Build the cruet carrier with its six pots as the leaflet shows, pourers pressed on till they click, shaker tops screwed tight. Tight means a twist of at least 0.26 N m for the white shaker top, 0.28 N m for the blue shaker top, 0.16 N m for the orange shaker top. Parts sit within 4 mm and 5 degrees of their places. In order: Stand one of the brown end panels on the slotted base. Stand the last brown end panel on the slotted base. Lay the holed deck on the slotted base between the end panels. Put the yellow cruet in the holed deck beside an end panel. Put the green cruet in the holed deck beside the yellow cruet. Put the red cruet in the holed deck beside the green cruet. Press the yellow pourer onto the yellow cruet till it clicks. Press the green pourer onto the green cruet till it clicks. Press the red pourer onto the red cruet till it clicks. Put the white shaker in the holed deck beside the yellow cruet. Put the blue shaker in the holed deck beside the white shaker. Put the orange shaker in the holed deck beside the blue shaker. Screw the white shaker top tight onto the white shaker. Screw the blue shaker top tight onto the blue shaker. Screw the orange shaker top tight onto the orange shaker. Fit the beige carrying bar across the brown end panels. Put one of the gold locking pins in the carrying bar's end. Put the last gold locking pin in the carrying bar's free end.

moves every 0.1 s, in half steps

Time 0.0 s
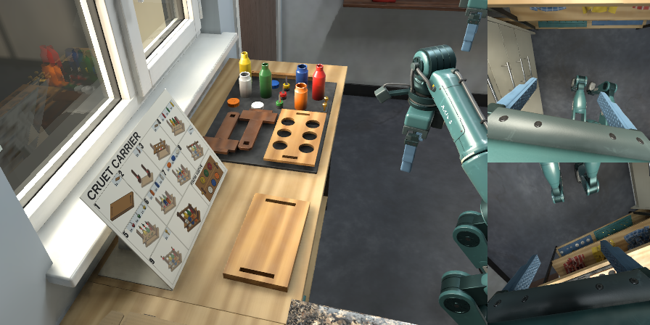C540 R643631522499600500452500412110e687611571 L585656438499600500548501588110e606635373

hold
R500496500 L500496500
R500486500e500486500 L500486500e500486500
R500474500e500472500 L500474500e500472500
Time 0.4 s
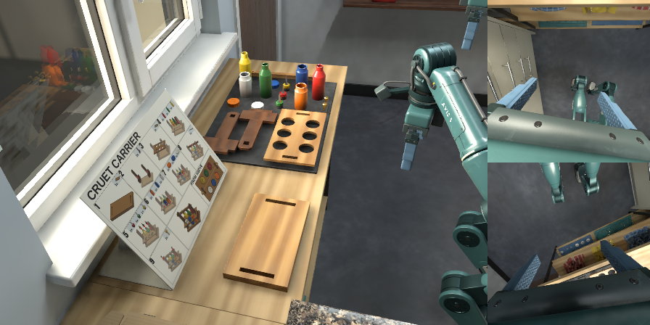C540 R643628522500600500452500412110e687610571 L585654438499600500548500588110e606634373

R500462500e500460500 L500462500e500460500
R500452500e500456498 L500452500e500456502
R500446500e499452496 L500446500e498454502
R500450500e500454498 L500450500e498454502
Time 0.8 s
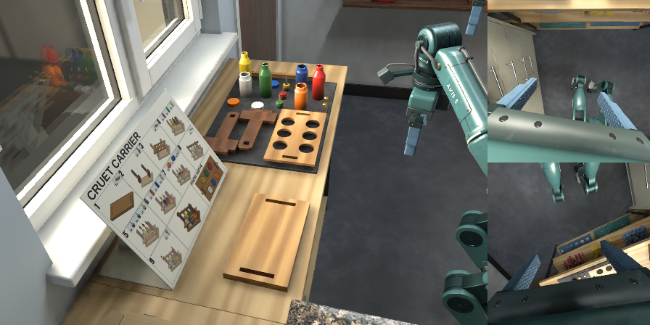C540 R643618522499600500452500412110e687601571 L585644438499600500548500588110e606625374

R500454500e500456500 L500454500e500456500
R500458500e500458500 L500458500e500456500
R500458500e500458500 L500458500e500458500
R500460500e500458500 L500460500e500460500
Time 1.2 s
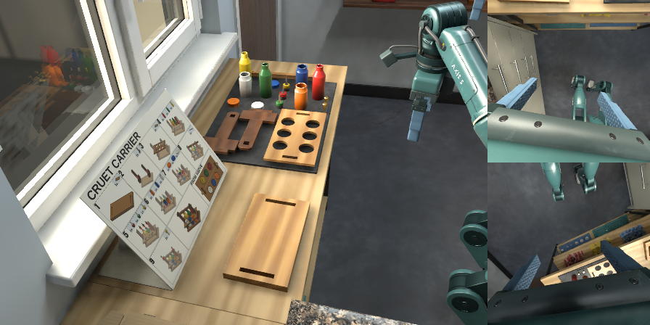C540 R643609522499600500452500412110e687592571 L585635438499600500548500588110e605616374

R500460500e500458500 L500460500e500460500
R500458500e500458500 L500458500e500458500
R500458500e500458500 L500458500e500458500
R500460500e500458500 L500460500e500458500
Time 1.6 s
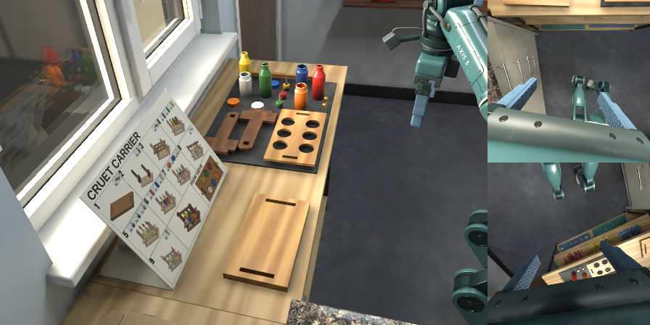C540 R643601522499600500452500412110e687583571 L585626438499600500548500588110e605607374

R500458500e500458500 L500458500e500458500
R500460500e500460500 L500460500e500458500
R500466500e500462502 L500466500e502462498
R500480500e501472506 L500480500e501470496
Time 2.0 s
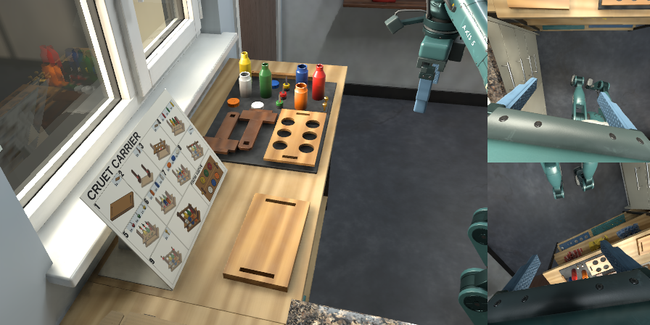C540 R643593522499600500452500412110e687575571 L585618438499600500548501588110e606599374

L500492500
hold
hold
hold
hold
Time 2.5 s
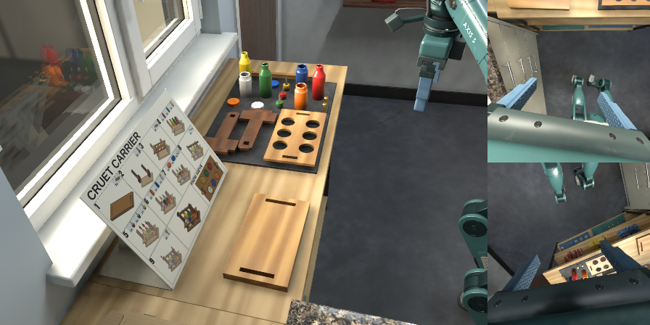C540 R643593522499600500452500412110e687573571 L585618438499600500548501588110e606597373

B501500501
B506501508
B516503519
B527506532
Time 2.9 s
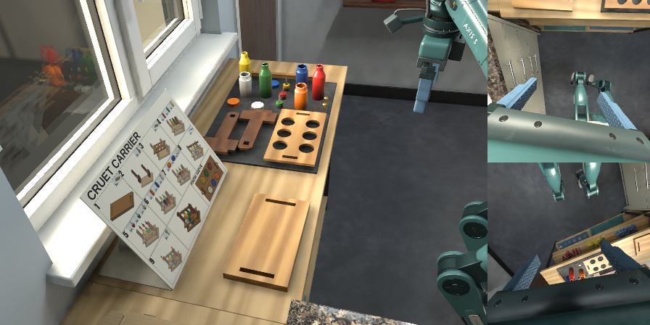C540 R637592521499600500455500411110e681573572 L583618436499600500545501589110e605597372

B536509544
B544512555
B551514564
B557515570
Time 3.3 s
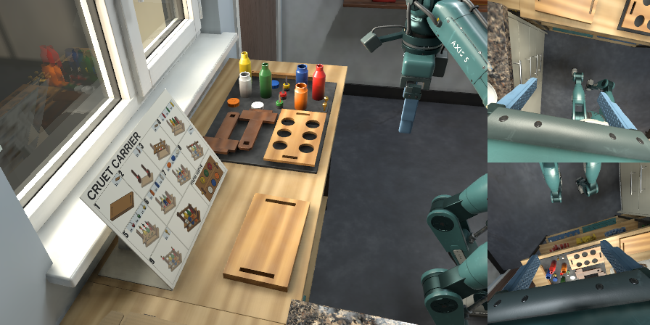C540 R609593513499600500470500405110e647573571 L569618420499600500530501595110e602597361

B561516575
B564517580
B564518580
B564518579
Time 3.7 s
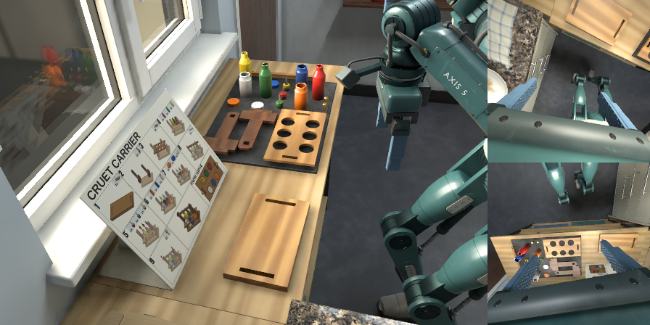C540 R572593494500600500493500400110e598573560 L555618395500600500507501600110e600597346

B562517577
B558516573
B553514567
R503498499 B545512557
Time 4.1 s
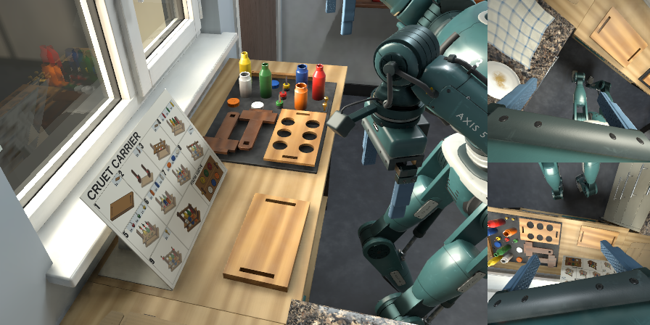C540 R544593471500600500513500401110e554573540 L547618370500600500487500599110e602597331

B537509547
B529507536
B520504523
B510502511
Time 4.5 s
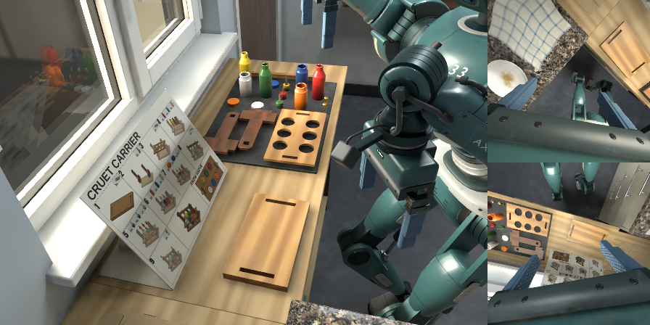C540 R533593458500600500522500403110e534573525 L545618358500600500478500597110e604597324

hold
hold
hold
hold
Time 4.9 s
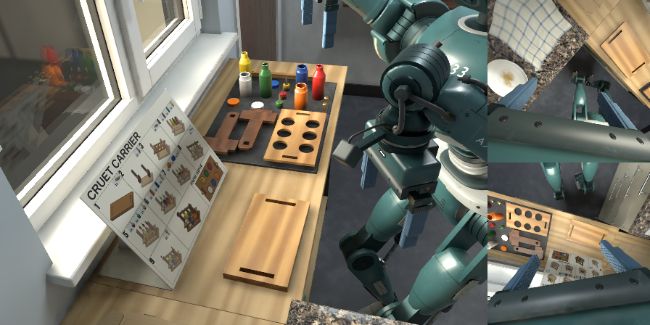C540 R533593459500600500522500403110e533573525 L546618359500600499478501597110e604597323

E499500
E486501
E459503
E424507
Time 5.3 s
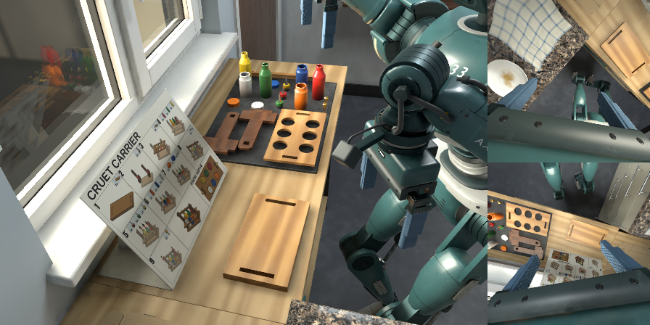C540 R533593459500600500522500403110e533573525 L546618359500600499478501597110e604597323

E394509
E379511
E382510
E403508
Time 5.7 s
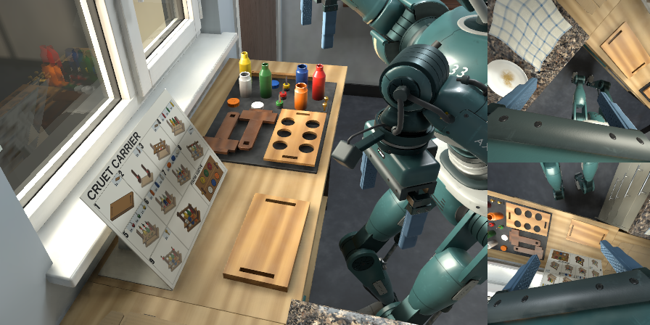C540 R533593459500600500522500403110e533573525 L546618359500600499478501597110e604597323

E439505
hold
hold
hold
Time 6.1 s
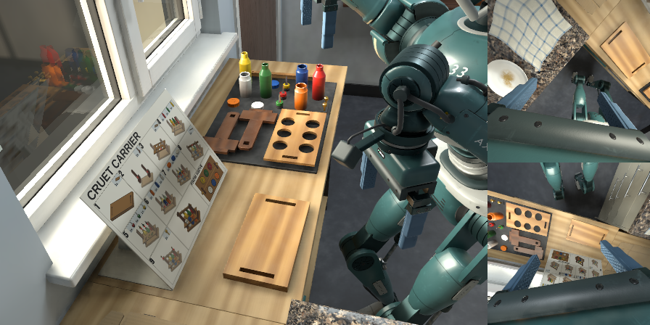C540 R533593459500600500522500403110e533573525 L546618359500600499478501597110e604597323

hold
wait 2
R496512511500508502460e508496517
R490526522501516506460e518490535
R483540536502524508460e527488552
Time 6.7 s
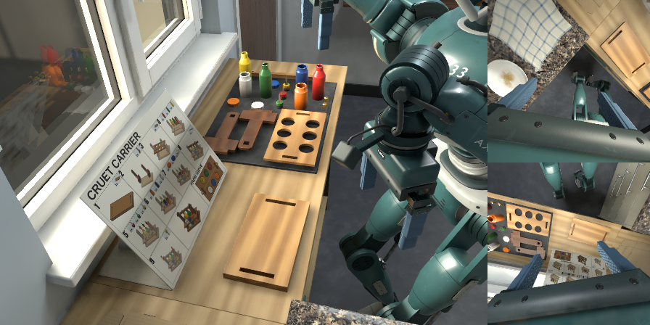C540 R532595461498600500517501401095e534572528 L546618358500600499478500597110e604597323

R478550543504530509463e532486557
R478556550504536509500e530492557
R478556550502538512500e521506553
R476558552502536512500e514518548
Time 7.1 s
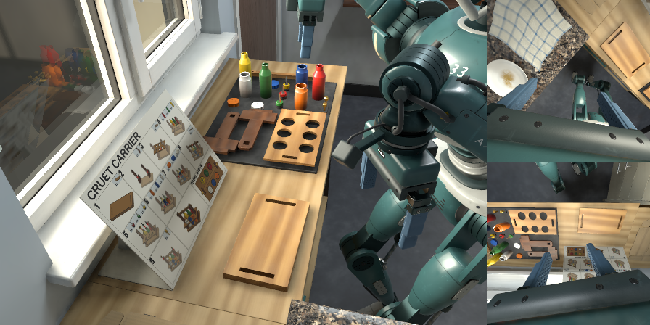C540 R528606470491600504493503400059e540571540 L546618359500600499478500597110e604597323

R476558552504536511500
R478556550504536511500
R478558552504538511500
R478556552504536511500
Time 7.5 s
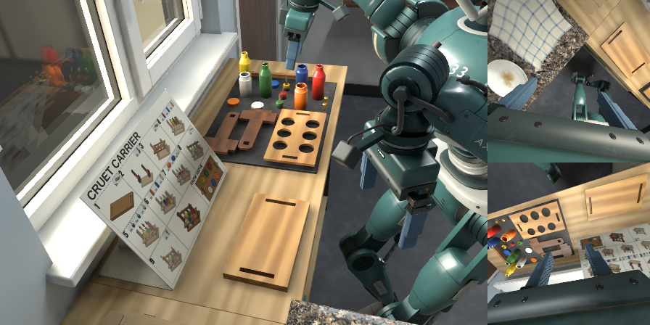C540 R523618481485598510467504406058e542576549 L546618358500600499477500597110e604597323

R478556552504536511500
R478556550504536511500
R478558552504536509500
R478558554504536509500e510526527
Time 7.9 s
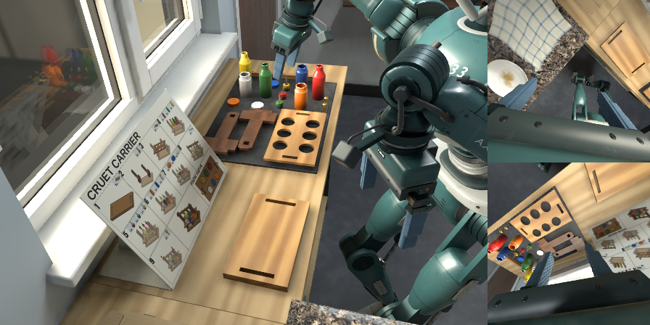C540 R518630491481597517443503418058e543583555 L546618359500600499477500597110e604597323

R480558553506538509500e509522523
R480558551508536509500
R480558553510536508500
R480558553509536506500
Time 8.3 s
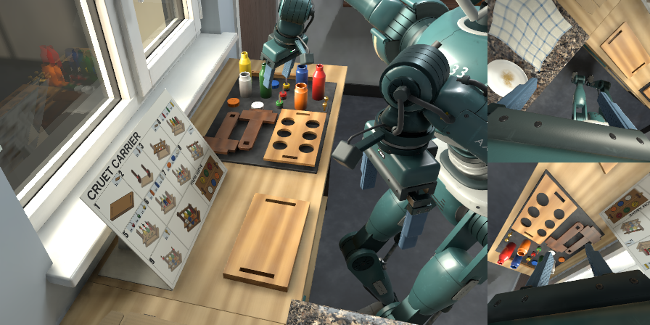C540 R514642502481594527423503436058e544588560 L546618358500600499477500597110e604597323

R480558553509538506500
R480556553511536506500
R482556553511536504500
R482556553511536504500
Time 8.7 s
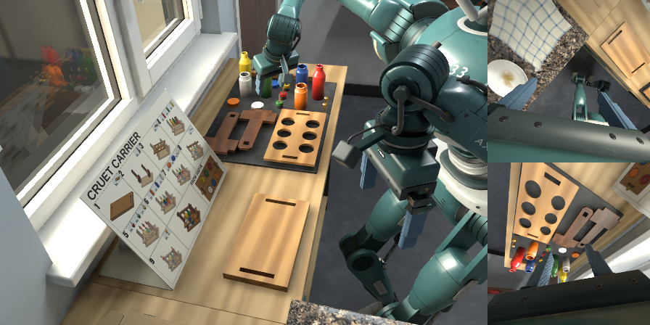C540 R510654513487591538409504459058e544594562 L546618359500600499477500597110e604597323

R482556553513536503500
R482556553513536503500
R484556550511536504500
R484556550511536504500
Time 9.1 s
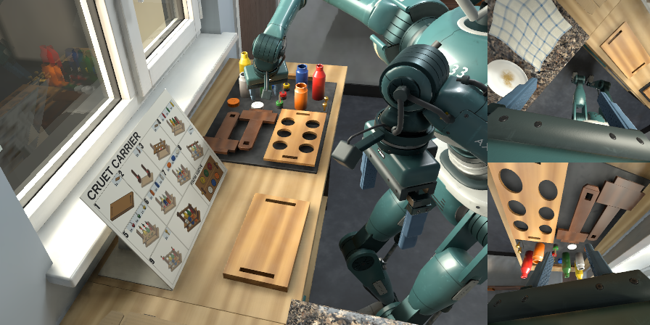C540 R506666524496587548401504485058e542599562 L546618359500600499478501597110e604597323

R482556551511536504500
R482558551511536504500
R484558550511536504500
R485560548511534502500
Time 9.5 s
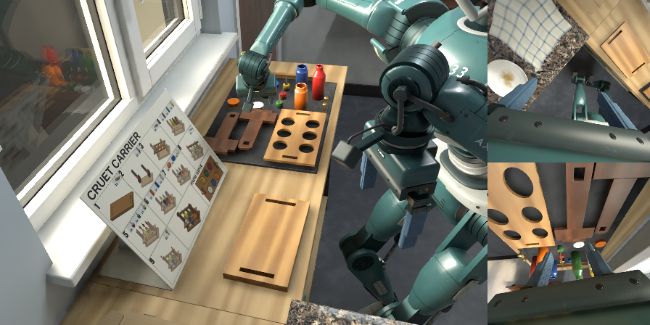C540 R503678535508583555401502512058e540604561 L546618359500600499478501597110e604597323

R486560542511530502500
R491556524507518503500
R498548509502508502500e493528495
R500526502e498524500
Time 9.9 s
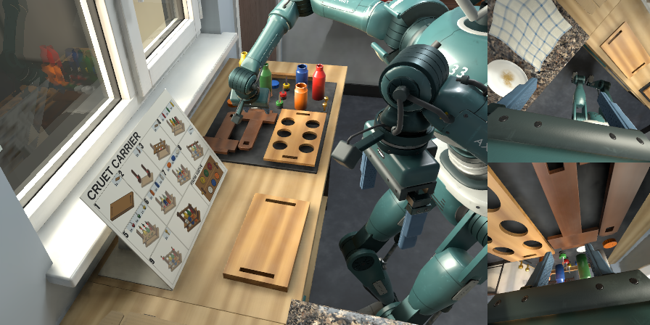C540 R501690541516581557404500527058e536610558 L546618359500600499478501597110e604597323

Re500512502
R500500500
hold
hold
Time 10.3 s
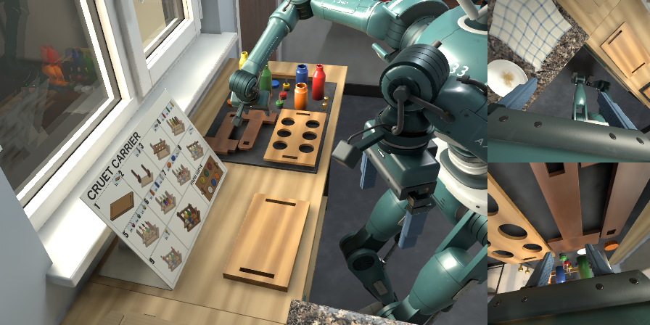C540 R501691541516581557404500527058e537611558 L546618359500600499478501597110e604597323

hold
R489516504500500502500
R482536510
R485552507500500502500
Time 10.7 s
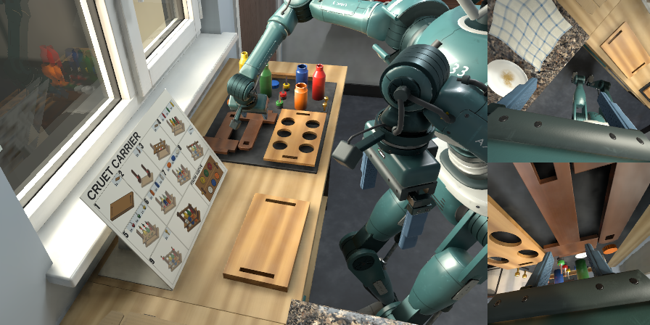C540 R498696542515581557404500527058e536613557 L546618359500600499477501597110e604597323

R495556503e491536488
R498548500e497534495
R500536500
R500518498
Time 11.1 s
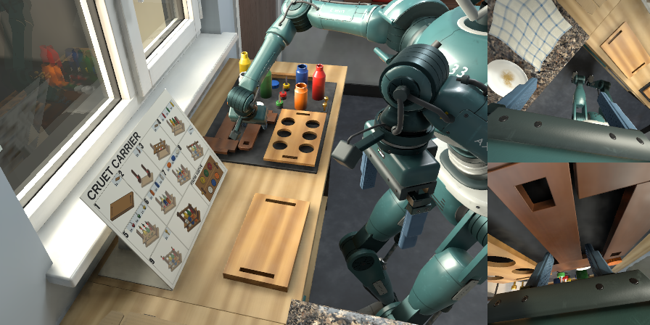C540 R498705542515581557404499527058e534619555 L546618359500600499477501597110e604597323

hold
hold
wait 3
R500500502
hold
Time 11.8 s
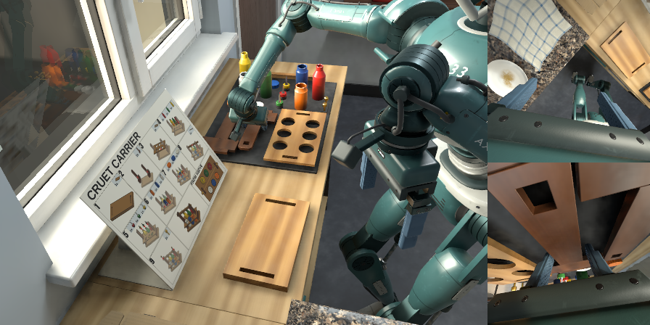C540 R498705542515581557404499527058e534619555 L546618359500600499478501597110e604597323

hold
hold
R500500500500500500460
R500500500500500500460
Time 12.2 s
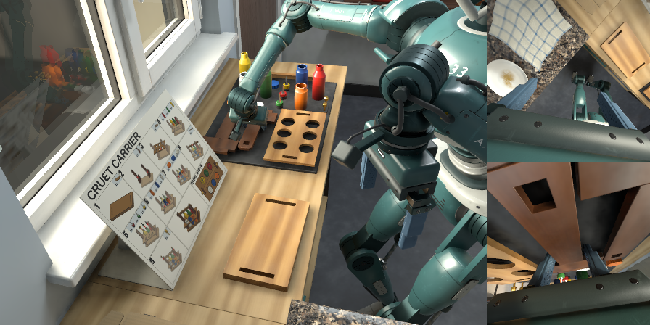C540 R498705542515581557404499527048e534619555 L546618359500600499478501597110e604597323

R500500500500500500460
R500500500500500500460
R500500500500500500490
R500500500500500500490
R500500500500500500490
hold
R500488500
R500468500
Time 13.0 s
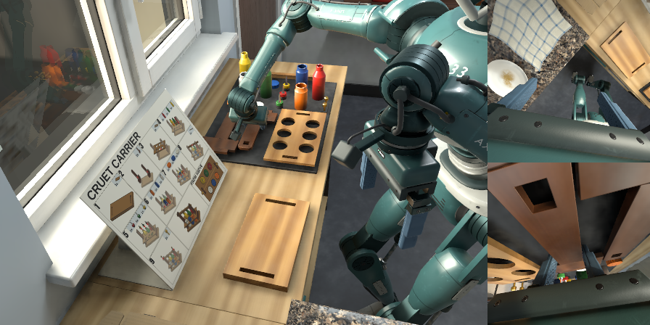C540 R498705542515581557404499527043e534619555 L546618359500600499477501597110e604597323

R501448494498500500500
R499436486494500501500
R499434465486500503500
R500436439477500505500
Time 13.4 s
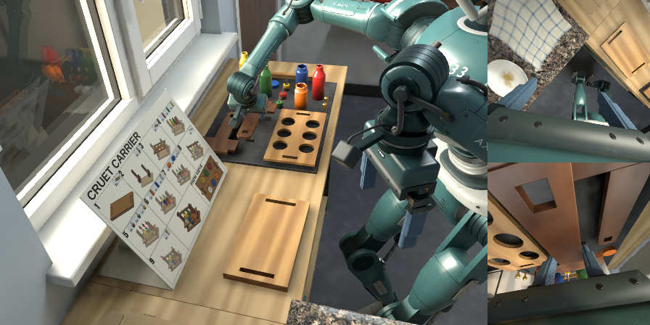C540 R498693539514584553404499526043e537614559 L546618359500600499478501597110e604597323

R501452414469500507500
R499474396467500509500
R499490386466500511500e486492482
R500496384468500511500
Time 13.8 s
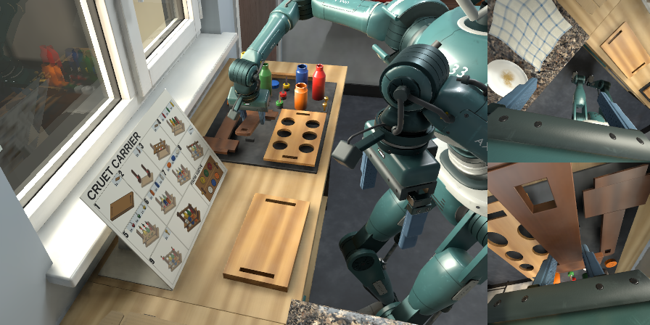C540 R498686519508594532404499526043e536611558 L546618359500600499477501597110e604597323

R500496384466500511500
R500496382465500509500
R500496382465500509500
R497496380466500511500
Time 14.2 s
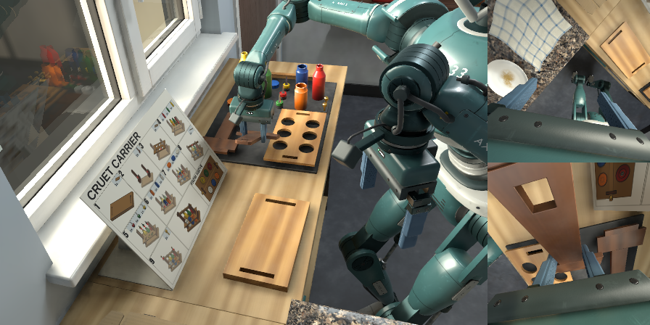C540 R498685494500600509404498527043e533612553 L546618359500600499478501597110e604597323

R500494382466500511500e479508470
R498494382466500511500e479508468
R498492382466498511500e478510464
R498494382466498513500e478514464
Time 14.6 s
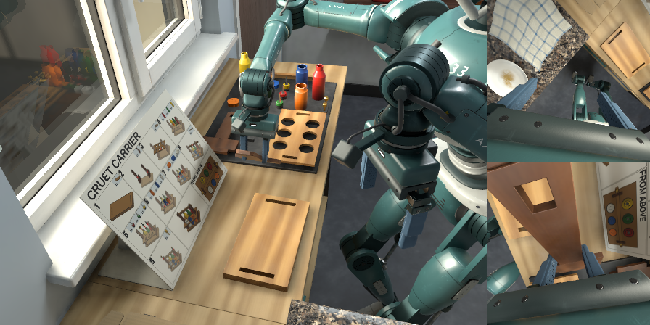C540 R497684470492599485404497527043e528614546 L546618359500600499478501597110e604597323

R498492384466500511500e482516465
R500492382466500511500e482520461
R498490382466500511500e480522455
R498490384466500513500e482522451
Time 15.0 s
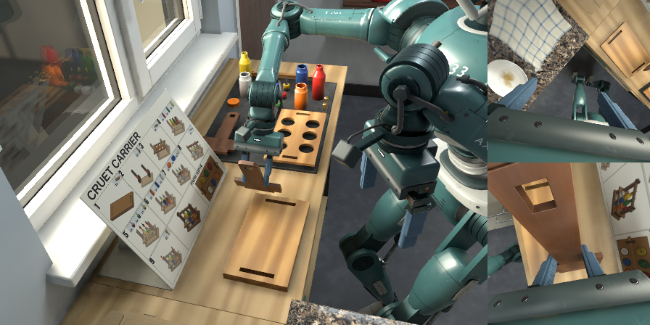C540 R497682445485591462404495527043e524618537 L546618359500600499477501597110e604597323

R498490384466500513500
R500488382466498511500
R500490384466498511500
R498488384464500512500
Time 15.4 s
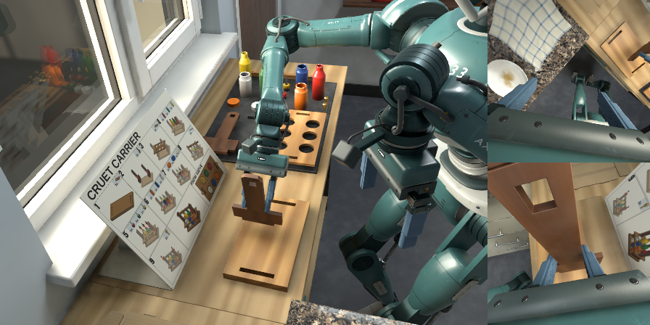C540 R497680421478578441404494528043e521624526 L546618359500600499477501597110e604597323

R499488388466500513500
R498488392468500513500e499542437
R499498415473500510500
R499514447483500506500
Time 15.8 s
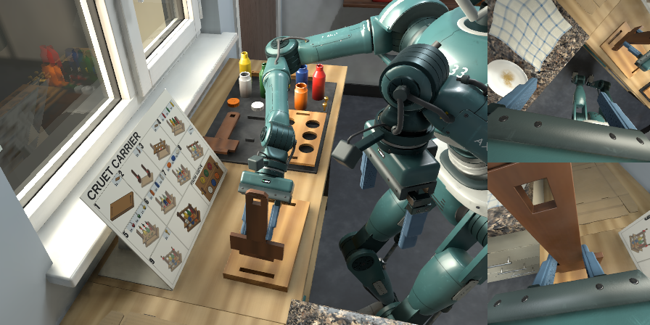C540 R497677399473562426405493529043e520633514 L546618358500600499478501597110e604597323

R499522478493500504500
R498514492
hold
hold
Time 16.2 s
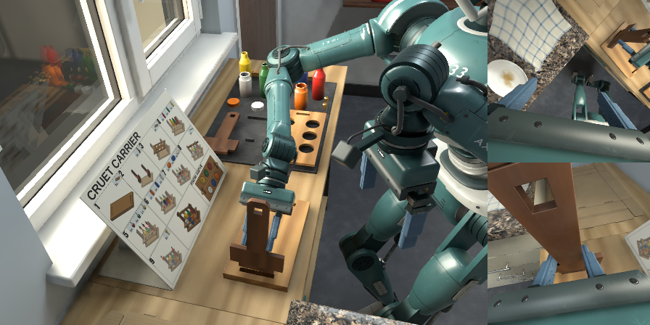C540 R497681396472559424405493529043e521637512 L546618359500600499478501597110e604597323

hold
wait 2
R500504502
R498510500
R498512500500502500500
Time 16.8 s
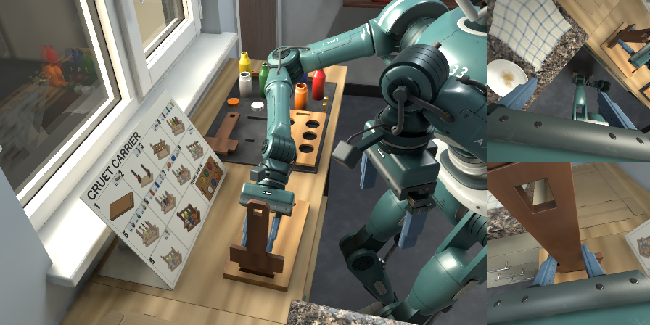C540 R496682396472559424405493529043e521637512 L546618359500600499477501597110e604597323

R500512500
R502510500
R500512500498500500500
R502508500
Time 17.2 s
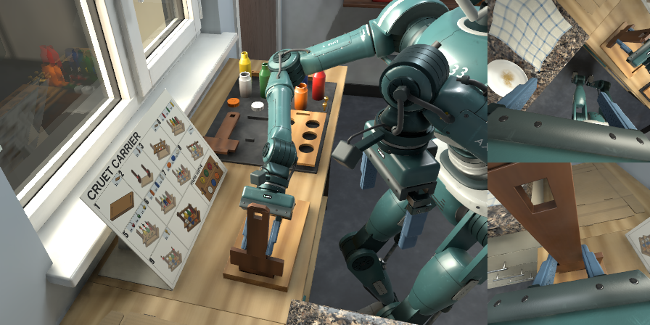C540 R497684396472558424405493530043e522639511 L546618359500600499477501597110e604597323

R504504499
R500502500500500498500
R496504501498500492500
R492506502498500490500
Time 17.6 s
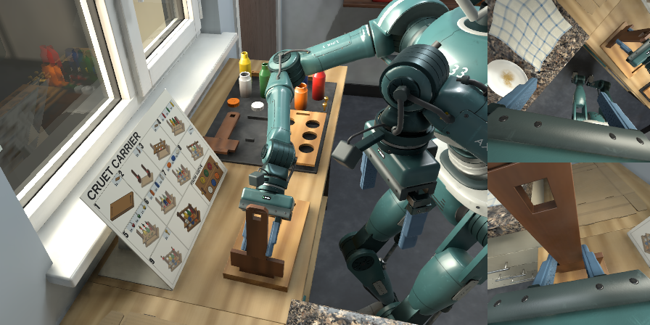C540 R496685396474558423405496530043e522640512 L546618359500600499478501597110e604597323

R492506502498500492500
R496508501499500496500
R498510500
R498512502
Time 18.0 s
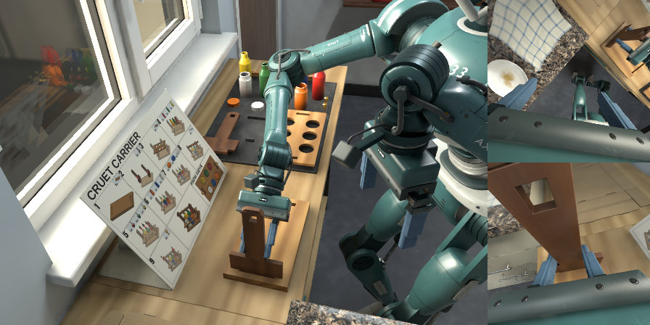C540 R496687397475559423405499530043e522639511 L546618359500600499478501597110e604597323

R498508502
hold
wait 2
R500502500500500500515
hold
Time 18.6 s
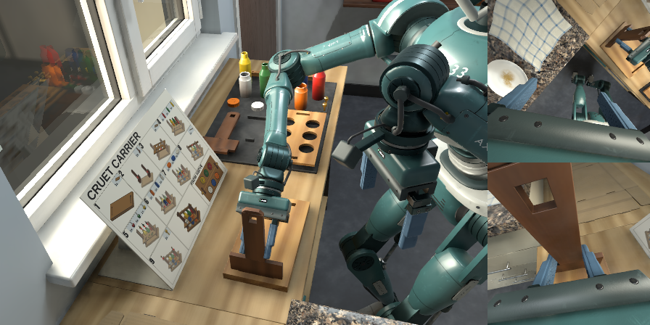C540 R495688397475559423405500530046e522640511 L546618359500600499478501597110e604597323

hold
hold
hold
R504492511
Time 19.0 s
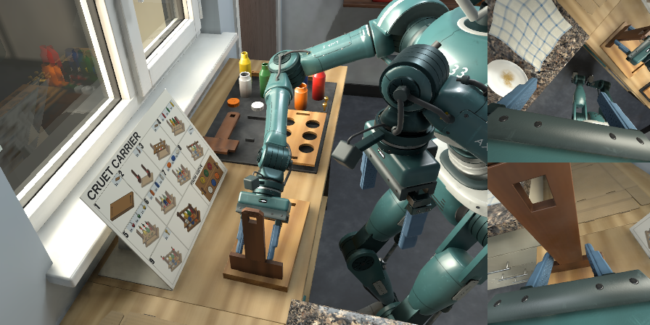C540 R495688397475559423405499530058e522640511 L546618359500600499478501597110e604597323

R510478529
R520474549e501486553
R537478562e506488566
R554490573502500498500e516502576
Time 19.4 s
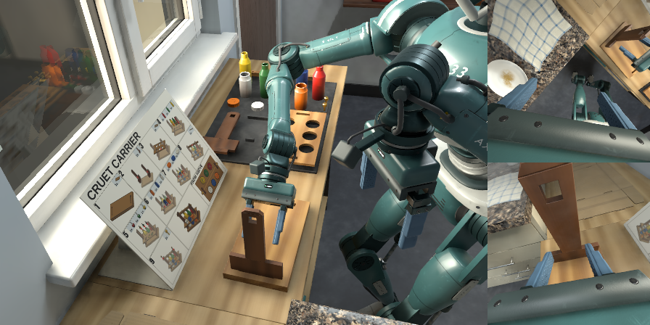C540 R500684406475558423405499530058e523638521 L546618359500600499478500597110e604597323

R568498580504500497500e525512583
R575504585e532514585
R575504586504498499500
R570506592504498497500
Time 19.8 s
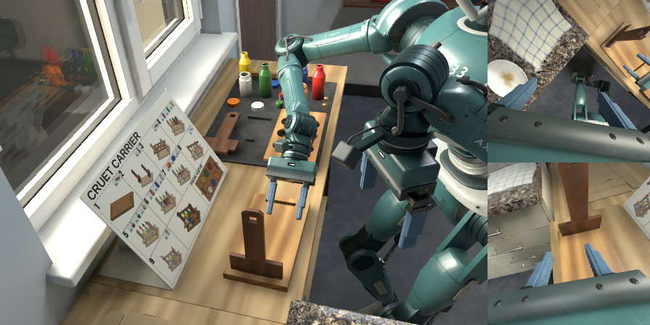C540 R515684423476560424405499530058e529640539 L546618359500600499477500597110e604597323

R559504596504498497500
R540506604504498497500
R519506610504498497500e559452596
R495504611504498497500e559436588
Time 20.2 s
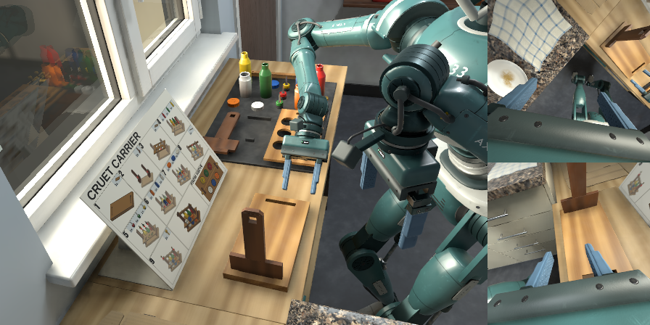C540 R523685444477563425404500529058e540636559 L546618359500600499478500597110e604597323

R471502608506498499500e556430574
R455504599e548434555
R442504594504500499500e544444544
R437502589e542466534
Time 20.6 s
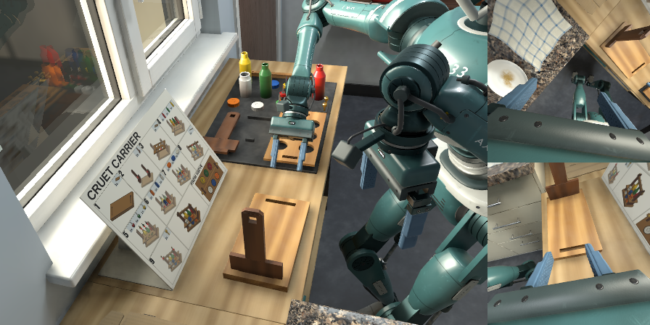C540 R515685466478565427404500528058e551622571 L546618359500600499478500597110e604597323

R435500589504500499500e545488531
R434500593504500499500
R436502593504498499500
R434500593504498499500
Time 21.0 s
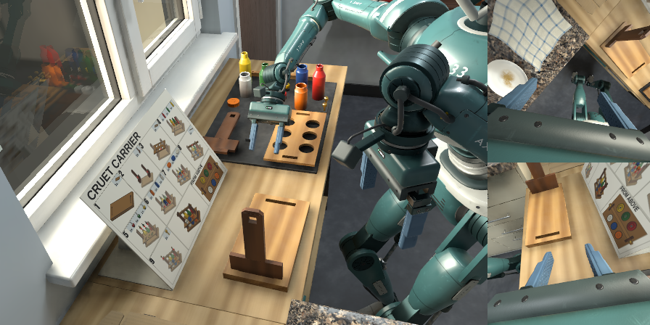C540 R502685485479567429404500528058e559621577 L546618359500600499478500597110e604597323

R436502593
R436502593504500499500
R434502593
R434500593504500499500
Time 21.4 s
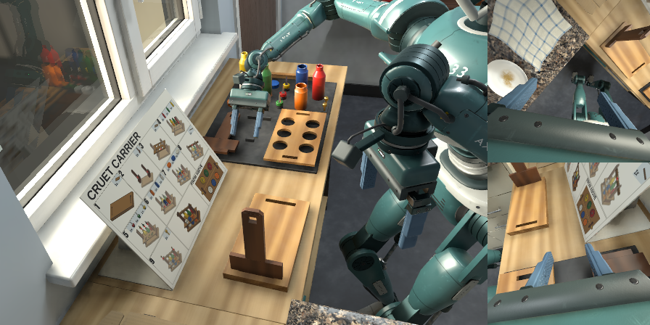C540 R489685504480568430404500528058e561621577 L546618359500600499478500597110e604597323

R434502593504498499500
R437504589504498499500
R438510586504500499500e465508479
R451520569e467508478
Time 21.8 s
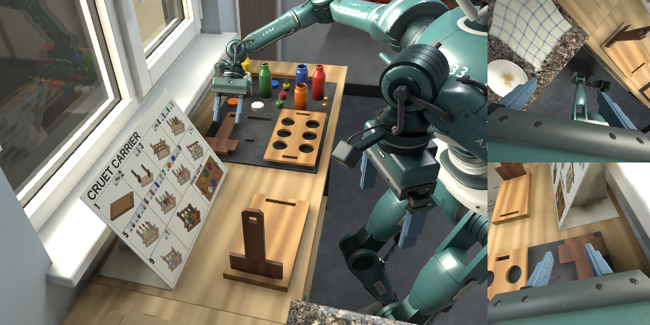C540 R475686523481570431404500527058e555623574 L546618359500600499478501597110e604597323

R472532541
R489536517
hold
hold
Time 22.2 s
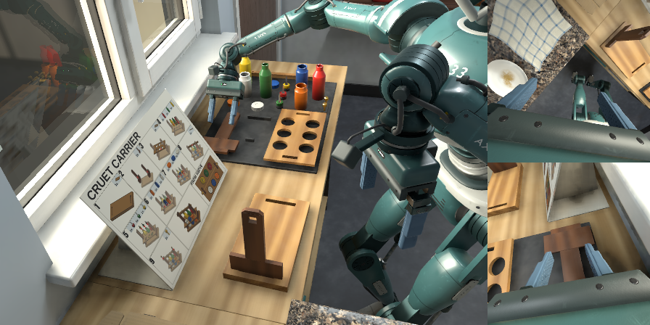C540 R472691529481570431404500527058e552625571 L546618359500600499477501597110e604597323

R500500500
hold
R502510500
R503526495498500502500
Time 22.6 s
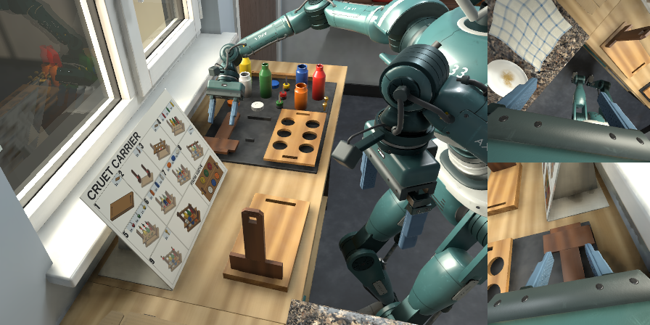C540 R472693529481570432404500527058e552625571 L546618359500600499478501597110e604597323

R505542493
R503552495
R500550500
R500540502
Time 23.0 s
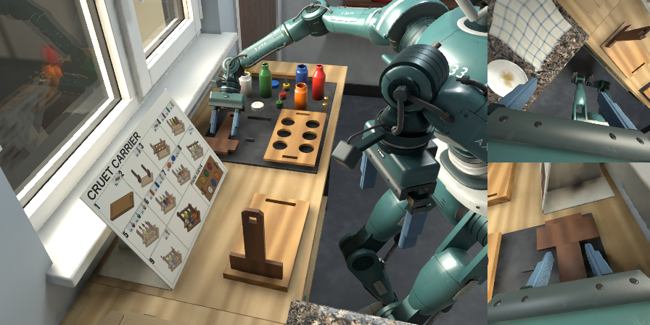C540 R472703528480570431404499527058e550630569 L546618359500600499478501597110e604597323

R500528500
hold
hold
hold
R500500500500500500460
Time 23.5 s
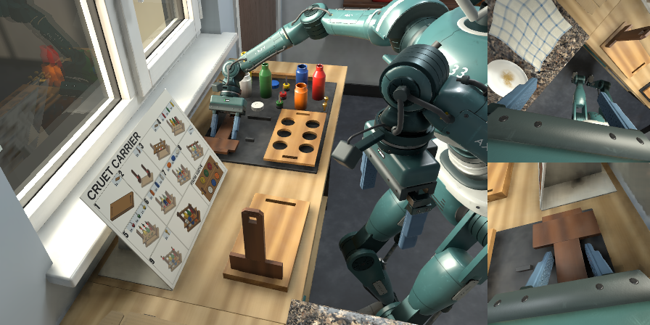C540 R472705528480570431404499527058e549631568 L546618359500600499478501597110e604597323

R500500500500500500460
R500500500500500500460
R500500500500500500460
R500500500500500500490
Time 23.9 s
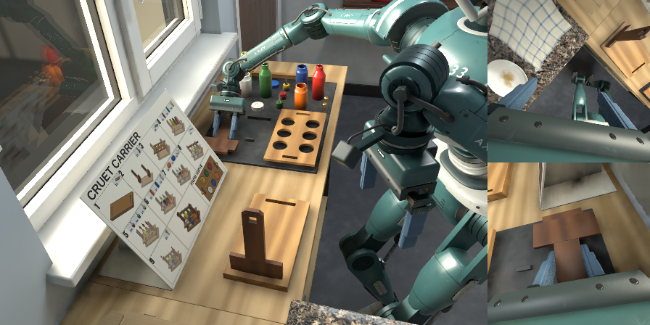C540 R472705528480570431404499527043e549631568 L546618359500600499477501597110e604597323

R500500500500500500490
R500500500500500500490
hold
R500490500
R500468500
R500446500
R500430502504500499500
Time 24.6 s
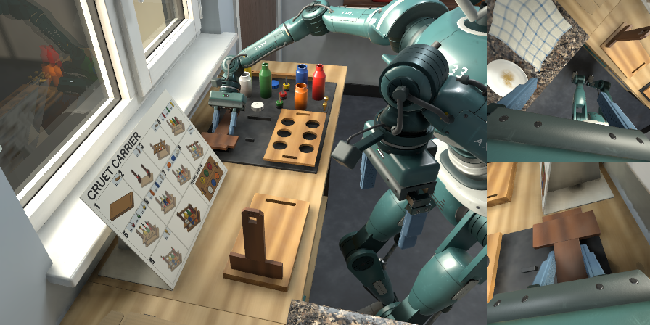C540 R472699528480570431404499527043e551629570 L546618359500600499477501597110e604597323

R500418502510498498500
R500402502517500494500
R501394504521500494500
R499388504523500493500e504454507
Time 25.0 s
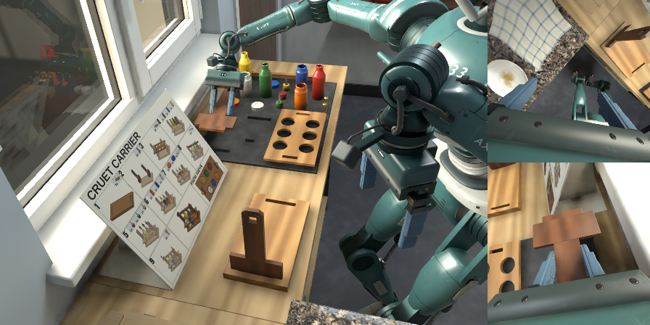C540 R472680529482578439404499527043e554620574 L546618359500600499477501597110e604597323

R501388504525500493500
R501386504525500493500
R502390502527500492500
R507390492527500490500
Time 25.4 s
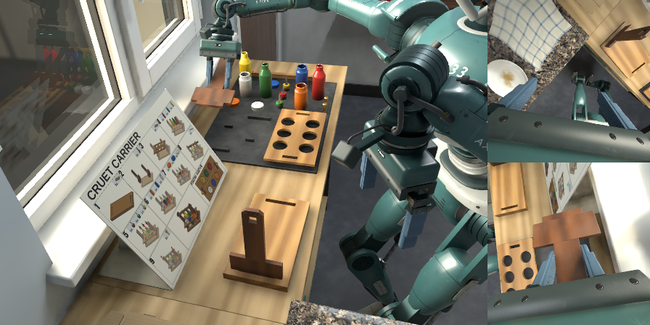C540 R473657530486588455404499527043e553612573 L546618359500600499478501597110e604597323

R514394477531500490500
R524404458532500489500
R534422440533500491500e466452466
R545444421533500491500
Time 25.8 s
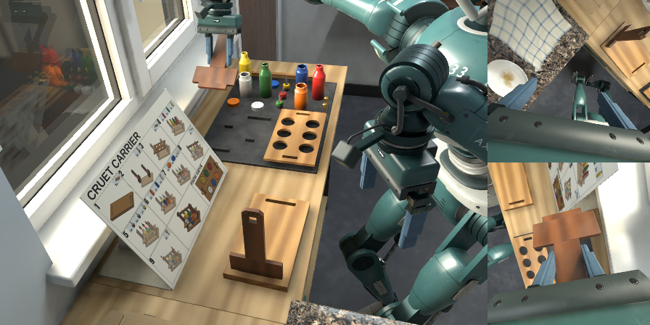C540 R478637522493597476404500528043e547604567 L546618359500600499477501597110e604597323

R549466412531500490500
R550484406529500490500
R553494403527500490500
R553498403525500493500
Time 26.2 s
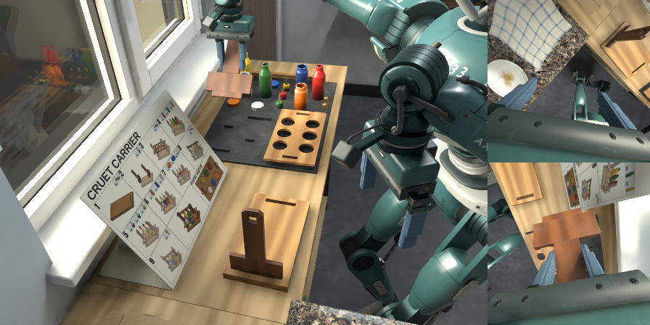C540 R488633503499600497404500528043e538597557 L546618359500600499477501597110e604597323

R553500403523500493500e459466429
R553500401523500493500e462456418
R553500401525500491500e470444406
R551498403525500491500e478438394
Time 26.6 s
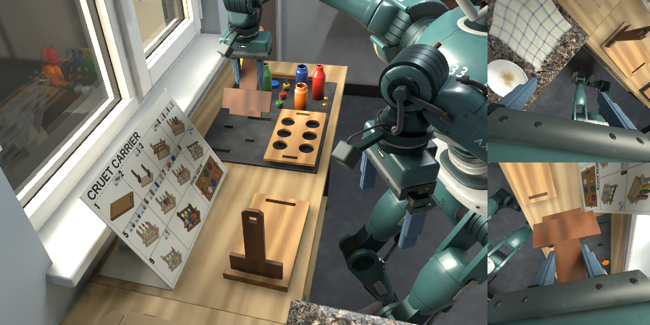C540 R499633483504599515404500528043e531588540 L546618359500600499477501597110e604597323

R551500403525502493500e487438386
R552508405525502495500e491450379
R549526412527500494500e494466371
R543550424531500493500e497488368
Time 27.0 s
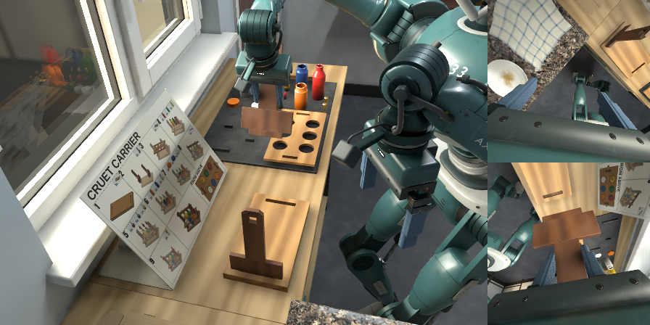C540 R510635463509594534404499529043e528577515 L546618359500600499478501597110e604597323

R533572442533502493500e493516379
R523592463531502493500e487544397
R513604483530502496500
R506610499526502499500
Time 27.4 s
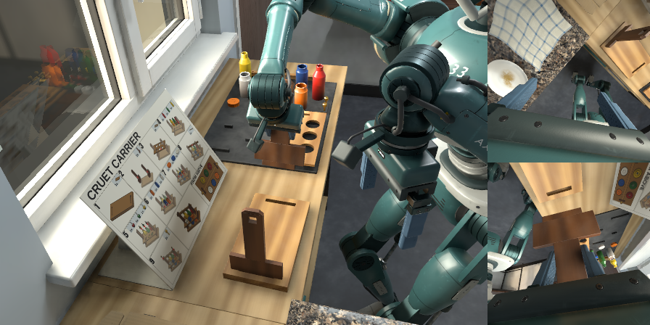C540 R515653454514582555405497530043e526585493 L546618359500600499477501597110e604597323

R503608504524500499500
R499604506524500499500
R501590504520500498500
R500570502512500498500
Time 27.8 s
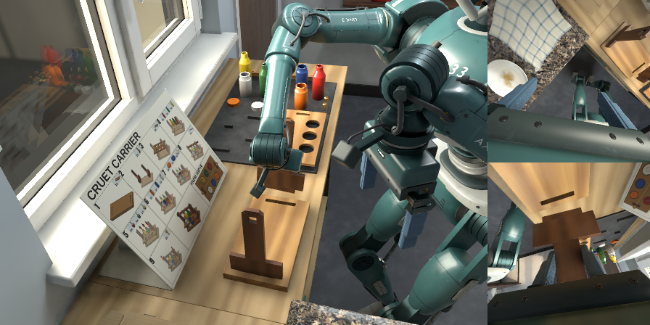C540 R515675455516571568405493530043e524601481 L546618358500600499477501597110e604597323

R500544500
R500520500
hold
hold
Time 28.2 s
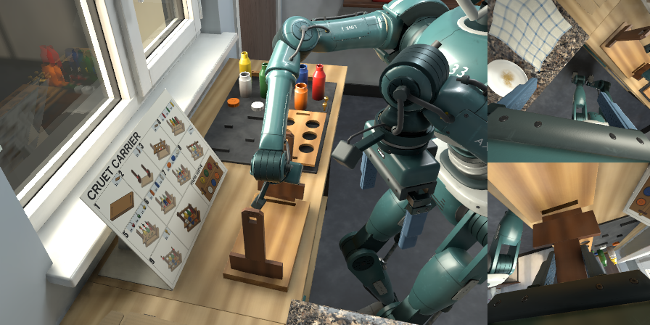C540 R515680455516570569405493529043e524605479 L546618359500600499478501597110e604597323

R500500500
R500504500
R500508500498500502500
R500512502
R500512502496500503500
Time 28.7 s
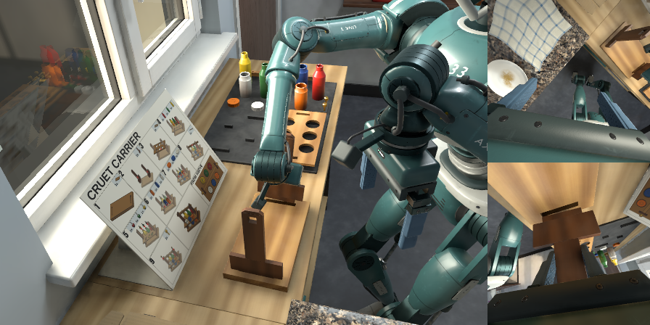C540 R515682455515571569405492530043e524606480 L546618359500600499478501597110e604597323

R502512500
R502510500
R502510500
R502506500
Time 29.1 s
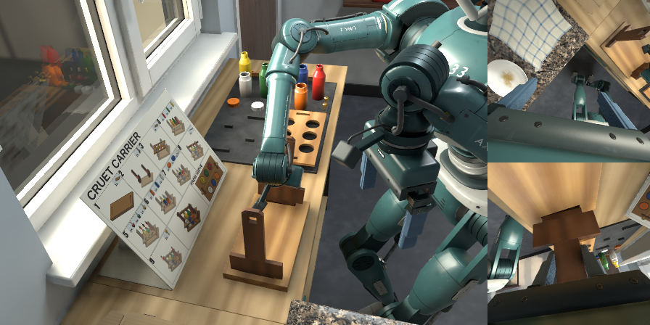C540 R516684455515572568405492530043e524607480 L546618359500600499477501597110e604597323

R502502500499500496500
R498502500498500492500
R494504501496500491500
R492508502496500493500
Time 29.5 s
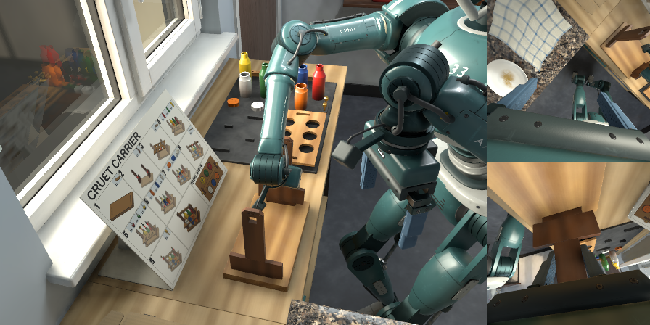C540 R515685455518572567405496530043e524608481 L546618359500600499477501597110e604597323

R494508501499500494500
R496510501
R498510500
R500510500
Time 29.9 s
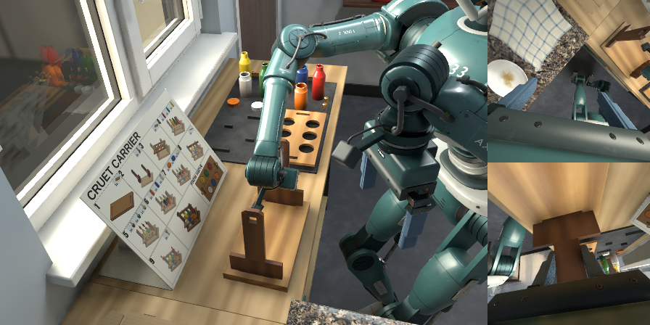C540 R514687455520572567405499530043e523610480 L546618358500600499477501597110e604597323

hold
hold
hold
R500500500500500500515
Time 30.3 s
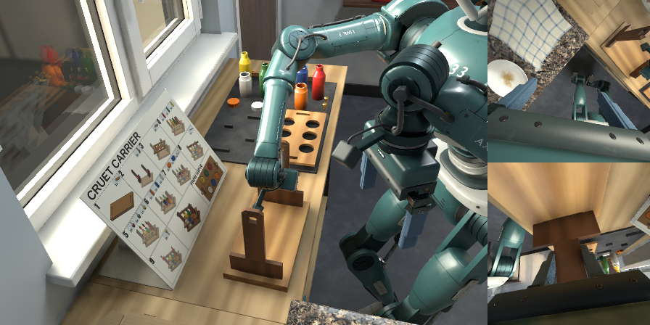C540 R514688455520572567405499530043e523611480 L546618359500600499478501597110e604597323

hold
hold
hold
R496492493
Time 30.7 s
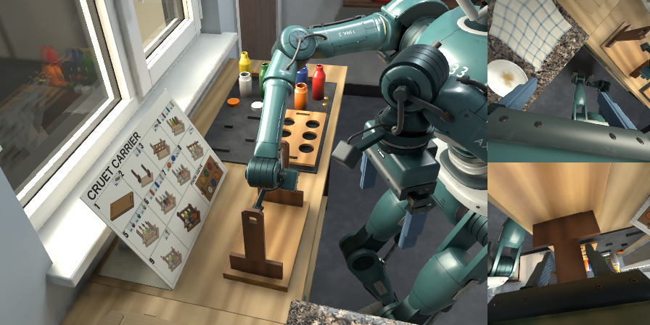C540 R514688455520572567405499530058e523611480 L546618359500600499478501597110e604597323

R494478479
R490460469498504500494
R488446472496514503500
R488438480495524503500e502468502
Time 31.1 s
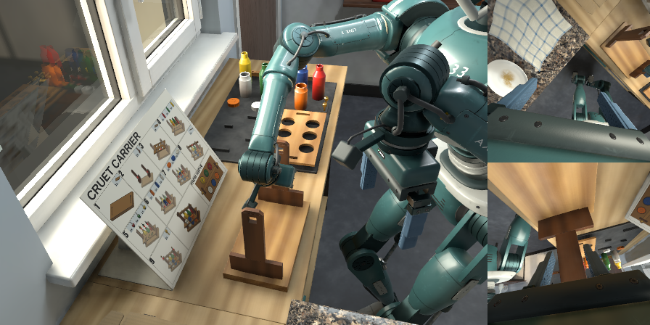C540 R512679450524573564407499536052e525608478 L546618358500600499477501597110e604597323

R489436488493532504500
R491436494493538506500
R491438496493538506500
R489442496493538504500
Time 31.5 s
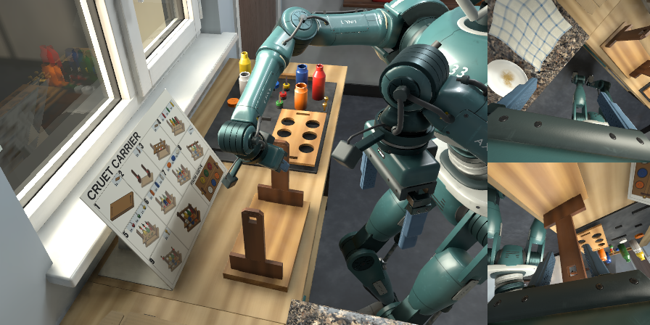C540 R510666448536577552419498559052e524601482 L546618359500600499478501597110e604597323

R482444493491538506500
R474452495493538506500
R468462494493538506500
R458474496493538508500
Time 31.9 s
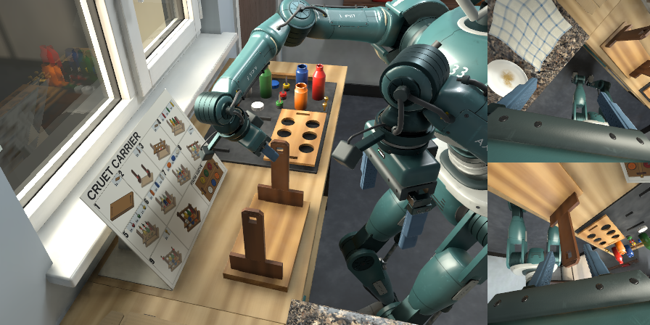C540 R505656447545582536438499579052e523598487 L546618359500600499478501597110e604597323

R450486494495538507500
R446494497495538507500
R451500502496536509500
R462500512498536511500
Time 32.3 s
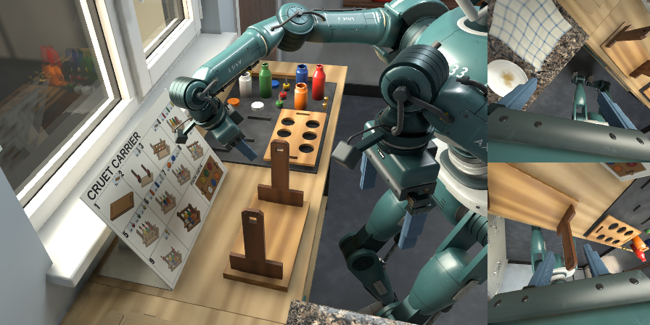C540 R494655447548585521462499592052e523600486 L546618358500600499477501597110e604597323

R476502521500538510500
R490502533500538510500
R509502541502538510500e494462587
R520500549504538509500e501454594
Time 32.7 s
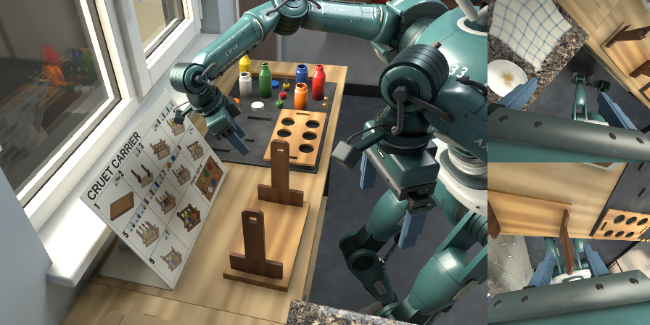C540 R493656455546588509489496599052e521596499 L546618359500600499478500597110e604597323

R529500553504536509500
R532500555504536509500
R532500555504538507500
R532500555504538507500e522484596
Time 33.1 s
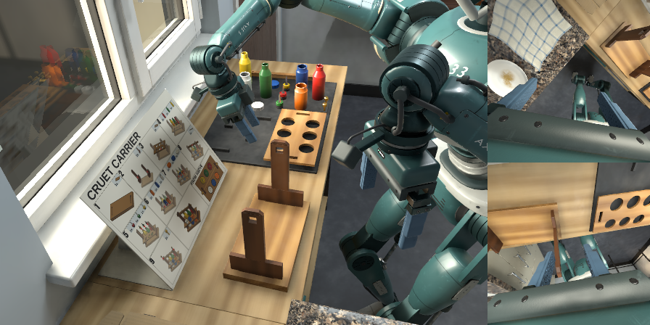C540 R500656466541591499516493598052e524588519 L546618359500600499478500597110e604597323

R530500555504536509500e525492593
R530500555504536509500e531496590
R530500555504538507500e533504589
R530500555504538507500e538504584
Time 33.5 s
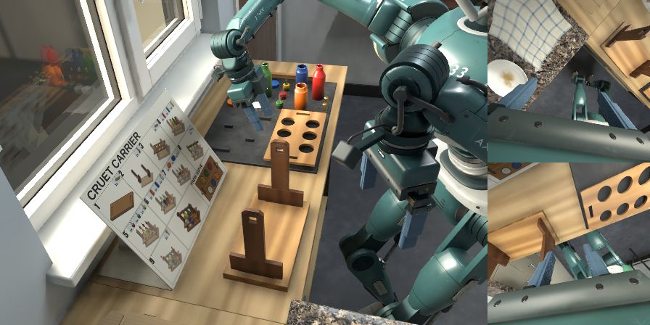C540 R506656477533594491543493590052e530587539 L546618359500600499478500597110e604597323

R530500555504536509500e543502579
R530502555506536509500e545514578
R530500555506536509500e547524578
R528500555504536507500e548534576
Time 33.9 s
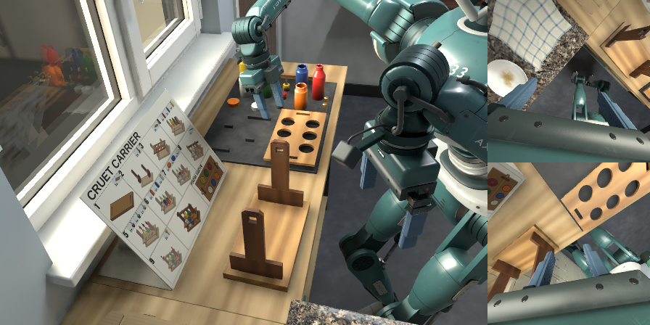C540 R512656489524596487565494576052e539590555 L546618359500600499478500597110e604597323

R528500557504538507500e556534574
R528502557506538509500
R530506555506536509500
R527510552506536507500e556542552
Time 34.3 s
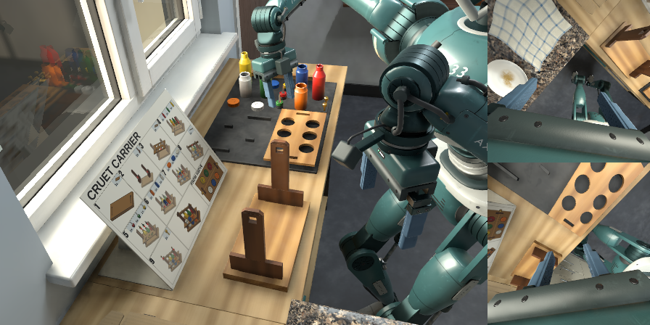C540 R518657501513598485583497555052e552597569 L546618358500600500477500597110e604597323

R525516550508538507500e553550546
R522522548507538505500e548544535
R524528546507538505500
R523534542509536504500
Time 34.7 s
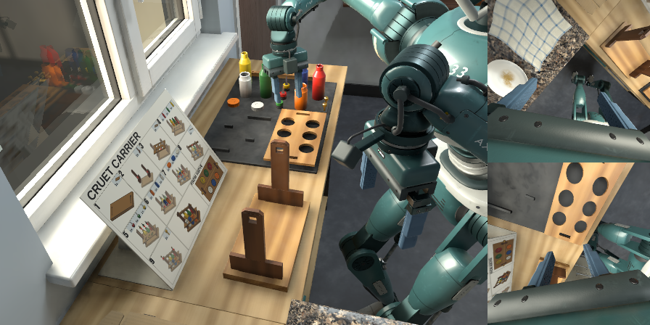C540 R523662511505599487595499530052e563606578 L546618359500600499478500597110e604597323

R520540539509536502500
R518546535509536502500
R515552534511538502500
R517556531510538500500
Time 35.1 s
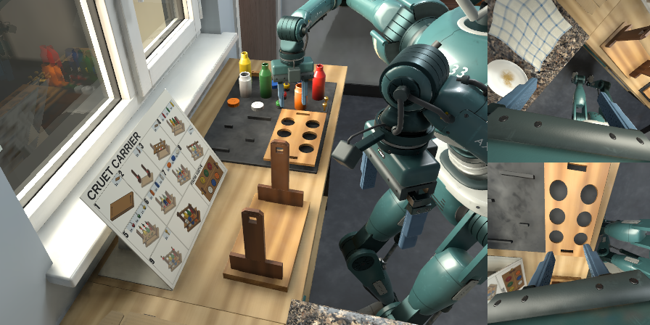C540 R527672518501600493600499503052e571613582 L546618359500600499478500597110e604597323

R516556529510538500500
R514558530510536500500
R514560528508534500500
R513562522506528501500
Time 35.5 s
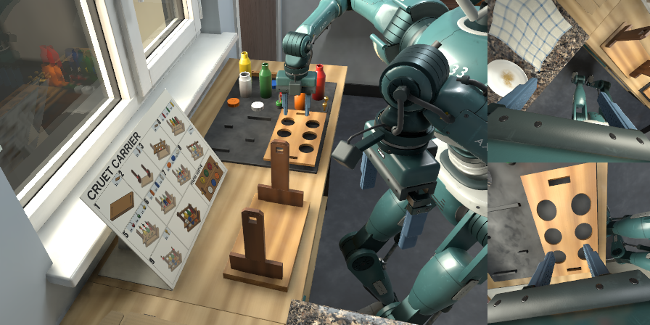C540 R530684524500600499597500478052e575617583 L546618359500600499478501597110e604597323

R507554513504516501500
R503542505
hold
R500506500
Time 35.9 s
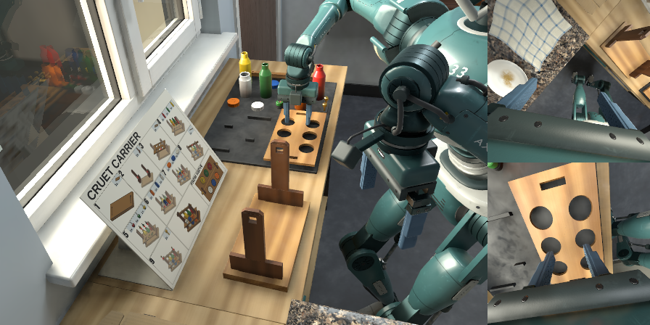C540 R530691525500600500596500473052e574617583 L546618359500600499477501597110e604597323

hold
hold
R498520500
R496540501
R498556500
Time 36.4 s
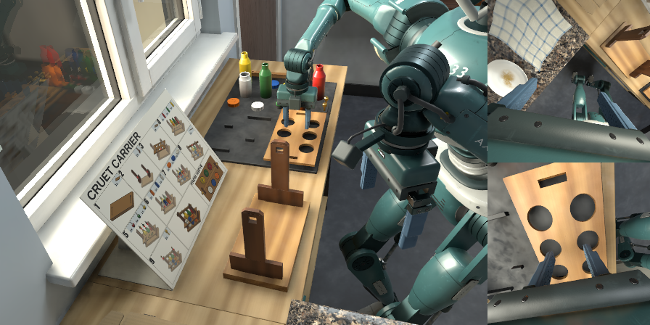C540 R530697525500600500596500473052e572617582 L546618359500600499477501597110e604597323

R500558500500500502500
R500548500e482508493 Le500498500
R500534500e489510494
R502520500e495506497
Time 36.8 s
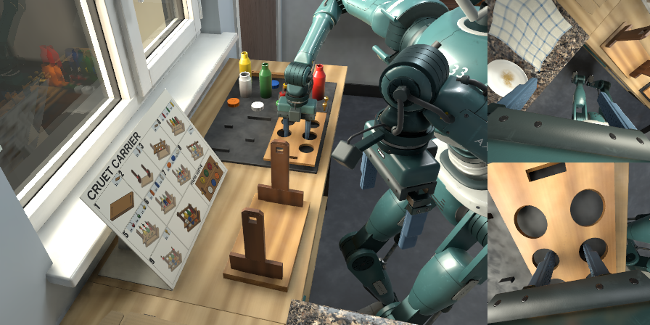C540 R530706525499600501596501473052e568617581 L546618359500600499478501597110e604597323

Re500502500
hold
hold
R500500500500500500460
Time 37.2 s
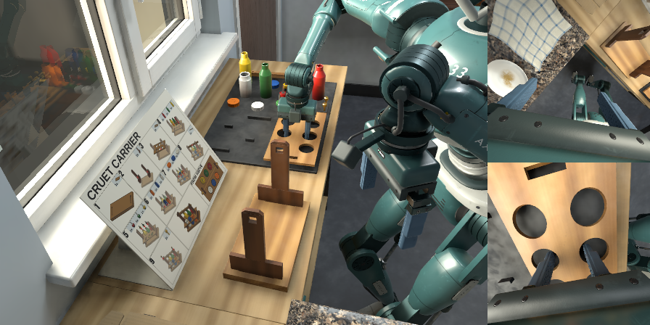C540 R530706525499600500596501473052e568618581 L546618359500600499478501597110e604597323

R500500500500500500460
R500500500500500500460
R500500500500500500460
hold
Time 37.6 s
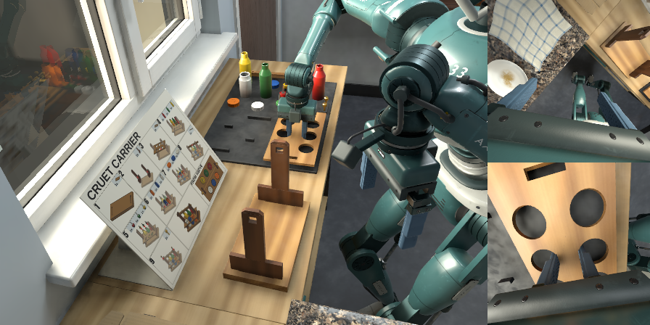C540 R530706525499600500596501473033e568618581 L546618359500600499478501597110e604597323

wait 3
R500496500
R500478500
R500456500
R500438498500498500500
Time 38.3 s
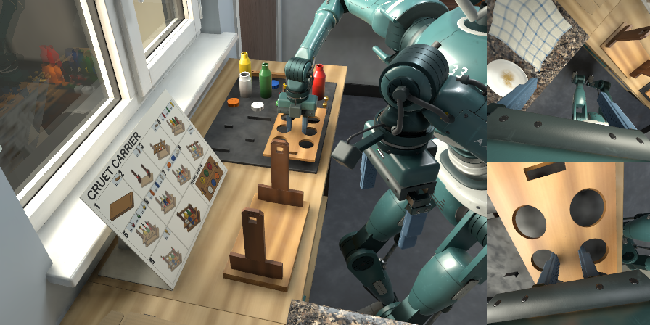C540 R530700525499600500596501473033e570617581 L546618359500600499478501597110e604597323

R497432496500494500500
R496432489500484500500
R494436481500474498500
R493442475500466498500
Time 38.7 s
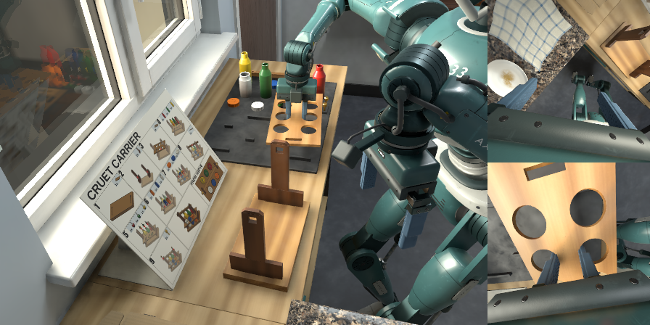C540 R529687522499600500599501487033e572617582 L546618359500600499477501597110e604597323

R492450473500462500500
R494452473500462500500
R492454473500462500500
R492454473500462500500
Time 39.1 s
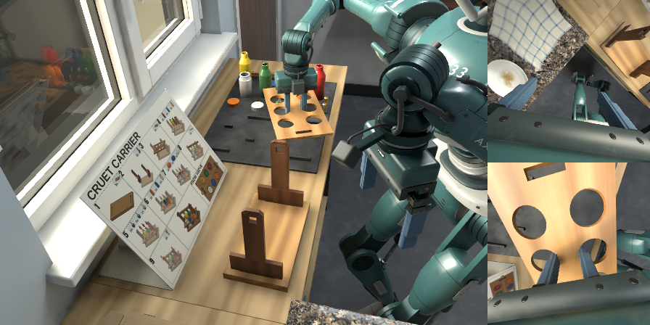C540 R528677516499600500599501515033e568615581 L546618359500600499477501597110e604597323

R492452473500462500500
R494452473500462500500
R492454473500462500500
R492454473500462498500e472474485
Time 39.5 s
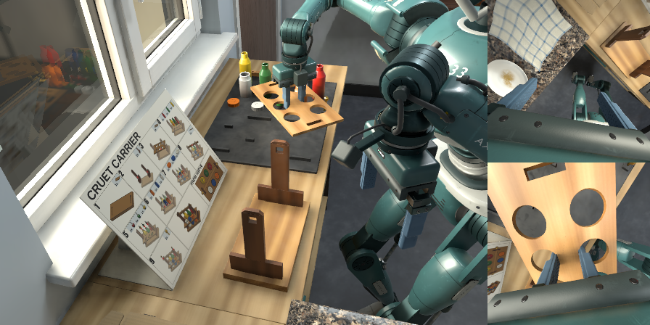C540 R526667511499600500591501542033e562612578 L546618359500600499477501597110e604597323

R492454473500462498500
R492452471500462500500
R494456471500462500500
R492458471500462500500
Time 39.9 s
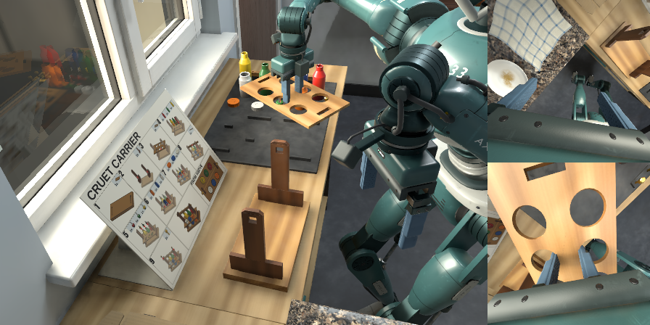C540 R525657505500600500576500565033e556606574 L546618359500600499477501597110e604597323

R492462469500462500500
R491468465500462500500
R490474461498462500500
R489478459498462500500
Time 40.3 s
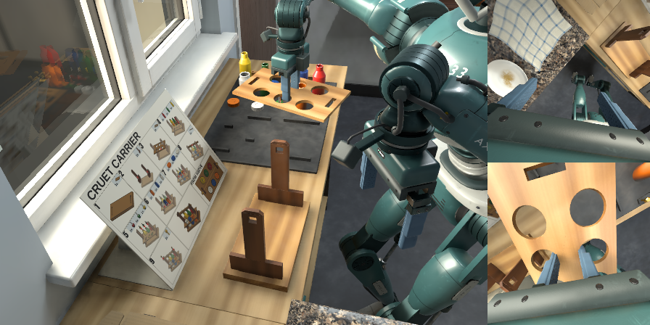C540 R523651497500600500555500584033e549602569 L546618359500600499477501597110e604597323

R489482455500462500500
R488488453500462500500
R488492451500462500500
R487496449500462500500
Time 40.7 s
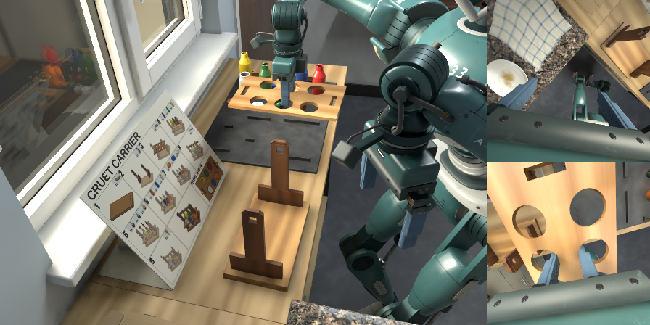C540 R521649488500600500529500596033e541599561 L546618359500600499478501597110e604597323

R489498447498462500500e466484454
R487500446498462500500e468484454
R487500448500462500500
R487500448500462500500
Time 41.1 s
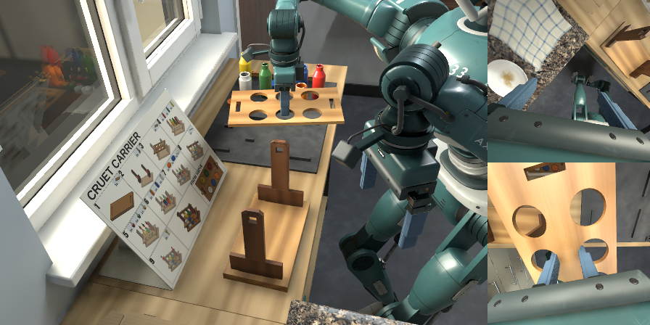C540 R518649476500600500502500600033e534596551 L546618359500600499477501597110e604597323

R487498448498462500500
R487498448498460500500
R487500448500460500500
R487500446500462500500
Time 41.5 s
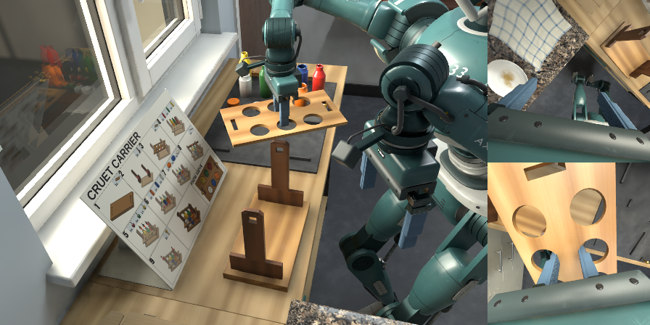C540 R515649465501600500473500596033e528596541 L546618359500600499477501597110e604597323

R487498446498462502500
R487498446498462502500
R487500448500462500500
R487500448500462500500
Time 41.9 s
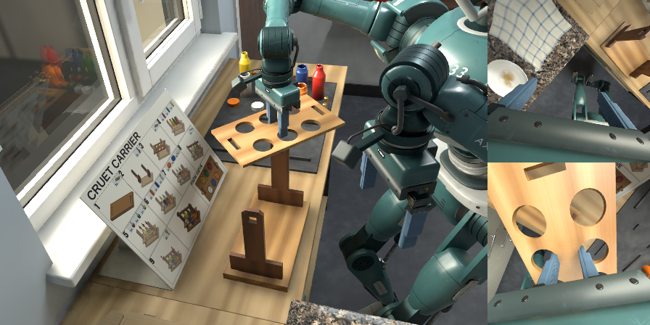C540 R512649454500600501448500585033e524596529 L546618359500600499477501597110e604597323

R487498448498462500500
R487498448498462500500
R487498448500462500500
R487500448500462500500
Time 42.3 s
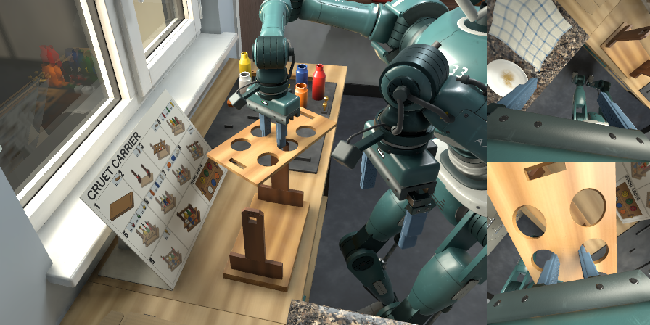C540 R509649443500600500426500567033e521597518 L546618359500600499478501597110e604597323

R487500448498462500500
R487500448498462500500
R487498448500462502500
R487498448500462502500
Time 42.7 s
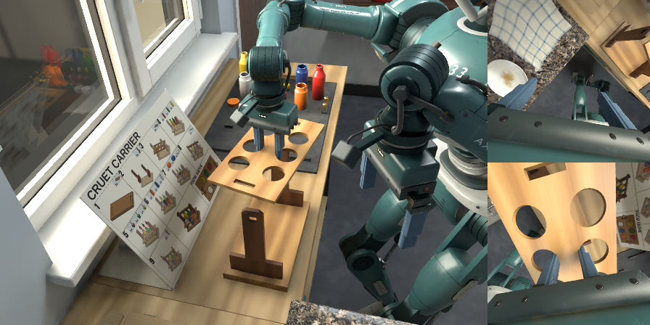C540 R507649432500600501410500544033e520598507 L546618359500600499478501597110e604597323

R488500451498466500500
R491512465498476500500
R496520480500486500500
R498516492
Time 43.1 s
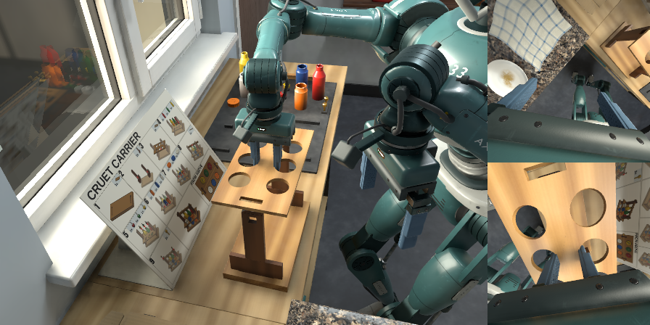C540 R505651426500600500404500529033e520600499 L546618359500600499478501597110e604597323

hold
hold
hold
R500510502498500500500e499498504
R498520502
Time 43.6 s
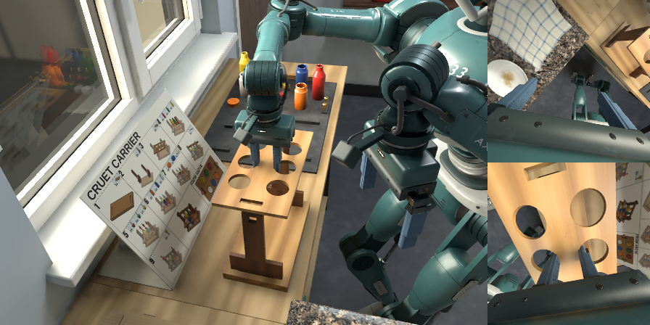C540 R505652426500600500404500530033e520600499 L546618359500600499478501597110e604597323

R498524502
R500522502500500498500
R500520500
R500520500
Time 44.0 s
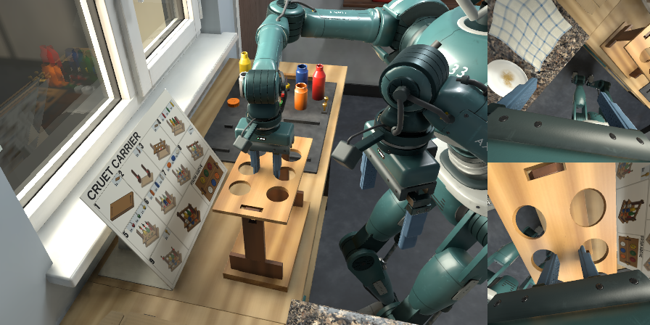C540 R505657426501600499404501530033e520603500 L546618359500600499477501597110e604597323

R500520500
R500524502
R500532500
R500544500
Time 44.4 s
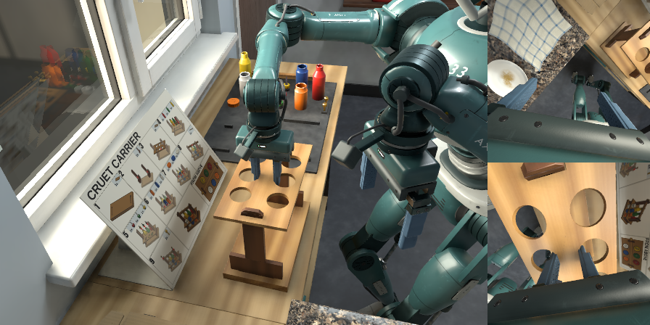C540 R505663426501600499404501530033e519605500 L546618359500600499477501597110e604597323

R500558500
R500566500
R500570500
R500568500
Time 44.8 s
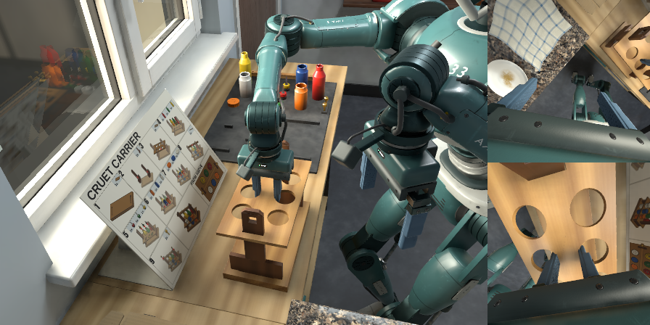C540 R505676426501600499404501530033e519612500 L546618359500600499477501597110e604597323

R500570500
R500566500
R500554500
R500542500
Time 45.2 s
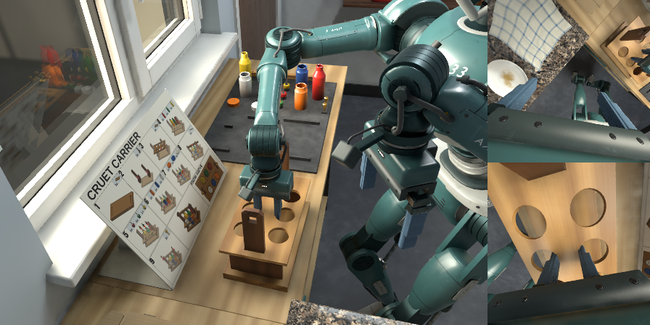C540 R505690426501600499404501530033e519619498 L546618359500600499478501597110e604597323

R500528500
R500518500
R500508500
hold
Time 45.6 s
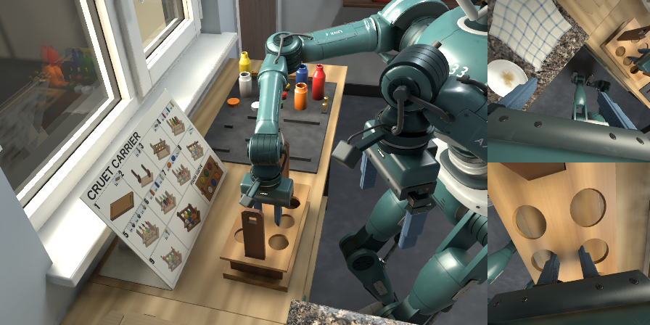C540 R505694426501600499404501530033e519622498 L546618359500600499478501597110e604597323

hold
R500502500500500500520
hold
hold
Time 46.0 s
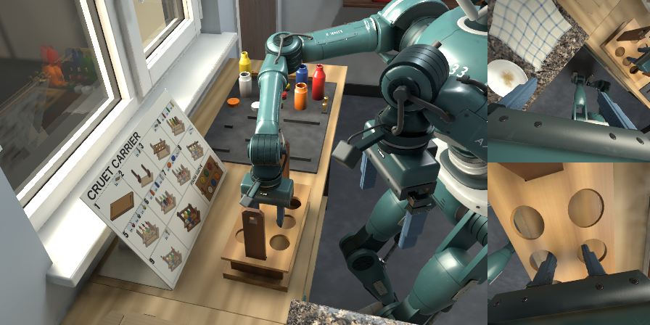C540 R505694426500600500404500530050e519622498 L546618359500600499478501597110e604597323

hold
hold
hold
R500488500
R500466502
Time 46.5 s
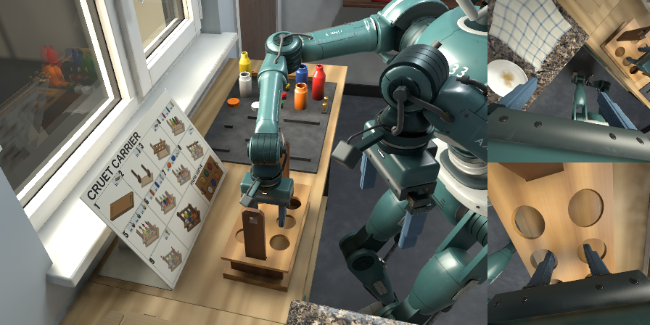C540 R505693426500600500404501530053e519621498 L546618359500600499477501597110e604597323

R490448510498500500487
R474446524
R452458545500500500500
R431480563
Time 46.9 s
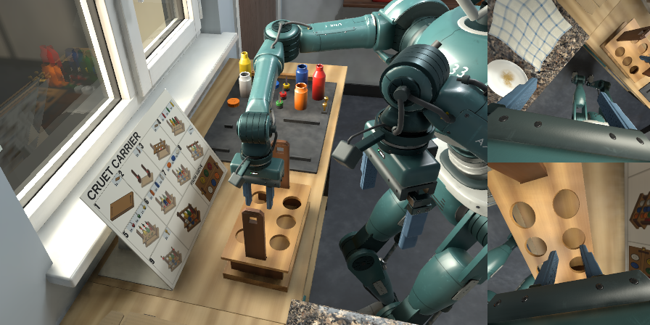C540 R498683433500600499404500529040e518616503 L546618359500600499478500597110e604597323

R427494581
R436498593
R452496604
R474492610
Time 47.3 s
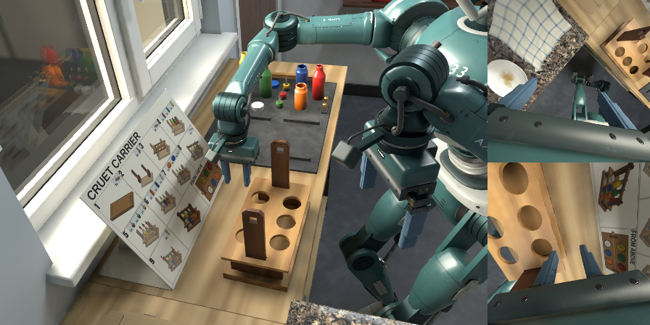C540 R486682453500600499404501530040e519616517 L546618359500600499478500597110e604597323

R489490615502502502500e520482598
R499490615
R503488614
R503488614
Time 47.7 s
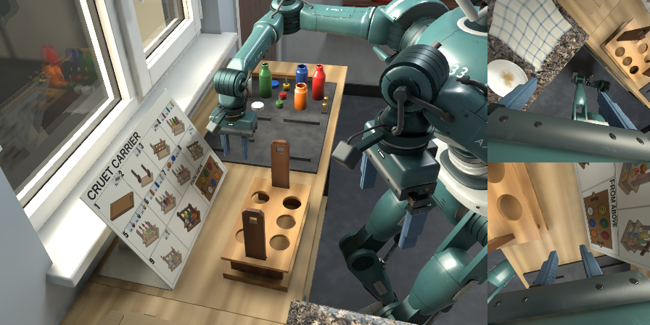C540 R486680477499600500405499530040e524613538 L546618359500600499478500597110e604597323

R503488614
R503490614
R503490614
R503488614
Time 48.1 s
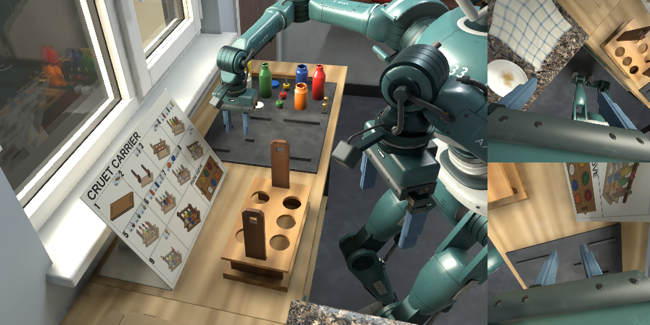C540 R487678500499600500405499530040e534612555 L546618359500600499477500597110e604597323

R504488616
R504488616500502498500e557494558
R504488616
R504488616
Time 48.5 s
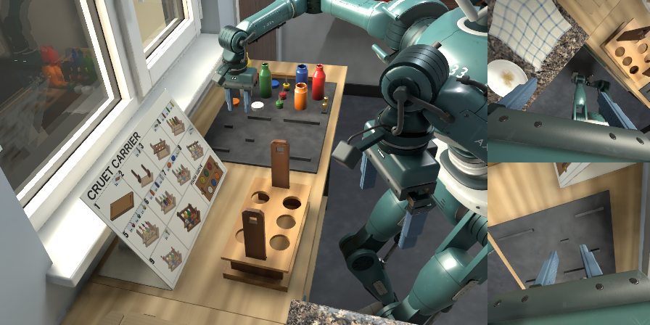C540 R488675524500600499405500531040e546612568 L546618359500600499477500597110e604597323

R503488614
R503488614
R503490614
R503490614
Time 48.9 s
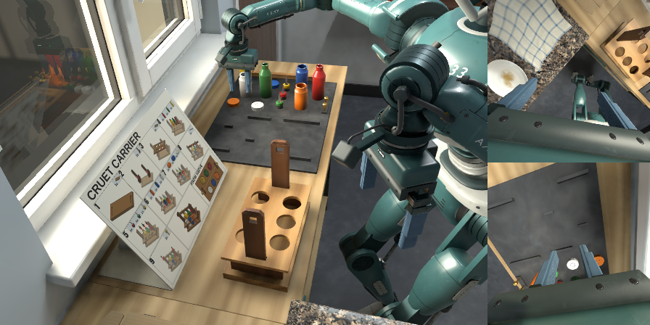C540 R488673548500600499405500531040e557613576 L546618359500600499477500597110e604597323

R503488614
R503488614
R503488614
R502488616502502502500
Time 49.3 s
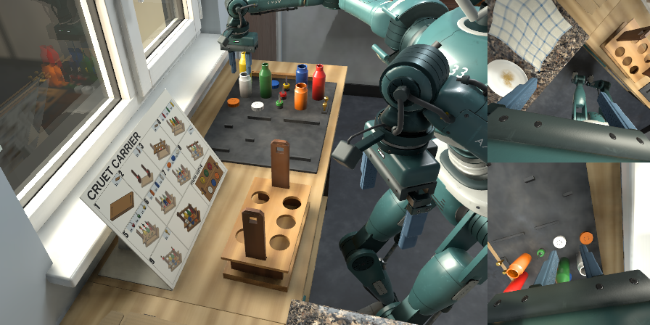C540 R489670572500600499405501531040e564614579 L546618359500600499477500597110e604597323

R502490616
R503490614
R504488616
R502488616e475490487
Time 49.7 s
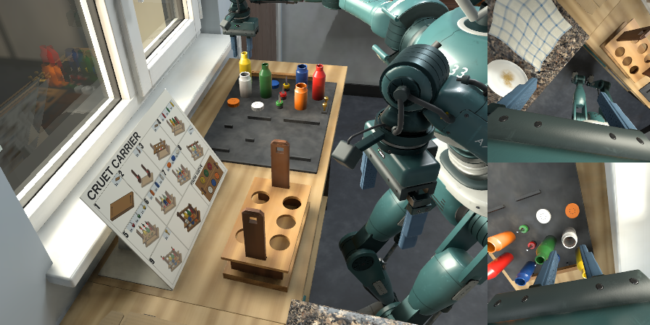C540 R490668596500600499405500532040e564614579 L546618359500600499478500597110e604597323

R500490608e463486479
R501494594
R500500580
R499516555
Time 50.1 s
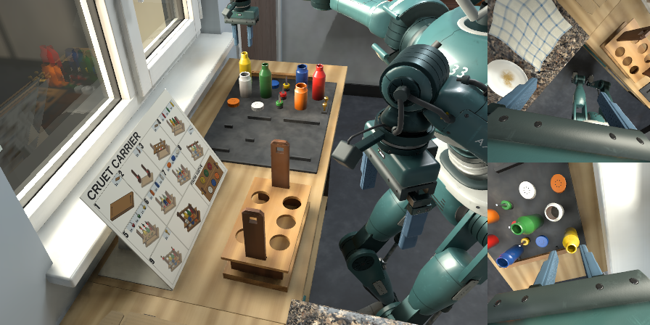C540 R491667615500600499405500532040e555612574 L546618359500600499477501597110e604597323

R499534527
R498530509
hold
hold
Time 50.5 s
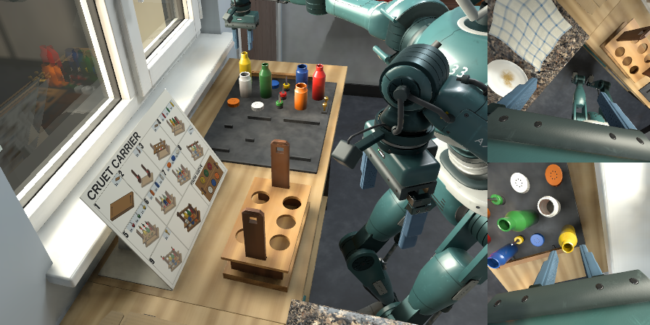C540 R491672617500600499405500532040e551614571 L546618359500600499478501597110e604597323

hold
R502518498
R503534495
R502540498
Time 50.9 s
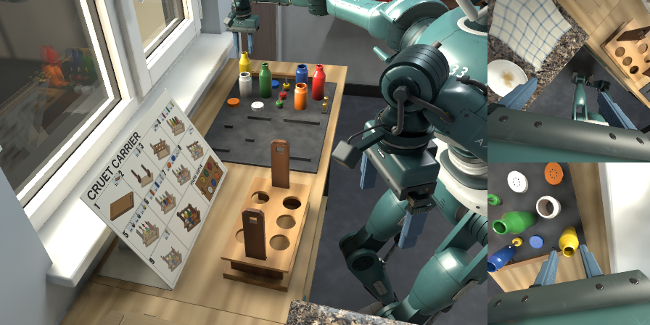C540 R491676616500600500405500532040e552616572 L546618359500600499478501597110e604597323

R500530500
R500518500
hold
hold
hold
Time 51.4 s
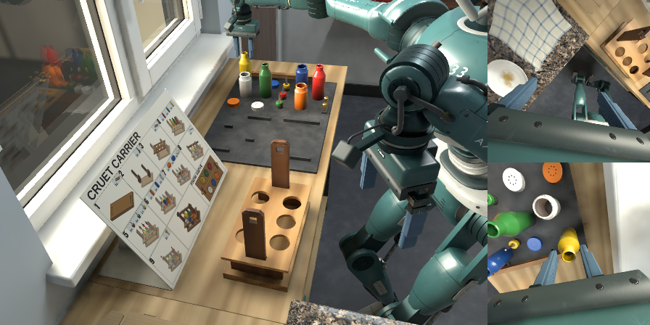C540 R491680616500600500405500532040e551617572 L546618359500600499478501597110e604597323

R500500500500502500460
hold
hold
hold
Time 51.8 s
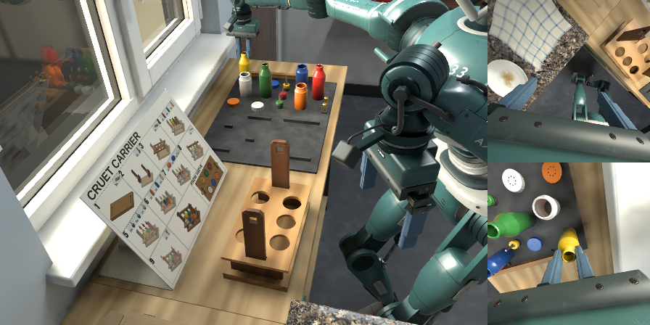C540 R491680616499600500405500533023e551617572 L546618359500600499477501597110e604597323

hold
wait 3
R500488500
R500464500
R500444498
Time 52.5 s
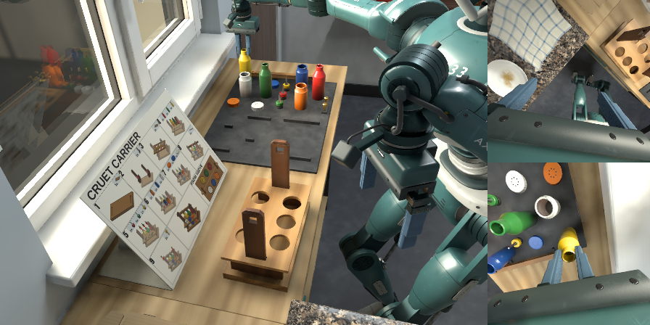C540 R491675616500600500405500533023e552616572 L546618359500600499477501597110e604597323

R499432496
R500428492
R501426484
R499424465
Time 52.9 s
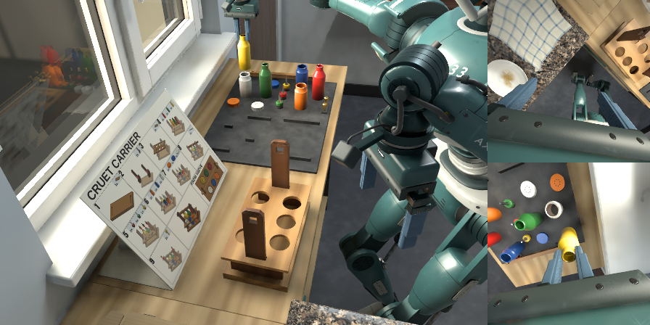C540 R491660614500600500405500533023e554611574 L546618359500600499477501597110e604597323

R498420441
R499436418
R501462398
R501486387
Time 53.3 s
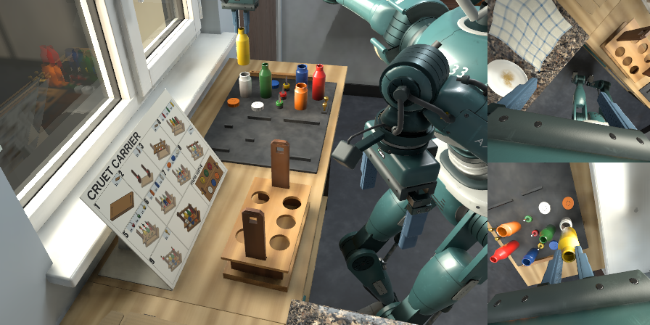C540 R491649596499600501405499533023e562609578 L546618359500600499477501597110e604597323

R500496382
R499500380
R500502382
R499502380
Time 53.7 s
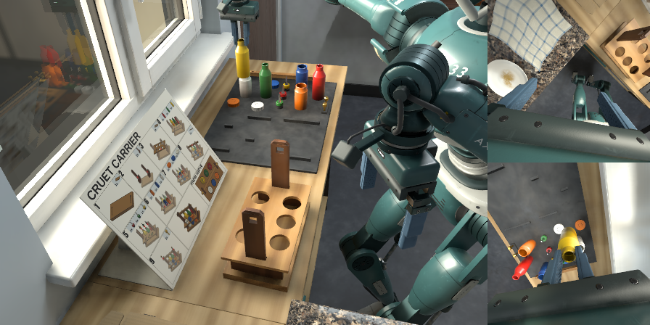C540 R491648572499600501405499533023e564611579 L546618359500600499477501597110e604597323

R500502382
R500502382e477484486
R499502380
R499500380
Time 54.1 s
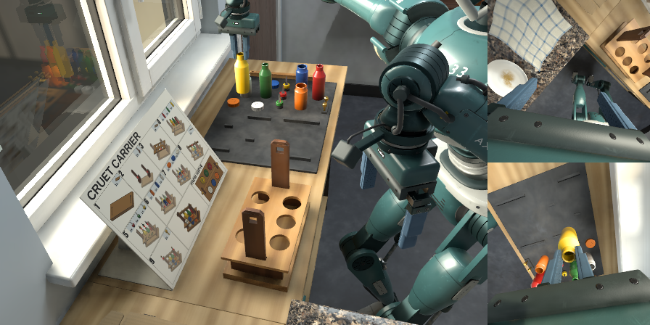C540 R491648548499600501405499533023e560608577 L546618359500600499478501597110e604597323

R500502384498500498500
R500502384
R500502384
R500500384
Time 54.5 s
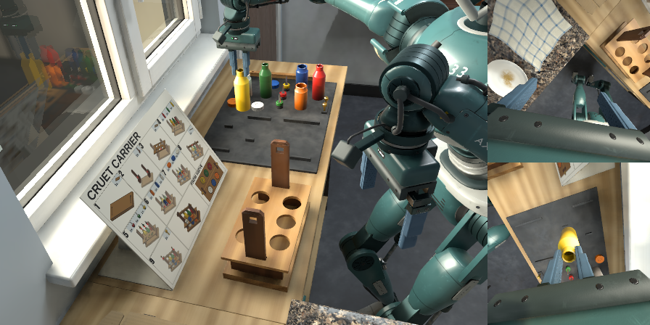C540 R490649524500600500405500533023e550606570 L546618359500600499478501597110e604597323

R500498384e445480450
R500500382e445474444
R500498384
R498500384
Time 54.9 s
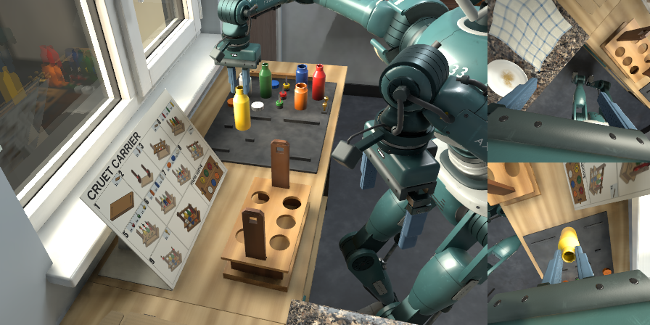C540 R490648499500600500405500533023e539601559 L546618359500600499477501597110e604597323

R498500384
R501500385
R501498385
R500498384
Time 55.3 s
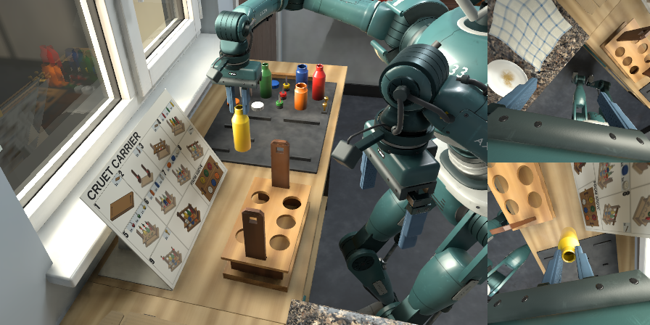C540 R490649475500600500405500533023e528599543 L546618359500600499477501597110e604597323

R498500384
R498500384e471486400
R500500384
R500498384
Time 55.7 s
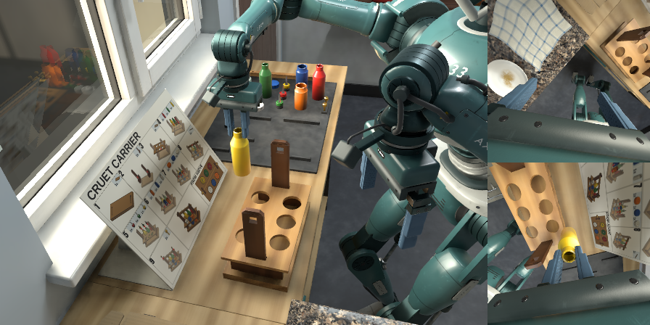C540 R490649451500600500405500533023e522597522 L546618359500600499477501597110e604597323

R500498384
R499498386
R499500386
R498508390
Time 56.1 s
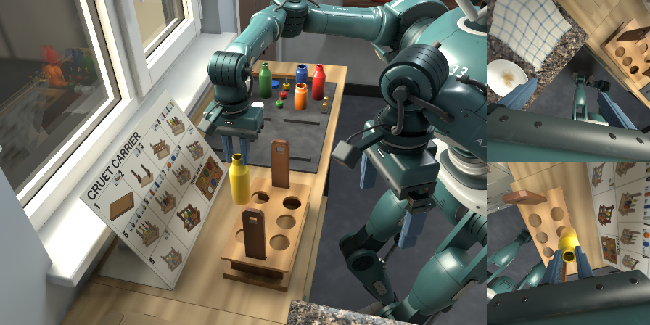C540 R490649427501600500405501533023e521598498 L546618359500600499478501597110e604597323

R498522402500500502500
R499538427
R498546462
R498536488
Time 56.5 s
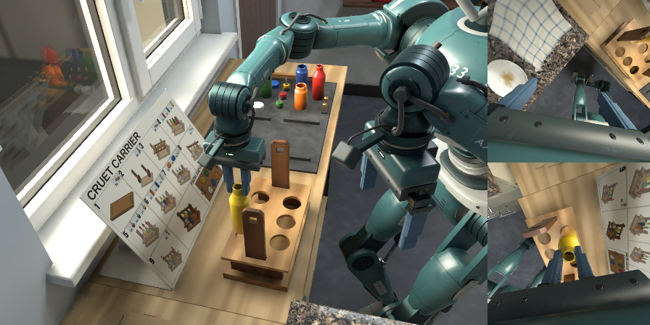C540 R490657414500600500405500533023e524603480 L546618358500600499478501597110e604597323

R498518498
hold
hold
hold
R505510503
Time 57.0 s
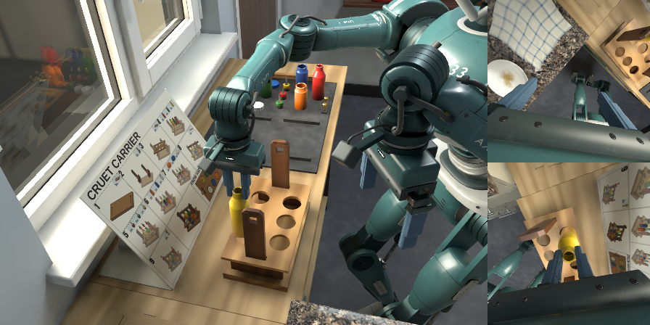C540 R490658413500600500405500533023e524604480 L546618359500600499478501597110e604597323

R509522502
R509530502
R504530499
R502536500
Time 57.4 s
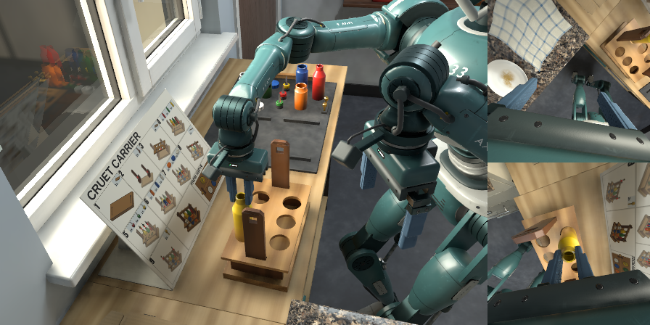C540 R491663414500600500406500533023e523606481 L546618359500600499477501597110e604597323

R500544500
R500566502500500498500
R497584505
R497590507
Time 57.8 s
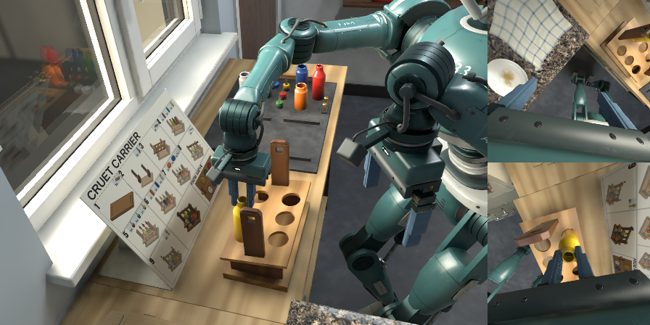C540 R492666413497600499406497533024e523608481 L547618359499600499477501597110e605596323

R491492496500500498500
R494420489
hold
hold
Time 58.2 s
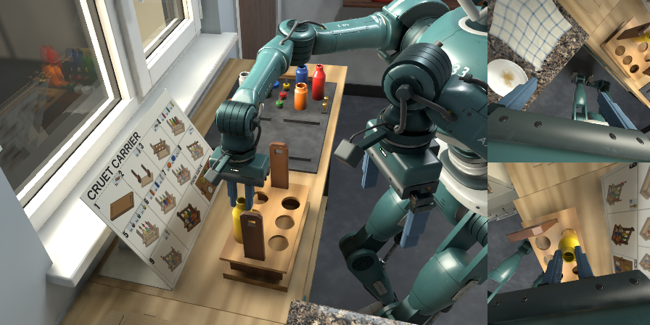C540 R491665413498600499406498533023e523608481 L546618359499600499478501597110e604597323

hold
hold
hold
R499498504496500501500
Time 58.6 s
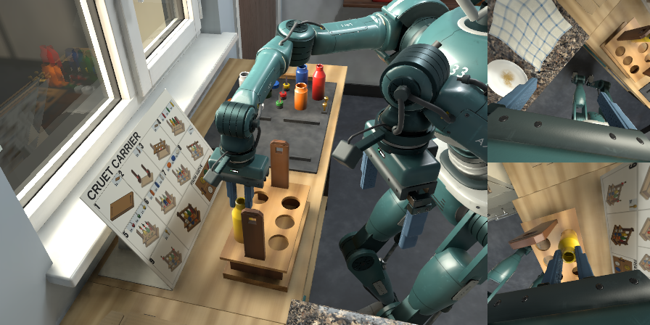C540 R491665413498600499406498533023e524607481 L546618359500600499477501597110e604597323

R497502507493500497500
R497504505493500497500
R498510502
R500512500
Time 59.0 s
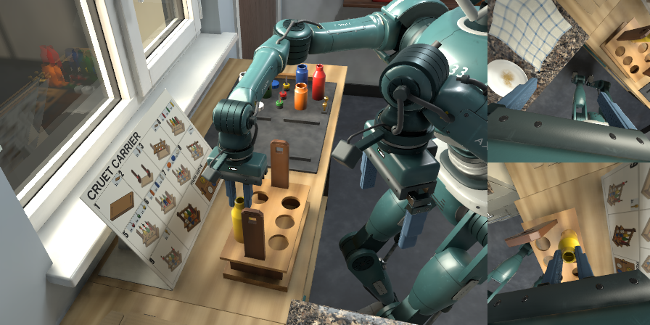C540 R490666414499600495406501533023e522608484 L546618359500600499478501597110e604597323

R500512500
R500512500
R500512500
R500512500
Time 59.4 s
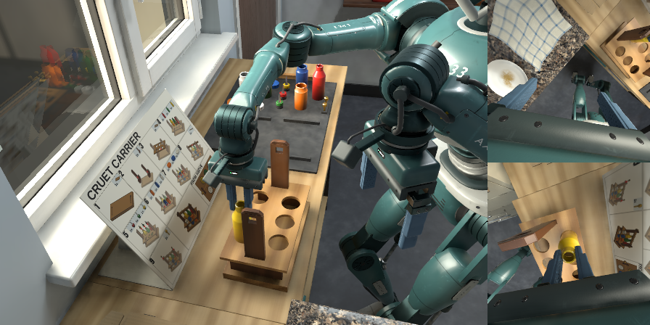C540 R490669413499600495406501533023e522610484 L546618359500600499478501597110e604597323

R500510500
R500512500
R500512500
R500512500
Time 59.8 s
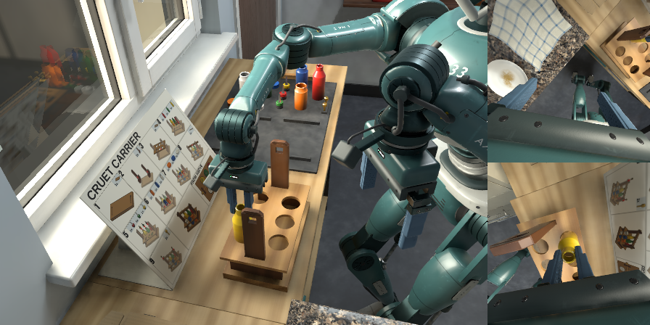C540 R490671414499600495406501533023e522611484 L546618359500600499477501597110e604597323

R500512500
R500512500
R500512500
R500510500
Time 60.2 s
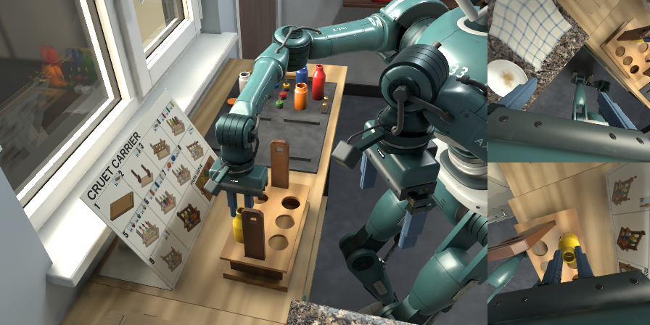C540 R490674414499600495406501533023e522612484 L546618359500600499477501597110e604597323

R500510500
R500510500
R500512500
R500510500
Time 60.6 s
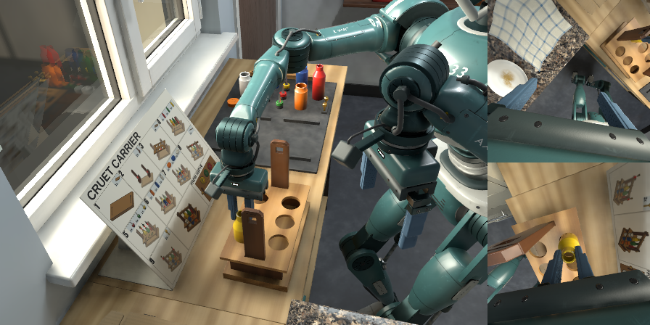C540 R490676414499600495406501533023e522613484 L546618359500600499477501597110e604597323

R500506500
hold
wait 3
R498500498
hold
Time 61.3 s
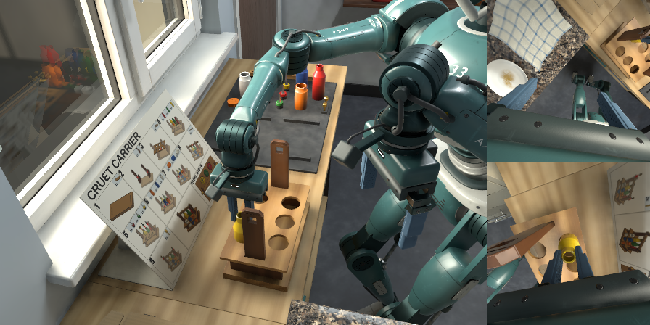C540 R490677413499600496406501533023e522614483 L546618359500600499478501597110e604597323

R498500498500500500500
hold
hold
R500500500500500500514
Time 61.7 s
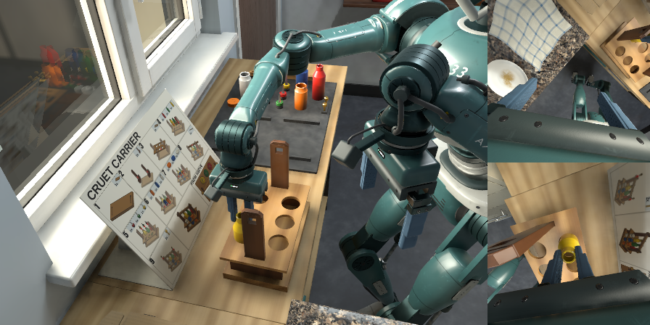C540 R490677413500600496406501533023e522614483 L546618359500600499478501597110e604597323

hold
hold
hold
R500498500
R498482502
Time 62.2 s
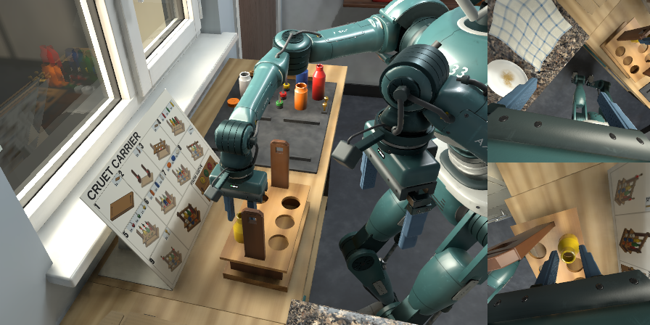C540 R490677413500600496406501533037e522614483 L546618359500600499477501597110e604597323

R499462506500500500503
R505458532
R509468562
R509482592
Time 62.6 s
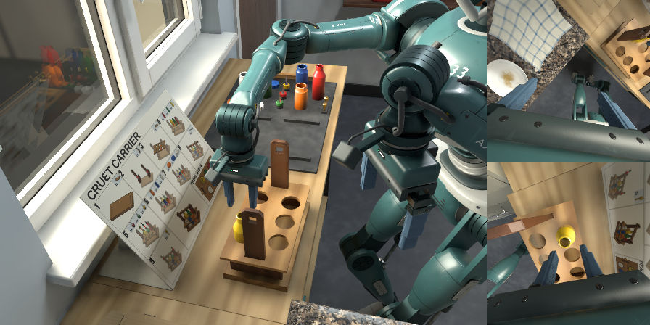C540 R491670420499600496406501533040e520609491 L546618358500600499477500597110e604597323

R509492604
R511498610
R511500610
R511500610502500500500
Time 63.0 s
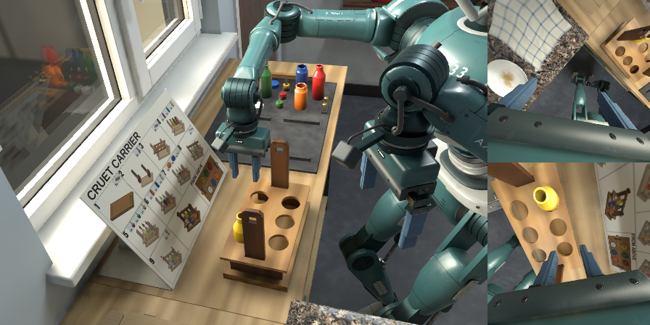C540 R493669442499600495406501533040e519607514 L546618359500600500478500597110e604597323

R511500612
R511500612504500497500e525490601
R511498610
R511498610
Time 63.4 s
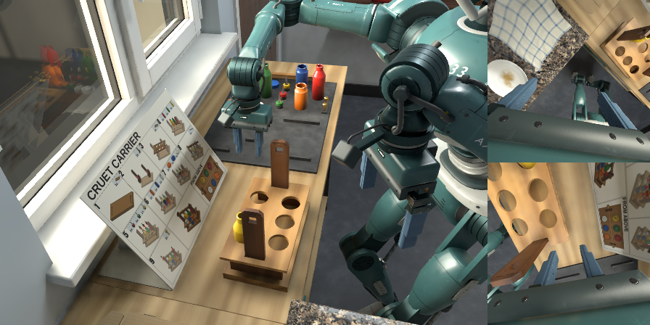C540 R495668464499600496406500533040e524605535 L546618359500600499478500597110e604596323

R513500612
R512498608
R511498610
R511498610
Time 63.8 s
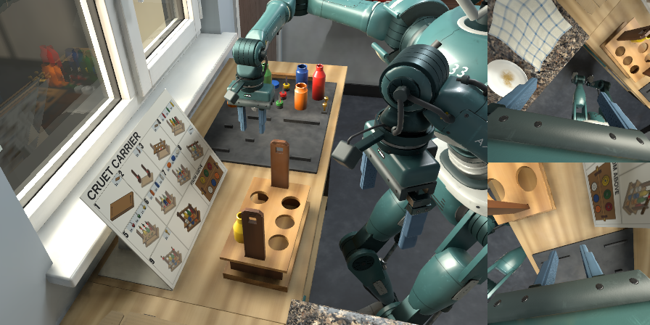C540 R498668488499600497406500533040e534607555 L546618359500600499478500597110e604597323

R511498610
R510496608502500500500
R510498608
R511498610
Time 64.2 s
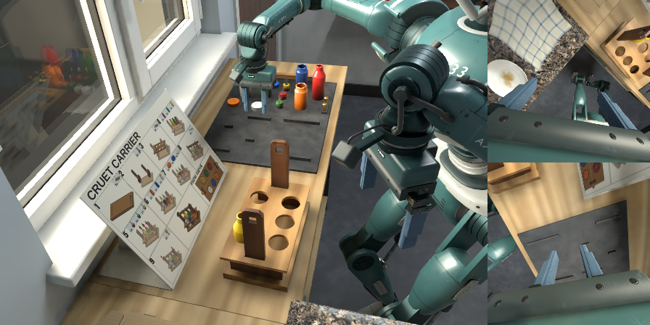C540 R500667510499600497406500533040e548610569 L546618359500600499477500597110e604597323

R511498610
R511498610502500500500
R508498609
R511498610
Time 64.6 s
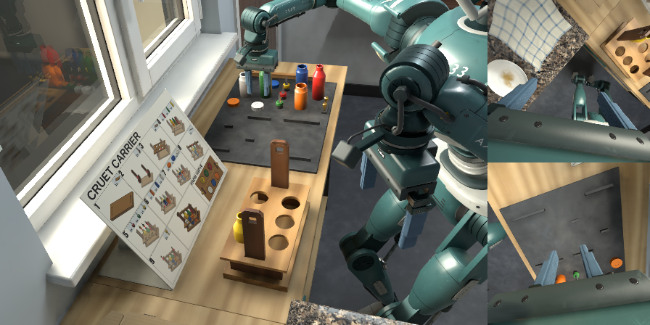C540 R502667533499600498406500533040e563613579 L546618359500600499477500597110e604597323

R509498611
R511500610502498500500
R510498608
R511498610
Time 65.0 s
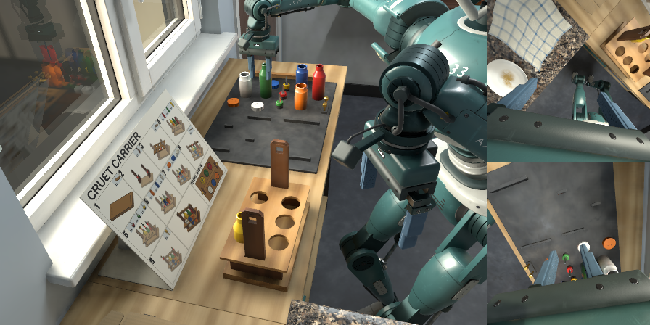C540 R505667556500600498405500532040e575615583 L546618359500600499477500597110e604597323

R511498612
R509498613e532510506
R508498609502500502500e523512503
R509504604e515508501
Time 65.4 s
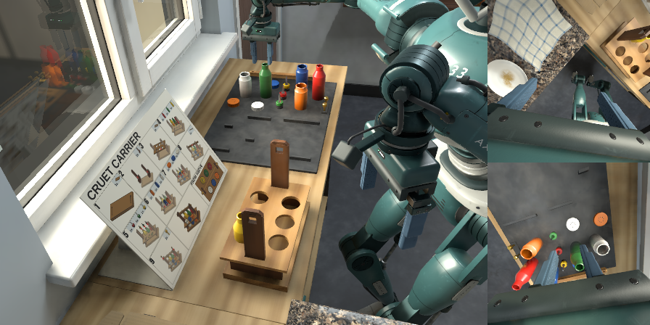C540 R507666579499600498405500532040e582617585 L546618359500600499477501597110e604597323

R509510594502500500500e508502500
R507524562e502502498
R502536528
R499528506
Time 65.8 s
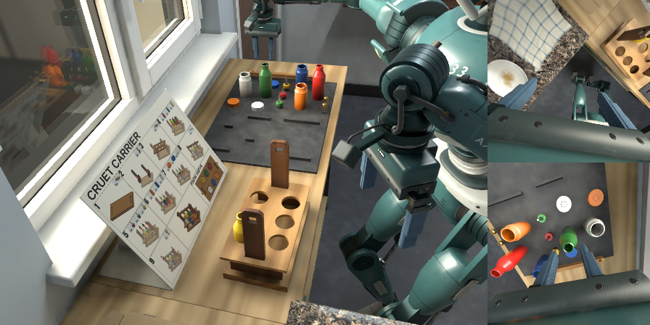C540 R508671593500600499405500532040e583617585 L546618359500600499478501597110e604596323

hold
hold
hold
R502516500
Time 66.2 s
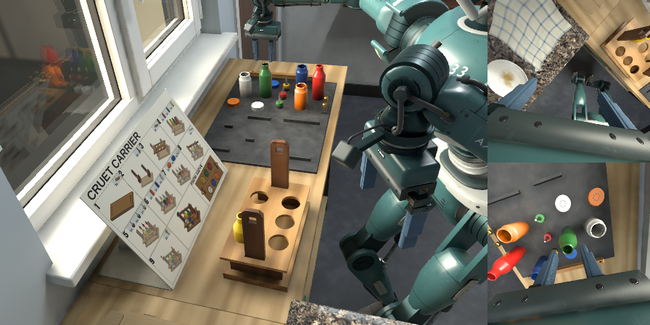C540 R508672593499600499405500532040e583617585 L546618359500600499477501597110e604596323

R504532501
R506536501
R502530500
R500518500
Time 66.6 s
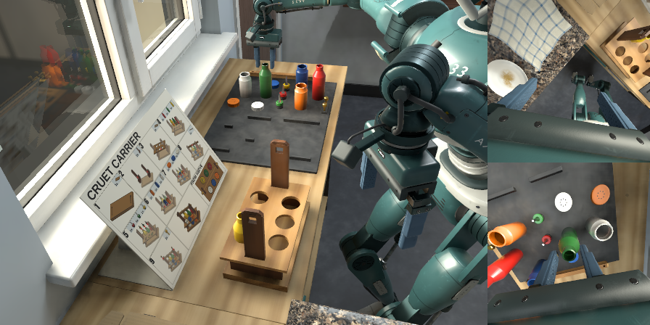C540 R509679593500600499405500532040e584618585 L546618359500600499477501597110e604596323

hold
hold
hold
R500500500500502502460
hold
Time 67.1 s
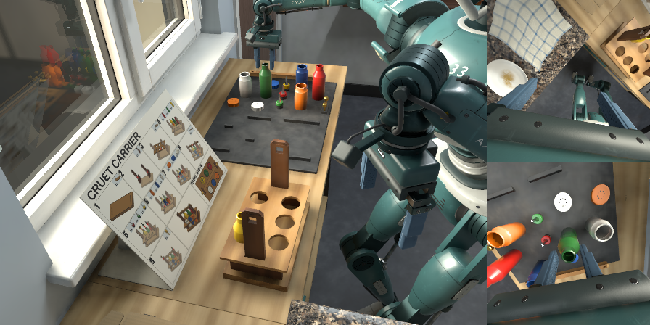C540 R509680593499600499405499532035e584618585 L546618359500600499478501597110e604596323

R500500500500500500500
hold
hold
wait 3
R500488500
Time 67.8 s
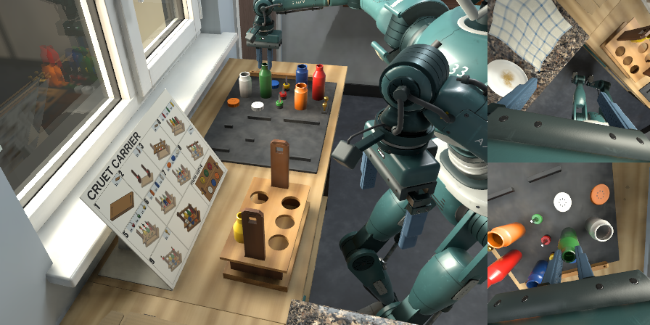C540 R509680593499600499405499532023e584618585 L546618359500600499478501597110e604596323

R500466500
R500444498
R500434492
R499436476
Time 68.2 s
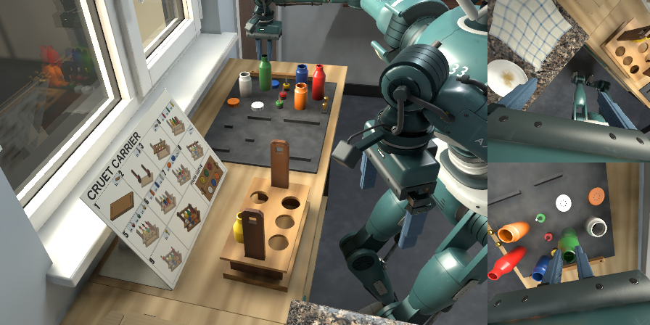C540 R509670592499600499405499532023e584617585 L546618359500600499477501597110e604596323

R495444454
R493460428
R492478404
R493492389
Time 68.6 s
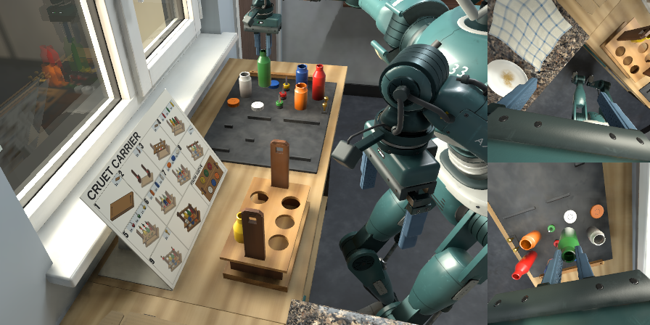C540 R508661579499600500405499532023e583616585 L546618359500600499477501597110e604596323

R492496383
R490496386500500500500
R491496387
R491496387
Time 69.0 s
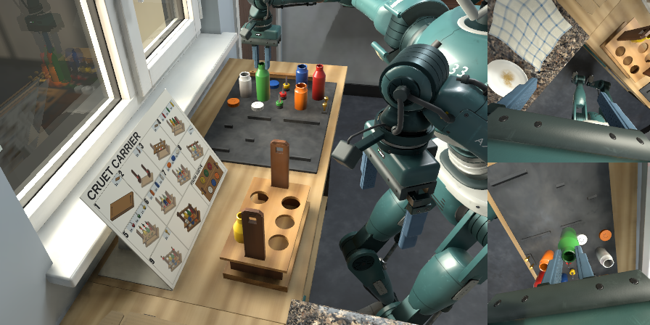C540 R506660555499600500405499532023e575615583 L546618359500600499477501597110e604596323

R491494387
R492494385e435480475 Le502500500
R492494385e432476469
R490494386500500500500e429474464
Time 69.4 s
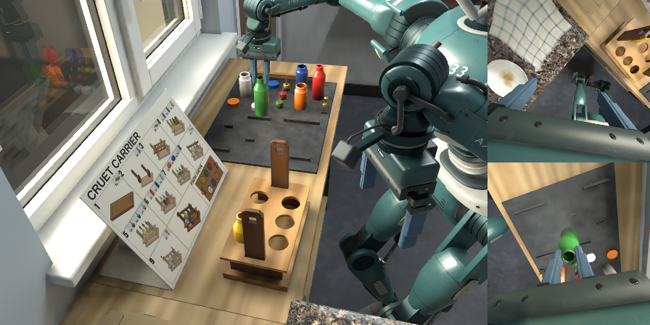C540 R504659531499600500405499532023e562611578 L546618359500600499477501597110e604596323

R490496386
R491496387
R493494387
R491494387
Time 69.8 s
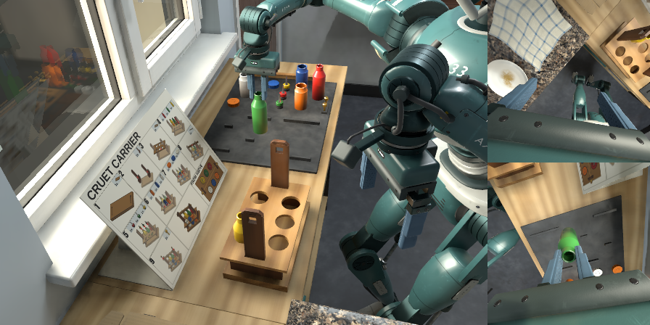C540 R502658507499600500405499532023e546607568 L546618359500600499478501597110e604596323

R491496387e429476425
R491496387
R490494386
R491494387
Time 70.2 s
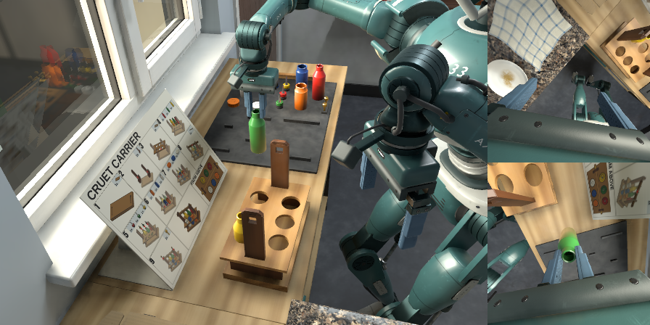C540 R500658484499600500405499532023e532603551 L546618359500600499477501597110e604596323

R490494386
R491494387
R491496387e464488397
R491496387
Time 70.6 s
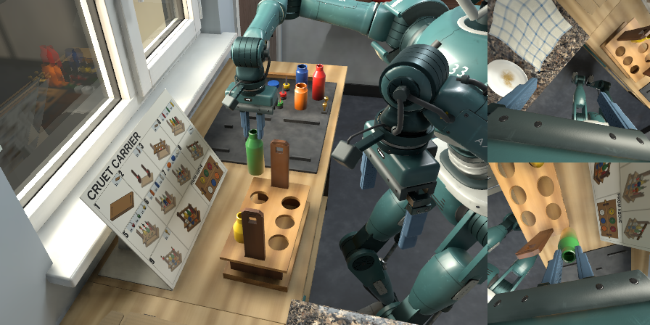C540 R498657460500600500405500532023e523601531 L546618359500600499477501597110e604596323

R490494386
R491494389500500500500
R491496396
R492502414
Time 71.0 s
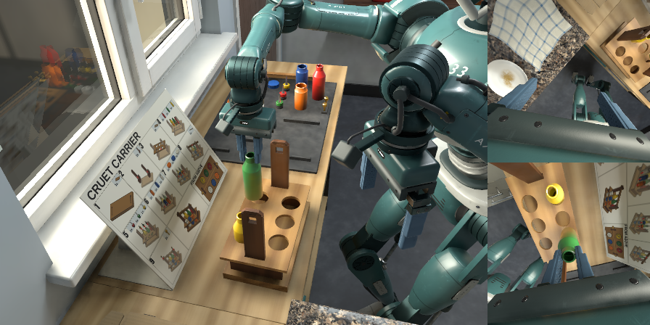C540 R496656437500600501405500532023e519600508 L546618359500600499477501597110e604596323

R494514442
R496518472
hold
hold
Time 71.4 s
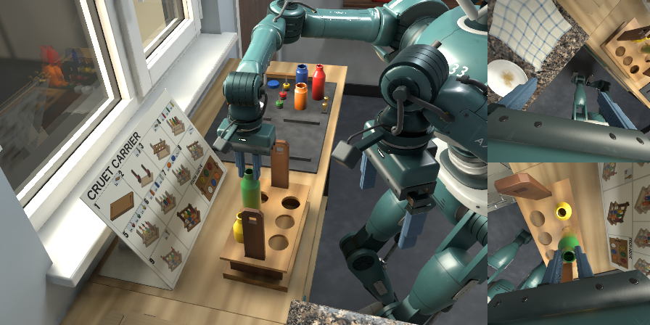C540 R496658429500600500405500532023e520602499 L546618359500600499478501597110e604596323

hold
hold
R498504500498500500500
R496510501
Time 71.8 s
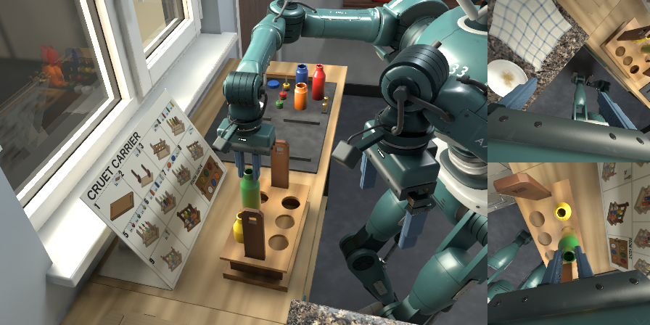C540 R495659429500600499405500532023e520602500 L546618359500600499478501597110e604596323

R496512503498500500500
R498512500
R500516500
R500522500
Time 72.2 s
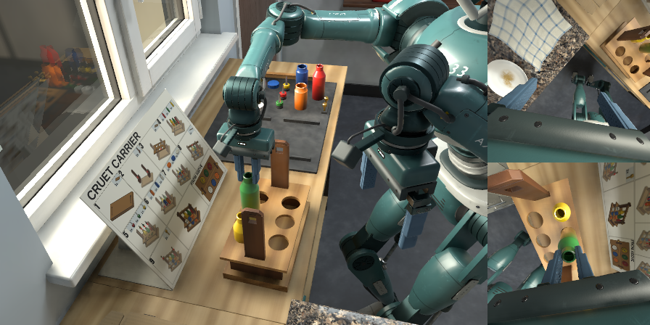C540 R495662429500600499405500532023e519604500 L546618359500600499477501597110e604596323

R500524500
R500528500
R500544500
R500564502
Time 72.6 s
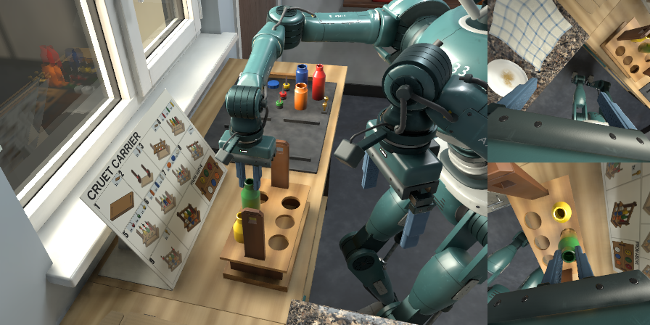C540 R495669429500600499405500532023e519606500 L546618359500600499477501597110e605596323

R496556501
R500536500
R500524500
R498518500
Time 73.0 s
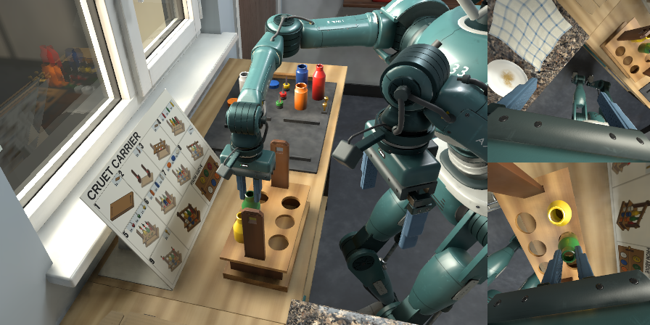C540 R495676429500600499405500532023e519611500 L546618359500600499477501597110e604596323

R498510500
hold
hold
hold
R500500500500500500500
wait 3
R500500500500500500514
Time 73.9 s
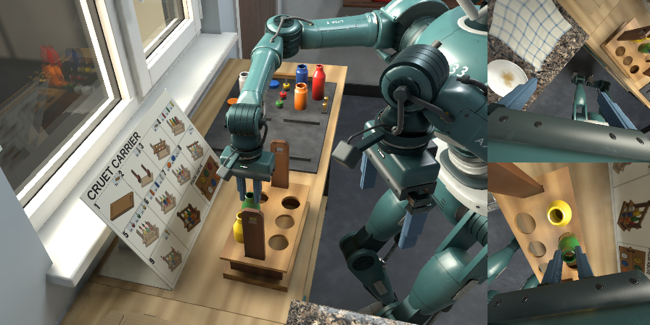C540 R495677429500600499405500532023e519612500 L546618359500600499477501597110e604596323

hold
hold
hold
R500492500
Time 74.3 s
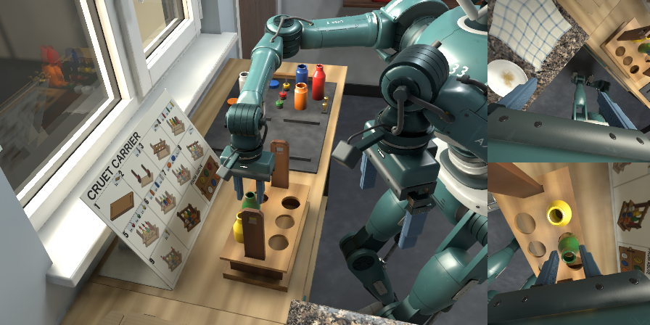C540 R495677429500600499405500532037e519612500 L546618359500600499477501597110e604596323

R500474500
R501450504500500502500
R505432515
R510420529
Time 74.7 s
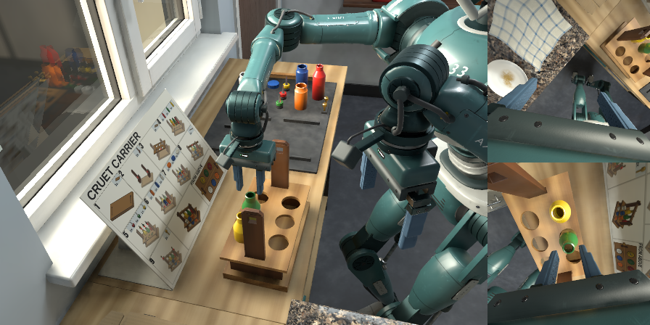C540 R495668430499600499405499532037e519607502 L546618358500600499477501597110e604596323

R514414540
R519412551502500498500
R526420566
R531438581
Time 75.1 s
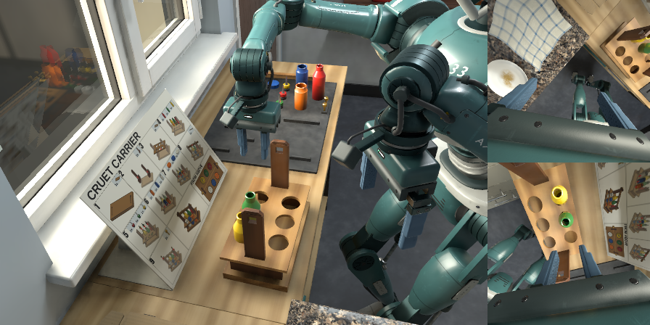C540 R499650441499600499405500532037e520598513 L546618358500600499478500597110e604596323

R536464593
R539484600
R540502602
R536518597
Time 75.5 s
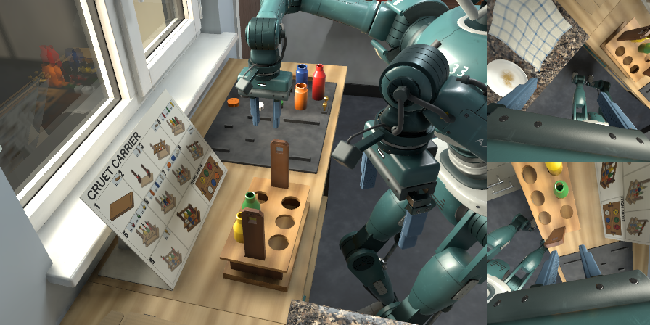C540 R507645460499600499405499532037e525597534 L546618359500600499478500597110e604596323

R532540585e531520579
R526556566e527520562
R517556541502500498500e516524539
R509542523
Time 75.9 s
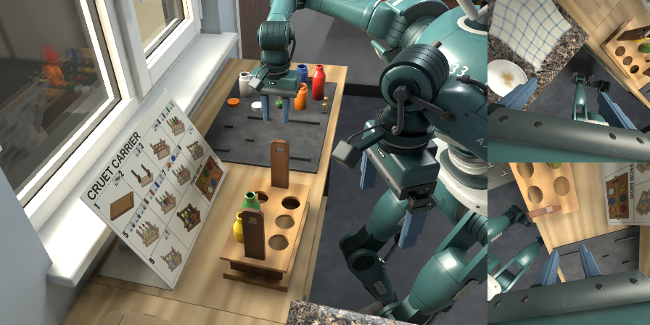C540 R512655474499600499405500532037e530601548 L546618359500600499478500597110e604596323

R504520509
hold
hold
hold
B501501497
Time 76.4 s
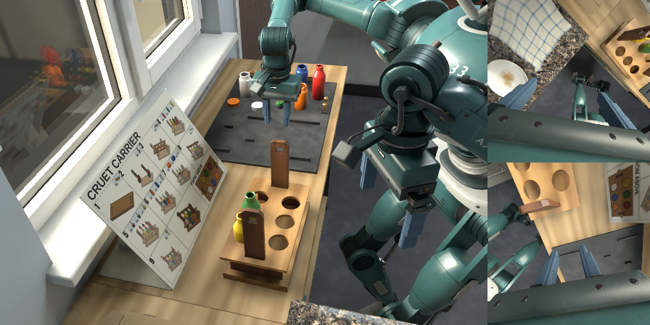C540 R513657476500600500405500532037e531602549 L546618359500600499477501597110e605596323

B503504484
B507507466
B510510453
R498502500 B511510452
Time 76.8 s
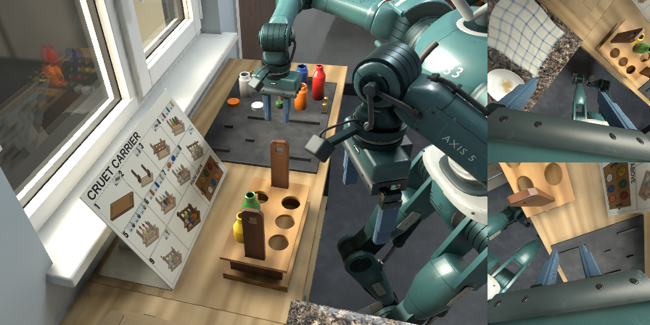C540 R513657481500600500408500540037e537602553 L536618362500600499485501599110e592596322

B509509462
B505504481
hold
hold
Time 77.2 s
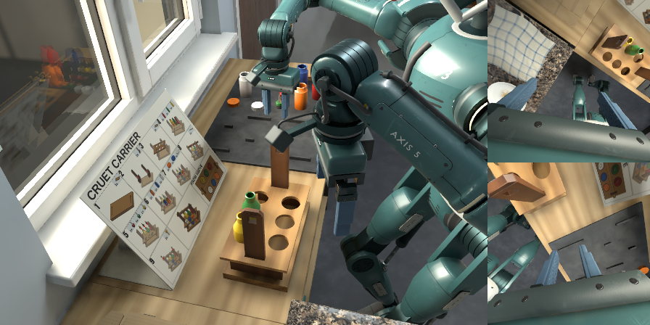C540 R513658486500600500411500546037e542603556 L528618365500600499493501600110e581596322

hold
hold
hold
hold
R510502520500500500503
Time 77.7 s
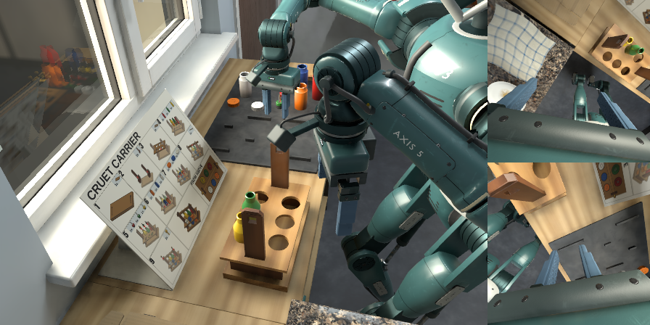C540 R513657486500600500411500546037e542603556 L528618366500600499492501600110e581596322

R519504544
R528506571
R536506587
R542506595
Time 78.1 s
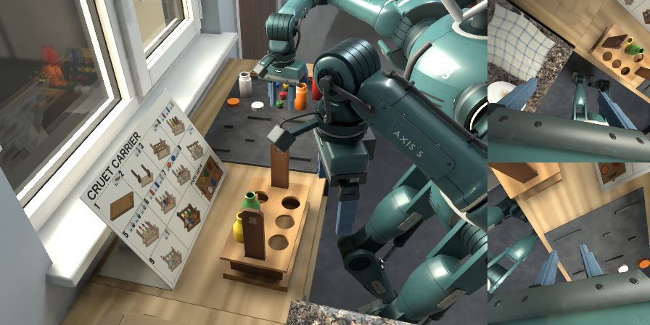C540 R519659499500600500411500546040e552605566 L528618365500600500492500600110e581596322

R541508600
R541508600500502500500
R542508602
R542508602
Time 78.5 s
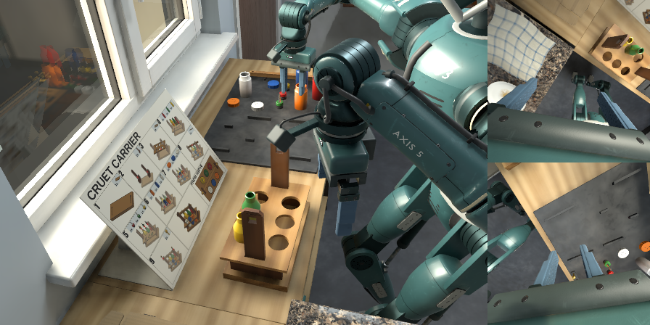C540 R528660520499600499412500547040e574611579 L528618365500600500492500600110e581596322

R541508600
R543508599
R541508600
R542508602e604530500
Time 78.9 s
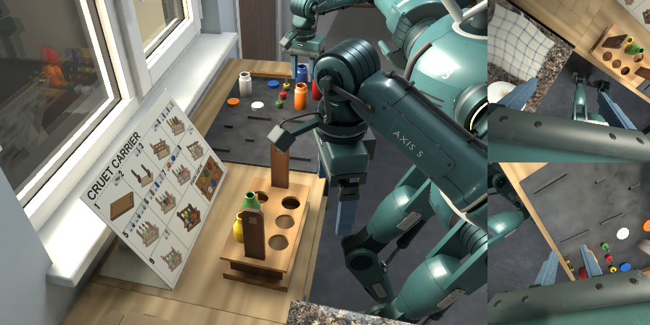C540 R537662541500600499412500547040e598616584 L528618365500600500492500600110e581596322

R542508602
R541508600
R540508602502502499500
R540508602e568518483
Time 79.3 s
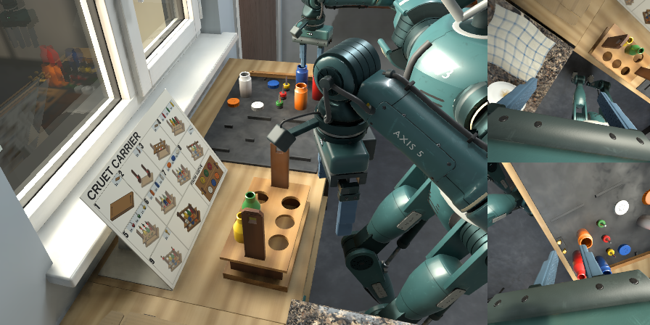C540 R545664562500600499412500547040e617621582 L528618365500600499492500600110e581596322

R541510600e560518482
R539514594e551514483
R533520584e536506487
R523532556e526502490
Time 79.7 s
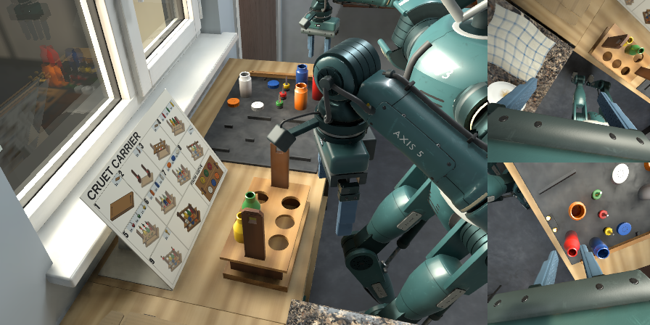C540 R554667582500600499412500548040e628624578 L528618365500600499492501600110e581596322

R511538524e515500494
R501526504e506502498
hold
hold
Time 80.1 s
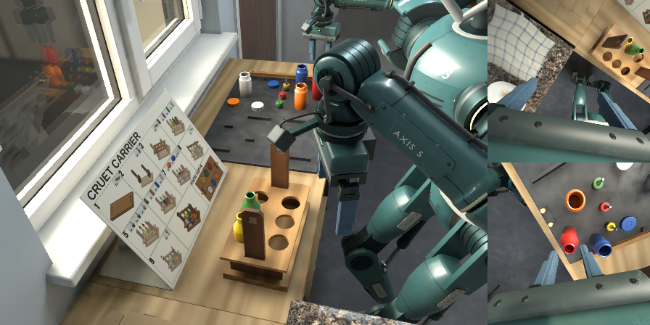C540 R555672585500600500412500548040e629624577 L528618365500600499492501600110e581596322

hold
R501518502
R500534504
R501538504
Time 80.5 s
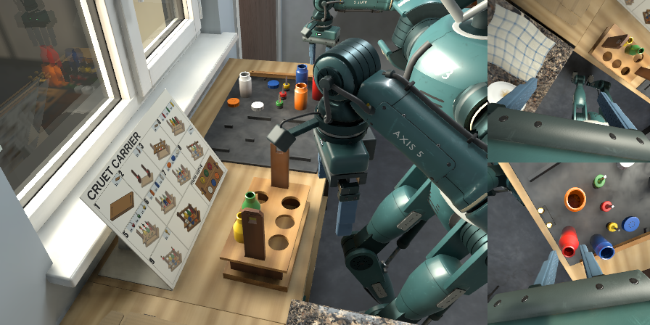C540 R555676585500600500412500548040e630624577 L528618365500600499492501600110e581596322

R500530500
R502518499
hold
R500500500
hold
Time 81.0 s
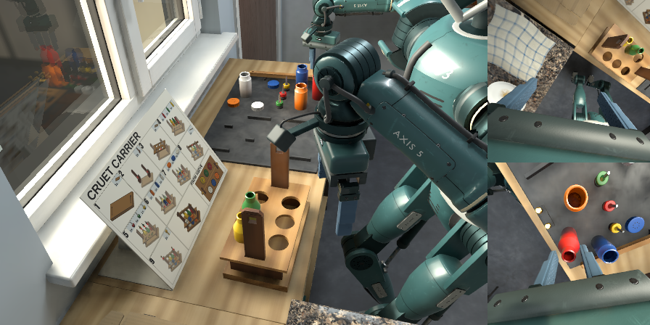C540 R555680585500600500412500548040e630624577 L528618365500600499492501600110e581596322

R499498498499500503460
R500500500
R500500500500500500500
hold
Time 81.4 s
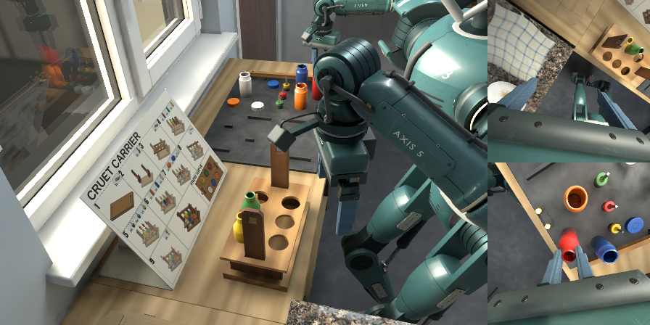C540 R555679585499600500412500548023e630624577 L528618365500600499492501600110e581596322

hold
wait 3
R500496500
R500478500e502504499
R500456500e500504500
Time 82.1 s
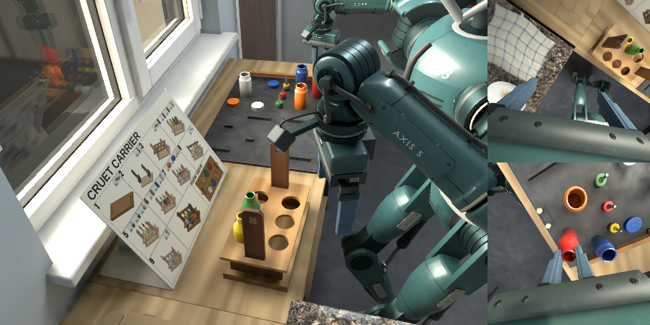C540 R555677585499600500412500548023e630624577 L528618366500600499492501600110e581596322

R498440501e496502501
R497434499500502500500
R495430493500504500500e488478507
R492430484500506500500e488464509
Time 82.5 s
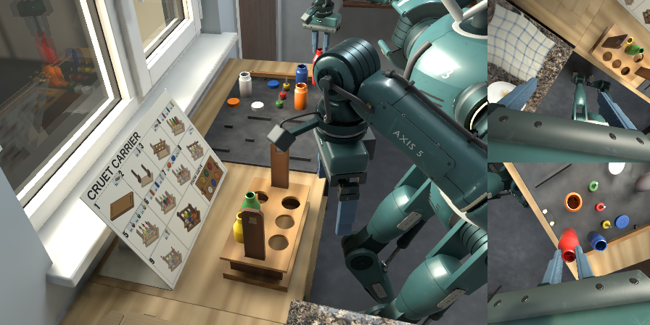C540 R555663584499600500413499550023e629622578 L528618366500600499492501600110e581596322

R483424466500508500500e474472512
R473424446499512498500e457486516
R463444424499516498500e445492518
R456472410500518500500e438490517
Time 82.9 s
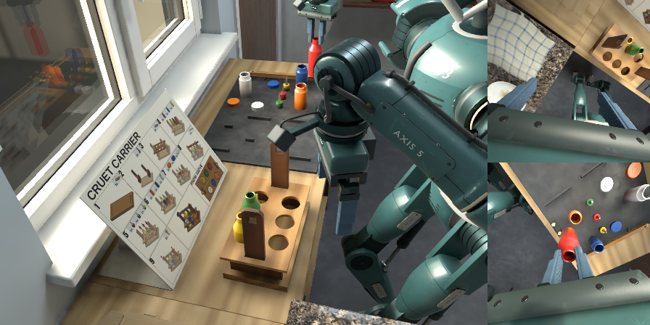C540 R548650572500600500418500558023e621618581 L528618365500600499492501600110e581596322

R453490402500518500500e433488516
R450496401500516500500e424488513
R452500400498516501500
R450498399498516501500
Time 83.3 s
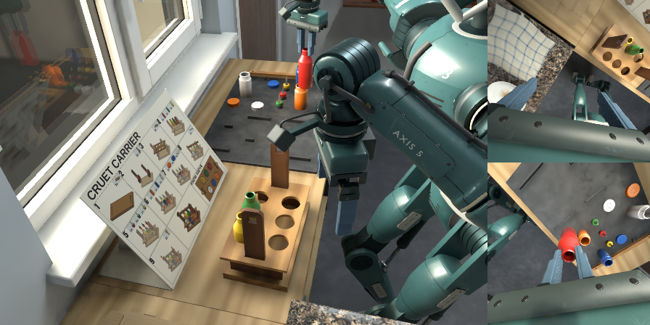C540 R538649551499600500426500567023e605616584 L528618366500600499492501600110e581596322

R452500398500518500500
R450500399500518500500
R452500398500516500500
R452498400498516501500
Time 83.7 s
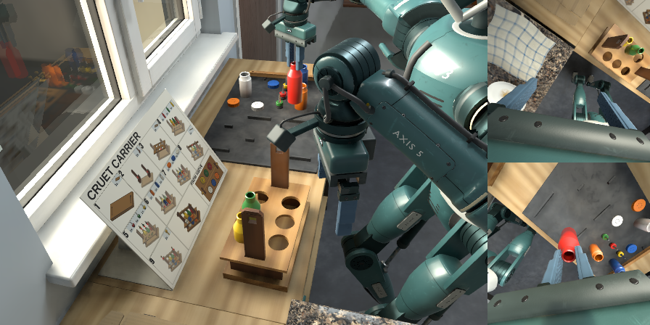C540 R528649530500600500434500575023e583612582 L528618366500600499492501600110e581596322

R450498399498518501500
R450500401500518500500e393484454
R450500399500516500500e397482447
R450498401501516502500e402486438
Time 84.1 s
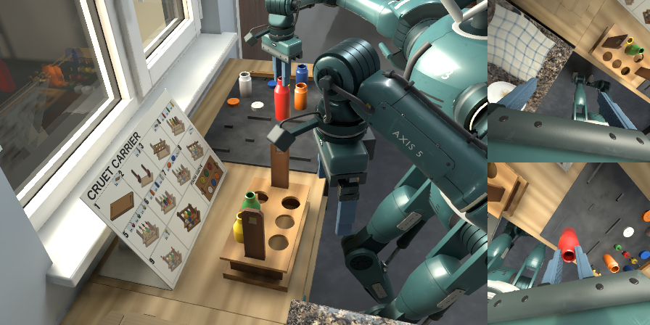C540 R517649509500600500444500583023e560609572 L528618365500600499492501600110e581596322

R452498400500516500500e408488432
R452500398500516500500e415486425
R450500399499516503500
R450500401499516503500
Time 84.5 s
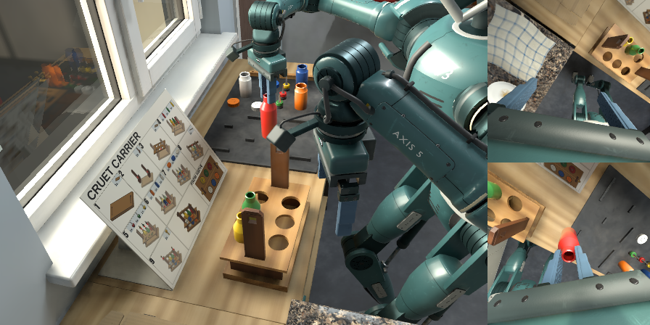C540 R507649488500600500454500589023e542607557 L528618365500600499492501600110e581596322

R450498401498516501500
R450498401500518500500
R452500400501518502500
R459500400501516502500
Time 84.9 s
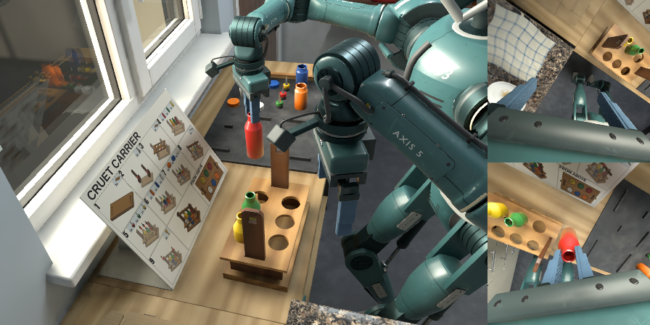C540 R497649468500600500465500594023e530605537 L528618365500600499492501600110e581596322

R481498396499516503500
R503500394498518501500
R520514409498516501500
R524532431500514500500
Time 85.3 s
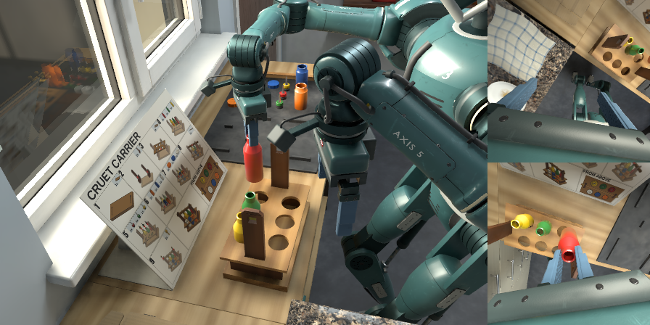C540 R498651447500600500476500597023e524605519 L528618365500600499492501600110e581596322

R516544462500510500500
R508542486500506500500
R502526499
R501510502
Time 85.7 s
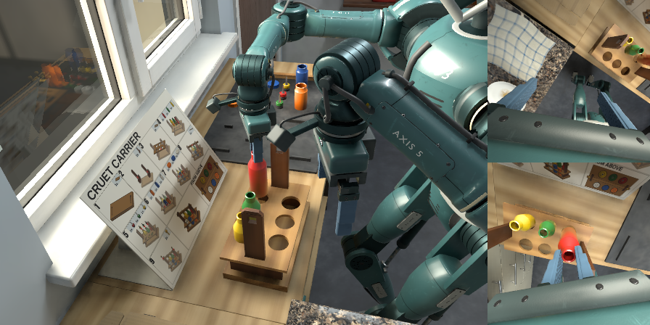C540 R500658444500600500480500598023e523608515 L528618366500600499492501600110e581596322

hold
hold
R501506502499500503500
R501512502
R501514502
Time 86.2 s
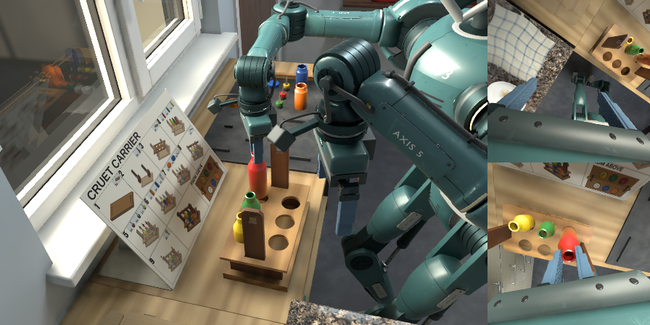C540 R500659444499600499480500598023e523609516 L528618365500600499492501600110e581596322

R500512500
R500516500
R500522500
R500524500
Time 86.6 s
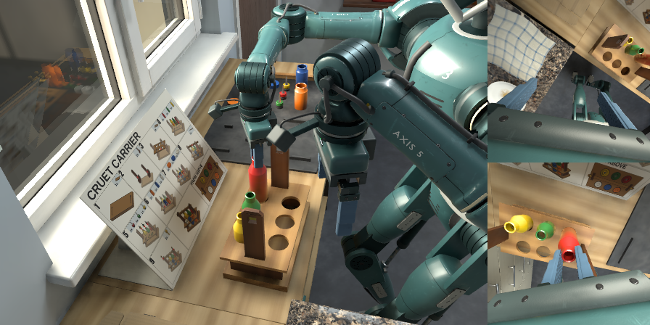C540 R500663444499600499480500598023e523611516 L528618365500600499492501600110e581596322

R500526500
R500536500
R500546500
R500546500
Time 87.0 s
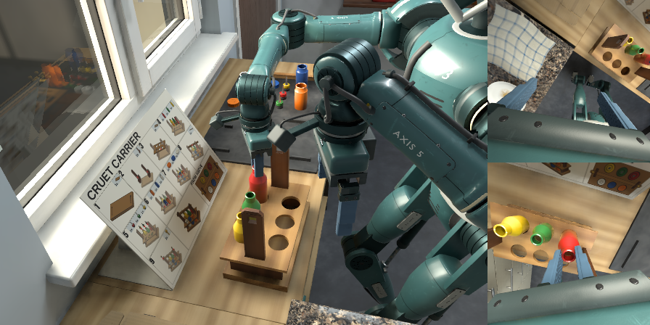C540 R500670444499600500480500598023e523615516 L528618365500600499492501600110e581596322

R500538500
R500526500
R500518500
hold
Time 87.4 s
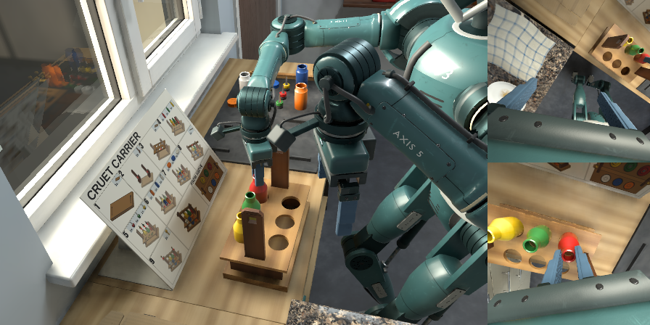C540 R499676444499600499480500598023e523618516 L528618365500600499492501600110e581596322

R500502500
hold
hold
R500500500500500500514
hold
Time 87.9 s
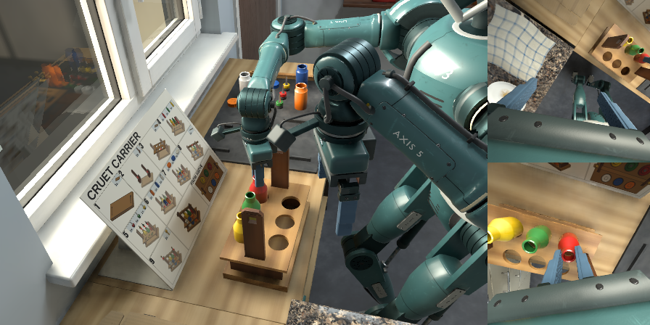C540 R499677444499600500480500598023e523618516 L528618365500600499492501600110e581596322

hold
hold
hold
hold
R498488501
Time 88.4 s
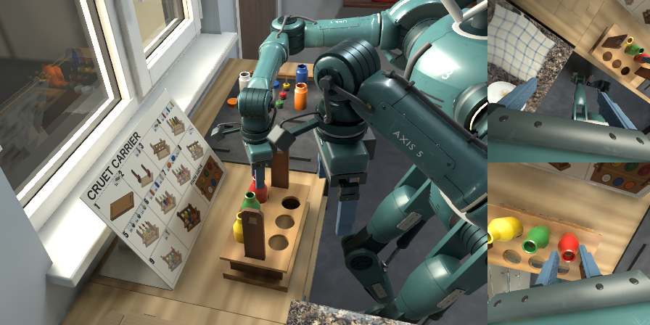C540 R500677444499600500480500598037e523618516 L528618365500600499492501600110e581596322

R499468503
R491458521500502500505
R479466548
R471478577500502500500
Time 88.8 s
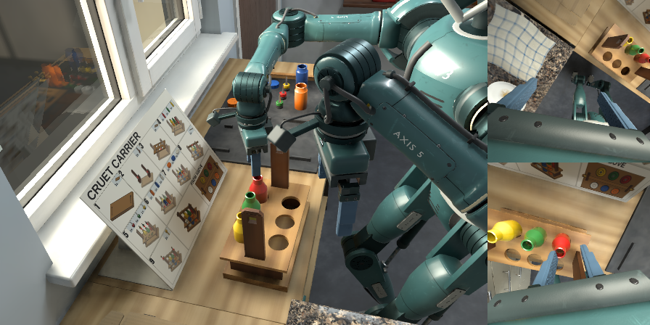C540 R497669451499600500481500598042e524615520 L528618365500600499492500600110e581596322

R476492596500504500497e518490578
R490500606e527492590 Le503494501
R509502610500504500500
R523500607
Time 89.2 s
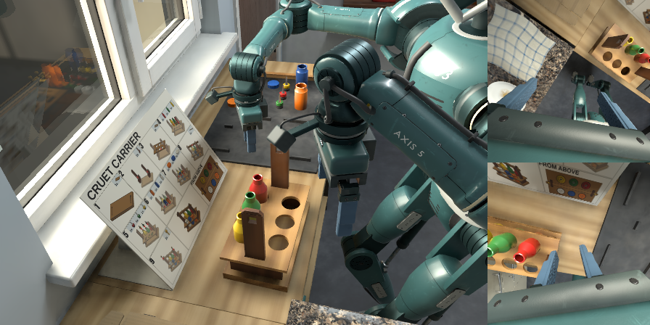C540 R496669473498600499484500599039e529614538 L528618365500600499492501600110e581596322

R524498606499502498500
R527500607501504497500
R528500609
R527500607500504500500
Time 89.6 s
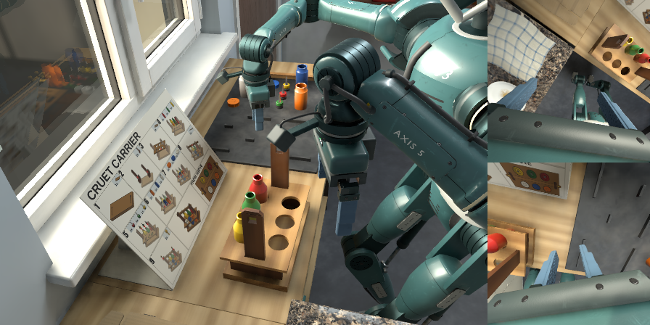C540 R502669495499600499486500599039e541614557 L528618365500600499492500600110e581596322

R525500608
R526500610502502499500
R527500607502504499500
R527502607
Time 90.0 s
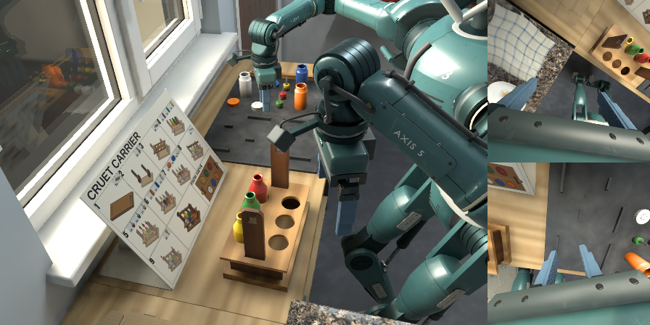C540 R507669518498600499489500599039e558615571 L528618365500600499492500600110e581596322

R527502607499504498500
R526500610
R525500608502504499500
R527500607
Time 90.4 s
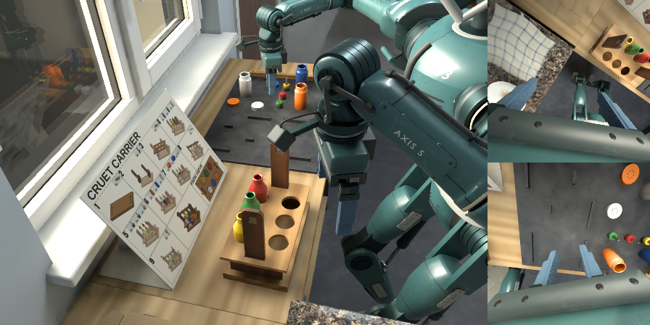C540 R513669540499600500491500600039e575615580 L528618365500600499492501600110e581596322

R528500609502504499500
R526500610
R525502608499504498500
R525502608
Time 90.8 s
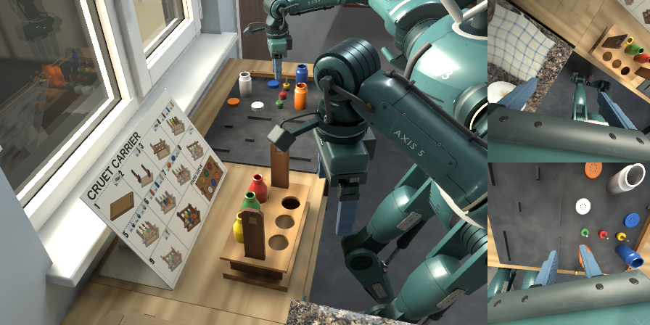C540 R519669563500600499493501600039e590615583 L528618365500600499492501600110e581596322

R525500608500504500500
R525500608
R527500607502504499500
R526512605e526506501 Le500498500
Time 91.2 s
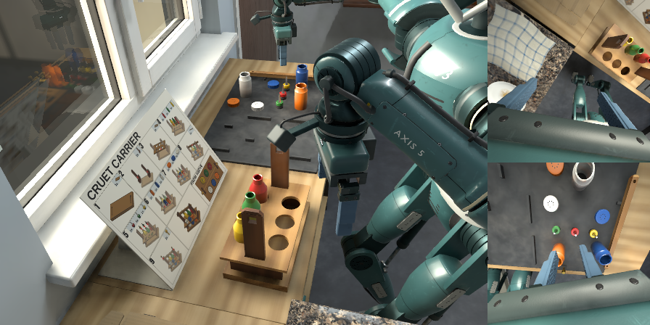C540 R524669585500600499496501600039e599614584 L528618365500600499492501600110e581596322

R524532598502504499500
R519556580
R515578556
R507580531501502502500
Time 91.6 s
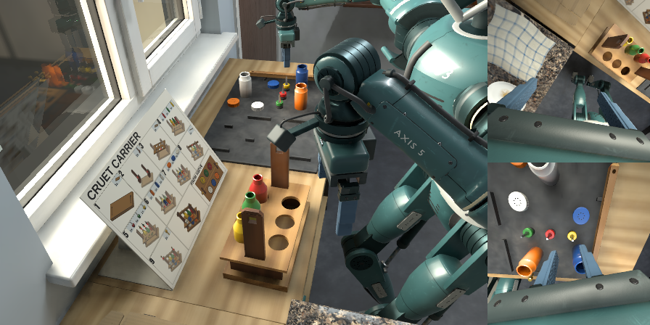C540 R528682600500600499497501600039e600615584 L528618365500600499492501600110e582595322

R503566514
R501542504
R500518500
hold
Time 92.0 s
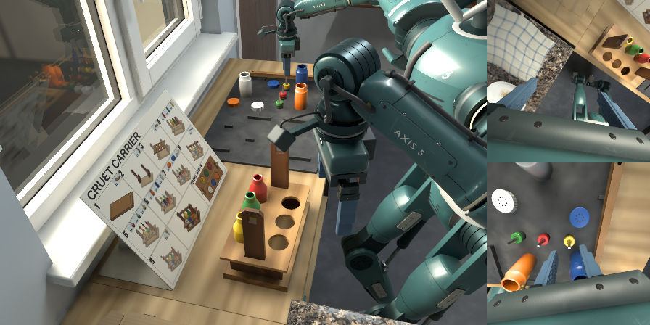C540 R528690601499600499498501600039e599615584 L528618365500600499492501600110e582595322

hold
R500518500
R499540503502500499500
R501556502
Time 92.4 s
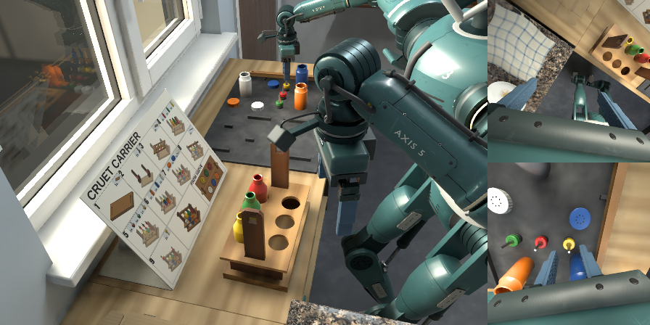C540 R528695602500600500498500600039e597615584 L528618365500600499492501600110e582595322

R501554502
R500546500
R500532500
R499518498
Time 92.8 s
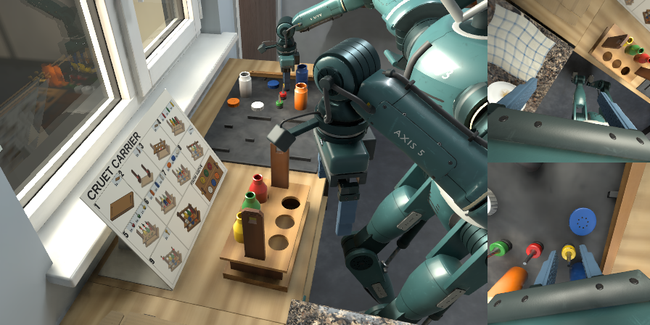C540 R528704602500600500498500600039e593616583 L528618365500600499492501600110e582595322

R500506500
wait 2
R500500500500500500461
R500500500
hold
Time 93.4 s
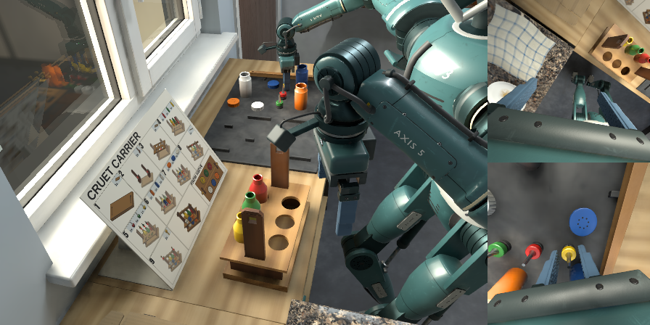C540 R528704602500600500498500600030e593616583 L528618365500600499492501600110e582595322

hold
hold
hold
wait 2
R500488500
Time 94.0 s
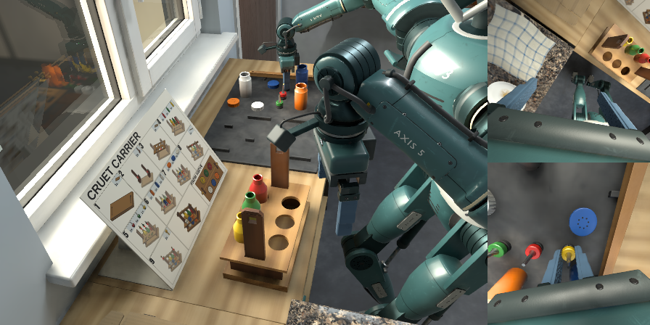C540 R528704602500600500498500600023e593616583 L528618365500600499492501600110e582595322

R500466500
R500446500
R499434498
R499430496500502500500
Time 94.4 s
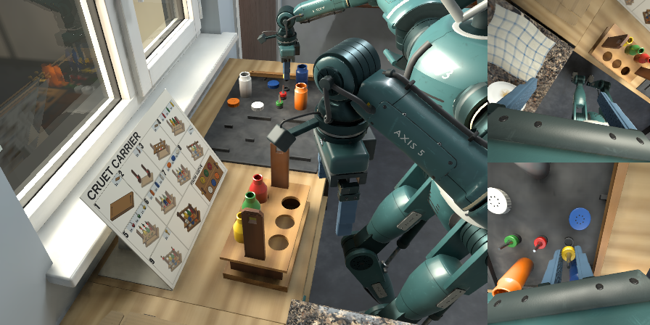C540 R528692601499600500498500600023e597615584 L528618365500600499492501600110e581595322

R497430486
R494432466500504500500
R487438437500506500500e510504503
R482452411499508498500e498504501
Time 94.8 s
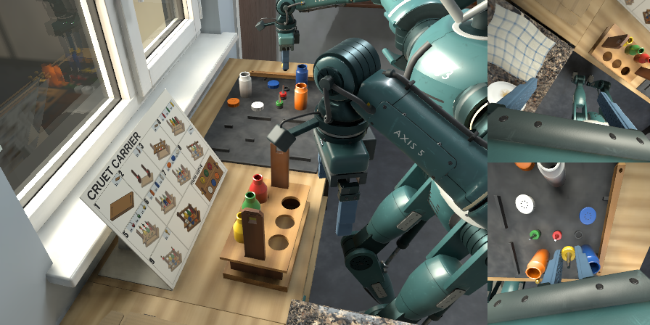C540 R526679592499600501501499600023e601615584 L528618365500600499492501600110e581596322

R479472397497508499500e485502501
R478486389497508499500e477498500
R479494386500510500500e468500499
R477492387500510500500
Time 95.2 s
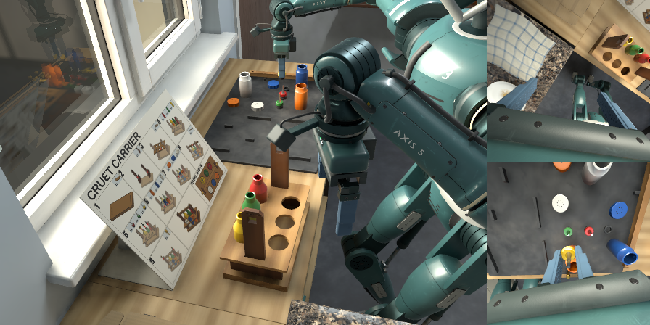C540 R522676569499600501508499600023e596615584 L528618365500600499492501600110e581596322

R478492389498508501500
R478492389497508499500
R478492389499510498500
R477490387500510500500e427498487
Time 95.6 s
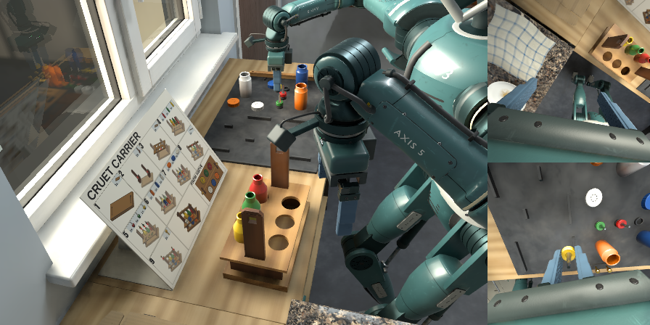C540 R517674546500600501514499599023e585615582 L528618366500600499492501600110e581596322

R478490389498508501500e424494479 Le496506500
R478490389498508501500e420494474
R478492389500508500500e415498466
R480490388500508500500e411498456
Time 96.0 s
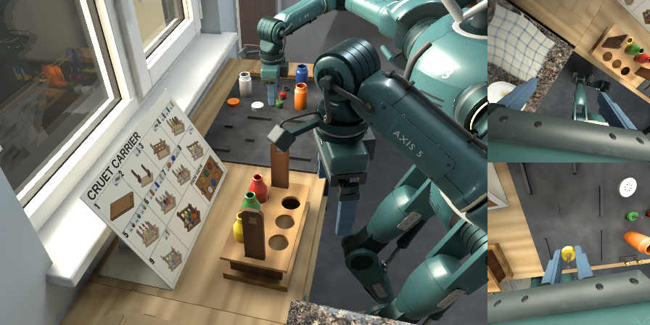C540 R512672523500600501520500598023e568615577 L528618366500600499492501600110e581596322

R478490389500510500500e414494451
R479490391498510501500e415492442
R479490391498508501500
R478492389500508500500
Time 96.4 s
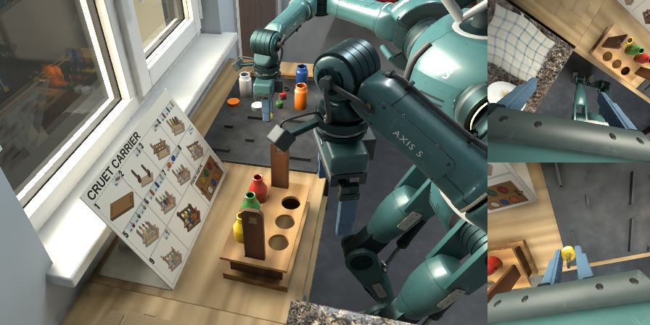C540 R507670500499600500526500596023e550613565 L528618366500600499492501600110e581596322

R477492387500508500500
R478492389500510500500
R478490389498510501500
R479490391498508501500
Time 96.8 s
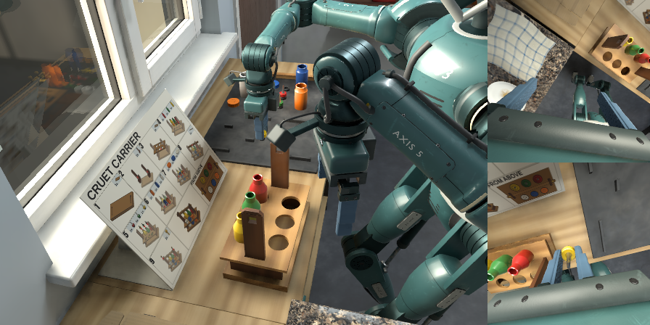C540 R503668476500600500533500594023e534613547 L528618365500600499492501600110e581596322

R478490389500508500500e452488405
R477490387500508500500
R476490389499508503500
R476492389499508503500
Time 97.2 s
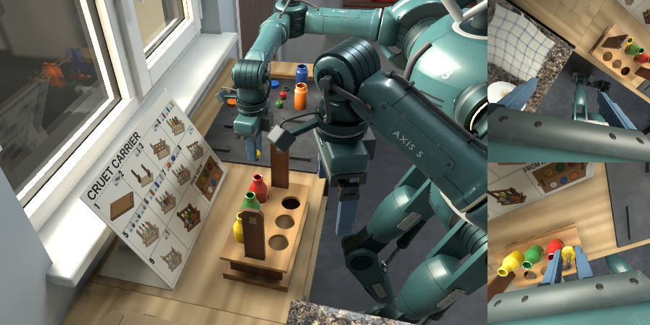C540 R498666453500600500538500592023e525611526 L528618365500600499492501600110e581596322

R476490389499510503500
R477490387500510500500
R477490387498508501500
R477490391499508503500
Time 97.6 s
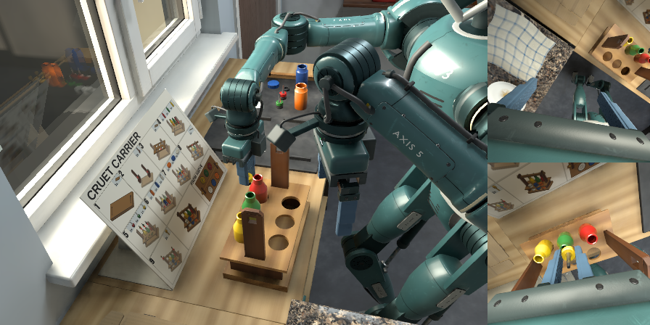C540 R493664430501600500544500590023e523611502 L528618365500600499492501600110e581596322

R476490396499508503500
R481498413499506503500
R487512443499504503500
R492516473
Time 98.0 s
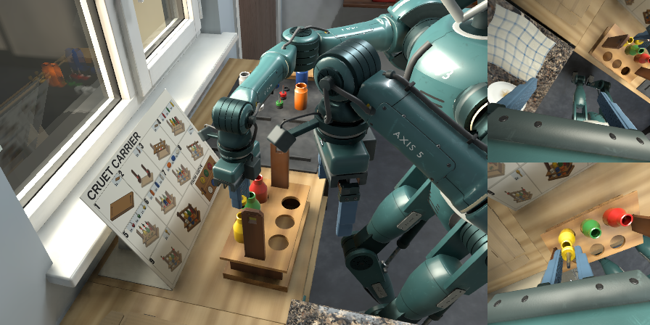C540 R490665414500600500548500588023e527611481 L528618365500600499492501600110e581596322

R495510491
hold
hold
hold
R500512500
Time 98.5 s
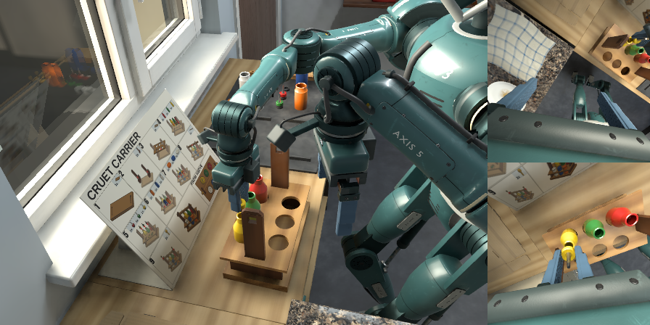C540 R490666414500600500548500588023e527612479 L528618366500600499492501600110e581596322

R502522499499500498500
R502526499
R500522500
R500520500
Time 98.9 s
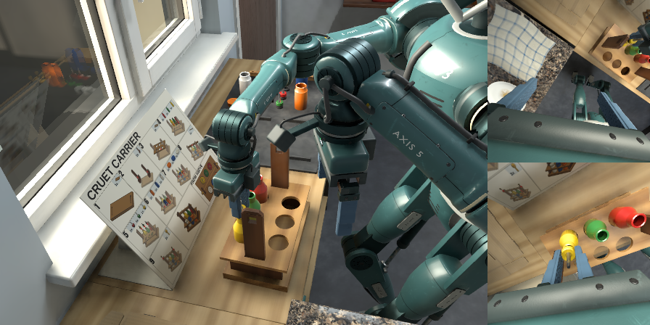C540 R490671414500600500548500588023e527614479 L528618365500600499492501600110e581596322

R500518500
R500516500
R500514500
R500514500
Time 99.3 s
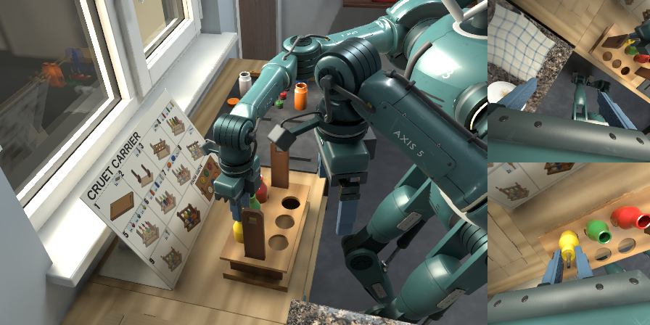C540 R490673414500600499548500588023e527616479 L528618366500600499492501600110e581596322

R498518501
hold
hold
R498510501
R498504501
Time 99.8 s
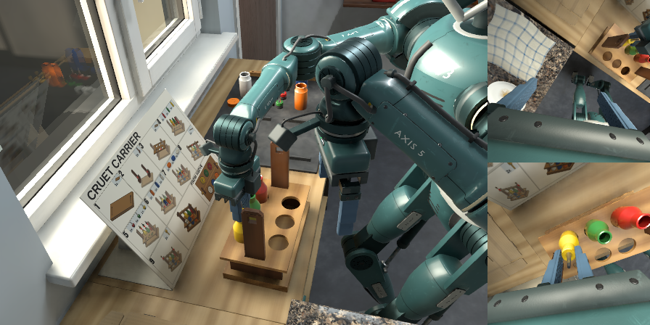C540 R490673414500600500548500588023e527616479 L528618366499600499492501600110e581596322

R498502501
hold
hold
R500502500500500500514
R500502500500500500513
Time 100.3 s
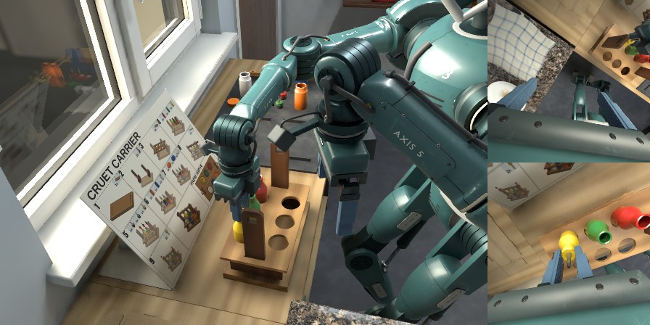C540 R490673414501600500548500588023e527616479 L528618365500600499492501600110e581596322

hold
hold
R500488500
R500466500
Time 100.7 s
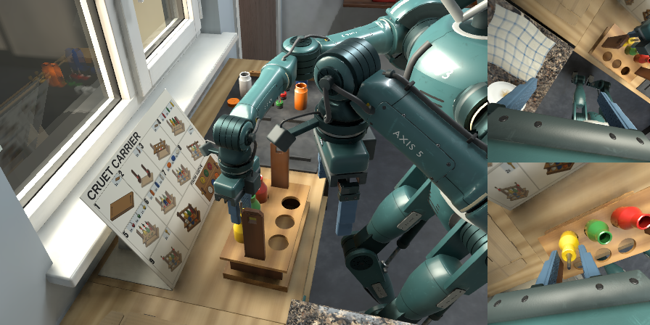C540 R490673414501600500548500588036e527616479 L528618365500600499492501600110e581596322

R500444506500500500503
R503432518
R505438543
R513458574
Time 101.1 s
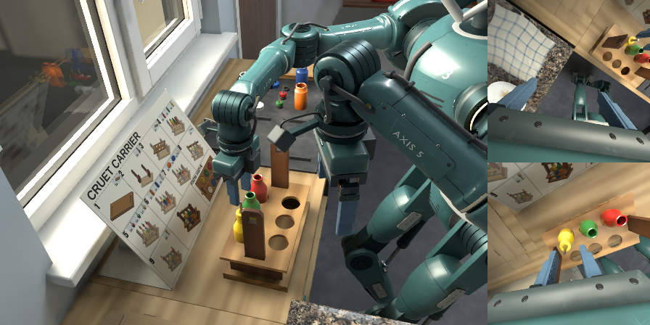C540 R491660418500600499548500588039e526609484 L528618365500600500492500600110e581596322

R517480598
R521494608
R522500611
R522502611
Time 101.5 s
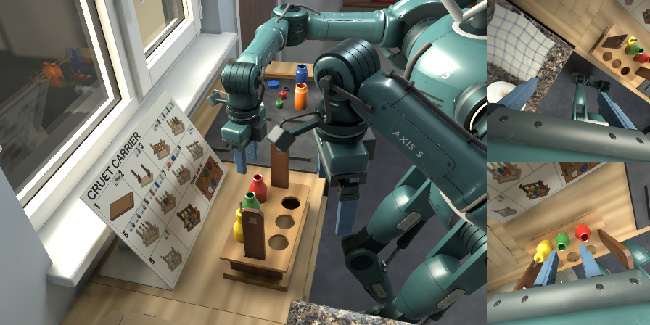C540 R495657439499600499548501588039e523607509 L528618365500600500492500600110e581596322

R521502609
R521502609501500497500
R520502612
R520502612
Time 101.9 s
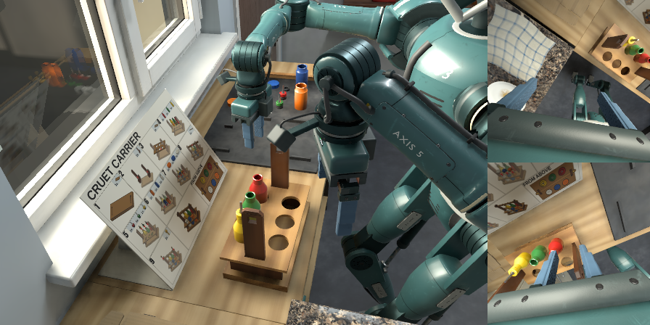C540 R499657462500600499548501588039e527608531 L528618365500600500492500600110e581596322

R521500614
R521500609
R521500609
R520502610
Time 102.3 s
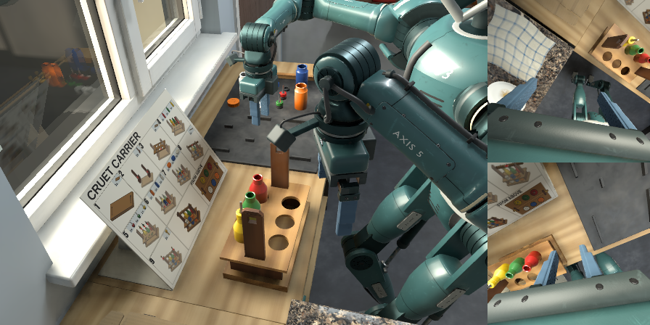C540 R504657485500600500548500588039e537609552 L528618365500600500492500600110e581596322

R520500610
R520500610
R520500610
R520500610
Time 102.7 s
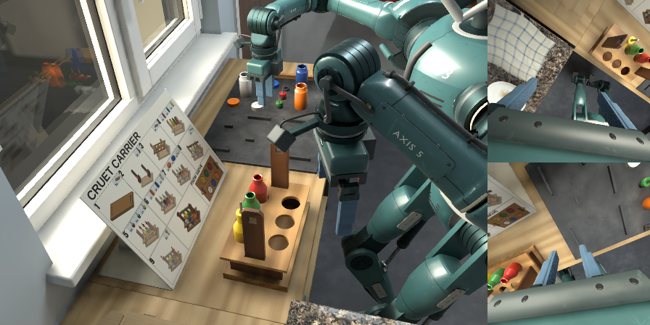C540 R508657508500600500548500588039e553611567 L528618365500600500492500600110e581596322

R520500610
R519500608
R521500608
R521500609
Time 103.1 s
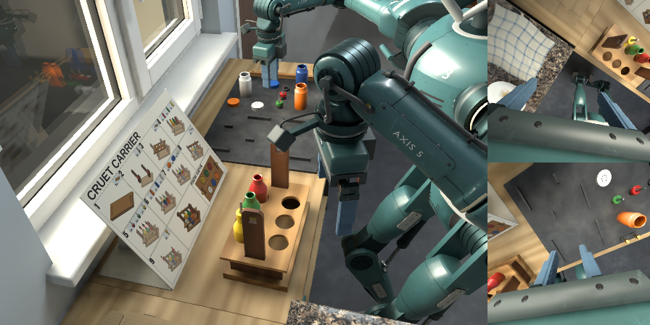C540 R512657530500600500548500588039e570613577 L528618365500600500492500600110e581596322

R520502612
R518504611
R517518604
R518538600
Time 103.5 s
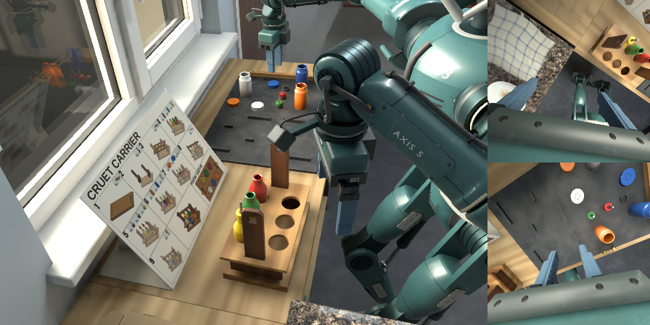C540 R516659553500600500548500588039e585614582 L528618365500600500492500600110e581596322

R517562585
R513580570
R509592554
R508594544501500502500
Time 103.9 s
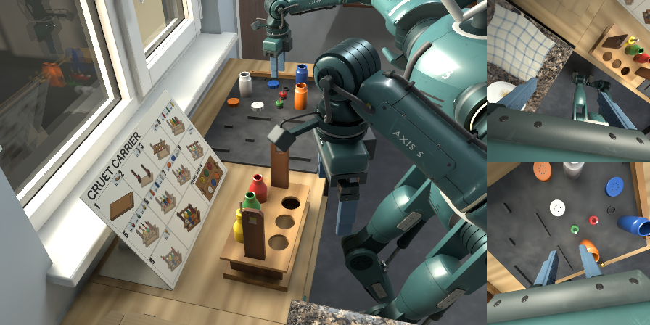C540 R519675569501600500548500588039e592615583 L528618365500600499492500600110e581596322

R507582530
R504564516
R501540504
R500518500
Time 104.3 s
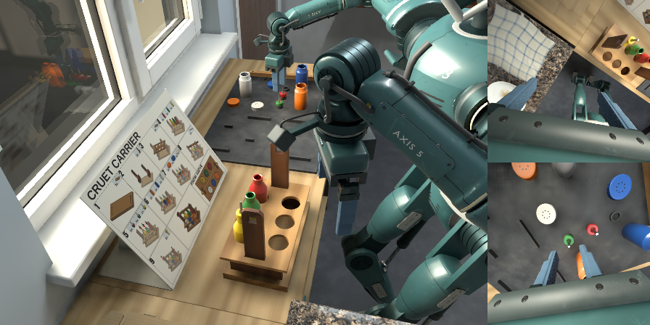C540 R520688573500600500548500588039e592615583 L528618366500600499492501600110e581596322

hold
hold
R500520500
R500542500
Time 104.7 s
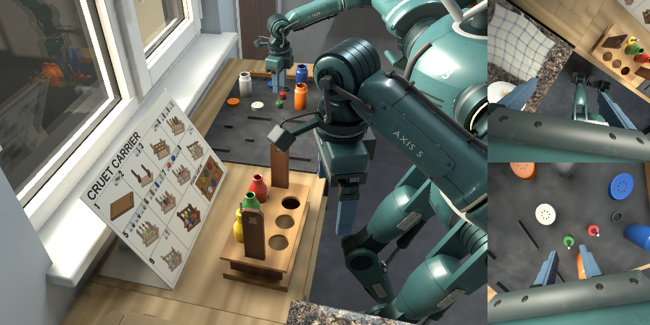C540 R520690573500600500548500588039e592615583 L528618365500600499492501600110e581596322

R500556500
R500556500501500502500
R500548500
R500536500
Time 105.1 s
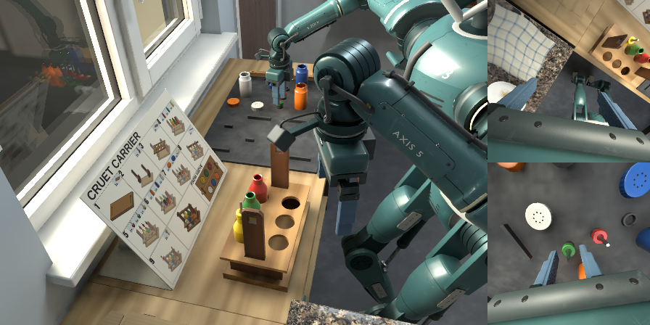C540 R520701573499600500548500588039e588617583 L528618366500600499492501600110e581596322

R500518500
R500506500
hold
hold
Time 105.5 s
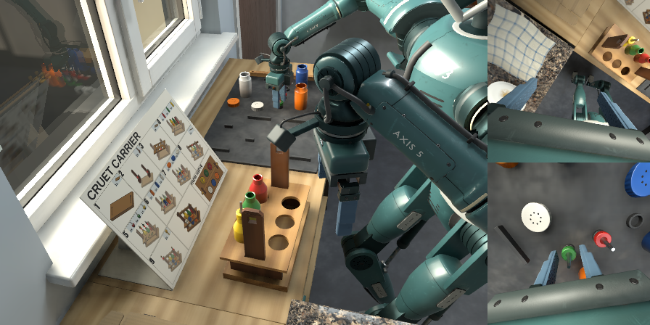C540 R520704573499600500548500588039e588617583 L528618365500600499492501600110e581596322

R500500500500500500461
hold
hold
hold
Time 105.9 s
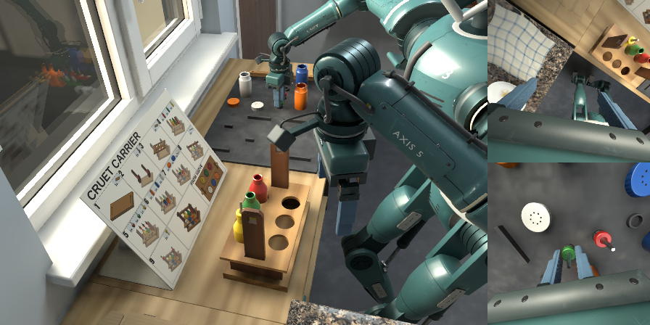C540 R520704573499600500548500588023e588617583 L528618365500600499492501600110e581596322

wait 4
R500488500
R500468500
R499448498
R500438494
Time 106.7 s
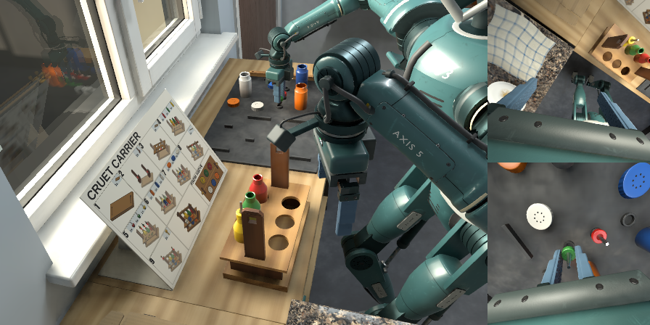C540 R520698573499600500548500588023e590616583 L528618365500600499492501600110e581596322

R496436482
R493442464
R488452438
R484466412
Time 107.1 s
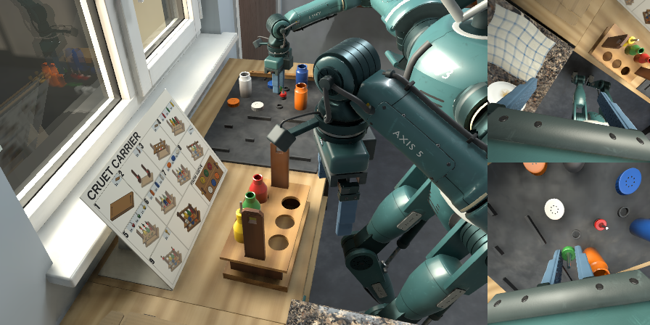C540 R519686566499600500548500588023e590615583 L528618366500600499492501600110e581596322

R483476396
R483482391499500498500
R481482392
R481484392e431506481
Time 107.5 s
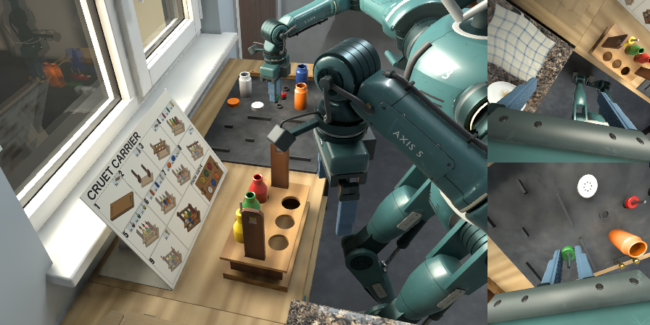C540 R515682544500600501548500588023e579618581 L528618365500600499492501600110e581596322

R481484392e424502473
R483482391
R482482389
R481482392
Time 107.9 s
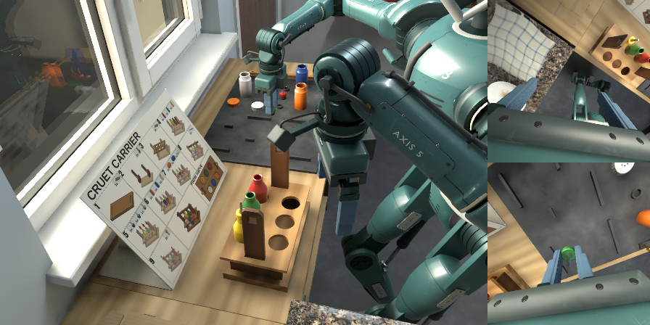C540 R511678521499600501548500588023e563618574 L528618365500600499492501600110e581596322

R481484392
R482484394
R481482392e421498431
R483482391e426494427
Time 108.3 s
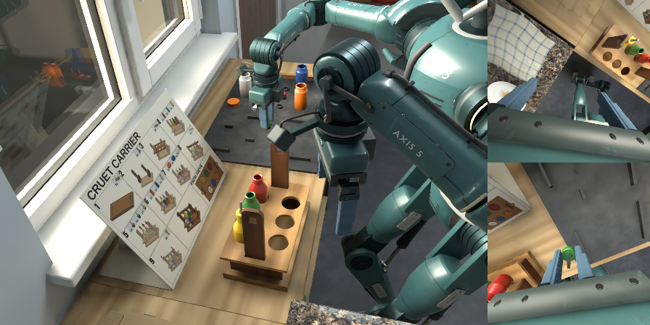C540 R507674498500600500548500588023e546619562 L528618366500600499492501600110e581596322

R481482392e430492419
R482484394
R482484394
R481482392
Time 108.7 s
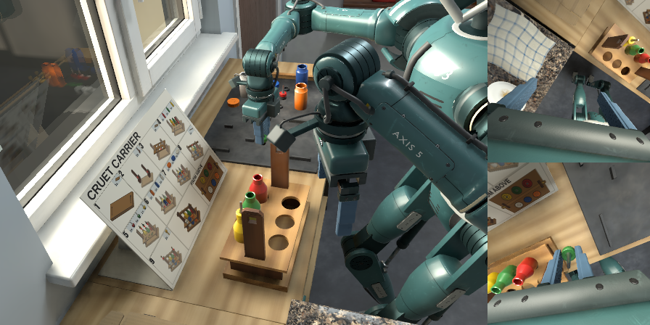C540 R503671476500600500548500588023e533618544 L528618366500600499492501600110e581597322

R481482392
R480482390
R481482392
R481482392
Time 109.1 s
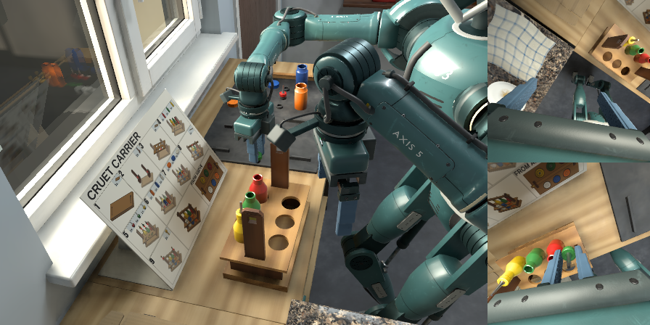C540 R499667453500600500548500588023e524617523 L528618365500600499492501600110e581597322

R482484394
R481484398
R485492418
R491508446
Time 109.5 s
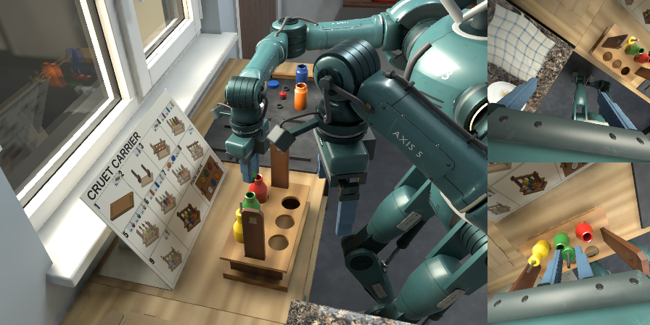C540 R496664433501600500548499588023e523615502 L528618365500600499492501600110e581597322

R494516472
hold
hold
hold
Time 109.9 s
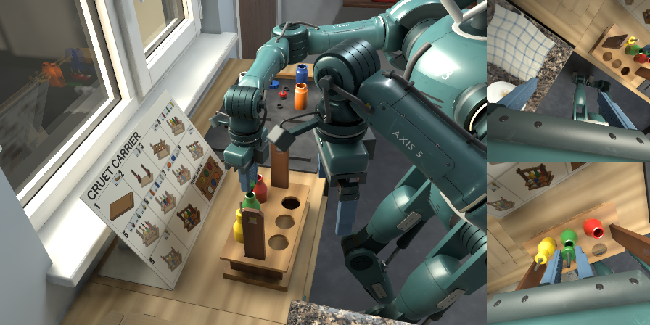C540 R495666429500600500548500588023e523616499 L528618366500600499492501600110e581597322

hold
R499512503
R499522503
R499524503
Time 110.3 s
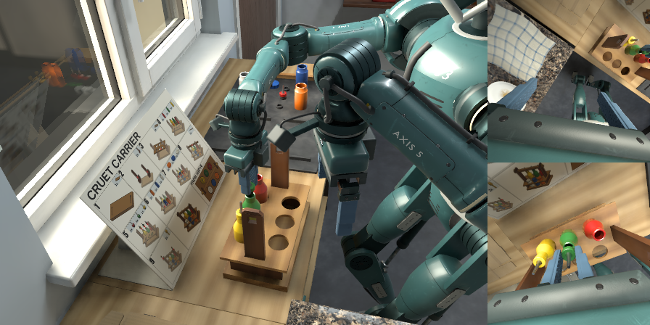C540 R495669429500600500548500588023e523617499 L528618366500600499492501600110e581597322

R499520503
R500518500
R500516500
R500514500
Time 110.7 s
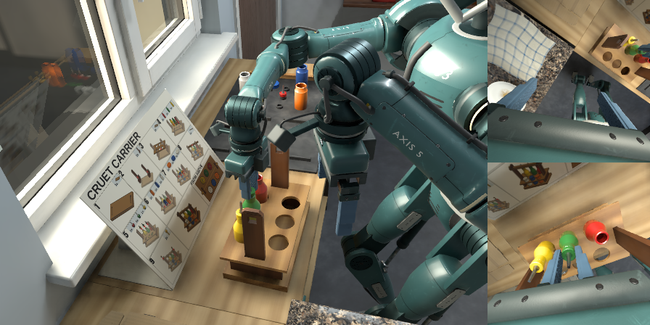C540 R495673429500600500548500588023e523619499 L528618365500600499492501600110e581597322

R500514500
R500512500
R498516501
R498518501500500500500
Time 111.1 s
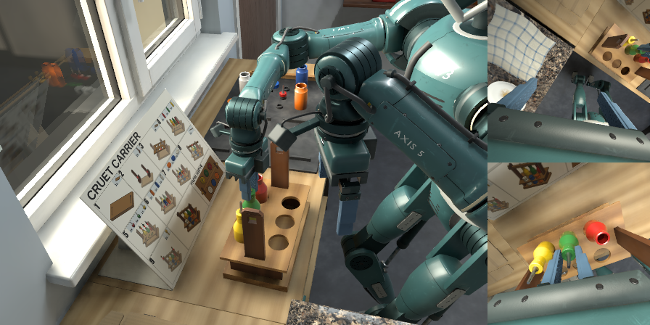C540 R495673429500600500548500588023e523619499 L528618366499600499492501600110e581597322

R498514501
R499508503
R499502503
hold
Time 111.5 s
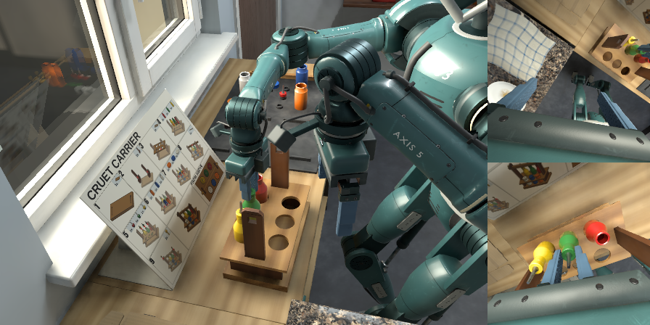C540 R495673429500600500548501588023e523619499 L528618365500600499492501600110e581597322

hold
R498502501500500500515
R498502501500500500513
R500500500
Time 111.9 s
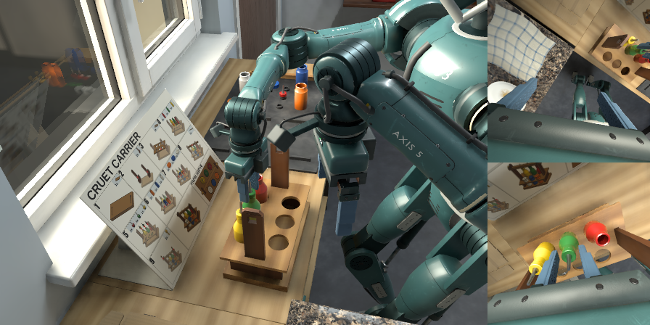C540 R495673430500600499548501588036e523619500 L528618366500600499492501600110e581597322

hold
R502494499
R500478500
R495460504500500500503
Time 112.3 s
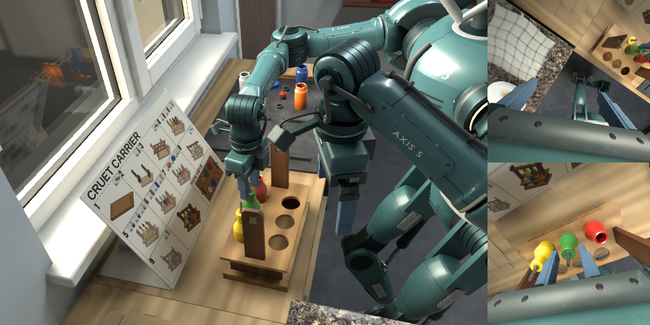C540 R495670430500600499548501588036e523618500 L528618365500600499492501600110e581597322

R480466527500502500500
R466486553502504499500
R459510579502506499500
R465524594500506500500
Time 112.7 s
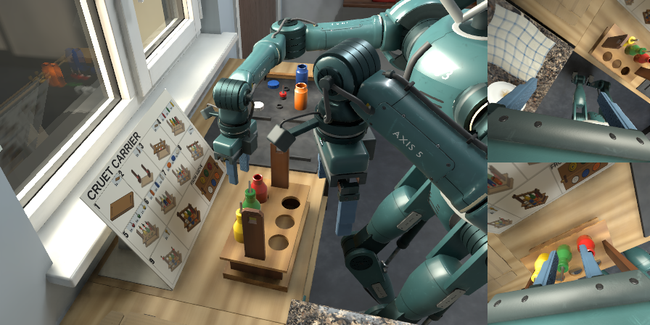C540 R488669442500600500551500586039e522616506 L528618365500600499492500600110e581597322

R485524604500508500500
R507514611500508500500
R521504609500506500500
R526500610500506500500
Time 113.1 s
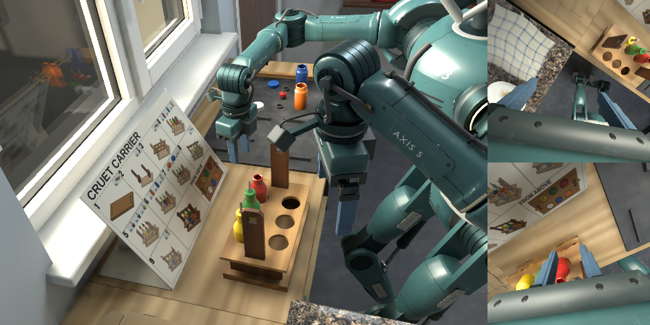C540 R490671464499600500555501584039e526618528 L528618366500600500492500600110e581597322

R530500608502506499500
R530500610501506497500
R532500610501506497500
R532500610499508498500
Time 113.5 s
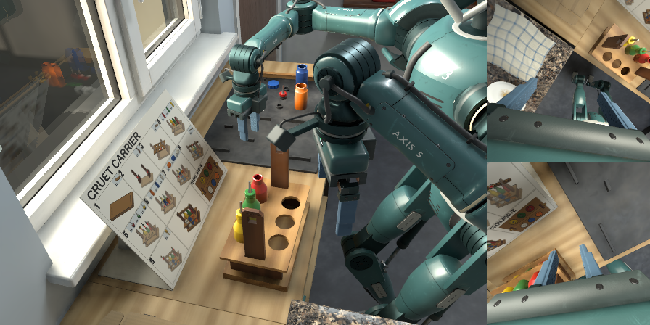C540 R496671487500600500559500581039e535618548 L528618365500600500492500600110e581597322

R532500608500508500500e566492586
R529500607502506499500
R530500608502506499500
R530500608499506498500
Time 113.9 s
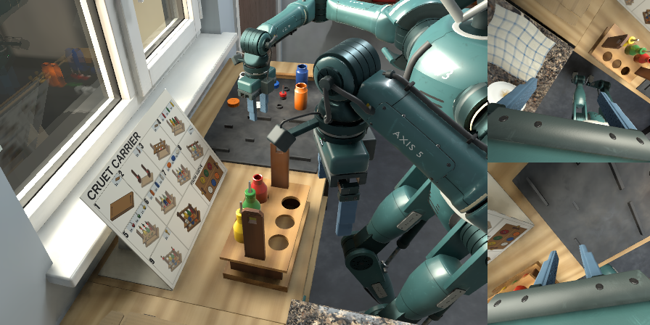C540 R503671510499600500563500578039e549617565 L528618365500600500492500600110e581596322

R530500610499506498500
R530500608500506500500
R530500608502506499500
R530498608502506499500
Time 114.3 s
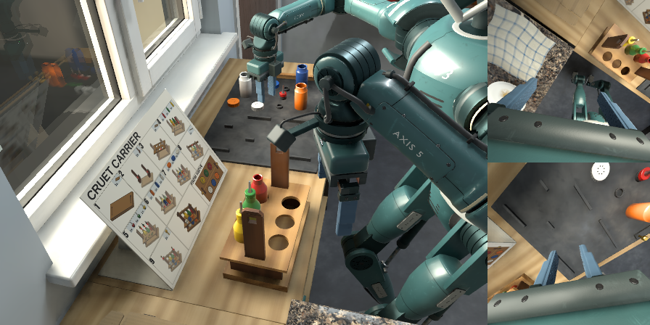C540 R509671533500600500566500575039e567617576 L528618366500600500492500600110e581597322

R530500608500508500500
R528500611500508500500
R528500609502506499500
R530500610502506499500
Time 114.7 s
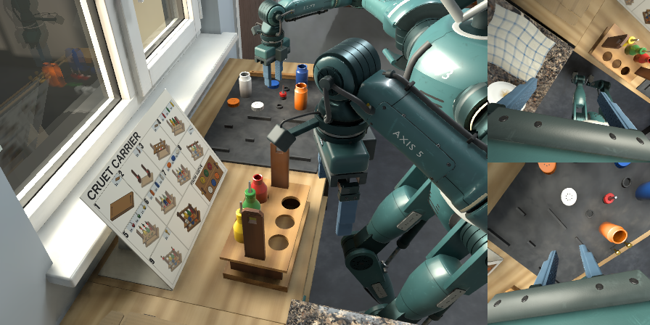C540 R515671556500600500570500572039e583616582 L528618365500600500492500600110e581597322

R530500610500506500500
R530502608500506500500
R528512605500508500500
R527526597502508499500
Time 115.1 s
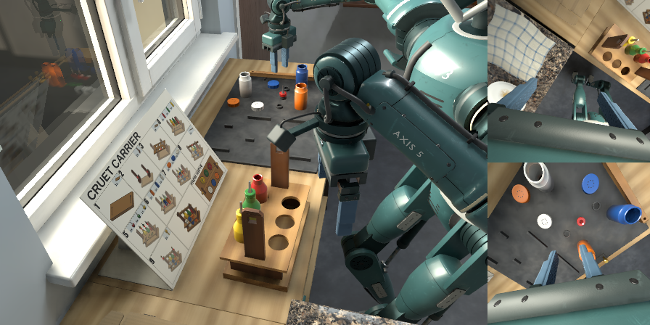C540 R521673578500600500573500568039e595614584 L528618365500600499492500600110e581597322

R522554575502506499500
R513576553502504499500
R508574527500504500500
R503554507
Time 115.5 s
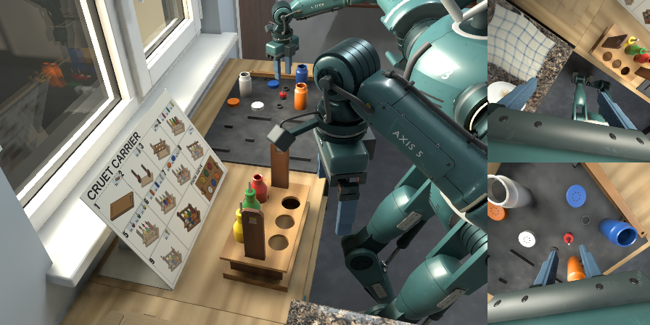C540 R524686587500600500575500566039e597614584 L528618366500600499492501600110e581597322

R500530500
hold
hold
hold
hold
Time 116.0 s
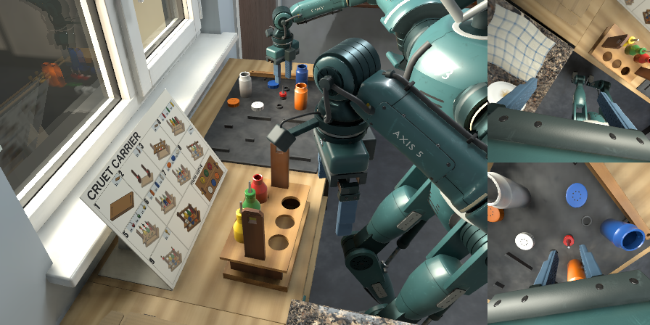C540 R524689587500600500575500566039e596614584 L528618365500600499492501600110e581596322

R500520500
R501542502501500502500
R501558502
R501558502
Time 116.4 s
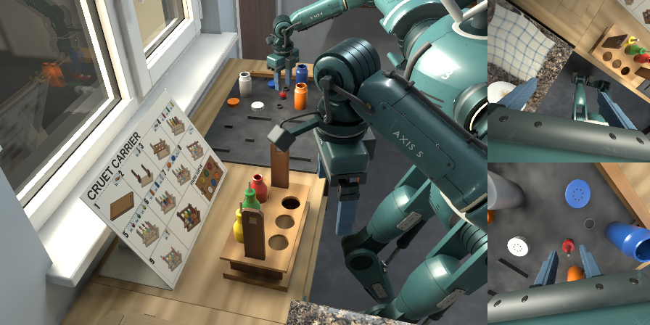C540 R524698587499600500575500566039e595615583 L528618366500600499492501600110e581596322

R500548500
R499536498
R500520500
hold
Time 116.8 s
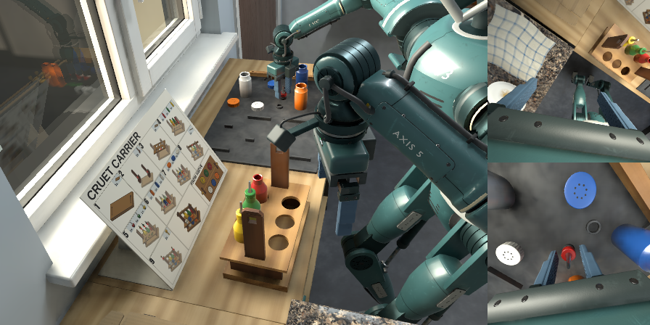C540 R524704587499600500575500566039e592616583 L528618366500600499492501600110e581596322

hold
hold
R500498500500500500461
hold
hold
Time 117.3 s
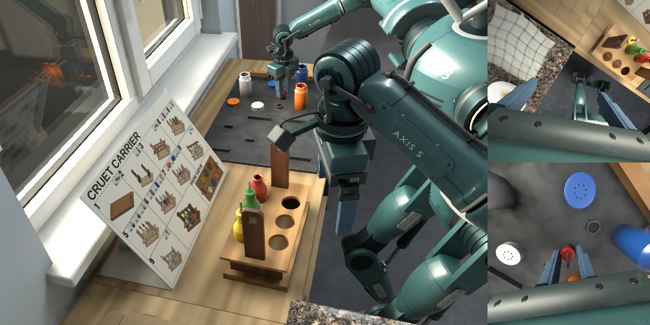C540 R524704587499600500575500566024e592616583 L528618365500600499492501600110e581596322

hold
hold
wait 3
R500488500
R500468500
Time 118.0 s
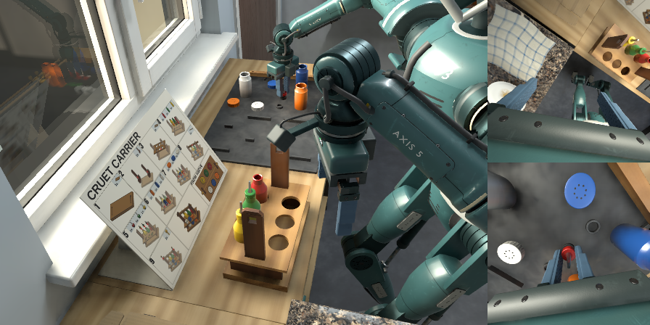C540 R524702587499600500575500566023e592616583 L528618366500600499492501600110e581596322

R500448500
R499434498500498500500
R498432494500492500500
R497430491500484500500
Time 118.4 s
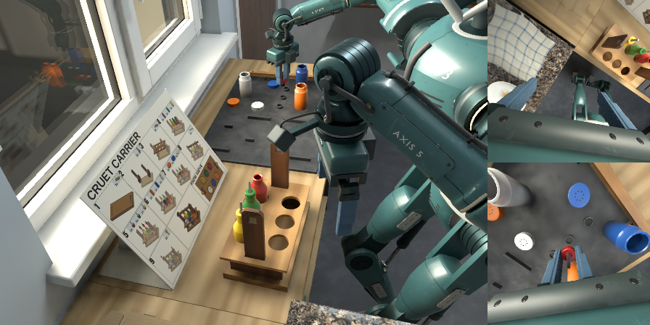C540 R524689587499600501573500569023e596614584 L528618365500600499492501600110e581596322

R496438484499474498500
R494446477499466498500
R495456474500464500500
R492462473500462500500
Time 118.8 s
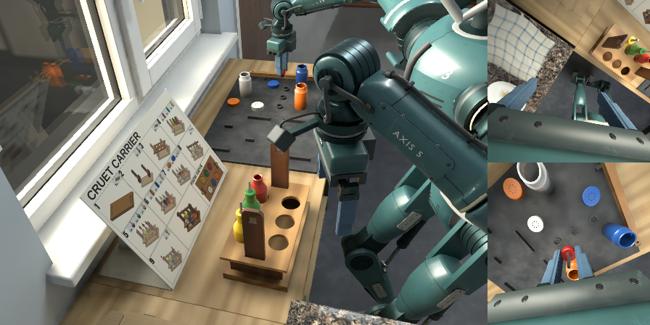C540 R523678582499600501555500584023e597613584 L528618365500600499492501600110e581596322

R494466472500462500500
R492470467499460498500
R491474465500460500500
R490480461500460500500
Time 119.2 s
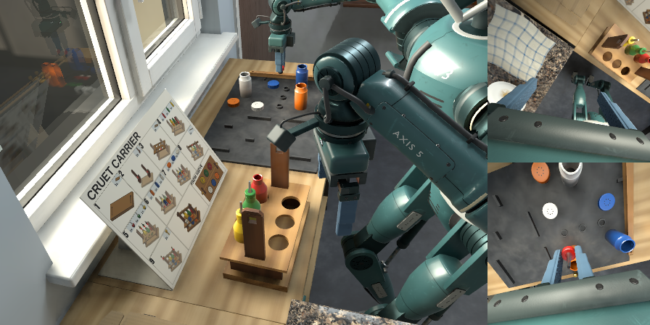C540 R521672575499600501529500596023e596613584 L528618365500600499492501600110e581596322

R489486459500462500500
R490492455499462498500
R490496455499460498500
R489500453500460500500
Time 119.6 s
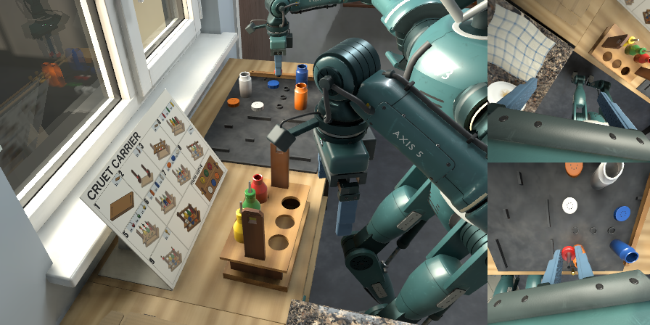C540 R519670566500600501500499600023e592614583 L528618365500600499492501600110e581596322

R489500453498462501500
R488500451498462501500
R488500451500462500500
R488500451500462500500
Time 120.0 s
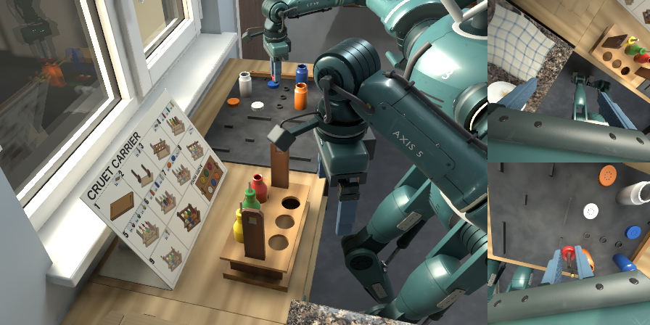C540 R516670556499600500473499596023e587615583 L528618365500600499492501600110e581596322

R489500453500462500500
R489500453500460500500
R489500453500460500500
R488500451500460500500
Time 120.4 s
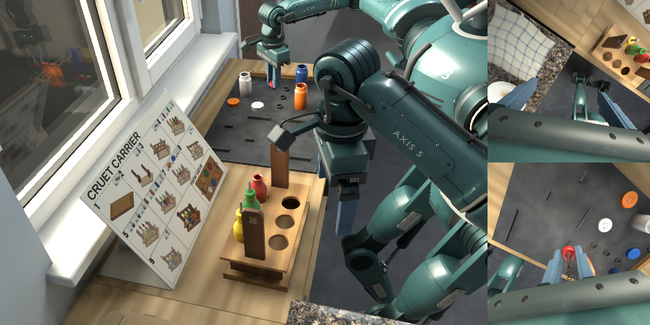C540 R514670546499600500447499585023e581617581 L528618365500600499492501600110e581596322

R488502451498462501500e467502493
R489502453497462499500e466500489
R489498453500462500500
R491500452500462500500
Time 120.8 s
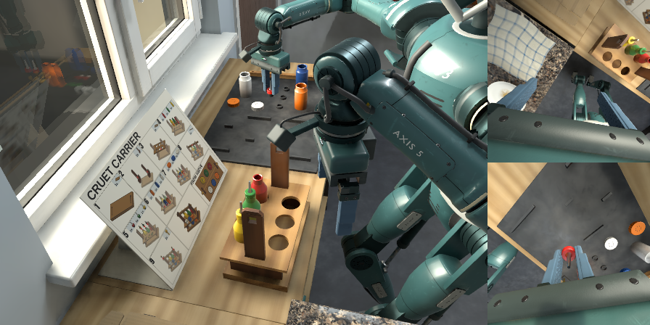C540 R511670536500600500426500567023e574618579 L528618366500600499492501600110e581596322

R490500450500460500500
R489500453500460500500
R489500453500462500500
R489500453500462500500
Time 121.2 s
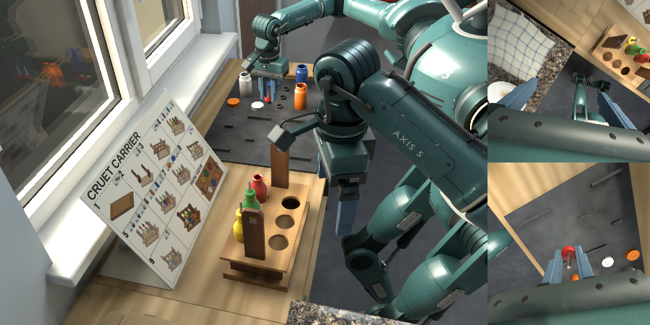C540 R509671526500600500410500543023e567619576 L528618365500600499492501600110e581596322

R489500453500462500500
R487500454500462500500
R488500451498462501500
R488500451498460501500
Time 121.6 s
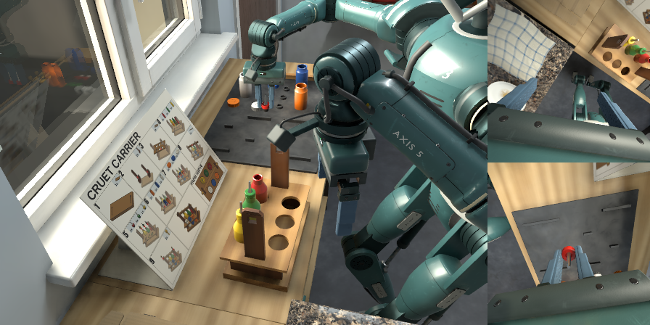C540 R507671516500600500401500517023e559621572 L528618365500600499492501600110e581596322

R489500453500460500500e463498475
R489500453500462500500
R488500451500462500500
R488500451500462500500
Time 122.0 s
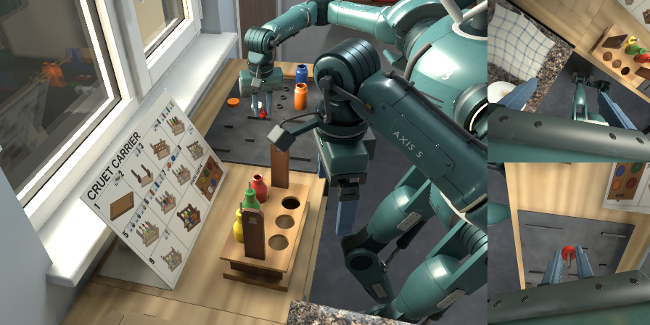C540 R504671506500600500401500488023e551621566 L528618365500600499492501600110e581597322

R489500453500460500500
R489500453500460500500
R489500453500462500500
R489500453500462500500
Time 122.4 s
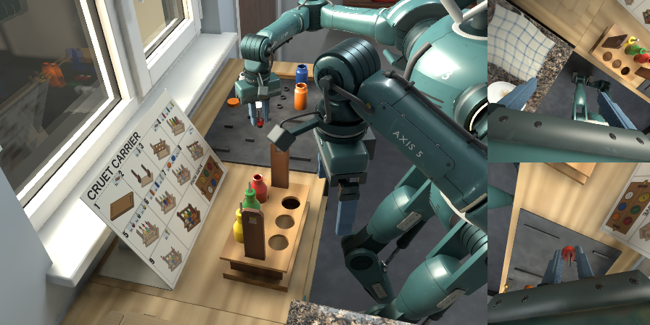C540 R502671496500600500408500461023e544622559 L528618366500600499492501600110e581597322

R489500453498462501500
R488500451498462501500
R488500451500462500500
R489500453500462500500
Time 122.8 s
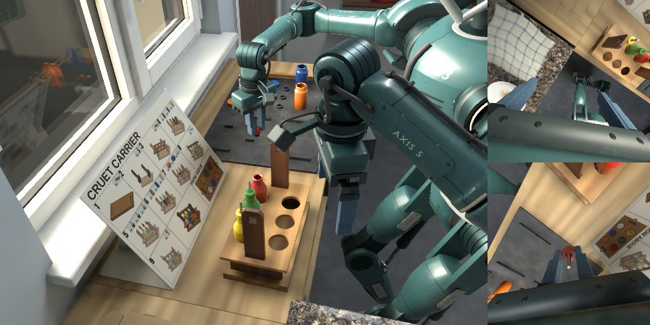C540 R499671486500600500422500437023e538622552 L528618366500600499492501600110e581597322

R489500453500460500500
R489500453500460500500
R489500453500462500500
R489502453500462500500
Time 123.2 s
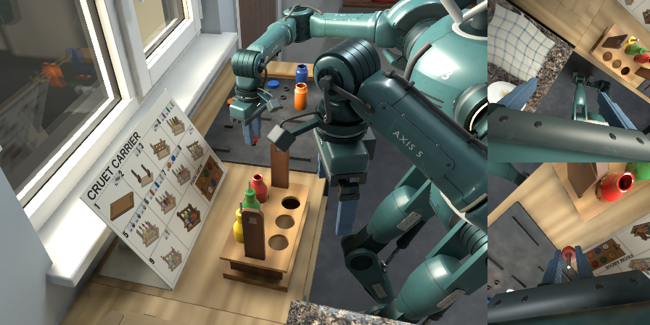C540 R497671476500600500443501418023e532622543 L528618365500600499492501600110e581597322

R489500453498462501500
R488500451498460501500
R490498450500460500500
R493498452500462500500
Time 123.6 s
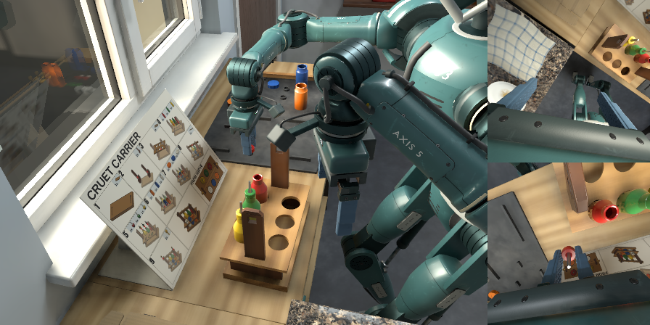C540 R495671466501600500469501405023e528622534 L528618365500600499492501600110e581597322

R496496455500462500500
R498492456499460503500
R503490456501460502500
R507488457500462500500
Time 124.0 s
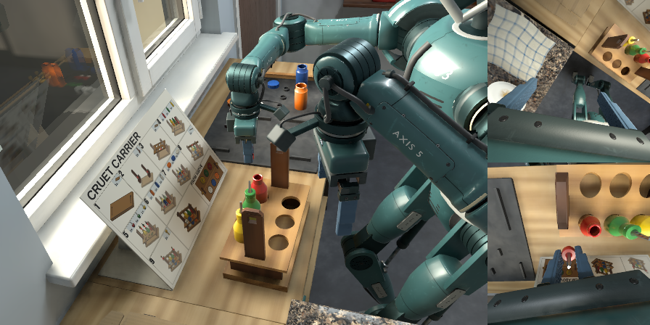C540 R495669457500600501497501400023e525621526 L528618366500600499492501600110e581597322

R512486457499462498500
R514482458500462500500
R517480460500462500500
R518480461500464500500
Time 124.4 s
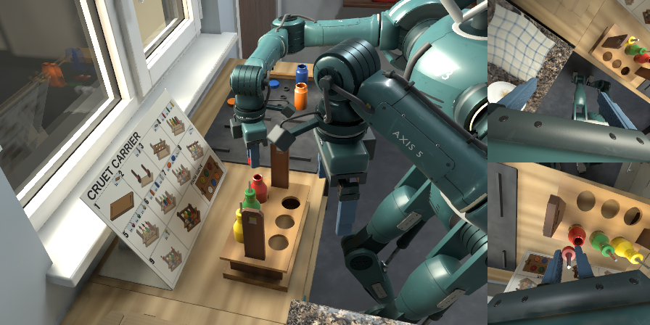C540 R498665448500600501524501403023e524619519 L528618365500600499492501600110e581597322

R516490468500470500500
R511506479500480500500
R505514490500490500500
R501510497
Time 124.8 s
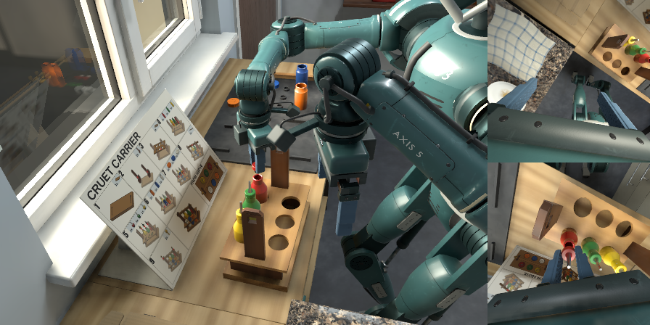C540 R500666444500600501536501407023e523619515 L528618365500600499492501600110e581597322

hold
hold
R500512500497500499500
R498522501
R498524501
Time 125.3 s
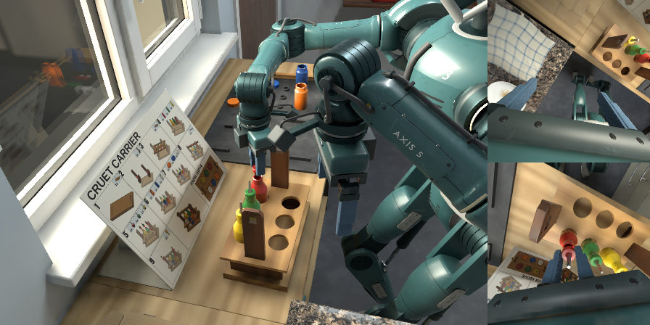C540 R500668444501600500536499407023e523620515 L528618365500600499492501600110e581597322

R498518501
R500518500
R500518500
R500514500
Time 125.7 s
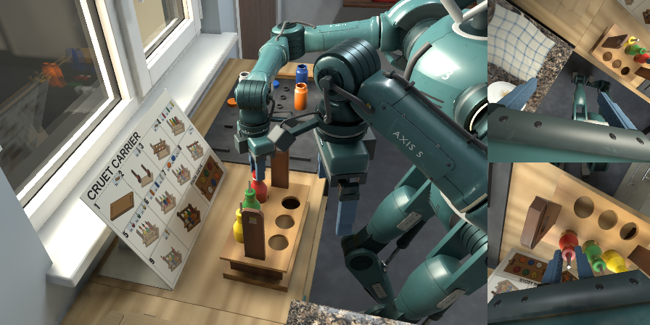C540 R500672444500600500536499407023e523622515 L528618365500600499492501600110e581597322

R500512500
R500514500
R500518500500500500500
hold
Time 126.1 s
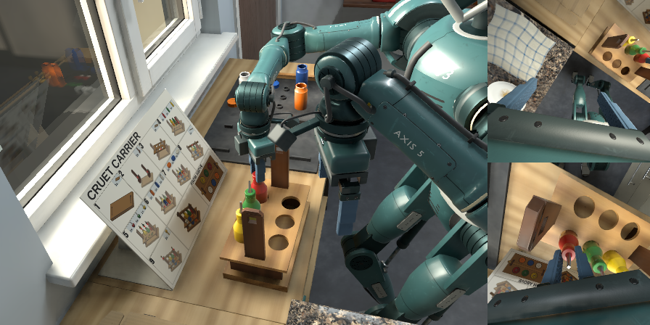C540 R500673444500600500536500407023e523623515 L528618366499600499492501600110e581597322

hold
R500510500
R500504500
R500502500
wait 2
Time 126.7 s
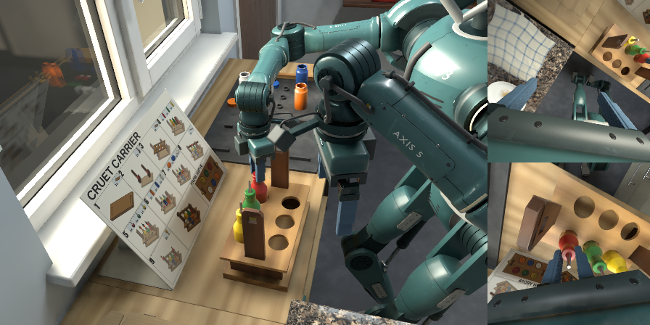C540 R500673444500600500536500407023e523623515 L528618365500600499492501600110e581597322

R500502500500500500514
R500502500500500500513
hold
hold
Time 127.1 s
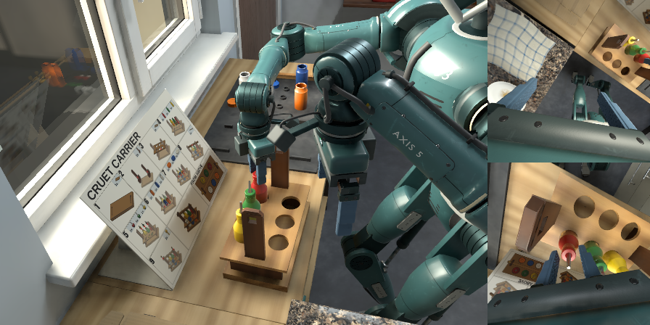C540 R500673444500600500536500407036e523623515 L528618365500600499492501600110e581597322

R500488500
R500468500
R498446507500502500514
R499434515500508500500
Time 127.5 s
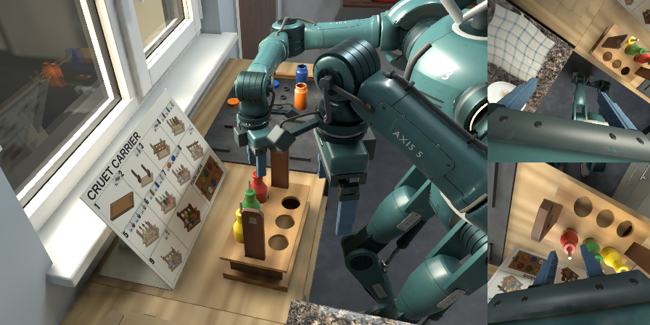C540 R499666445500600500535500406046e523620516 L528618365500600499492501600110e581597322

R496438540500516500500
R495456572500524500500
R494478598502528499500
R494492609502530499500
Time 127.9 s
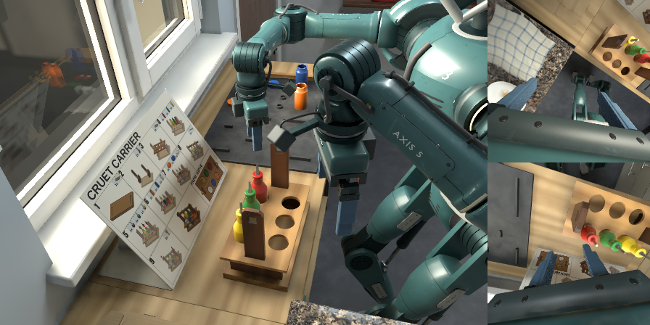C540 R499658461500600500518500402050e525615527 L528618366500600499492500600110e581597322

R494498609500530500500
R494500609500530500500
R494502609501530497500
R493502607501530497500
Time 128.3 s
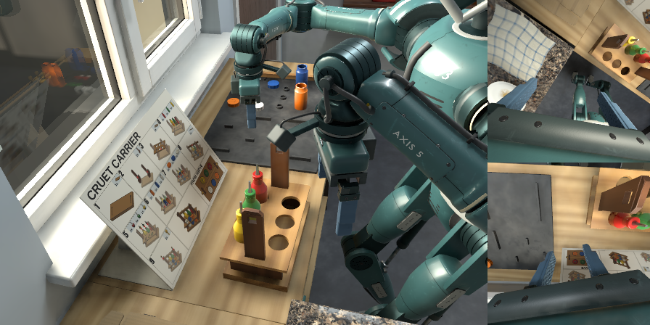C540 R497658484500600500496500400050e533616546 L528618365500600500492500600110e581597322

R492500610500530500500
R492500610500530500500e554492570
R492500612502530499500
R492500610502530499500
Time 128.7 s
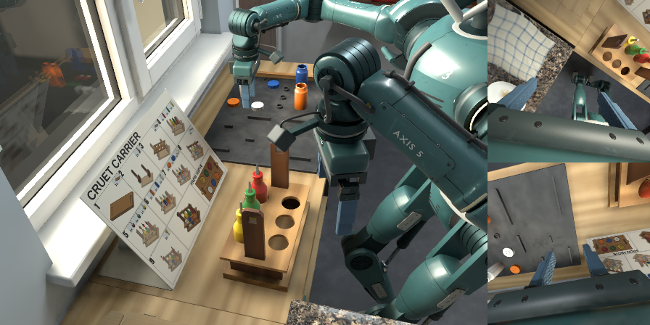C540 R496657507500600500475500403050e544615560 L528618366500600499492500600110e581597322

R493500607500530500500
R492500610500530500500
R492500610502530499500
R492500610502530499500
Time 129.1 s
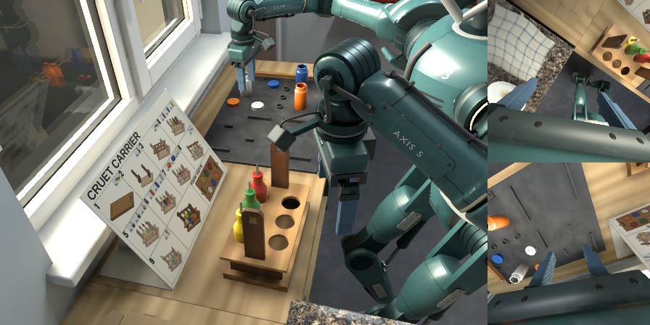C540 R494658530500600500454500411050e555616569 L528618366500600499492500600110e581597322

R492500610500530500500
R494500609501528502500
R494500609503530501500
R492500612502530499500
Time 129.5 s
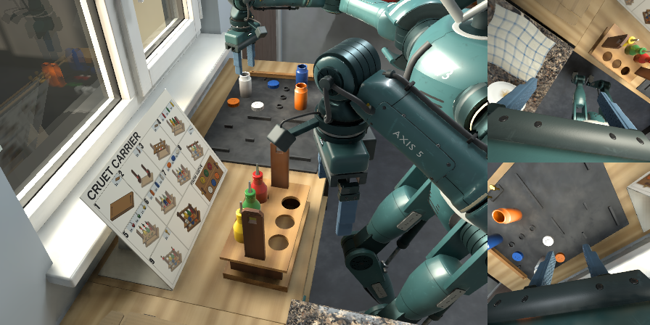C540 R493657553500600500436500423050e563616574 L528618366500600499492500600110e581597322

R492500610500530500500
R492500612500530500500
R494502609502530499500
R492508610503530501500
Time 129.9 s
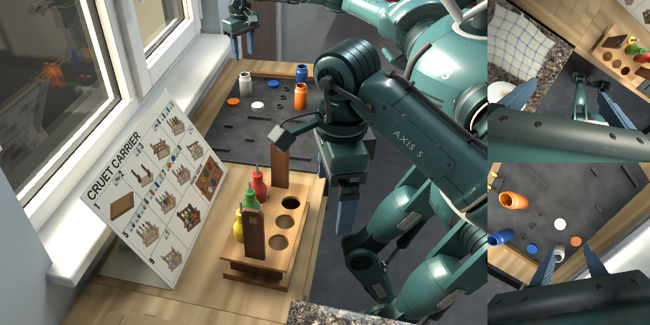C540 R492658576501600499421500438050e565616576 L528618366500600499492501600110e581597322

R493526601503532501500
R494552588502534499500
R496574570502530499500
R495586549501526502500e487518494
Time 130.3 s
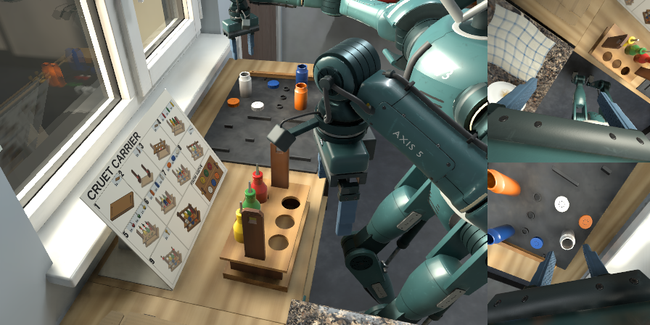C540 R491669593501600500410500457050e563618574 L528618366500600499492501600110e581597322

R497582531501518502500e492516495
R499566513501510502500
R499542503
R500518500
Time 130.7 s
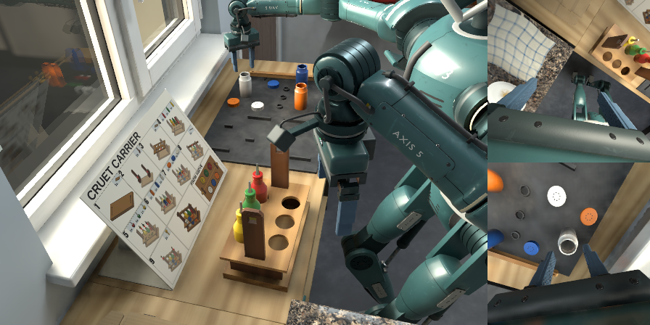C540 R490681596500600500407500464050e562621573 L528618365500600499492501600110e581596322

hold
hold
hold
R501518497
R501534497
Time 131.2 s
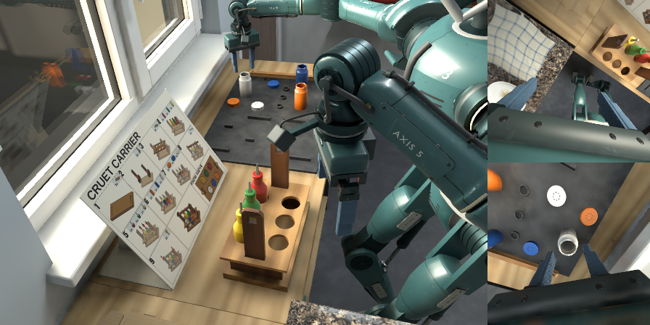C540 R491682596500600500407500464050e562621574 L528618365500600499492501600110e581596322

R502540499
R502530499
R502518499
hold
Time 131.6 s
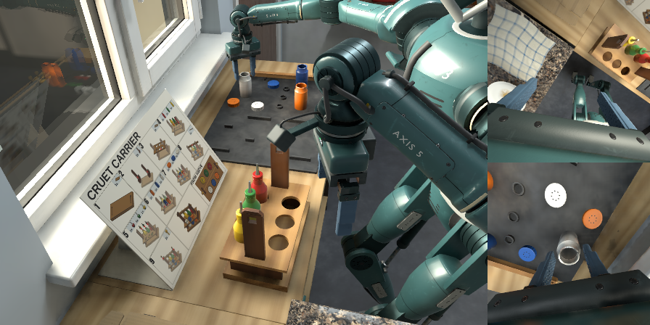C540 R491689595500600500407500464050e562623573 L528618366500600499492501600110e581596322

hold
hold
R500500500500500500460
R500500500500500500460
R500500500500500500460
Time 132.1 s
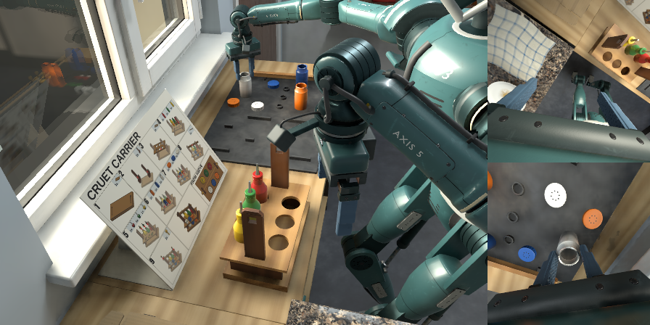C540 R491689595500600500407500464036e562623573 L528618365500600499492501600110e581596322

R500500500500500500464
hold
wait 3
R498488501
R498466501
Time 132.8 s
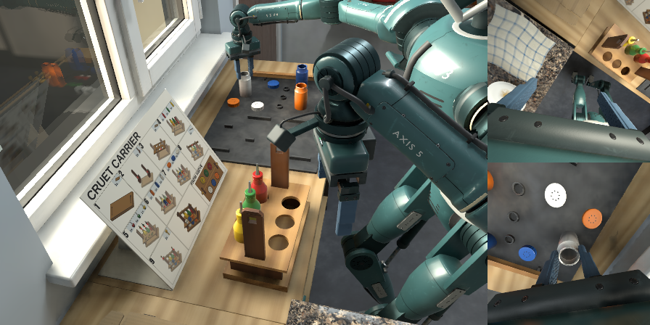C540 R491687595500600500407500463035e562623573 L528618366500600499492501600110e581596322

R500446500
R500434500
R500430496
R503426490500502500500
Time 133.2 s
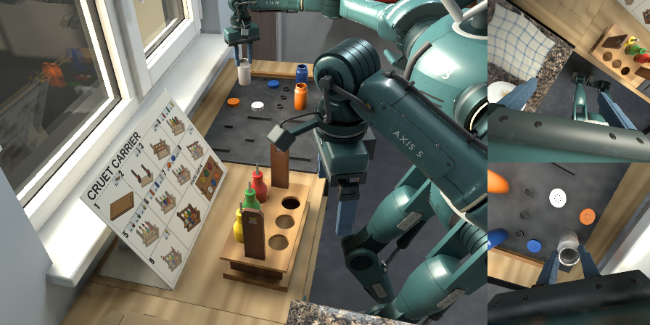C540 R491674595500600500407500464035e563619574 L528618366500600499492501600110e581596322

R512434468500504500500
R523450436499506498500
R530470410499508498500
R534488398499508498500
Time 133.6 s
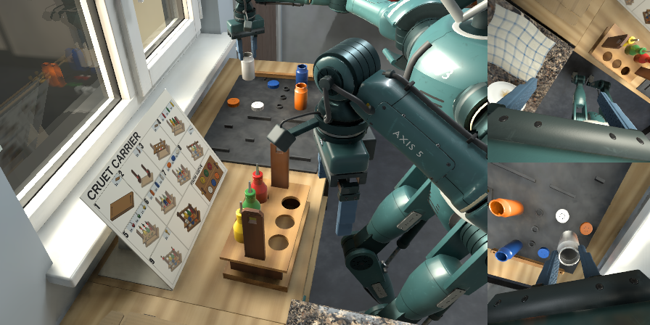C540 R496664581500600500405500468035e569617577 L528618365500600499492501600110e581596322

R538500390499508498500
R539502387497508499500
R538500390498508501500
R538500390497508499500
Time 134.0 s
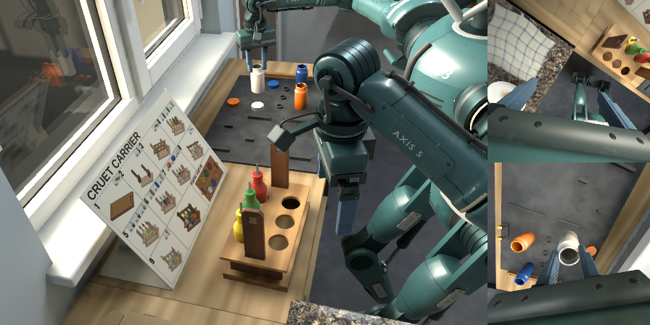C540 R503664559499600501404499473035e575617579 L528618366500600499492501600110e581596322

R538502390499508498500
R538502390499508498500
R538502390497508499500e481498494
R538500390497508499500e473496491
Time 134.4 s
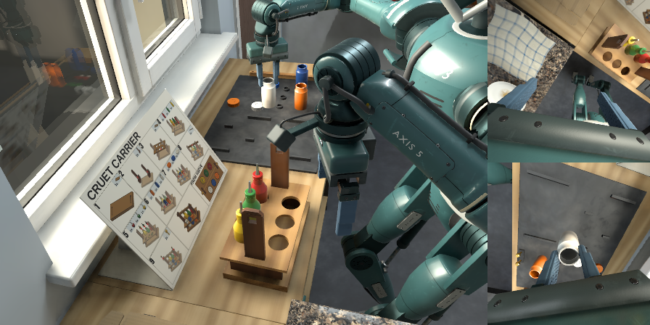C540 R511665536500600500402500479035e573617579 L528618366500600499492501600110e581596322

R538500390498508501500
R538500390500508500500
R538500390499508498500
R537500392499508498500
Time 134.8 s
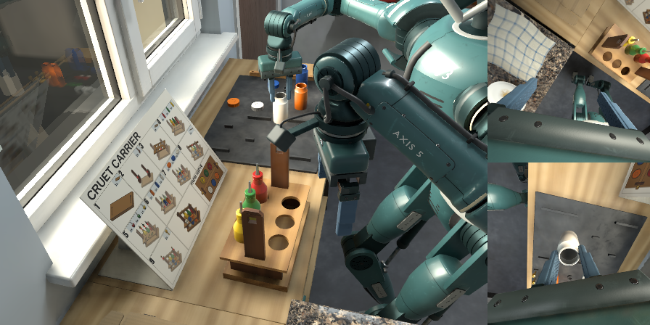C540 R519665513500600500401500485035e564617575 L528618366500600499492501600110e581597322

R536500391499508498500
R537500392500508500500e429504452
R537500392498508501500e427500442
R537500392498508501500e425500430
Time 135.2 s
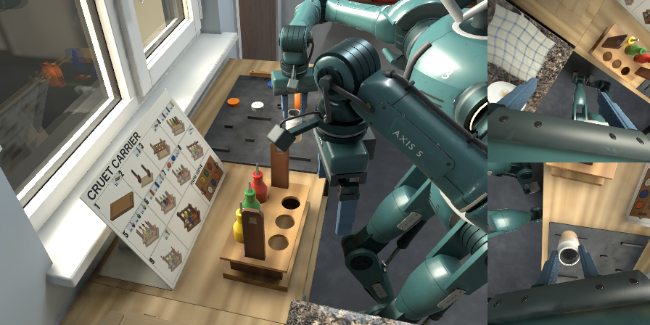C540 R526665491500600500400500491035e549618564 L528618366500600499492501600110e581596322

R537500392500510500500e424502422
R537500392500510500500
R535500393500508500500
R534498391499508498500
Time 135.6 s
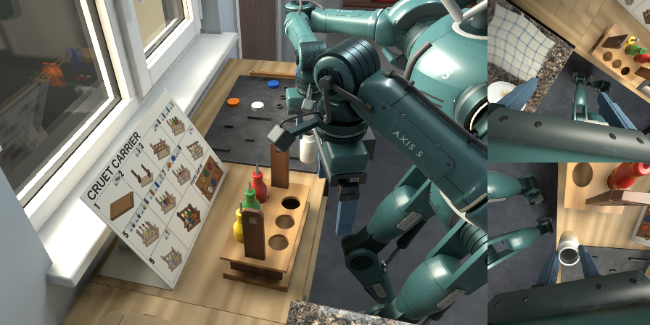C540 R533665468500600501400500497035e533619545 L528618366500600499492501600110e581596322

R525498390498508501500
R513500391498508501500
R497500388498510501500
R480500390500510500500
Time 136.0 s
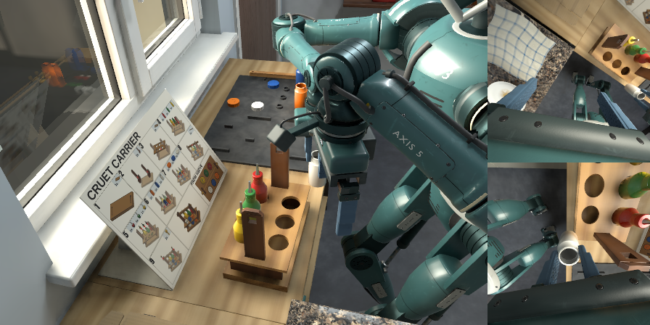C540 R535665445500600500400500504035e524619521 L528618365500600499492501600110e581596322

R465500394500510500500
R449500402498508501500
R435500407498508501500
R426500410499508503500
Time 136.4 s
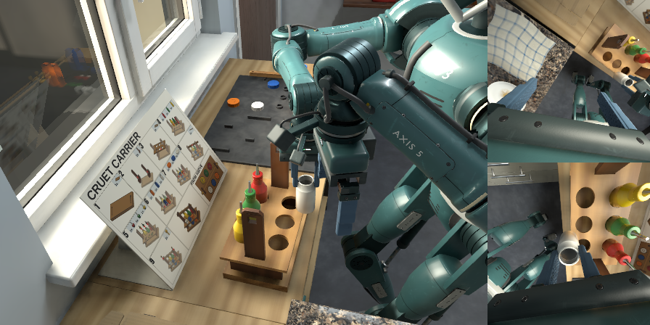C540 R524665424501600501401501510035e523618501 L528618366500600499492501600110e581596322

R424500415499508503500
R426498421499506503500
R438504436498506501500
R457516458
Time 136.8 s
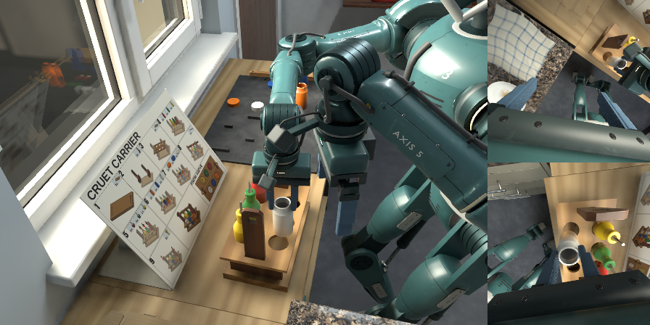C540 R511666409501600501401501515035e526616483 L528618365500600499492501600110e581596322

R476520481
R490512495
hold
R498500501
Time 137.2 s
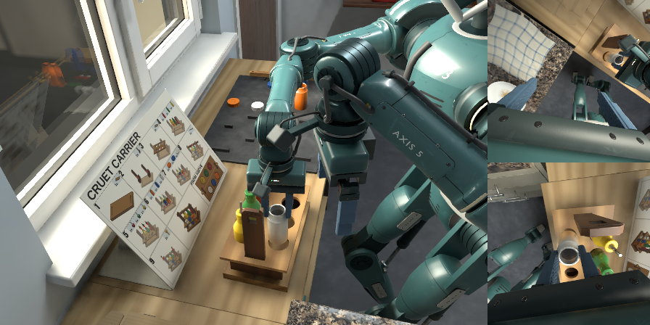C540 R509668408500600500401500515035e527617481 L528618366500600499492501600110e581596322

hold
hold
R502506499501500502500
R504510499
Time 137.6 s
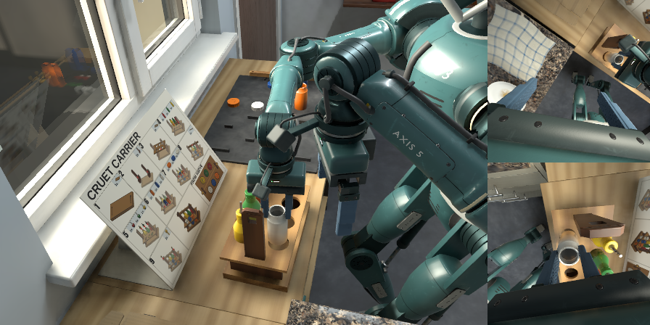C540 R509669408500600500401500515035e527618480 L528618366500600499492501600110e581596322

R504512499
R500512500
R500518500
R500522500
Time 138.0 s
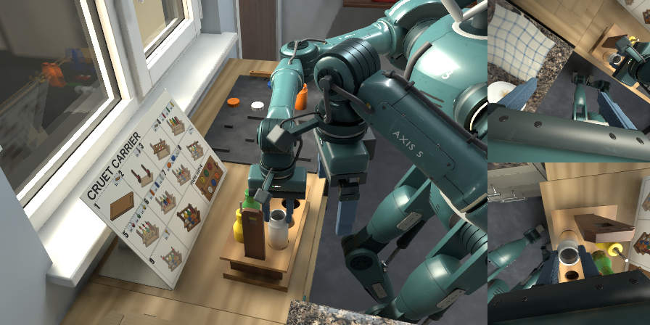C540 R510672408500600500401499515035e527619480 L528618365500600499492501600110e581596322

R500524500
R501528502
R501538502
R498546501
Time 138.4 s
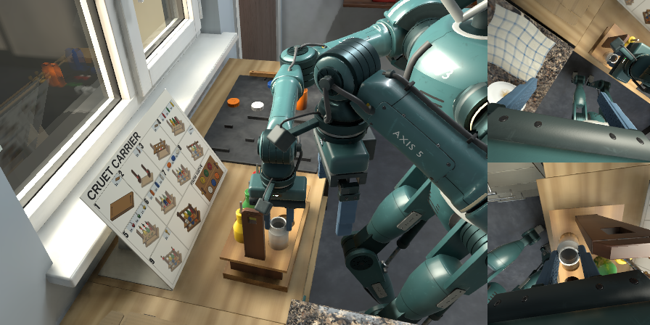C540 R510679408500600500401500515035e527622481 L528618365500600499492501600110e581596322

R498544501
R500536500
R500528500
R500518500
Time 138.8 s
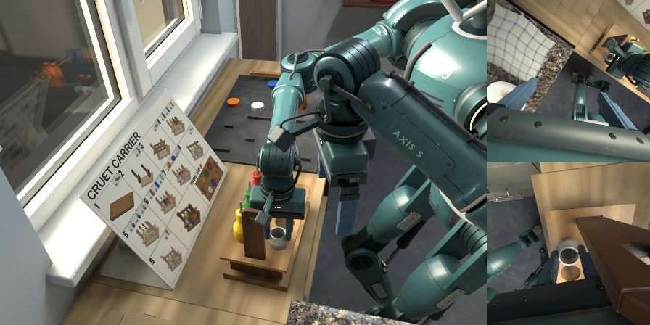C540 R509686408500600500401500515035e528626480 L528618365500600499492501600110e581596322

R500508500
hold
hold
R500502500500500500514
hold
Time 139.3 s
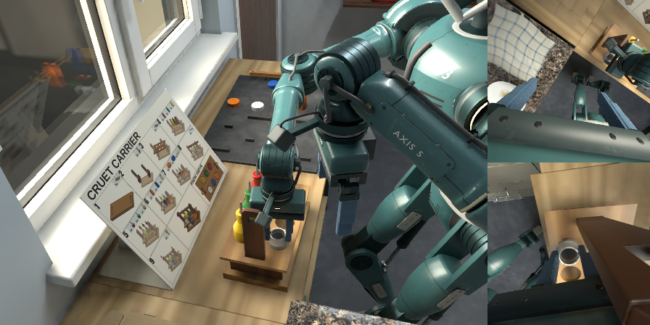C540 R509687408500600500401500515039e528627480 L528618366500600499492501600110e581596322

R500502500
hold
R501488502
R501466502
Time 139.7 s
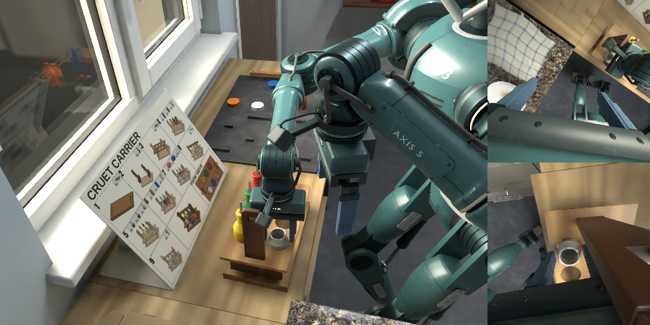C540 R510686408500600500401499515049e528627480 L528618365500600499492501600110e581596322

R514456516
R536466540500500500504
R556480565
R567492577
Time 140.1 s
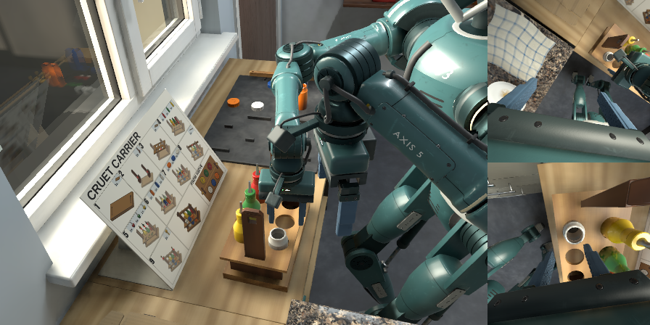C540 R516679415499600500401499515053e525624490 L528618365500600500492500600110e581596322

R572498584501500497497
R574500590
R566502593
R558502598
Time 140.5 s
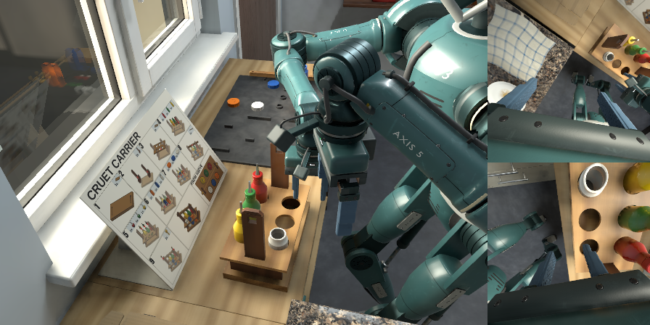C540 R530679433499600500401499515050e523624508 L528618365500600500492500600110e581596322

R547502604
R533500607
R518502613
R503502612
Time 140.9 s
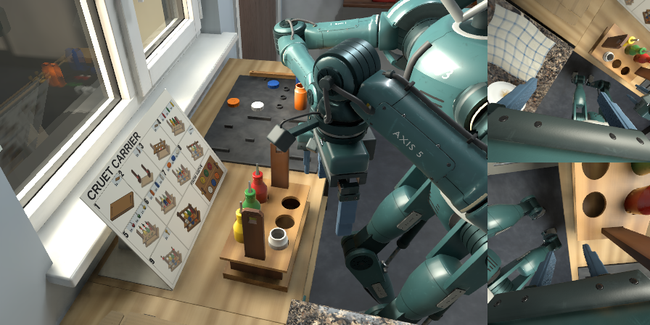C540 R537679455499600500401499515050e526624529 L528618365500600500492500600110e581596322

R491502614
R480500612
R475500610499500498500
R475500610
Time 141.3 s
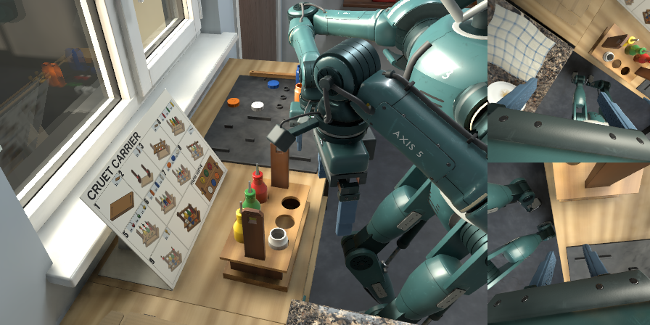C540 R534679478499600500401500515050e539623553 L528618365500600500492500600110e581596322

R476500609
R476500609
R479500610
R482500613
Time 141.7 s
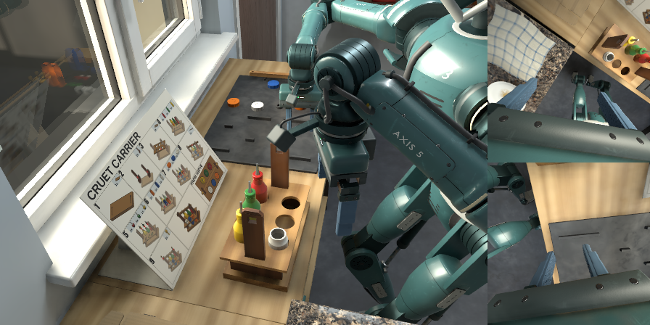C540 R530679501500600499401500515050e558620571 L528618365500600500492500600110e581596322

R489498613
R493498614
R499498611
R503496612
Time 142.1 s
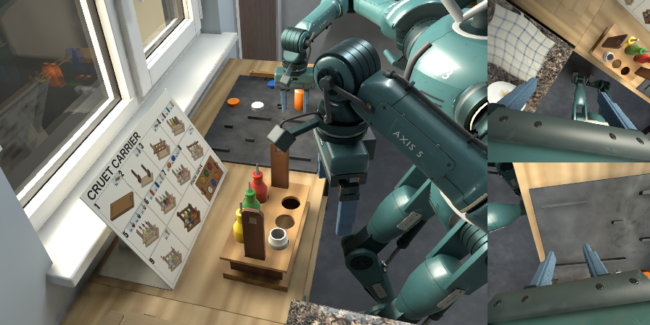C540 R528678525500600500401500515050e578617580 L528618365500600500492500600110e581596322

R509496610
R513496610
R518496611
R520494610e577492506
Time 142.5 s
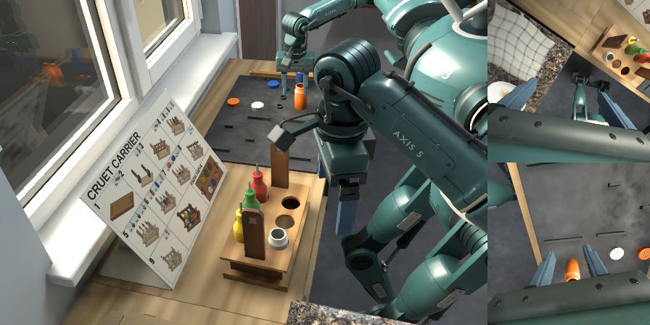C540 R531677548500600500401500515050e596614584 L528618365500600500492500600110e581596322

R521494609e569498502
R521494609
R521496609
R522496611
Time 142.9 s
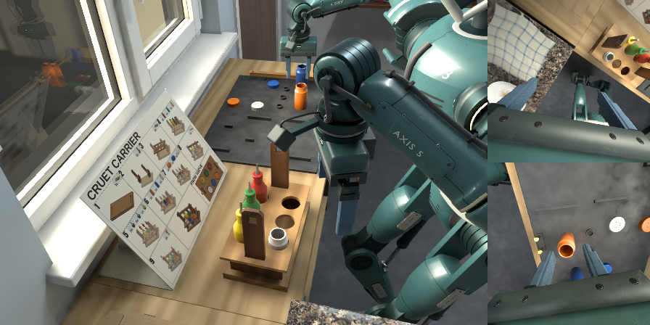C540 R536676570500600499401500515050e609613583 L528618366500600499492501600110e581596322

R522494611
R522494611
R521498609e516506498
R520504599
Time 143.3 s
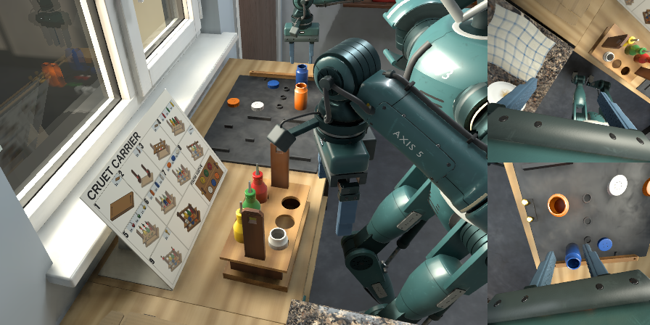C540 R541675593500600499401500515050e614612582 L528618365500600499492500600110e581596322

R516516577
R509532541502502499500
R501532515
R501518502
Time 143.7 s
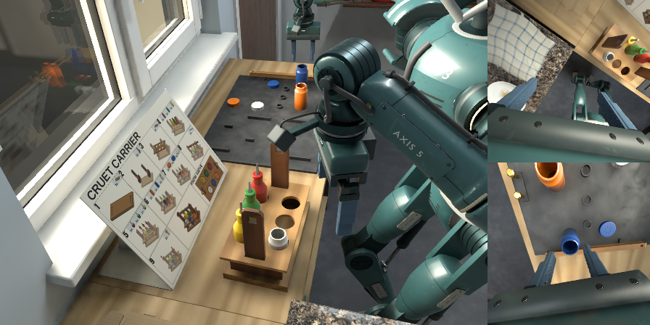C540 R543680604500600500401500515050e613613583 L528618365500600499492501600110e581597322

hold
hold
hold
R496520501501500502500
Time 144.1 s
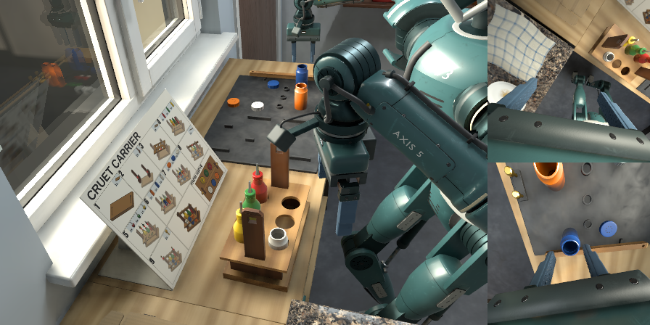C540 R543681604500600500401500515050e613613583 L528618365500600499492501600110e581596322

R495538504
R497542503
R498532501
R500518500
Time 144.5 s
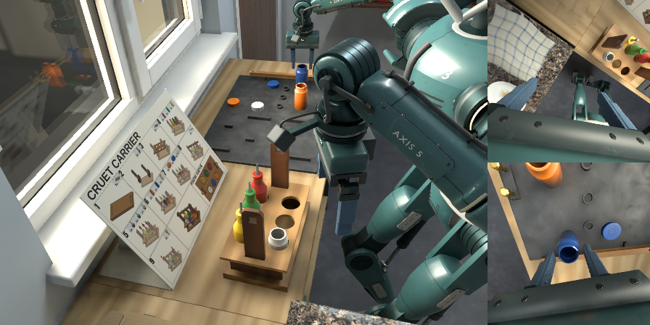C540 R542688605500600500401500515050e611613583 L528618366500600499492501600110e581596322

hold
hold
hold
R500500500500500500460
R500500500500500500460
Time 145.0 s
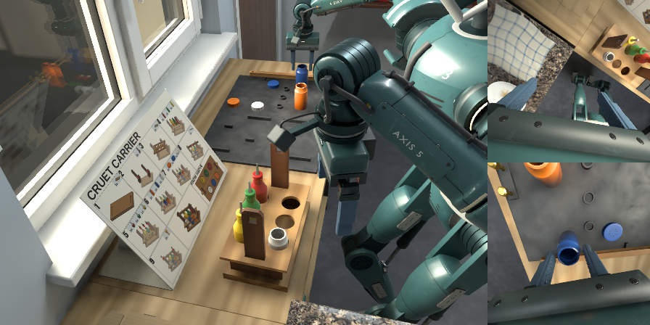C540 R542689605500600500401500515047e611613583 L528618365500600499492501600110e581596322

R500500500500500500460
R500500500500500500462
hold
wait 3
R500488500
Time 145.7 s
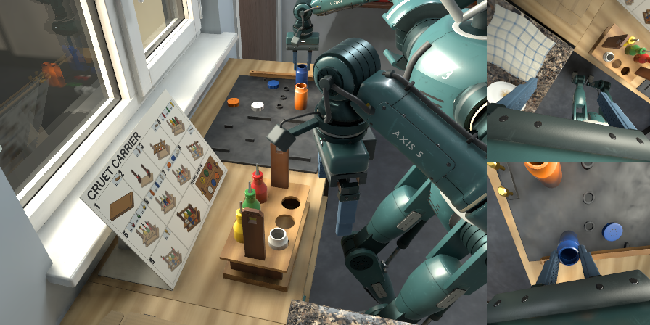C540 R542689605500600500401500515035e611613583 L528618365500600499492501600110e581596322

R500468500
R500448500
R498436501
R499430498e510502498
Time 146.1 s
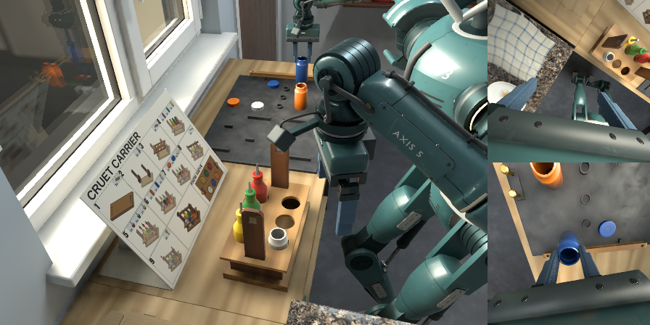C540 R542680605499600500401499516035e613612583 L528618365500600499492501600110e581596322

R498428494e510506498
R495424481
R492420462
R490432438
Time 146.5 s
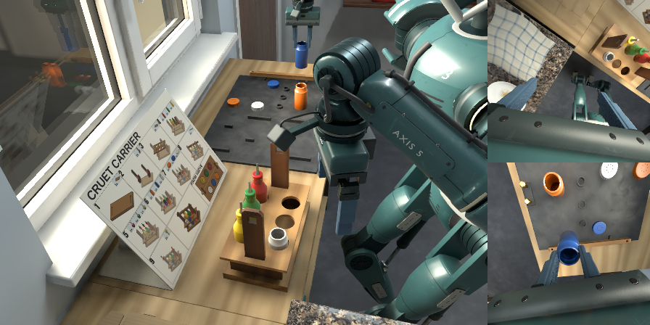C540 R541664601499600500401499516035e614612582 L528618366500600499492501600110e581596322

R483460415
R479486397
R479498391e478504504
R478500389e470508505
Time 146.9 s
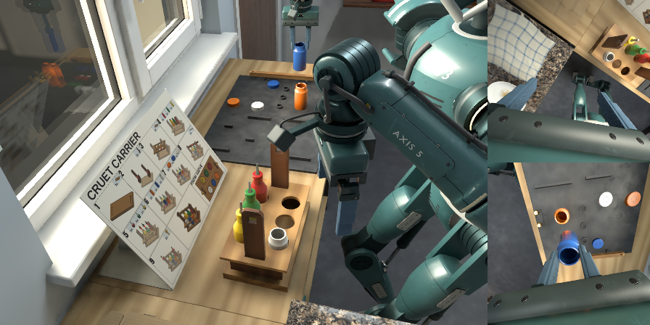C540 R538659581500600501401500516035e612612583 L528618366500600499492501600110e581596322

R478500389e463506505
R480500388e455504504
R480500390
R479500392
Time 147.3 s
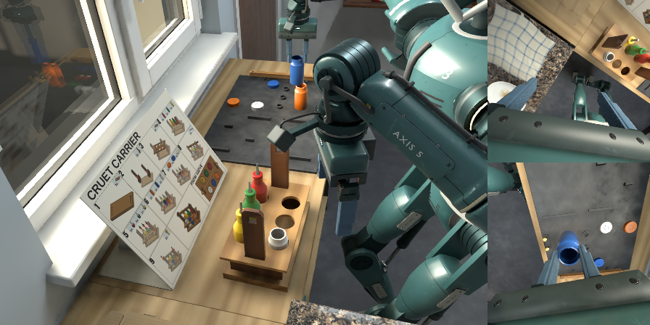C540 R533659558500600501401499516035e603613584 L528618365500600499492501600110e581597322

R479500391
R480500390
R483500391
R487500390
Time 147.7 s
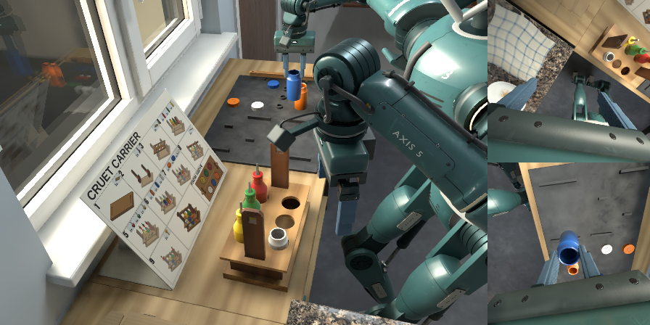C540 R529659535499600501401499516035e586614582 L528618366500600499492501600110e581596322

R491500388
R492500388e400502467
R497498388e400498460
R502498390
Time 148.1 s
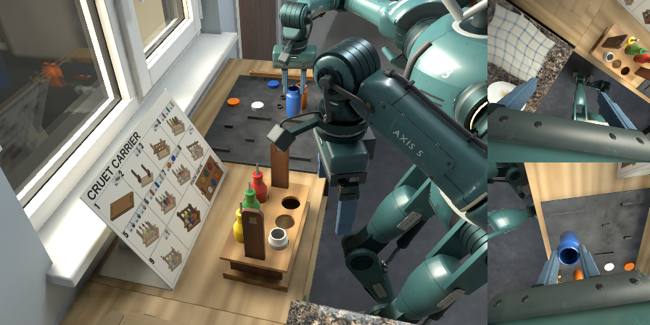C540 R527659512499600501401499516035e565615575 L528618366500600499492501600110e581596322

R506500389
R508500390
R512500389
R515498390e415494414
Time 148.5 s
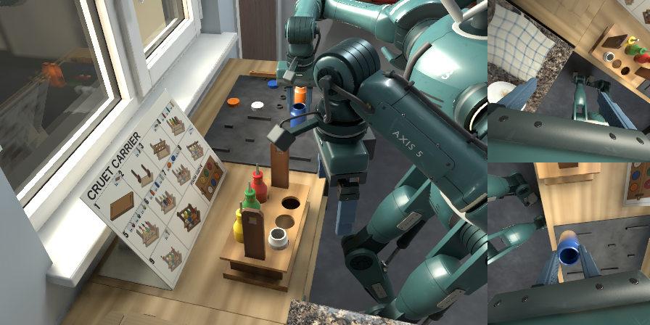C540 R529659489499600501401499516035e545616561 L528618366500600499492501600110e581596322

R515498390e422492405
R515500390e431496400
R513500391e441496392
R508500390e450494395
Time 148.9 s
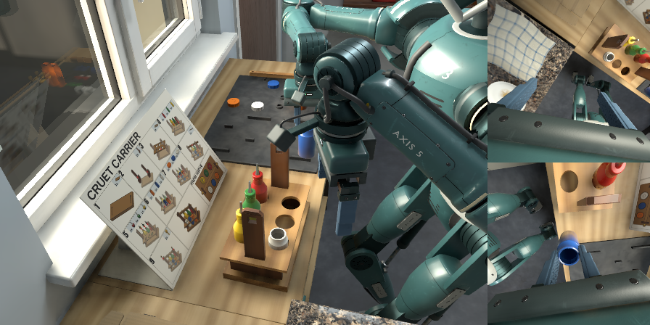C540 R531659466500600501401500516035e530614540 L528618366500600499492501600110e581596322

R499500389
R486500392
R468500397
R452500400
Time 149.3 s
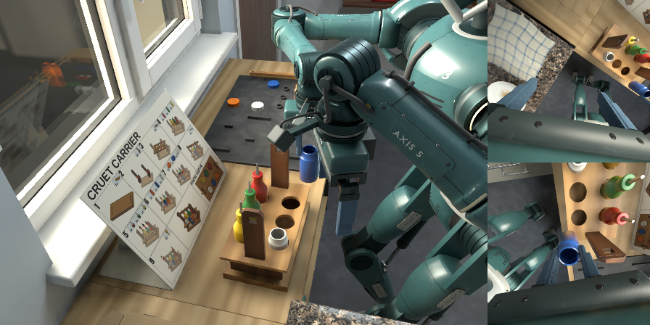C540 R529659443500600500401500516035e523613517 L528618365500600499492501600110e581597322

R441500409
R437508417
R443524432
R460538455
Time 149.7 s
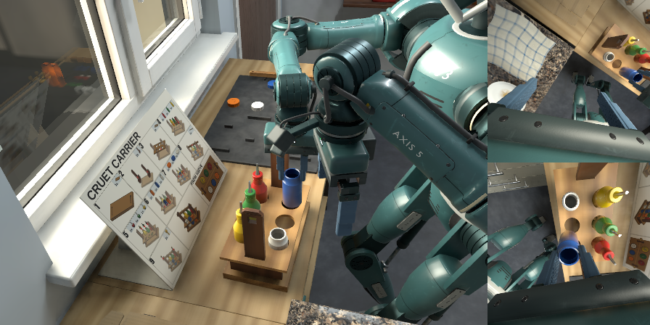C540 R517661426500600501401500516035e523614500 L528618365500600499492501600110e581597322

R477544479
R492536496
R498518501
R501506502500498500500
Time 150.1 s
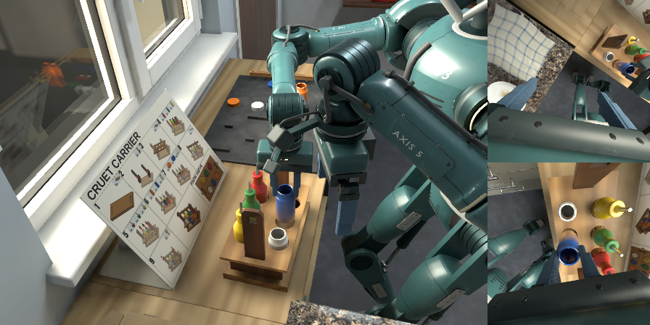C540 R515668423500600500401500516035e523617497 L528618366500600499492501600110e581597322

hold
hold
R498506501
R496516501
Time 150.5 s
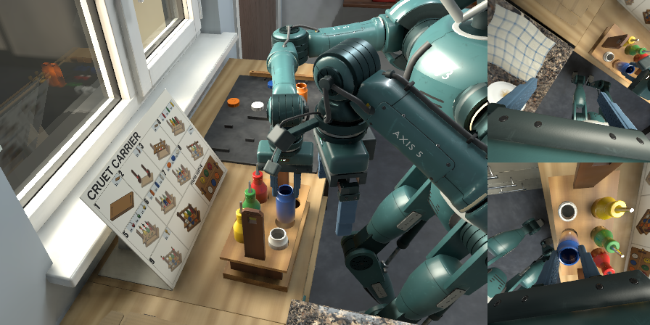C540 R515668423500600500401500515035e523617497 L528618366500600499492501600110e581597322

R496522501
R498522501
R500524500
R501528502
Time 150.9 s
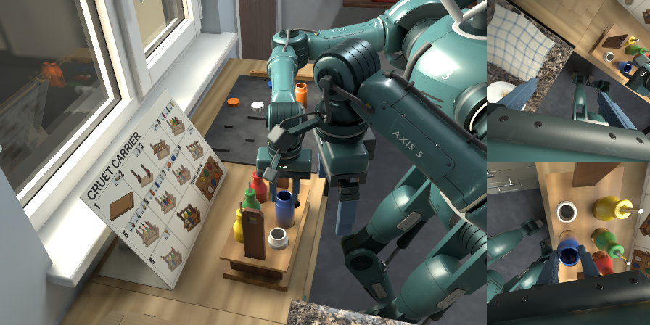C540 R514673423500600500401500515035e523620498 L528618365500600499492501600110e581597322

R501536502
R500544500
R500546500
R500542500
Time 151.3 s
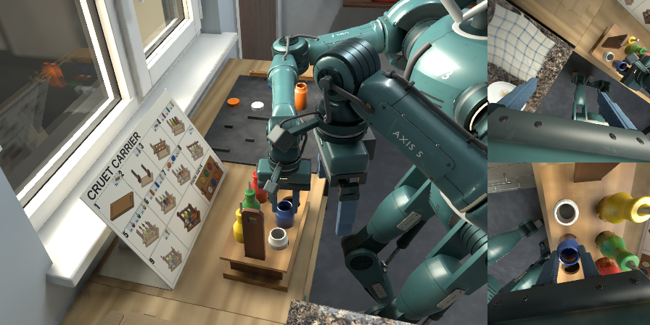C540 R514682423500600500401500515035e523624498 L528618365500600499492501600110e581597322

R500530500499500503500
R500520500
R500508500
hold
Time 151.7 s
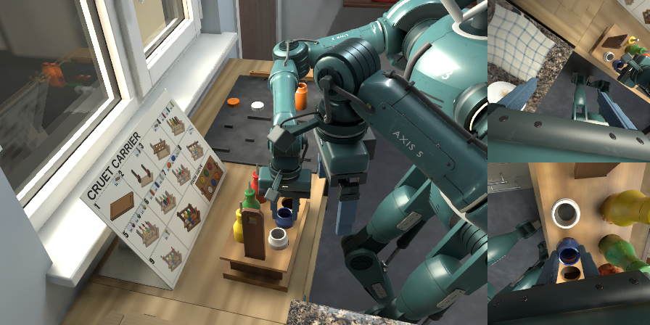C540 R514687423499600500401499515035e524626498 L528618365500600499492501600110e581597322

hold
R500502500500500500514
hold
hold
hold
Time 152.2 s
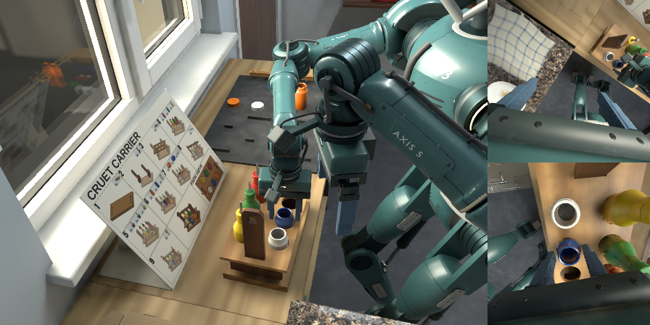C540 R514687423499600500401499515049e524627498 L528618365500600499492501600110e581597322

R500488500
R503466501
R516456513500502500500
R542464533502504499500
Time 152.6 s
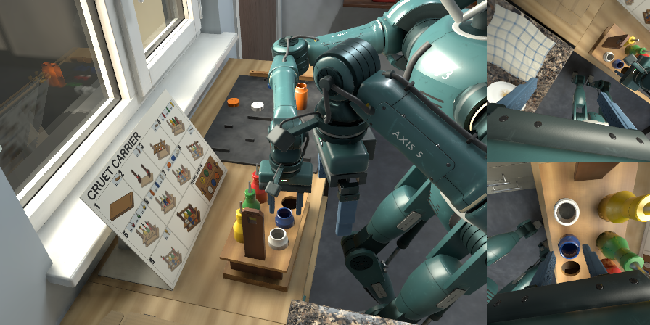C540 R515681424499600500401499515049e523624499 L528618365500600499492500600110e581597322

R564480553501506497504
R579492563499506498500
R581498574499506498500
R572500584502508499497
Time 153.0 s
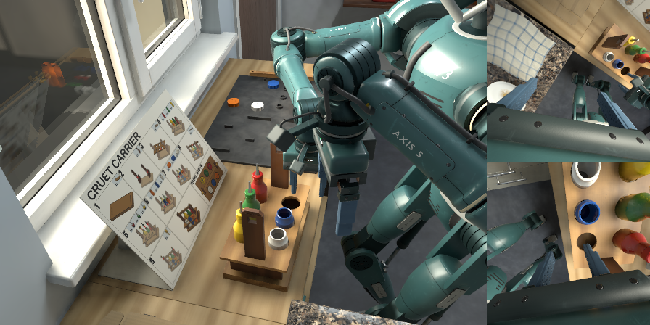C540 R530679436499600499402499519053e523623511 L528618365500600500492500600110e581597322

R554500595501508497500
R535502605501508497500
R511502611501508497500
R493502614502508499500
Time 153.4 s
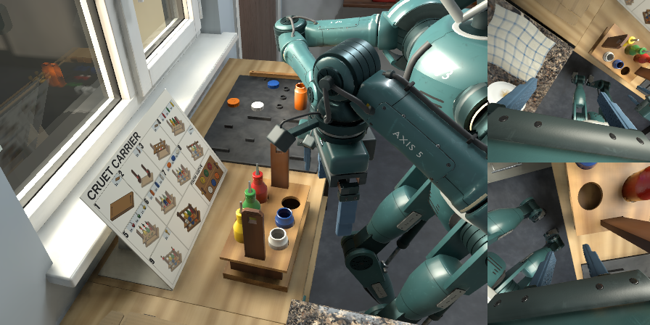C540 R538679457499600500403500525050e527623532 L528618365500600500492500600110e581597322

R481500609500508500500
R475500610500506500500
R473500610501506497500
R475500610501506497500
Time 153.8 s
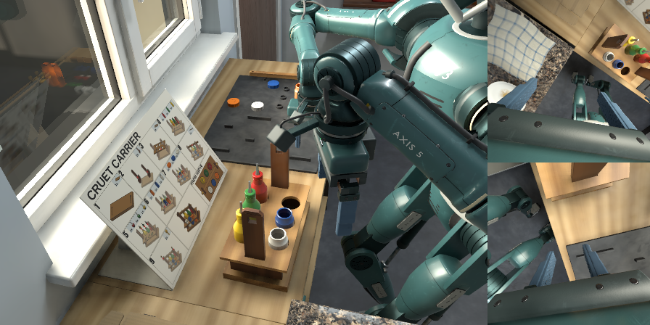C540 R533679480500600499404500530050e540622555 L528618366500600500492500600110e581597322

R476500607502508499500
R478500608501508502500e587480574
R482500611500508500500
R485498610500506500500
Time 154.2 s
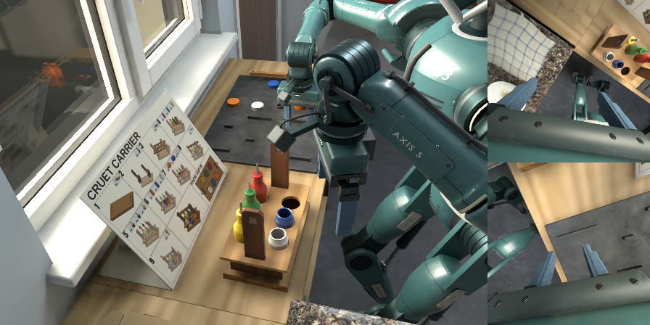C540 R529679503500600499406500535050e559619572 L528618365500600500492500600110e581597322

R490498610502506499500
R496496610502508499500
R504496614500508500500
R509494612501506502500
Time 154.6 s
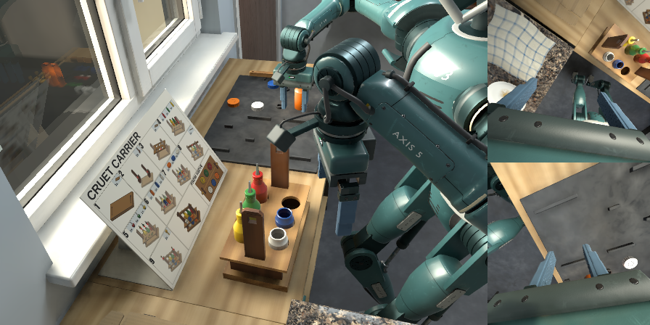C540 R528678526500600499408500539050e580617581 L528618365500600500492500600110e581597322

R515494610503506501500
R520492610502508499500
R523492609500508500500
R526492610500508500500
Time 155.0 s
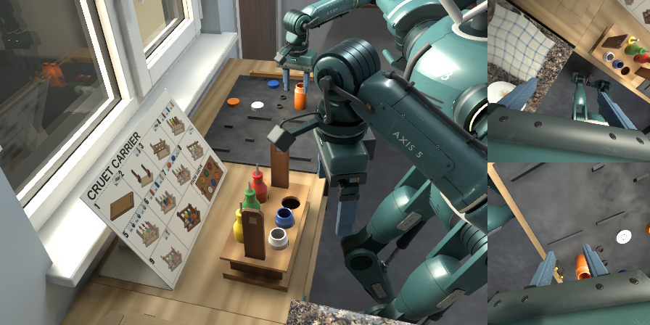C540 R532676549500600499410500544050e599615584 L528618365500600500492500600110e581597322

R526496605502506499500
R524502598502506499500
R518514577
R509530541500502500500e515502499
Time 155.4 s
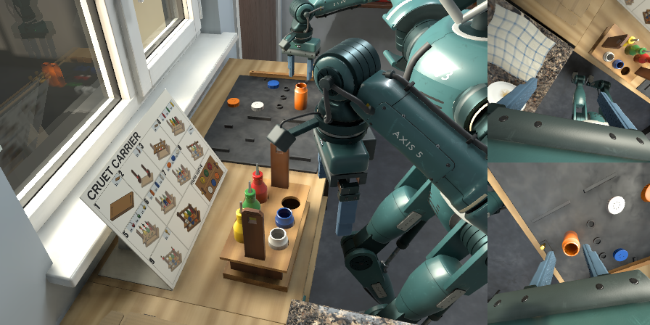C540 R537677569500600500412500547050e611612583 L528618366500600499492500600110e581597322

R503532514e503506501
hold
R500504500
hold
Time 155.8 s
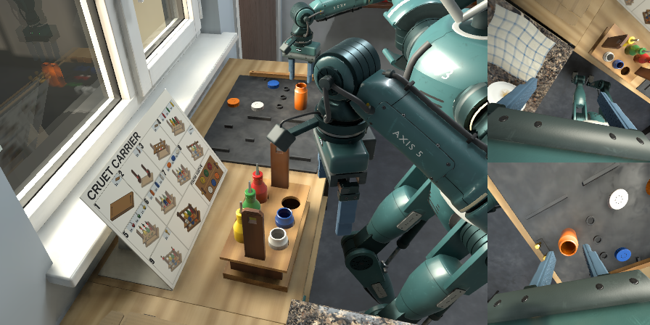C540 R538681571500600500412500547050e611613583 L528618365500600499492501600110e581596322

hold
R500520500
R502536499501502502500
R503542501
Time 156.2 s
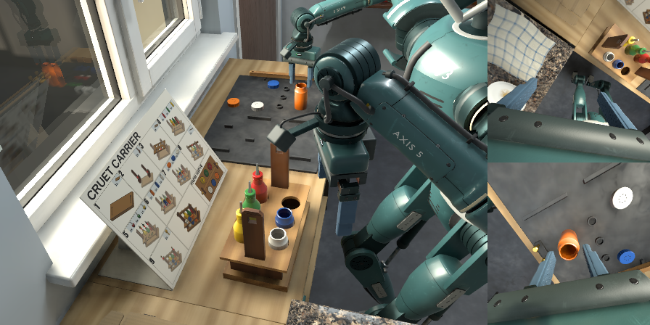C540 R538686571499600500412499548050e610613583 L528618365500600499492501600110e581597322

R501532502
R500518500
hold
hold
hold
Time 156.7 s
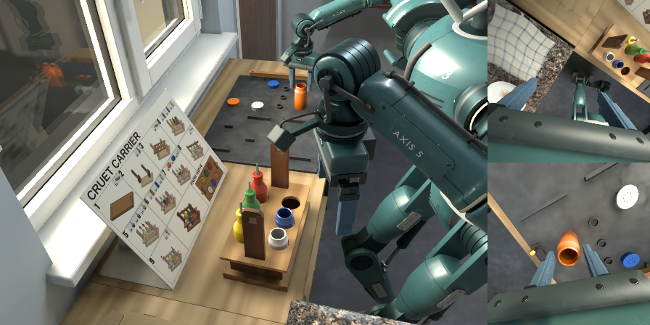C540 R538689571499600500412499548050e609613583 L528618365500600499492501600110e581597322

R500500500500500500460
R500500500500500500460
R500500500500500500460
R500500500500500500463
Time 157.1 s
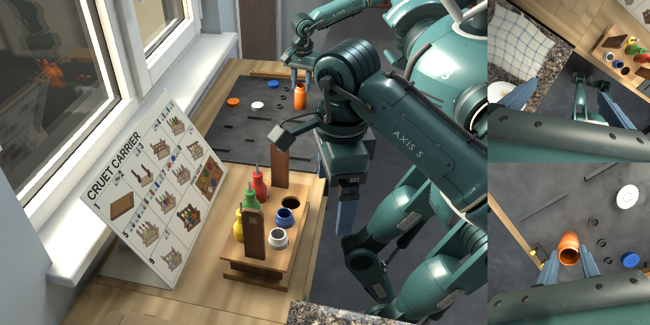C540 R538689571499600500412499548035e609613583 L528618365500600499492501600110e581597322

hold
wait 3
R500496500
R500478500
R500456500
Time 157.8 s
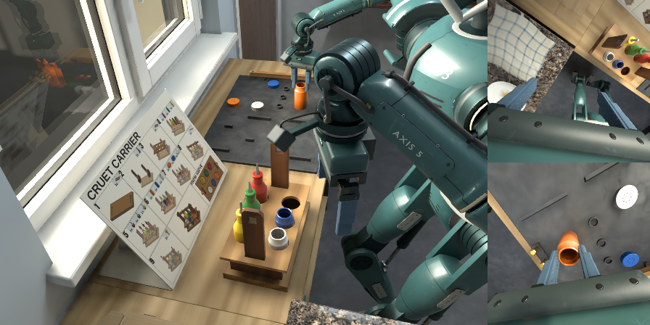C540 R538688571499600500412499548035e610613583 L528618366500600499492501600110e581597322

R500440500
R499434498
R499432496
R497428491e498508501
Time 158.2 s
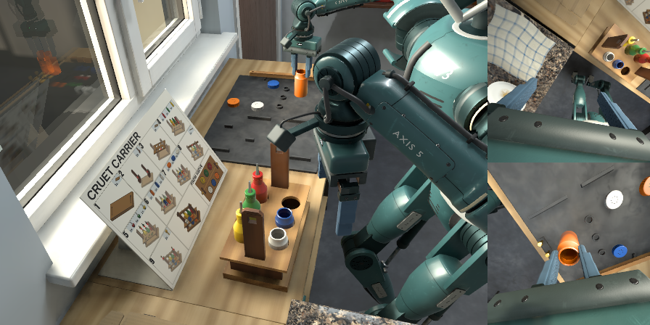C540 R538674571499600500412499548035e612612583 L528618366500600499492501600110e581597322

R494422477e487510500
R488418457499500498500e471508502
R482442428
R476474407
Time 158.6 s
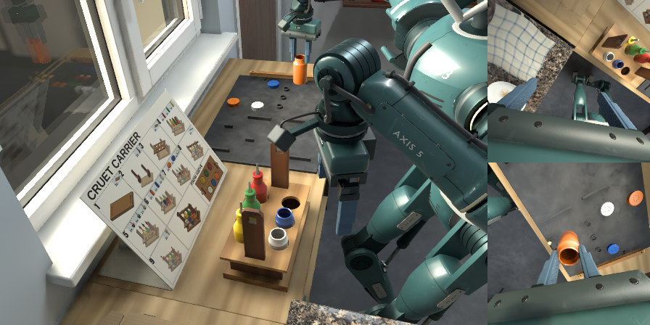C540 R536659562500600500413500548035e607614583 L528618365500600499492501600110e581597322

R474494395
R475500392
R477502391
R479500391
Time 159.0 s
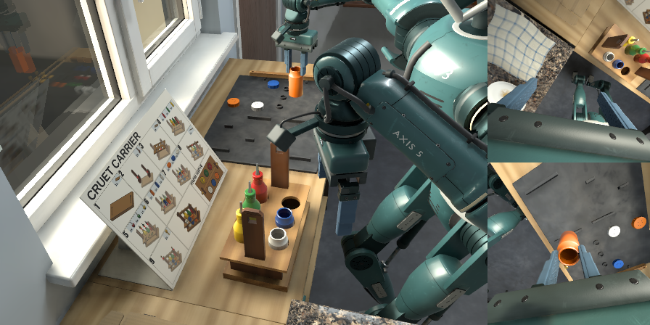C540 R530659540500600500412500548035e591614583 L528618366500600499492501600110e581596322

R481500392500500500500
R485500390
R491500390e399496465 Le500500500
R497500388
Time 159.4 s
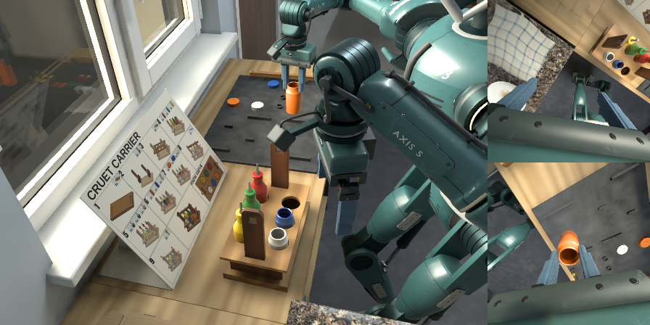C540 R527659517500600501412500548035e570615577 L528618366500600499492501600110e581596322

R499498389
R504500390
R508500390
R513500391e413496421
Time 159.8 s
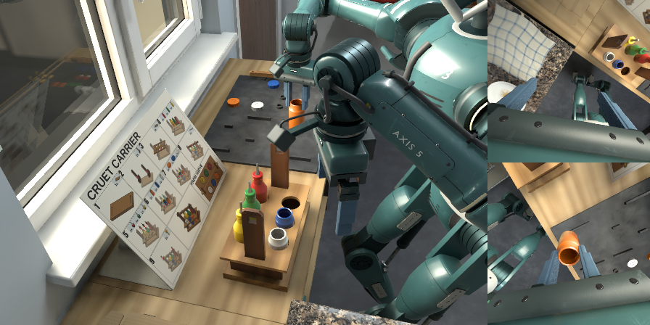C540 R527659494500600500412500548035e549614565 L528618366500600499492501600110e581596322

R515500390e419492413
R513500391e425492408
R515500390e432496397
R515498390e441494394
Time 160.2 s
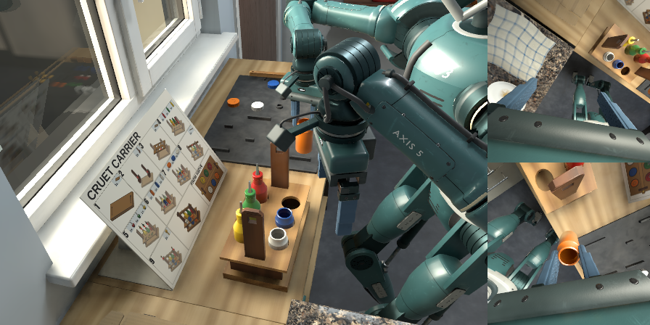C540 R530659471500600500412500548035e533613545 L528618366500600499492501600110e581596322

R513500393e452492394
R505498394
R478500400
R450504412
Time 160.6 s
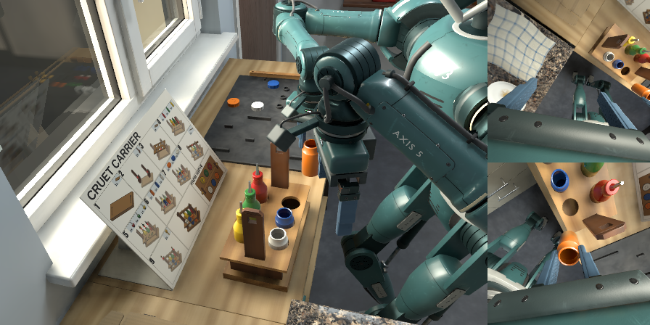C540 R530659448500600500412500548035e524611523 L528618365500600499492501600110e581597322

R436518436
R439534457
R460544479
R483542494
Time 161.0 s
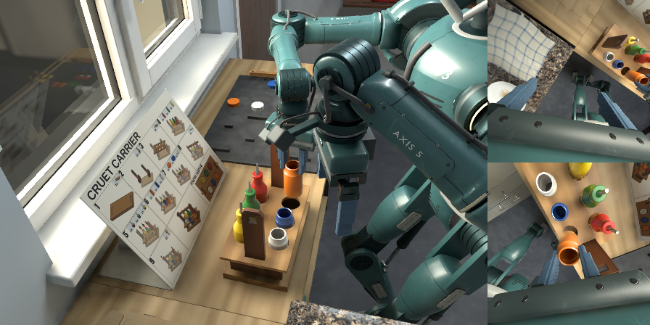C540 R519665438500600500412500548035e523614513 L528618365500600499492501600110e581597322

R496528501
hold
hold
hold
R499510503
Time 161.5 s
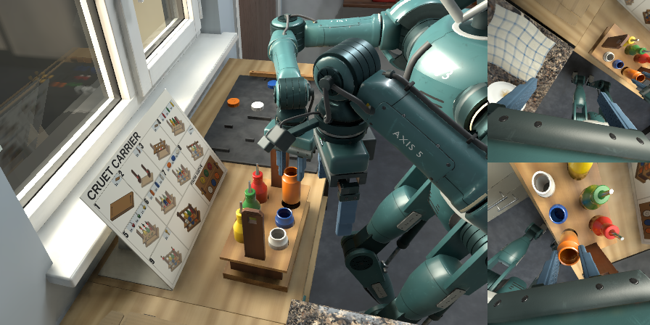C540 R519668438500600500412500548035e523616513 L528618365500600499492501600110e581597322

R499520503501500502500
R499526503
R500528500
R500536500
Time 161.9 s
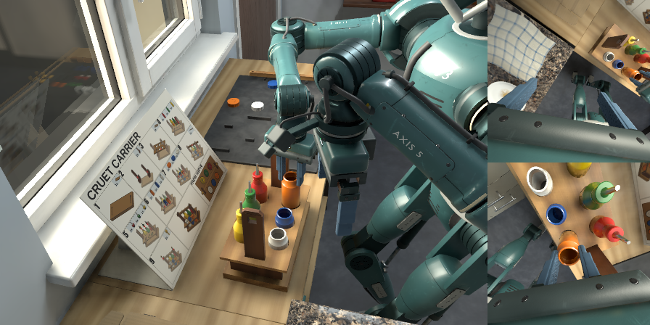C540 R519673438499600500412499548035e523619513 L528618365500600499492501600110e581597322

R500544500
R500552500
R500550500
R500540500
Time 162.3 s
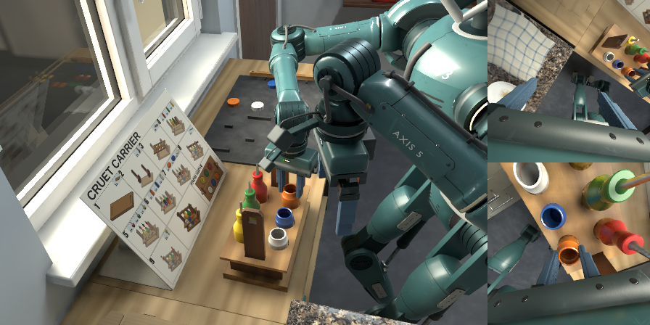C540 R519683438499600500413499548035e523624513 L528618365500600499492501600110e581597322

R500524500
R500512500
hold
hold
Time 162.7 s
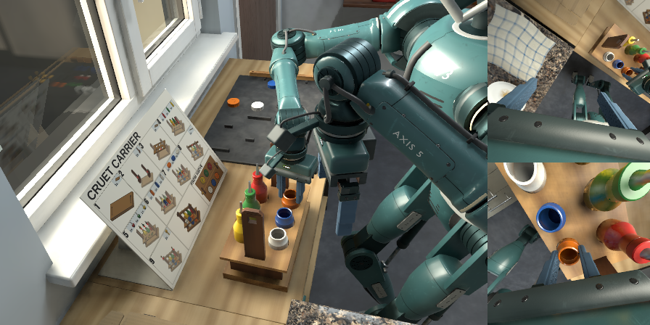C540 R519687438499600500412499548035e523626513 L528618366500600499492501600110e581597322

R500500500500500500514
hold
hold
hold
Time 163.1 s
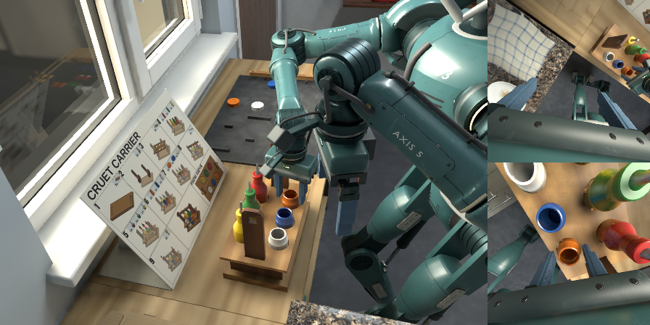C540 R519687438499600500412499548049e524626513 L528618365500600499492501600110e581597322

R500488500
R500466500
R498440501
R500422500
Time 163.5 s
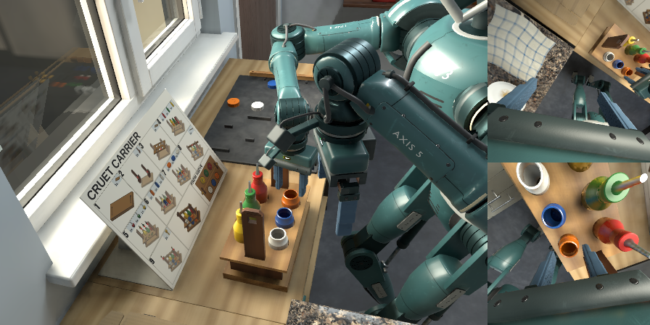C540 R518678438499600500412499548049e523622513 L528618365500600499492501600110e581597322

R498404501
R498394501
R497390510
R495394527
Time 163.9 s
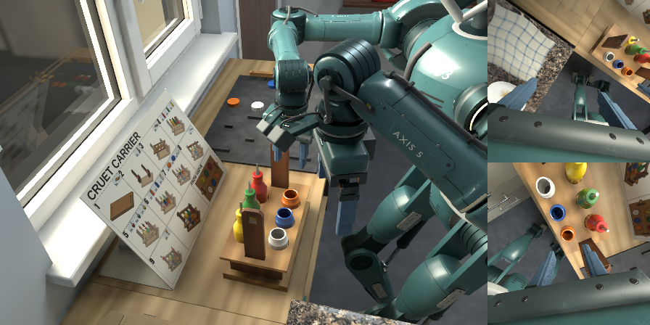C540 R518656440499600500412499548049e523612514 L528618365500600499492500600110e581597322

R493412556501500497500
R488442583
R485468604
R484486613
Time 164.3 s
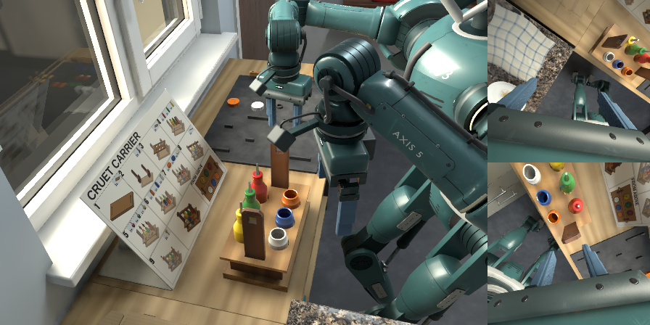C540 R516645458500600500412500548049e526606528 L528618366500600500492500600110e581597322

R485498614
R485504614
R486520606
R487544590
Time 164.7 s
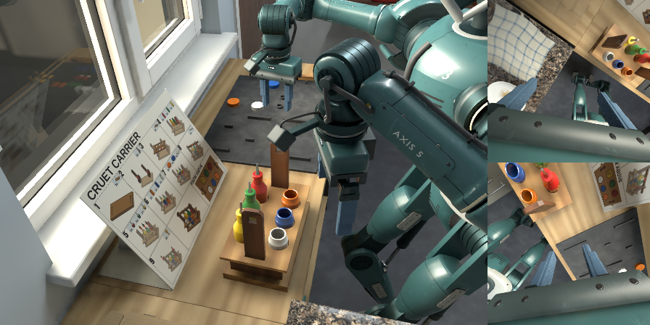C540 R513647480500600500412500548049e535609548 L528618366500600500492500600110e581597322

R490556566
R496556540
R498538518
R500518504
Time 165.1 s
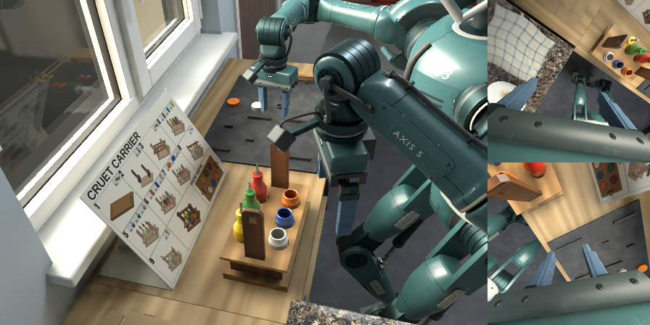C540 R512657488500600500412500548049e541615556 L528618365500600499492500600110e581597322

R498504501
hold
R500500500
B498499505
B491495518
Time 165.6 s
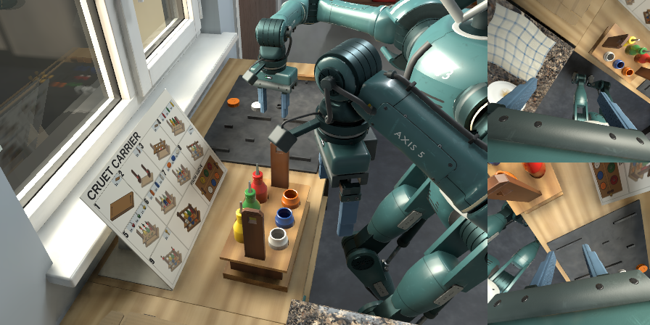C540 R512657487500600501412500547049e540615556 L529618365500600499491501600110e582597322

B481490536
B473486552
B469484561
B468483564
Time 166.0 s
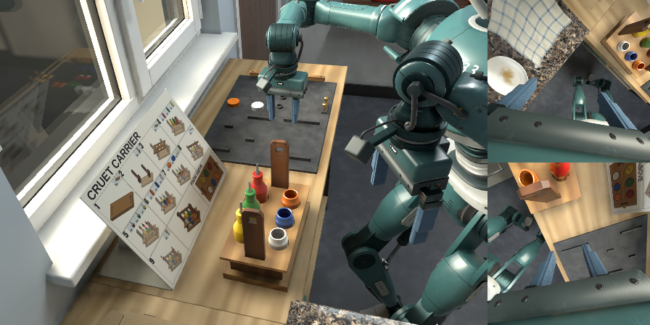C540 R518657478500600501406500534049e536615551 L554618360500600499476500597110e608597324

B469483560
B475486548
B484491532
B494497514
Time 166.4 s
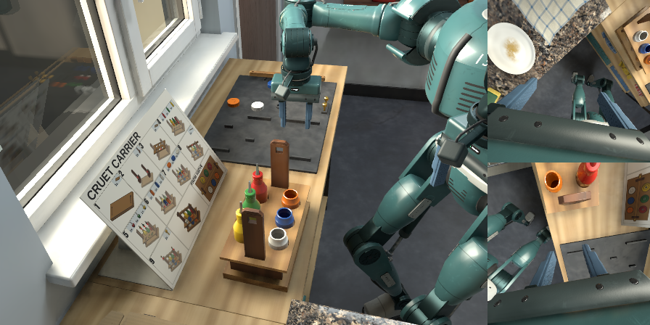C540 R524657472500600500402500522049e533615545 L575618359499600499465500593110e636597331

hold
hold
hold
hold
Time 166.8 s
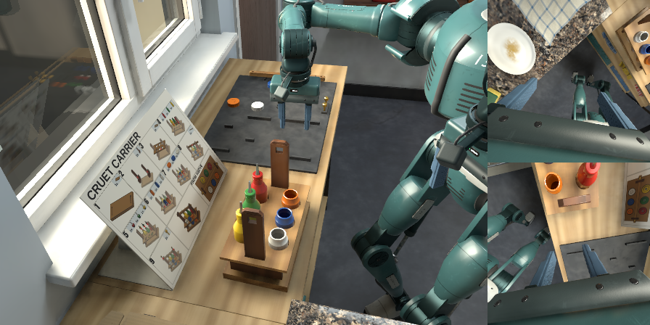C540 R524657471500600500402500522049e532615544 L574618358500600499465501594110e636597331

hold
hold
R495506520500500500507 L494508506506494500460
R489514545500502500500 L491518513512486501460e506494502
R483524573 L483528521518478501460
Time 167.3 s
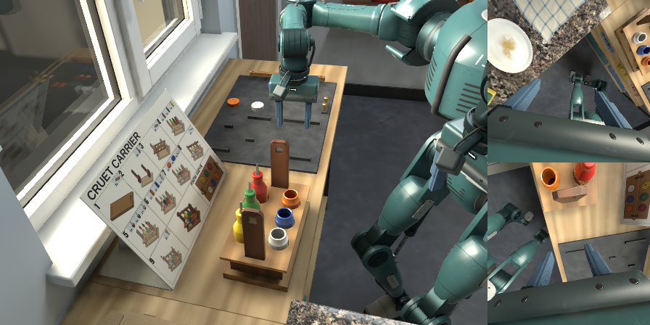C540 R523659475500600500403500522056e534615548 L573620359500600503461497592095e637596331

R480530590500502500500 L480532526522474500460
R477532600500502500500 L478538528524472500466
R475534602500504500500 L476540530526470502500
R475534602 L476540530526470502500
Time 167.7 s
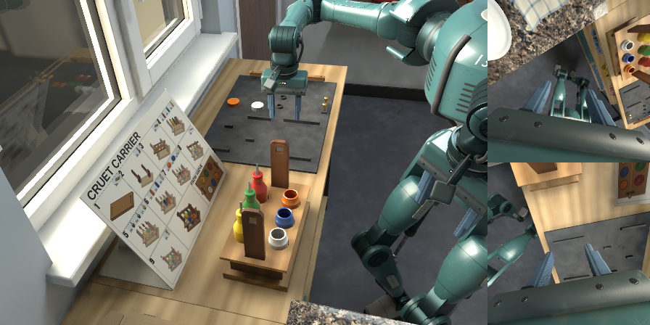C540 R518665495500600500403500524056e545618565 L568627365497598519443482581059e638599330

R475534604500504500500 L476538528526470502500
R475534602 L476538528526470500500
R473534604500504500500 L476538528526468500500
R473534604 L474538528526468502500
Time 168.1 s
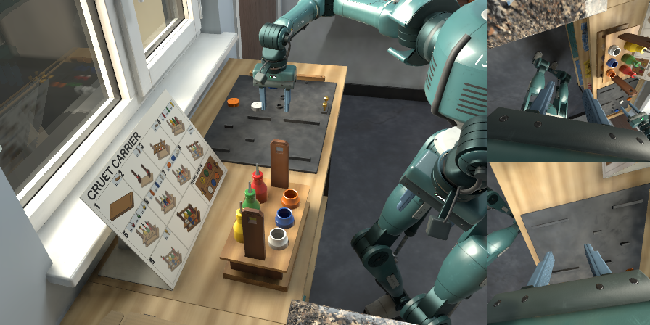C540 R513672517500600500404500526056e558618577 L563636371490593536427469561052e639604330

R475532604502504500500 L474536526526470502500
R475532604 L474536526526472502500
R475534602500502500500 L474536526526470500500
R475536604500502502500 L474538526526468500500
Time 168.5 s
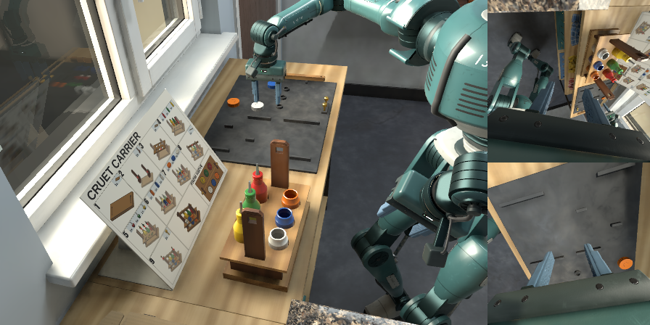C540 R508679538500600500404500528056e568617582 L558644376480584550417458537052e641608329

R475534604500504502500 L474536526526470502500
R475532604 L474536526526470502500
R475534602500504500500 L474536524526470502500
R477538594 L474536524526470502500
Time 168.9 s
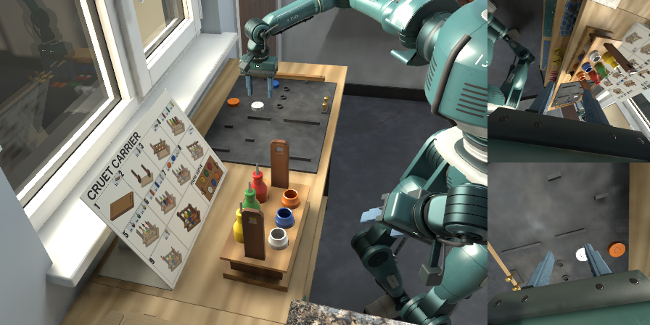C540 R503686560500600500405500530056e572616584 L552651382468574559412453510052e643612329

R480542584502504500500 L473536522526470500500
R488544553 L473534522524470500500
R496542522 L472536522526468500500
R498526504 L472536522526468502500
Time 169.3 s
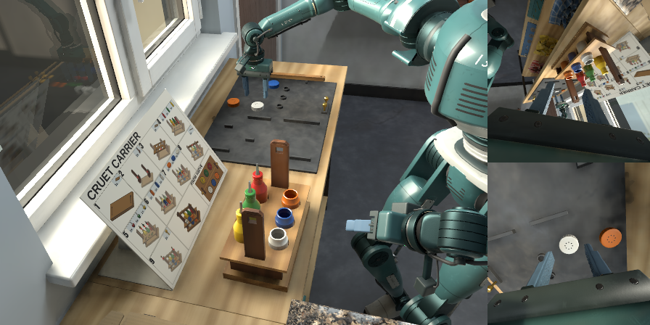C540 R500695572501600500405500532056e570617584 L546659387454562563413454482052e644616329

L473536520526470502500
R500500500 L473536520526470502500
L473536520526470500500
L473536520524470500500
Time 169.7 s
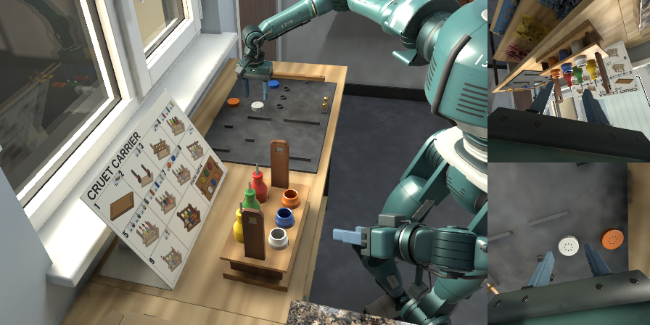C540 R500696572500600501405500532056e570617583 L541666391440550562420459455052e642620329

L473536520524468502500
L473536520526468502500
L473538518526470500500
L473538516526470500500
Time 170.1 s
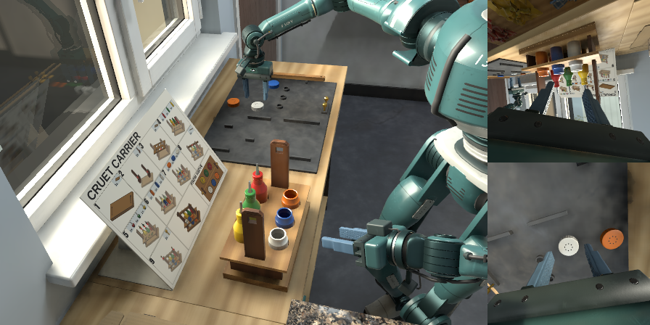C540 R500696572500600501405500532056e570617583 L535674396426538556433469432052e637625330

L473536516524470502500
L473538516524468502500e467542512
L473538516524468500500e469552516
L475540514526468500500e471556520
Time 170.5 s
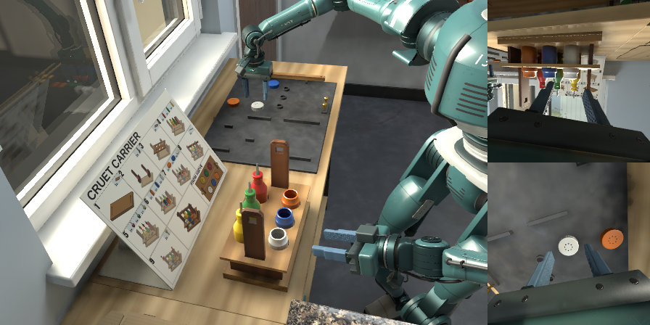C540 R500696572500600501405500532056e570617583 L530682399415529544450483415052e630633332

L475540516526470500500
L469546516522472502500
R500502500 L465552517518476501500
L469550512512486501500
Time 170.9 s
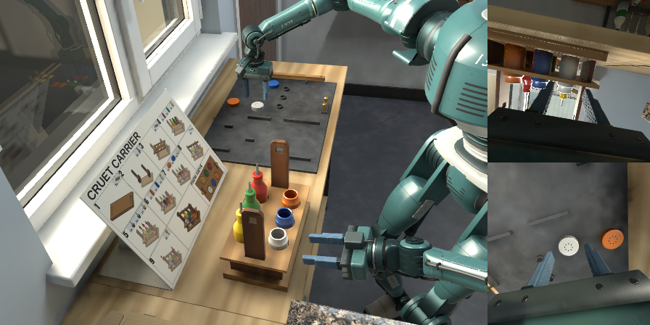C540 R500696572500600501405500532056e570617583 L524691403407522531468498405052e623645338

L476538508
L488522505
L496506502
hold
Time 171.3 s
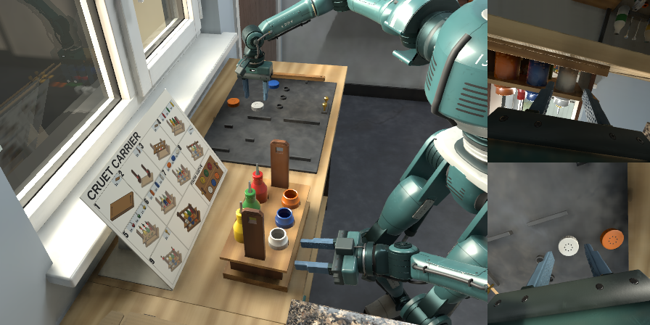C540 R500697572500600501405500532056e570617583 L520696404407520529470500405052e620650341

hold
R500514498 L485508509
R502528498 L467514518
R502538500 L455516521500500502500
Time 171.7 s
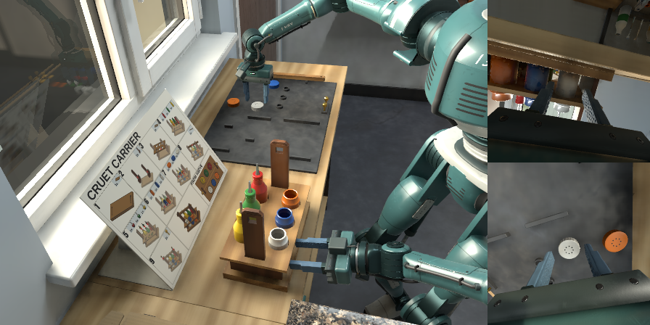C540 R500700572500600501405500532056e569618583 L516698407407520529470500405052e618652343

R500538500 L453512517e460512525
R500532500 L457510513
R500524500 L465506511
R500512500 L480506505
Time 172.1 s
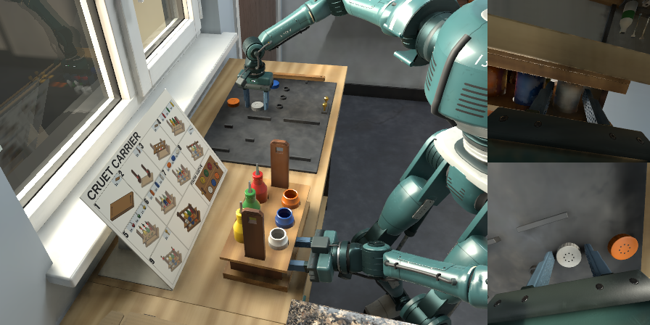C540 R500706572500600501405500532056e567620582 L508700410406520529470500405052e611654348

hold
L500500500
hold
R500500500500500500460 L500500500500500500460
R500500500500500500460 L500500500500500500460
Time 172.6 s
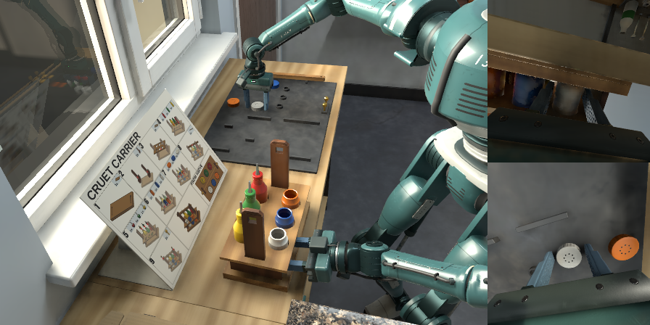C540 R500706572500600501405500532054e567620582 L508700410406520529470499405048e610654349

R500500500500500500460 L500500500500500500460
R500500500500500500460 L500500500500500500490
R500500500500500500490 L500500500500500500490
R500500500500500500490 L500500500500500500490
R500500500500500500490
hold
R500496500
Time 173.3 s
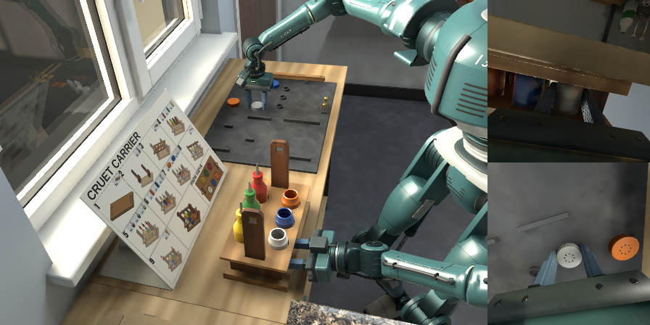C540 R500706572500600501405500532042e567620582 L508700410406520529470499405043e610654349

R500476500
R500454500
R500440498
R500432498
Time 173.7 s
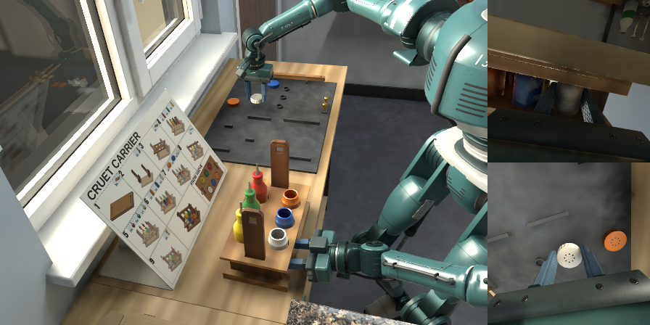C540 R500697572500600501405500532042e570618583 L508700410406520529470499405043e610654349

R503428490
R507424481
R511420463
R518420443
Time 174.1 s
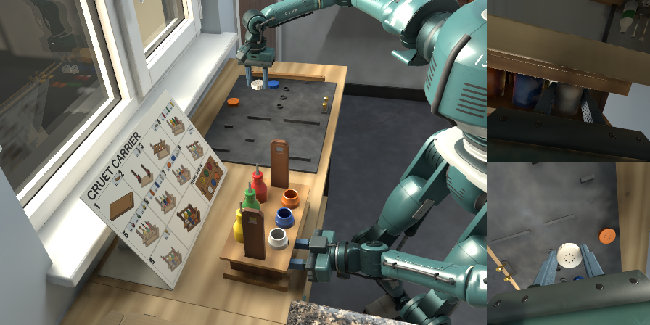C540 R502680566500600501405499532042e574615585 L508700410406520529470499405043e610654349

R526442418
R533470403498500500500
R536488393
R536496389
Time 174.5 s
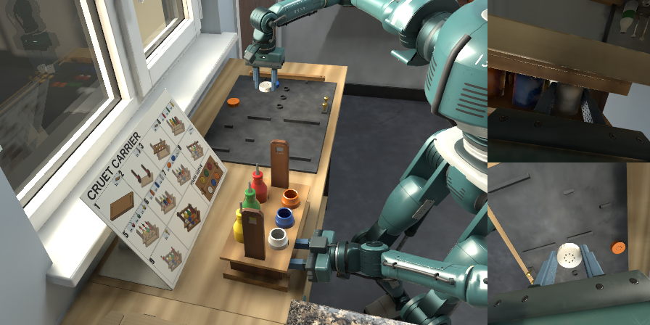C540 R509674546499600500405499532042e574614585 L508700410406520529470499405043e610654349

R536502389
R536502389
R536500391
R538500389
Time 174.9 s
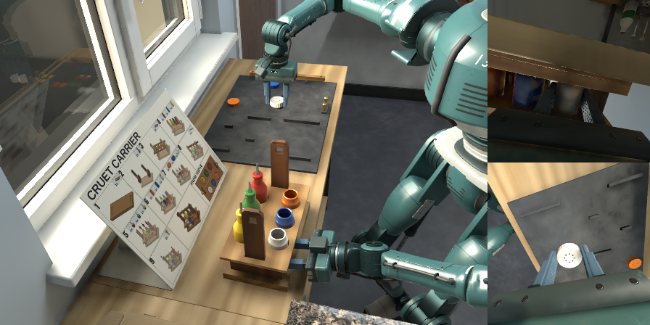C540 R516674523499600500405499532042e566617581 L508700410406520529470499405043e610654349

R538500389e439514462
R536500389e434518453
R534500391e432520445
R536502393e431524435
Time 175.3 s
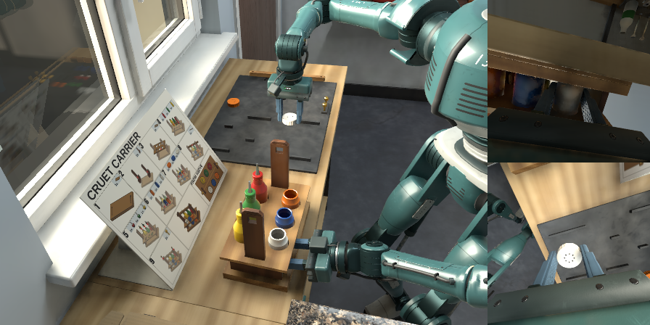C540 R524674500499600500405499532042e553622572 L508700410406520529470499405043e610654349

R536500391e428520421
R536500391
R536500391
R536500389
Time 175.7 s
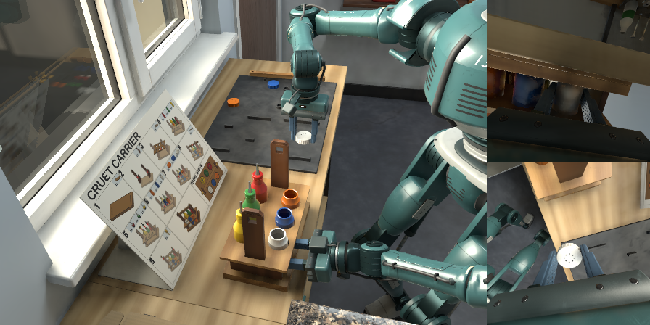C540 R531674477499600500405499532042e538626554 L508700410406520529470499405043e610655349

R534500389
R530500388
R518500388
R506500387
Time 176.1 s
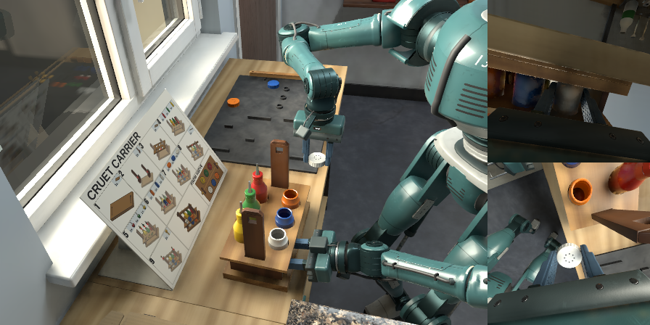C540 R536674454500600500405500532042e529629531 L508700410406520529470499405043e610655349

R488500389
R472500390
R454500395
R441500400
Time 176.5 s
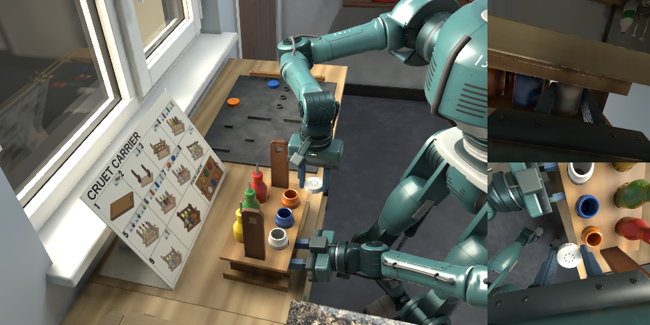C540 R530674431500600501405500532042e527629508 L508700410406520529470499405043e610655349

R429500407
R423500411
R424498417
R428500423
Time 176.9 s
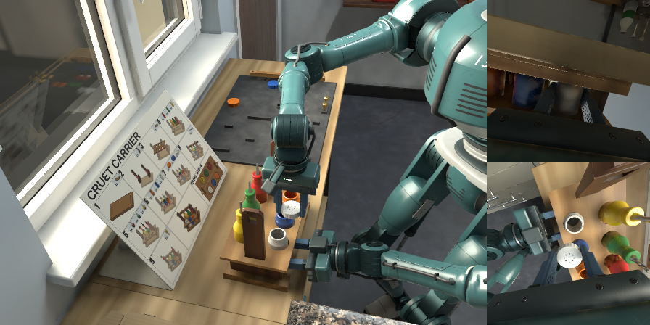C540 R515674413501600500405501532042e531626488 L508700410406520529470499405043e610655349

R446510444
R466520466
R483518487
hold
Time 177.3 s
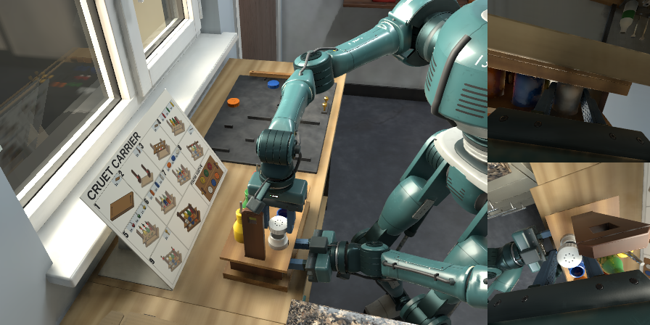C540 R510677407500600500405500532042e535625477 L508700410406520529470499405043e610655349

hold
hold
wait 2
R498504500496500502500
R498506502492500503500
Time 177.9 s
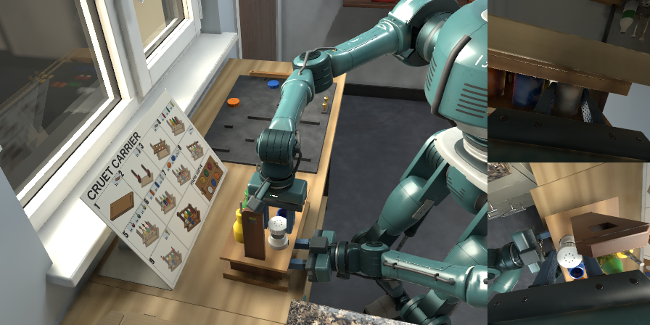C540 R509678407499600498405500532042e535625478 L508700410406520529470499405043e610655349

R500508502492500503500
R500508502490500503500
R500510502490500503500
R500510502490500503500
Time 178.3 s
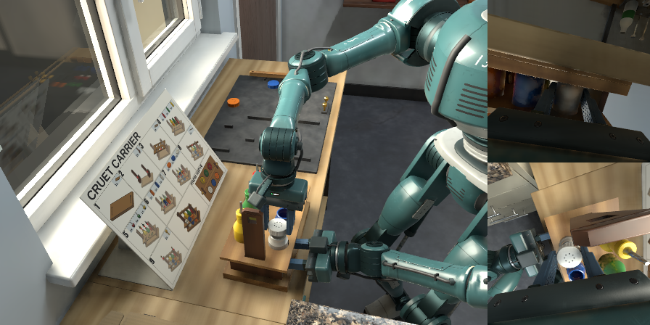C540 R509679407497600491405500532042e533627483 L508700410406520529470499405043e610655349

R500510500492500503500
R500508500492500503500
R500510502
R500510500
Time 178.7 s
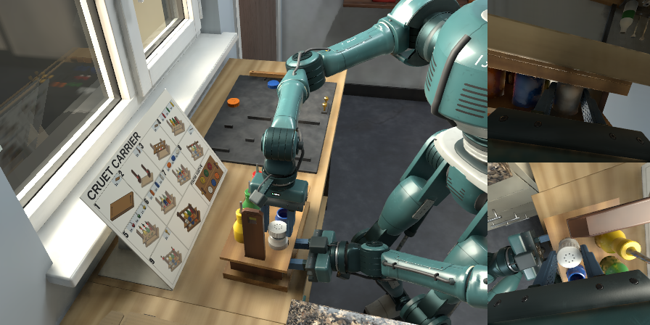C540 R509681408495599487405500532042e532629487 L508700410406520529470499405043e610655349

R498508496
R498504494504500498500
R498502494512500495500
R500502496518500495500
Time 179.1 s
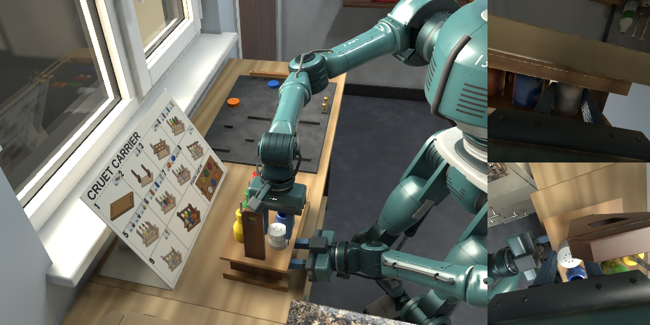C540 R509682407498600493405501532042e533629483 L508700409406520529471500404043e610655349

R500504500518500497500
R500506502512500497500
R500508502
R500508500502500500500
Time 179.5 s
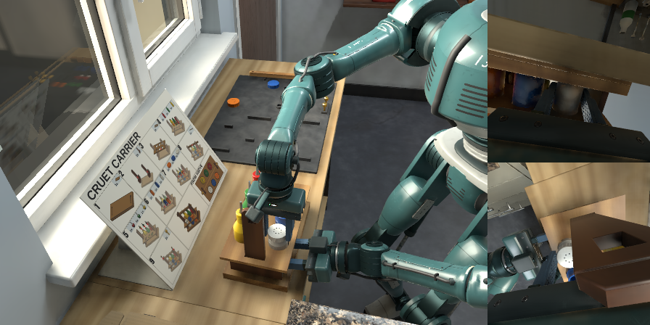C540 R509684407500600500405500532042e536628477 L508700410406520529470499405043e610655349

R500506500
hold
R498502500
hold
R498502500500506500504
R498502500500542502500
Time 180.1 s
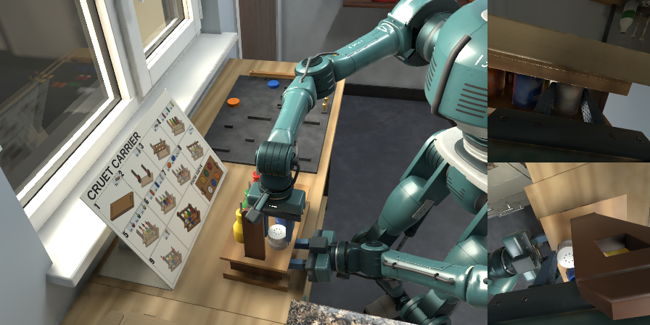C540 R509684407501600500406500533042e536628477 L508700410406520529470500404043e610655349

R496502502500582502500
R496502502500602502500
R496502502500606500500
R496500504500606502500
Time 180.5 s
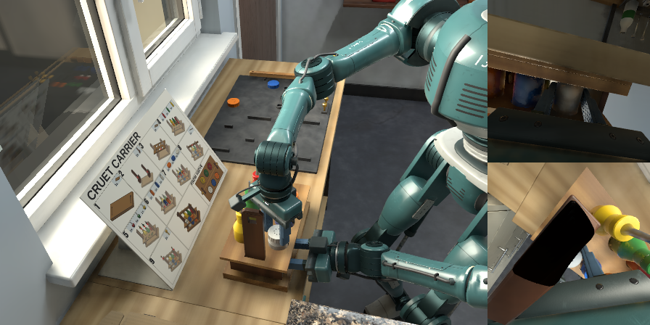C540 R509684407501600500445500584042e536628477 L508700410406520529470500405043e610655349

R496500504500600502500
R498500502500572502500
R498500500500530500514
R500500498500474500508
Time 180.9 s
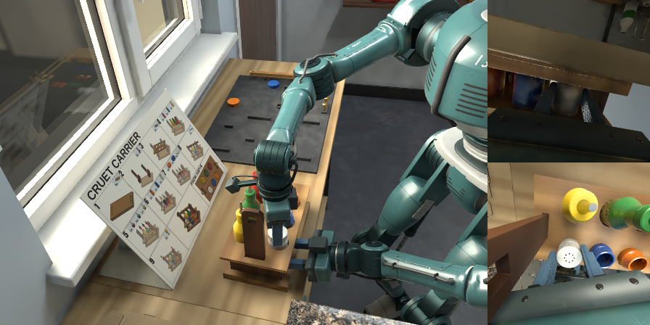C540 R508684408500600500492500600046e536629478 L508700410406520529470500405043e610655349

R502500496500426500500
R502500496500402500500
R502500498500398500500
R502500498500400500500
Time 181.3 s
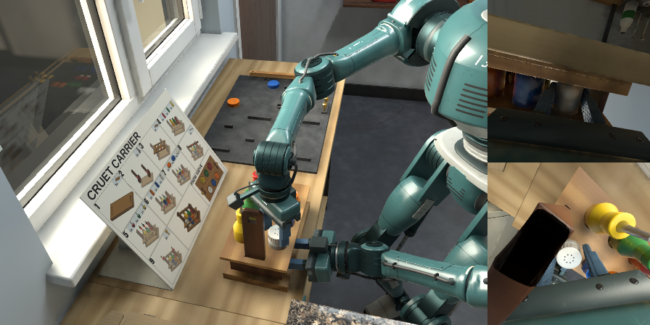C540 R508684407501600500437500577050e536628477 L508700410406520529470500405043e610655349

R504500498500400500500
R504500498500398500500
R504500498500406500488
R502498498500432500500
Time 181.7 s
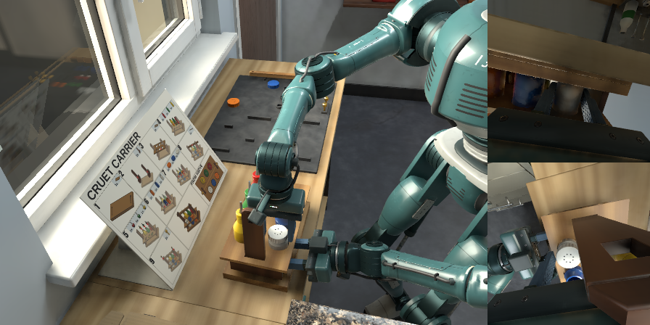C540 R509684407500600501402500518048e536627477 L508700410406520529470499405043e610655349

R502500500500472500500
R498500502500528500500
R496500502500574500500
R494500502500598500494
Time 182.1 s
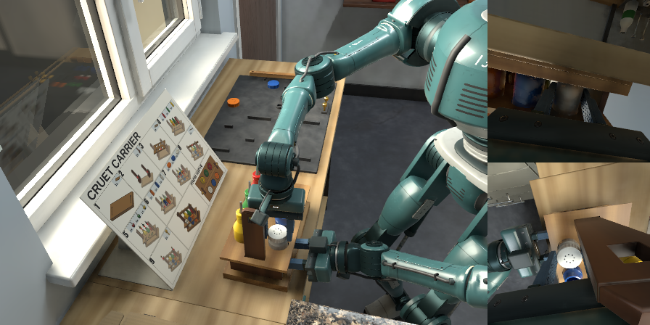C540 R509684407501600500404500529042e536627477 L508700410406520529470499405043e610654349

R496500502500602502500
R496500502500600502500
R496500502500600502500
R498500504500600500500
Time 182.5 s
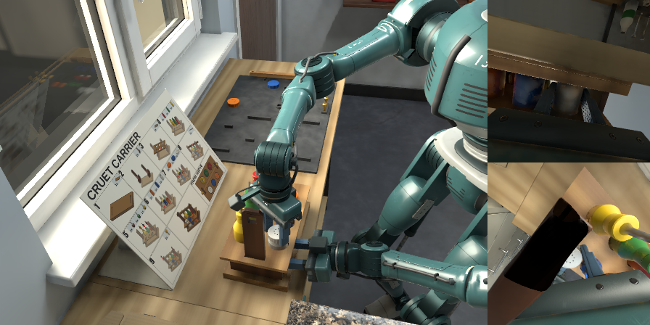C540 R508684407500600500447500585042e536628477 L508700410406520529470499405043e610655349

R498500504500596500500
R500500502500566500500e502512502
R500500500502528502515
R500500498502472502508
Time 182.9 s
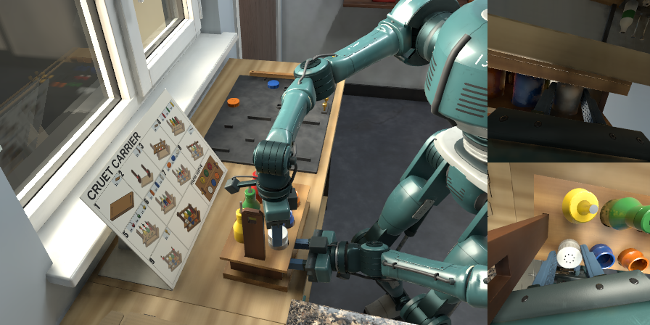C540 R508685408500600500492500600047e536629477 L508700410406520529470499405043e610654349

R500500498500426500500
R502500496500404498500
R502500498500400500500
R504500496500398500500
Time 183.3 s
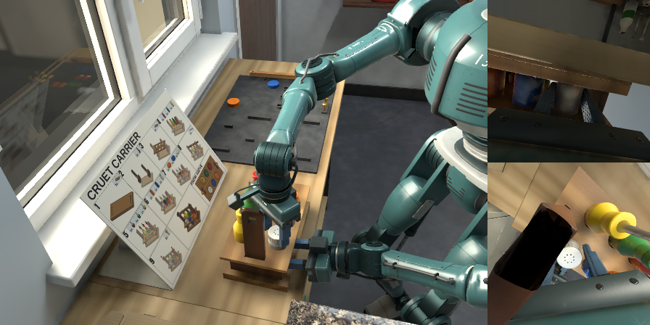C540 R508684407500600500437500578050e536628476 L508700410406520529470499405043e610654349

R502500498500398500500
R504500498500400498500
R504500500500404498488
R502500500498434500500
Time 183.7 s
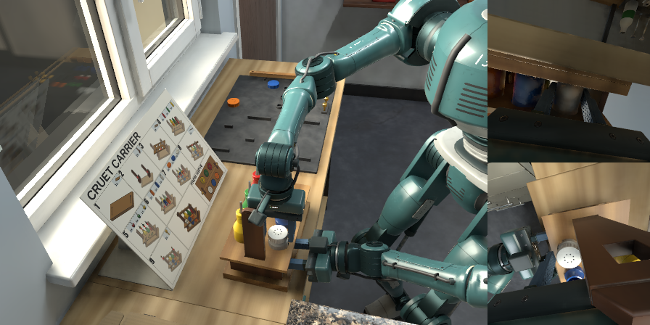C540 R509685407501600501402500517048e536627476 L508700410406520529470499405043e610654349

hold
R498500502500528500500
R496500500500574500500
R496500500500598500494
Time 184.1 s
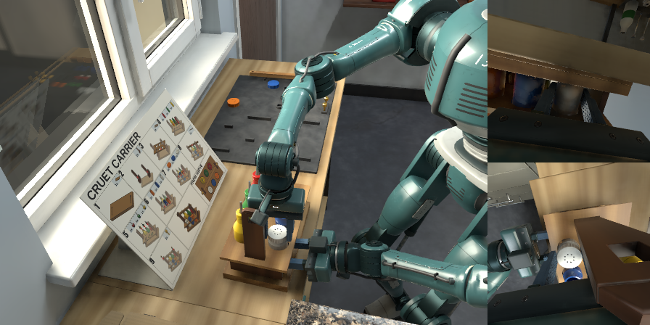C540 R509685407501600500404501529042e536627477 L508700410406520529470499405043e610654349

R496500502500600502500
R496500502500602502500
R496500502500602500500
R498500504500602500500
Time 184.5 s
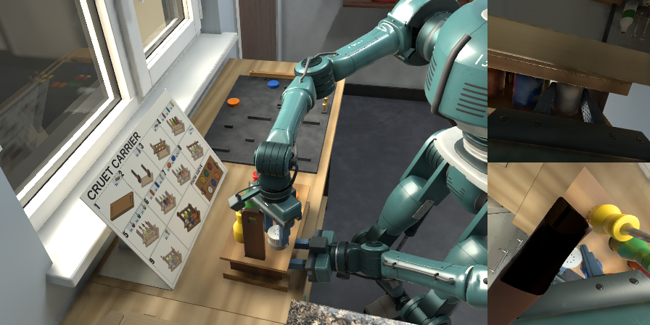C540 R508685407501600500447501585042e536628477 L508700410406520529470499405043e610654349

R498500504502596502500
R500500502502566502500
R500500500500528500515
R500500500500472500508
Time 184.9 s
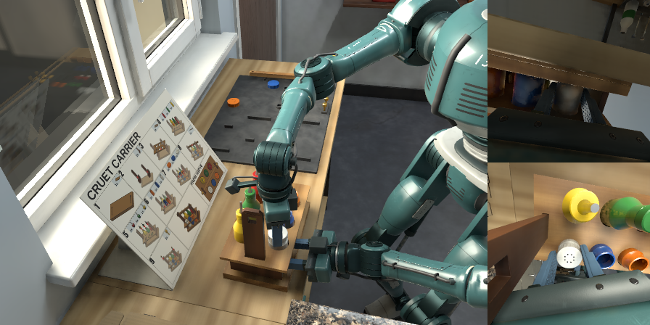C540 R508685408501600500492500600042e536629477 L508700410406520529470500405043e610655349

R500500498500426500500
R502500496500402502500
R502500496500398500500
R502500498500400500500
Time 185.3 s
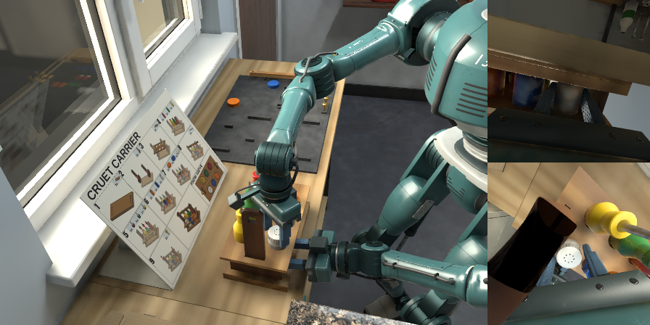C540 R508685407500600500437500578050e536628477 L508700410406520529470499405043e610654349

R504500498500398500500
R504498498500400500500
R504498498500404500488
R502500500500434500500
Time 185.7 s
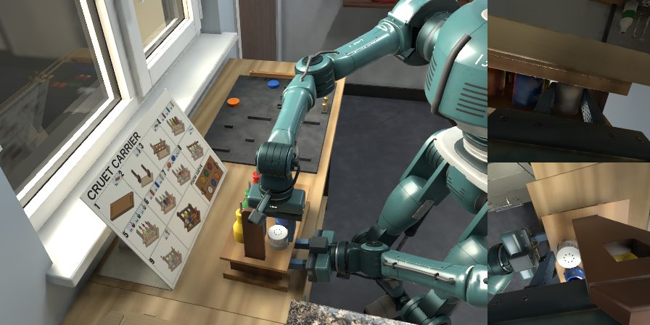C540 R509684407500600500402500518046e536627477 L508700410406520529470499405043e610654349

R500502500500466500500
R498502502500488500500
hold
R498502502500500500494
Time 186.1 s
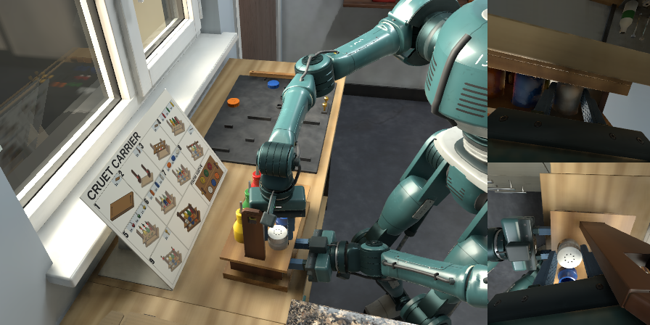C540 R509684407500600500400500502042e536626477 L508700410406520529470499404043e610654349

hold
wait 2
R498502500500540500500
R496502502500580500500e500508498
R496502502500602500500
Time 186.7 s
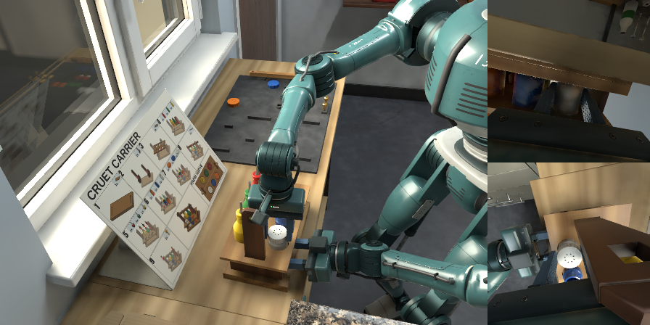C540 R509684407500600500404500528042e536627477 L508700410406520529470499405043e610654349

R496502502500602500500
R496502502500602500500
R496502502500602500500
R498502504500602500500
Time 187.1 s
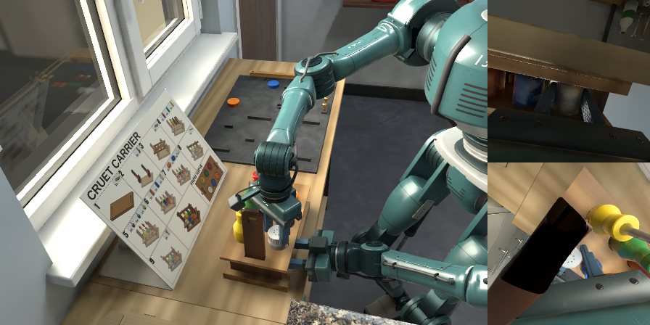C540 R508685407500600500447500585042e536628477 L508700410406520529470499405043e610655349

R498502504500596500500
R500502502500566500500
R500502500500528500514
R500500498500472500508
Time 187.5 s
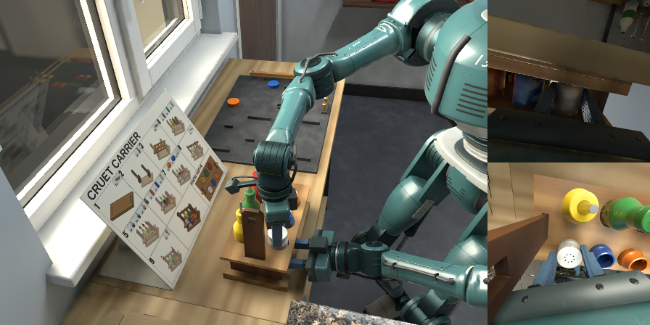C540 R508685408501600500492500600046e536629478 L508700410406520529470499405043e610655349

R500500496500426500500
R502498496500402500500
R504500496500398500500
R502500498500398500500
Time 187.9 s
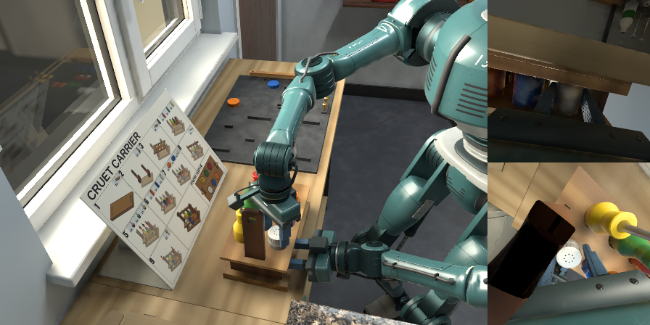C540 R509685407501600500437500578050e536628477 L508700410406520529470500405043e610655349

R502500498498400500500
R502500498498400500500
R504500500500406500488
R504500500500434500500
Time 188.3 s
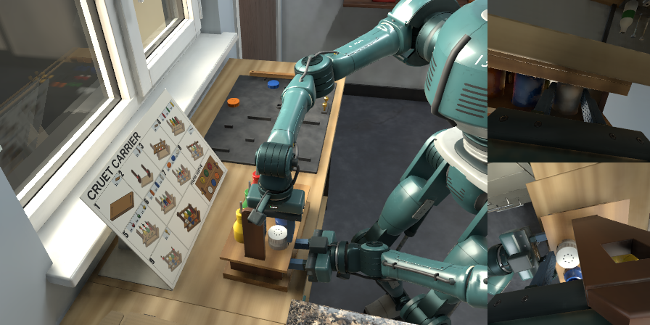C540 R509685407500600500402500518044e536627477 L508700410406520529470499405043e610655349

hold
R498500500500528500500
R496500500500574500500e502508498
R496500502500598500494
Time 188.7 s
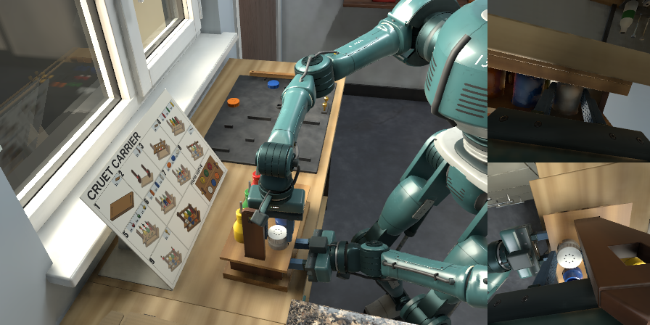C540 R509685407500600500404500529042e536627477 L508700410406520529470499405043e610654349

R496500502500602500500
R496500502502602500500
R496500502502602500500
R498500504500600502500
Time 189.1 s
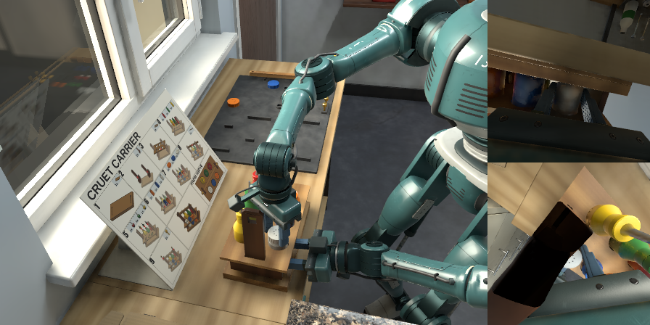C540 R508685407501600500448500585042e536628477 L508700410406520529470500405043e610655349

R498500504500594502500
R498500502500568500500
R500500500500530500514
R500500500500472500508
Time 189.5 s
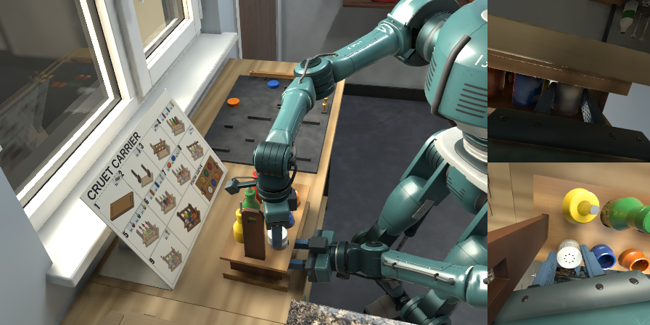C540 R508685408501600500493500600047e536629478 L508700410406520529470499405043e610655349

R502500498500426500500
R502500496500404500500
R504500496500398500500
R502500498500398500500
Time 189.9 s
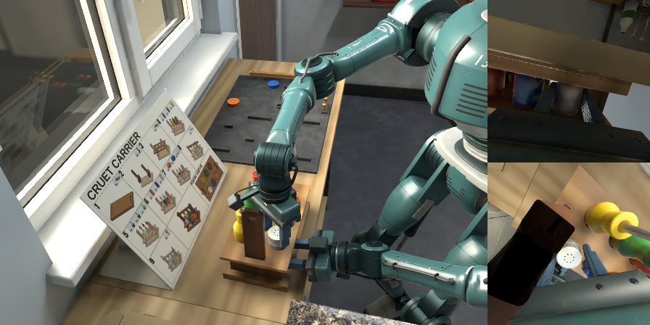C540 R508685407501600500437500578050e536628477 L508700410406520529470499404043e610655349

R502498498500398500500
R502498498500400500500
R504500498500404500488
R504502500500434500500
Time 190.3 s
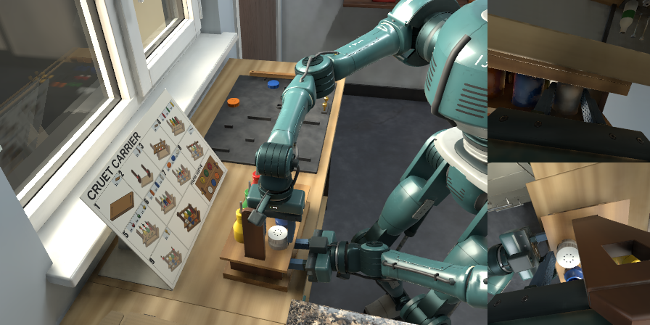C540 R509685407500600500402500518045e536627476 L508700410406520529470499404043e610655349

hold
R496500502500528500500
R496500502500574500500
R496500502500598500494e502512502
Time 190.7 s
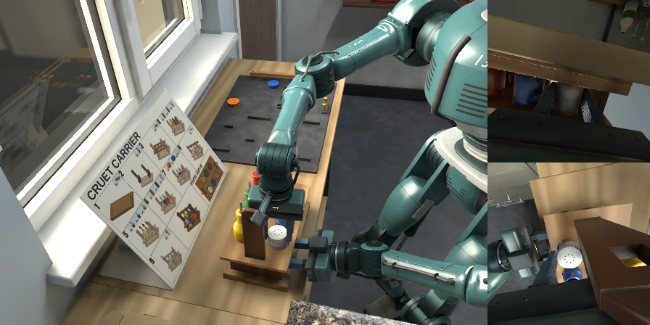C540 R509685407500600500404500529042e536627477 L508700410406520529470499405043e610655349

R496500502500602500500
R496500502500602500500
R496500504500602502500
R498500504502600502500
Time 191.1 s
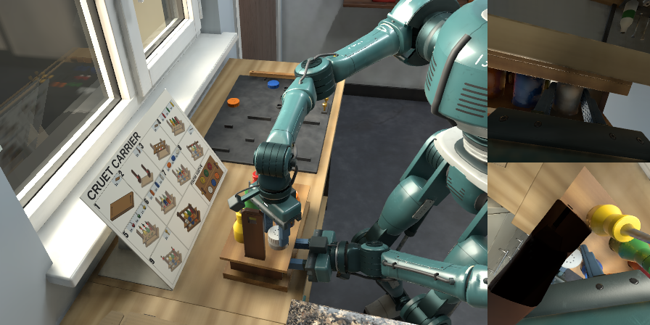C540 R508685407501600500447500585042e536629477 L508700410406520529470499405043e610654349

R498500504502596500500
R500500502500566500500
R500500500500528502514
R500500498500472502508
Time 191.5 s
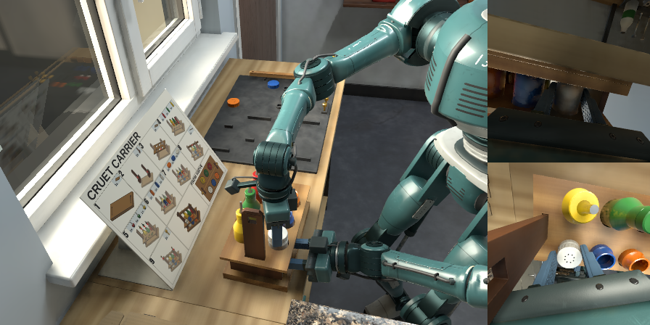C540 R508685408500600500492500600043e536629478 L508700410406519529470499405043e610655349

R502500496500426500500
R502500496500404500500
R502500498500398500500
R502500498500398500500
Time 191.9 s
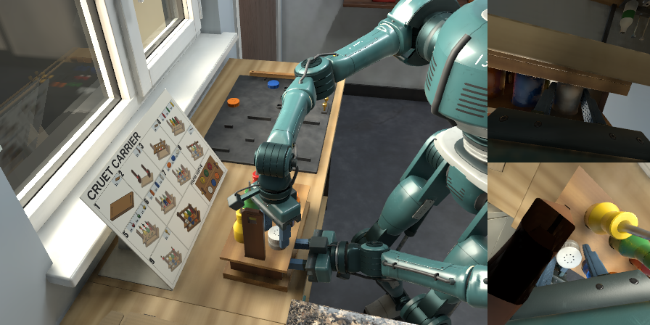C540 R508685407500600500437500578050e536628477 L508700410406520529470500405043e610654349

R504500498500400500500
R504500498500400500500
R504500498500406500460
R502500500500434500460
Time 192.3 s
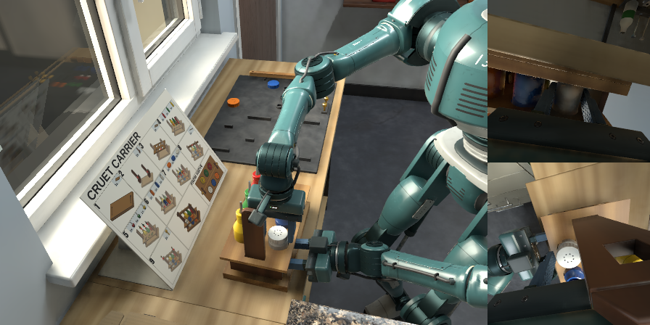C540 R509685407500600500402500518046e536627477 L508700410406520529470499405043e610654349

R502500500500464500460
R498500502500486500490
R498500500500496500490
R498500500500500500490
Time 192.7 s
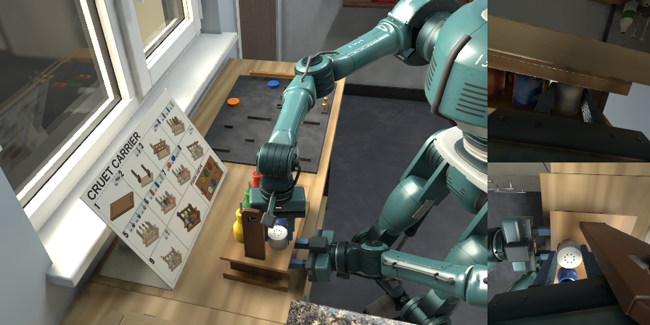C540 R509685407500600500400500502042e536627477 L508700410406520529470499405043e610654349

hold
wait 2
R498500500500542500500
R496500502500584500500
R496500502500602500500
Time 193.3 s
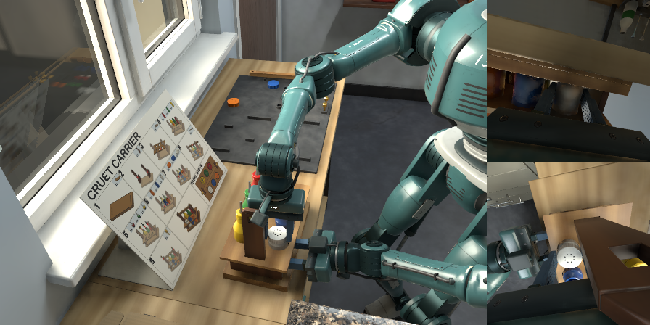C540 R509685407500600500405500530042e536627477 L508700410406520529470499405043e610654349

R496500502500602500500
R496500502502602500500
R498500502500602500500
R498500502500588500500
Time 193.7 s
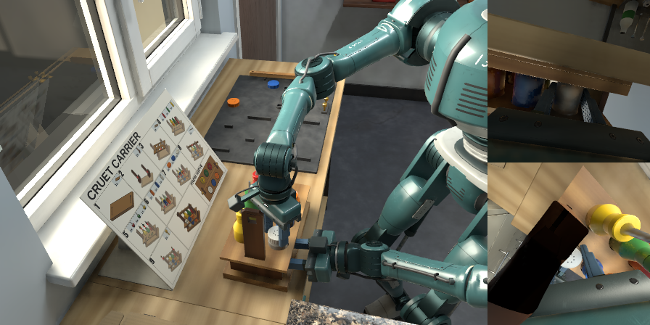C540 R508685407500600500449500586042e536628477 L508700410406520529470499405043e610654349

R498500502500572500500
R500500502500558500500
R500500502500548502500e500510502
R500500500500530500500
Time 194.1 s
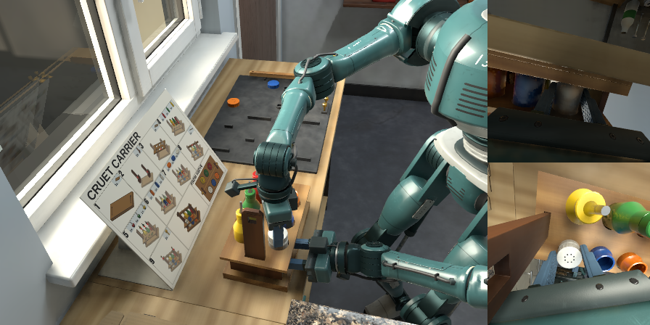C540 R508685408500600500489500599042e536629478 L508700410407520530469499405043e610654349

hold
hold
R500500500500502502515 L500500500500496500514
R500500500500502502511 L500500500500496500509
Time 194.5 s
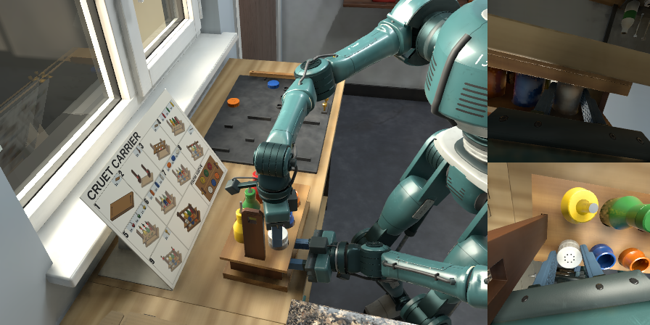C540 R508685408500600500493500600045e536630477 L508700410407520530469500405044e610654349

R500500500500502500500
hold
R500496500 L502500498
R502478502 L520496493
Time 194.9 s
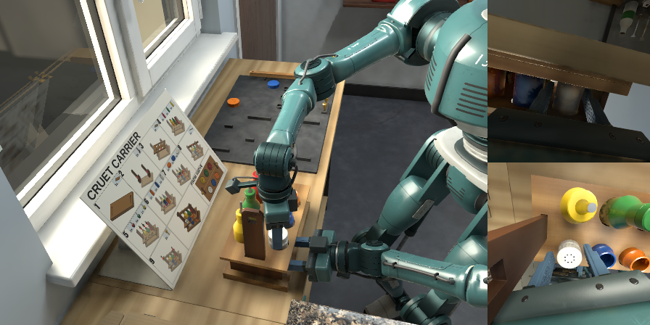C540 R508685408500600500494500600053e536629477 L508700410406520529471500404052e610654349

R507460508500498500503 L539492489
R528460530500490500500 L554490494
R550476555500482500500 L553490508
R566492576500476498500 L543494539
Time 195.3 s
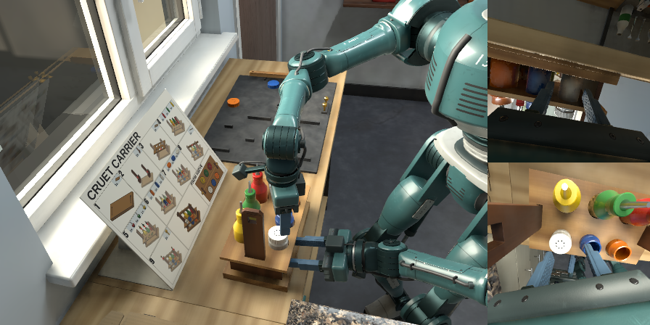C540 R514678414500600500488500599056e532628486 L517699409406520529471500404052e617653344

R574498583500474498500 L531498566e485514515
R577502589502472498500 L523502567e477516520
R573502589502472498500 L513502547
R565502594502470498500 L508500524
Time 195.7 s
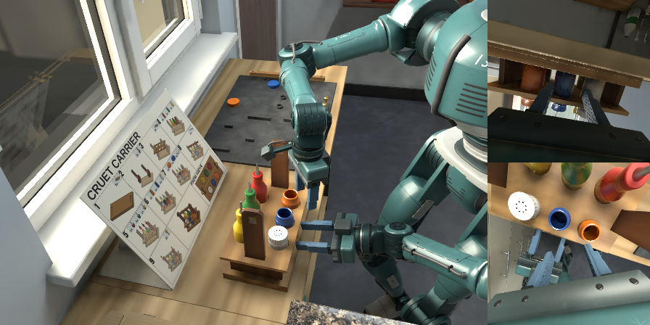C540 R528678431499600500469500595056e528631505 L523698421406520529471500404052e614656348

R555502600500470498500
R542502605500470498500
R530502610502470498500
R516500613502470498500
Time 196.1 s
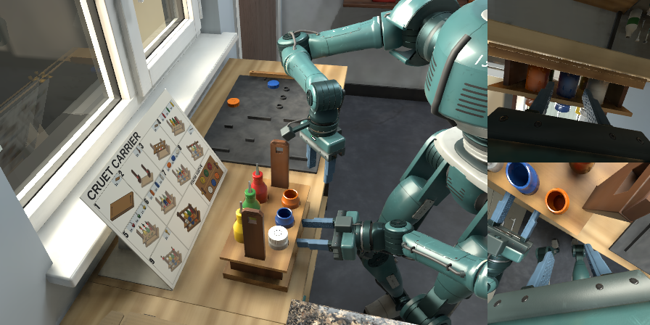C540 R537678452499600499449500586056e529632527 L523698422406520529471500404052e613656348

R504500612502470498500
R494502613502472498500
R486502613502472500500
R482500614500472500500
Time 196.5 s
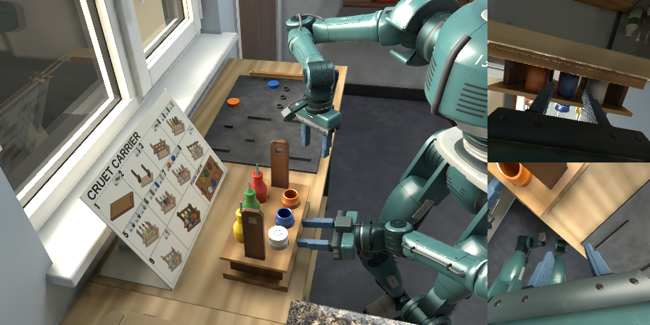C540 R537678475500600500433500574056e537629550 L523698422406520529471500404052e613656348

R482500614500472498500
R484500611500472498500
R482500610500472500500
R482500612500474500500
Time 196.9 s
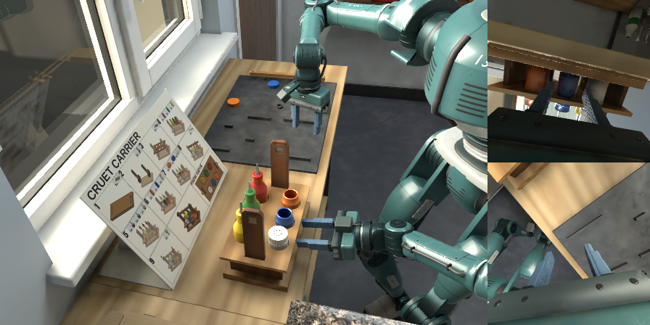C540 R533678499500600500419500559056e553623572 L523698422406520529471500404052e613656348

R482500612502474500500
R482500610502472500500
R480502612500472500500
R480500612500472500500
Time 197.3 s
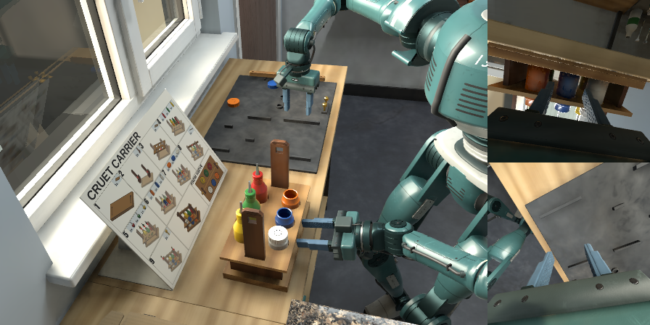C540 R530678522500600500409500542056e571616584 L523698422406520529471500404052e613656348

R482500612500472502500
R482500610500472502500
R482500612500472500500e559482516
R482500612500472500500
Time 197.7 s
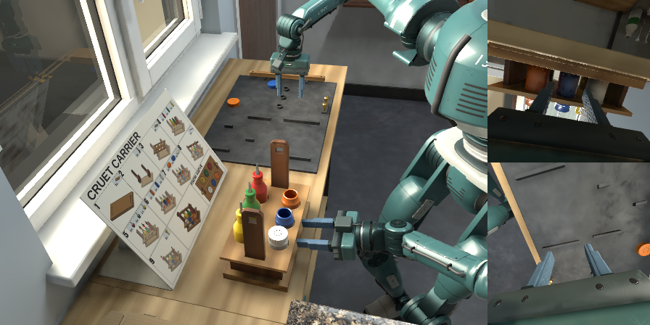C540 R526678545500600500403500524056e586609589 L523698422406520529471500404052e613656348

R482500612500472500500
R482502614502472500500
R482502610502472500500
R482500612502472500500
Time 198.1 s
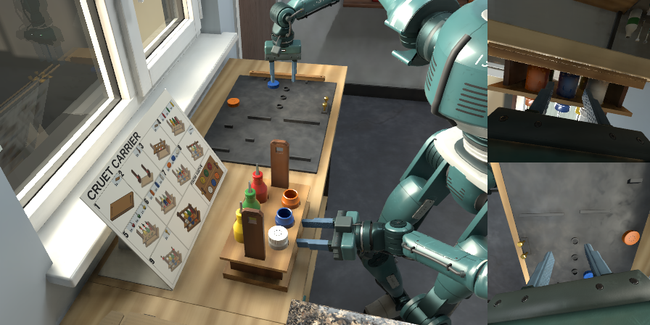C540 R522678569500600500400500504056e592607590 L523698422406520529471500404052e613656348

R482500612500472500500e506506502
R482500612500472502500
R480502610500472502500
R481518606502470500500
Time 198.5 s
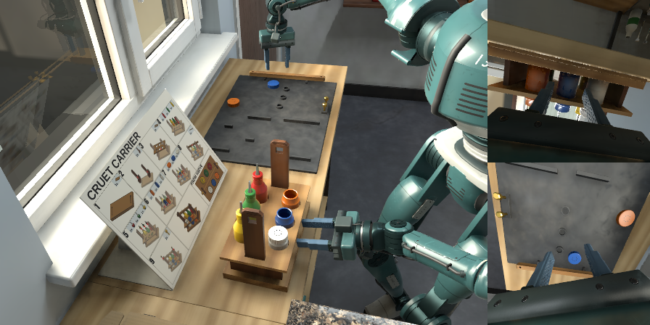C540 R519678592500600499401499485056e592608590 L523698422406520529471500404052e613656348

R483538595502470500500
R489564571502472500500
R493580547502478502500
R496576522502486500500
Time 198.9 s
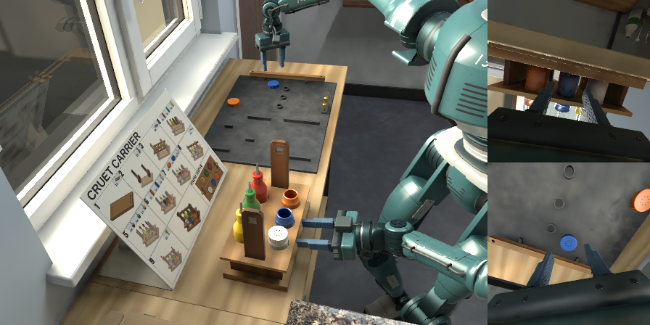C540 R516690608500600500406500466056e585611589 L523698422406520529471500404052e613656348

R499556508
R500530500
R500510500500500502500
hold
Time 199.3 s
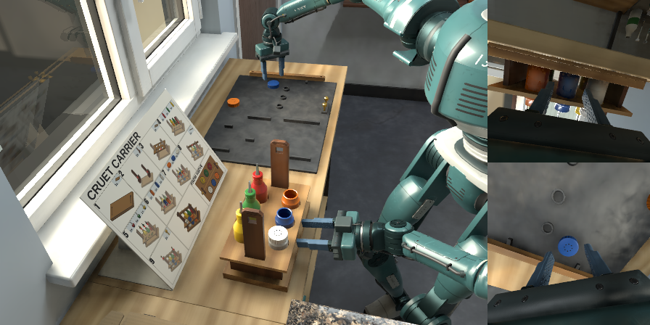C540 R516697609500600500407500464056e582612588 L523698422406520529471500404052e613656348

hold
R502522498 L486502505
R504542496 L471504510
R504548498 L461506513
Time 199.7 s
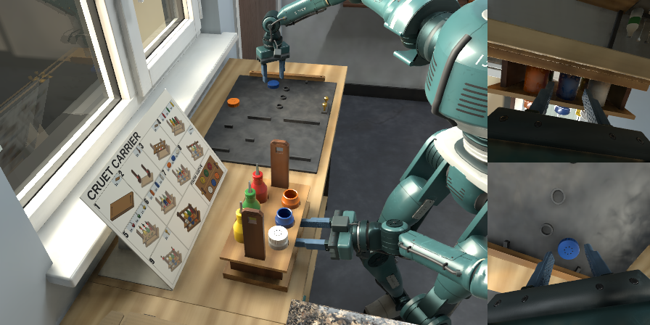C540 R516701608499600500407499464056e580613587 L520699423406520529471500404052e611657350

R502536500 L461508513
R500520500 L467506510
R502508500 L472504508
L484504503
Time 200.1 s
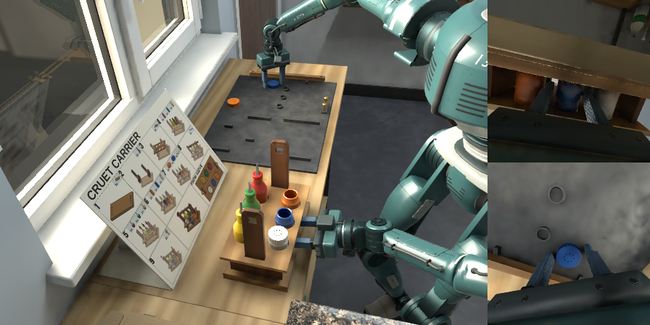C540 R517707608500600500407500464056e578614587 L513700425406520529471500404052e607658354

L494502500
L500500500
hold
R498500500500500500460 L500500500500500500460
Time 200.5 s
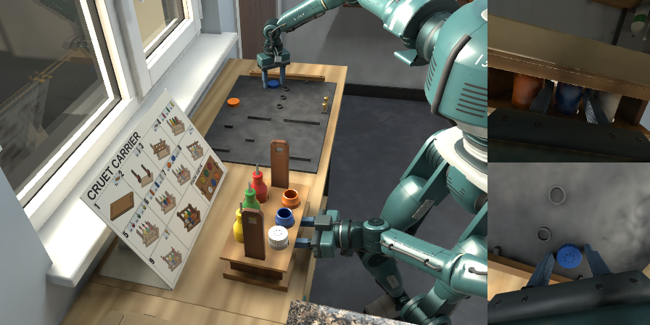C540 R517706608499600500407500464055e579614587 L512700425406520529471500404052e606658354

R500500500500500500460 L500500500500500500460
R500500500500500500460 L500500500500500500460
R500500500500500500460 L500500500500500500490
R500500500500500500490 L500500500500500500490
R500500500500500500490 L500500500500500500490
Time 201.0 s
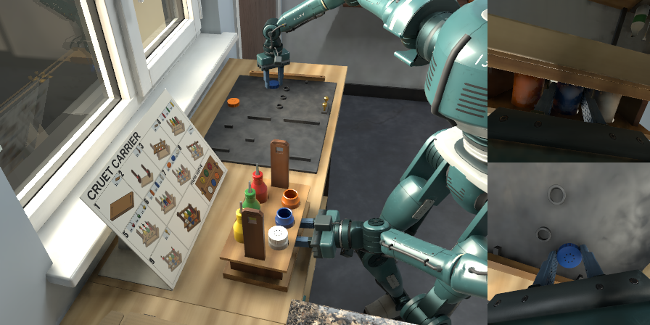C540 R517706608499600500407500464042e578614587 L512700425406520529471500404043e606658354

R500496500500500500490
R500478500
R500458500
R500442500
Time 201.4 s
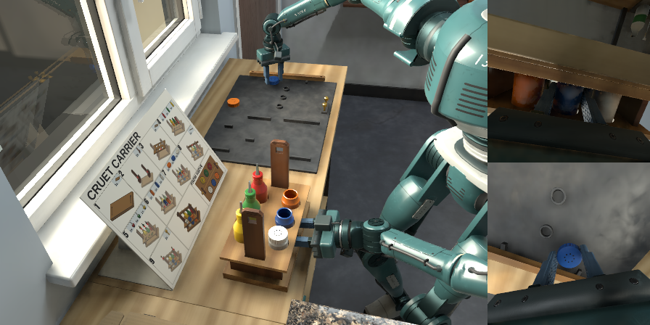C540 R517701608499600500407500464042e580613587 L512700425406520529471500404043e606658354

R498434498
R500430498500498498500e527496508
R501432490500494498500e527496506
R505442462500486500500
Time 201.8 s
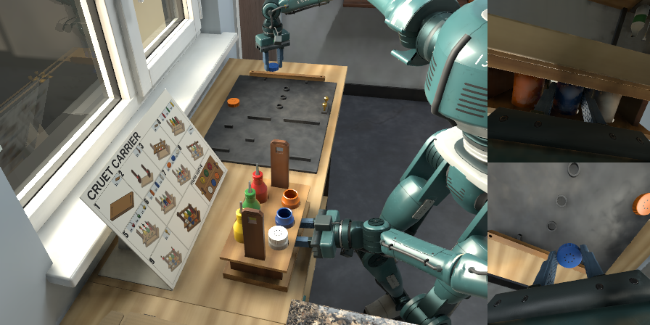C540 R517686607500600500408500461042e586611589 L512700425406520529471500404043e606658354

R511456431500478500500
R515476407500476498500
R517492395498474498500
R518500388498474500500
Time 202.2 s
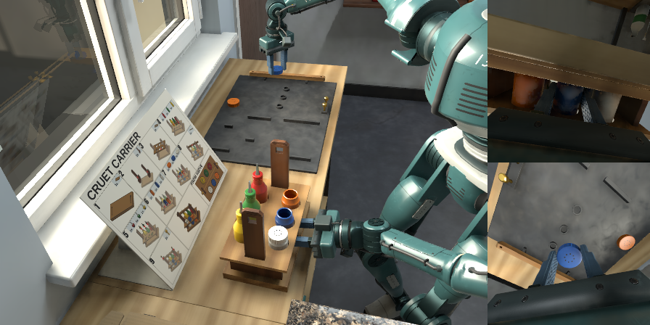C540 R520682587500600501417500445042e592608590 L512700425406520529471500404043e607658354

R518502388498476500500
R518500390498476500500
R518500390498476498500e488510499
R518500388498476498500
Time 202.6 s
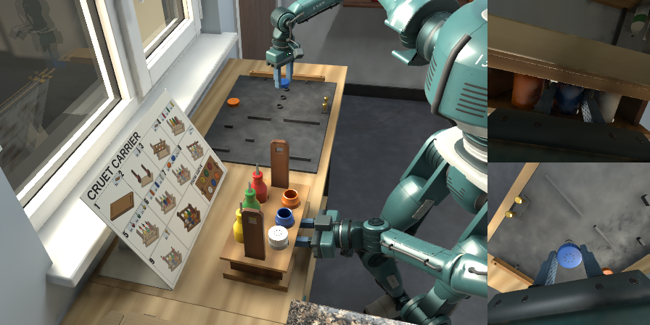C540 R524682564500600500427500431042e592608590 L512700425406520529471500404043e606658354

R516500389498476500500
R518502388500476500500
R518500390500476500500
R518500388498476498500
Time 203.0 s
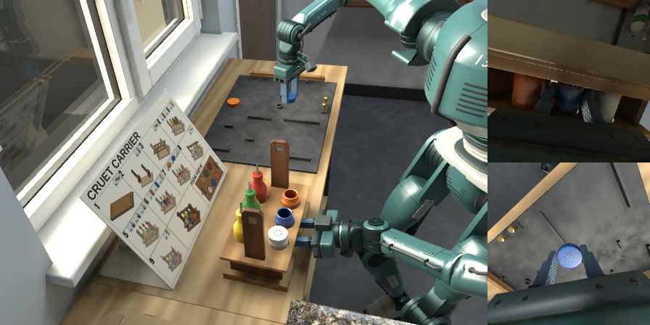C540 R527682541500600501440500420042e584610588 L512700425406520529471500404043e606658354

R518500390498476498500
R518500390500474500500
R518500390500474500500
R518500388498476500500
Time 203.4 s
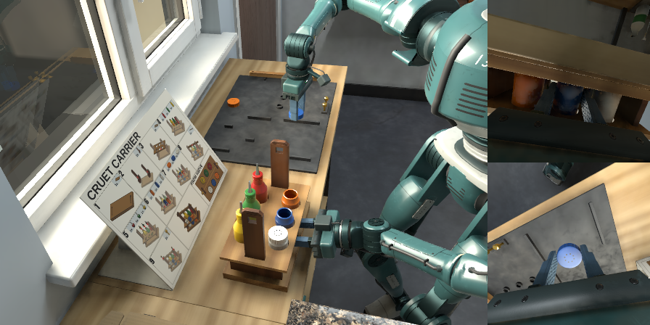C540 R531682518500600500456500410042e570617583 L512700425406520529471500404043e606658354

R518500390498476500500
R518500392500476500500e411530436
R516500393500476500500
R516500391500476500500
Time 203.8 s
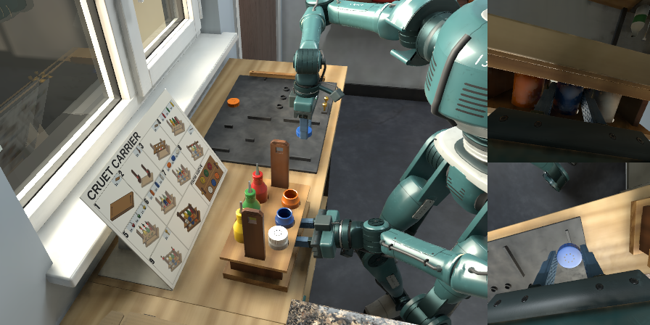C540 R534682495500600500472500404042e552623571 L512700425406520529471500404043e607658354

R518500390498476500500
R516500391498476500500
R518500390498476500500
R518500390500474500500
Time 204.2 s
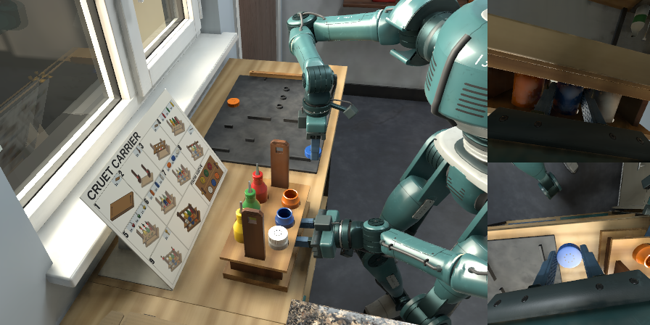C540 R538682472500600500489500401042e537630550 L512700425406520529471500404043e607658354

R516500391500474500500
R508498389500474500500
R498494392498474500500
R478490395498474500500
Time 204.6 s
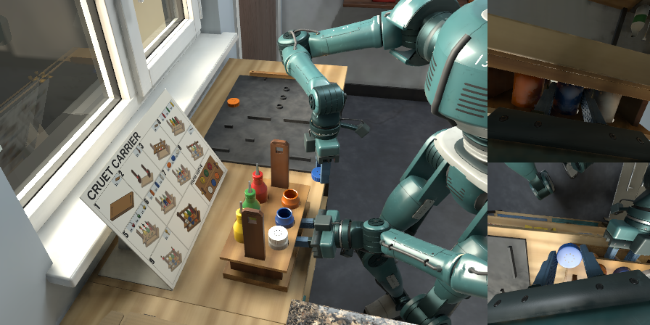C540 R539681450501600500508500400042e529632526 L512700425406520529471500404043e607658354

R459486401498472500500
R437482410498472500500
R424478421498474502500
R417478432498478502500
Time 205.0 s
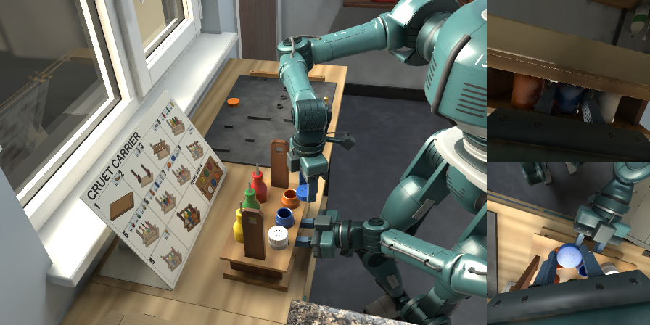C540 R526677432501600500527500404042e527629508 L512700425406520529471500404043e606658354

R424480441498480502500
R443496458498484502500
R464510476498490502500
R481514491
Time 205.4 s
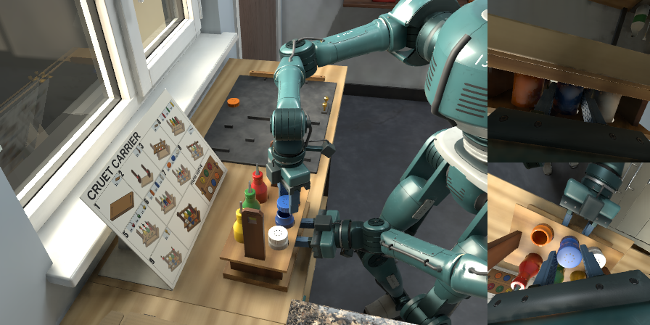C540 R516677424500600500536500407042e528626498 L512700425406520529471500404043e606658354

hold
R498500500500500500500
R500500502
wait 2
R498504500502500496500
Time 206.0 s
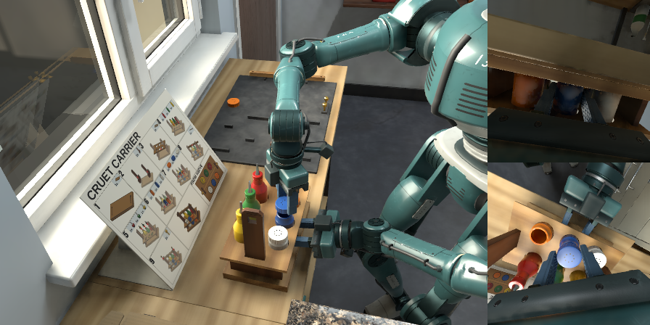C540 R515678424500600500536500407042e528627498 L512700425406520529471500404043e607658354

R498506500503500492500
R498508498503500492500
R498506498503500492500
R498506498503500492500
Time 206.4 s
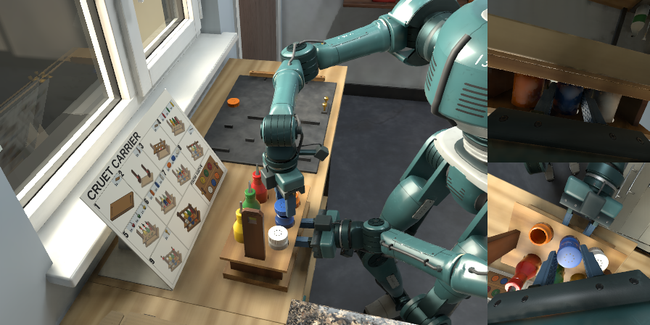C540 R515679424507600502536500407042e529627495 L512700425406520529471500404043e607658354

R498506498503500492500
R498508500503500492500
R498508500501500492500
R500508500
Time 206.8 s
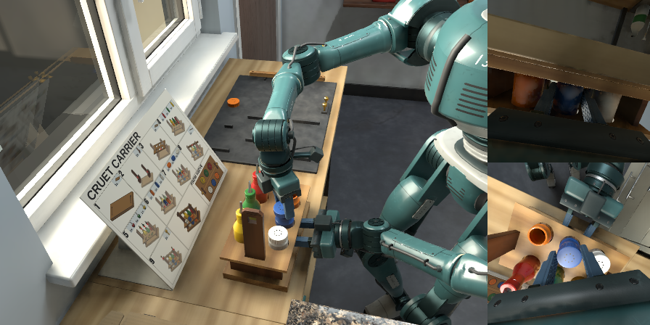C540 R514681423513599504536499407042e530628493 L512700425406520529471500404043e606658354

R502510500
R504508502
R504504504500500504500
R504502502497500512500
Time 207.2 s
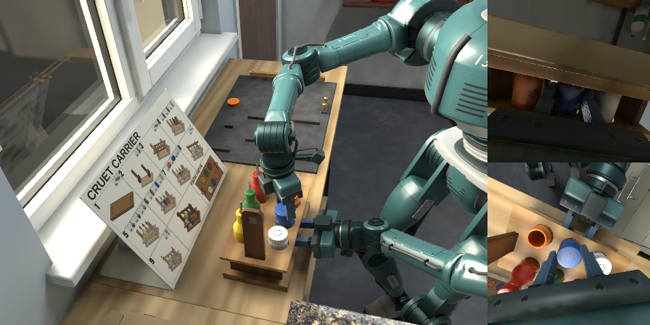C540 R515682424511599504536500407042e530629494 L512700425406520529471500404043e606658354

R502504500493500517500
R500506500493500515500
R498508500495500510500
R498508500496500506500
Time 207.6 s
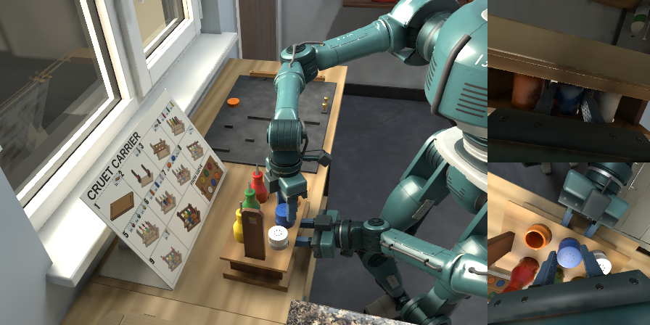C540 R515683424501600500536499407042e529629498 L512700425406520529471500404043e607658354

R500508500
R500506500
hold
hold
R500502498500542500504
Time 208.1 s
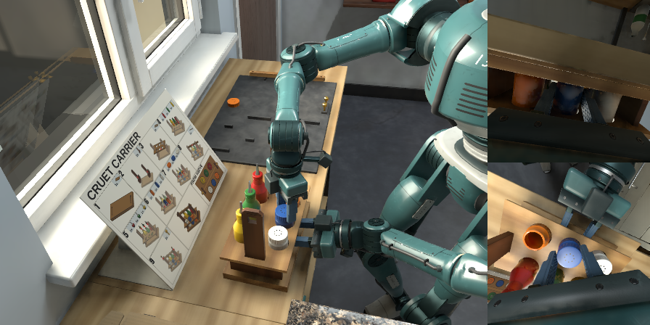C540 R515684424500600499536499407042e529630498 L512700425406520529471500404043e607658354

R502502496500586500500
R500502496500606500500
R500502496500606498500
R498502496500608498500
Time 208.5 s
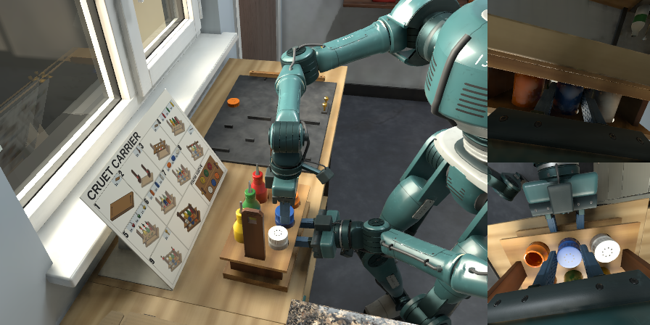C540 R515684423500600499471500404042e529631497 L512700425406520529471500404043e607659354

R498502496500608500500
R498500496500608500500
R498500498500608500500
R496500498500608500500
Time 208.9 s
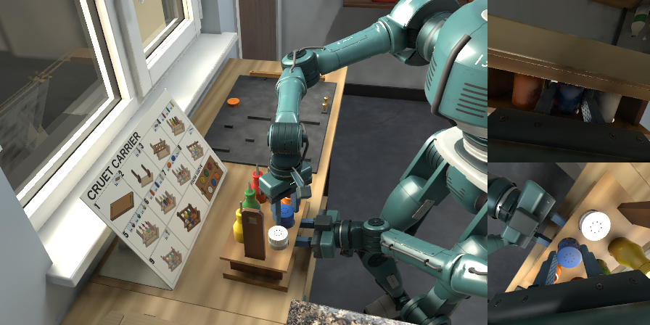C540 R515684422500600500412500453042e530633496 L512700425406520529471500404043e607659354

R496500498500606500500
R496500500500608500500
R496500500500608500500
R496500500500608500500e506518500
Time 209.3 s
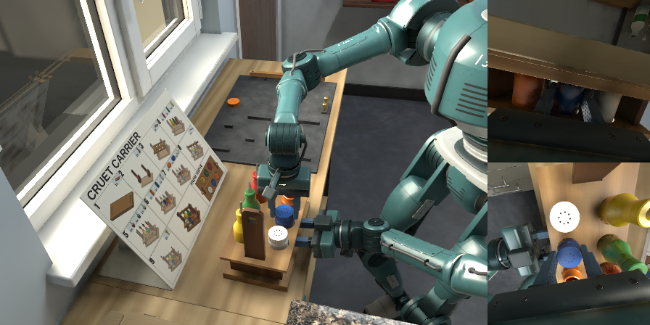C540 R514684422500600500404500527042e530634496 L512700425406520529471500404043e607658354

R498500502500606500500
R498500502500606500500
R498500502500606500500
R498500502500606500500
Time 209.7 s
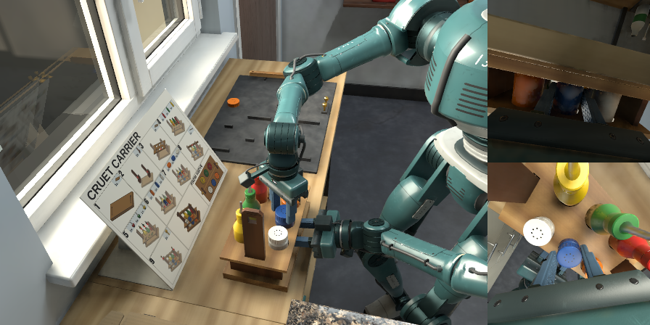C540 R513684423500600500449500586042e531638495 L512700425406519529471500404043e607659354

R500500504500608500500
R500500504500608500500
R500500504500608500500
R502500504500608500500
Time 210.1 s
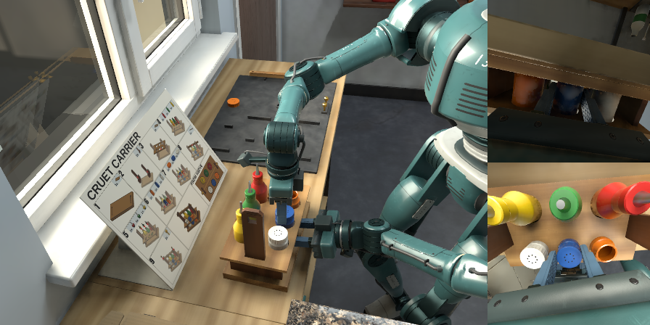C540 R513684424500600500524500597042e532641496 L512700425406519529471500404043e607659354

R502500502500608500500e510524499
R504500502500608500500
R504500502500602500500
R502500502498572500500
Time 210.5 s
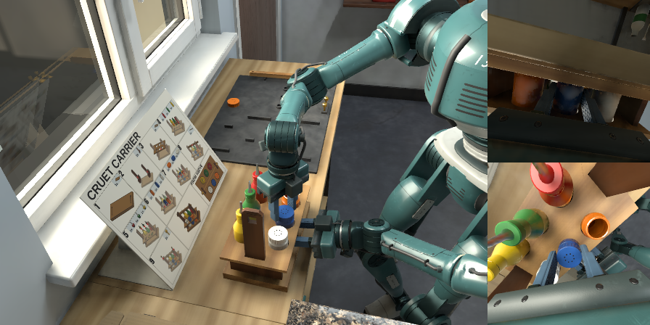C540 R513685424500600500584500554042e534645495 L512700425406519529471500404043e607659354

R500500500498528500515
R500500498500468500508
R498500498500420500500
R496500498500396500500
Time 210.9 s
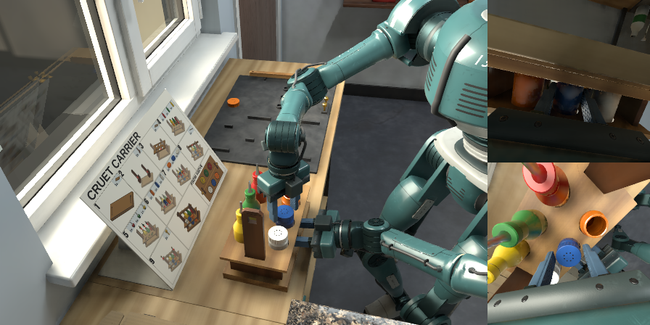C540 R514685424500600499576500565050e534644495 L512700425406520529471500404043e607659354

R496500498500390500500
R498500496500390500500
R500500496500390502500
R500500496498390502500
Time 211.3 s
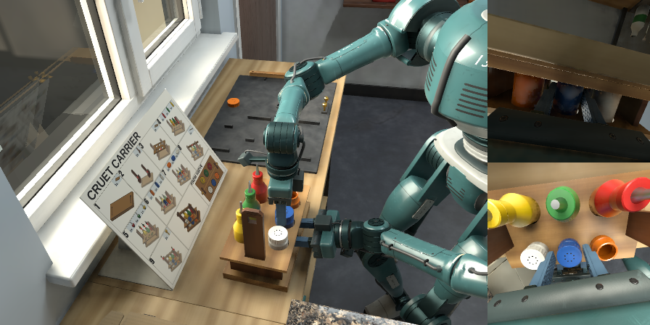C540 R513685423500600500508500600050e532640495 L512700425406520529471500404043e606659354

R500500496500390500500
R500500498500392500500
R504500496500392500500
R504500498500390500500
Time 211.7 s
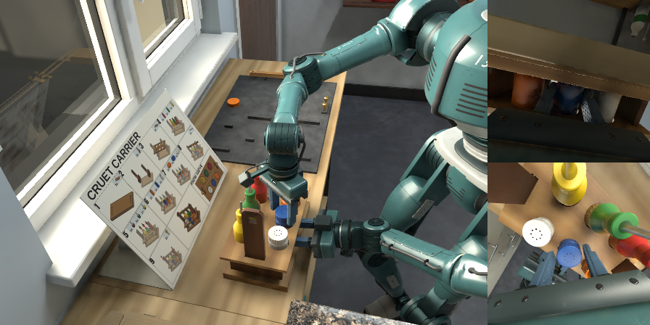C540 R513685423500600500435500576050e531636496 L512700425406520529471500404043e606659354

R504500498500390500500e498492500
R502500500500390500500
R504500500500390500500
R504500500498390500500
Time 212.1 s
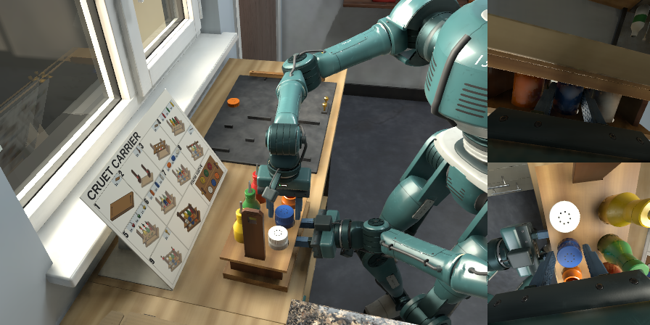C540 R514685422500600500400500508050e530634496 L512700425406520529471500404043e607659354

R504500500498390500500
R504500502500390500500
R504500502500390500500
R502500502500390500500
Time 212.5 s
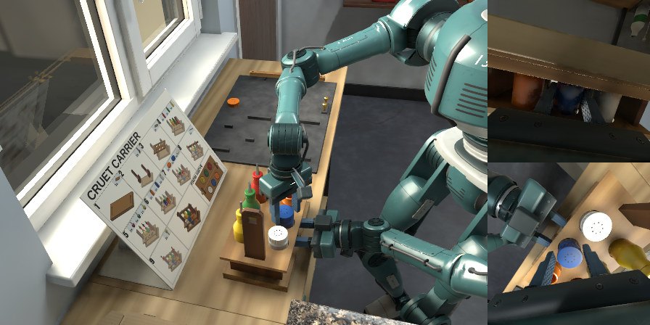C540 R515685422500600499424500435050e529632496 L512700425406520529471500404043e607659354

R502500504500390500500
R500500504500390500500
R500500504500390500500
R500500504500392500500
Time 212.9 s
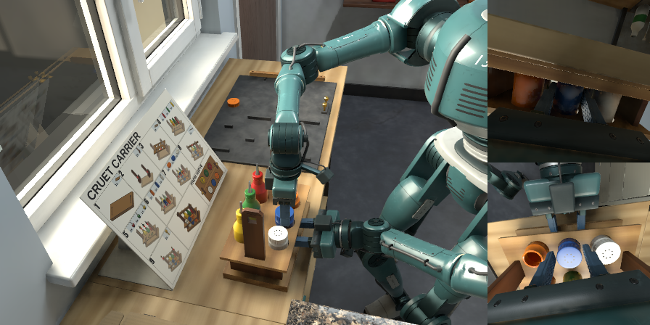C540 R515685423500600500493500400050e529630497 L512700425406520529471500404043e607659354

R500500504500390500500
R498500504500390500500
R498500504498396500460
R498500502498428500460
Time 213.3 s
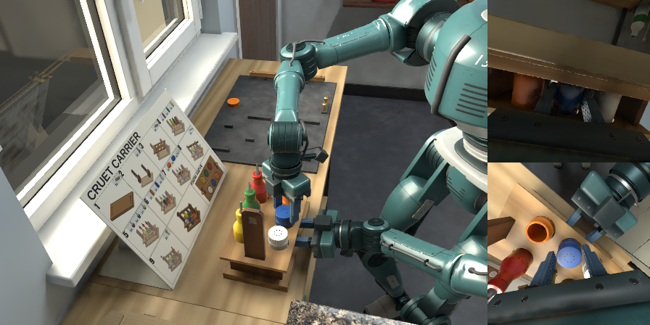C540 R515685424500600499565499424043e528628498 L512700425406520529471500404043e607659354

R500500502500464500460
R500500500500488500490
R500500500500498500490
R500500500500500500490
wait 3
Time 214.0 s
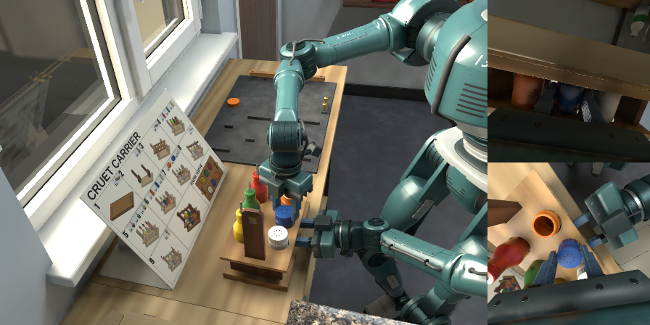C540 R515685424500600499576499435042e528627498 L512700425406520529471500404043e607659354

R502500498500546500500e502510498
R502500498500590500500
R502500496500612500500
R502500496500612500500
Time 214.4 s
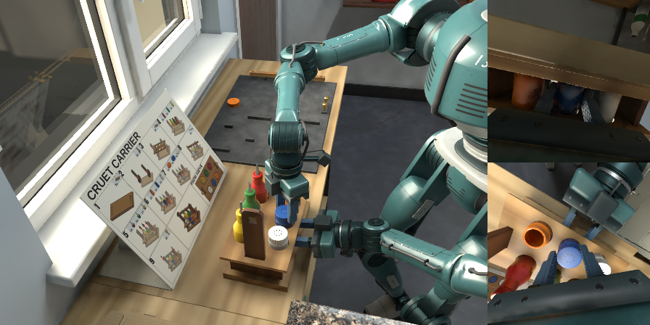C540 R515685424500600499535499406042e529629498 L512700425406520529471500404043e606659354

R500500496500616500500
R500500496500616500500
R498500496500616500500
R498500496500614498500
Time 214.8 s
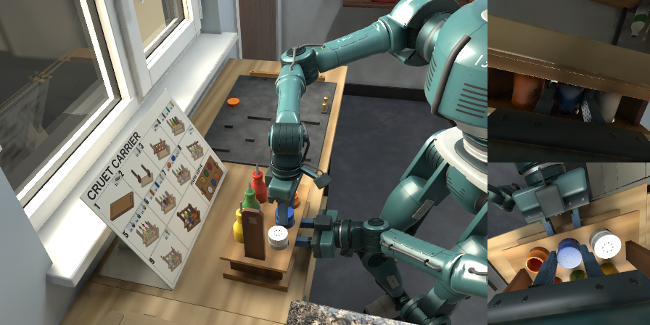C540 R515685423500600499455499411042e529631497 L512700425406520529471500404043e606659354

R498500496500612498500
R496500498500614500500e506518496
R496500498500614500500 L500500500500500500500
R496500500500614500500
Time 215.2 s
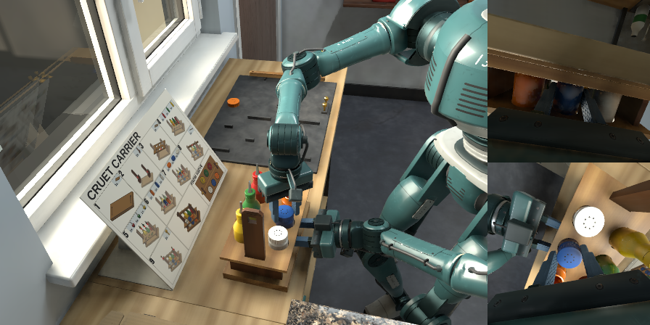C540 R514685422500600499404500471042e530634496 L512700425406520529470499404043e606658354

R496500500500614500500
R496500500500616500500
R496500500500616500500
R498500502500614500500
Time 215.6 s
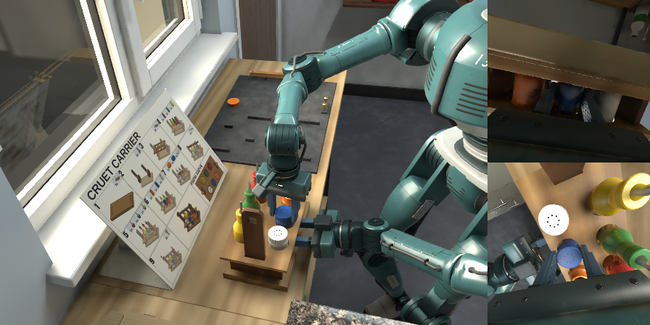C540 R513685422500600500414500550042e531636495 L512700425406520529470499404043e606658354

R498500502500614500500
R498500502500614500500
R498500504500614500500
R500500504500614500500
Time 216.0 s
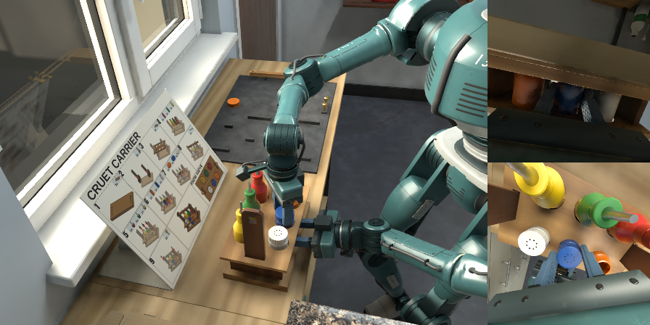C540 R513685423500600500477500597042e532639495 L512700425406519529470499404043e607658354

R500500504500614500500
R502500504500612500500e508522499
R502500502500594500500
R502500502498574500500
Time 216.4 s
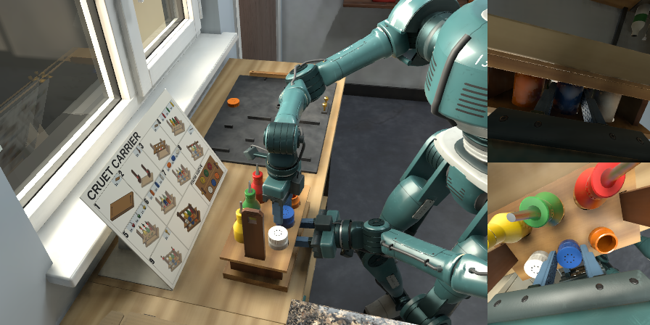C540 R513685424500600500550500586042e533643495 L512700425406519529470500404043e607659354

R502498500498558500500
R502498500500548500500
R502500498500530500500
R500500498
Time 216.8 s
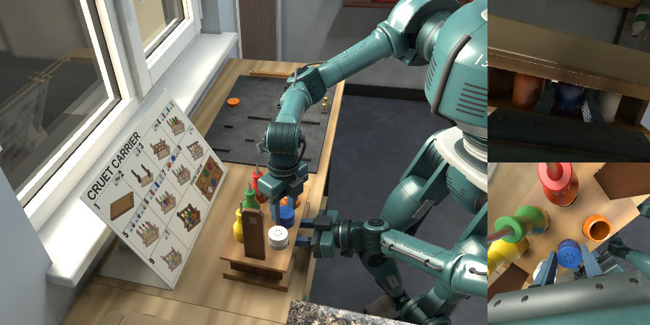C540 R514685424500600500575500566042e534644495 L512700425407520530470500405043e607658354

R498500500498504500500
hold
R500498500498504500500
R500498498500518500500
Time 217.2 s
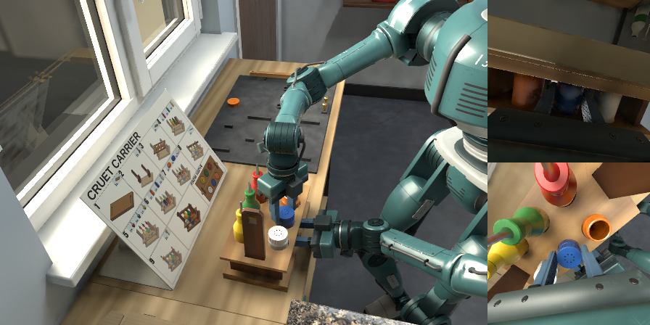C540 R513685424500600500576500565042e534644495 L512700425407520530470499405042e606658354

R500498498500530500500
R500500498498526500500
hold
hold
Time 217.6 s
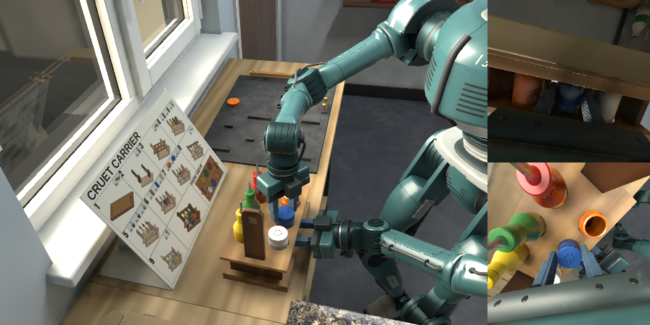C540 R514685424501600500584500554042e534645495 L512700425407520530469500405042e607658354

hold
R498498500498504502514 L500500500500496500514
R498498500498504502511 L500500500500496500510
hold
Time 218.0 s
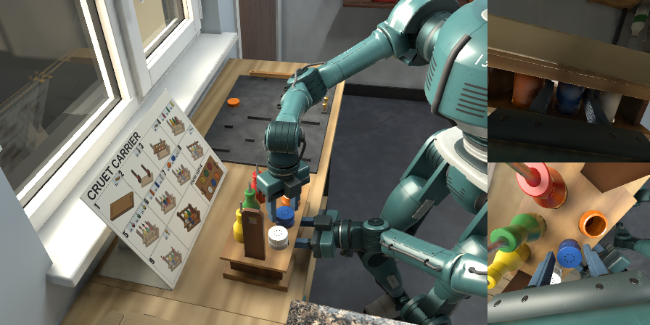C540 R513685424500600499585501553053e534645496 L512700425406520529470500405052e606658354

hold
R502488500 L510498497
R504466502500498500500 L529494492500500500500e517490481
R521456515500492500503e485472519 L547490491e526488474
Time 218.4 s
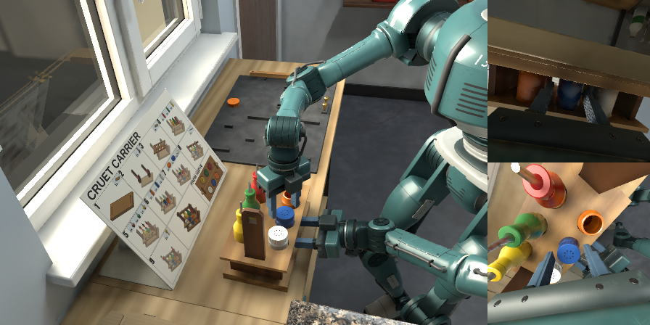C540 R514681425500600499584501554053e533644496 L516699424406520529471500404052e608658352

R551468536500482500500e477466550 L554488496e528492476
R574486557502474498500e475464572 L550492521
R589496570502470498500e481472578 L540498553
R584500580502466498500e492488581 L527500568
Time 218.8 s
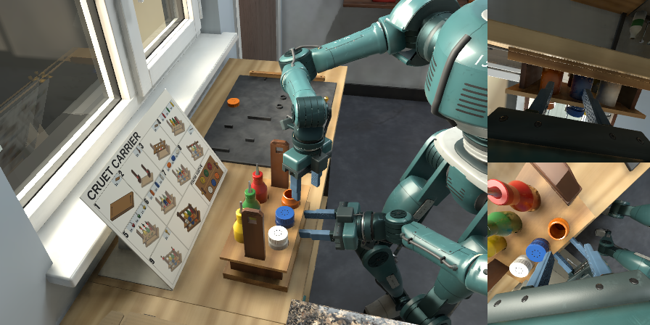C540 R529677436499600499573501568056e529637508 L526698431406520529471500404052e611658351

R567500591502462498500e500498586 L518500559
R539502601502462496500e501480600 L511500535
R508502610502462496500e508472614 L505502516
R478500610500464498500e520478615
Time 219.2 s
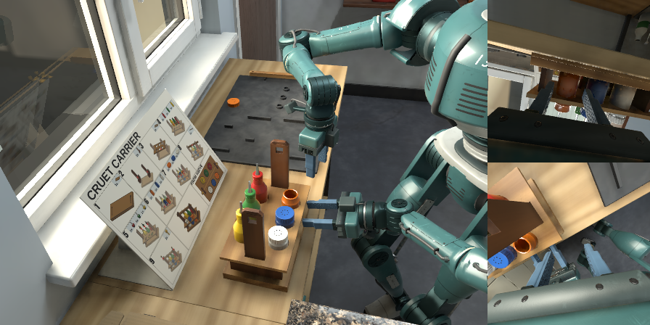C540 R535678457500600500552500585056e530634529 L528698437406520529471500404052e608662355

R462500609500464498500e530480612
R454500608500466500500
R449500606502468500500
R449500606502468500500
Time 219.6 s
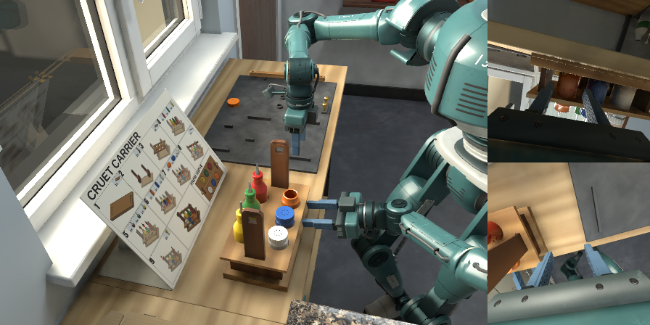C540 R526677480500600500530500595056e537629551 L528698437406520529471500404052e609662355

R451502604500468500500
R449500606500468500500
R449500606500468500500
R449500606500466500500
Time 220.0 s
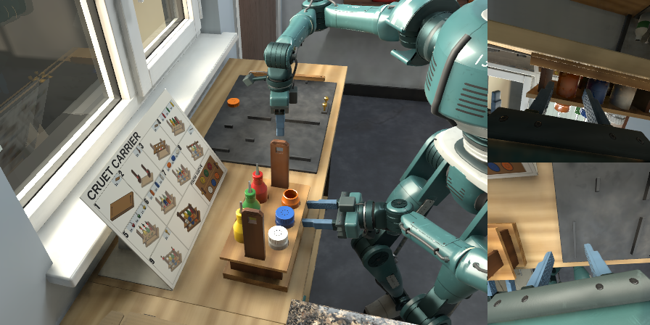C540 R515678502501600500507500600056e548625567 L528698437406520529471500404052e609662355

R449500604500466500500
R449500606500466502500
R449500606500468502500
R450500608500468500500
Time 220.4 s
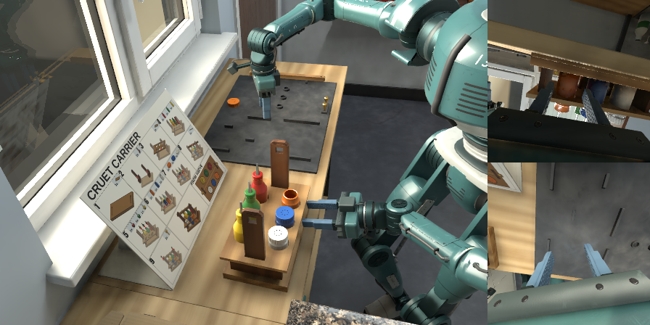C540 R505677524500600500484500599056e558621576 L528698437406520529471500404052e609662355

R449500606500468500500
R449500606502466502500
R451500604502466502500
R449500606500466500500
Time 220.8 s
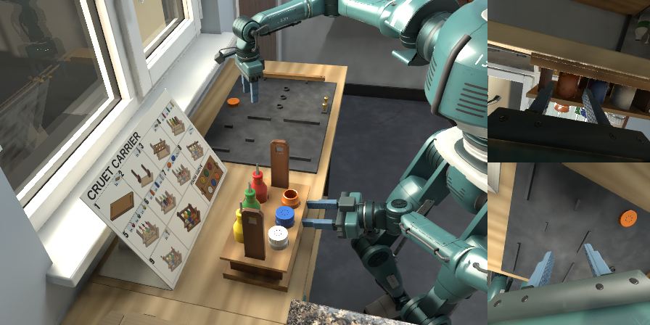C540 R495677546500600500461500592056e562620579 L528698437406520529471500404052e609662355

R449500606500468500500
R449500606502468502500
R449500604502466502500
R449506602500466502500
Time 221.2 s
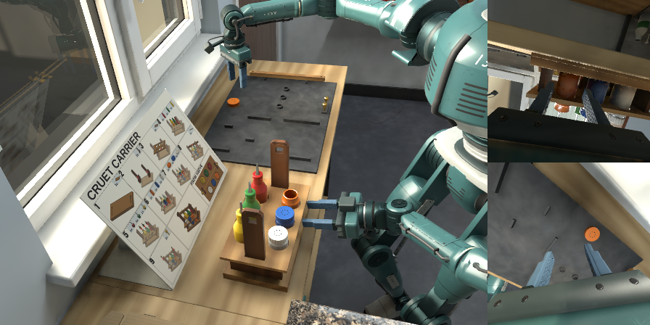C540 R485677568501600500441501581056e560621577 L528698437406520529471500404052e609662355

R453520596500464500500
R465544573502466500500
R481576537502468502500
R493586511502476502500
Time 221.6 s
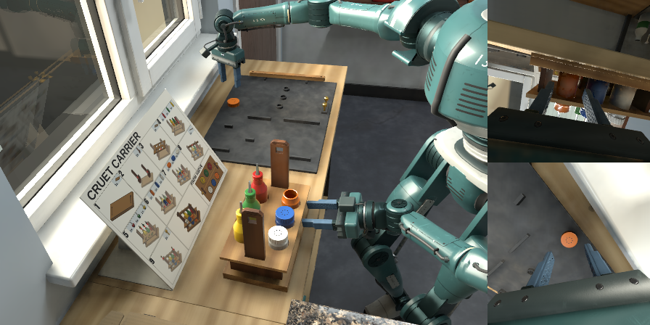C540 R479689581501600500424501565056e553625572 L528698437406520529471500404052e609662355

R498574500
R500546498
R500522498
hold
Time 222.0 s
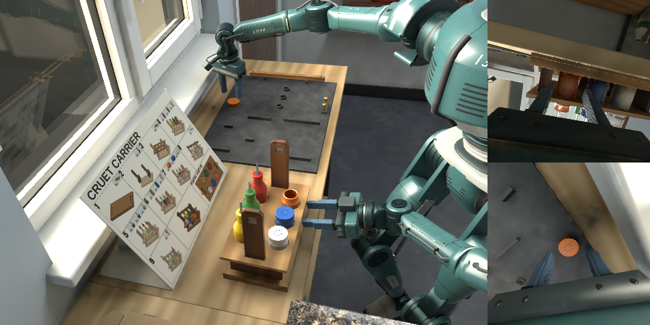C540 R479697580500600500422500563056e552628570 L528698437406520529471500404052e608662355

R500500500
hold
R502512500500498500500 L492500505
R502534500 L479502510
R502546500 L467506512
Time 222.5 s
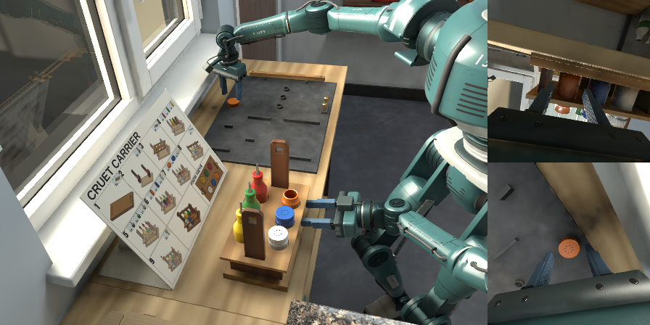C540 R479700580500600500422500562056e551629569 L526698438406520529471500404052e607662357

R500542500 L461508511
R500530498 L463508511
L469506508
L480504505
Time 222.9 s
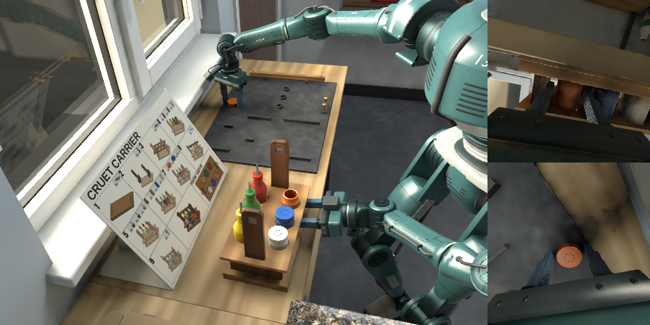C540 R479707580500600500422500562056e550632567 L518700440406520529471500404052e603663361

R500500500 L490502503
hold
R500500500 L500500500
hold
R500500500500500500460 L500500500500500500460
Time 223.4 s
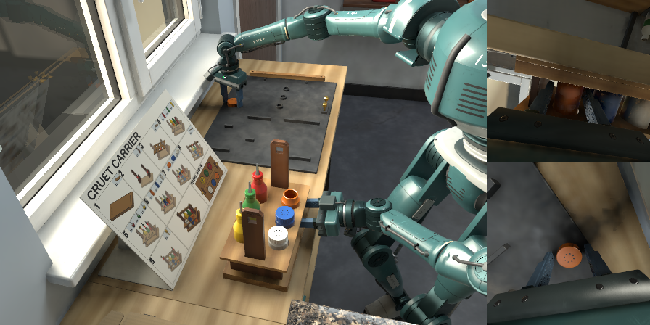C540 R479707580500600500422500562056e550632567 L517700441406520529471500404052e603663362

R500500500500500500460 L500500500500500500460
R500500500500500500460 L500500500500500500460
R500500500500500500460
R500500500500500500490
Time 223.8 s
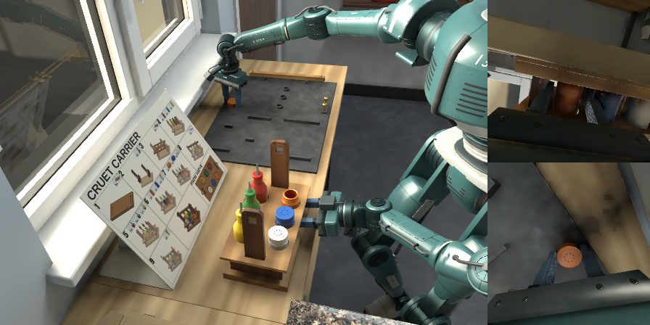C540 R479706580500600500422500562042e550632567 L517700441406520529471500404052e603663362

R500500500500500500490
R500500500500500500490 L500500500500500500460
L500500500500500500460
L500500500500500500490
L500500500500500500490
L500500500500500500490
hold
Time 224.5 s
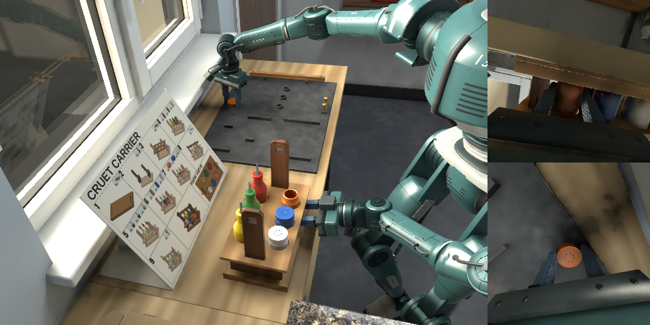C540 R479706580500600500422500562041e550632567 L517700441406520529471500404042e603663362

R500488500
R500468500
R500448500
R500436498
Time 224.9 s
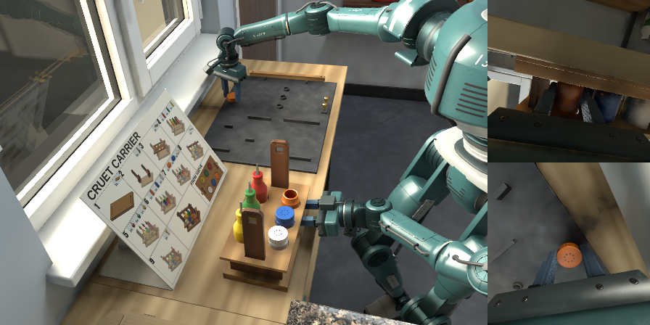C540 R479699580500600500422500562041e552630569 L517700441406520529471500404042e603663362

R503430492500498500500
R505430486500496500500
R510426475500492500500
R515418463498486498500
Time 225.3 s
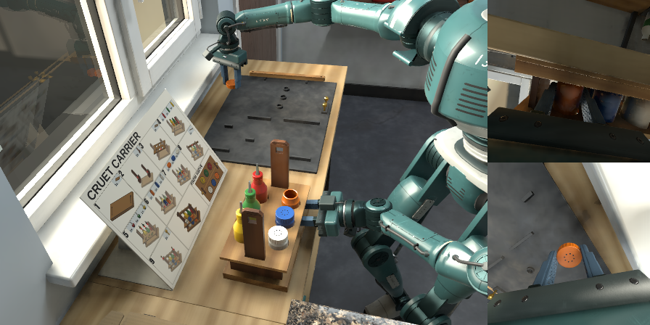C540 R481684577499600501419499559041e555624573 L517700441406520529471500404042e603663362

R521408450498482498500
R524408442500482498500
R528414436500480500500
R529422428500478500500
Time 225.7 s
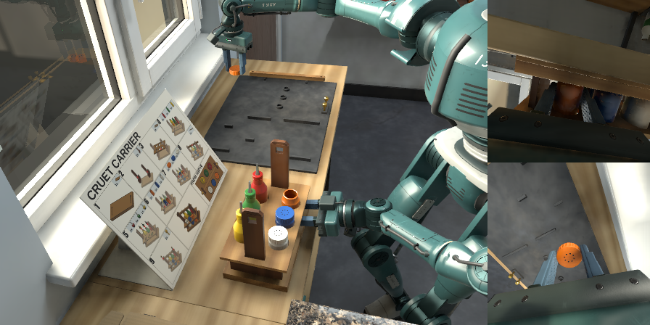C540 R486665564499600501412499547041e559619577 L517700441406520529471500404042e603663362

R532432417498478498500e504484506
R536446409498478498500e500488500
R539464405498478498500e496492498
R543480399500478498500
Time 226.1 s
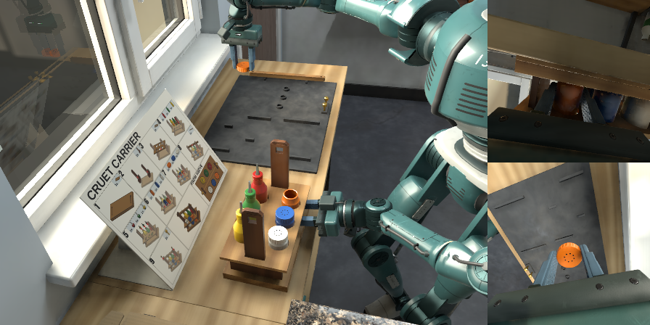C540 R493655546499600500405499532041e560617578 L517700441406520529471500404042e603663362

R545490395500480498500
R545496395498480498500
R543500395498480498500
R543502397500480498500
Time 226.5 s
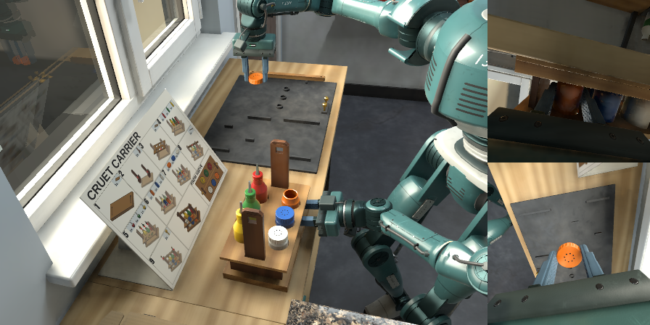C540 R502654524500600501402500518041e556618575 L517700441406520529471500404042e603663362

R543502397500480500500
R543500397498480500500
R543500397498480498500
R543500395498480498500e452502449
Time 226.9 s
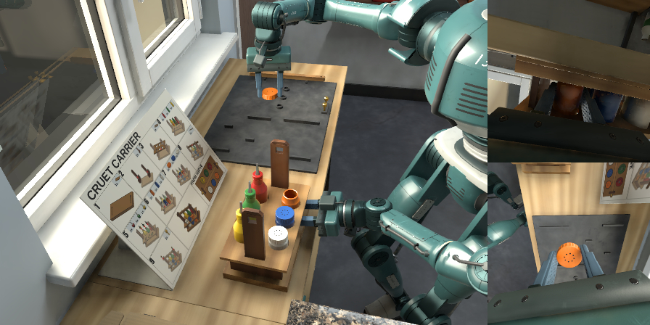C540 R511654503500600500400500504041e547620567 L517700441406520529471500404042e603663362

R543500397500480500500
R543500397500480500500
R543500397500480500500e453492431
R543500399498480500500e457482427
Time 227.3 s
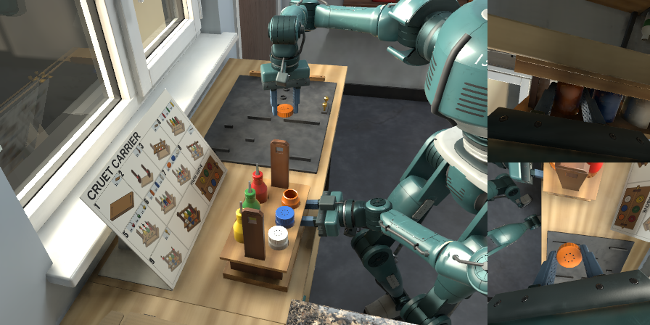C540 R520654481500600501401500490041e537620553 L517700440406520529471500404042e603663362

R543500399498480500500e460472423 Le500502500
R543502399500482498500e462480415
R541498397500482500500
R543500395498480500500
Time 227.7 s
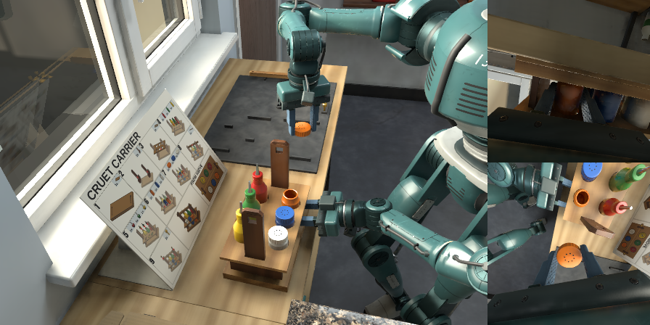C540 R529654459500600501403500476041e529615535 L517700441406520529471500404042e603663362

R521500398498478500500
R483500405498478500500
R454516419500476500500
R444546442498476500500
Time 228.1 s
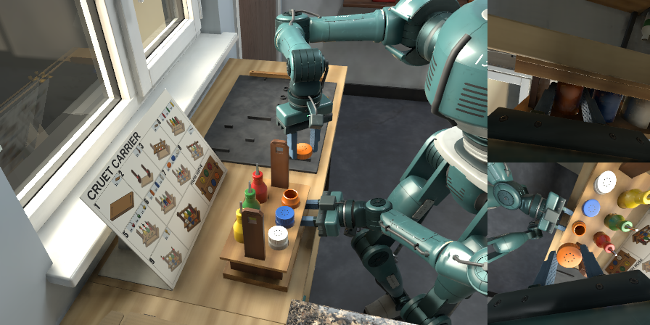C540 R525656441501600501408501460041e526615516 L517700441406520529471500404042e603663362

R453574465498478500500
R473592486498480502500
R490586497498484502500
R498570500500490500500
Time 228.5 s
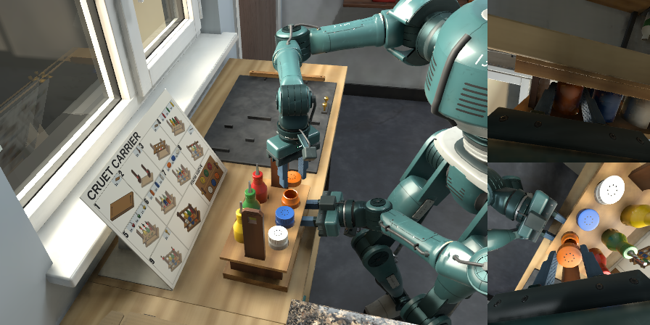C540 R520674438500600500414500449041e526623512 L517700441406520529471500404042e603663362

R498542500500496500500
hold
R500504502
hold
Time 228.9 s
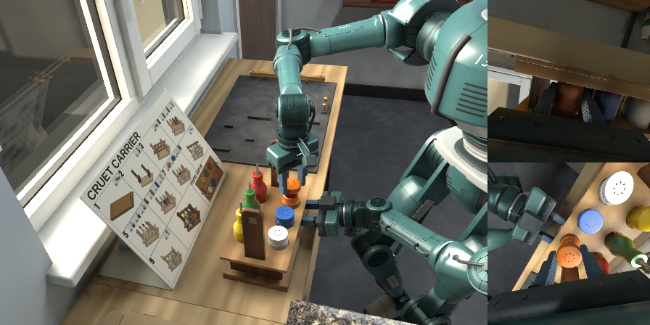C540 R520677438500600500415500448041e526625512 L517700441406520529471500404042e603663362

hold
R500504500500500504500
R500506500503500508500
R500508500503500510500
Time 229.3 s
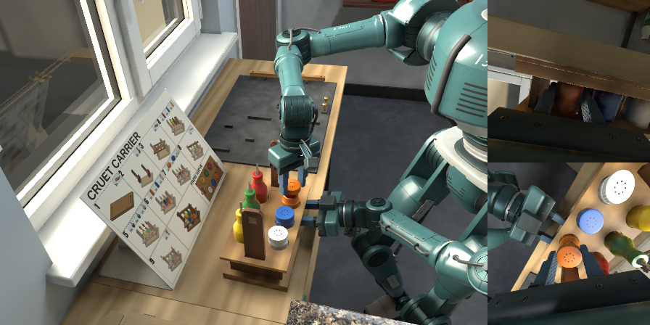C540 R520678438496600501415497448041e526625512 L517700441406520529471500404042e603663362

R500508500503500510500
R500510500501500510500
R502508500503500510500
R500508500503500510500
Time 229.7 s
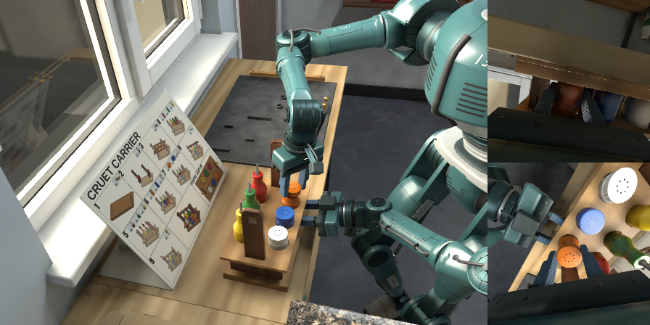C540 R520680438489599503415492448041e527626512 L517700441406520529471500404042e603663362

R500508498503500510500
R500510500
R500510502
R496508502500500498500
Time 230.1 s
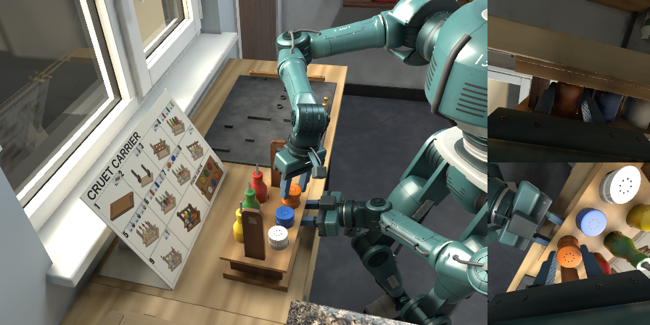C540 R520682438486599503415490448041e527626511 L517700441406520529471500404042e603663362

R494504502500500496500
R494502500497500488500
R498502500495500480500
R500504500495500482500
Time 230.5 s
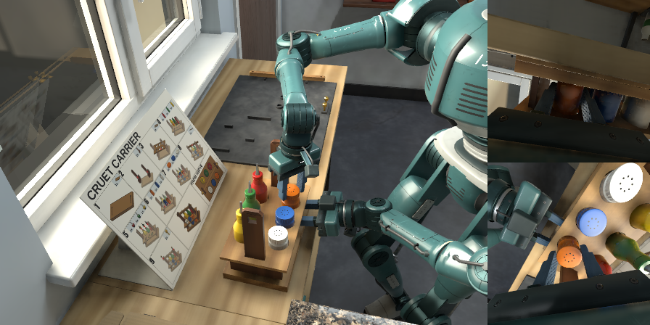C540 R519683438496600501415497448041e527627512 L517700441406520529471500404042e603663362

R502506500497500488500
R502508500
R500508498
R500506500
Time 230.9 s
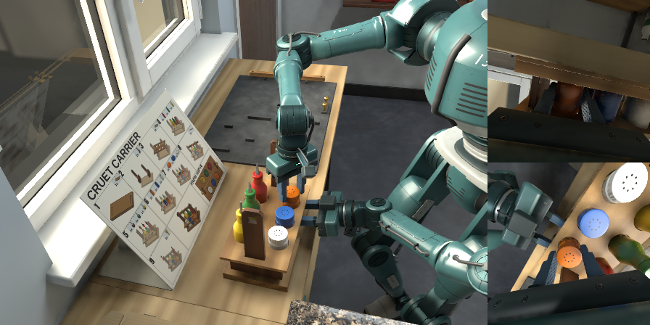C540 R519684438499600500415500448041e527628512 L517700441406520529471500404042e603663362

hold
R500502500
hold
R500502500500506500504
R498502500500534500500
R498502498498566500500
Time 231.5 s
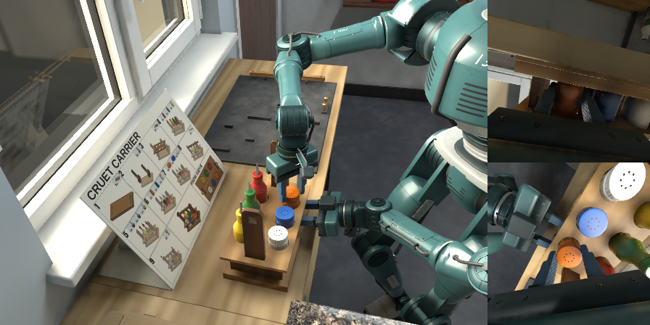C540 R519684438499600500410500456042e527629512 L517700441406520529471500404042e603663362

R498502498498584500500
R496502498500590500500
R496502500500590500500
R498500500498588502500
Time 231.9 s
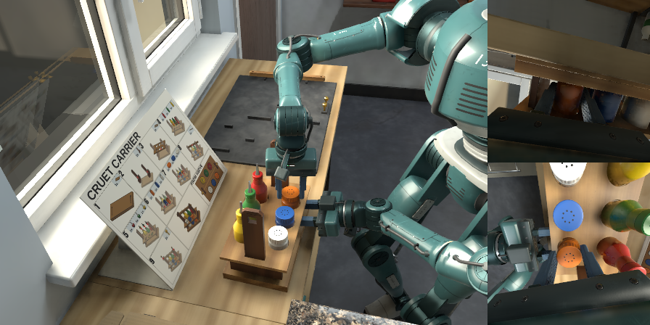C540 R518684438500600501401500516042e527630512 L517700441406520529471500404042e603663362

R498500500498586502500
R496500500500582500500
R498500500500558500500
R498500500500524502514
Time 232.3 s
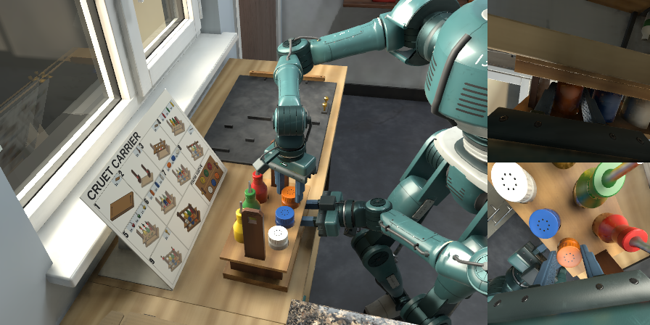C540 R518684438500600500424500565042e528632512 L517700441406520529471500404042e603663362

R500500500500466502508
R502500498500416500500
R504500498500390500500
R504500500500384500500
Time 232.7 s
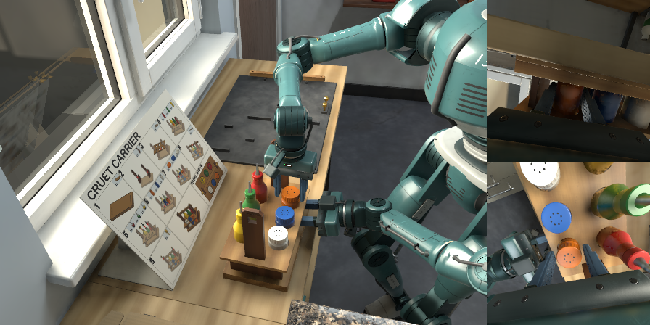C540 R518684438499600500403499524050e527631512 L517700441406520529471500404042e603663362

R504500502500384500500
R504500502500384498500
R504500502500386498500
R502500502500392500488
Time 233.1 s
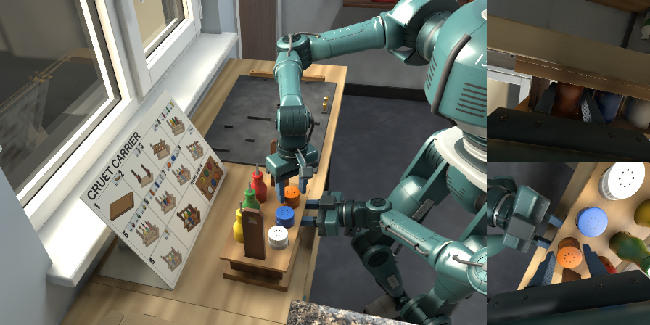C540 R519684438500600500417500445050e527628513 L517700441406520529471500404042e603663362

R500500502500426500500
hold
R498500498500532500500
R498500498500584500500
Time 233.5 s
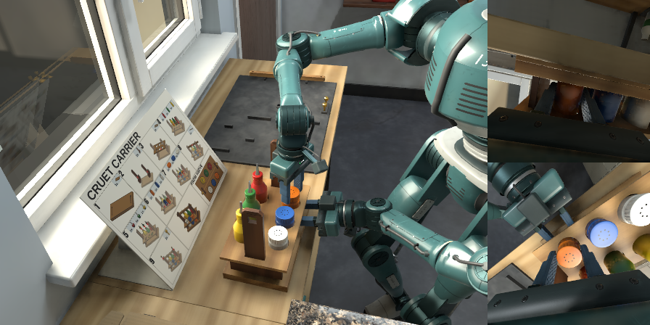C540 R519684438500600500432500427042e527628513 L517700441406520529471500404042e603663362

R498500498500610500494
R496500498500616500500
R496500498500616500500
R496500500500616500500
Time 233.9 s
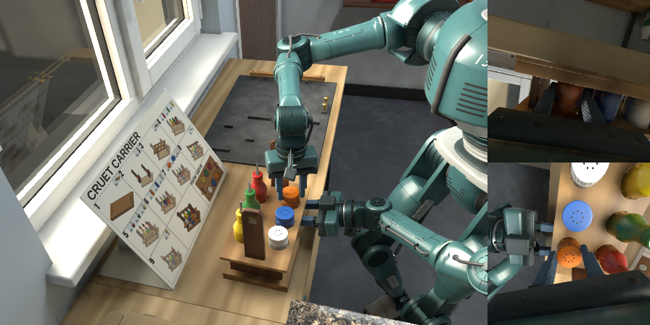C540 R519684438500600500400500499042e527630512 L517700441406520529471500404042e603663362

R496500500500616502500
R496500500500610502500
R498500500500576500500
R500500500500530500514
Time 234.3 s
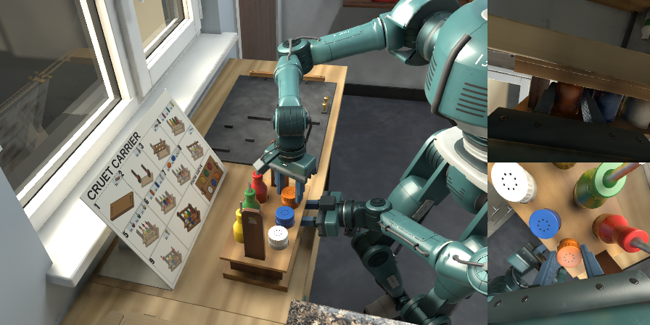C540 R518684438500600500424500565042e528632512 L517700440406520529471500404042e603663362

R502500500500466500508
R502500498500414500500
R504500500500388500500
R504500500500384500500
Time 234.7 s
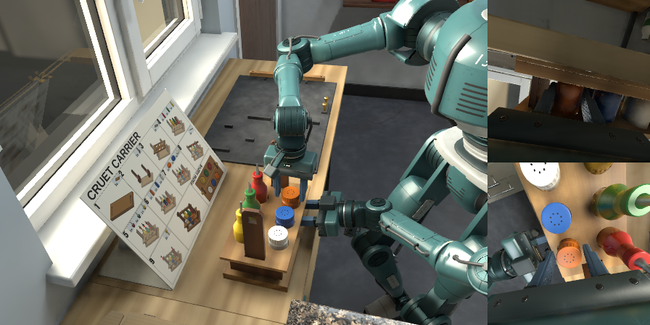C540 R518684438500600500403500524050e527631512 L517700441406520529471500404042e603663362

R504500502500384500500
R504500500500386500500
R504500502500384500500
R502500502500390500488
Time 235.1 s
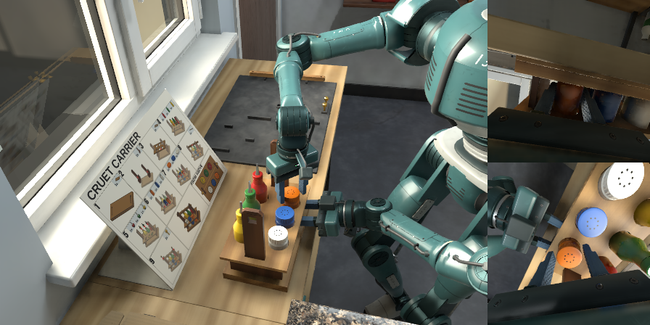C540 R519684438499600500416499445050e527629512 L517700441406520529471500404042e603663362

R500500502500424500500
hold
R498500500500534500500
R498500498500586500500
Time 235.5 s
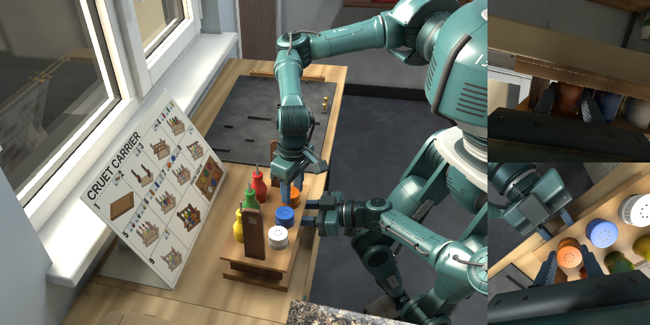C540 R519684438499600500432499426042e527628513 L517700441406520529471500404042e603663362

R496500498500612500494
R496500498500614500500
R496500498500616500500
R496500500500616500500
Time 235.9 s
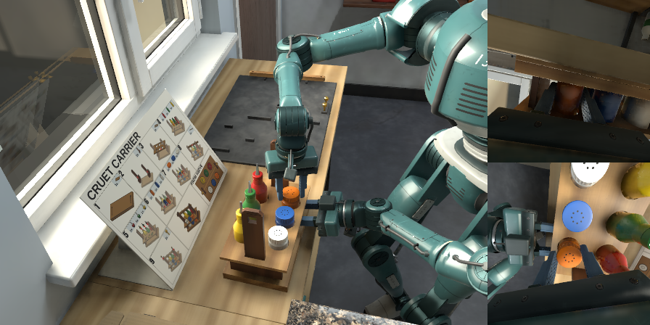C540 R519684438500600500400500499042e527630512 L517700441406520529471500404042e603663362

R496500500500616500500
R498500502500608502500
R498500500500574502500
R500500500500530500514
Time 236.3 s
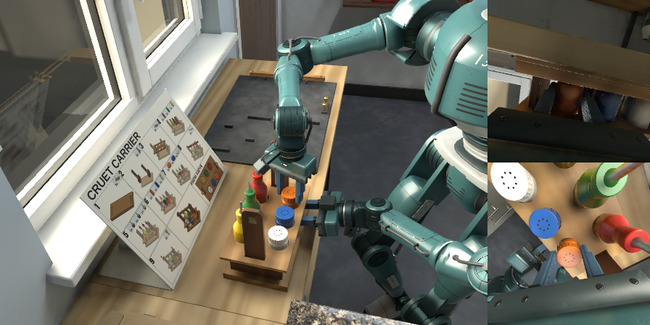C540 R518685438500600500424499565042e528632512 L517700441406520529471500404042e603663362

R500500498500468500508
R502500498500416500500
R504500500500388500500
R504500500500384500500
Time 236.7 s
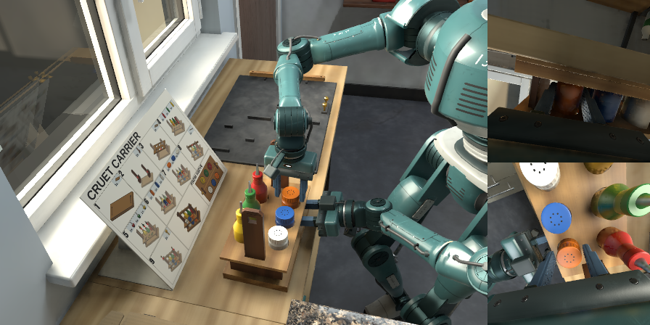C540 R518685438500600500403499524050e527631512 L517700441406520529471500404042e603663362

R504500502500386500500
R504500502500386500500
R504500502500384500500
R502500502500390498488
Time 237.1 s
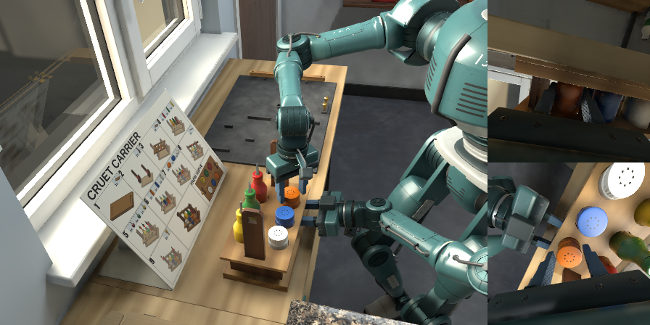C540 R519685438499600500416499445050e527629513 L517700441406520529471500404042e603663362

R502500502500424498500
R500500500500464500500
R500500500500488500500
hold
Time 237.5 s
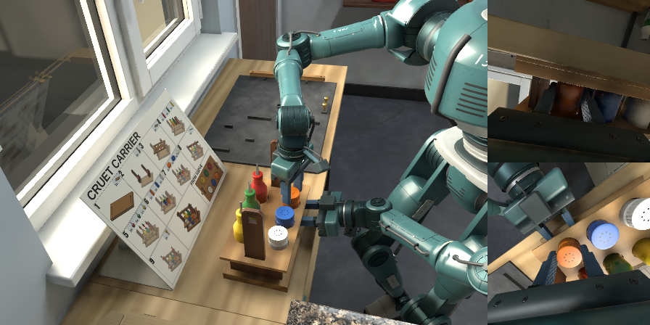C540 R519684438499600500442500419042e527628513 L517700441406520529471500404042e603663362

R500500500500500500494
hold
R500500500500508500500
R498500498500546500500
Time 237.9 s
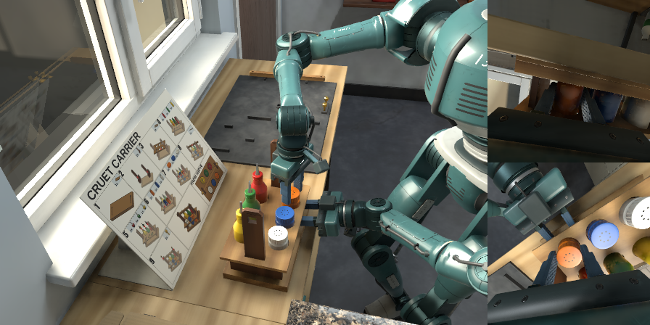C540 R519684438500600500438500422042e527628513 L517700441406520529471500404042e603663362

R498500498500588500500
R496500498500610500500
R496500498500614500500
R496500498500616500500
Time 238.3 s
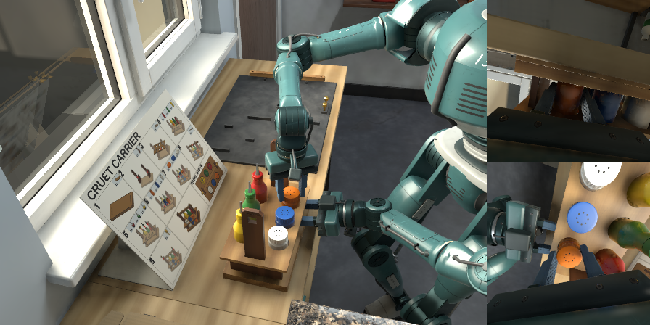C540 R519685438500600500401500488042e527630512 L517700441406520529471500404042e603663362

R496500500500616502500
R496500500500616502500
R496500502500608500500
R498500502500576500500
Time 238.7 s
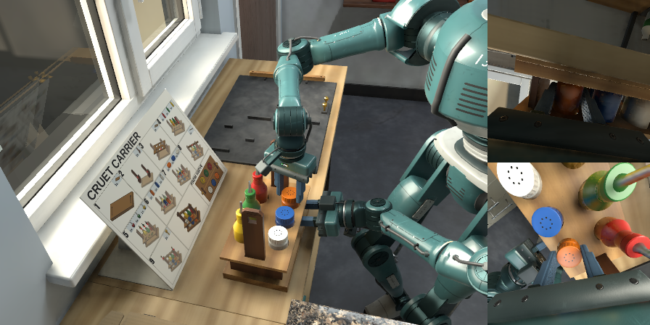C540 R518685438500600500421500562042e528632512 L517700441406520529471500404042e603663362

R500500500500532500514
R502500500500468500508
R502500498500416500500
R504500498500388500500
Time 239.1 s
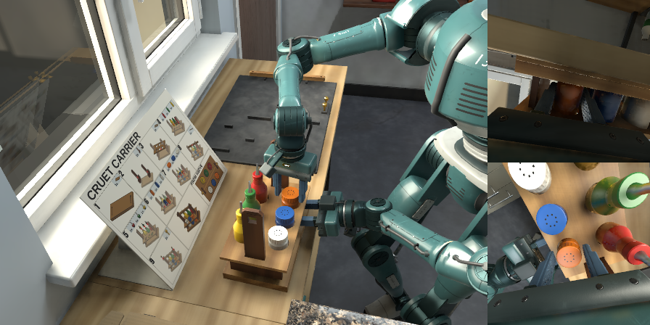C540 R518685438500600500406500534050e528632512 L517700441406520529471500404042e603663362

R504500500500384500500
R504500500500384500500
R502500502500384500500
R504500502500384500500
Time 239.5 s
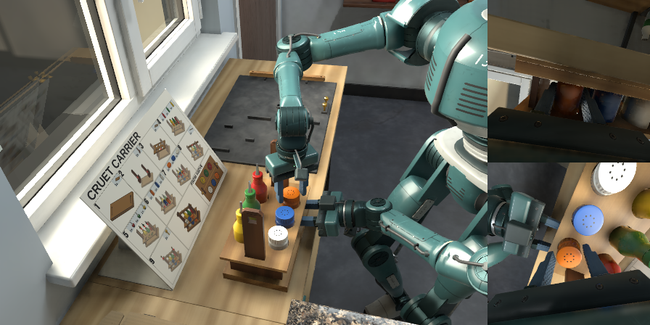C540 R519685438500600500411500454050e527629512 L517700441406520529471500404042e603663362

R502500502500390500488
R502500502500424500500
hold
R498500500500532500500
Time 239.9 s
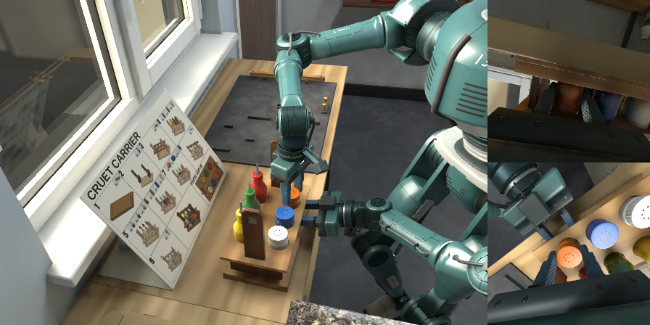C540 R519685438499600500437500422042e527628513 L517700441406520529471500404042e603663362

R498500498500584500500
R496500498500612500494
R496500498500618500500
R496500498500618500500
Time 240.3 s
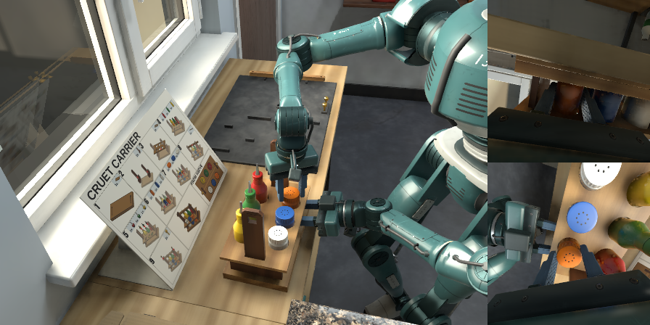C540 R519685438500600500401500488042e527630512 L517700441406520529471500404042e603663362

R496500500500616500500e500502500
R496500500500616502500
R496500500500610502500
R498500500500576500500
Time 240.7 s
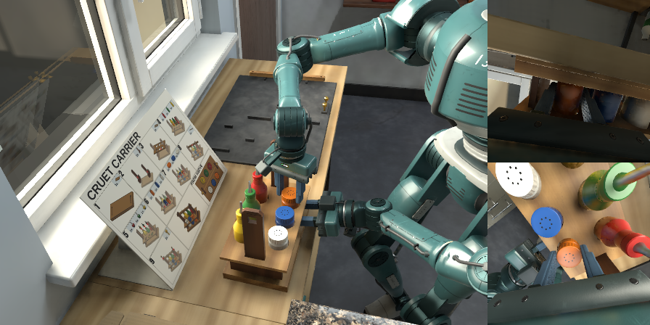C540 R518685438500600500421500562042e527631512 L517700440406520529471500404042e603663362

R500500500500530500515
R502500500500468500508
R502500500500414500500
R504500500500388500500
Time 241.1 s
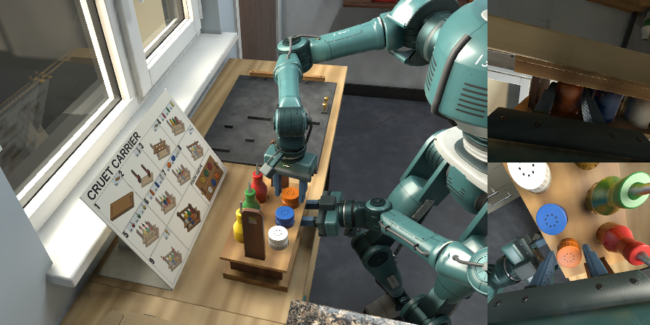C540 R518685438500600500406500534050e527631512 L517700440406520529471500404042e603663362

R504500500500384500500
R504500500500386500500
R502500500500384500500
R502500502500384500500
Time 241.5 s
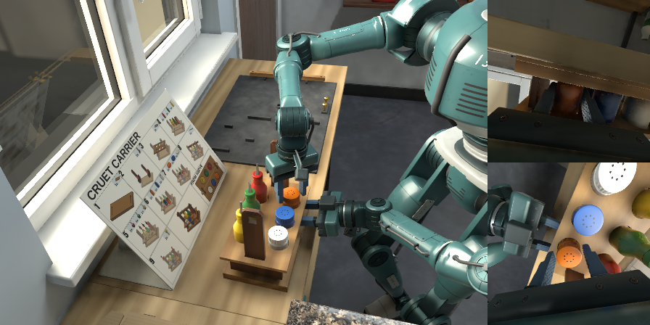C540 R519685438499600500411499454050e527628512 L517700441406520529471500404042e603663362

R504500502500390500488
R502500502500424500500
R500500502500470500500
R498500500500534500500
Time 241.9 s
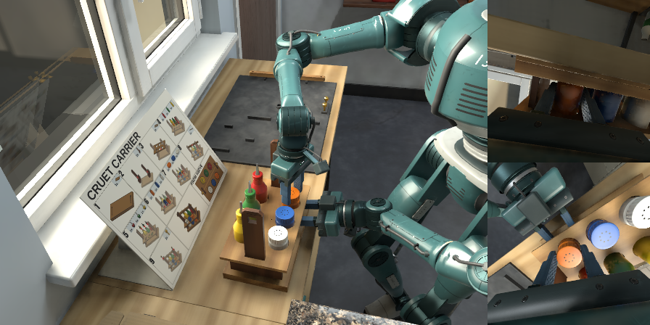C540 R519685438499600500438499422042e527627513 L517700441406520529471500404042e603663362

R498500498500584500500
R496500498500610500494
R496500498500616500500
R496500498500614500500
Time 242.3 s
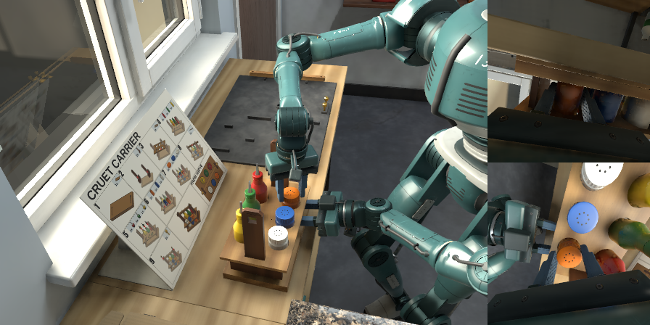C540 R519685438500600500401500487042e527629512 L517700441406520529471500404042e603663362

R496500500500608500500
R498500500500576500500
R500500500500534500515
R502500500500478500508
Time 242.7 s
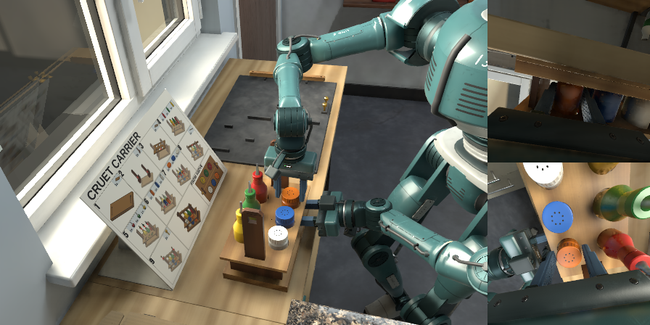C540 R518685438500600500404500529051e527630512 L517700441406520529471500404042e603663362

R502500500500436500500
R502500500500414500500
R502500500500416500460
R502500500500440500460
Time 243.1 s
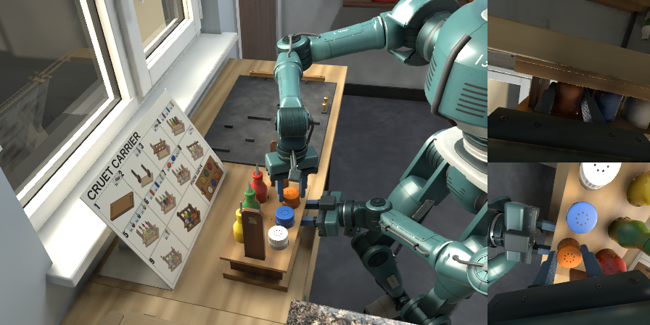C540 R519685438499600500404500474042e527629512 L517700441406520529471500404042e603663362

R500500500500470500460
R500500500500488500490
R500500500500496500490
R500500500500500500490
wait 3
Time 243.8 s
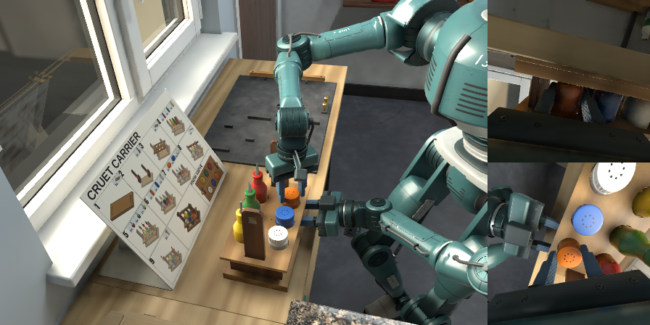C540 R519685438500600500406500465042e527629512 L517700441406520529471500404042e603663362

R498500500500532500500
R498500500500564500500
R498500500500580500500
R498500500500580500500
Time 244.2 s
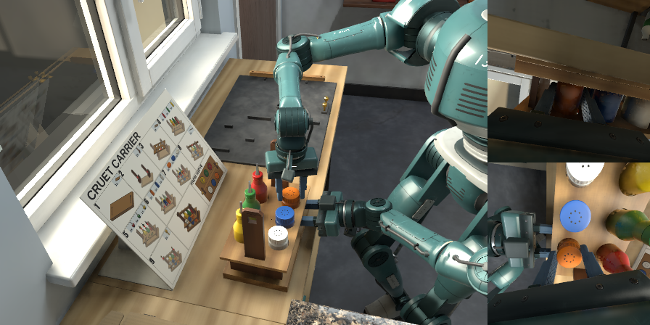C540 R519685438500600500400500501042e527630512 L517700441406520529471500404042e603663362

R498500500500574500500
R498500500500566502500
R498500500500556502500
R498500500500546500500
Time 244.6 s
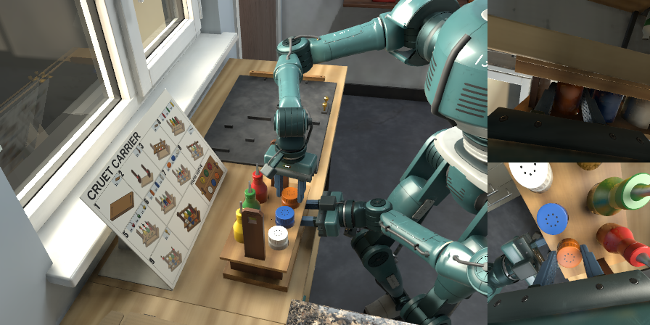C540 R518685438500600500411499546042e527631512 L517700441406520529470500405042e603663361

R498500500500530500500
hold
hold
hold
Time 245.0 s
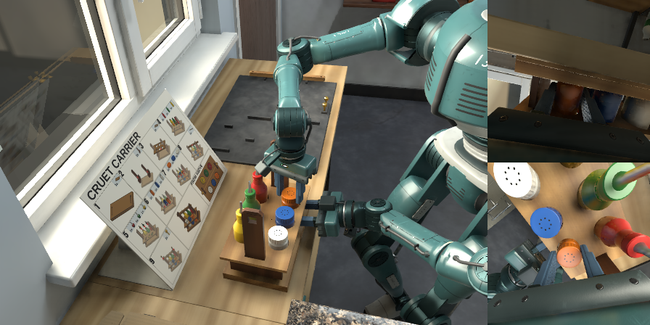C540 R518685438500600500418500557042e528631512 L517700441407520529470500405042e603663361

R500500500500502500514 L500500500500498500514
R500500500500502500511 L500500500500498500510
hold
hold
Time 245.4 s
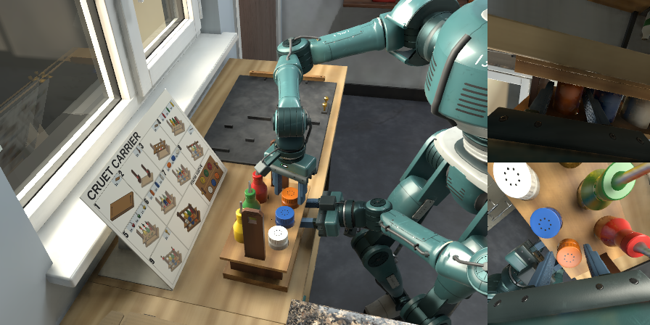C540 R518685438500600500418500558053e528631512 L517700441406520529471500404052e603663362

R500488500 L510498497
R500466500 L528494492e511494483
R500440500 L545492485e520492474
R500420500 L553488484
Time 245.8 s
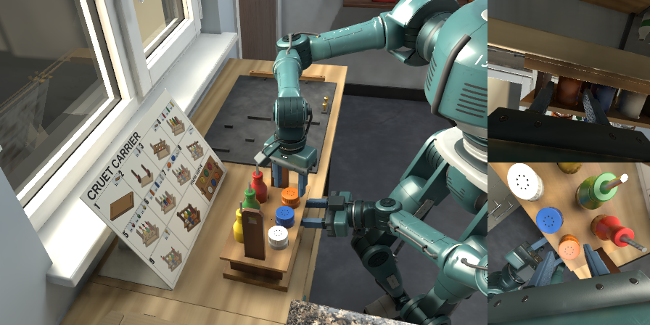C540 R518677438500600500418500558053e527629512 L523699438406520528471500404052e605662359

R498404500 L555478484
R500394502 L551460486
R501394512e495432508 L535436489
R500398532e498422530 L516412495e494460472
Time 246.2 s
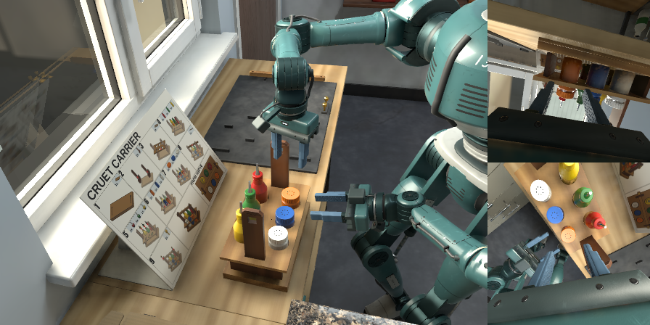C540 R518655440500600500418500558053e526617512 L533689436406520529471500404052e611659352

R500420562e504428560 L502398500e480452477
R502448590e510454587 L498392502e477450482
R506474606500500498500e515484603 L500398502e477452484
R506492612e522502607 L500406502e475452488
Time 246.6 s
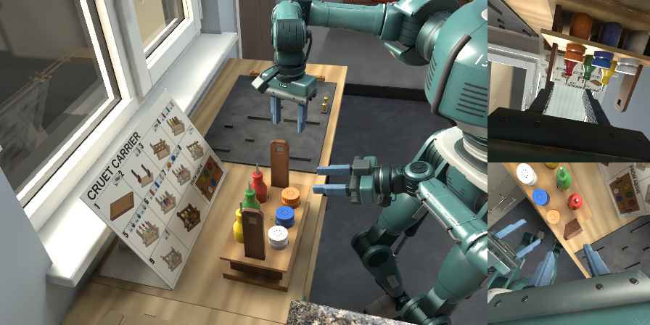C540 R519645458500600499418500557053e528607528 L533667436406520529471500404052e606649348

R506500612 L500424500
R504506612 L500444500e481464493
R505522604 L500468500e484468495
R504544590 L498486502
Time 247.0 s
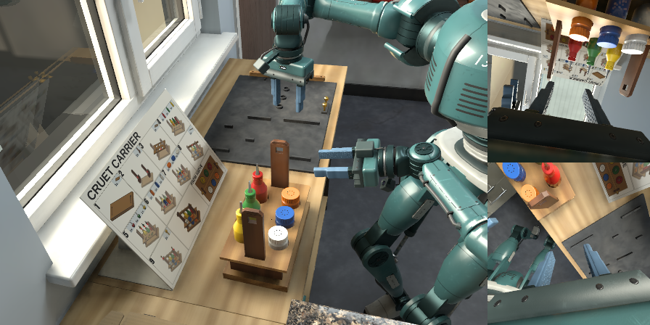C540 R520648480500600499418500557053e535610550 L533657436406520529471500404052e602641346

R505558566
R503554538
R501538516 L500500498
R500518504
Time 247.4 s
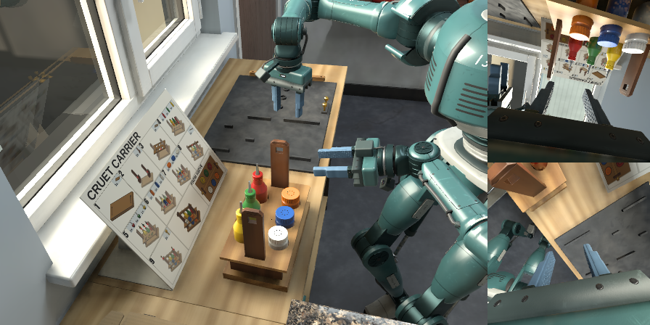C540 R521658488500600500418500557053e541614559 L532657436406520528471500404052e602641346

hold
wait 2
B501504497
B503510493
B506518488
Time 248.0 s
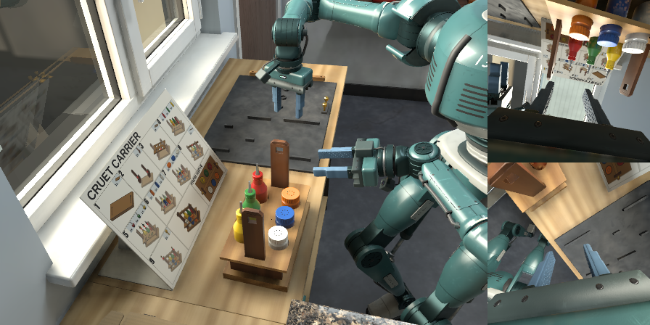C540 R521658487500600500419500558053e542614558 L532657435406520529470500405052e601641345

B508524485
B509529481
B510533479
B511535477
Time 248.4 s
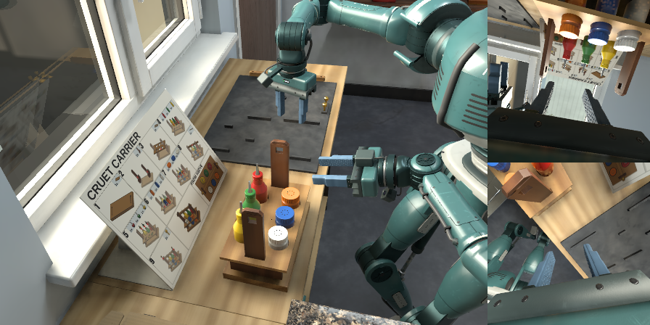C540 R523658481500600500422500562053e547614551 L532657428408520534465500406052e595641335

R500500500 B511535477
B510531479
B508528481
B507523485
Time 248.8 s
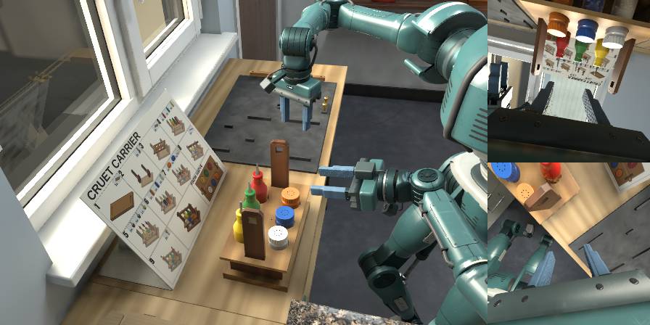C540 R525658474500600500426500567053e553614542 L530657421410520540459500409052e588641323

B505517489
B503510493
hold
hold
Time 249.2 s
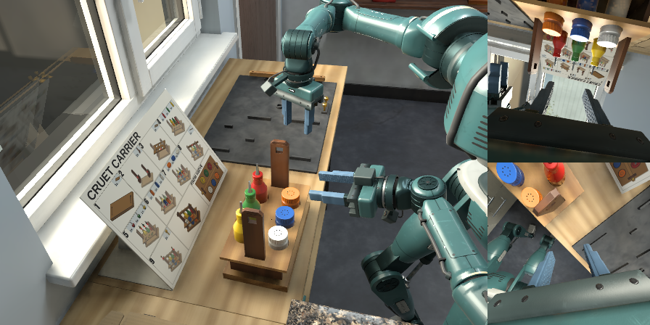C540 R526658471500600500427500569053e556614539 L530657418411520542457500410052e585641319

hold
hold
hold
R505504523500504500479 L492510481500496500484
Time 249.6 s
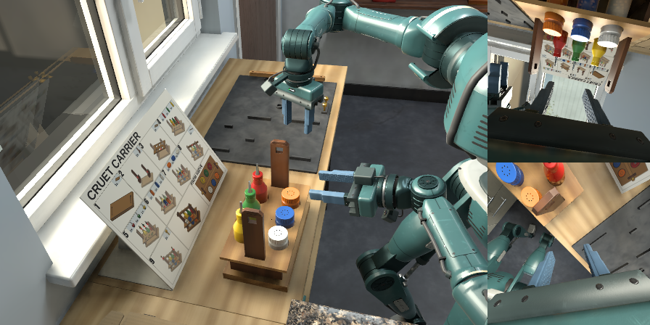C540 R526658472500600500427500569052e556614539 L530657418411520542457500410052e585641320

R513510548500510500500 L483520461500494500500
R519518578500518500500 L474532436500490500500
R523520595500522500500 L467538423500488500500
R525522605500522500500 L464540420502486500500e542496468
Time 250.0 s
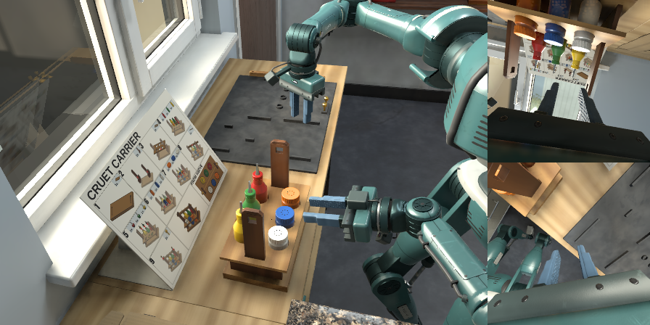C540 R530661489500600500437500578032e568615549 L524664404408520535464500407036e593641314

R526524609500522500500 L469538425502488500500
R528526610500524500500 L475530440500490500500
R528524610500524500500 L483522459500492498500
R526524611502524500500 L491510479
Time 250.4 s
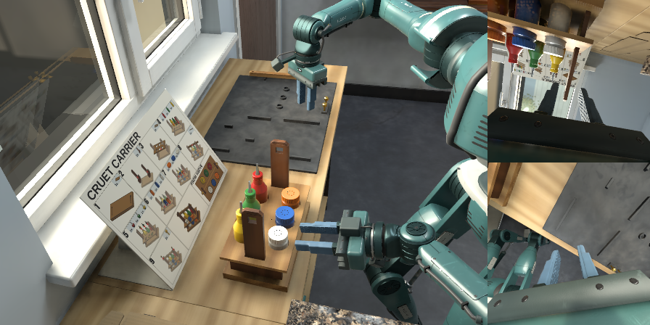C540 R535667511500600500451500587032e590615559 L519669393406520529471501404036e599641309

R524524611502524500500
R526524611500524500500e587492512
R527524613500524500500e583492506
R526524611500524500500e568496501
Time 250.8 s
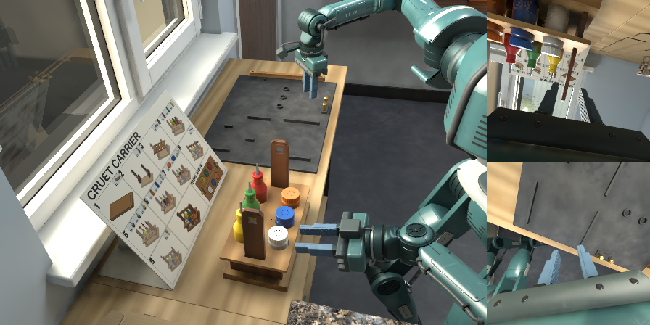C540 R541672535500600500467500594032e609613562 L519670393406521529471501404036e600641309

R526524611502524500500
R526524609502524500500
R526524609502524500500
R526524611500524500500
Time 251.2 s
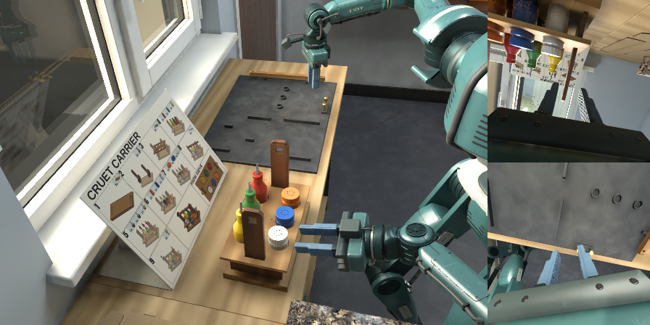C540 R547677557500600500483500599032e620611562 L519670393406521529471501404036e600641309

R526522611500524500500e522502497
R527524613502524500500e518508498
R524524611502524502500
R526524609502524502500
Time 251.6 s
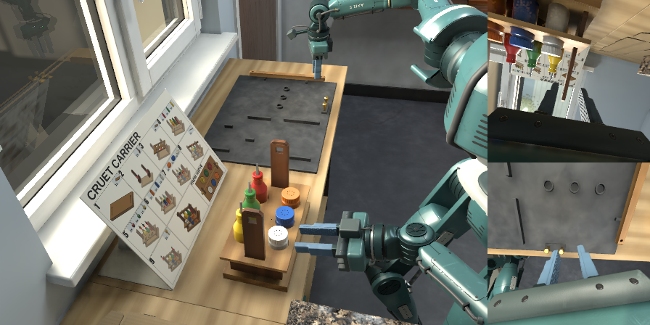C540 R552682581500600500501500600032e623611561 L519669393406521529471501404036e600641309

R526524609502524500500
R526524611500524500500
R524524611500524500500e468512503
R523526604502522500500e456518506
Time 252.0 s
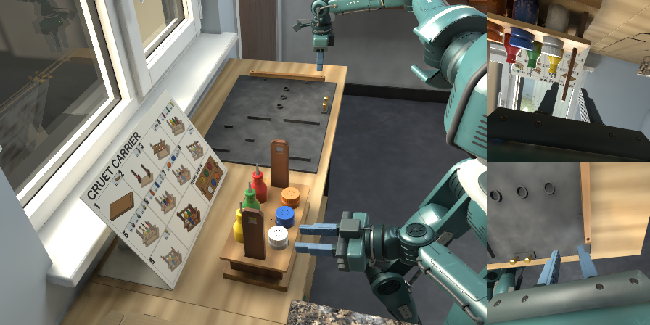C540 R558687604500600499518501598032e619612562 L519670393406521529471501404036e600641309

R520532592502520500500e450518505
R513538561502512500500e457512501
R506542529502506500500e467510501
R499528506e485508499 Le500502502
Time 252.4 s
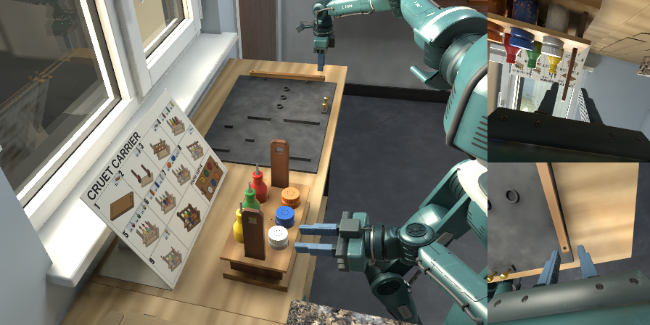C540 R561695614501600500526500597032e609616562 L519670393406521529471501404036e600641309

R498510500
hold
hold
R506502489502500502500 L481506506
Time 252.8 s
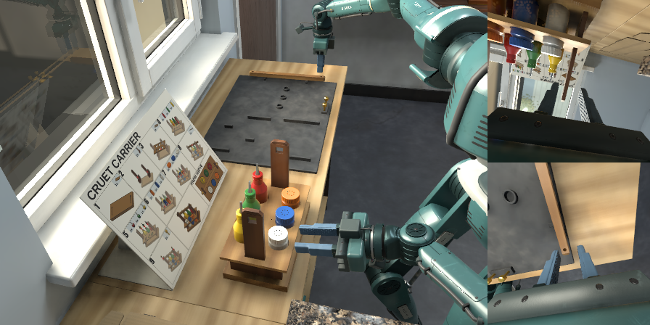C540 R560695614500600500526500597032e609616562 L518670393406521529471501404036e600641309

R512506479 L459510511
R511526483 L444512514498500502500e461504527
R503544493 L438512518
R500546500 L440514517
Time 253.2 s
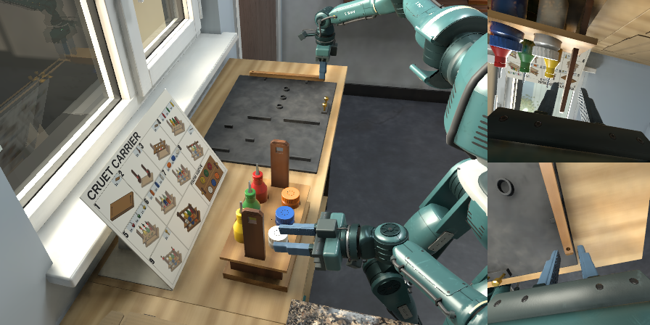C540 R562702611500600501526499597032e612616562 L507672396406520529471500404036e593642314

R500534500 L448512515
R502516500 L459508511
L467506509
R498500500 L481504506
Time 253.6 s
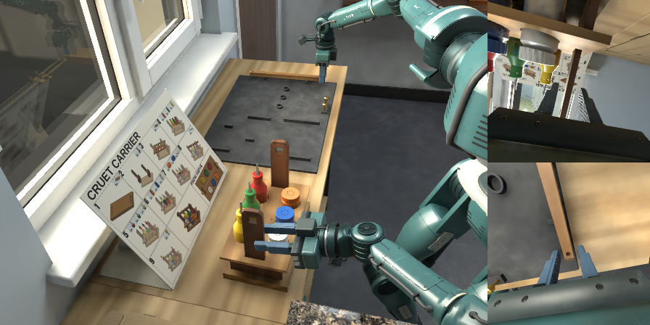C540 R562705611500600501526499597032e610617562 L498674399406520528471500404036e588644319

hold
L500500500
hold
R500500500500500500468 L500500500500500500464
hold
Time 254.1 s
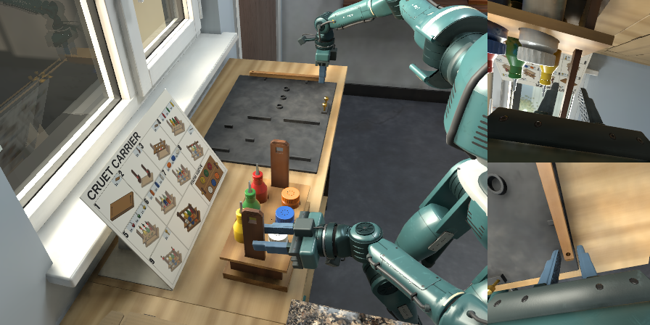C540 R562705611500600501526499597026e609617562 L498674399406520529471500404032e587644320

hold
hold
L500500500
hold
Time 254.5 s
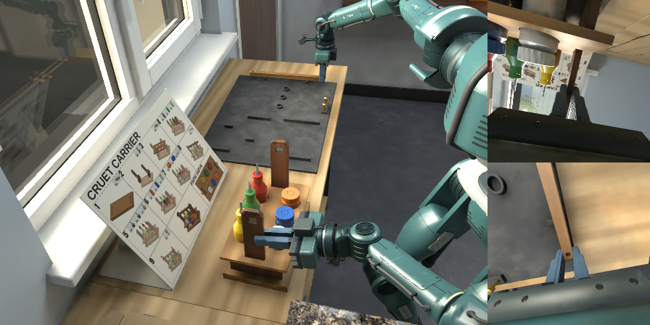C540 R562705611500600501526499597015e609617562 L498674399406520529471500404009e587644320

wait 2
R500496500
R500478500
R500458498
R499442494500498500500
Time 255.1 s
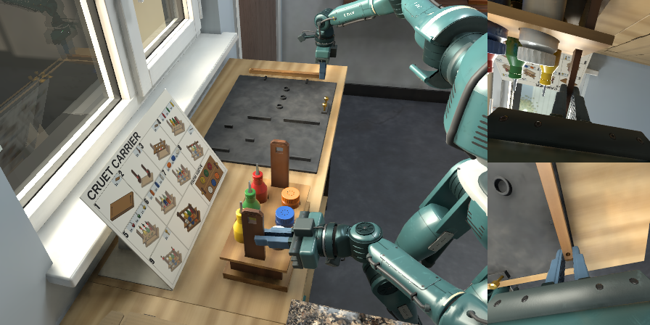C540 R562700611500600501526499597015e611616562 L498674399406520529471500404009e587644320

R497436488500494500500
R492442471500484500500
R485452452500474500500e536494498
R480464437500468500500
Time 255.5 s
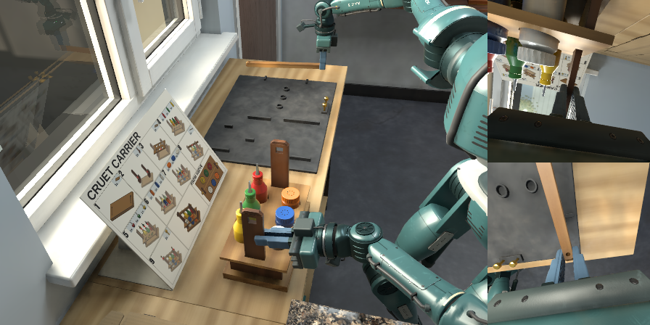C540 R561688605500600501515499599015e619613562 L498674399406520529471500404009e587644320

R479472431498464500500
R478476427498462498500
R478476427498462500500
R478476427498462500500
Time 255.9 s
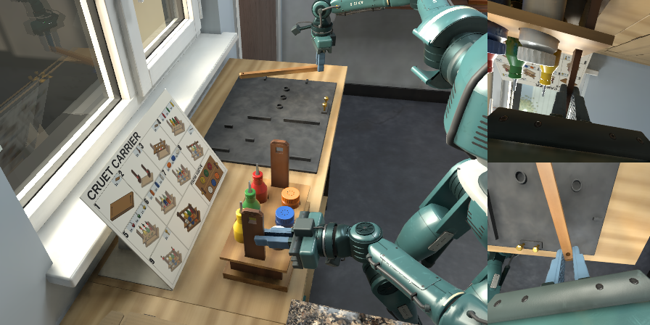C540 R556683591500600501489499599015e623611561 L498674399406520529471500404009e587644320

R478476427498462500500
R476476427500462500500e500500500
R478476427500462500500e498502500
R478476427498462500500e496504501
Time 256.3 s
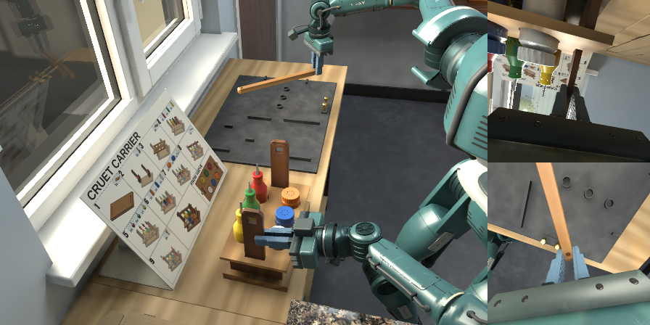C540 R551678576500600502462498592015e624610561 L498674399406520529471500404009e587644320

R478476427498462500500
R478476427498462498500
R478476429498462498500
R478476427498462500500
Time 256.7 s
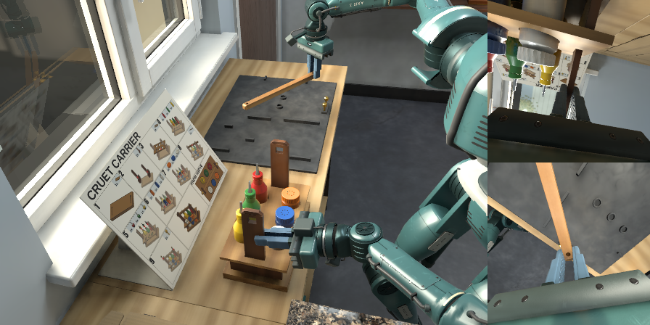C540 R547673561500600501438499578015e621610561 L498674399406520529471500404009e587644320

R478476427498462500500
R478476427498462500500
R478476427500462500500
R478476429500462500500
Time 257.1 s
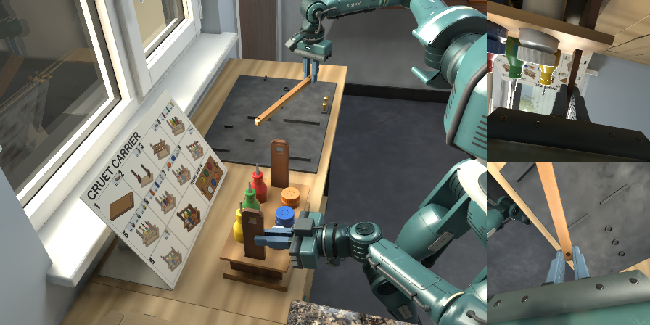C540 R542668546500600501419499558015e615611562 L498674399406520529471500404009e587644320

R478476429498462498500
R479476431498464498500
R480480435498468500500
R483486442500476500500
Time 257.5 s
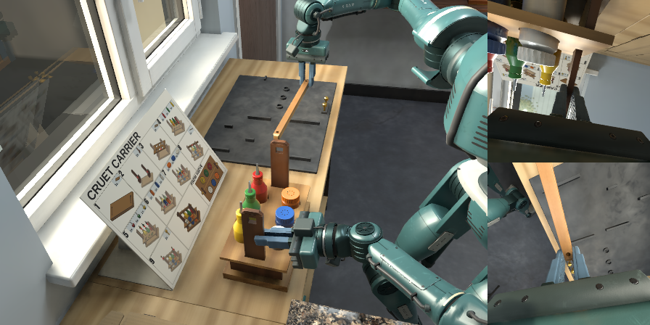C540 R538663531500600500406500535015e606612562 L498674399406520529471500404009e587644320

R486492454500486500500
R492498475
R496500491498500500500
hold
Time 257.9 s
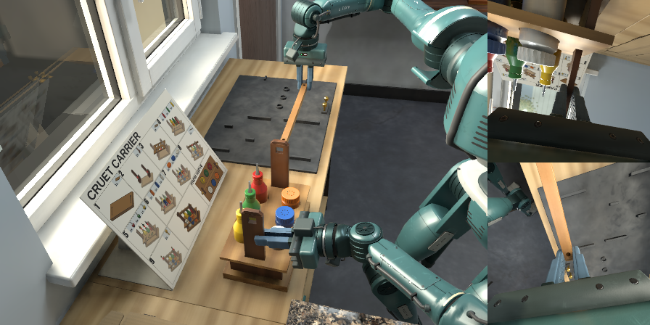C540 R536662525500600501404500530015e601613562 L498674399406520529471500404009e587644320

hold
R500500498498500502500
R497500495499500504500
R496500491
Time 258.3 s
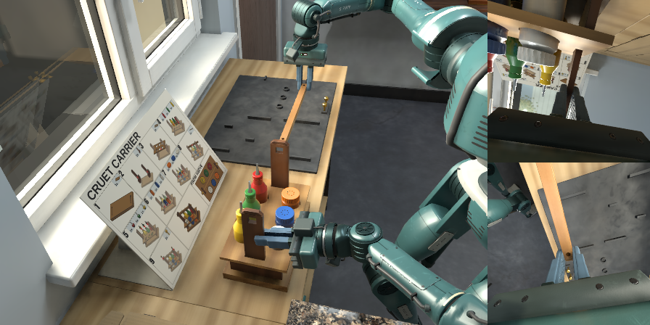C540 R535662525499600500405499530015e601613562 L498674399406520529471500404009e587644320

R495500485
R494500483
R494500481
R494500481
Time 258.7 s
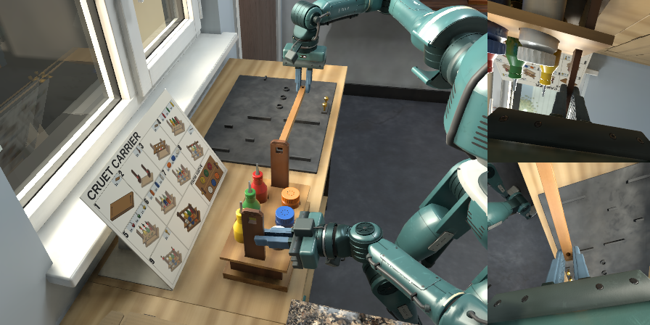C540 R534662521498600500405498530015e598613561 L498674399406520529471500404009e587644320

R494500483
R498500490
hold
hold
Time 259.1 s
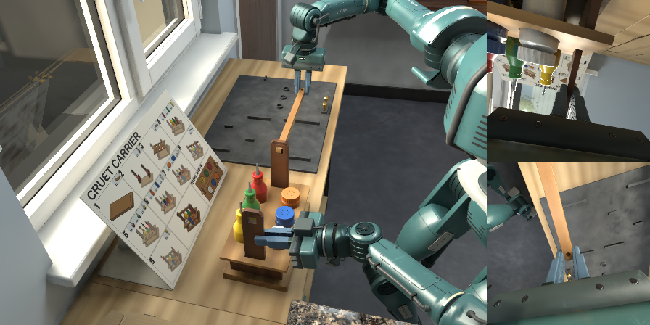C540 R533662519498600500405498530015e596613561 L498674399406520529471500404009e587644320

hold
R496500493
R493500485
R486500466
R482500447
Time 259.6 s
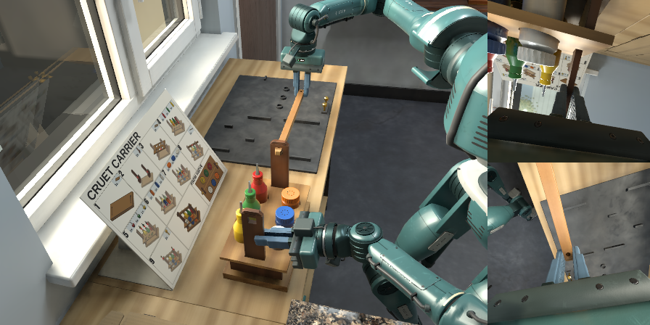C540 R532662516499600500404499530015e593614560 L498674399406520529471500404009e587644320

R477500425
R475500415e420508472
R474500409e417504465
R474500409e417504459
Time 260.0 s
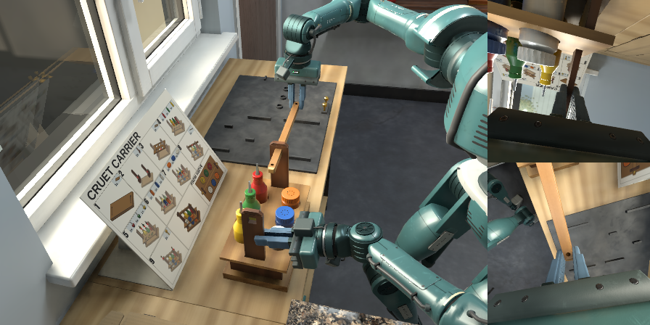C540 R527662499499600500405499530015e577616555 L498674399406520529471500404009e587644320

R474500409e417506451
R474500409e421504446
R474500409
R475500413
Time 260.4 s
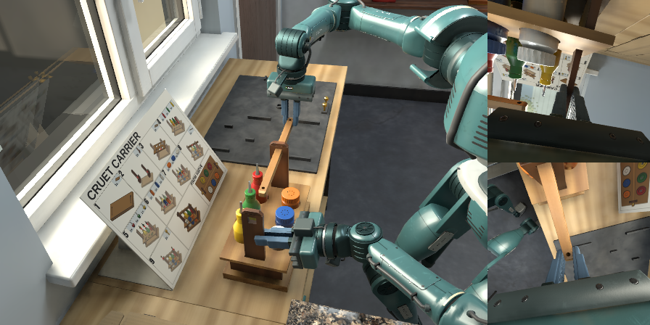C540 R521662480499600500405499530015e561617544 L498674399406520529471500404009e587644320

R481500432
R485500452
R492502475
hold
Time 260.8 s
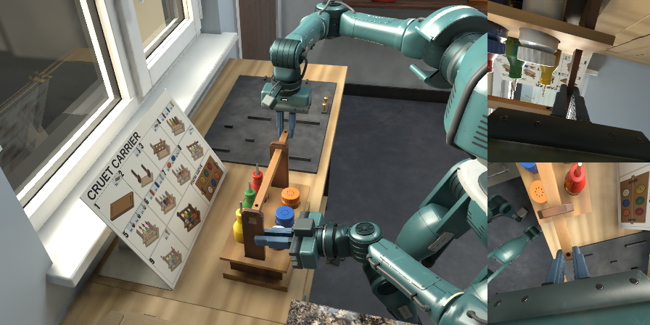C540 R518662469498600500405499530015e552617536 L498674399406520529471500404009e587644320

hold
hold
R497500497
R494500491
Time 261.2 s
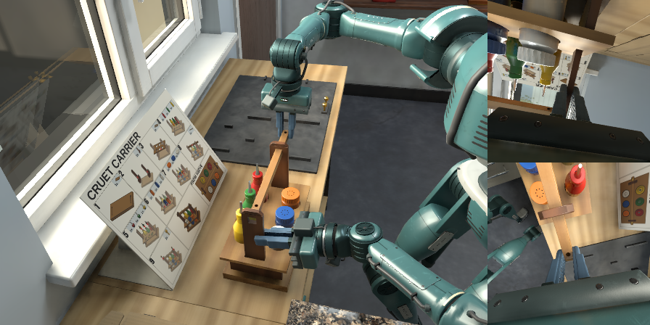C540 R518662469498600499405499530015e552618535 L498674399406520529471500404009e587644320

R492500483
R491500477
R490500474
R492500473
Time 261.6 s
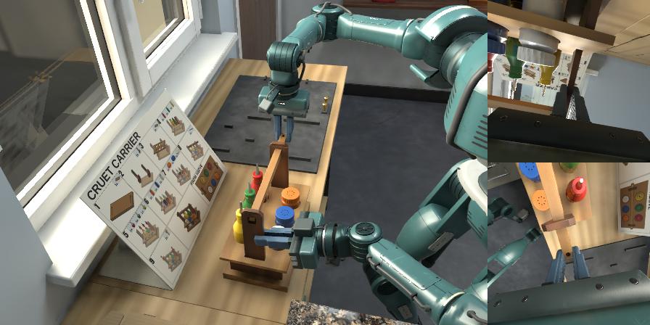C540 R516662465499600500404499530015e549618532 L498674399406520529471500404009e587644320

R492500473500500502500
R492500475
R492500475
R493502477
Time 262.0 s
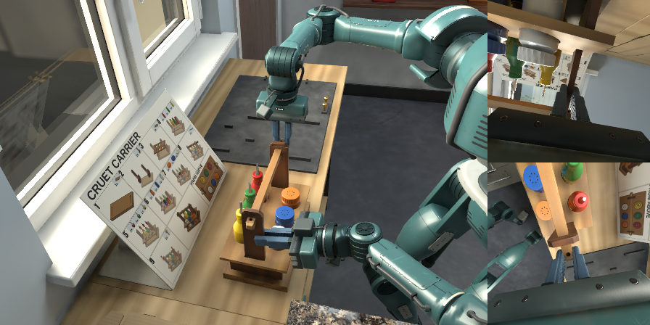C540 R515662459498600500404498530015e546618527 L498674399406520529471500404009e587644320

R495502487
R497504497
R501504504
R502504508
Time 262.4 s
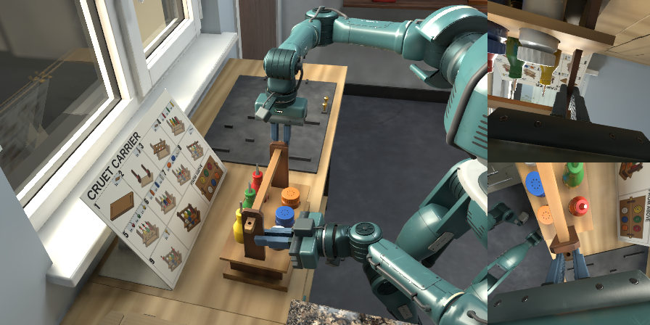C540 R514662458498600500404498529015e545618526 L498674399406520529471500404009e587644320

R502502508
hold
hold
hold
R500500502500500500515 L500500498500500500521
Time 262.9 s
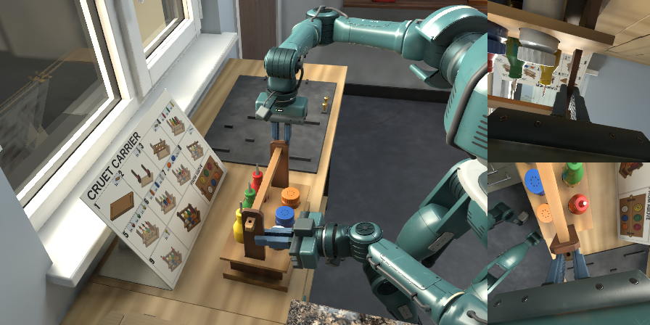C540 R515662459498600500404498530015e546618526 L498674399406520529471500404009e587644320

R500500500500500500513
hold
hold
R500500500
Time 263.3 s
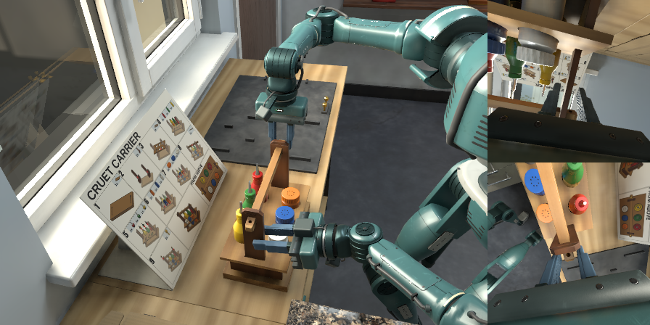C540 R515662459498600500404498530028e546618526 L498674399406520529471500404030e587644319

hold
R500488502 L508498498
R500466502 L523494495
R505458515500500500504 L539492489e518490480
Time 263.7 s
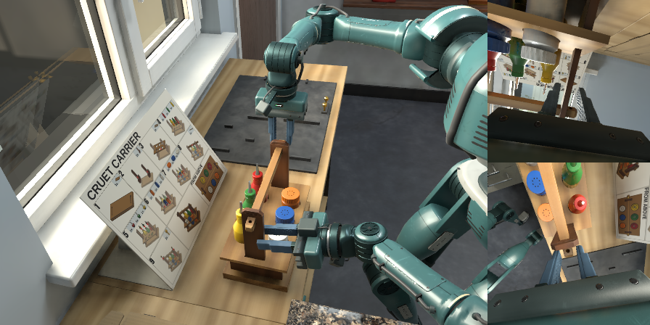C540 R515658459498600500404498530028e546617527 L501673398406520529471500404030e588644318

R517468541 L548490485
R528490572500500500497 L550486485
R537514592 L554484486
R540530600 L543480489
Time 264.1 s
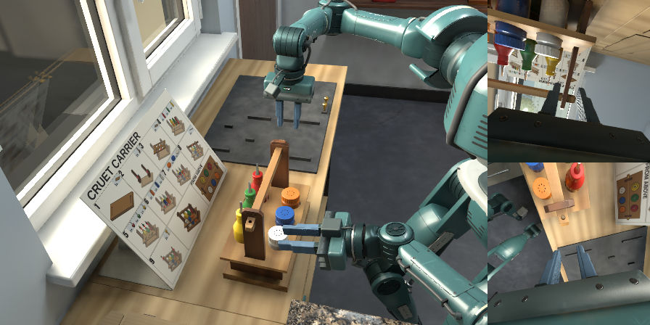C540 R521657474498600500404498530029e554616537 L512670395406520529471500404030e594642313

R541534602502500498500 L523476495
R543534601 L508478498
R543532601500502498500
R541532602
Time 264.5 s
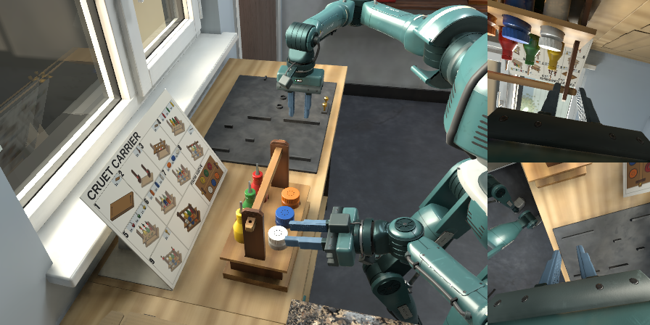C540 R530664495499600500405499530029e574617553 L514667394406520529471500404030e596640311

R541532602
R541534602
R541534602
R540532600500502498500e596482518
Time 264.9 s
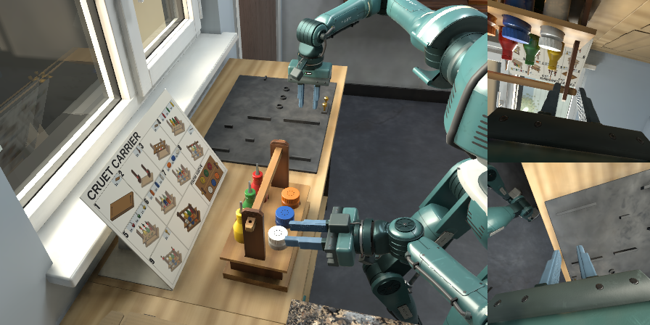C540 R538671517499600500405499530029e596613561 L514667394406520529471500404030e596640311

R541534602e599486513
R541532602
R543532601
R541534604
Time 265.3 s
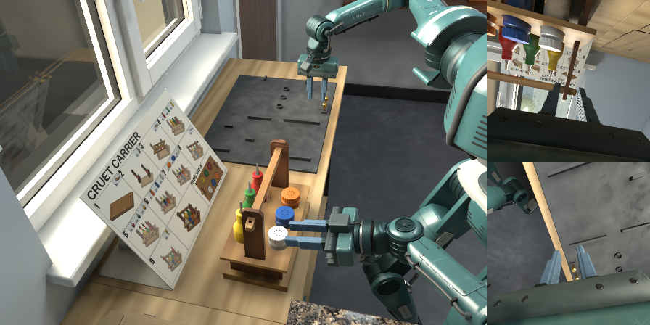C540 R547678538500600500405500531029e615610562 L514667394406520529471500404030e596640311

R541534602502502500500
R540536600e552492493
R537538592e538500494
R528542570
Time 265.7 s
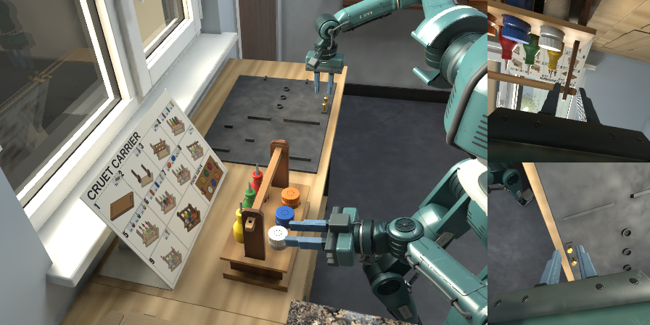C540 R555686557500600500405500532029e626608561 L514667394406520529471500404030e596640311

R517546539
R507536513
R500518502
hold
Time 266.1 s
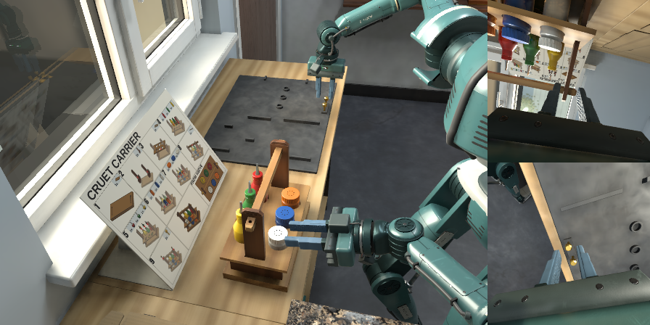C540 R556692561500600500405500532029e626608561 L514667394406520529471500404030e596640311

hold
R502522500
R502542500
R502548500
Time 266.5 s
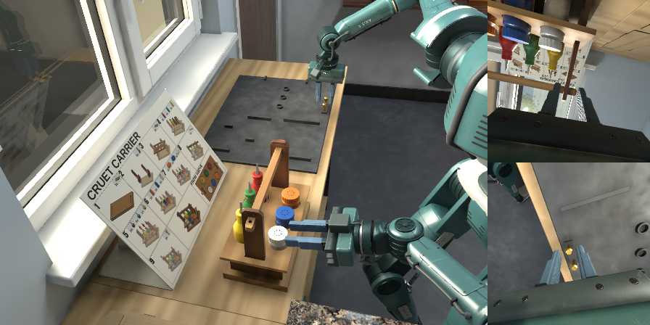C540 R556697560500600500405500532029e624608561 L514667394406520529471500404030e596640311

R500536500
R500520500
R500506500
hold
hold
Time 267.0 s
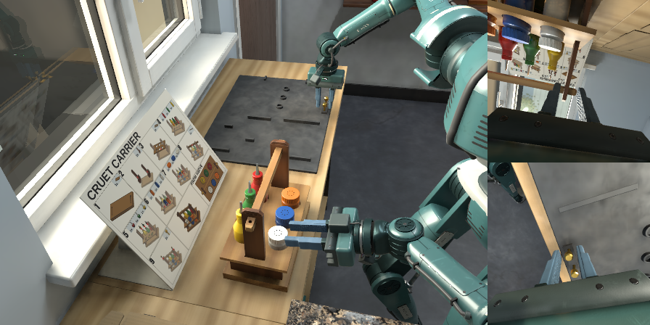C540 R556701560500600500405500532029e621608561 L514667394406520529471500404030e596640311

hold
R500500500500500500471
hold
hold
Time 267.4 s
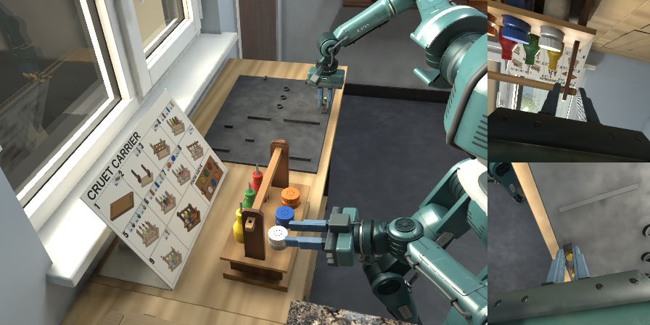C540 R556701560500600500405500532014e621608561 L514667394406520529471500404030e596640311

hold
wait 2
R500496500
R500478500
R500454500e526500496
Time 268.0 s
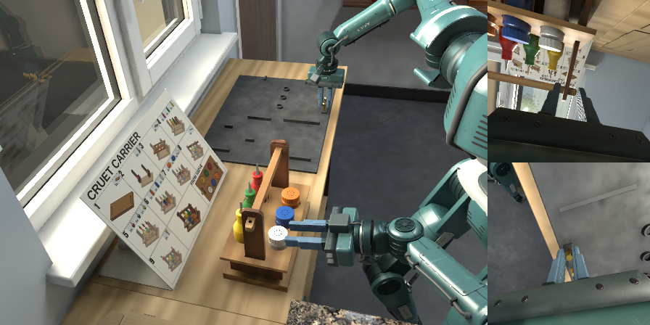C540 R556699560500600500405500532013e622608561 L514667394406520529471500404030e596640311

R499438496
R497432495
R495428487
R491424479
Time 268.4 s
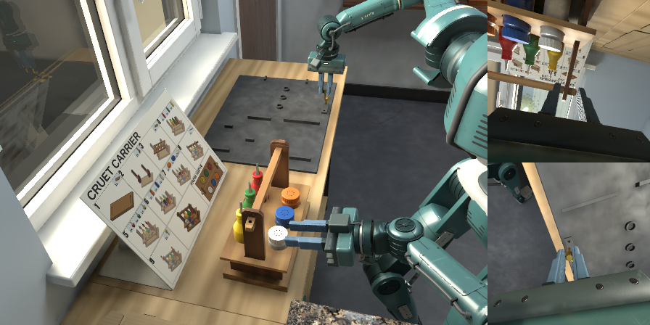C540 R556685559500600501405500532013e628607560 L514667394406520529471500404030e596640311

R486416462e506498499
R481410449e494502501
R478406439e482504504
R476406438e469508507
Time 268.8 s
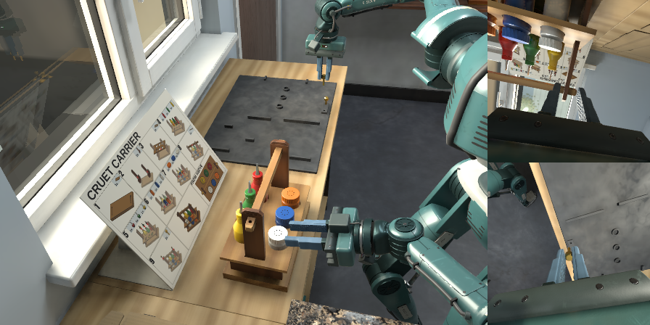C540 R553667550500600501405499532013e627607560 L514667394406520529471500404030e596640311

R473410432
R472418426
R470424419
R468434411
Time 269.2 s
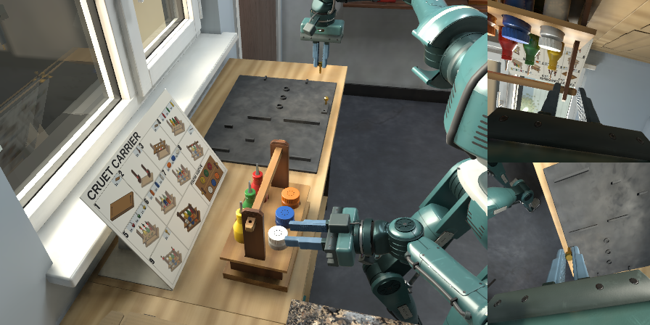C540 R547649535500600501405499532013e615609562 L514667394406520529471500404030e596640311

R464448403
R461460398
R460474392
R460486392
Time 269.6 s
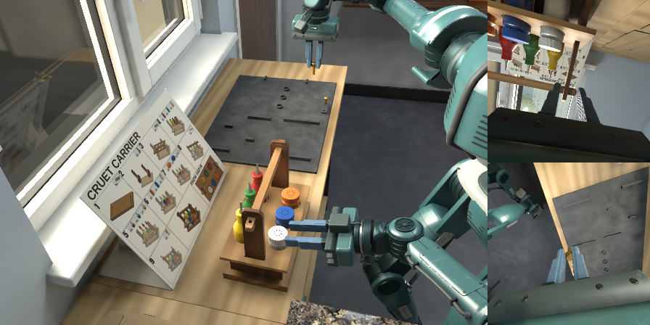C540 R539640514500600501405500532013e592613560 L514667394406520529471500404030e596640311

R459494390
R459498390e384514446
R459502390e393502440
R459502390e408482434 Le500502500
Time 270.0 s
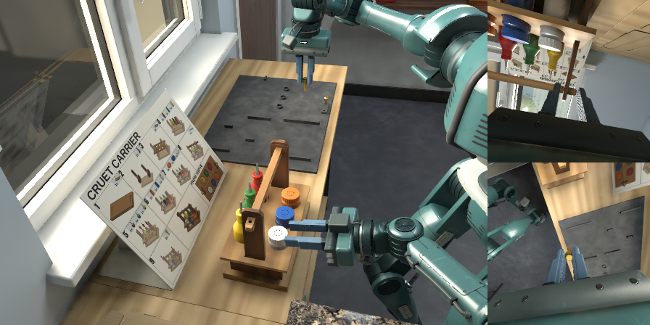C540 R531639491500600500405500532013e567615549 L514667394406520529471500404030e596640311

R459500390e417466430
R461498390e427458428
R462500392e433454420
R459502390e441454417
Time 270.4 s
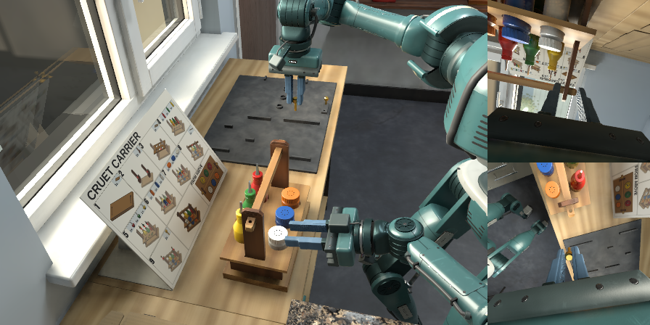C540 R523639468500600501405500532013e551608533 L514667394406520529471500404030e596640311

R458500393e446464412
R460500392e451476408
R460500392e453490398
R458502391e461492396
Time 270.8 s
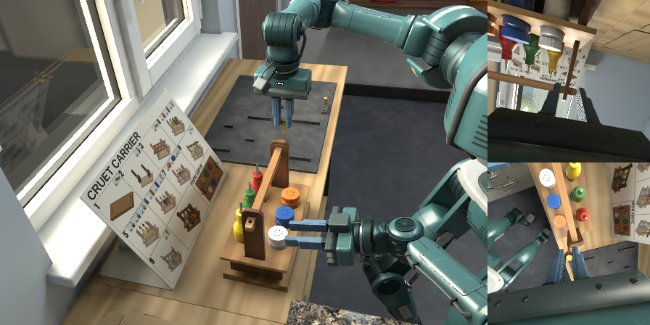C540 R514639446500600501405500532013e540602513 L514667394406520529471500404030e596640311

R458502393
R458500393
R460500392498500502500
R459502390
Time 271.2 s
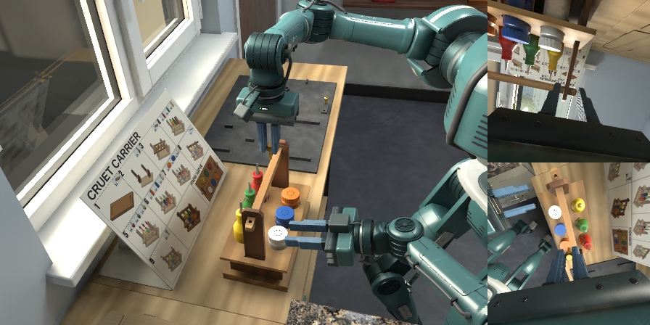C540 R506639423500600500405500532013e535600490 L514667394406520529471500404030e596640311

R458502391
R456504393
R461514404
R468528419
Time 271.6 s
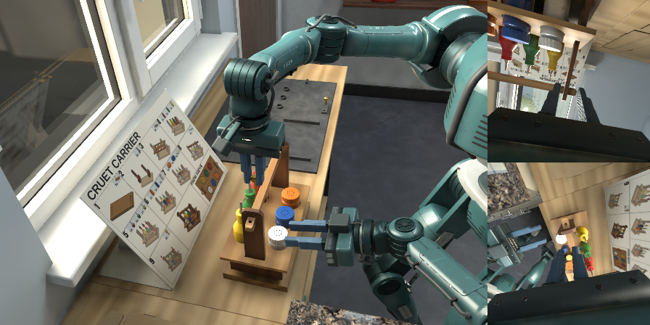C540 R498640401501600500405500532013e538600463 L514667394406520529471500404030e596640311

R478540447
R487546476
R491534496
R496516501
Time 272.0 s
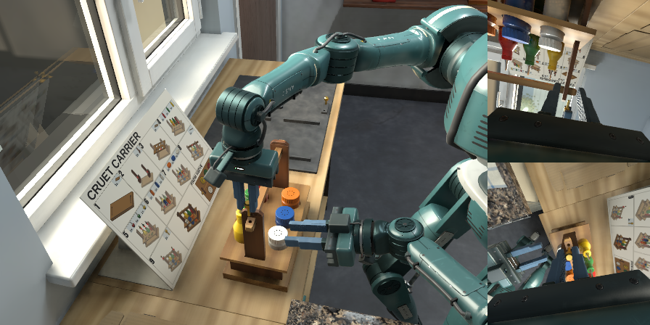C540 R495648394500600500405500532013e542604452 L514667394406520529471500404030e596640311

R500502500
hold
hold
R500504500
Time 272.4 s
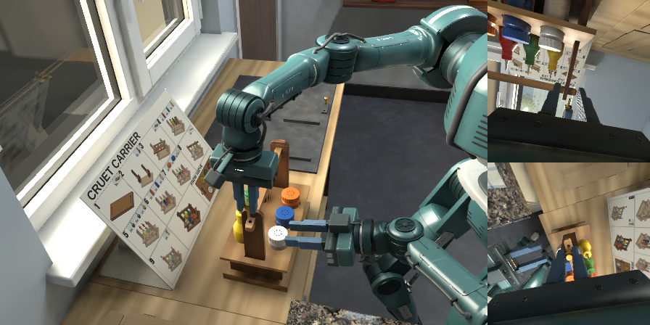C540 R495649394500600500405500532013e541604452 L514667394406520529471500404030e596640311

R502508500502500502500
R504512499
R504512499
R500512502
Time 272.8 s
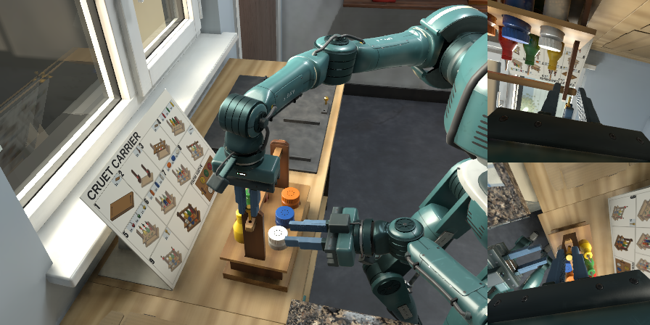C540 R496651394499600501405499532013e541605453 L514667394406520529471500404030e596640311

R500512502
R500512500
R500510500
R500510500
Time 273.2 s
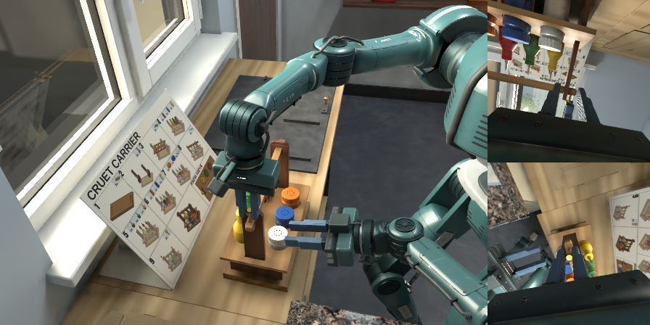C540 R496653394499600501405499532013e541606453 L514667394406520529471500404030e596640311

R500510500
R500512500
R500512500
R500512500
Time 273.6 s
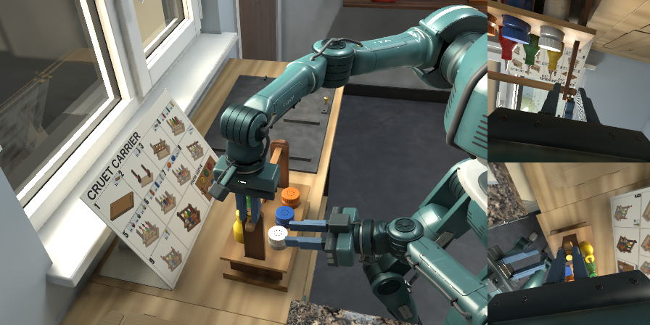C540 R496655394499600501405499532013e540607454 L514667394406520529471500404030e596640311

R500512500
R500512500
R500510500
R500506500
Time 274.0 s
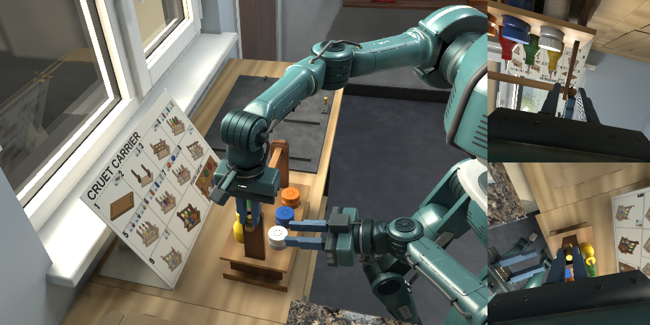C540 R496658394499600501405499532013e540609454 L514667394406520529471500404030e596640311

hold
hold
R500500500500500500515
R500500500500500500512
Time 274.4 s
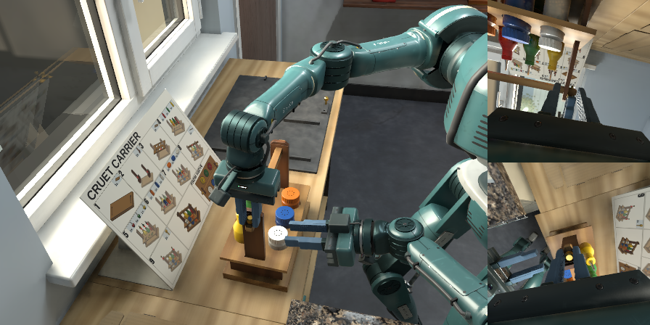C540 R496658394499600501405499532020e540609454 L514667394406520529471500404030e596640311

hold
hold
R500492500
R500472502
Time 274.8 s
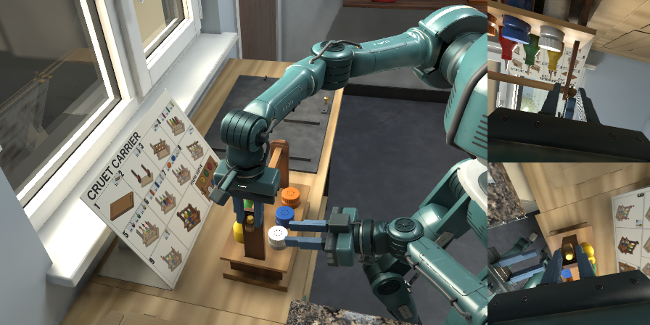C540 R496657394499600501405499532025e540608454 L514667394406520529471500404030e596640311

R505460515500500500504
R517466548
R528480580
R534492599
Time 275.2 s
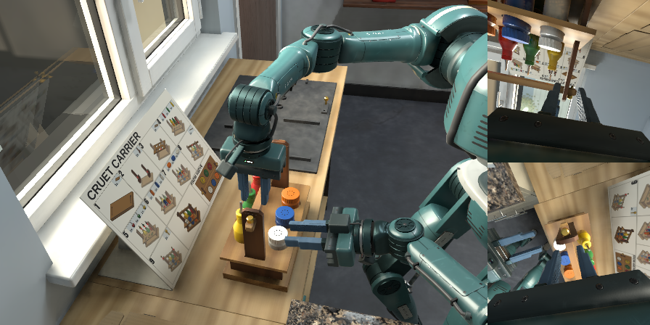C540 R499651405498600501405498532029e536605467 L514667394406520529471500404030e596640311

R540498606
R540500606
R540502606
R540502608
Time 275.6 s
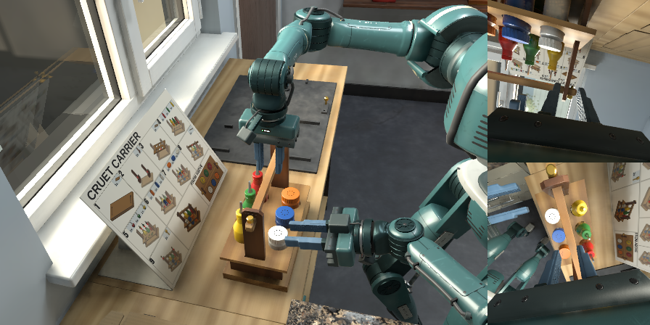C540 R508651427498600501405498532029e535605493 L514667394406520529471500404030e596640311

R540502606
R540502608501500496500
R540502608
R538500608
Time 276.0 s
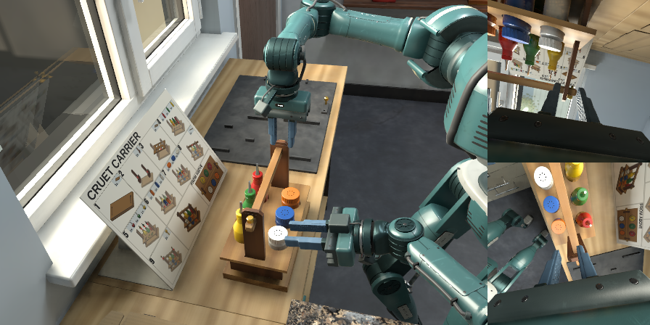C540 R516651449499600501405499532029e540607516 L514667394406520529471500404030e596640311

R538500608
R538500606
R540500606500500498500
R540500606
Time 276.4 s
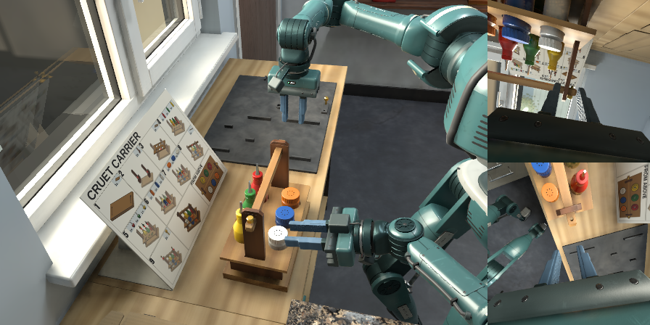C540 R524651471499600500405499532029e553609536 L514667394406520529471500404030e596640311

R538500606
R538500606
R537500604
R537500604
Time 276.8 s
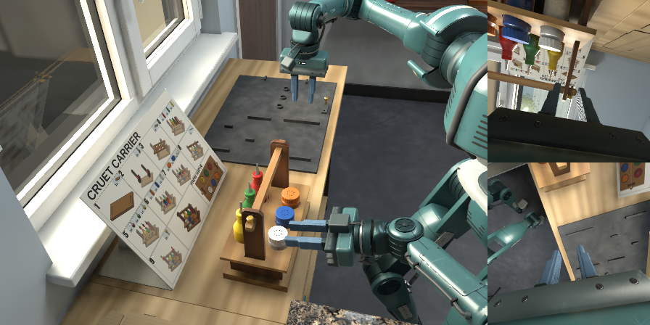C540 R532651493499600500405499532029e572612551 L514667394406520529471500404030e596640311

R537500604
R537500604
R538500606
R538500606e600514525
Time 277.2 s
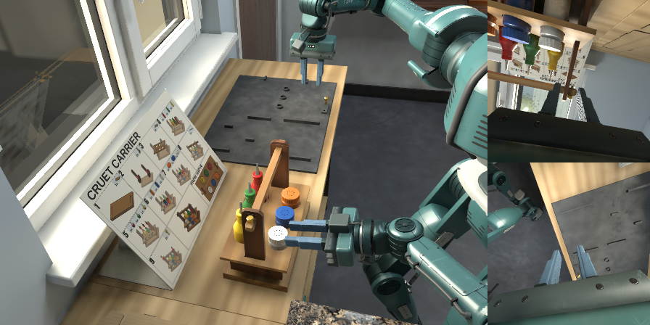C540 R540651515499600500405499532029e594614560 L514667394406520529471500404030e596640311

R536500607e595520514 Le500502500
R535500605
R537502604
R537508604500500498500e584492498 Le500500500
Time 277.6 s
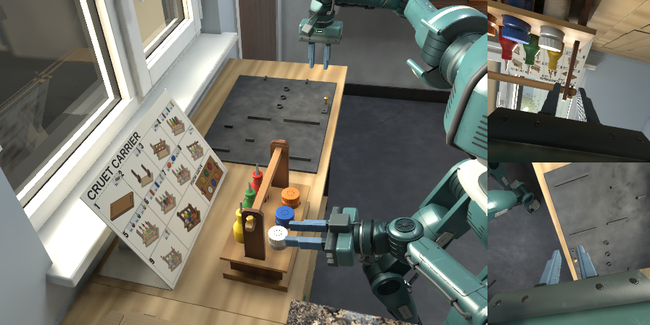C540 R548651537499600500405500532029e613617562 L514667394406520529471500404030e596640311

R537518602e579480495
R534534599e570482491
R532552589e558496491
R527570576
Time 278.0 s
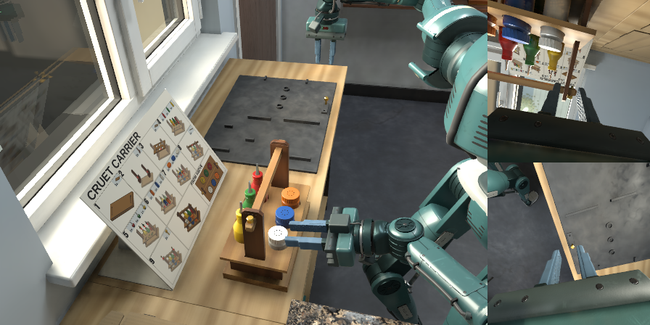C540 R555659557500600500405500532029e628615561 L514667394406520529471500404030e596640311

R523584567
R521594557
R517596548e514508497 Le500500500
R515596542e506510501
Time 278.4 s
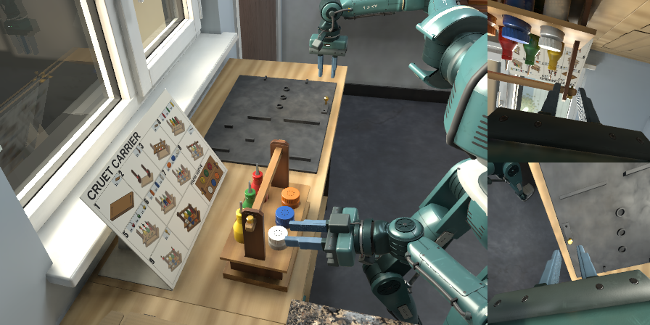C540 R559679568500600500405501532029e632615559 L514667394406520529471500404030e596640311

R511588532e498510500 Le496494501
R508568517
R501546506
hold
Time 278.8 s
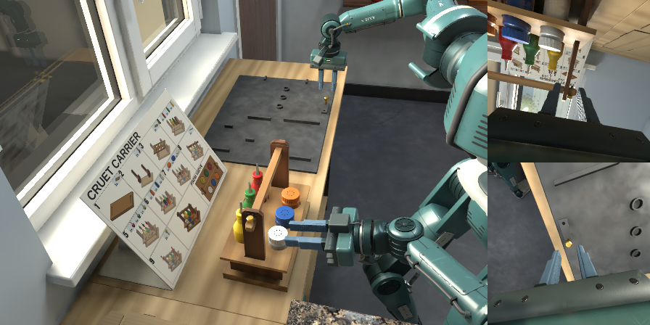C540 R560692572500600500405500532029e631616560 L514667394406520529471500404030e596639311

R500504500
hold
hold
R500522500500500502500
R500542502
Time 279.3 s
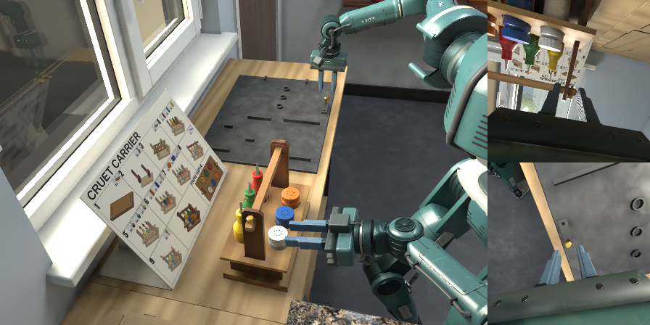C540 R560693572500600500405500532029e631616560 L514667394406520529471500404030e596639311

R500546502
R500536500e494508501
R500520500
R500506500
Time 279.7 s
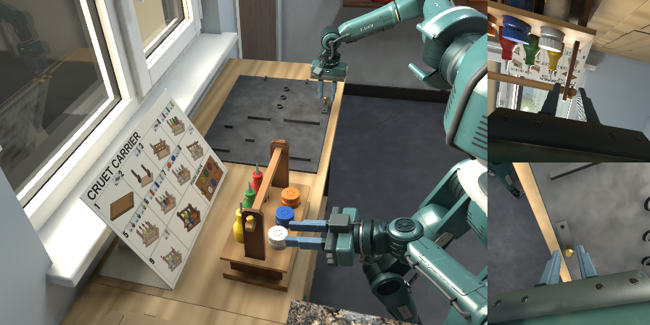C540 R560701572500600500405500532029e629618560 L514667394406520529471500404030e596640311

hold
hold
R500500500500500500471
hold
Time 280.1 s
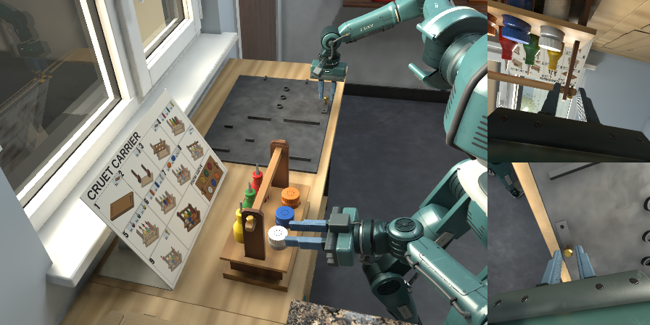C540 R560701572499600500405499532021e629617560 L514667394406520529471500404030e596640311

hold
hold
hold
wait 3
R500496500
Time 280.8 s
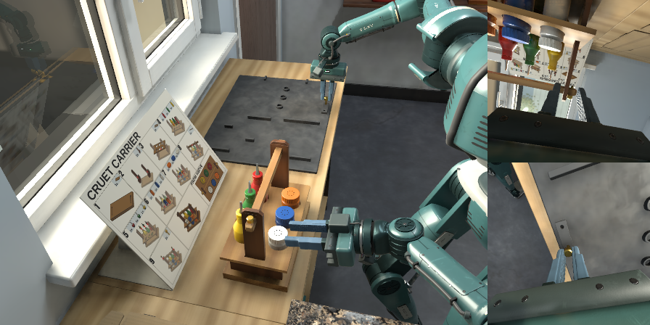C540 R560701572499600500405499532013e629617560 L514667394406520529471500404030e596640311

R500478500
R500456500
R499440496
R496436491e516494497
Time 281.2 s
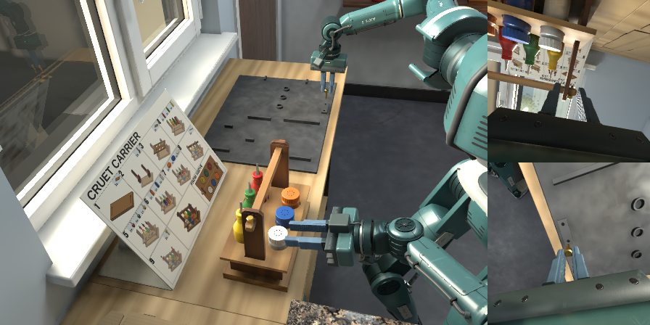C540 R560691571499600500405499532013e631616560 L514667394406520529471500404030e596640311

R490436474e512498497
R482440457
R473450432
R464460410
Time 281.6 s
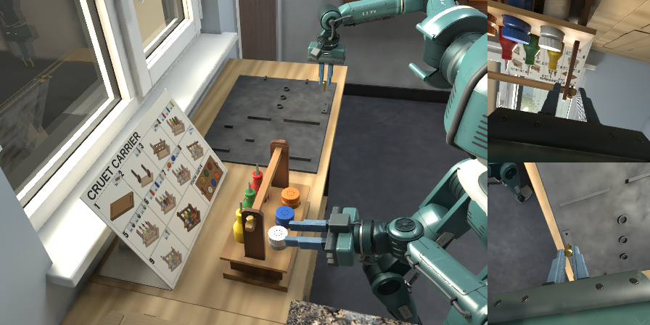C540 R556680561499600501405499532013e631615560 L514667394406520529471500404030e596639311

R462466400e461502509
R461468398e449510509
R461468398
R459466398
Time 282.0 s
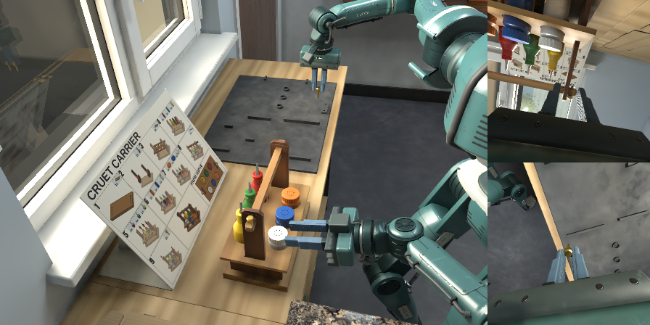C540 R547673539499600501405499532013e621616562 L514667394406520529471500404030e596639311

R462468400
R461468398
R462468400
R459468398
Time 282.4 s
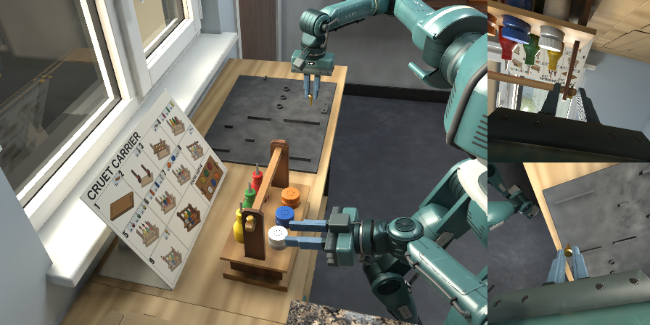C540 R539666518499600501405499532013e603615562 L514667394406520529471500404030e596639311

R459466398
R461466398
R462468400
R462468400e395486451
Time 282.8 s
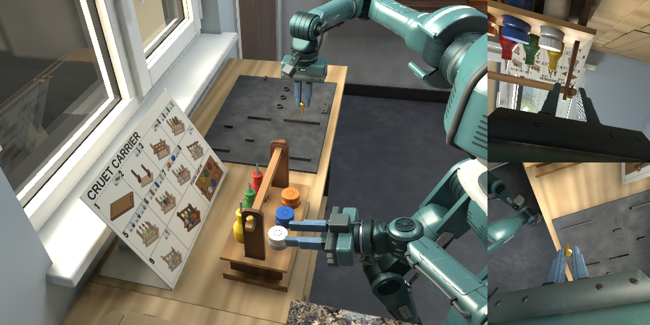C540 R531659497499600500405499532013e581614556 L514667394406520529471500404030e596639311

R459468398e397482443
R460468400e404478435
R461468398
R459466398
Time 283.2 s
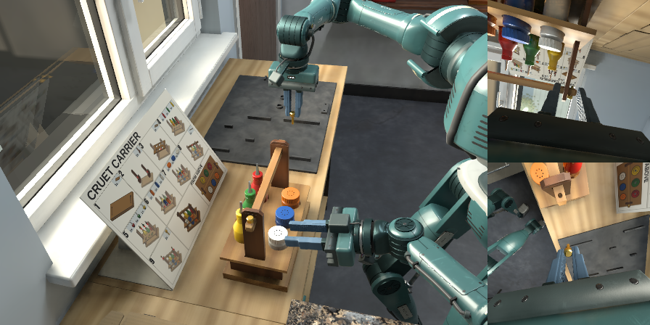C540 R522652476500600500405500532013e560610543 L514667394406520529471500404030e596639311

R462468402
R466474411
R476492436
R483508461
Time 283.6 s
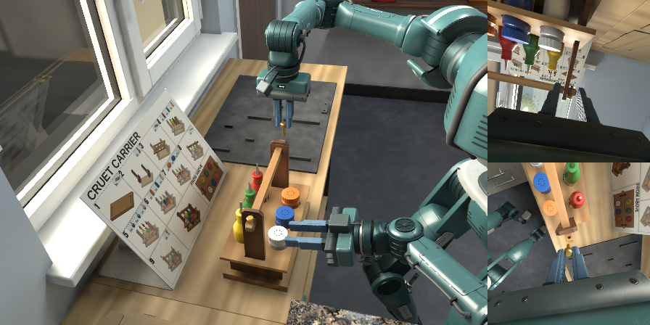C540 R516648460500600500405500532013e547607528 L514667394406520529471500404030e596639311

R493512485
hold
hold
R500500500
hold
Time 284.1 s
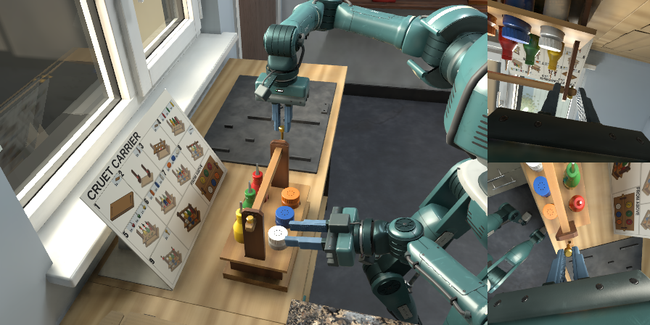C540 R515650459499600500405499532013e546607526 L514667394406520529471500404030e596639311

R498504498
R498508498
R498510500
R498510500
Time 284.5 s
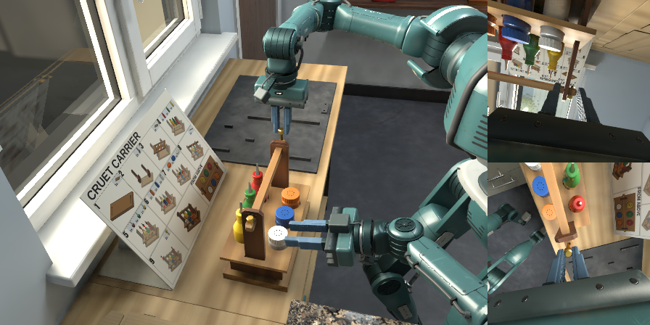C540 R515651459499600500405499532013e546608526 L514667394406520529471500404030e596639311

R498510500
R498510500
R500510500
R500510500
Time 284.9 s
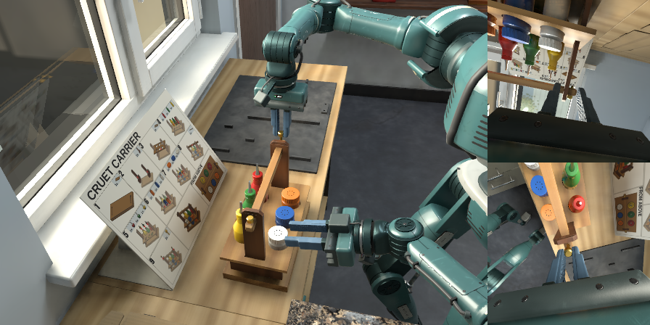C540 R515653459499600500405499532013e546609526 L514667394406520529471500404030e596639311

R500510500
R500510500
R500510500
R500510500
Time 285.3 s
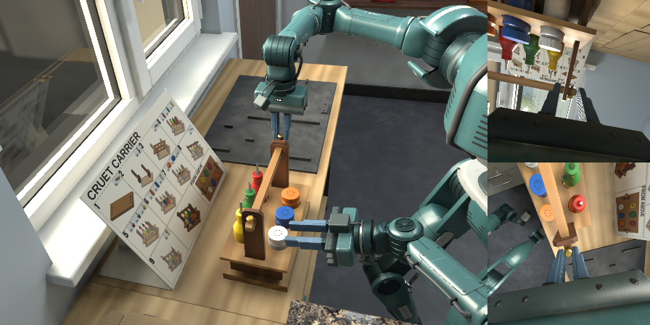C540 R515655459499600500405499532013e546610526 L514667394406520529471500404030e596639311

R500510500
R500510500
R500510500
R500510500
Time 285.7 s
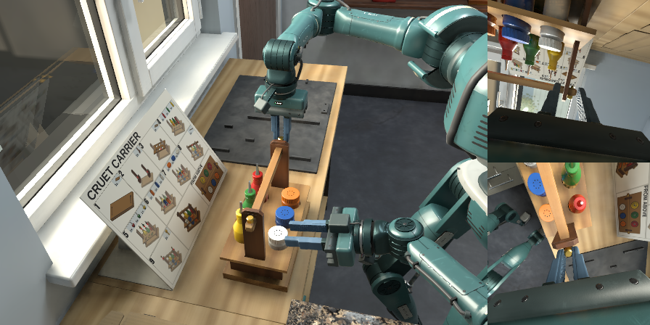C540 R515658459499600500405499532013e546611527 L514667394406520529471500404030e596639311

R500508500
hold
hold
R500502500500500500514
R500502500500500500512
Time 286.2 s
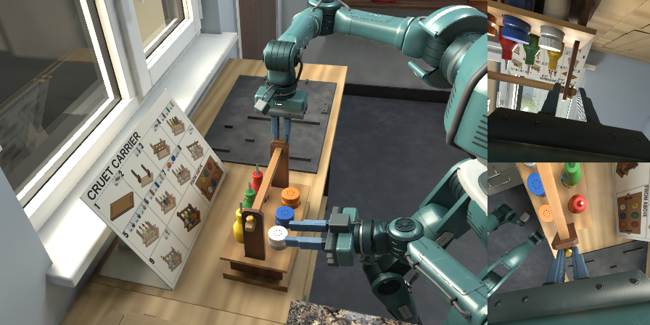C540 R515658459499600500405499532013e546611527 L514667394406520529471500404030e596639311

hold
hold
R502488502e502488502
R503466503
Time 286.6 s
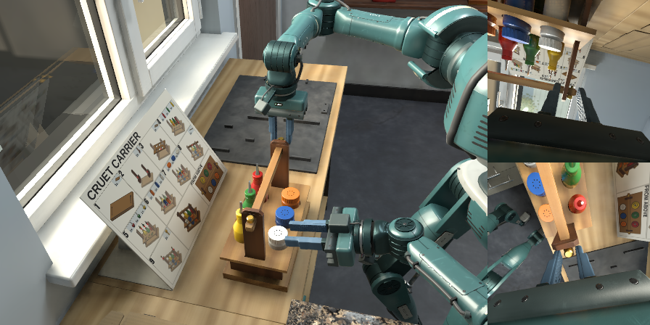C540 R515658459499600500405499532025e546610527 L514667394406520529471500404030e596640311

R515448513
R537440529
R557444543502500500540
R566448551502500500540
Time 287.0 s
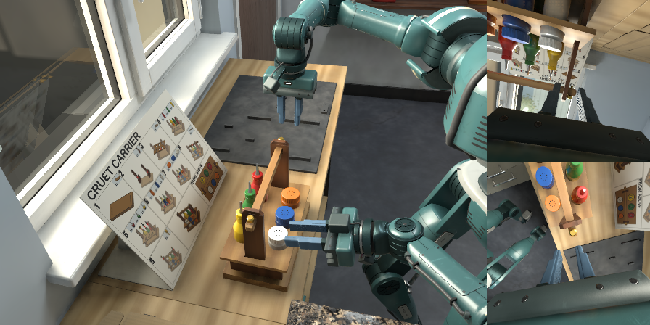C540 R522646464499600500405499532029e550606532 L514667394406520529471500404030e596640311

R559460546500500500540
R547470535500500500540
R529482520500500498533
R512492508
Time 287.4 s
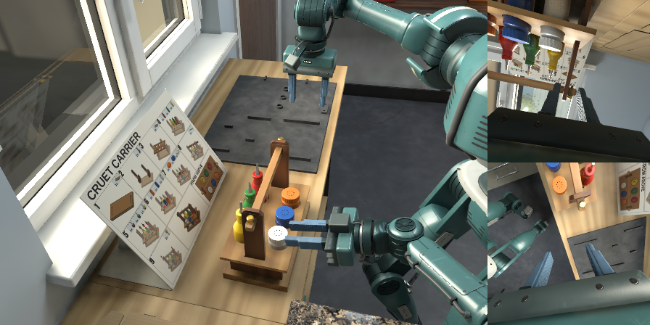C540 R532640471498600500405499532065e557605539 L514667394406520529471500404030e596640311

hold
hold
hold
hold
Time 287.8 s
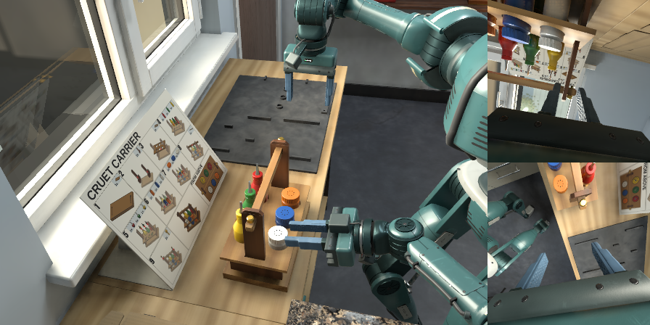C540 R532639471499600500405499532080e557605539 L514667394406520529471500404030e596640311

hold
hold
hold
hold
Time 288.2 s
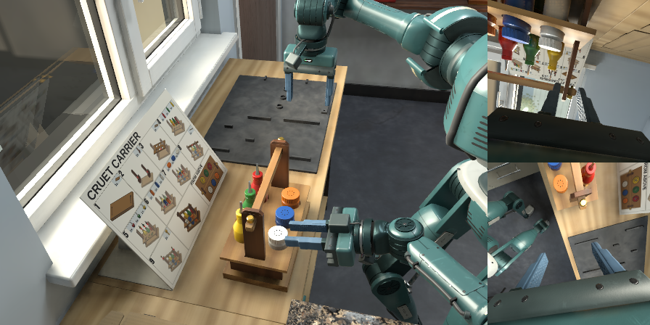C540 R532639471499600500405499532080e557605539 L514667394406520529471500404030e596640311

hold
hold
hold
hold
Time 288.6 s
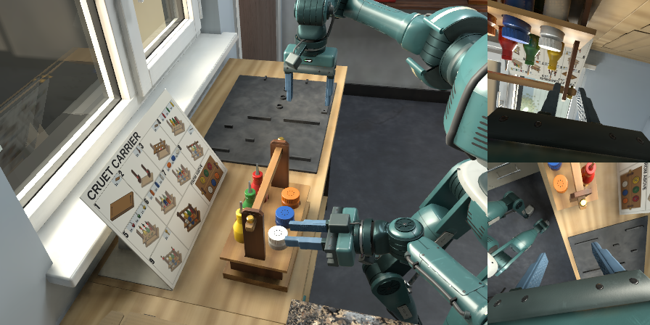C540 R532639471499600500405499532080e557605539 L514667394406520529471500404030e596640311

done
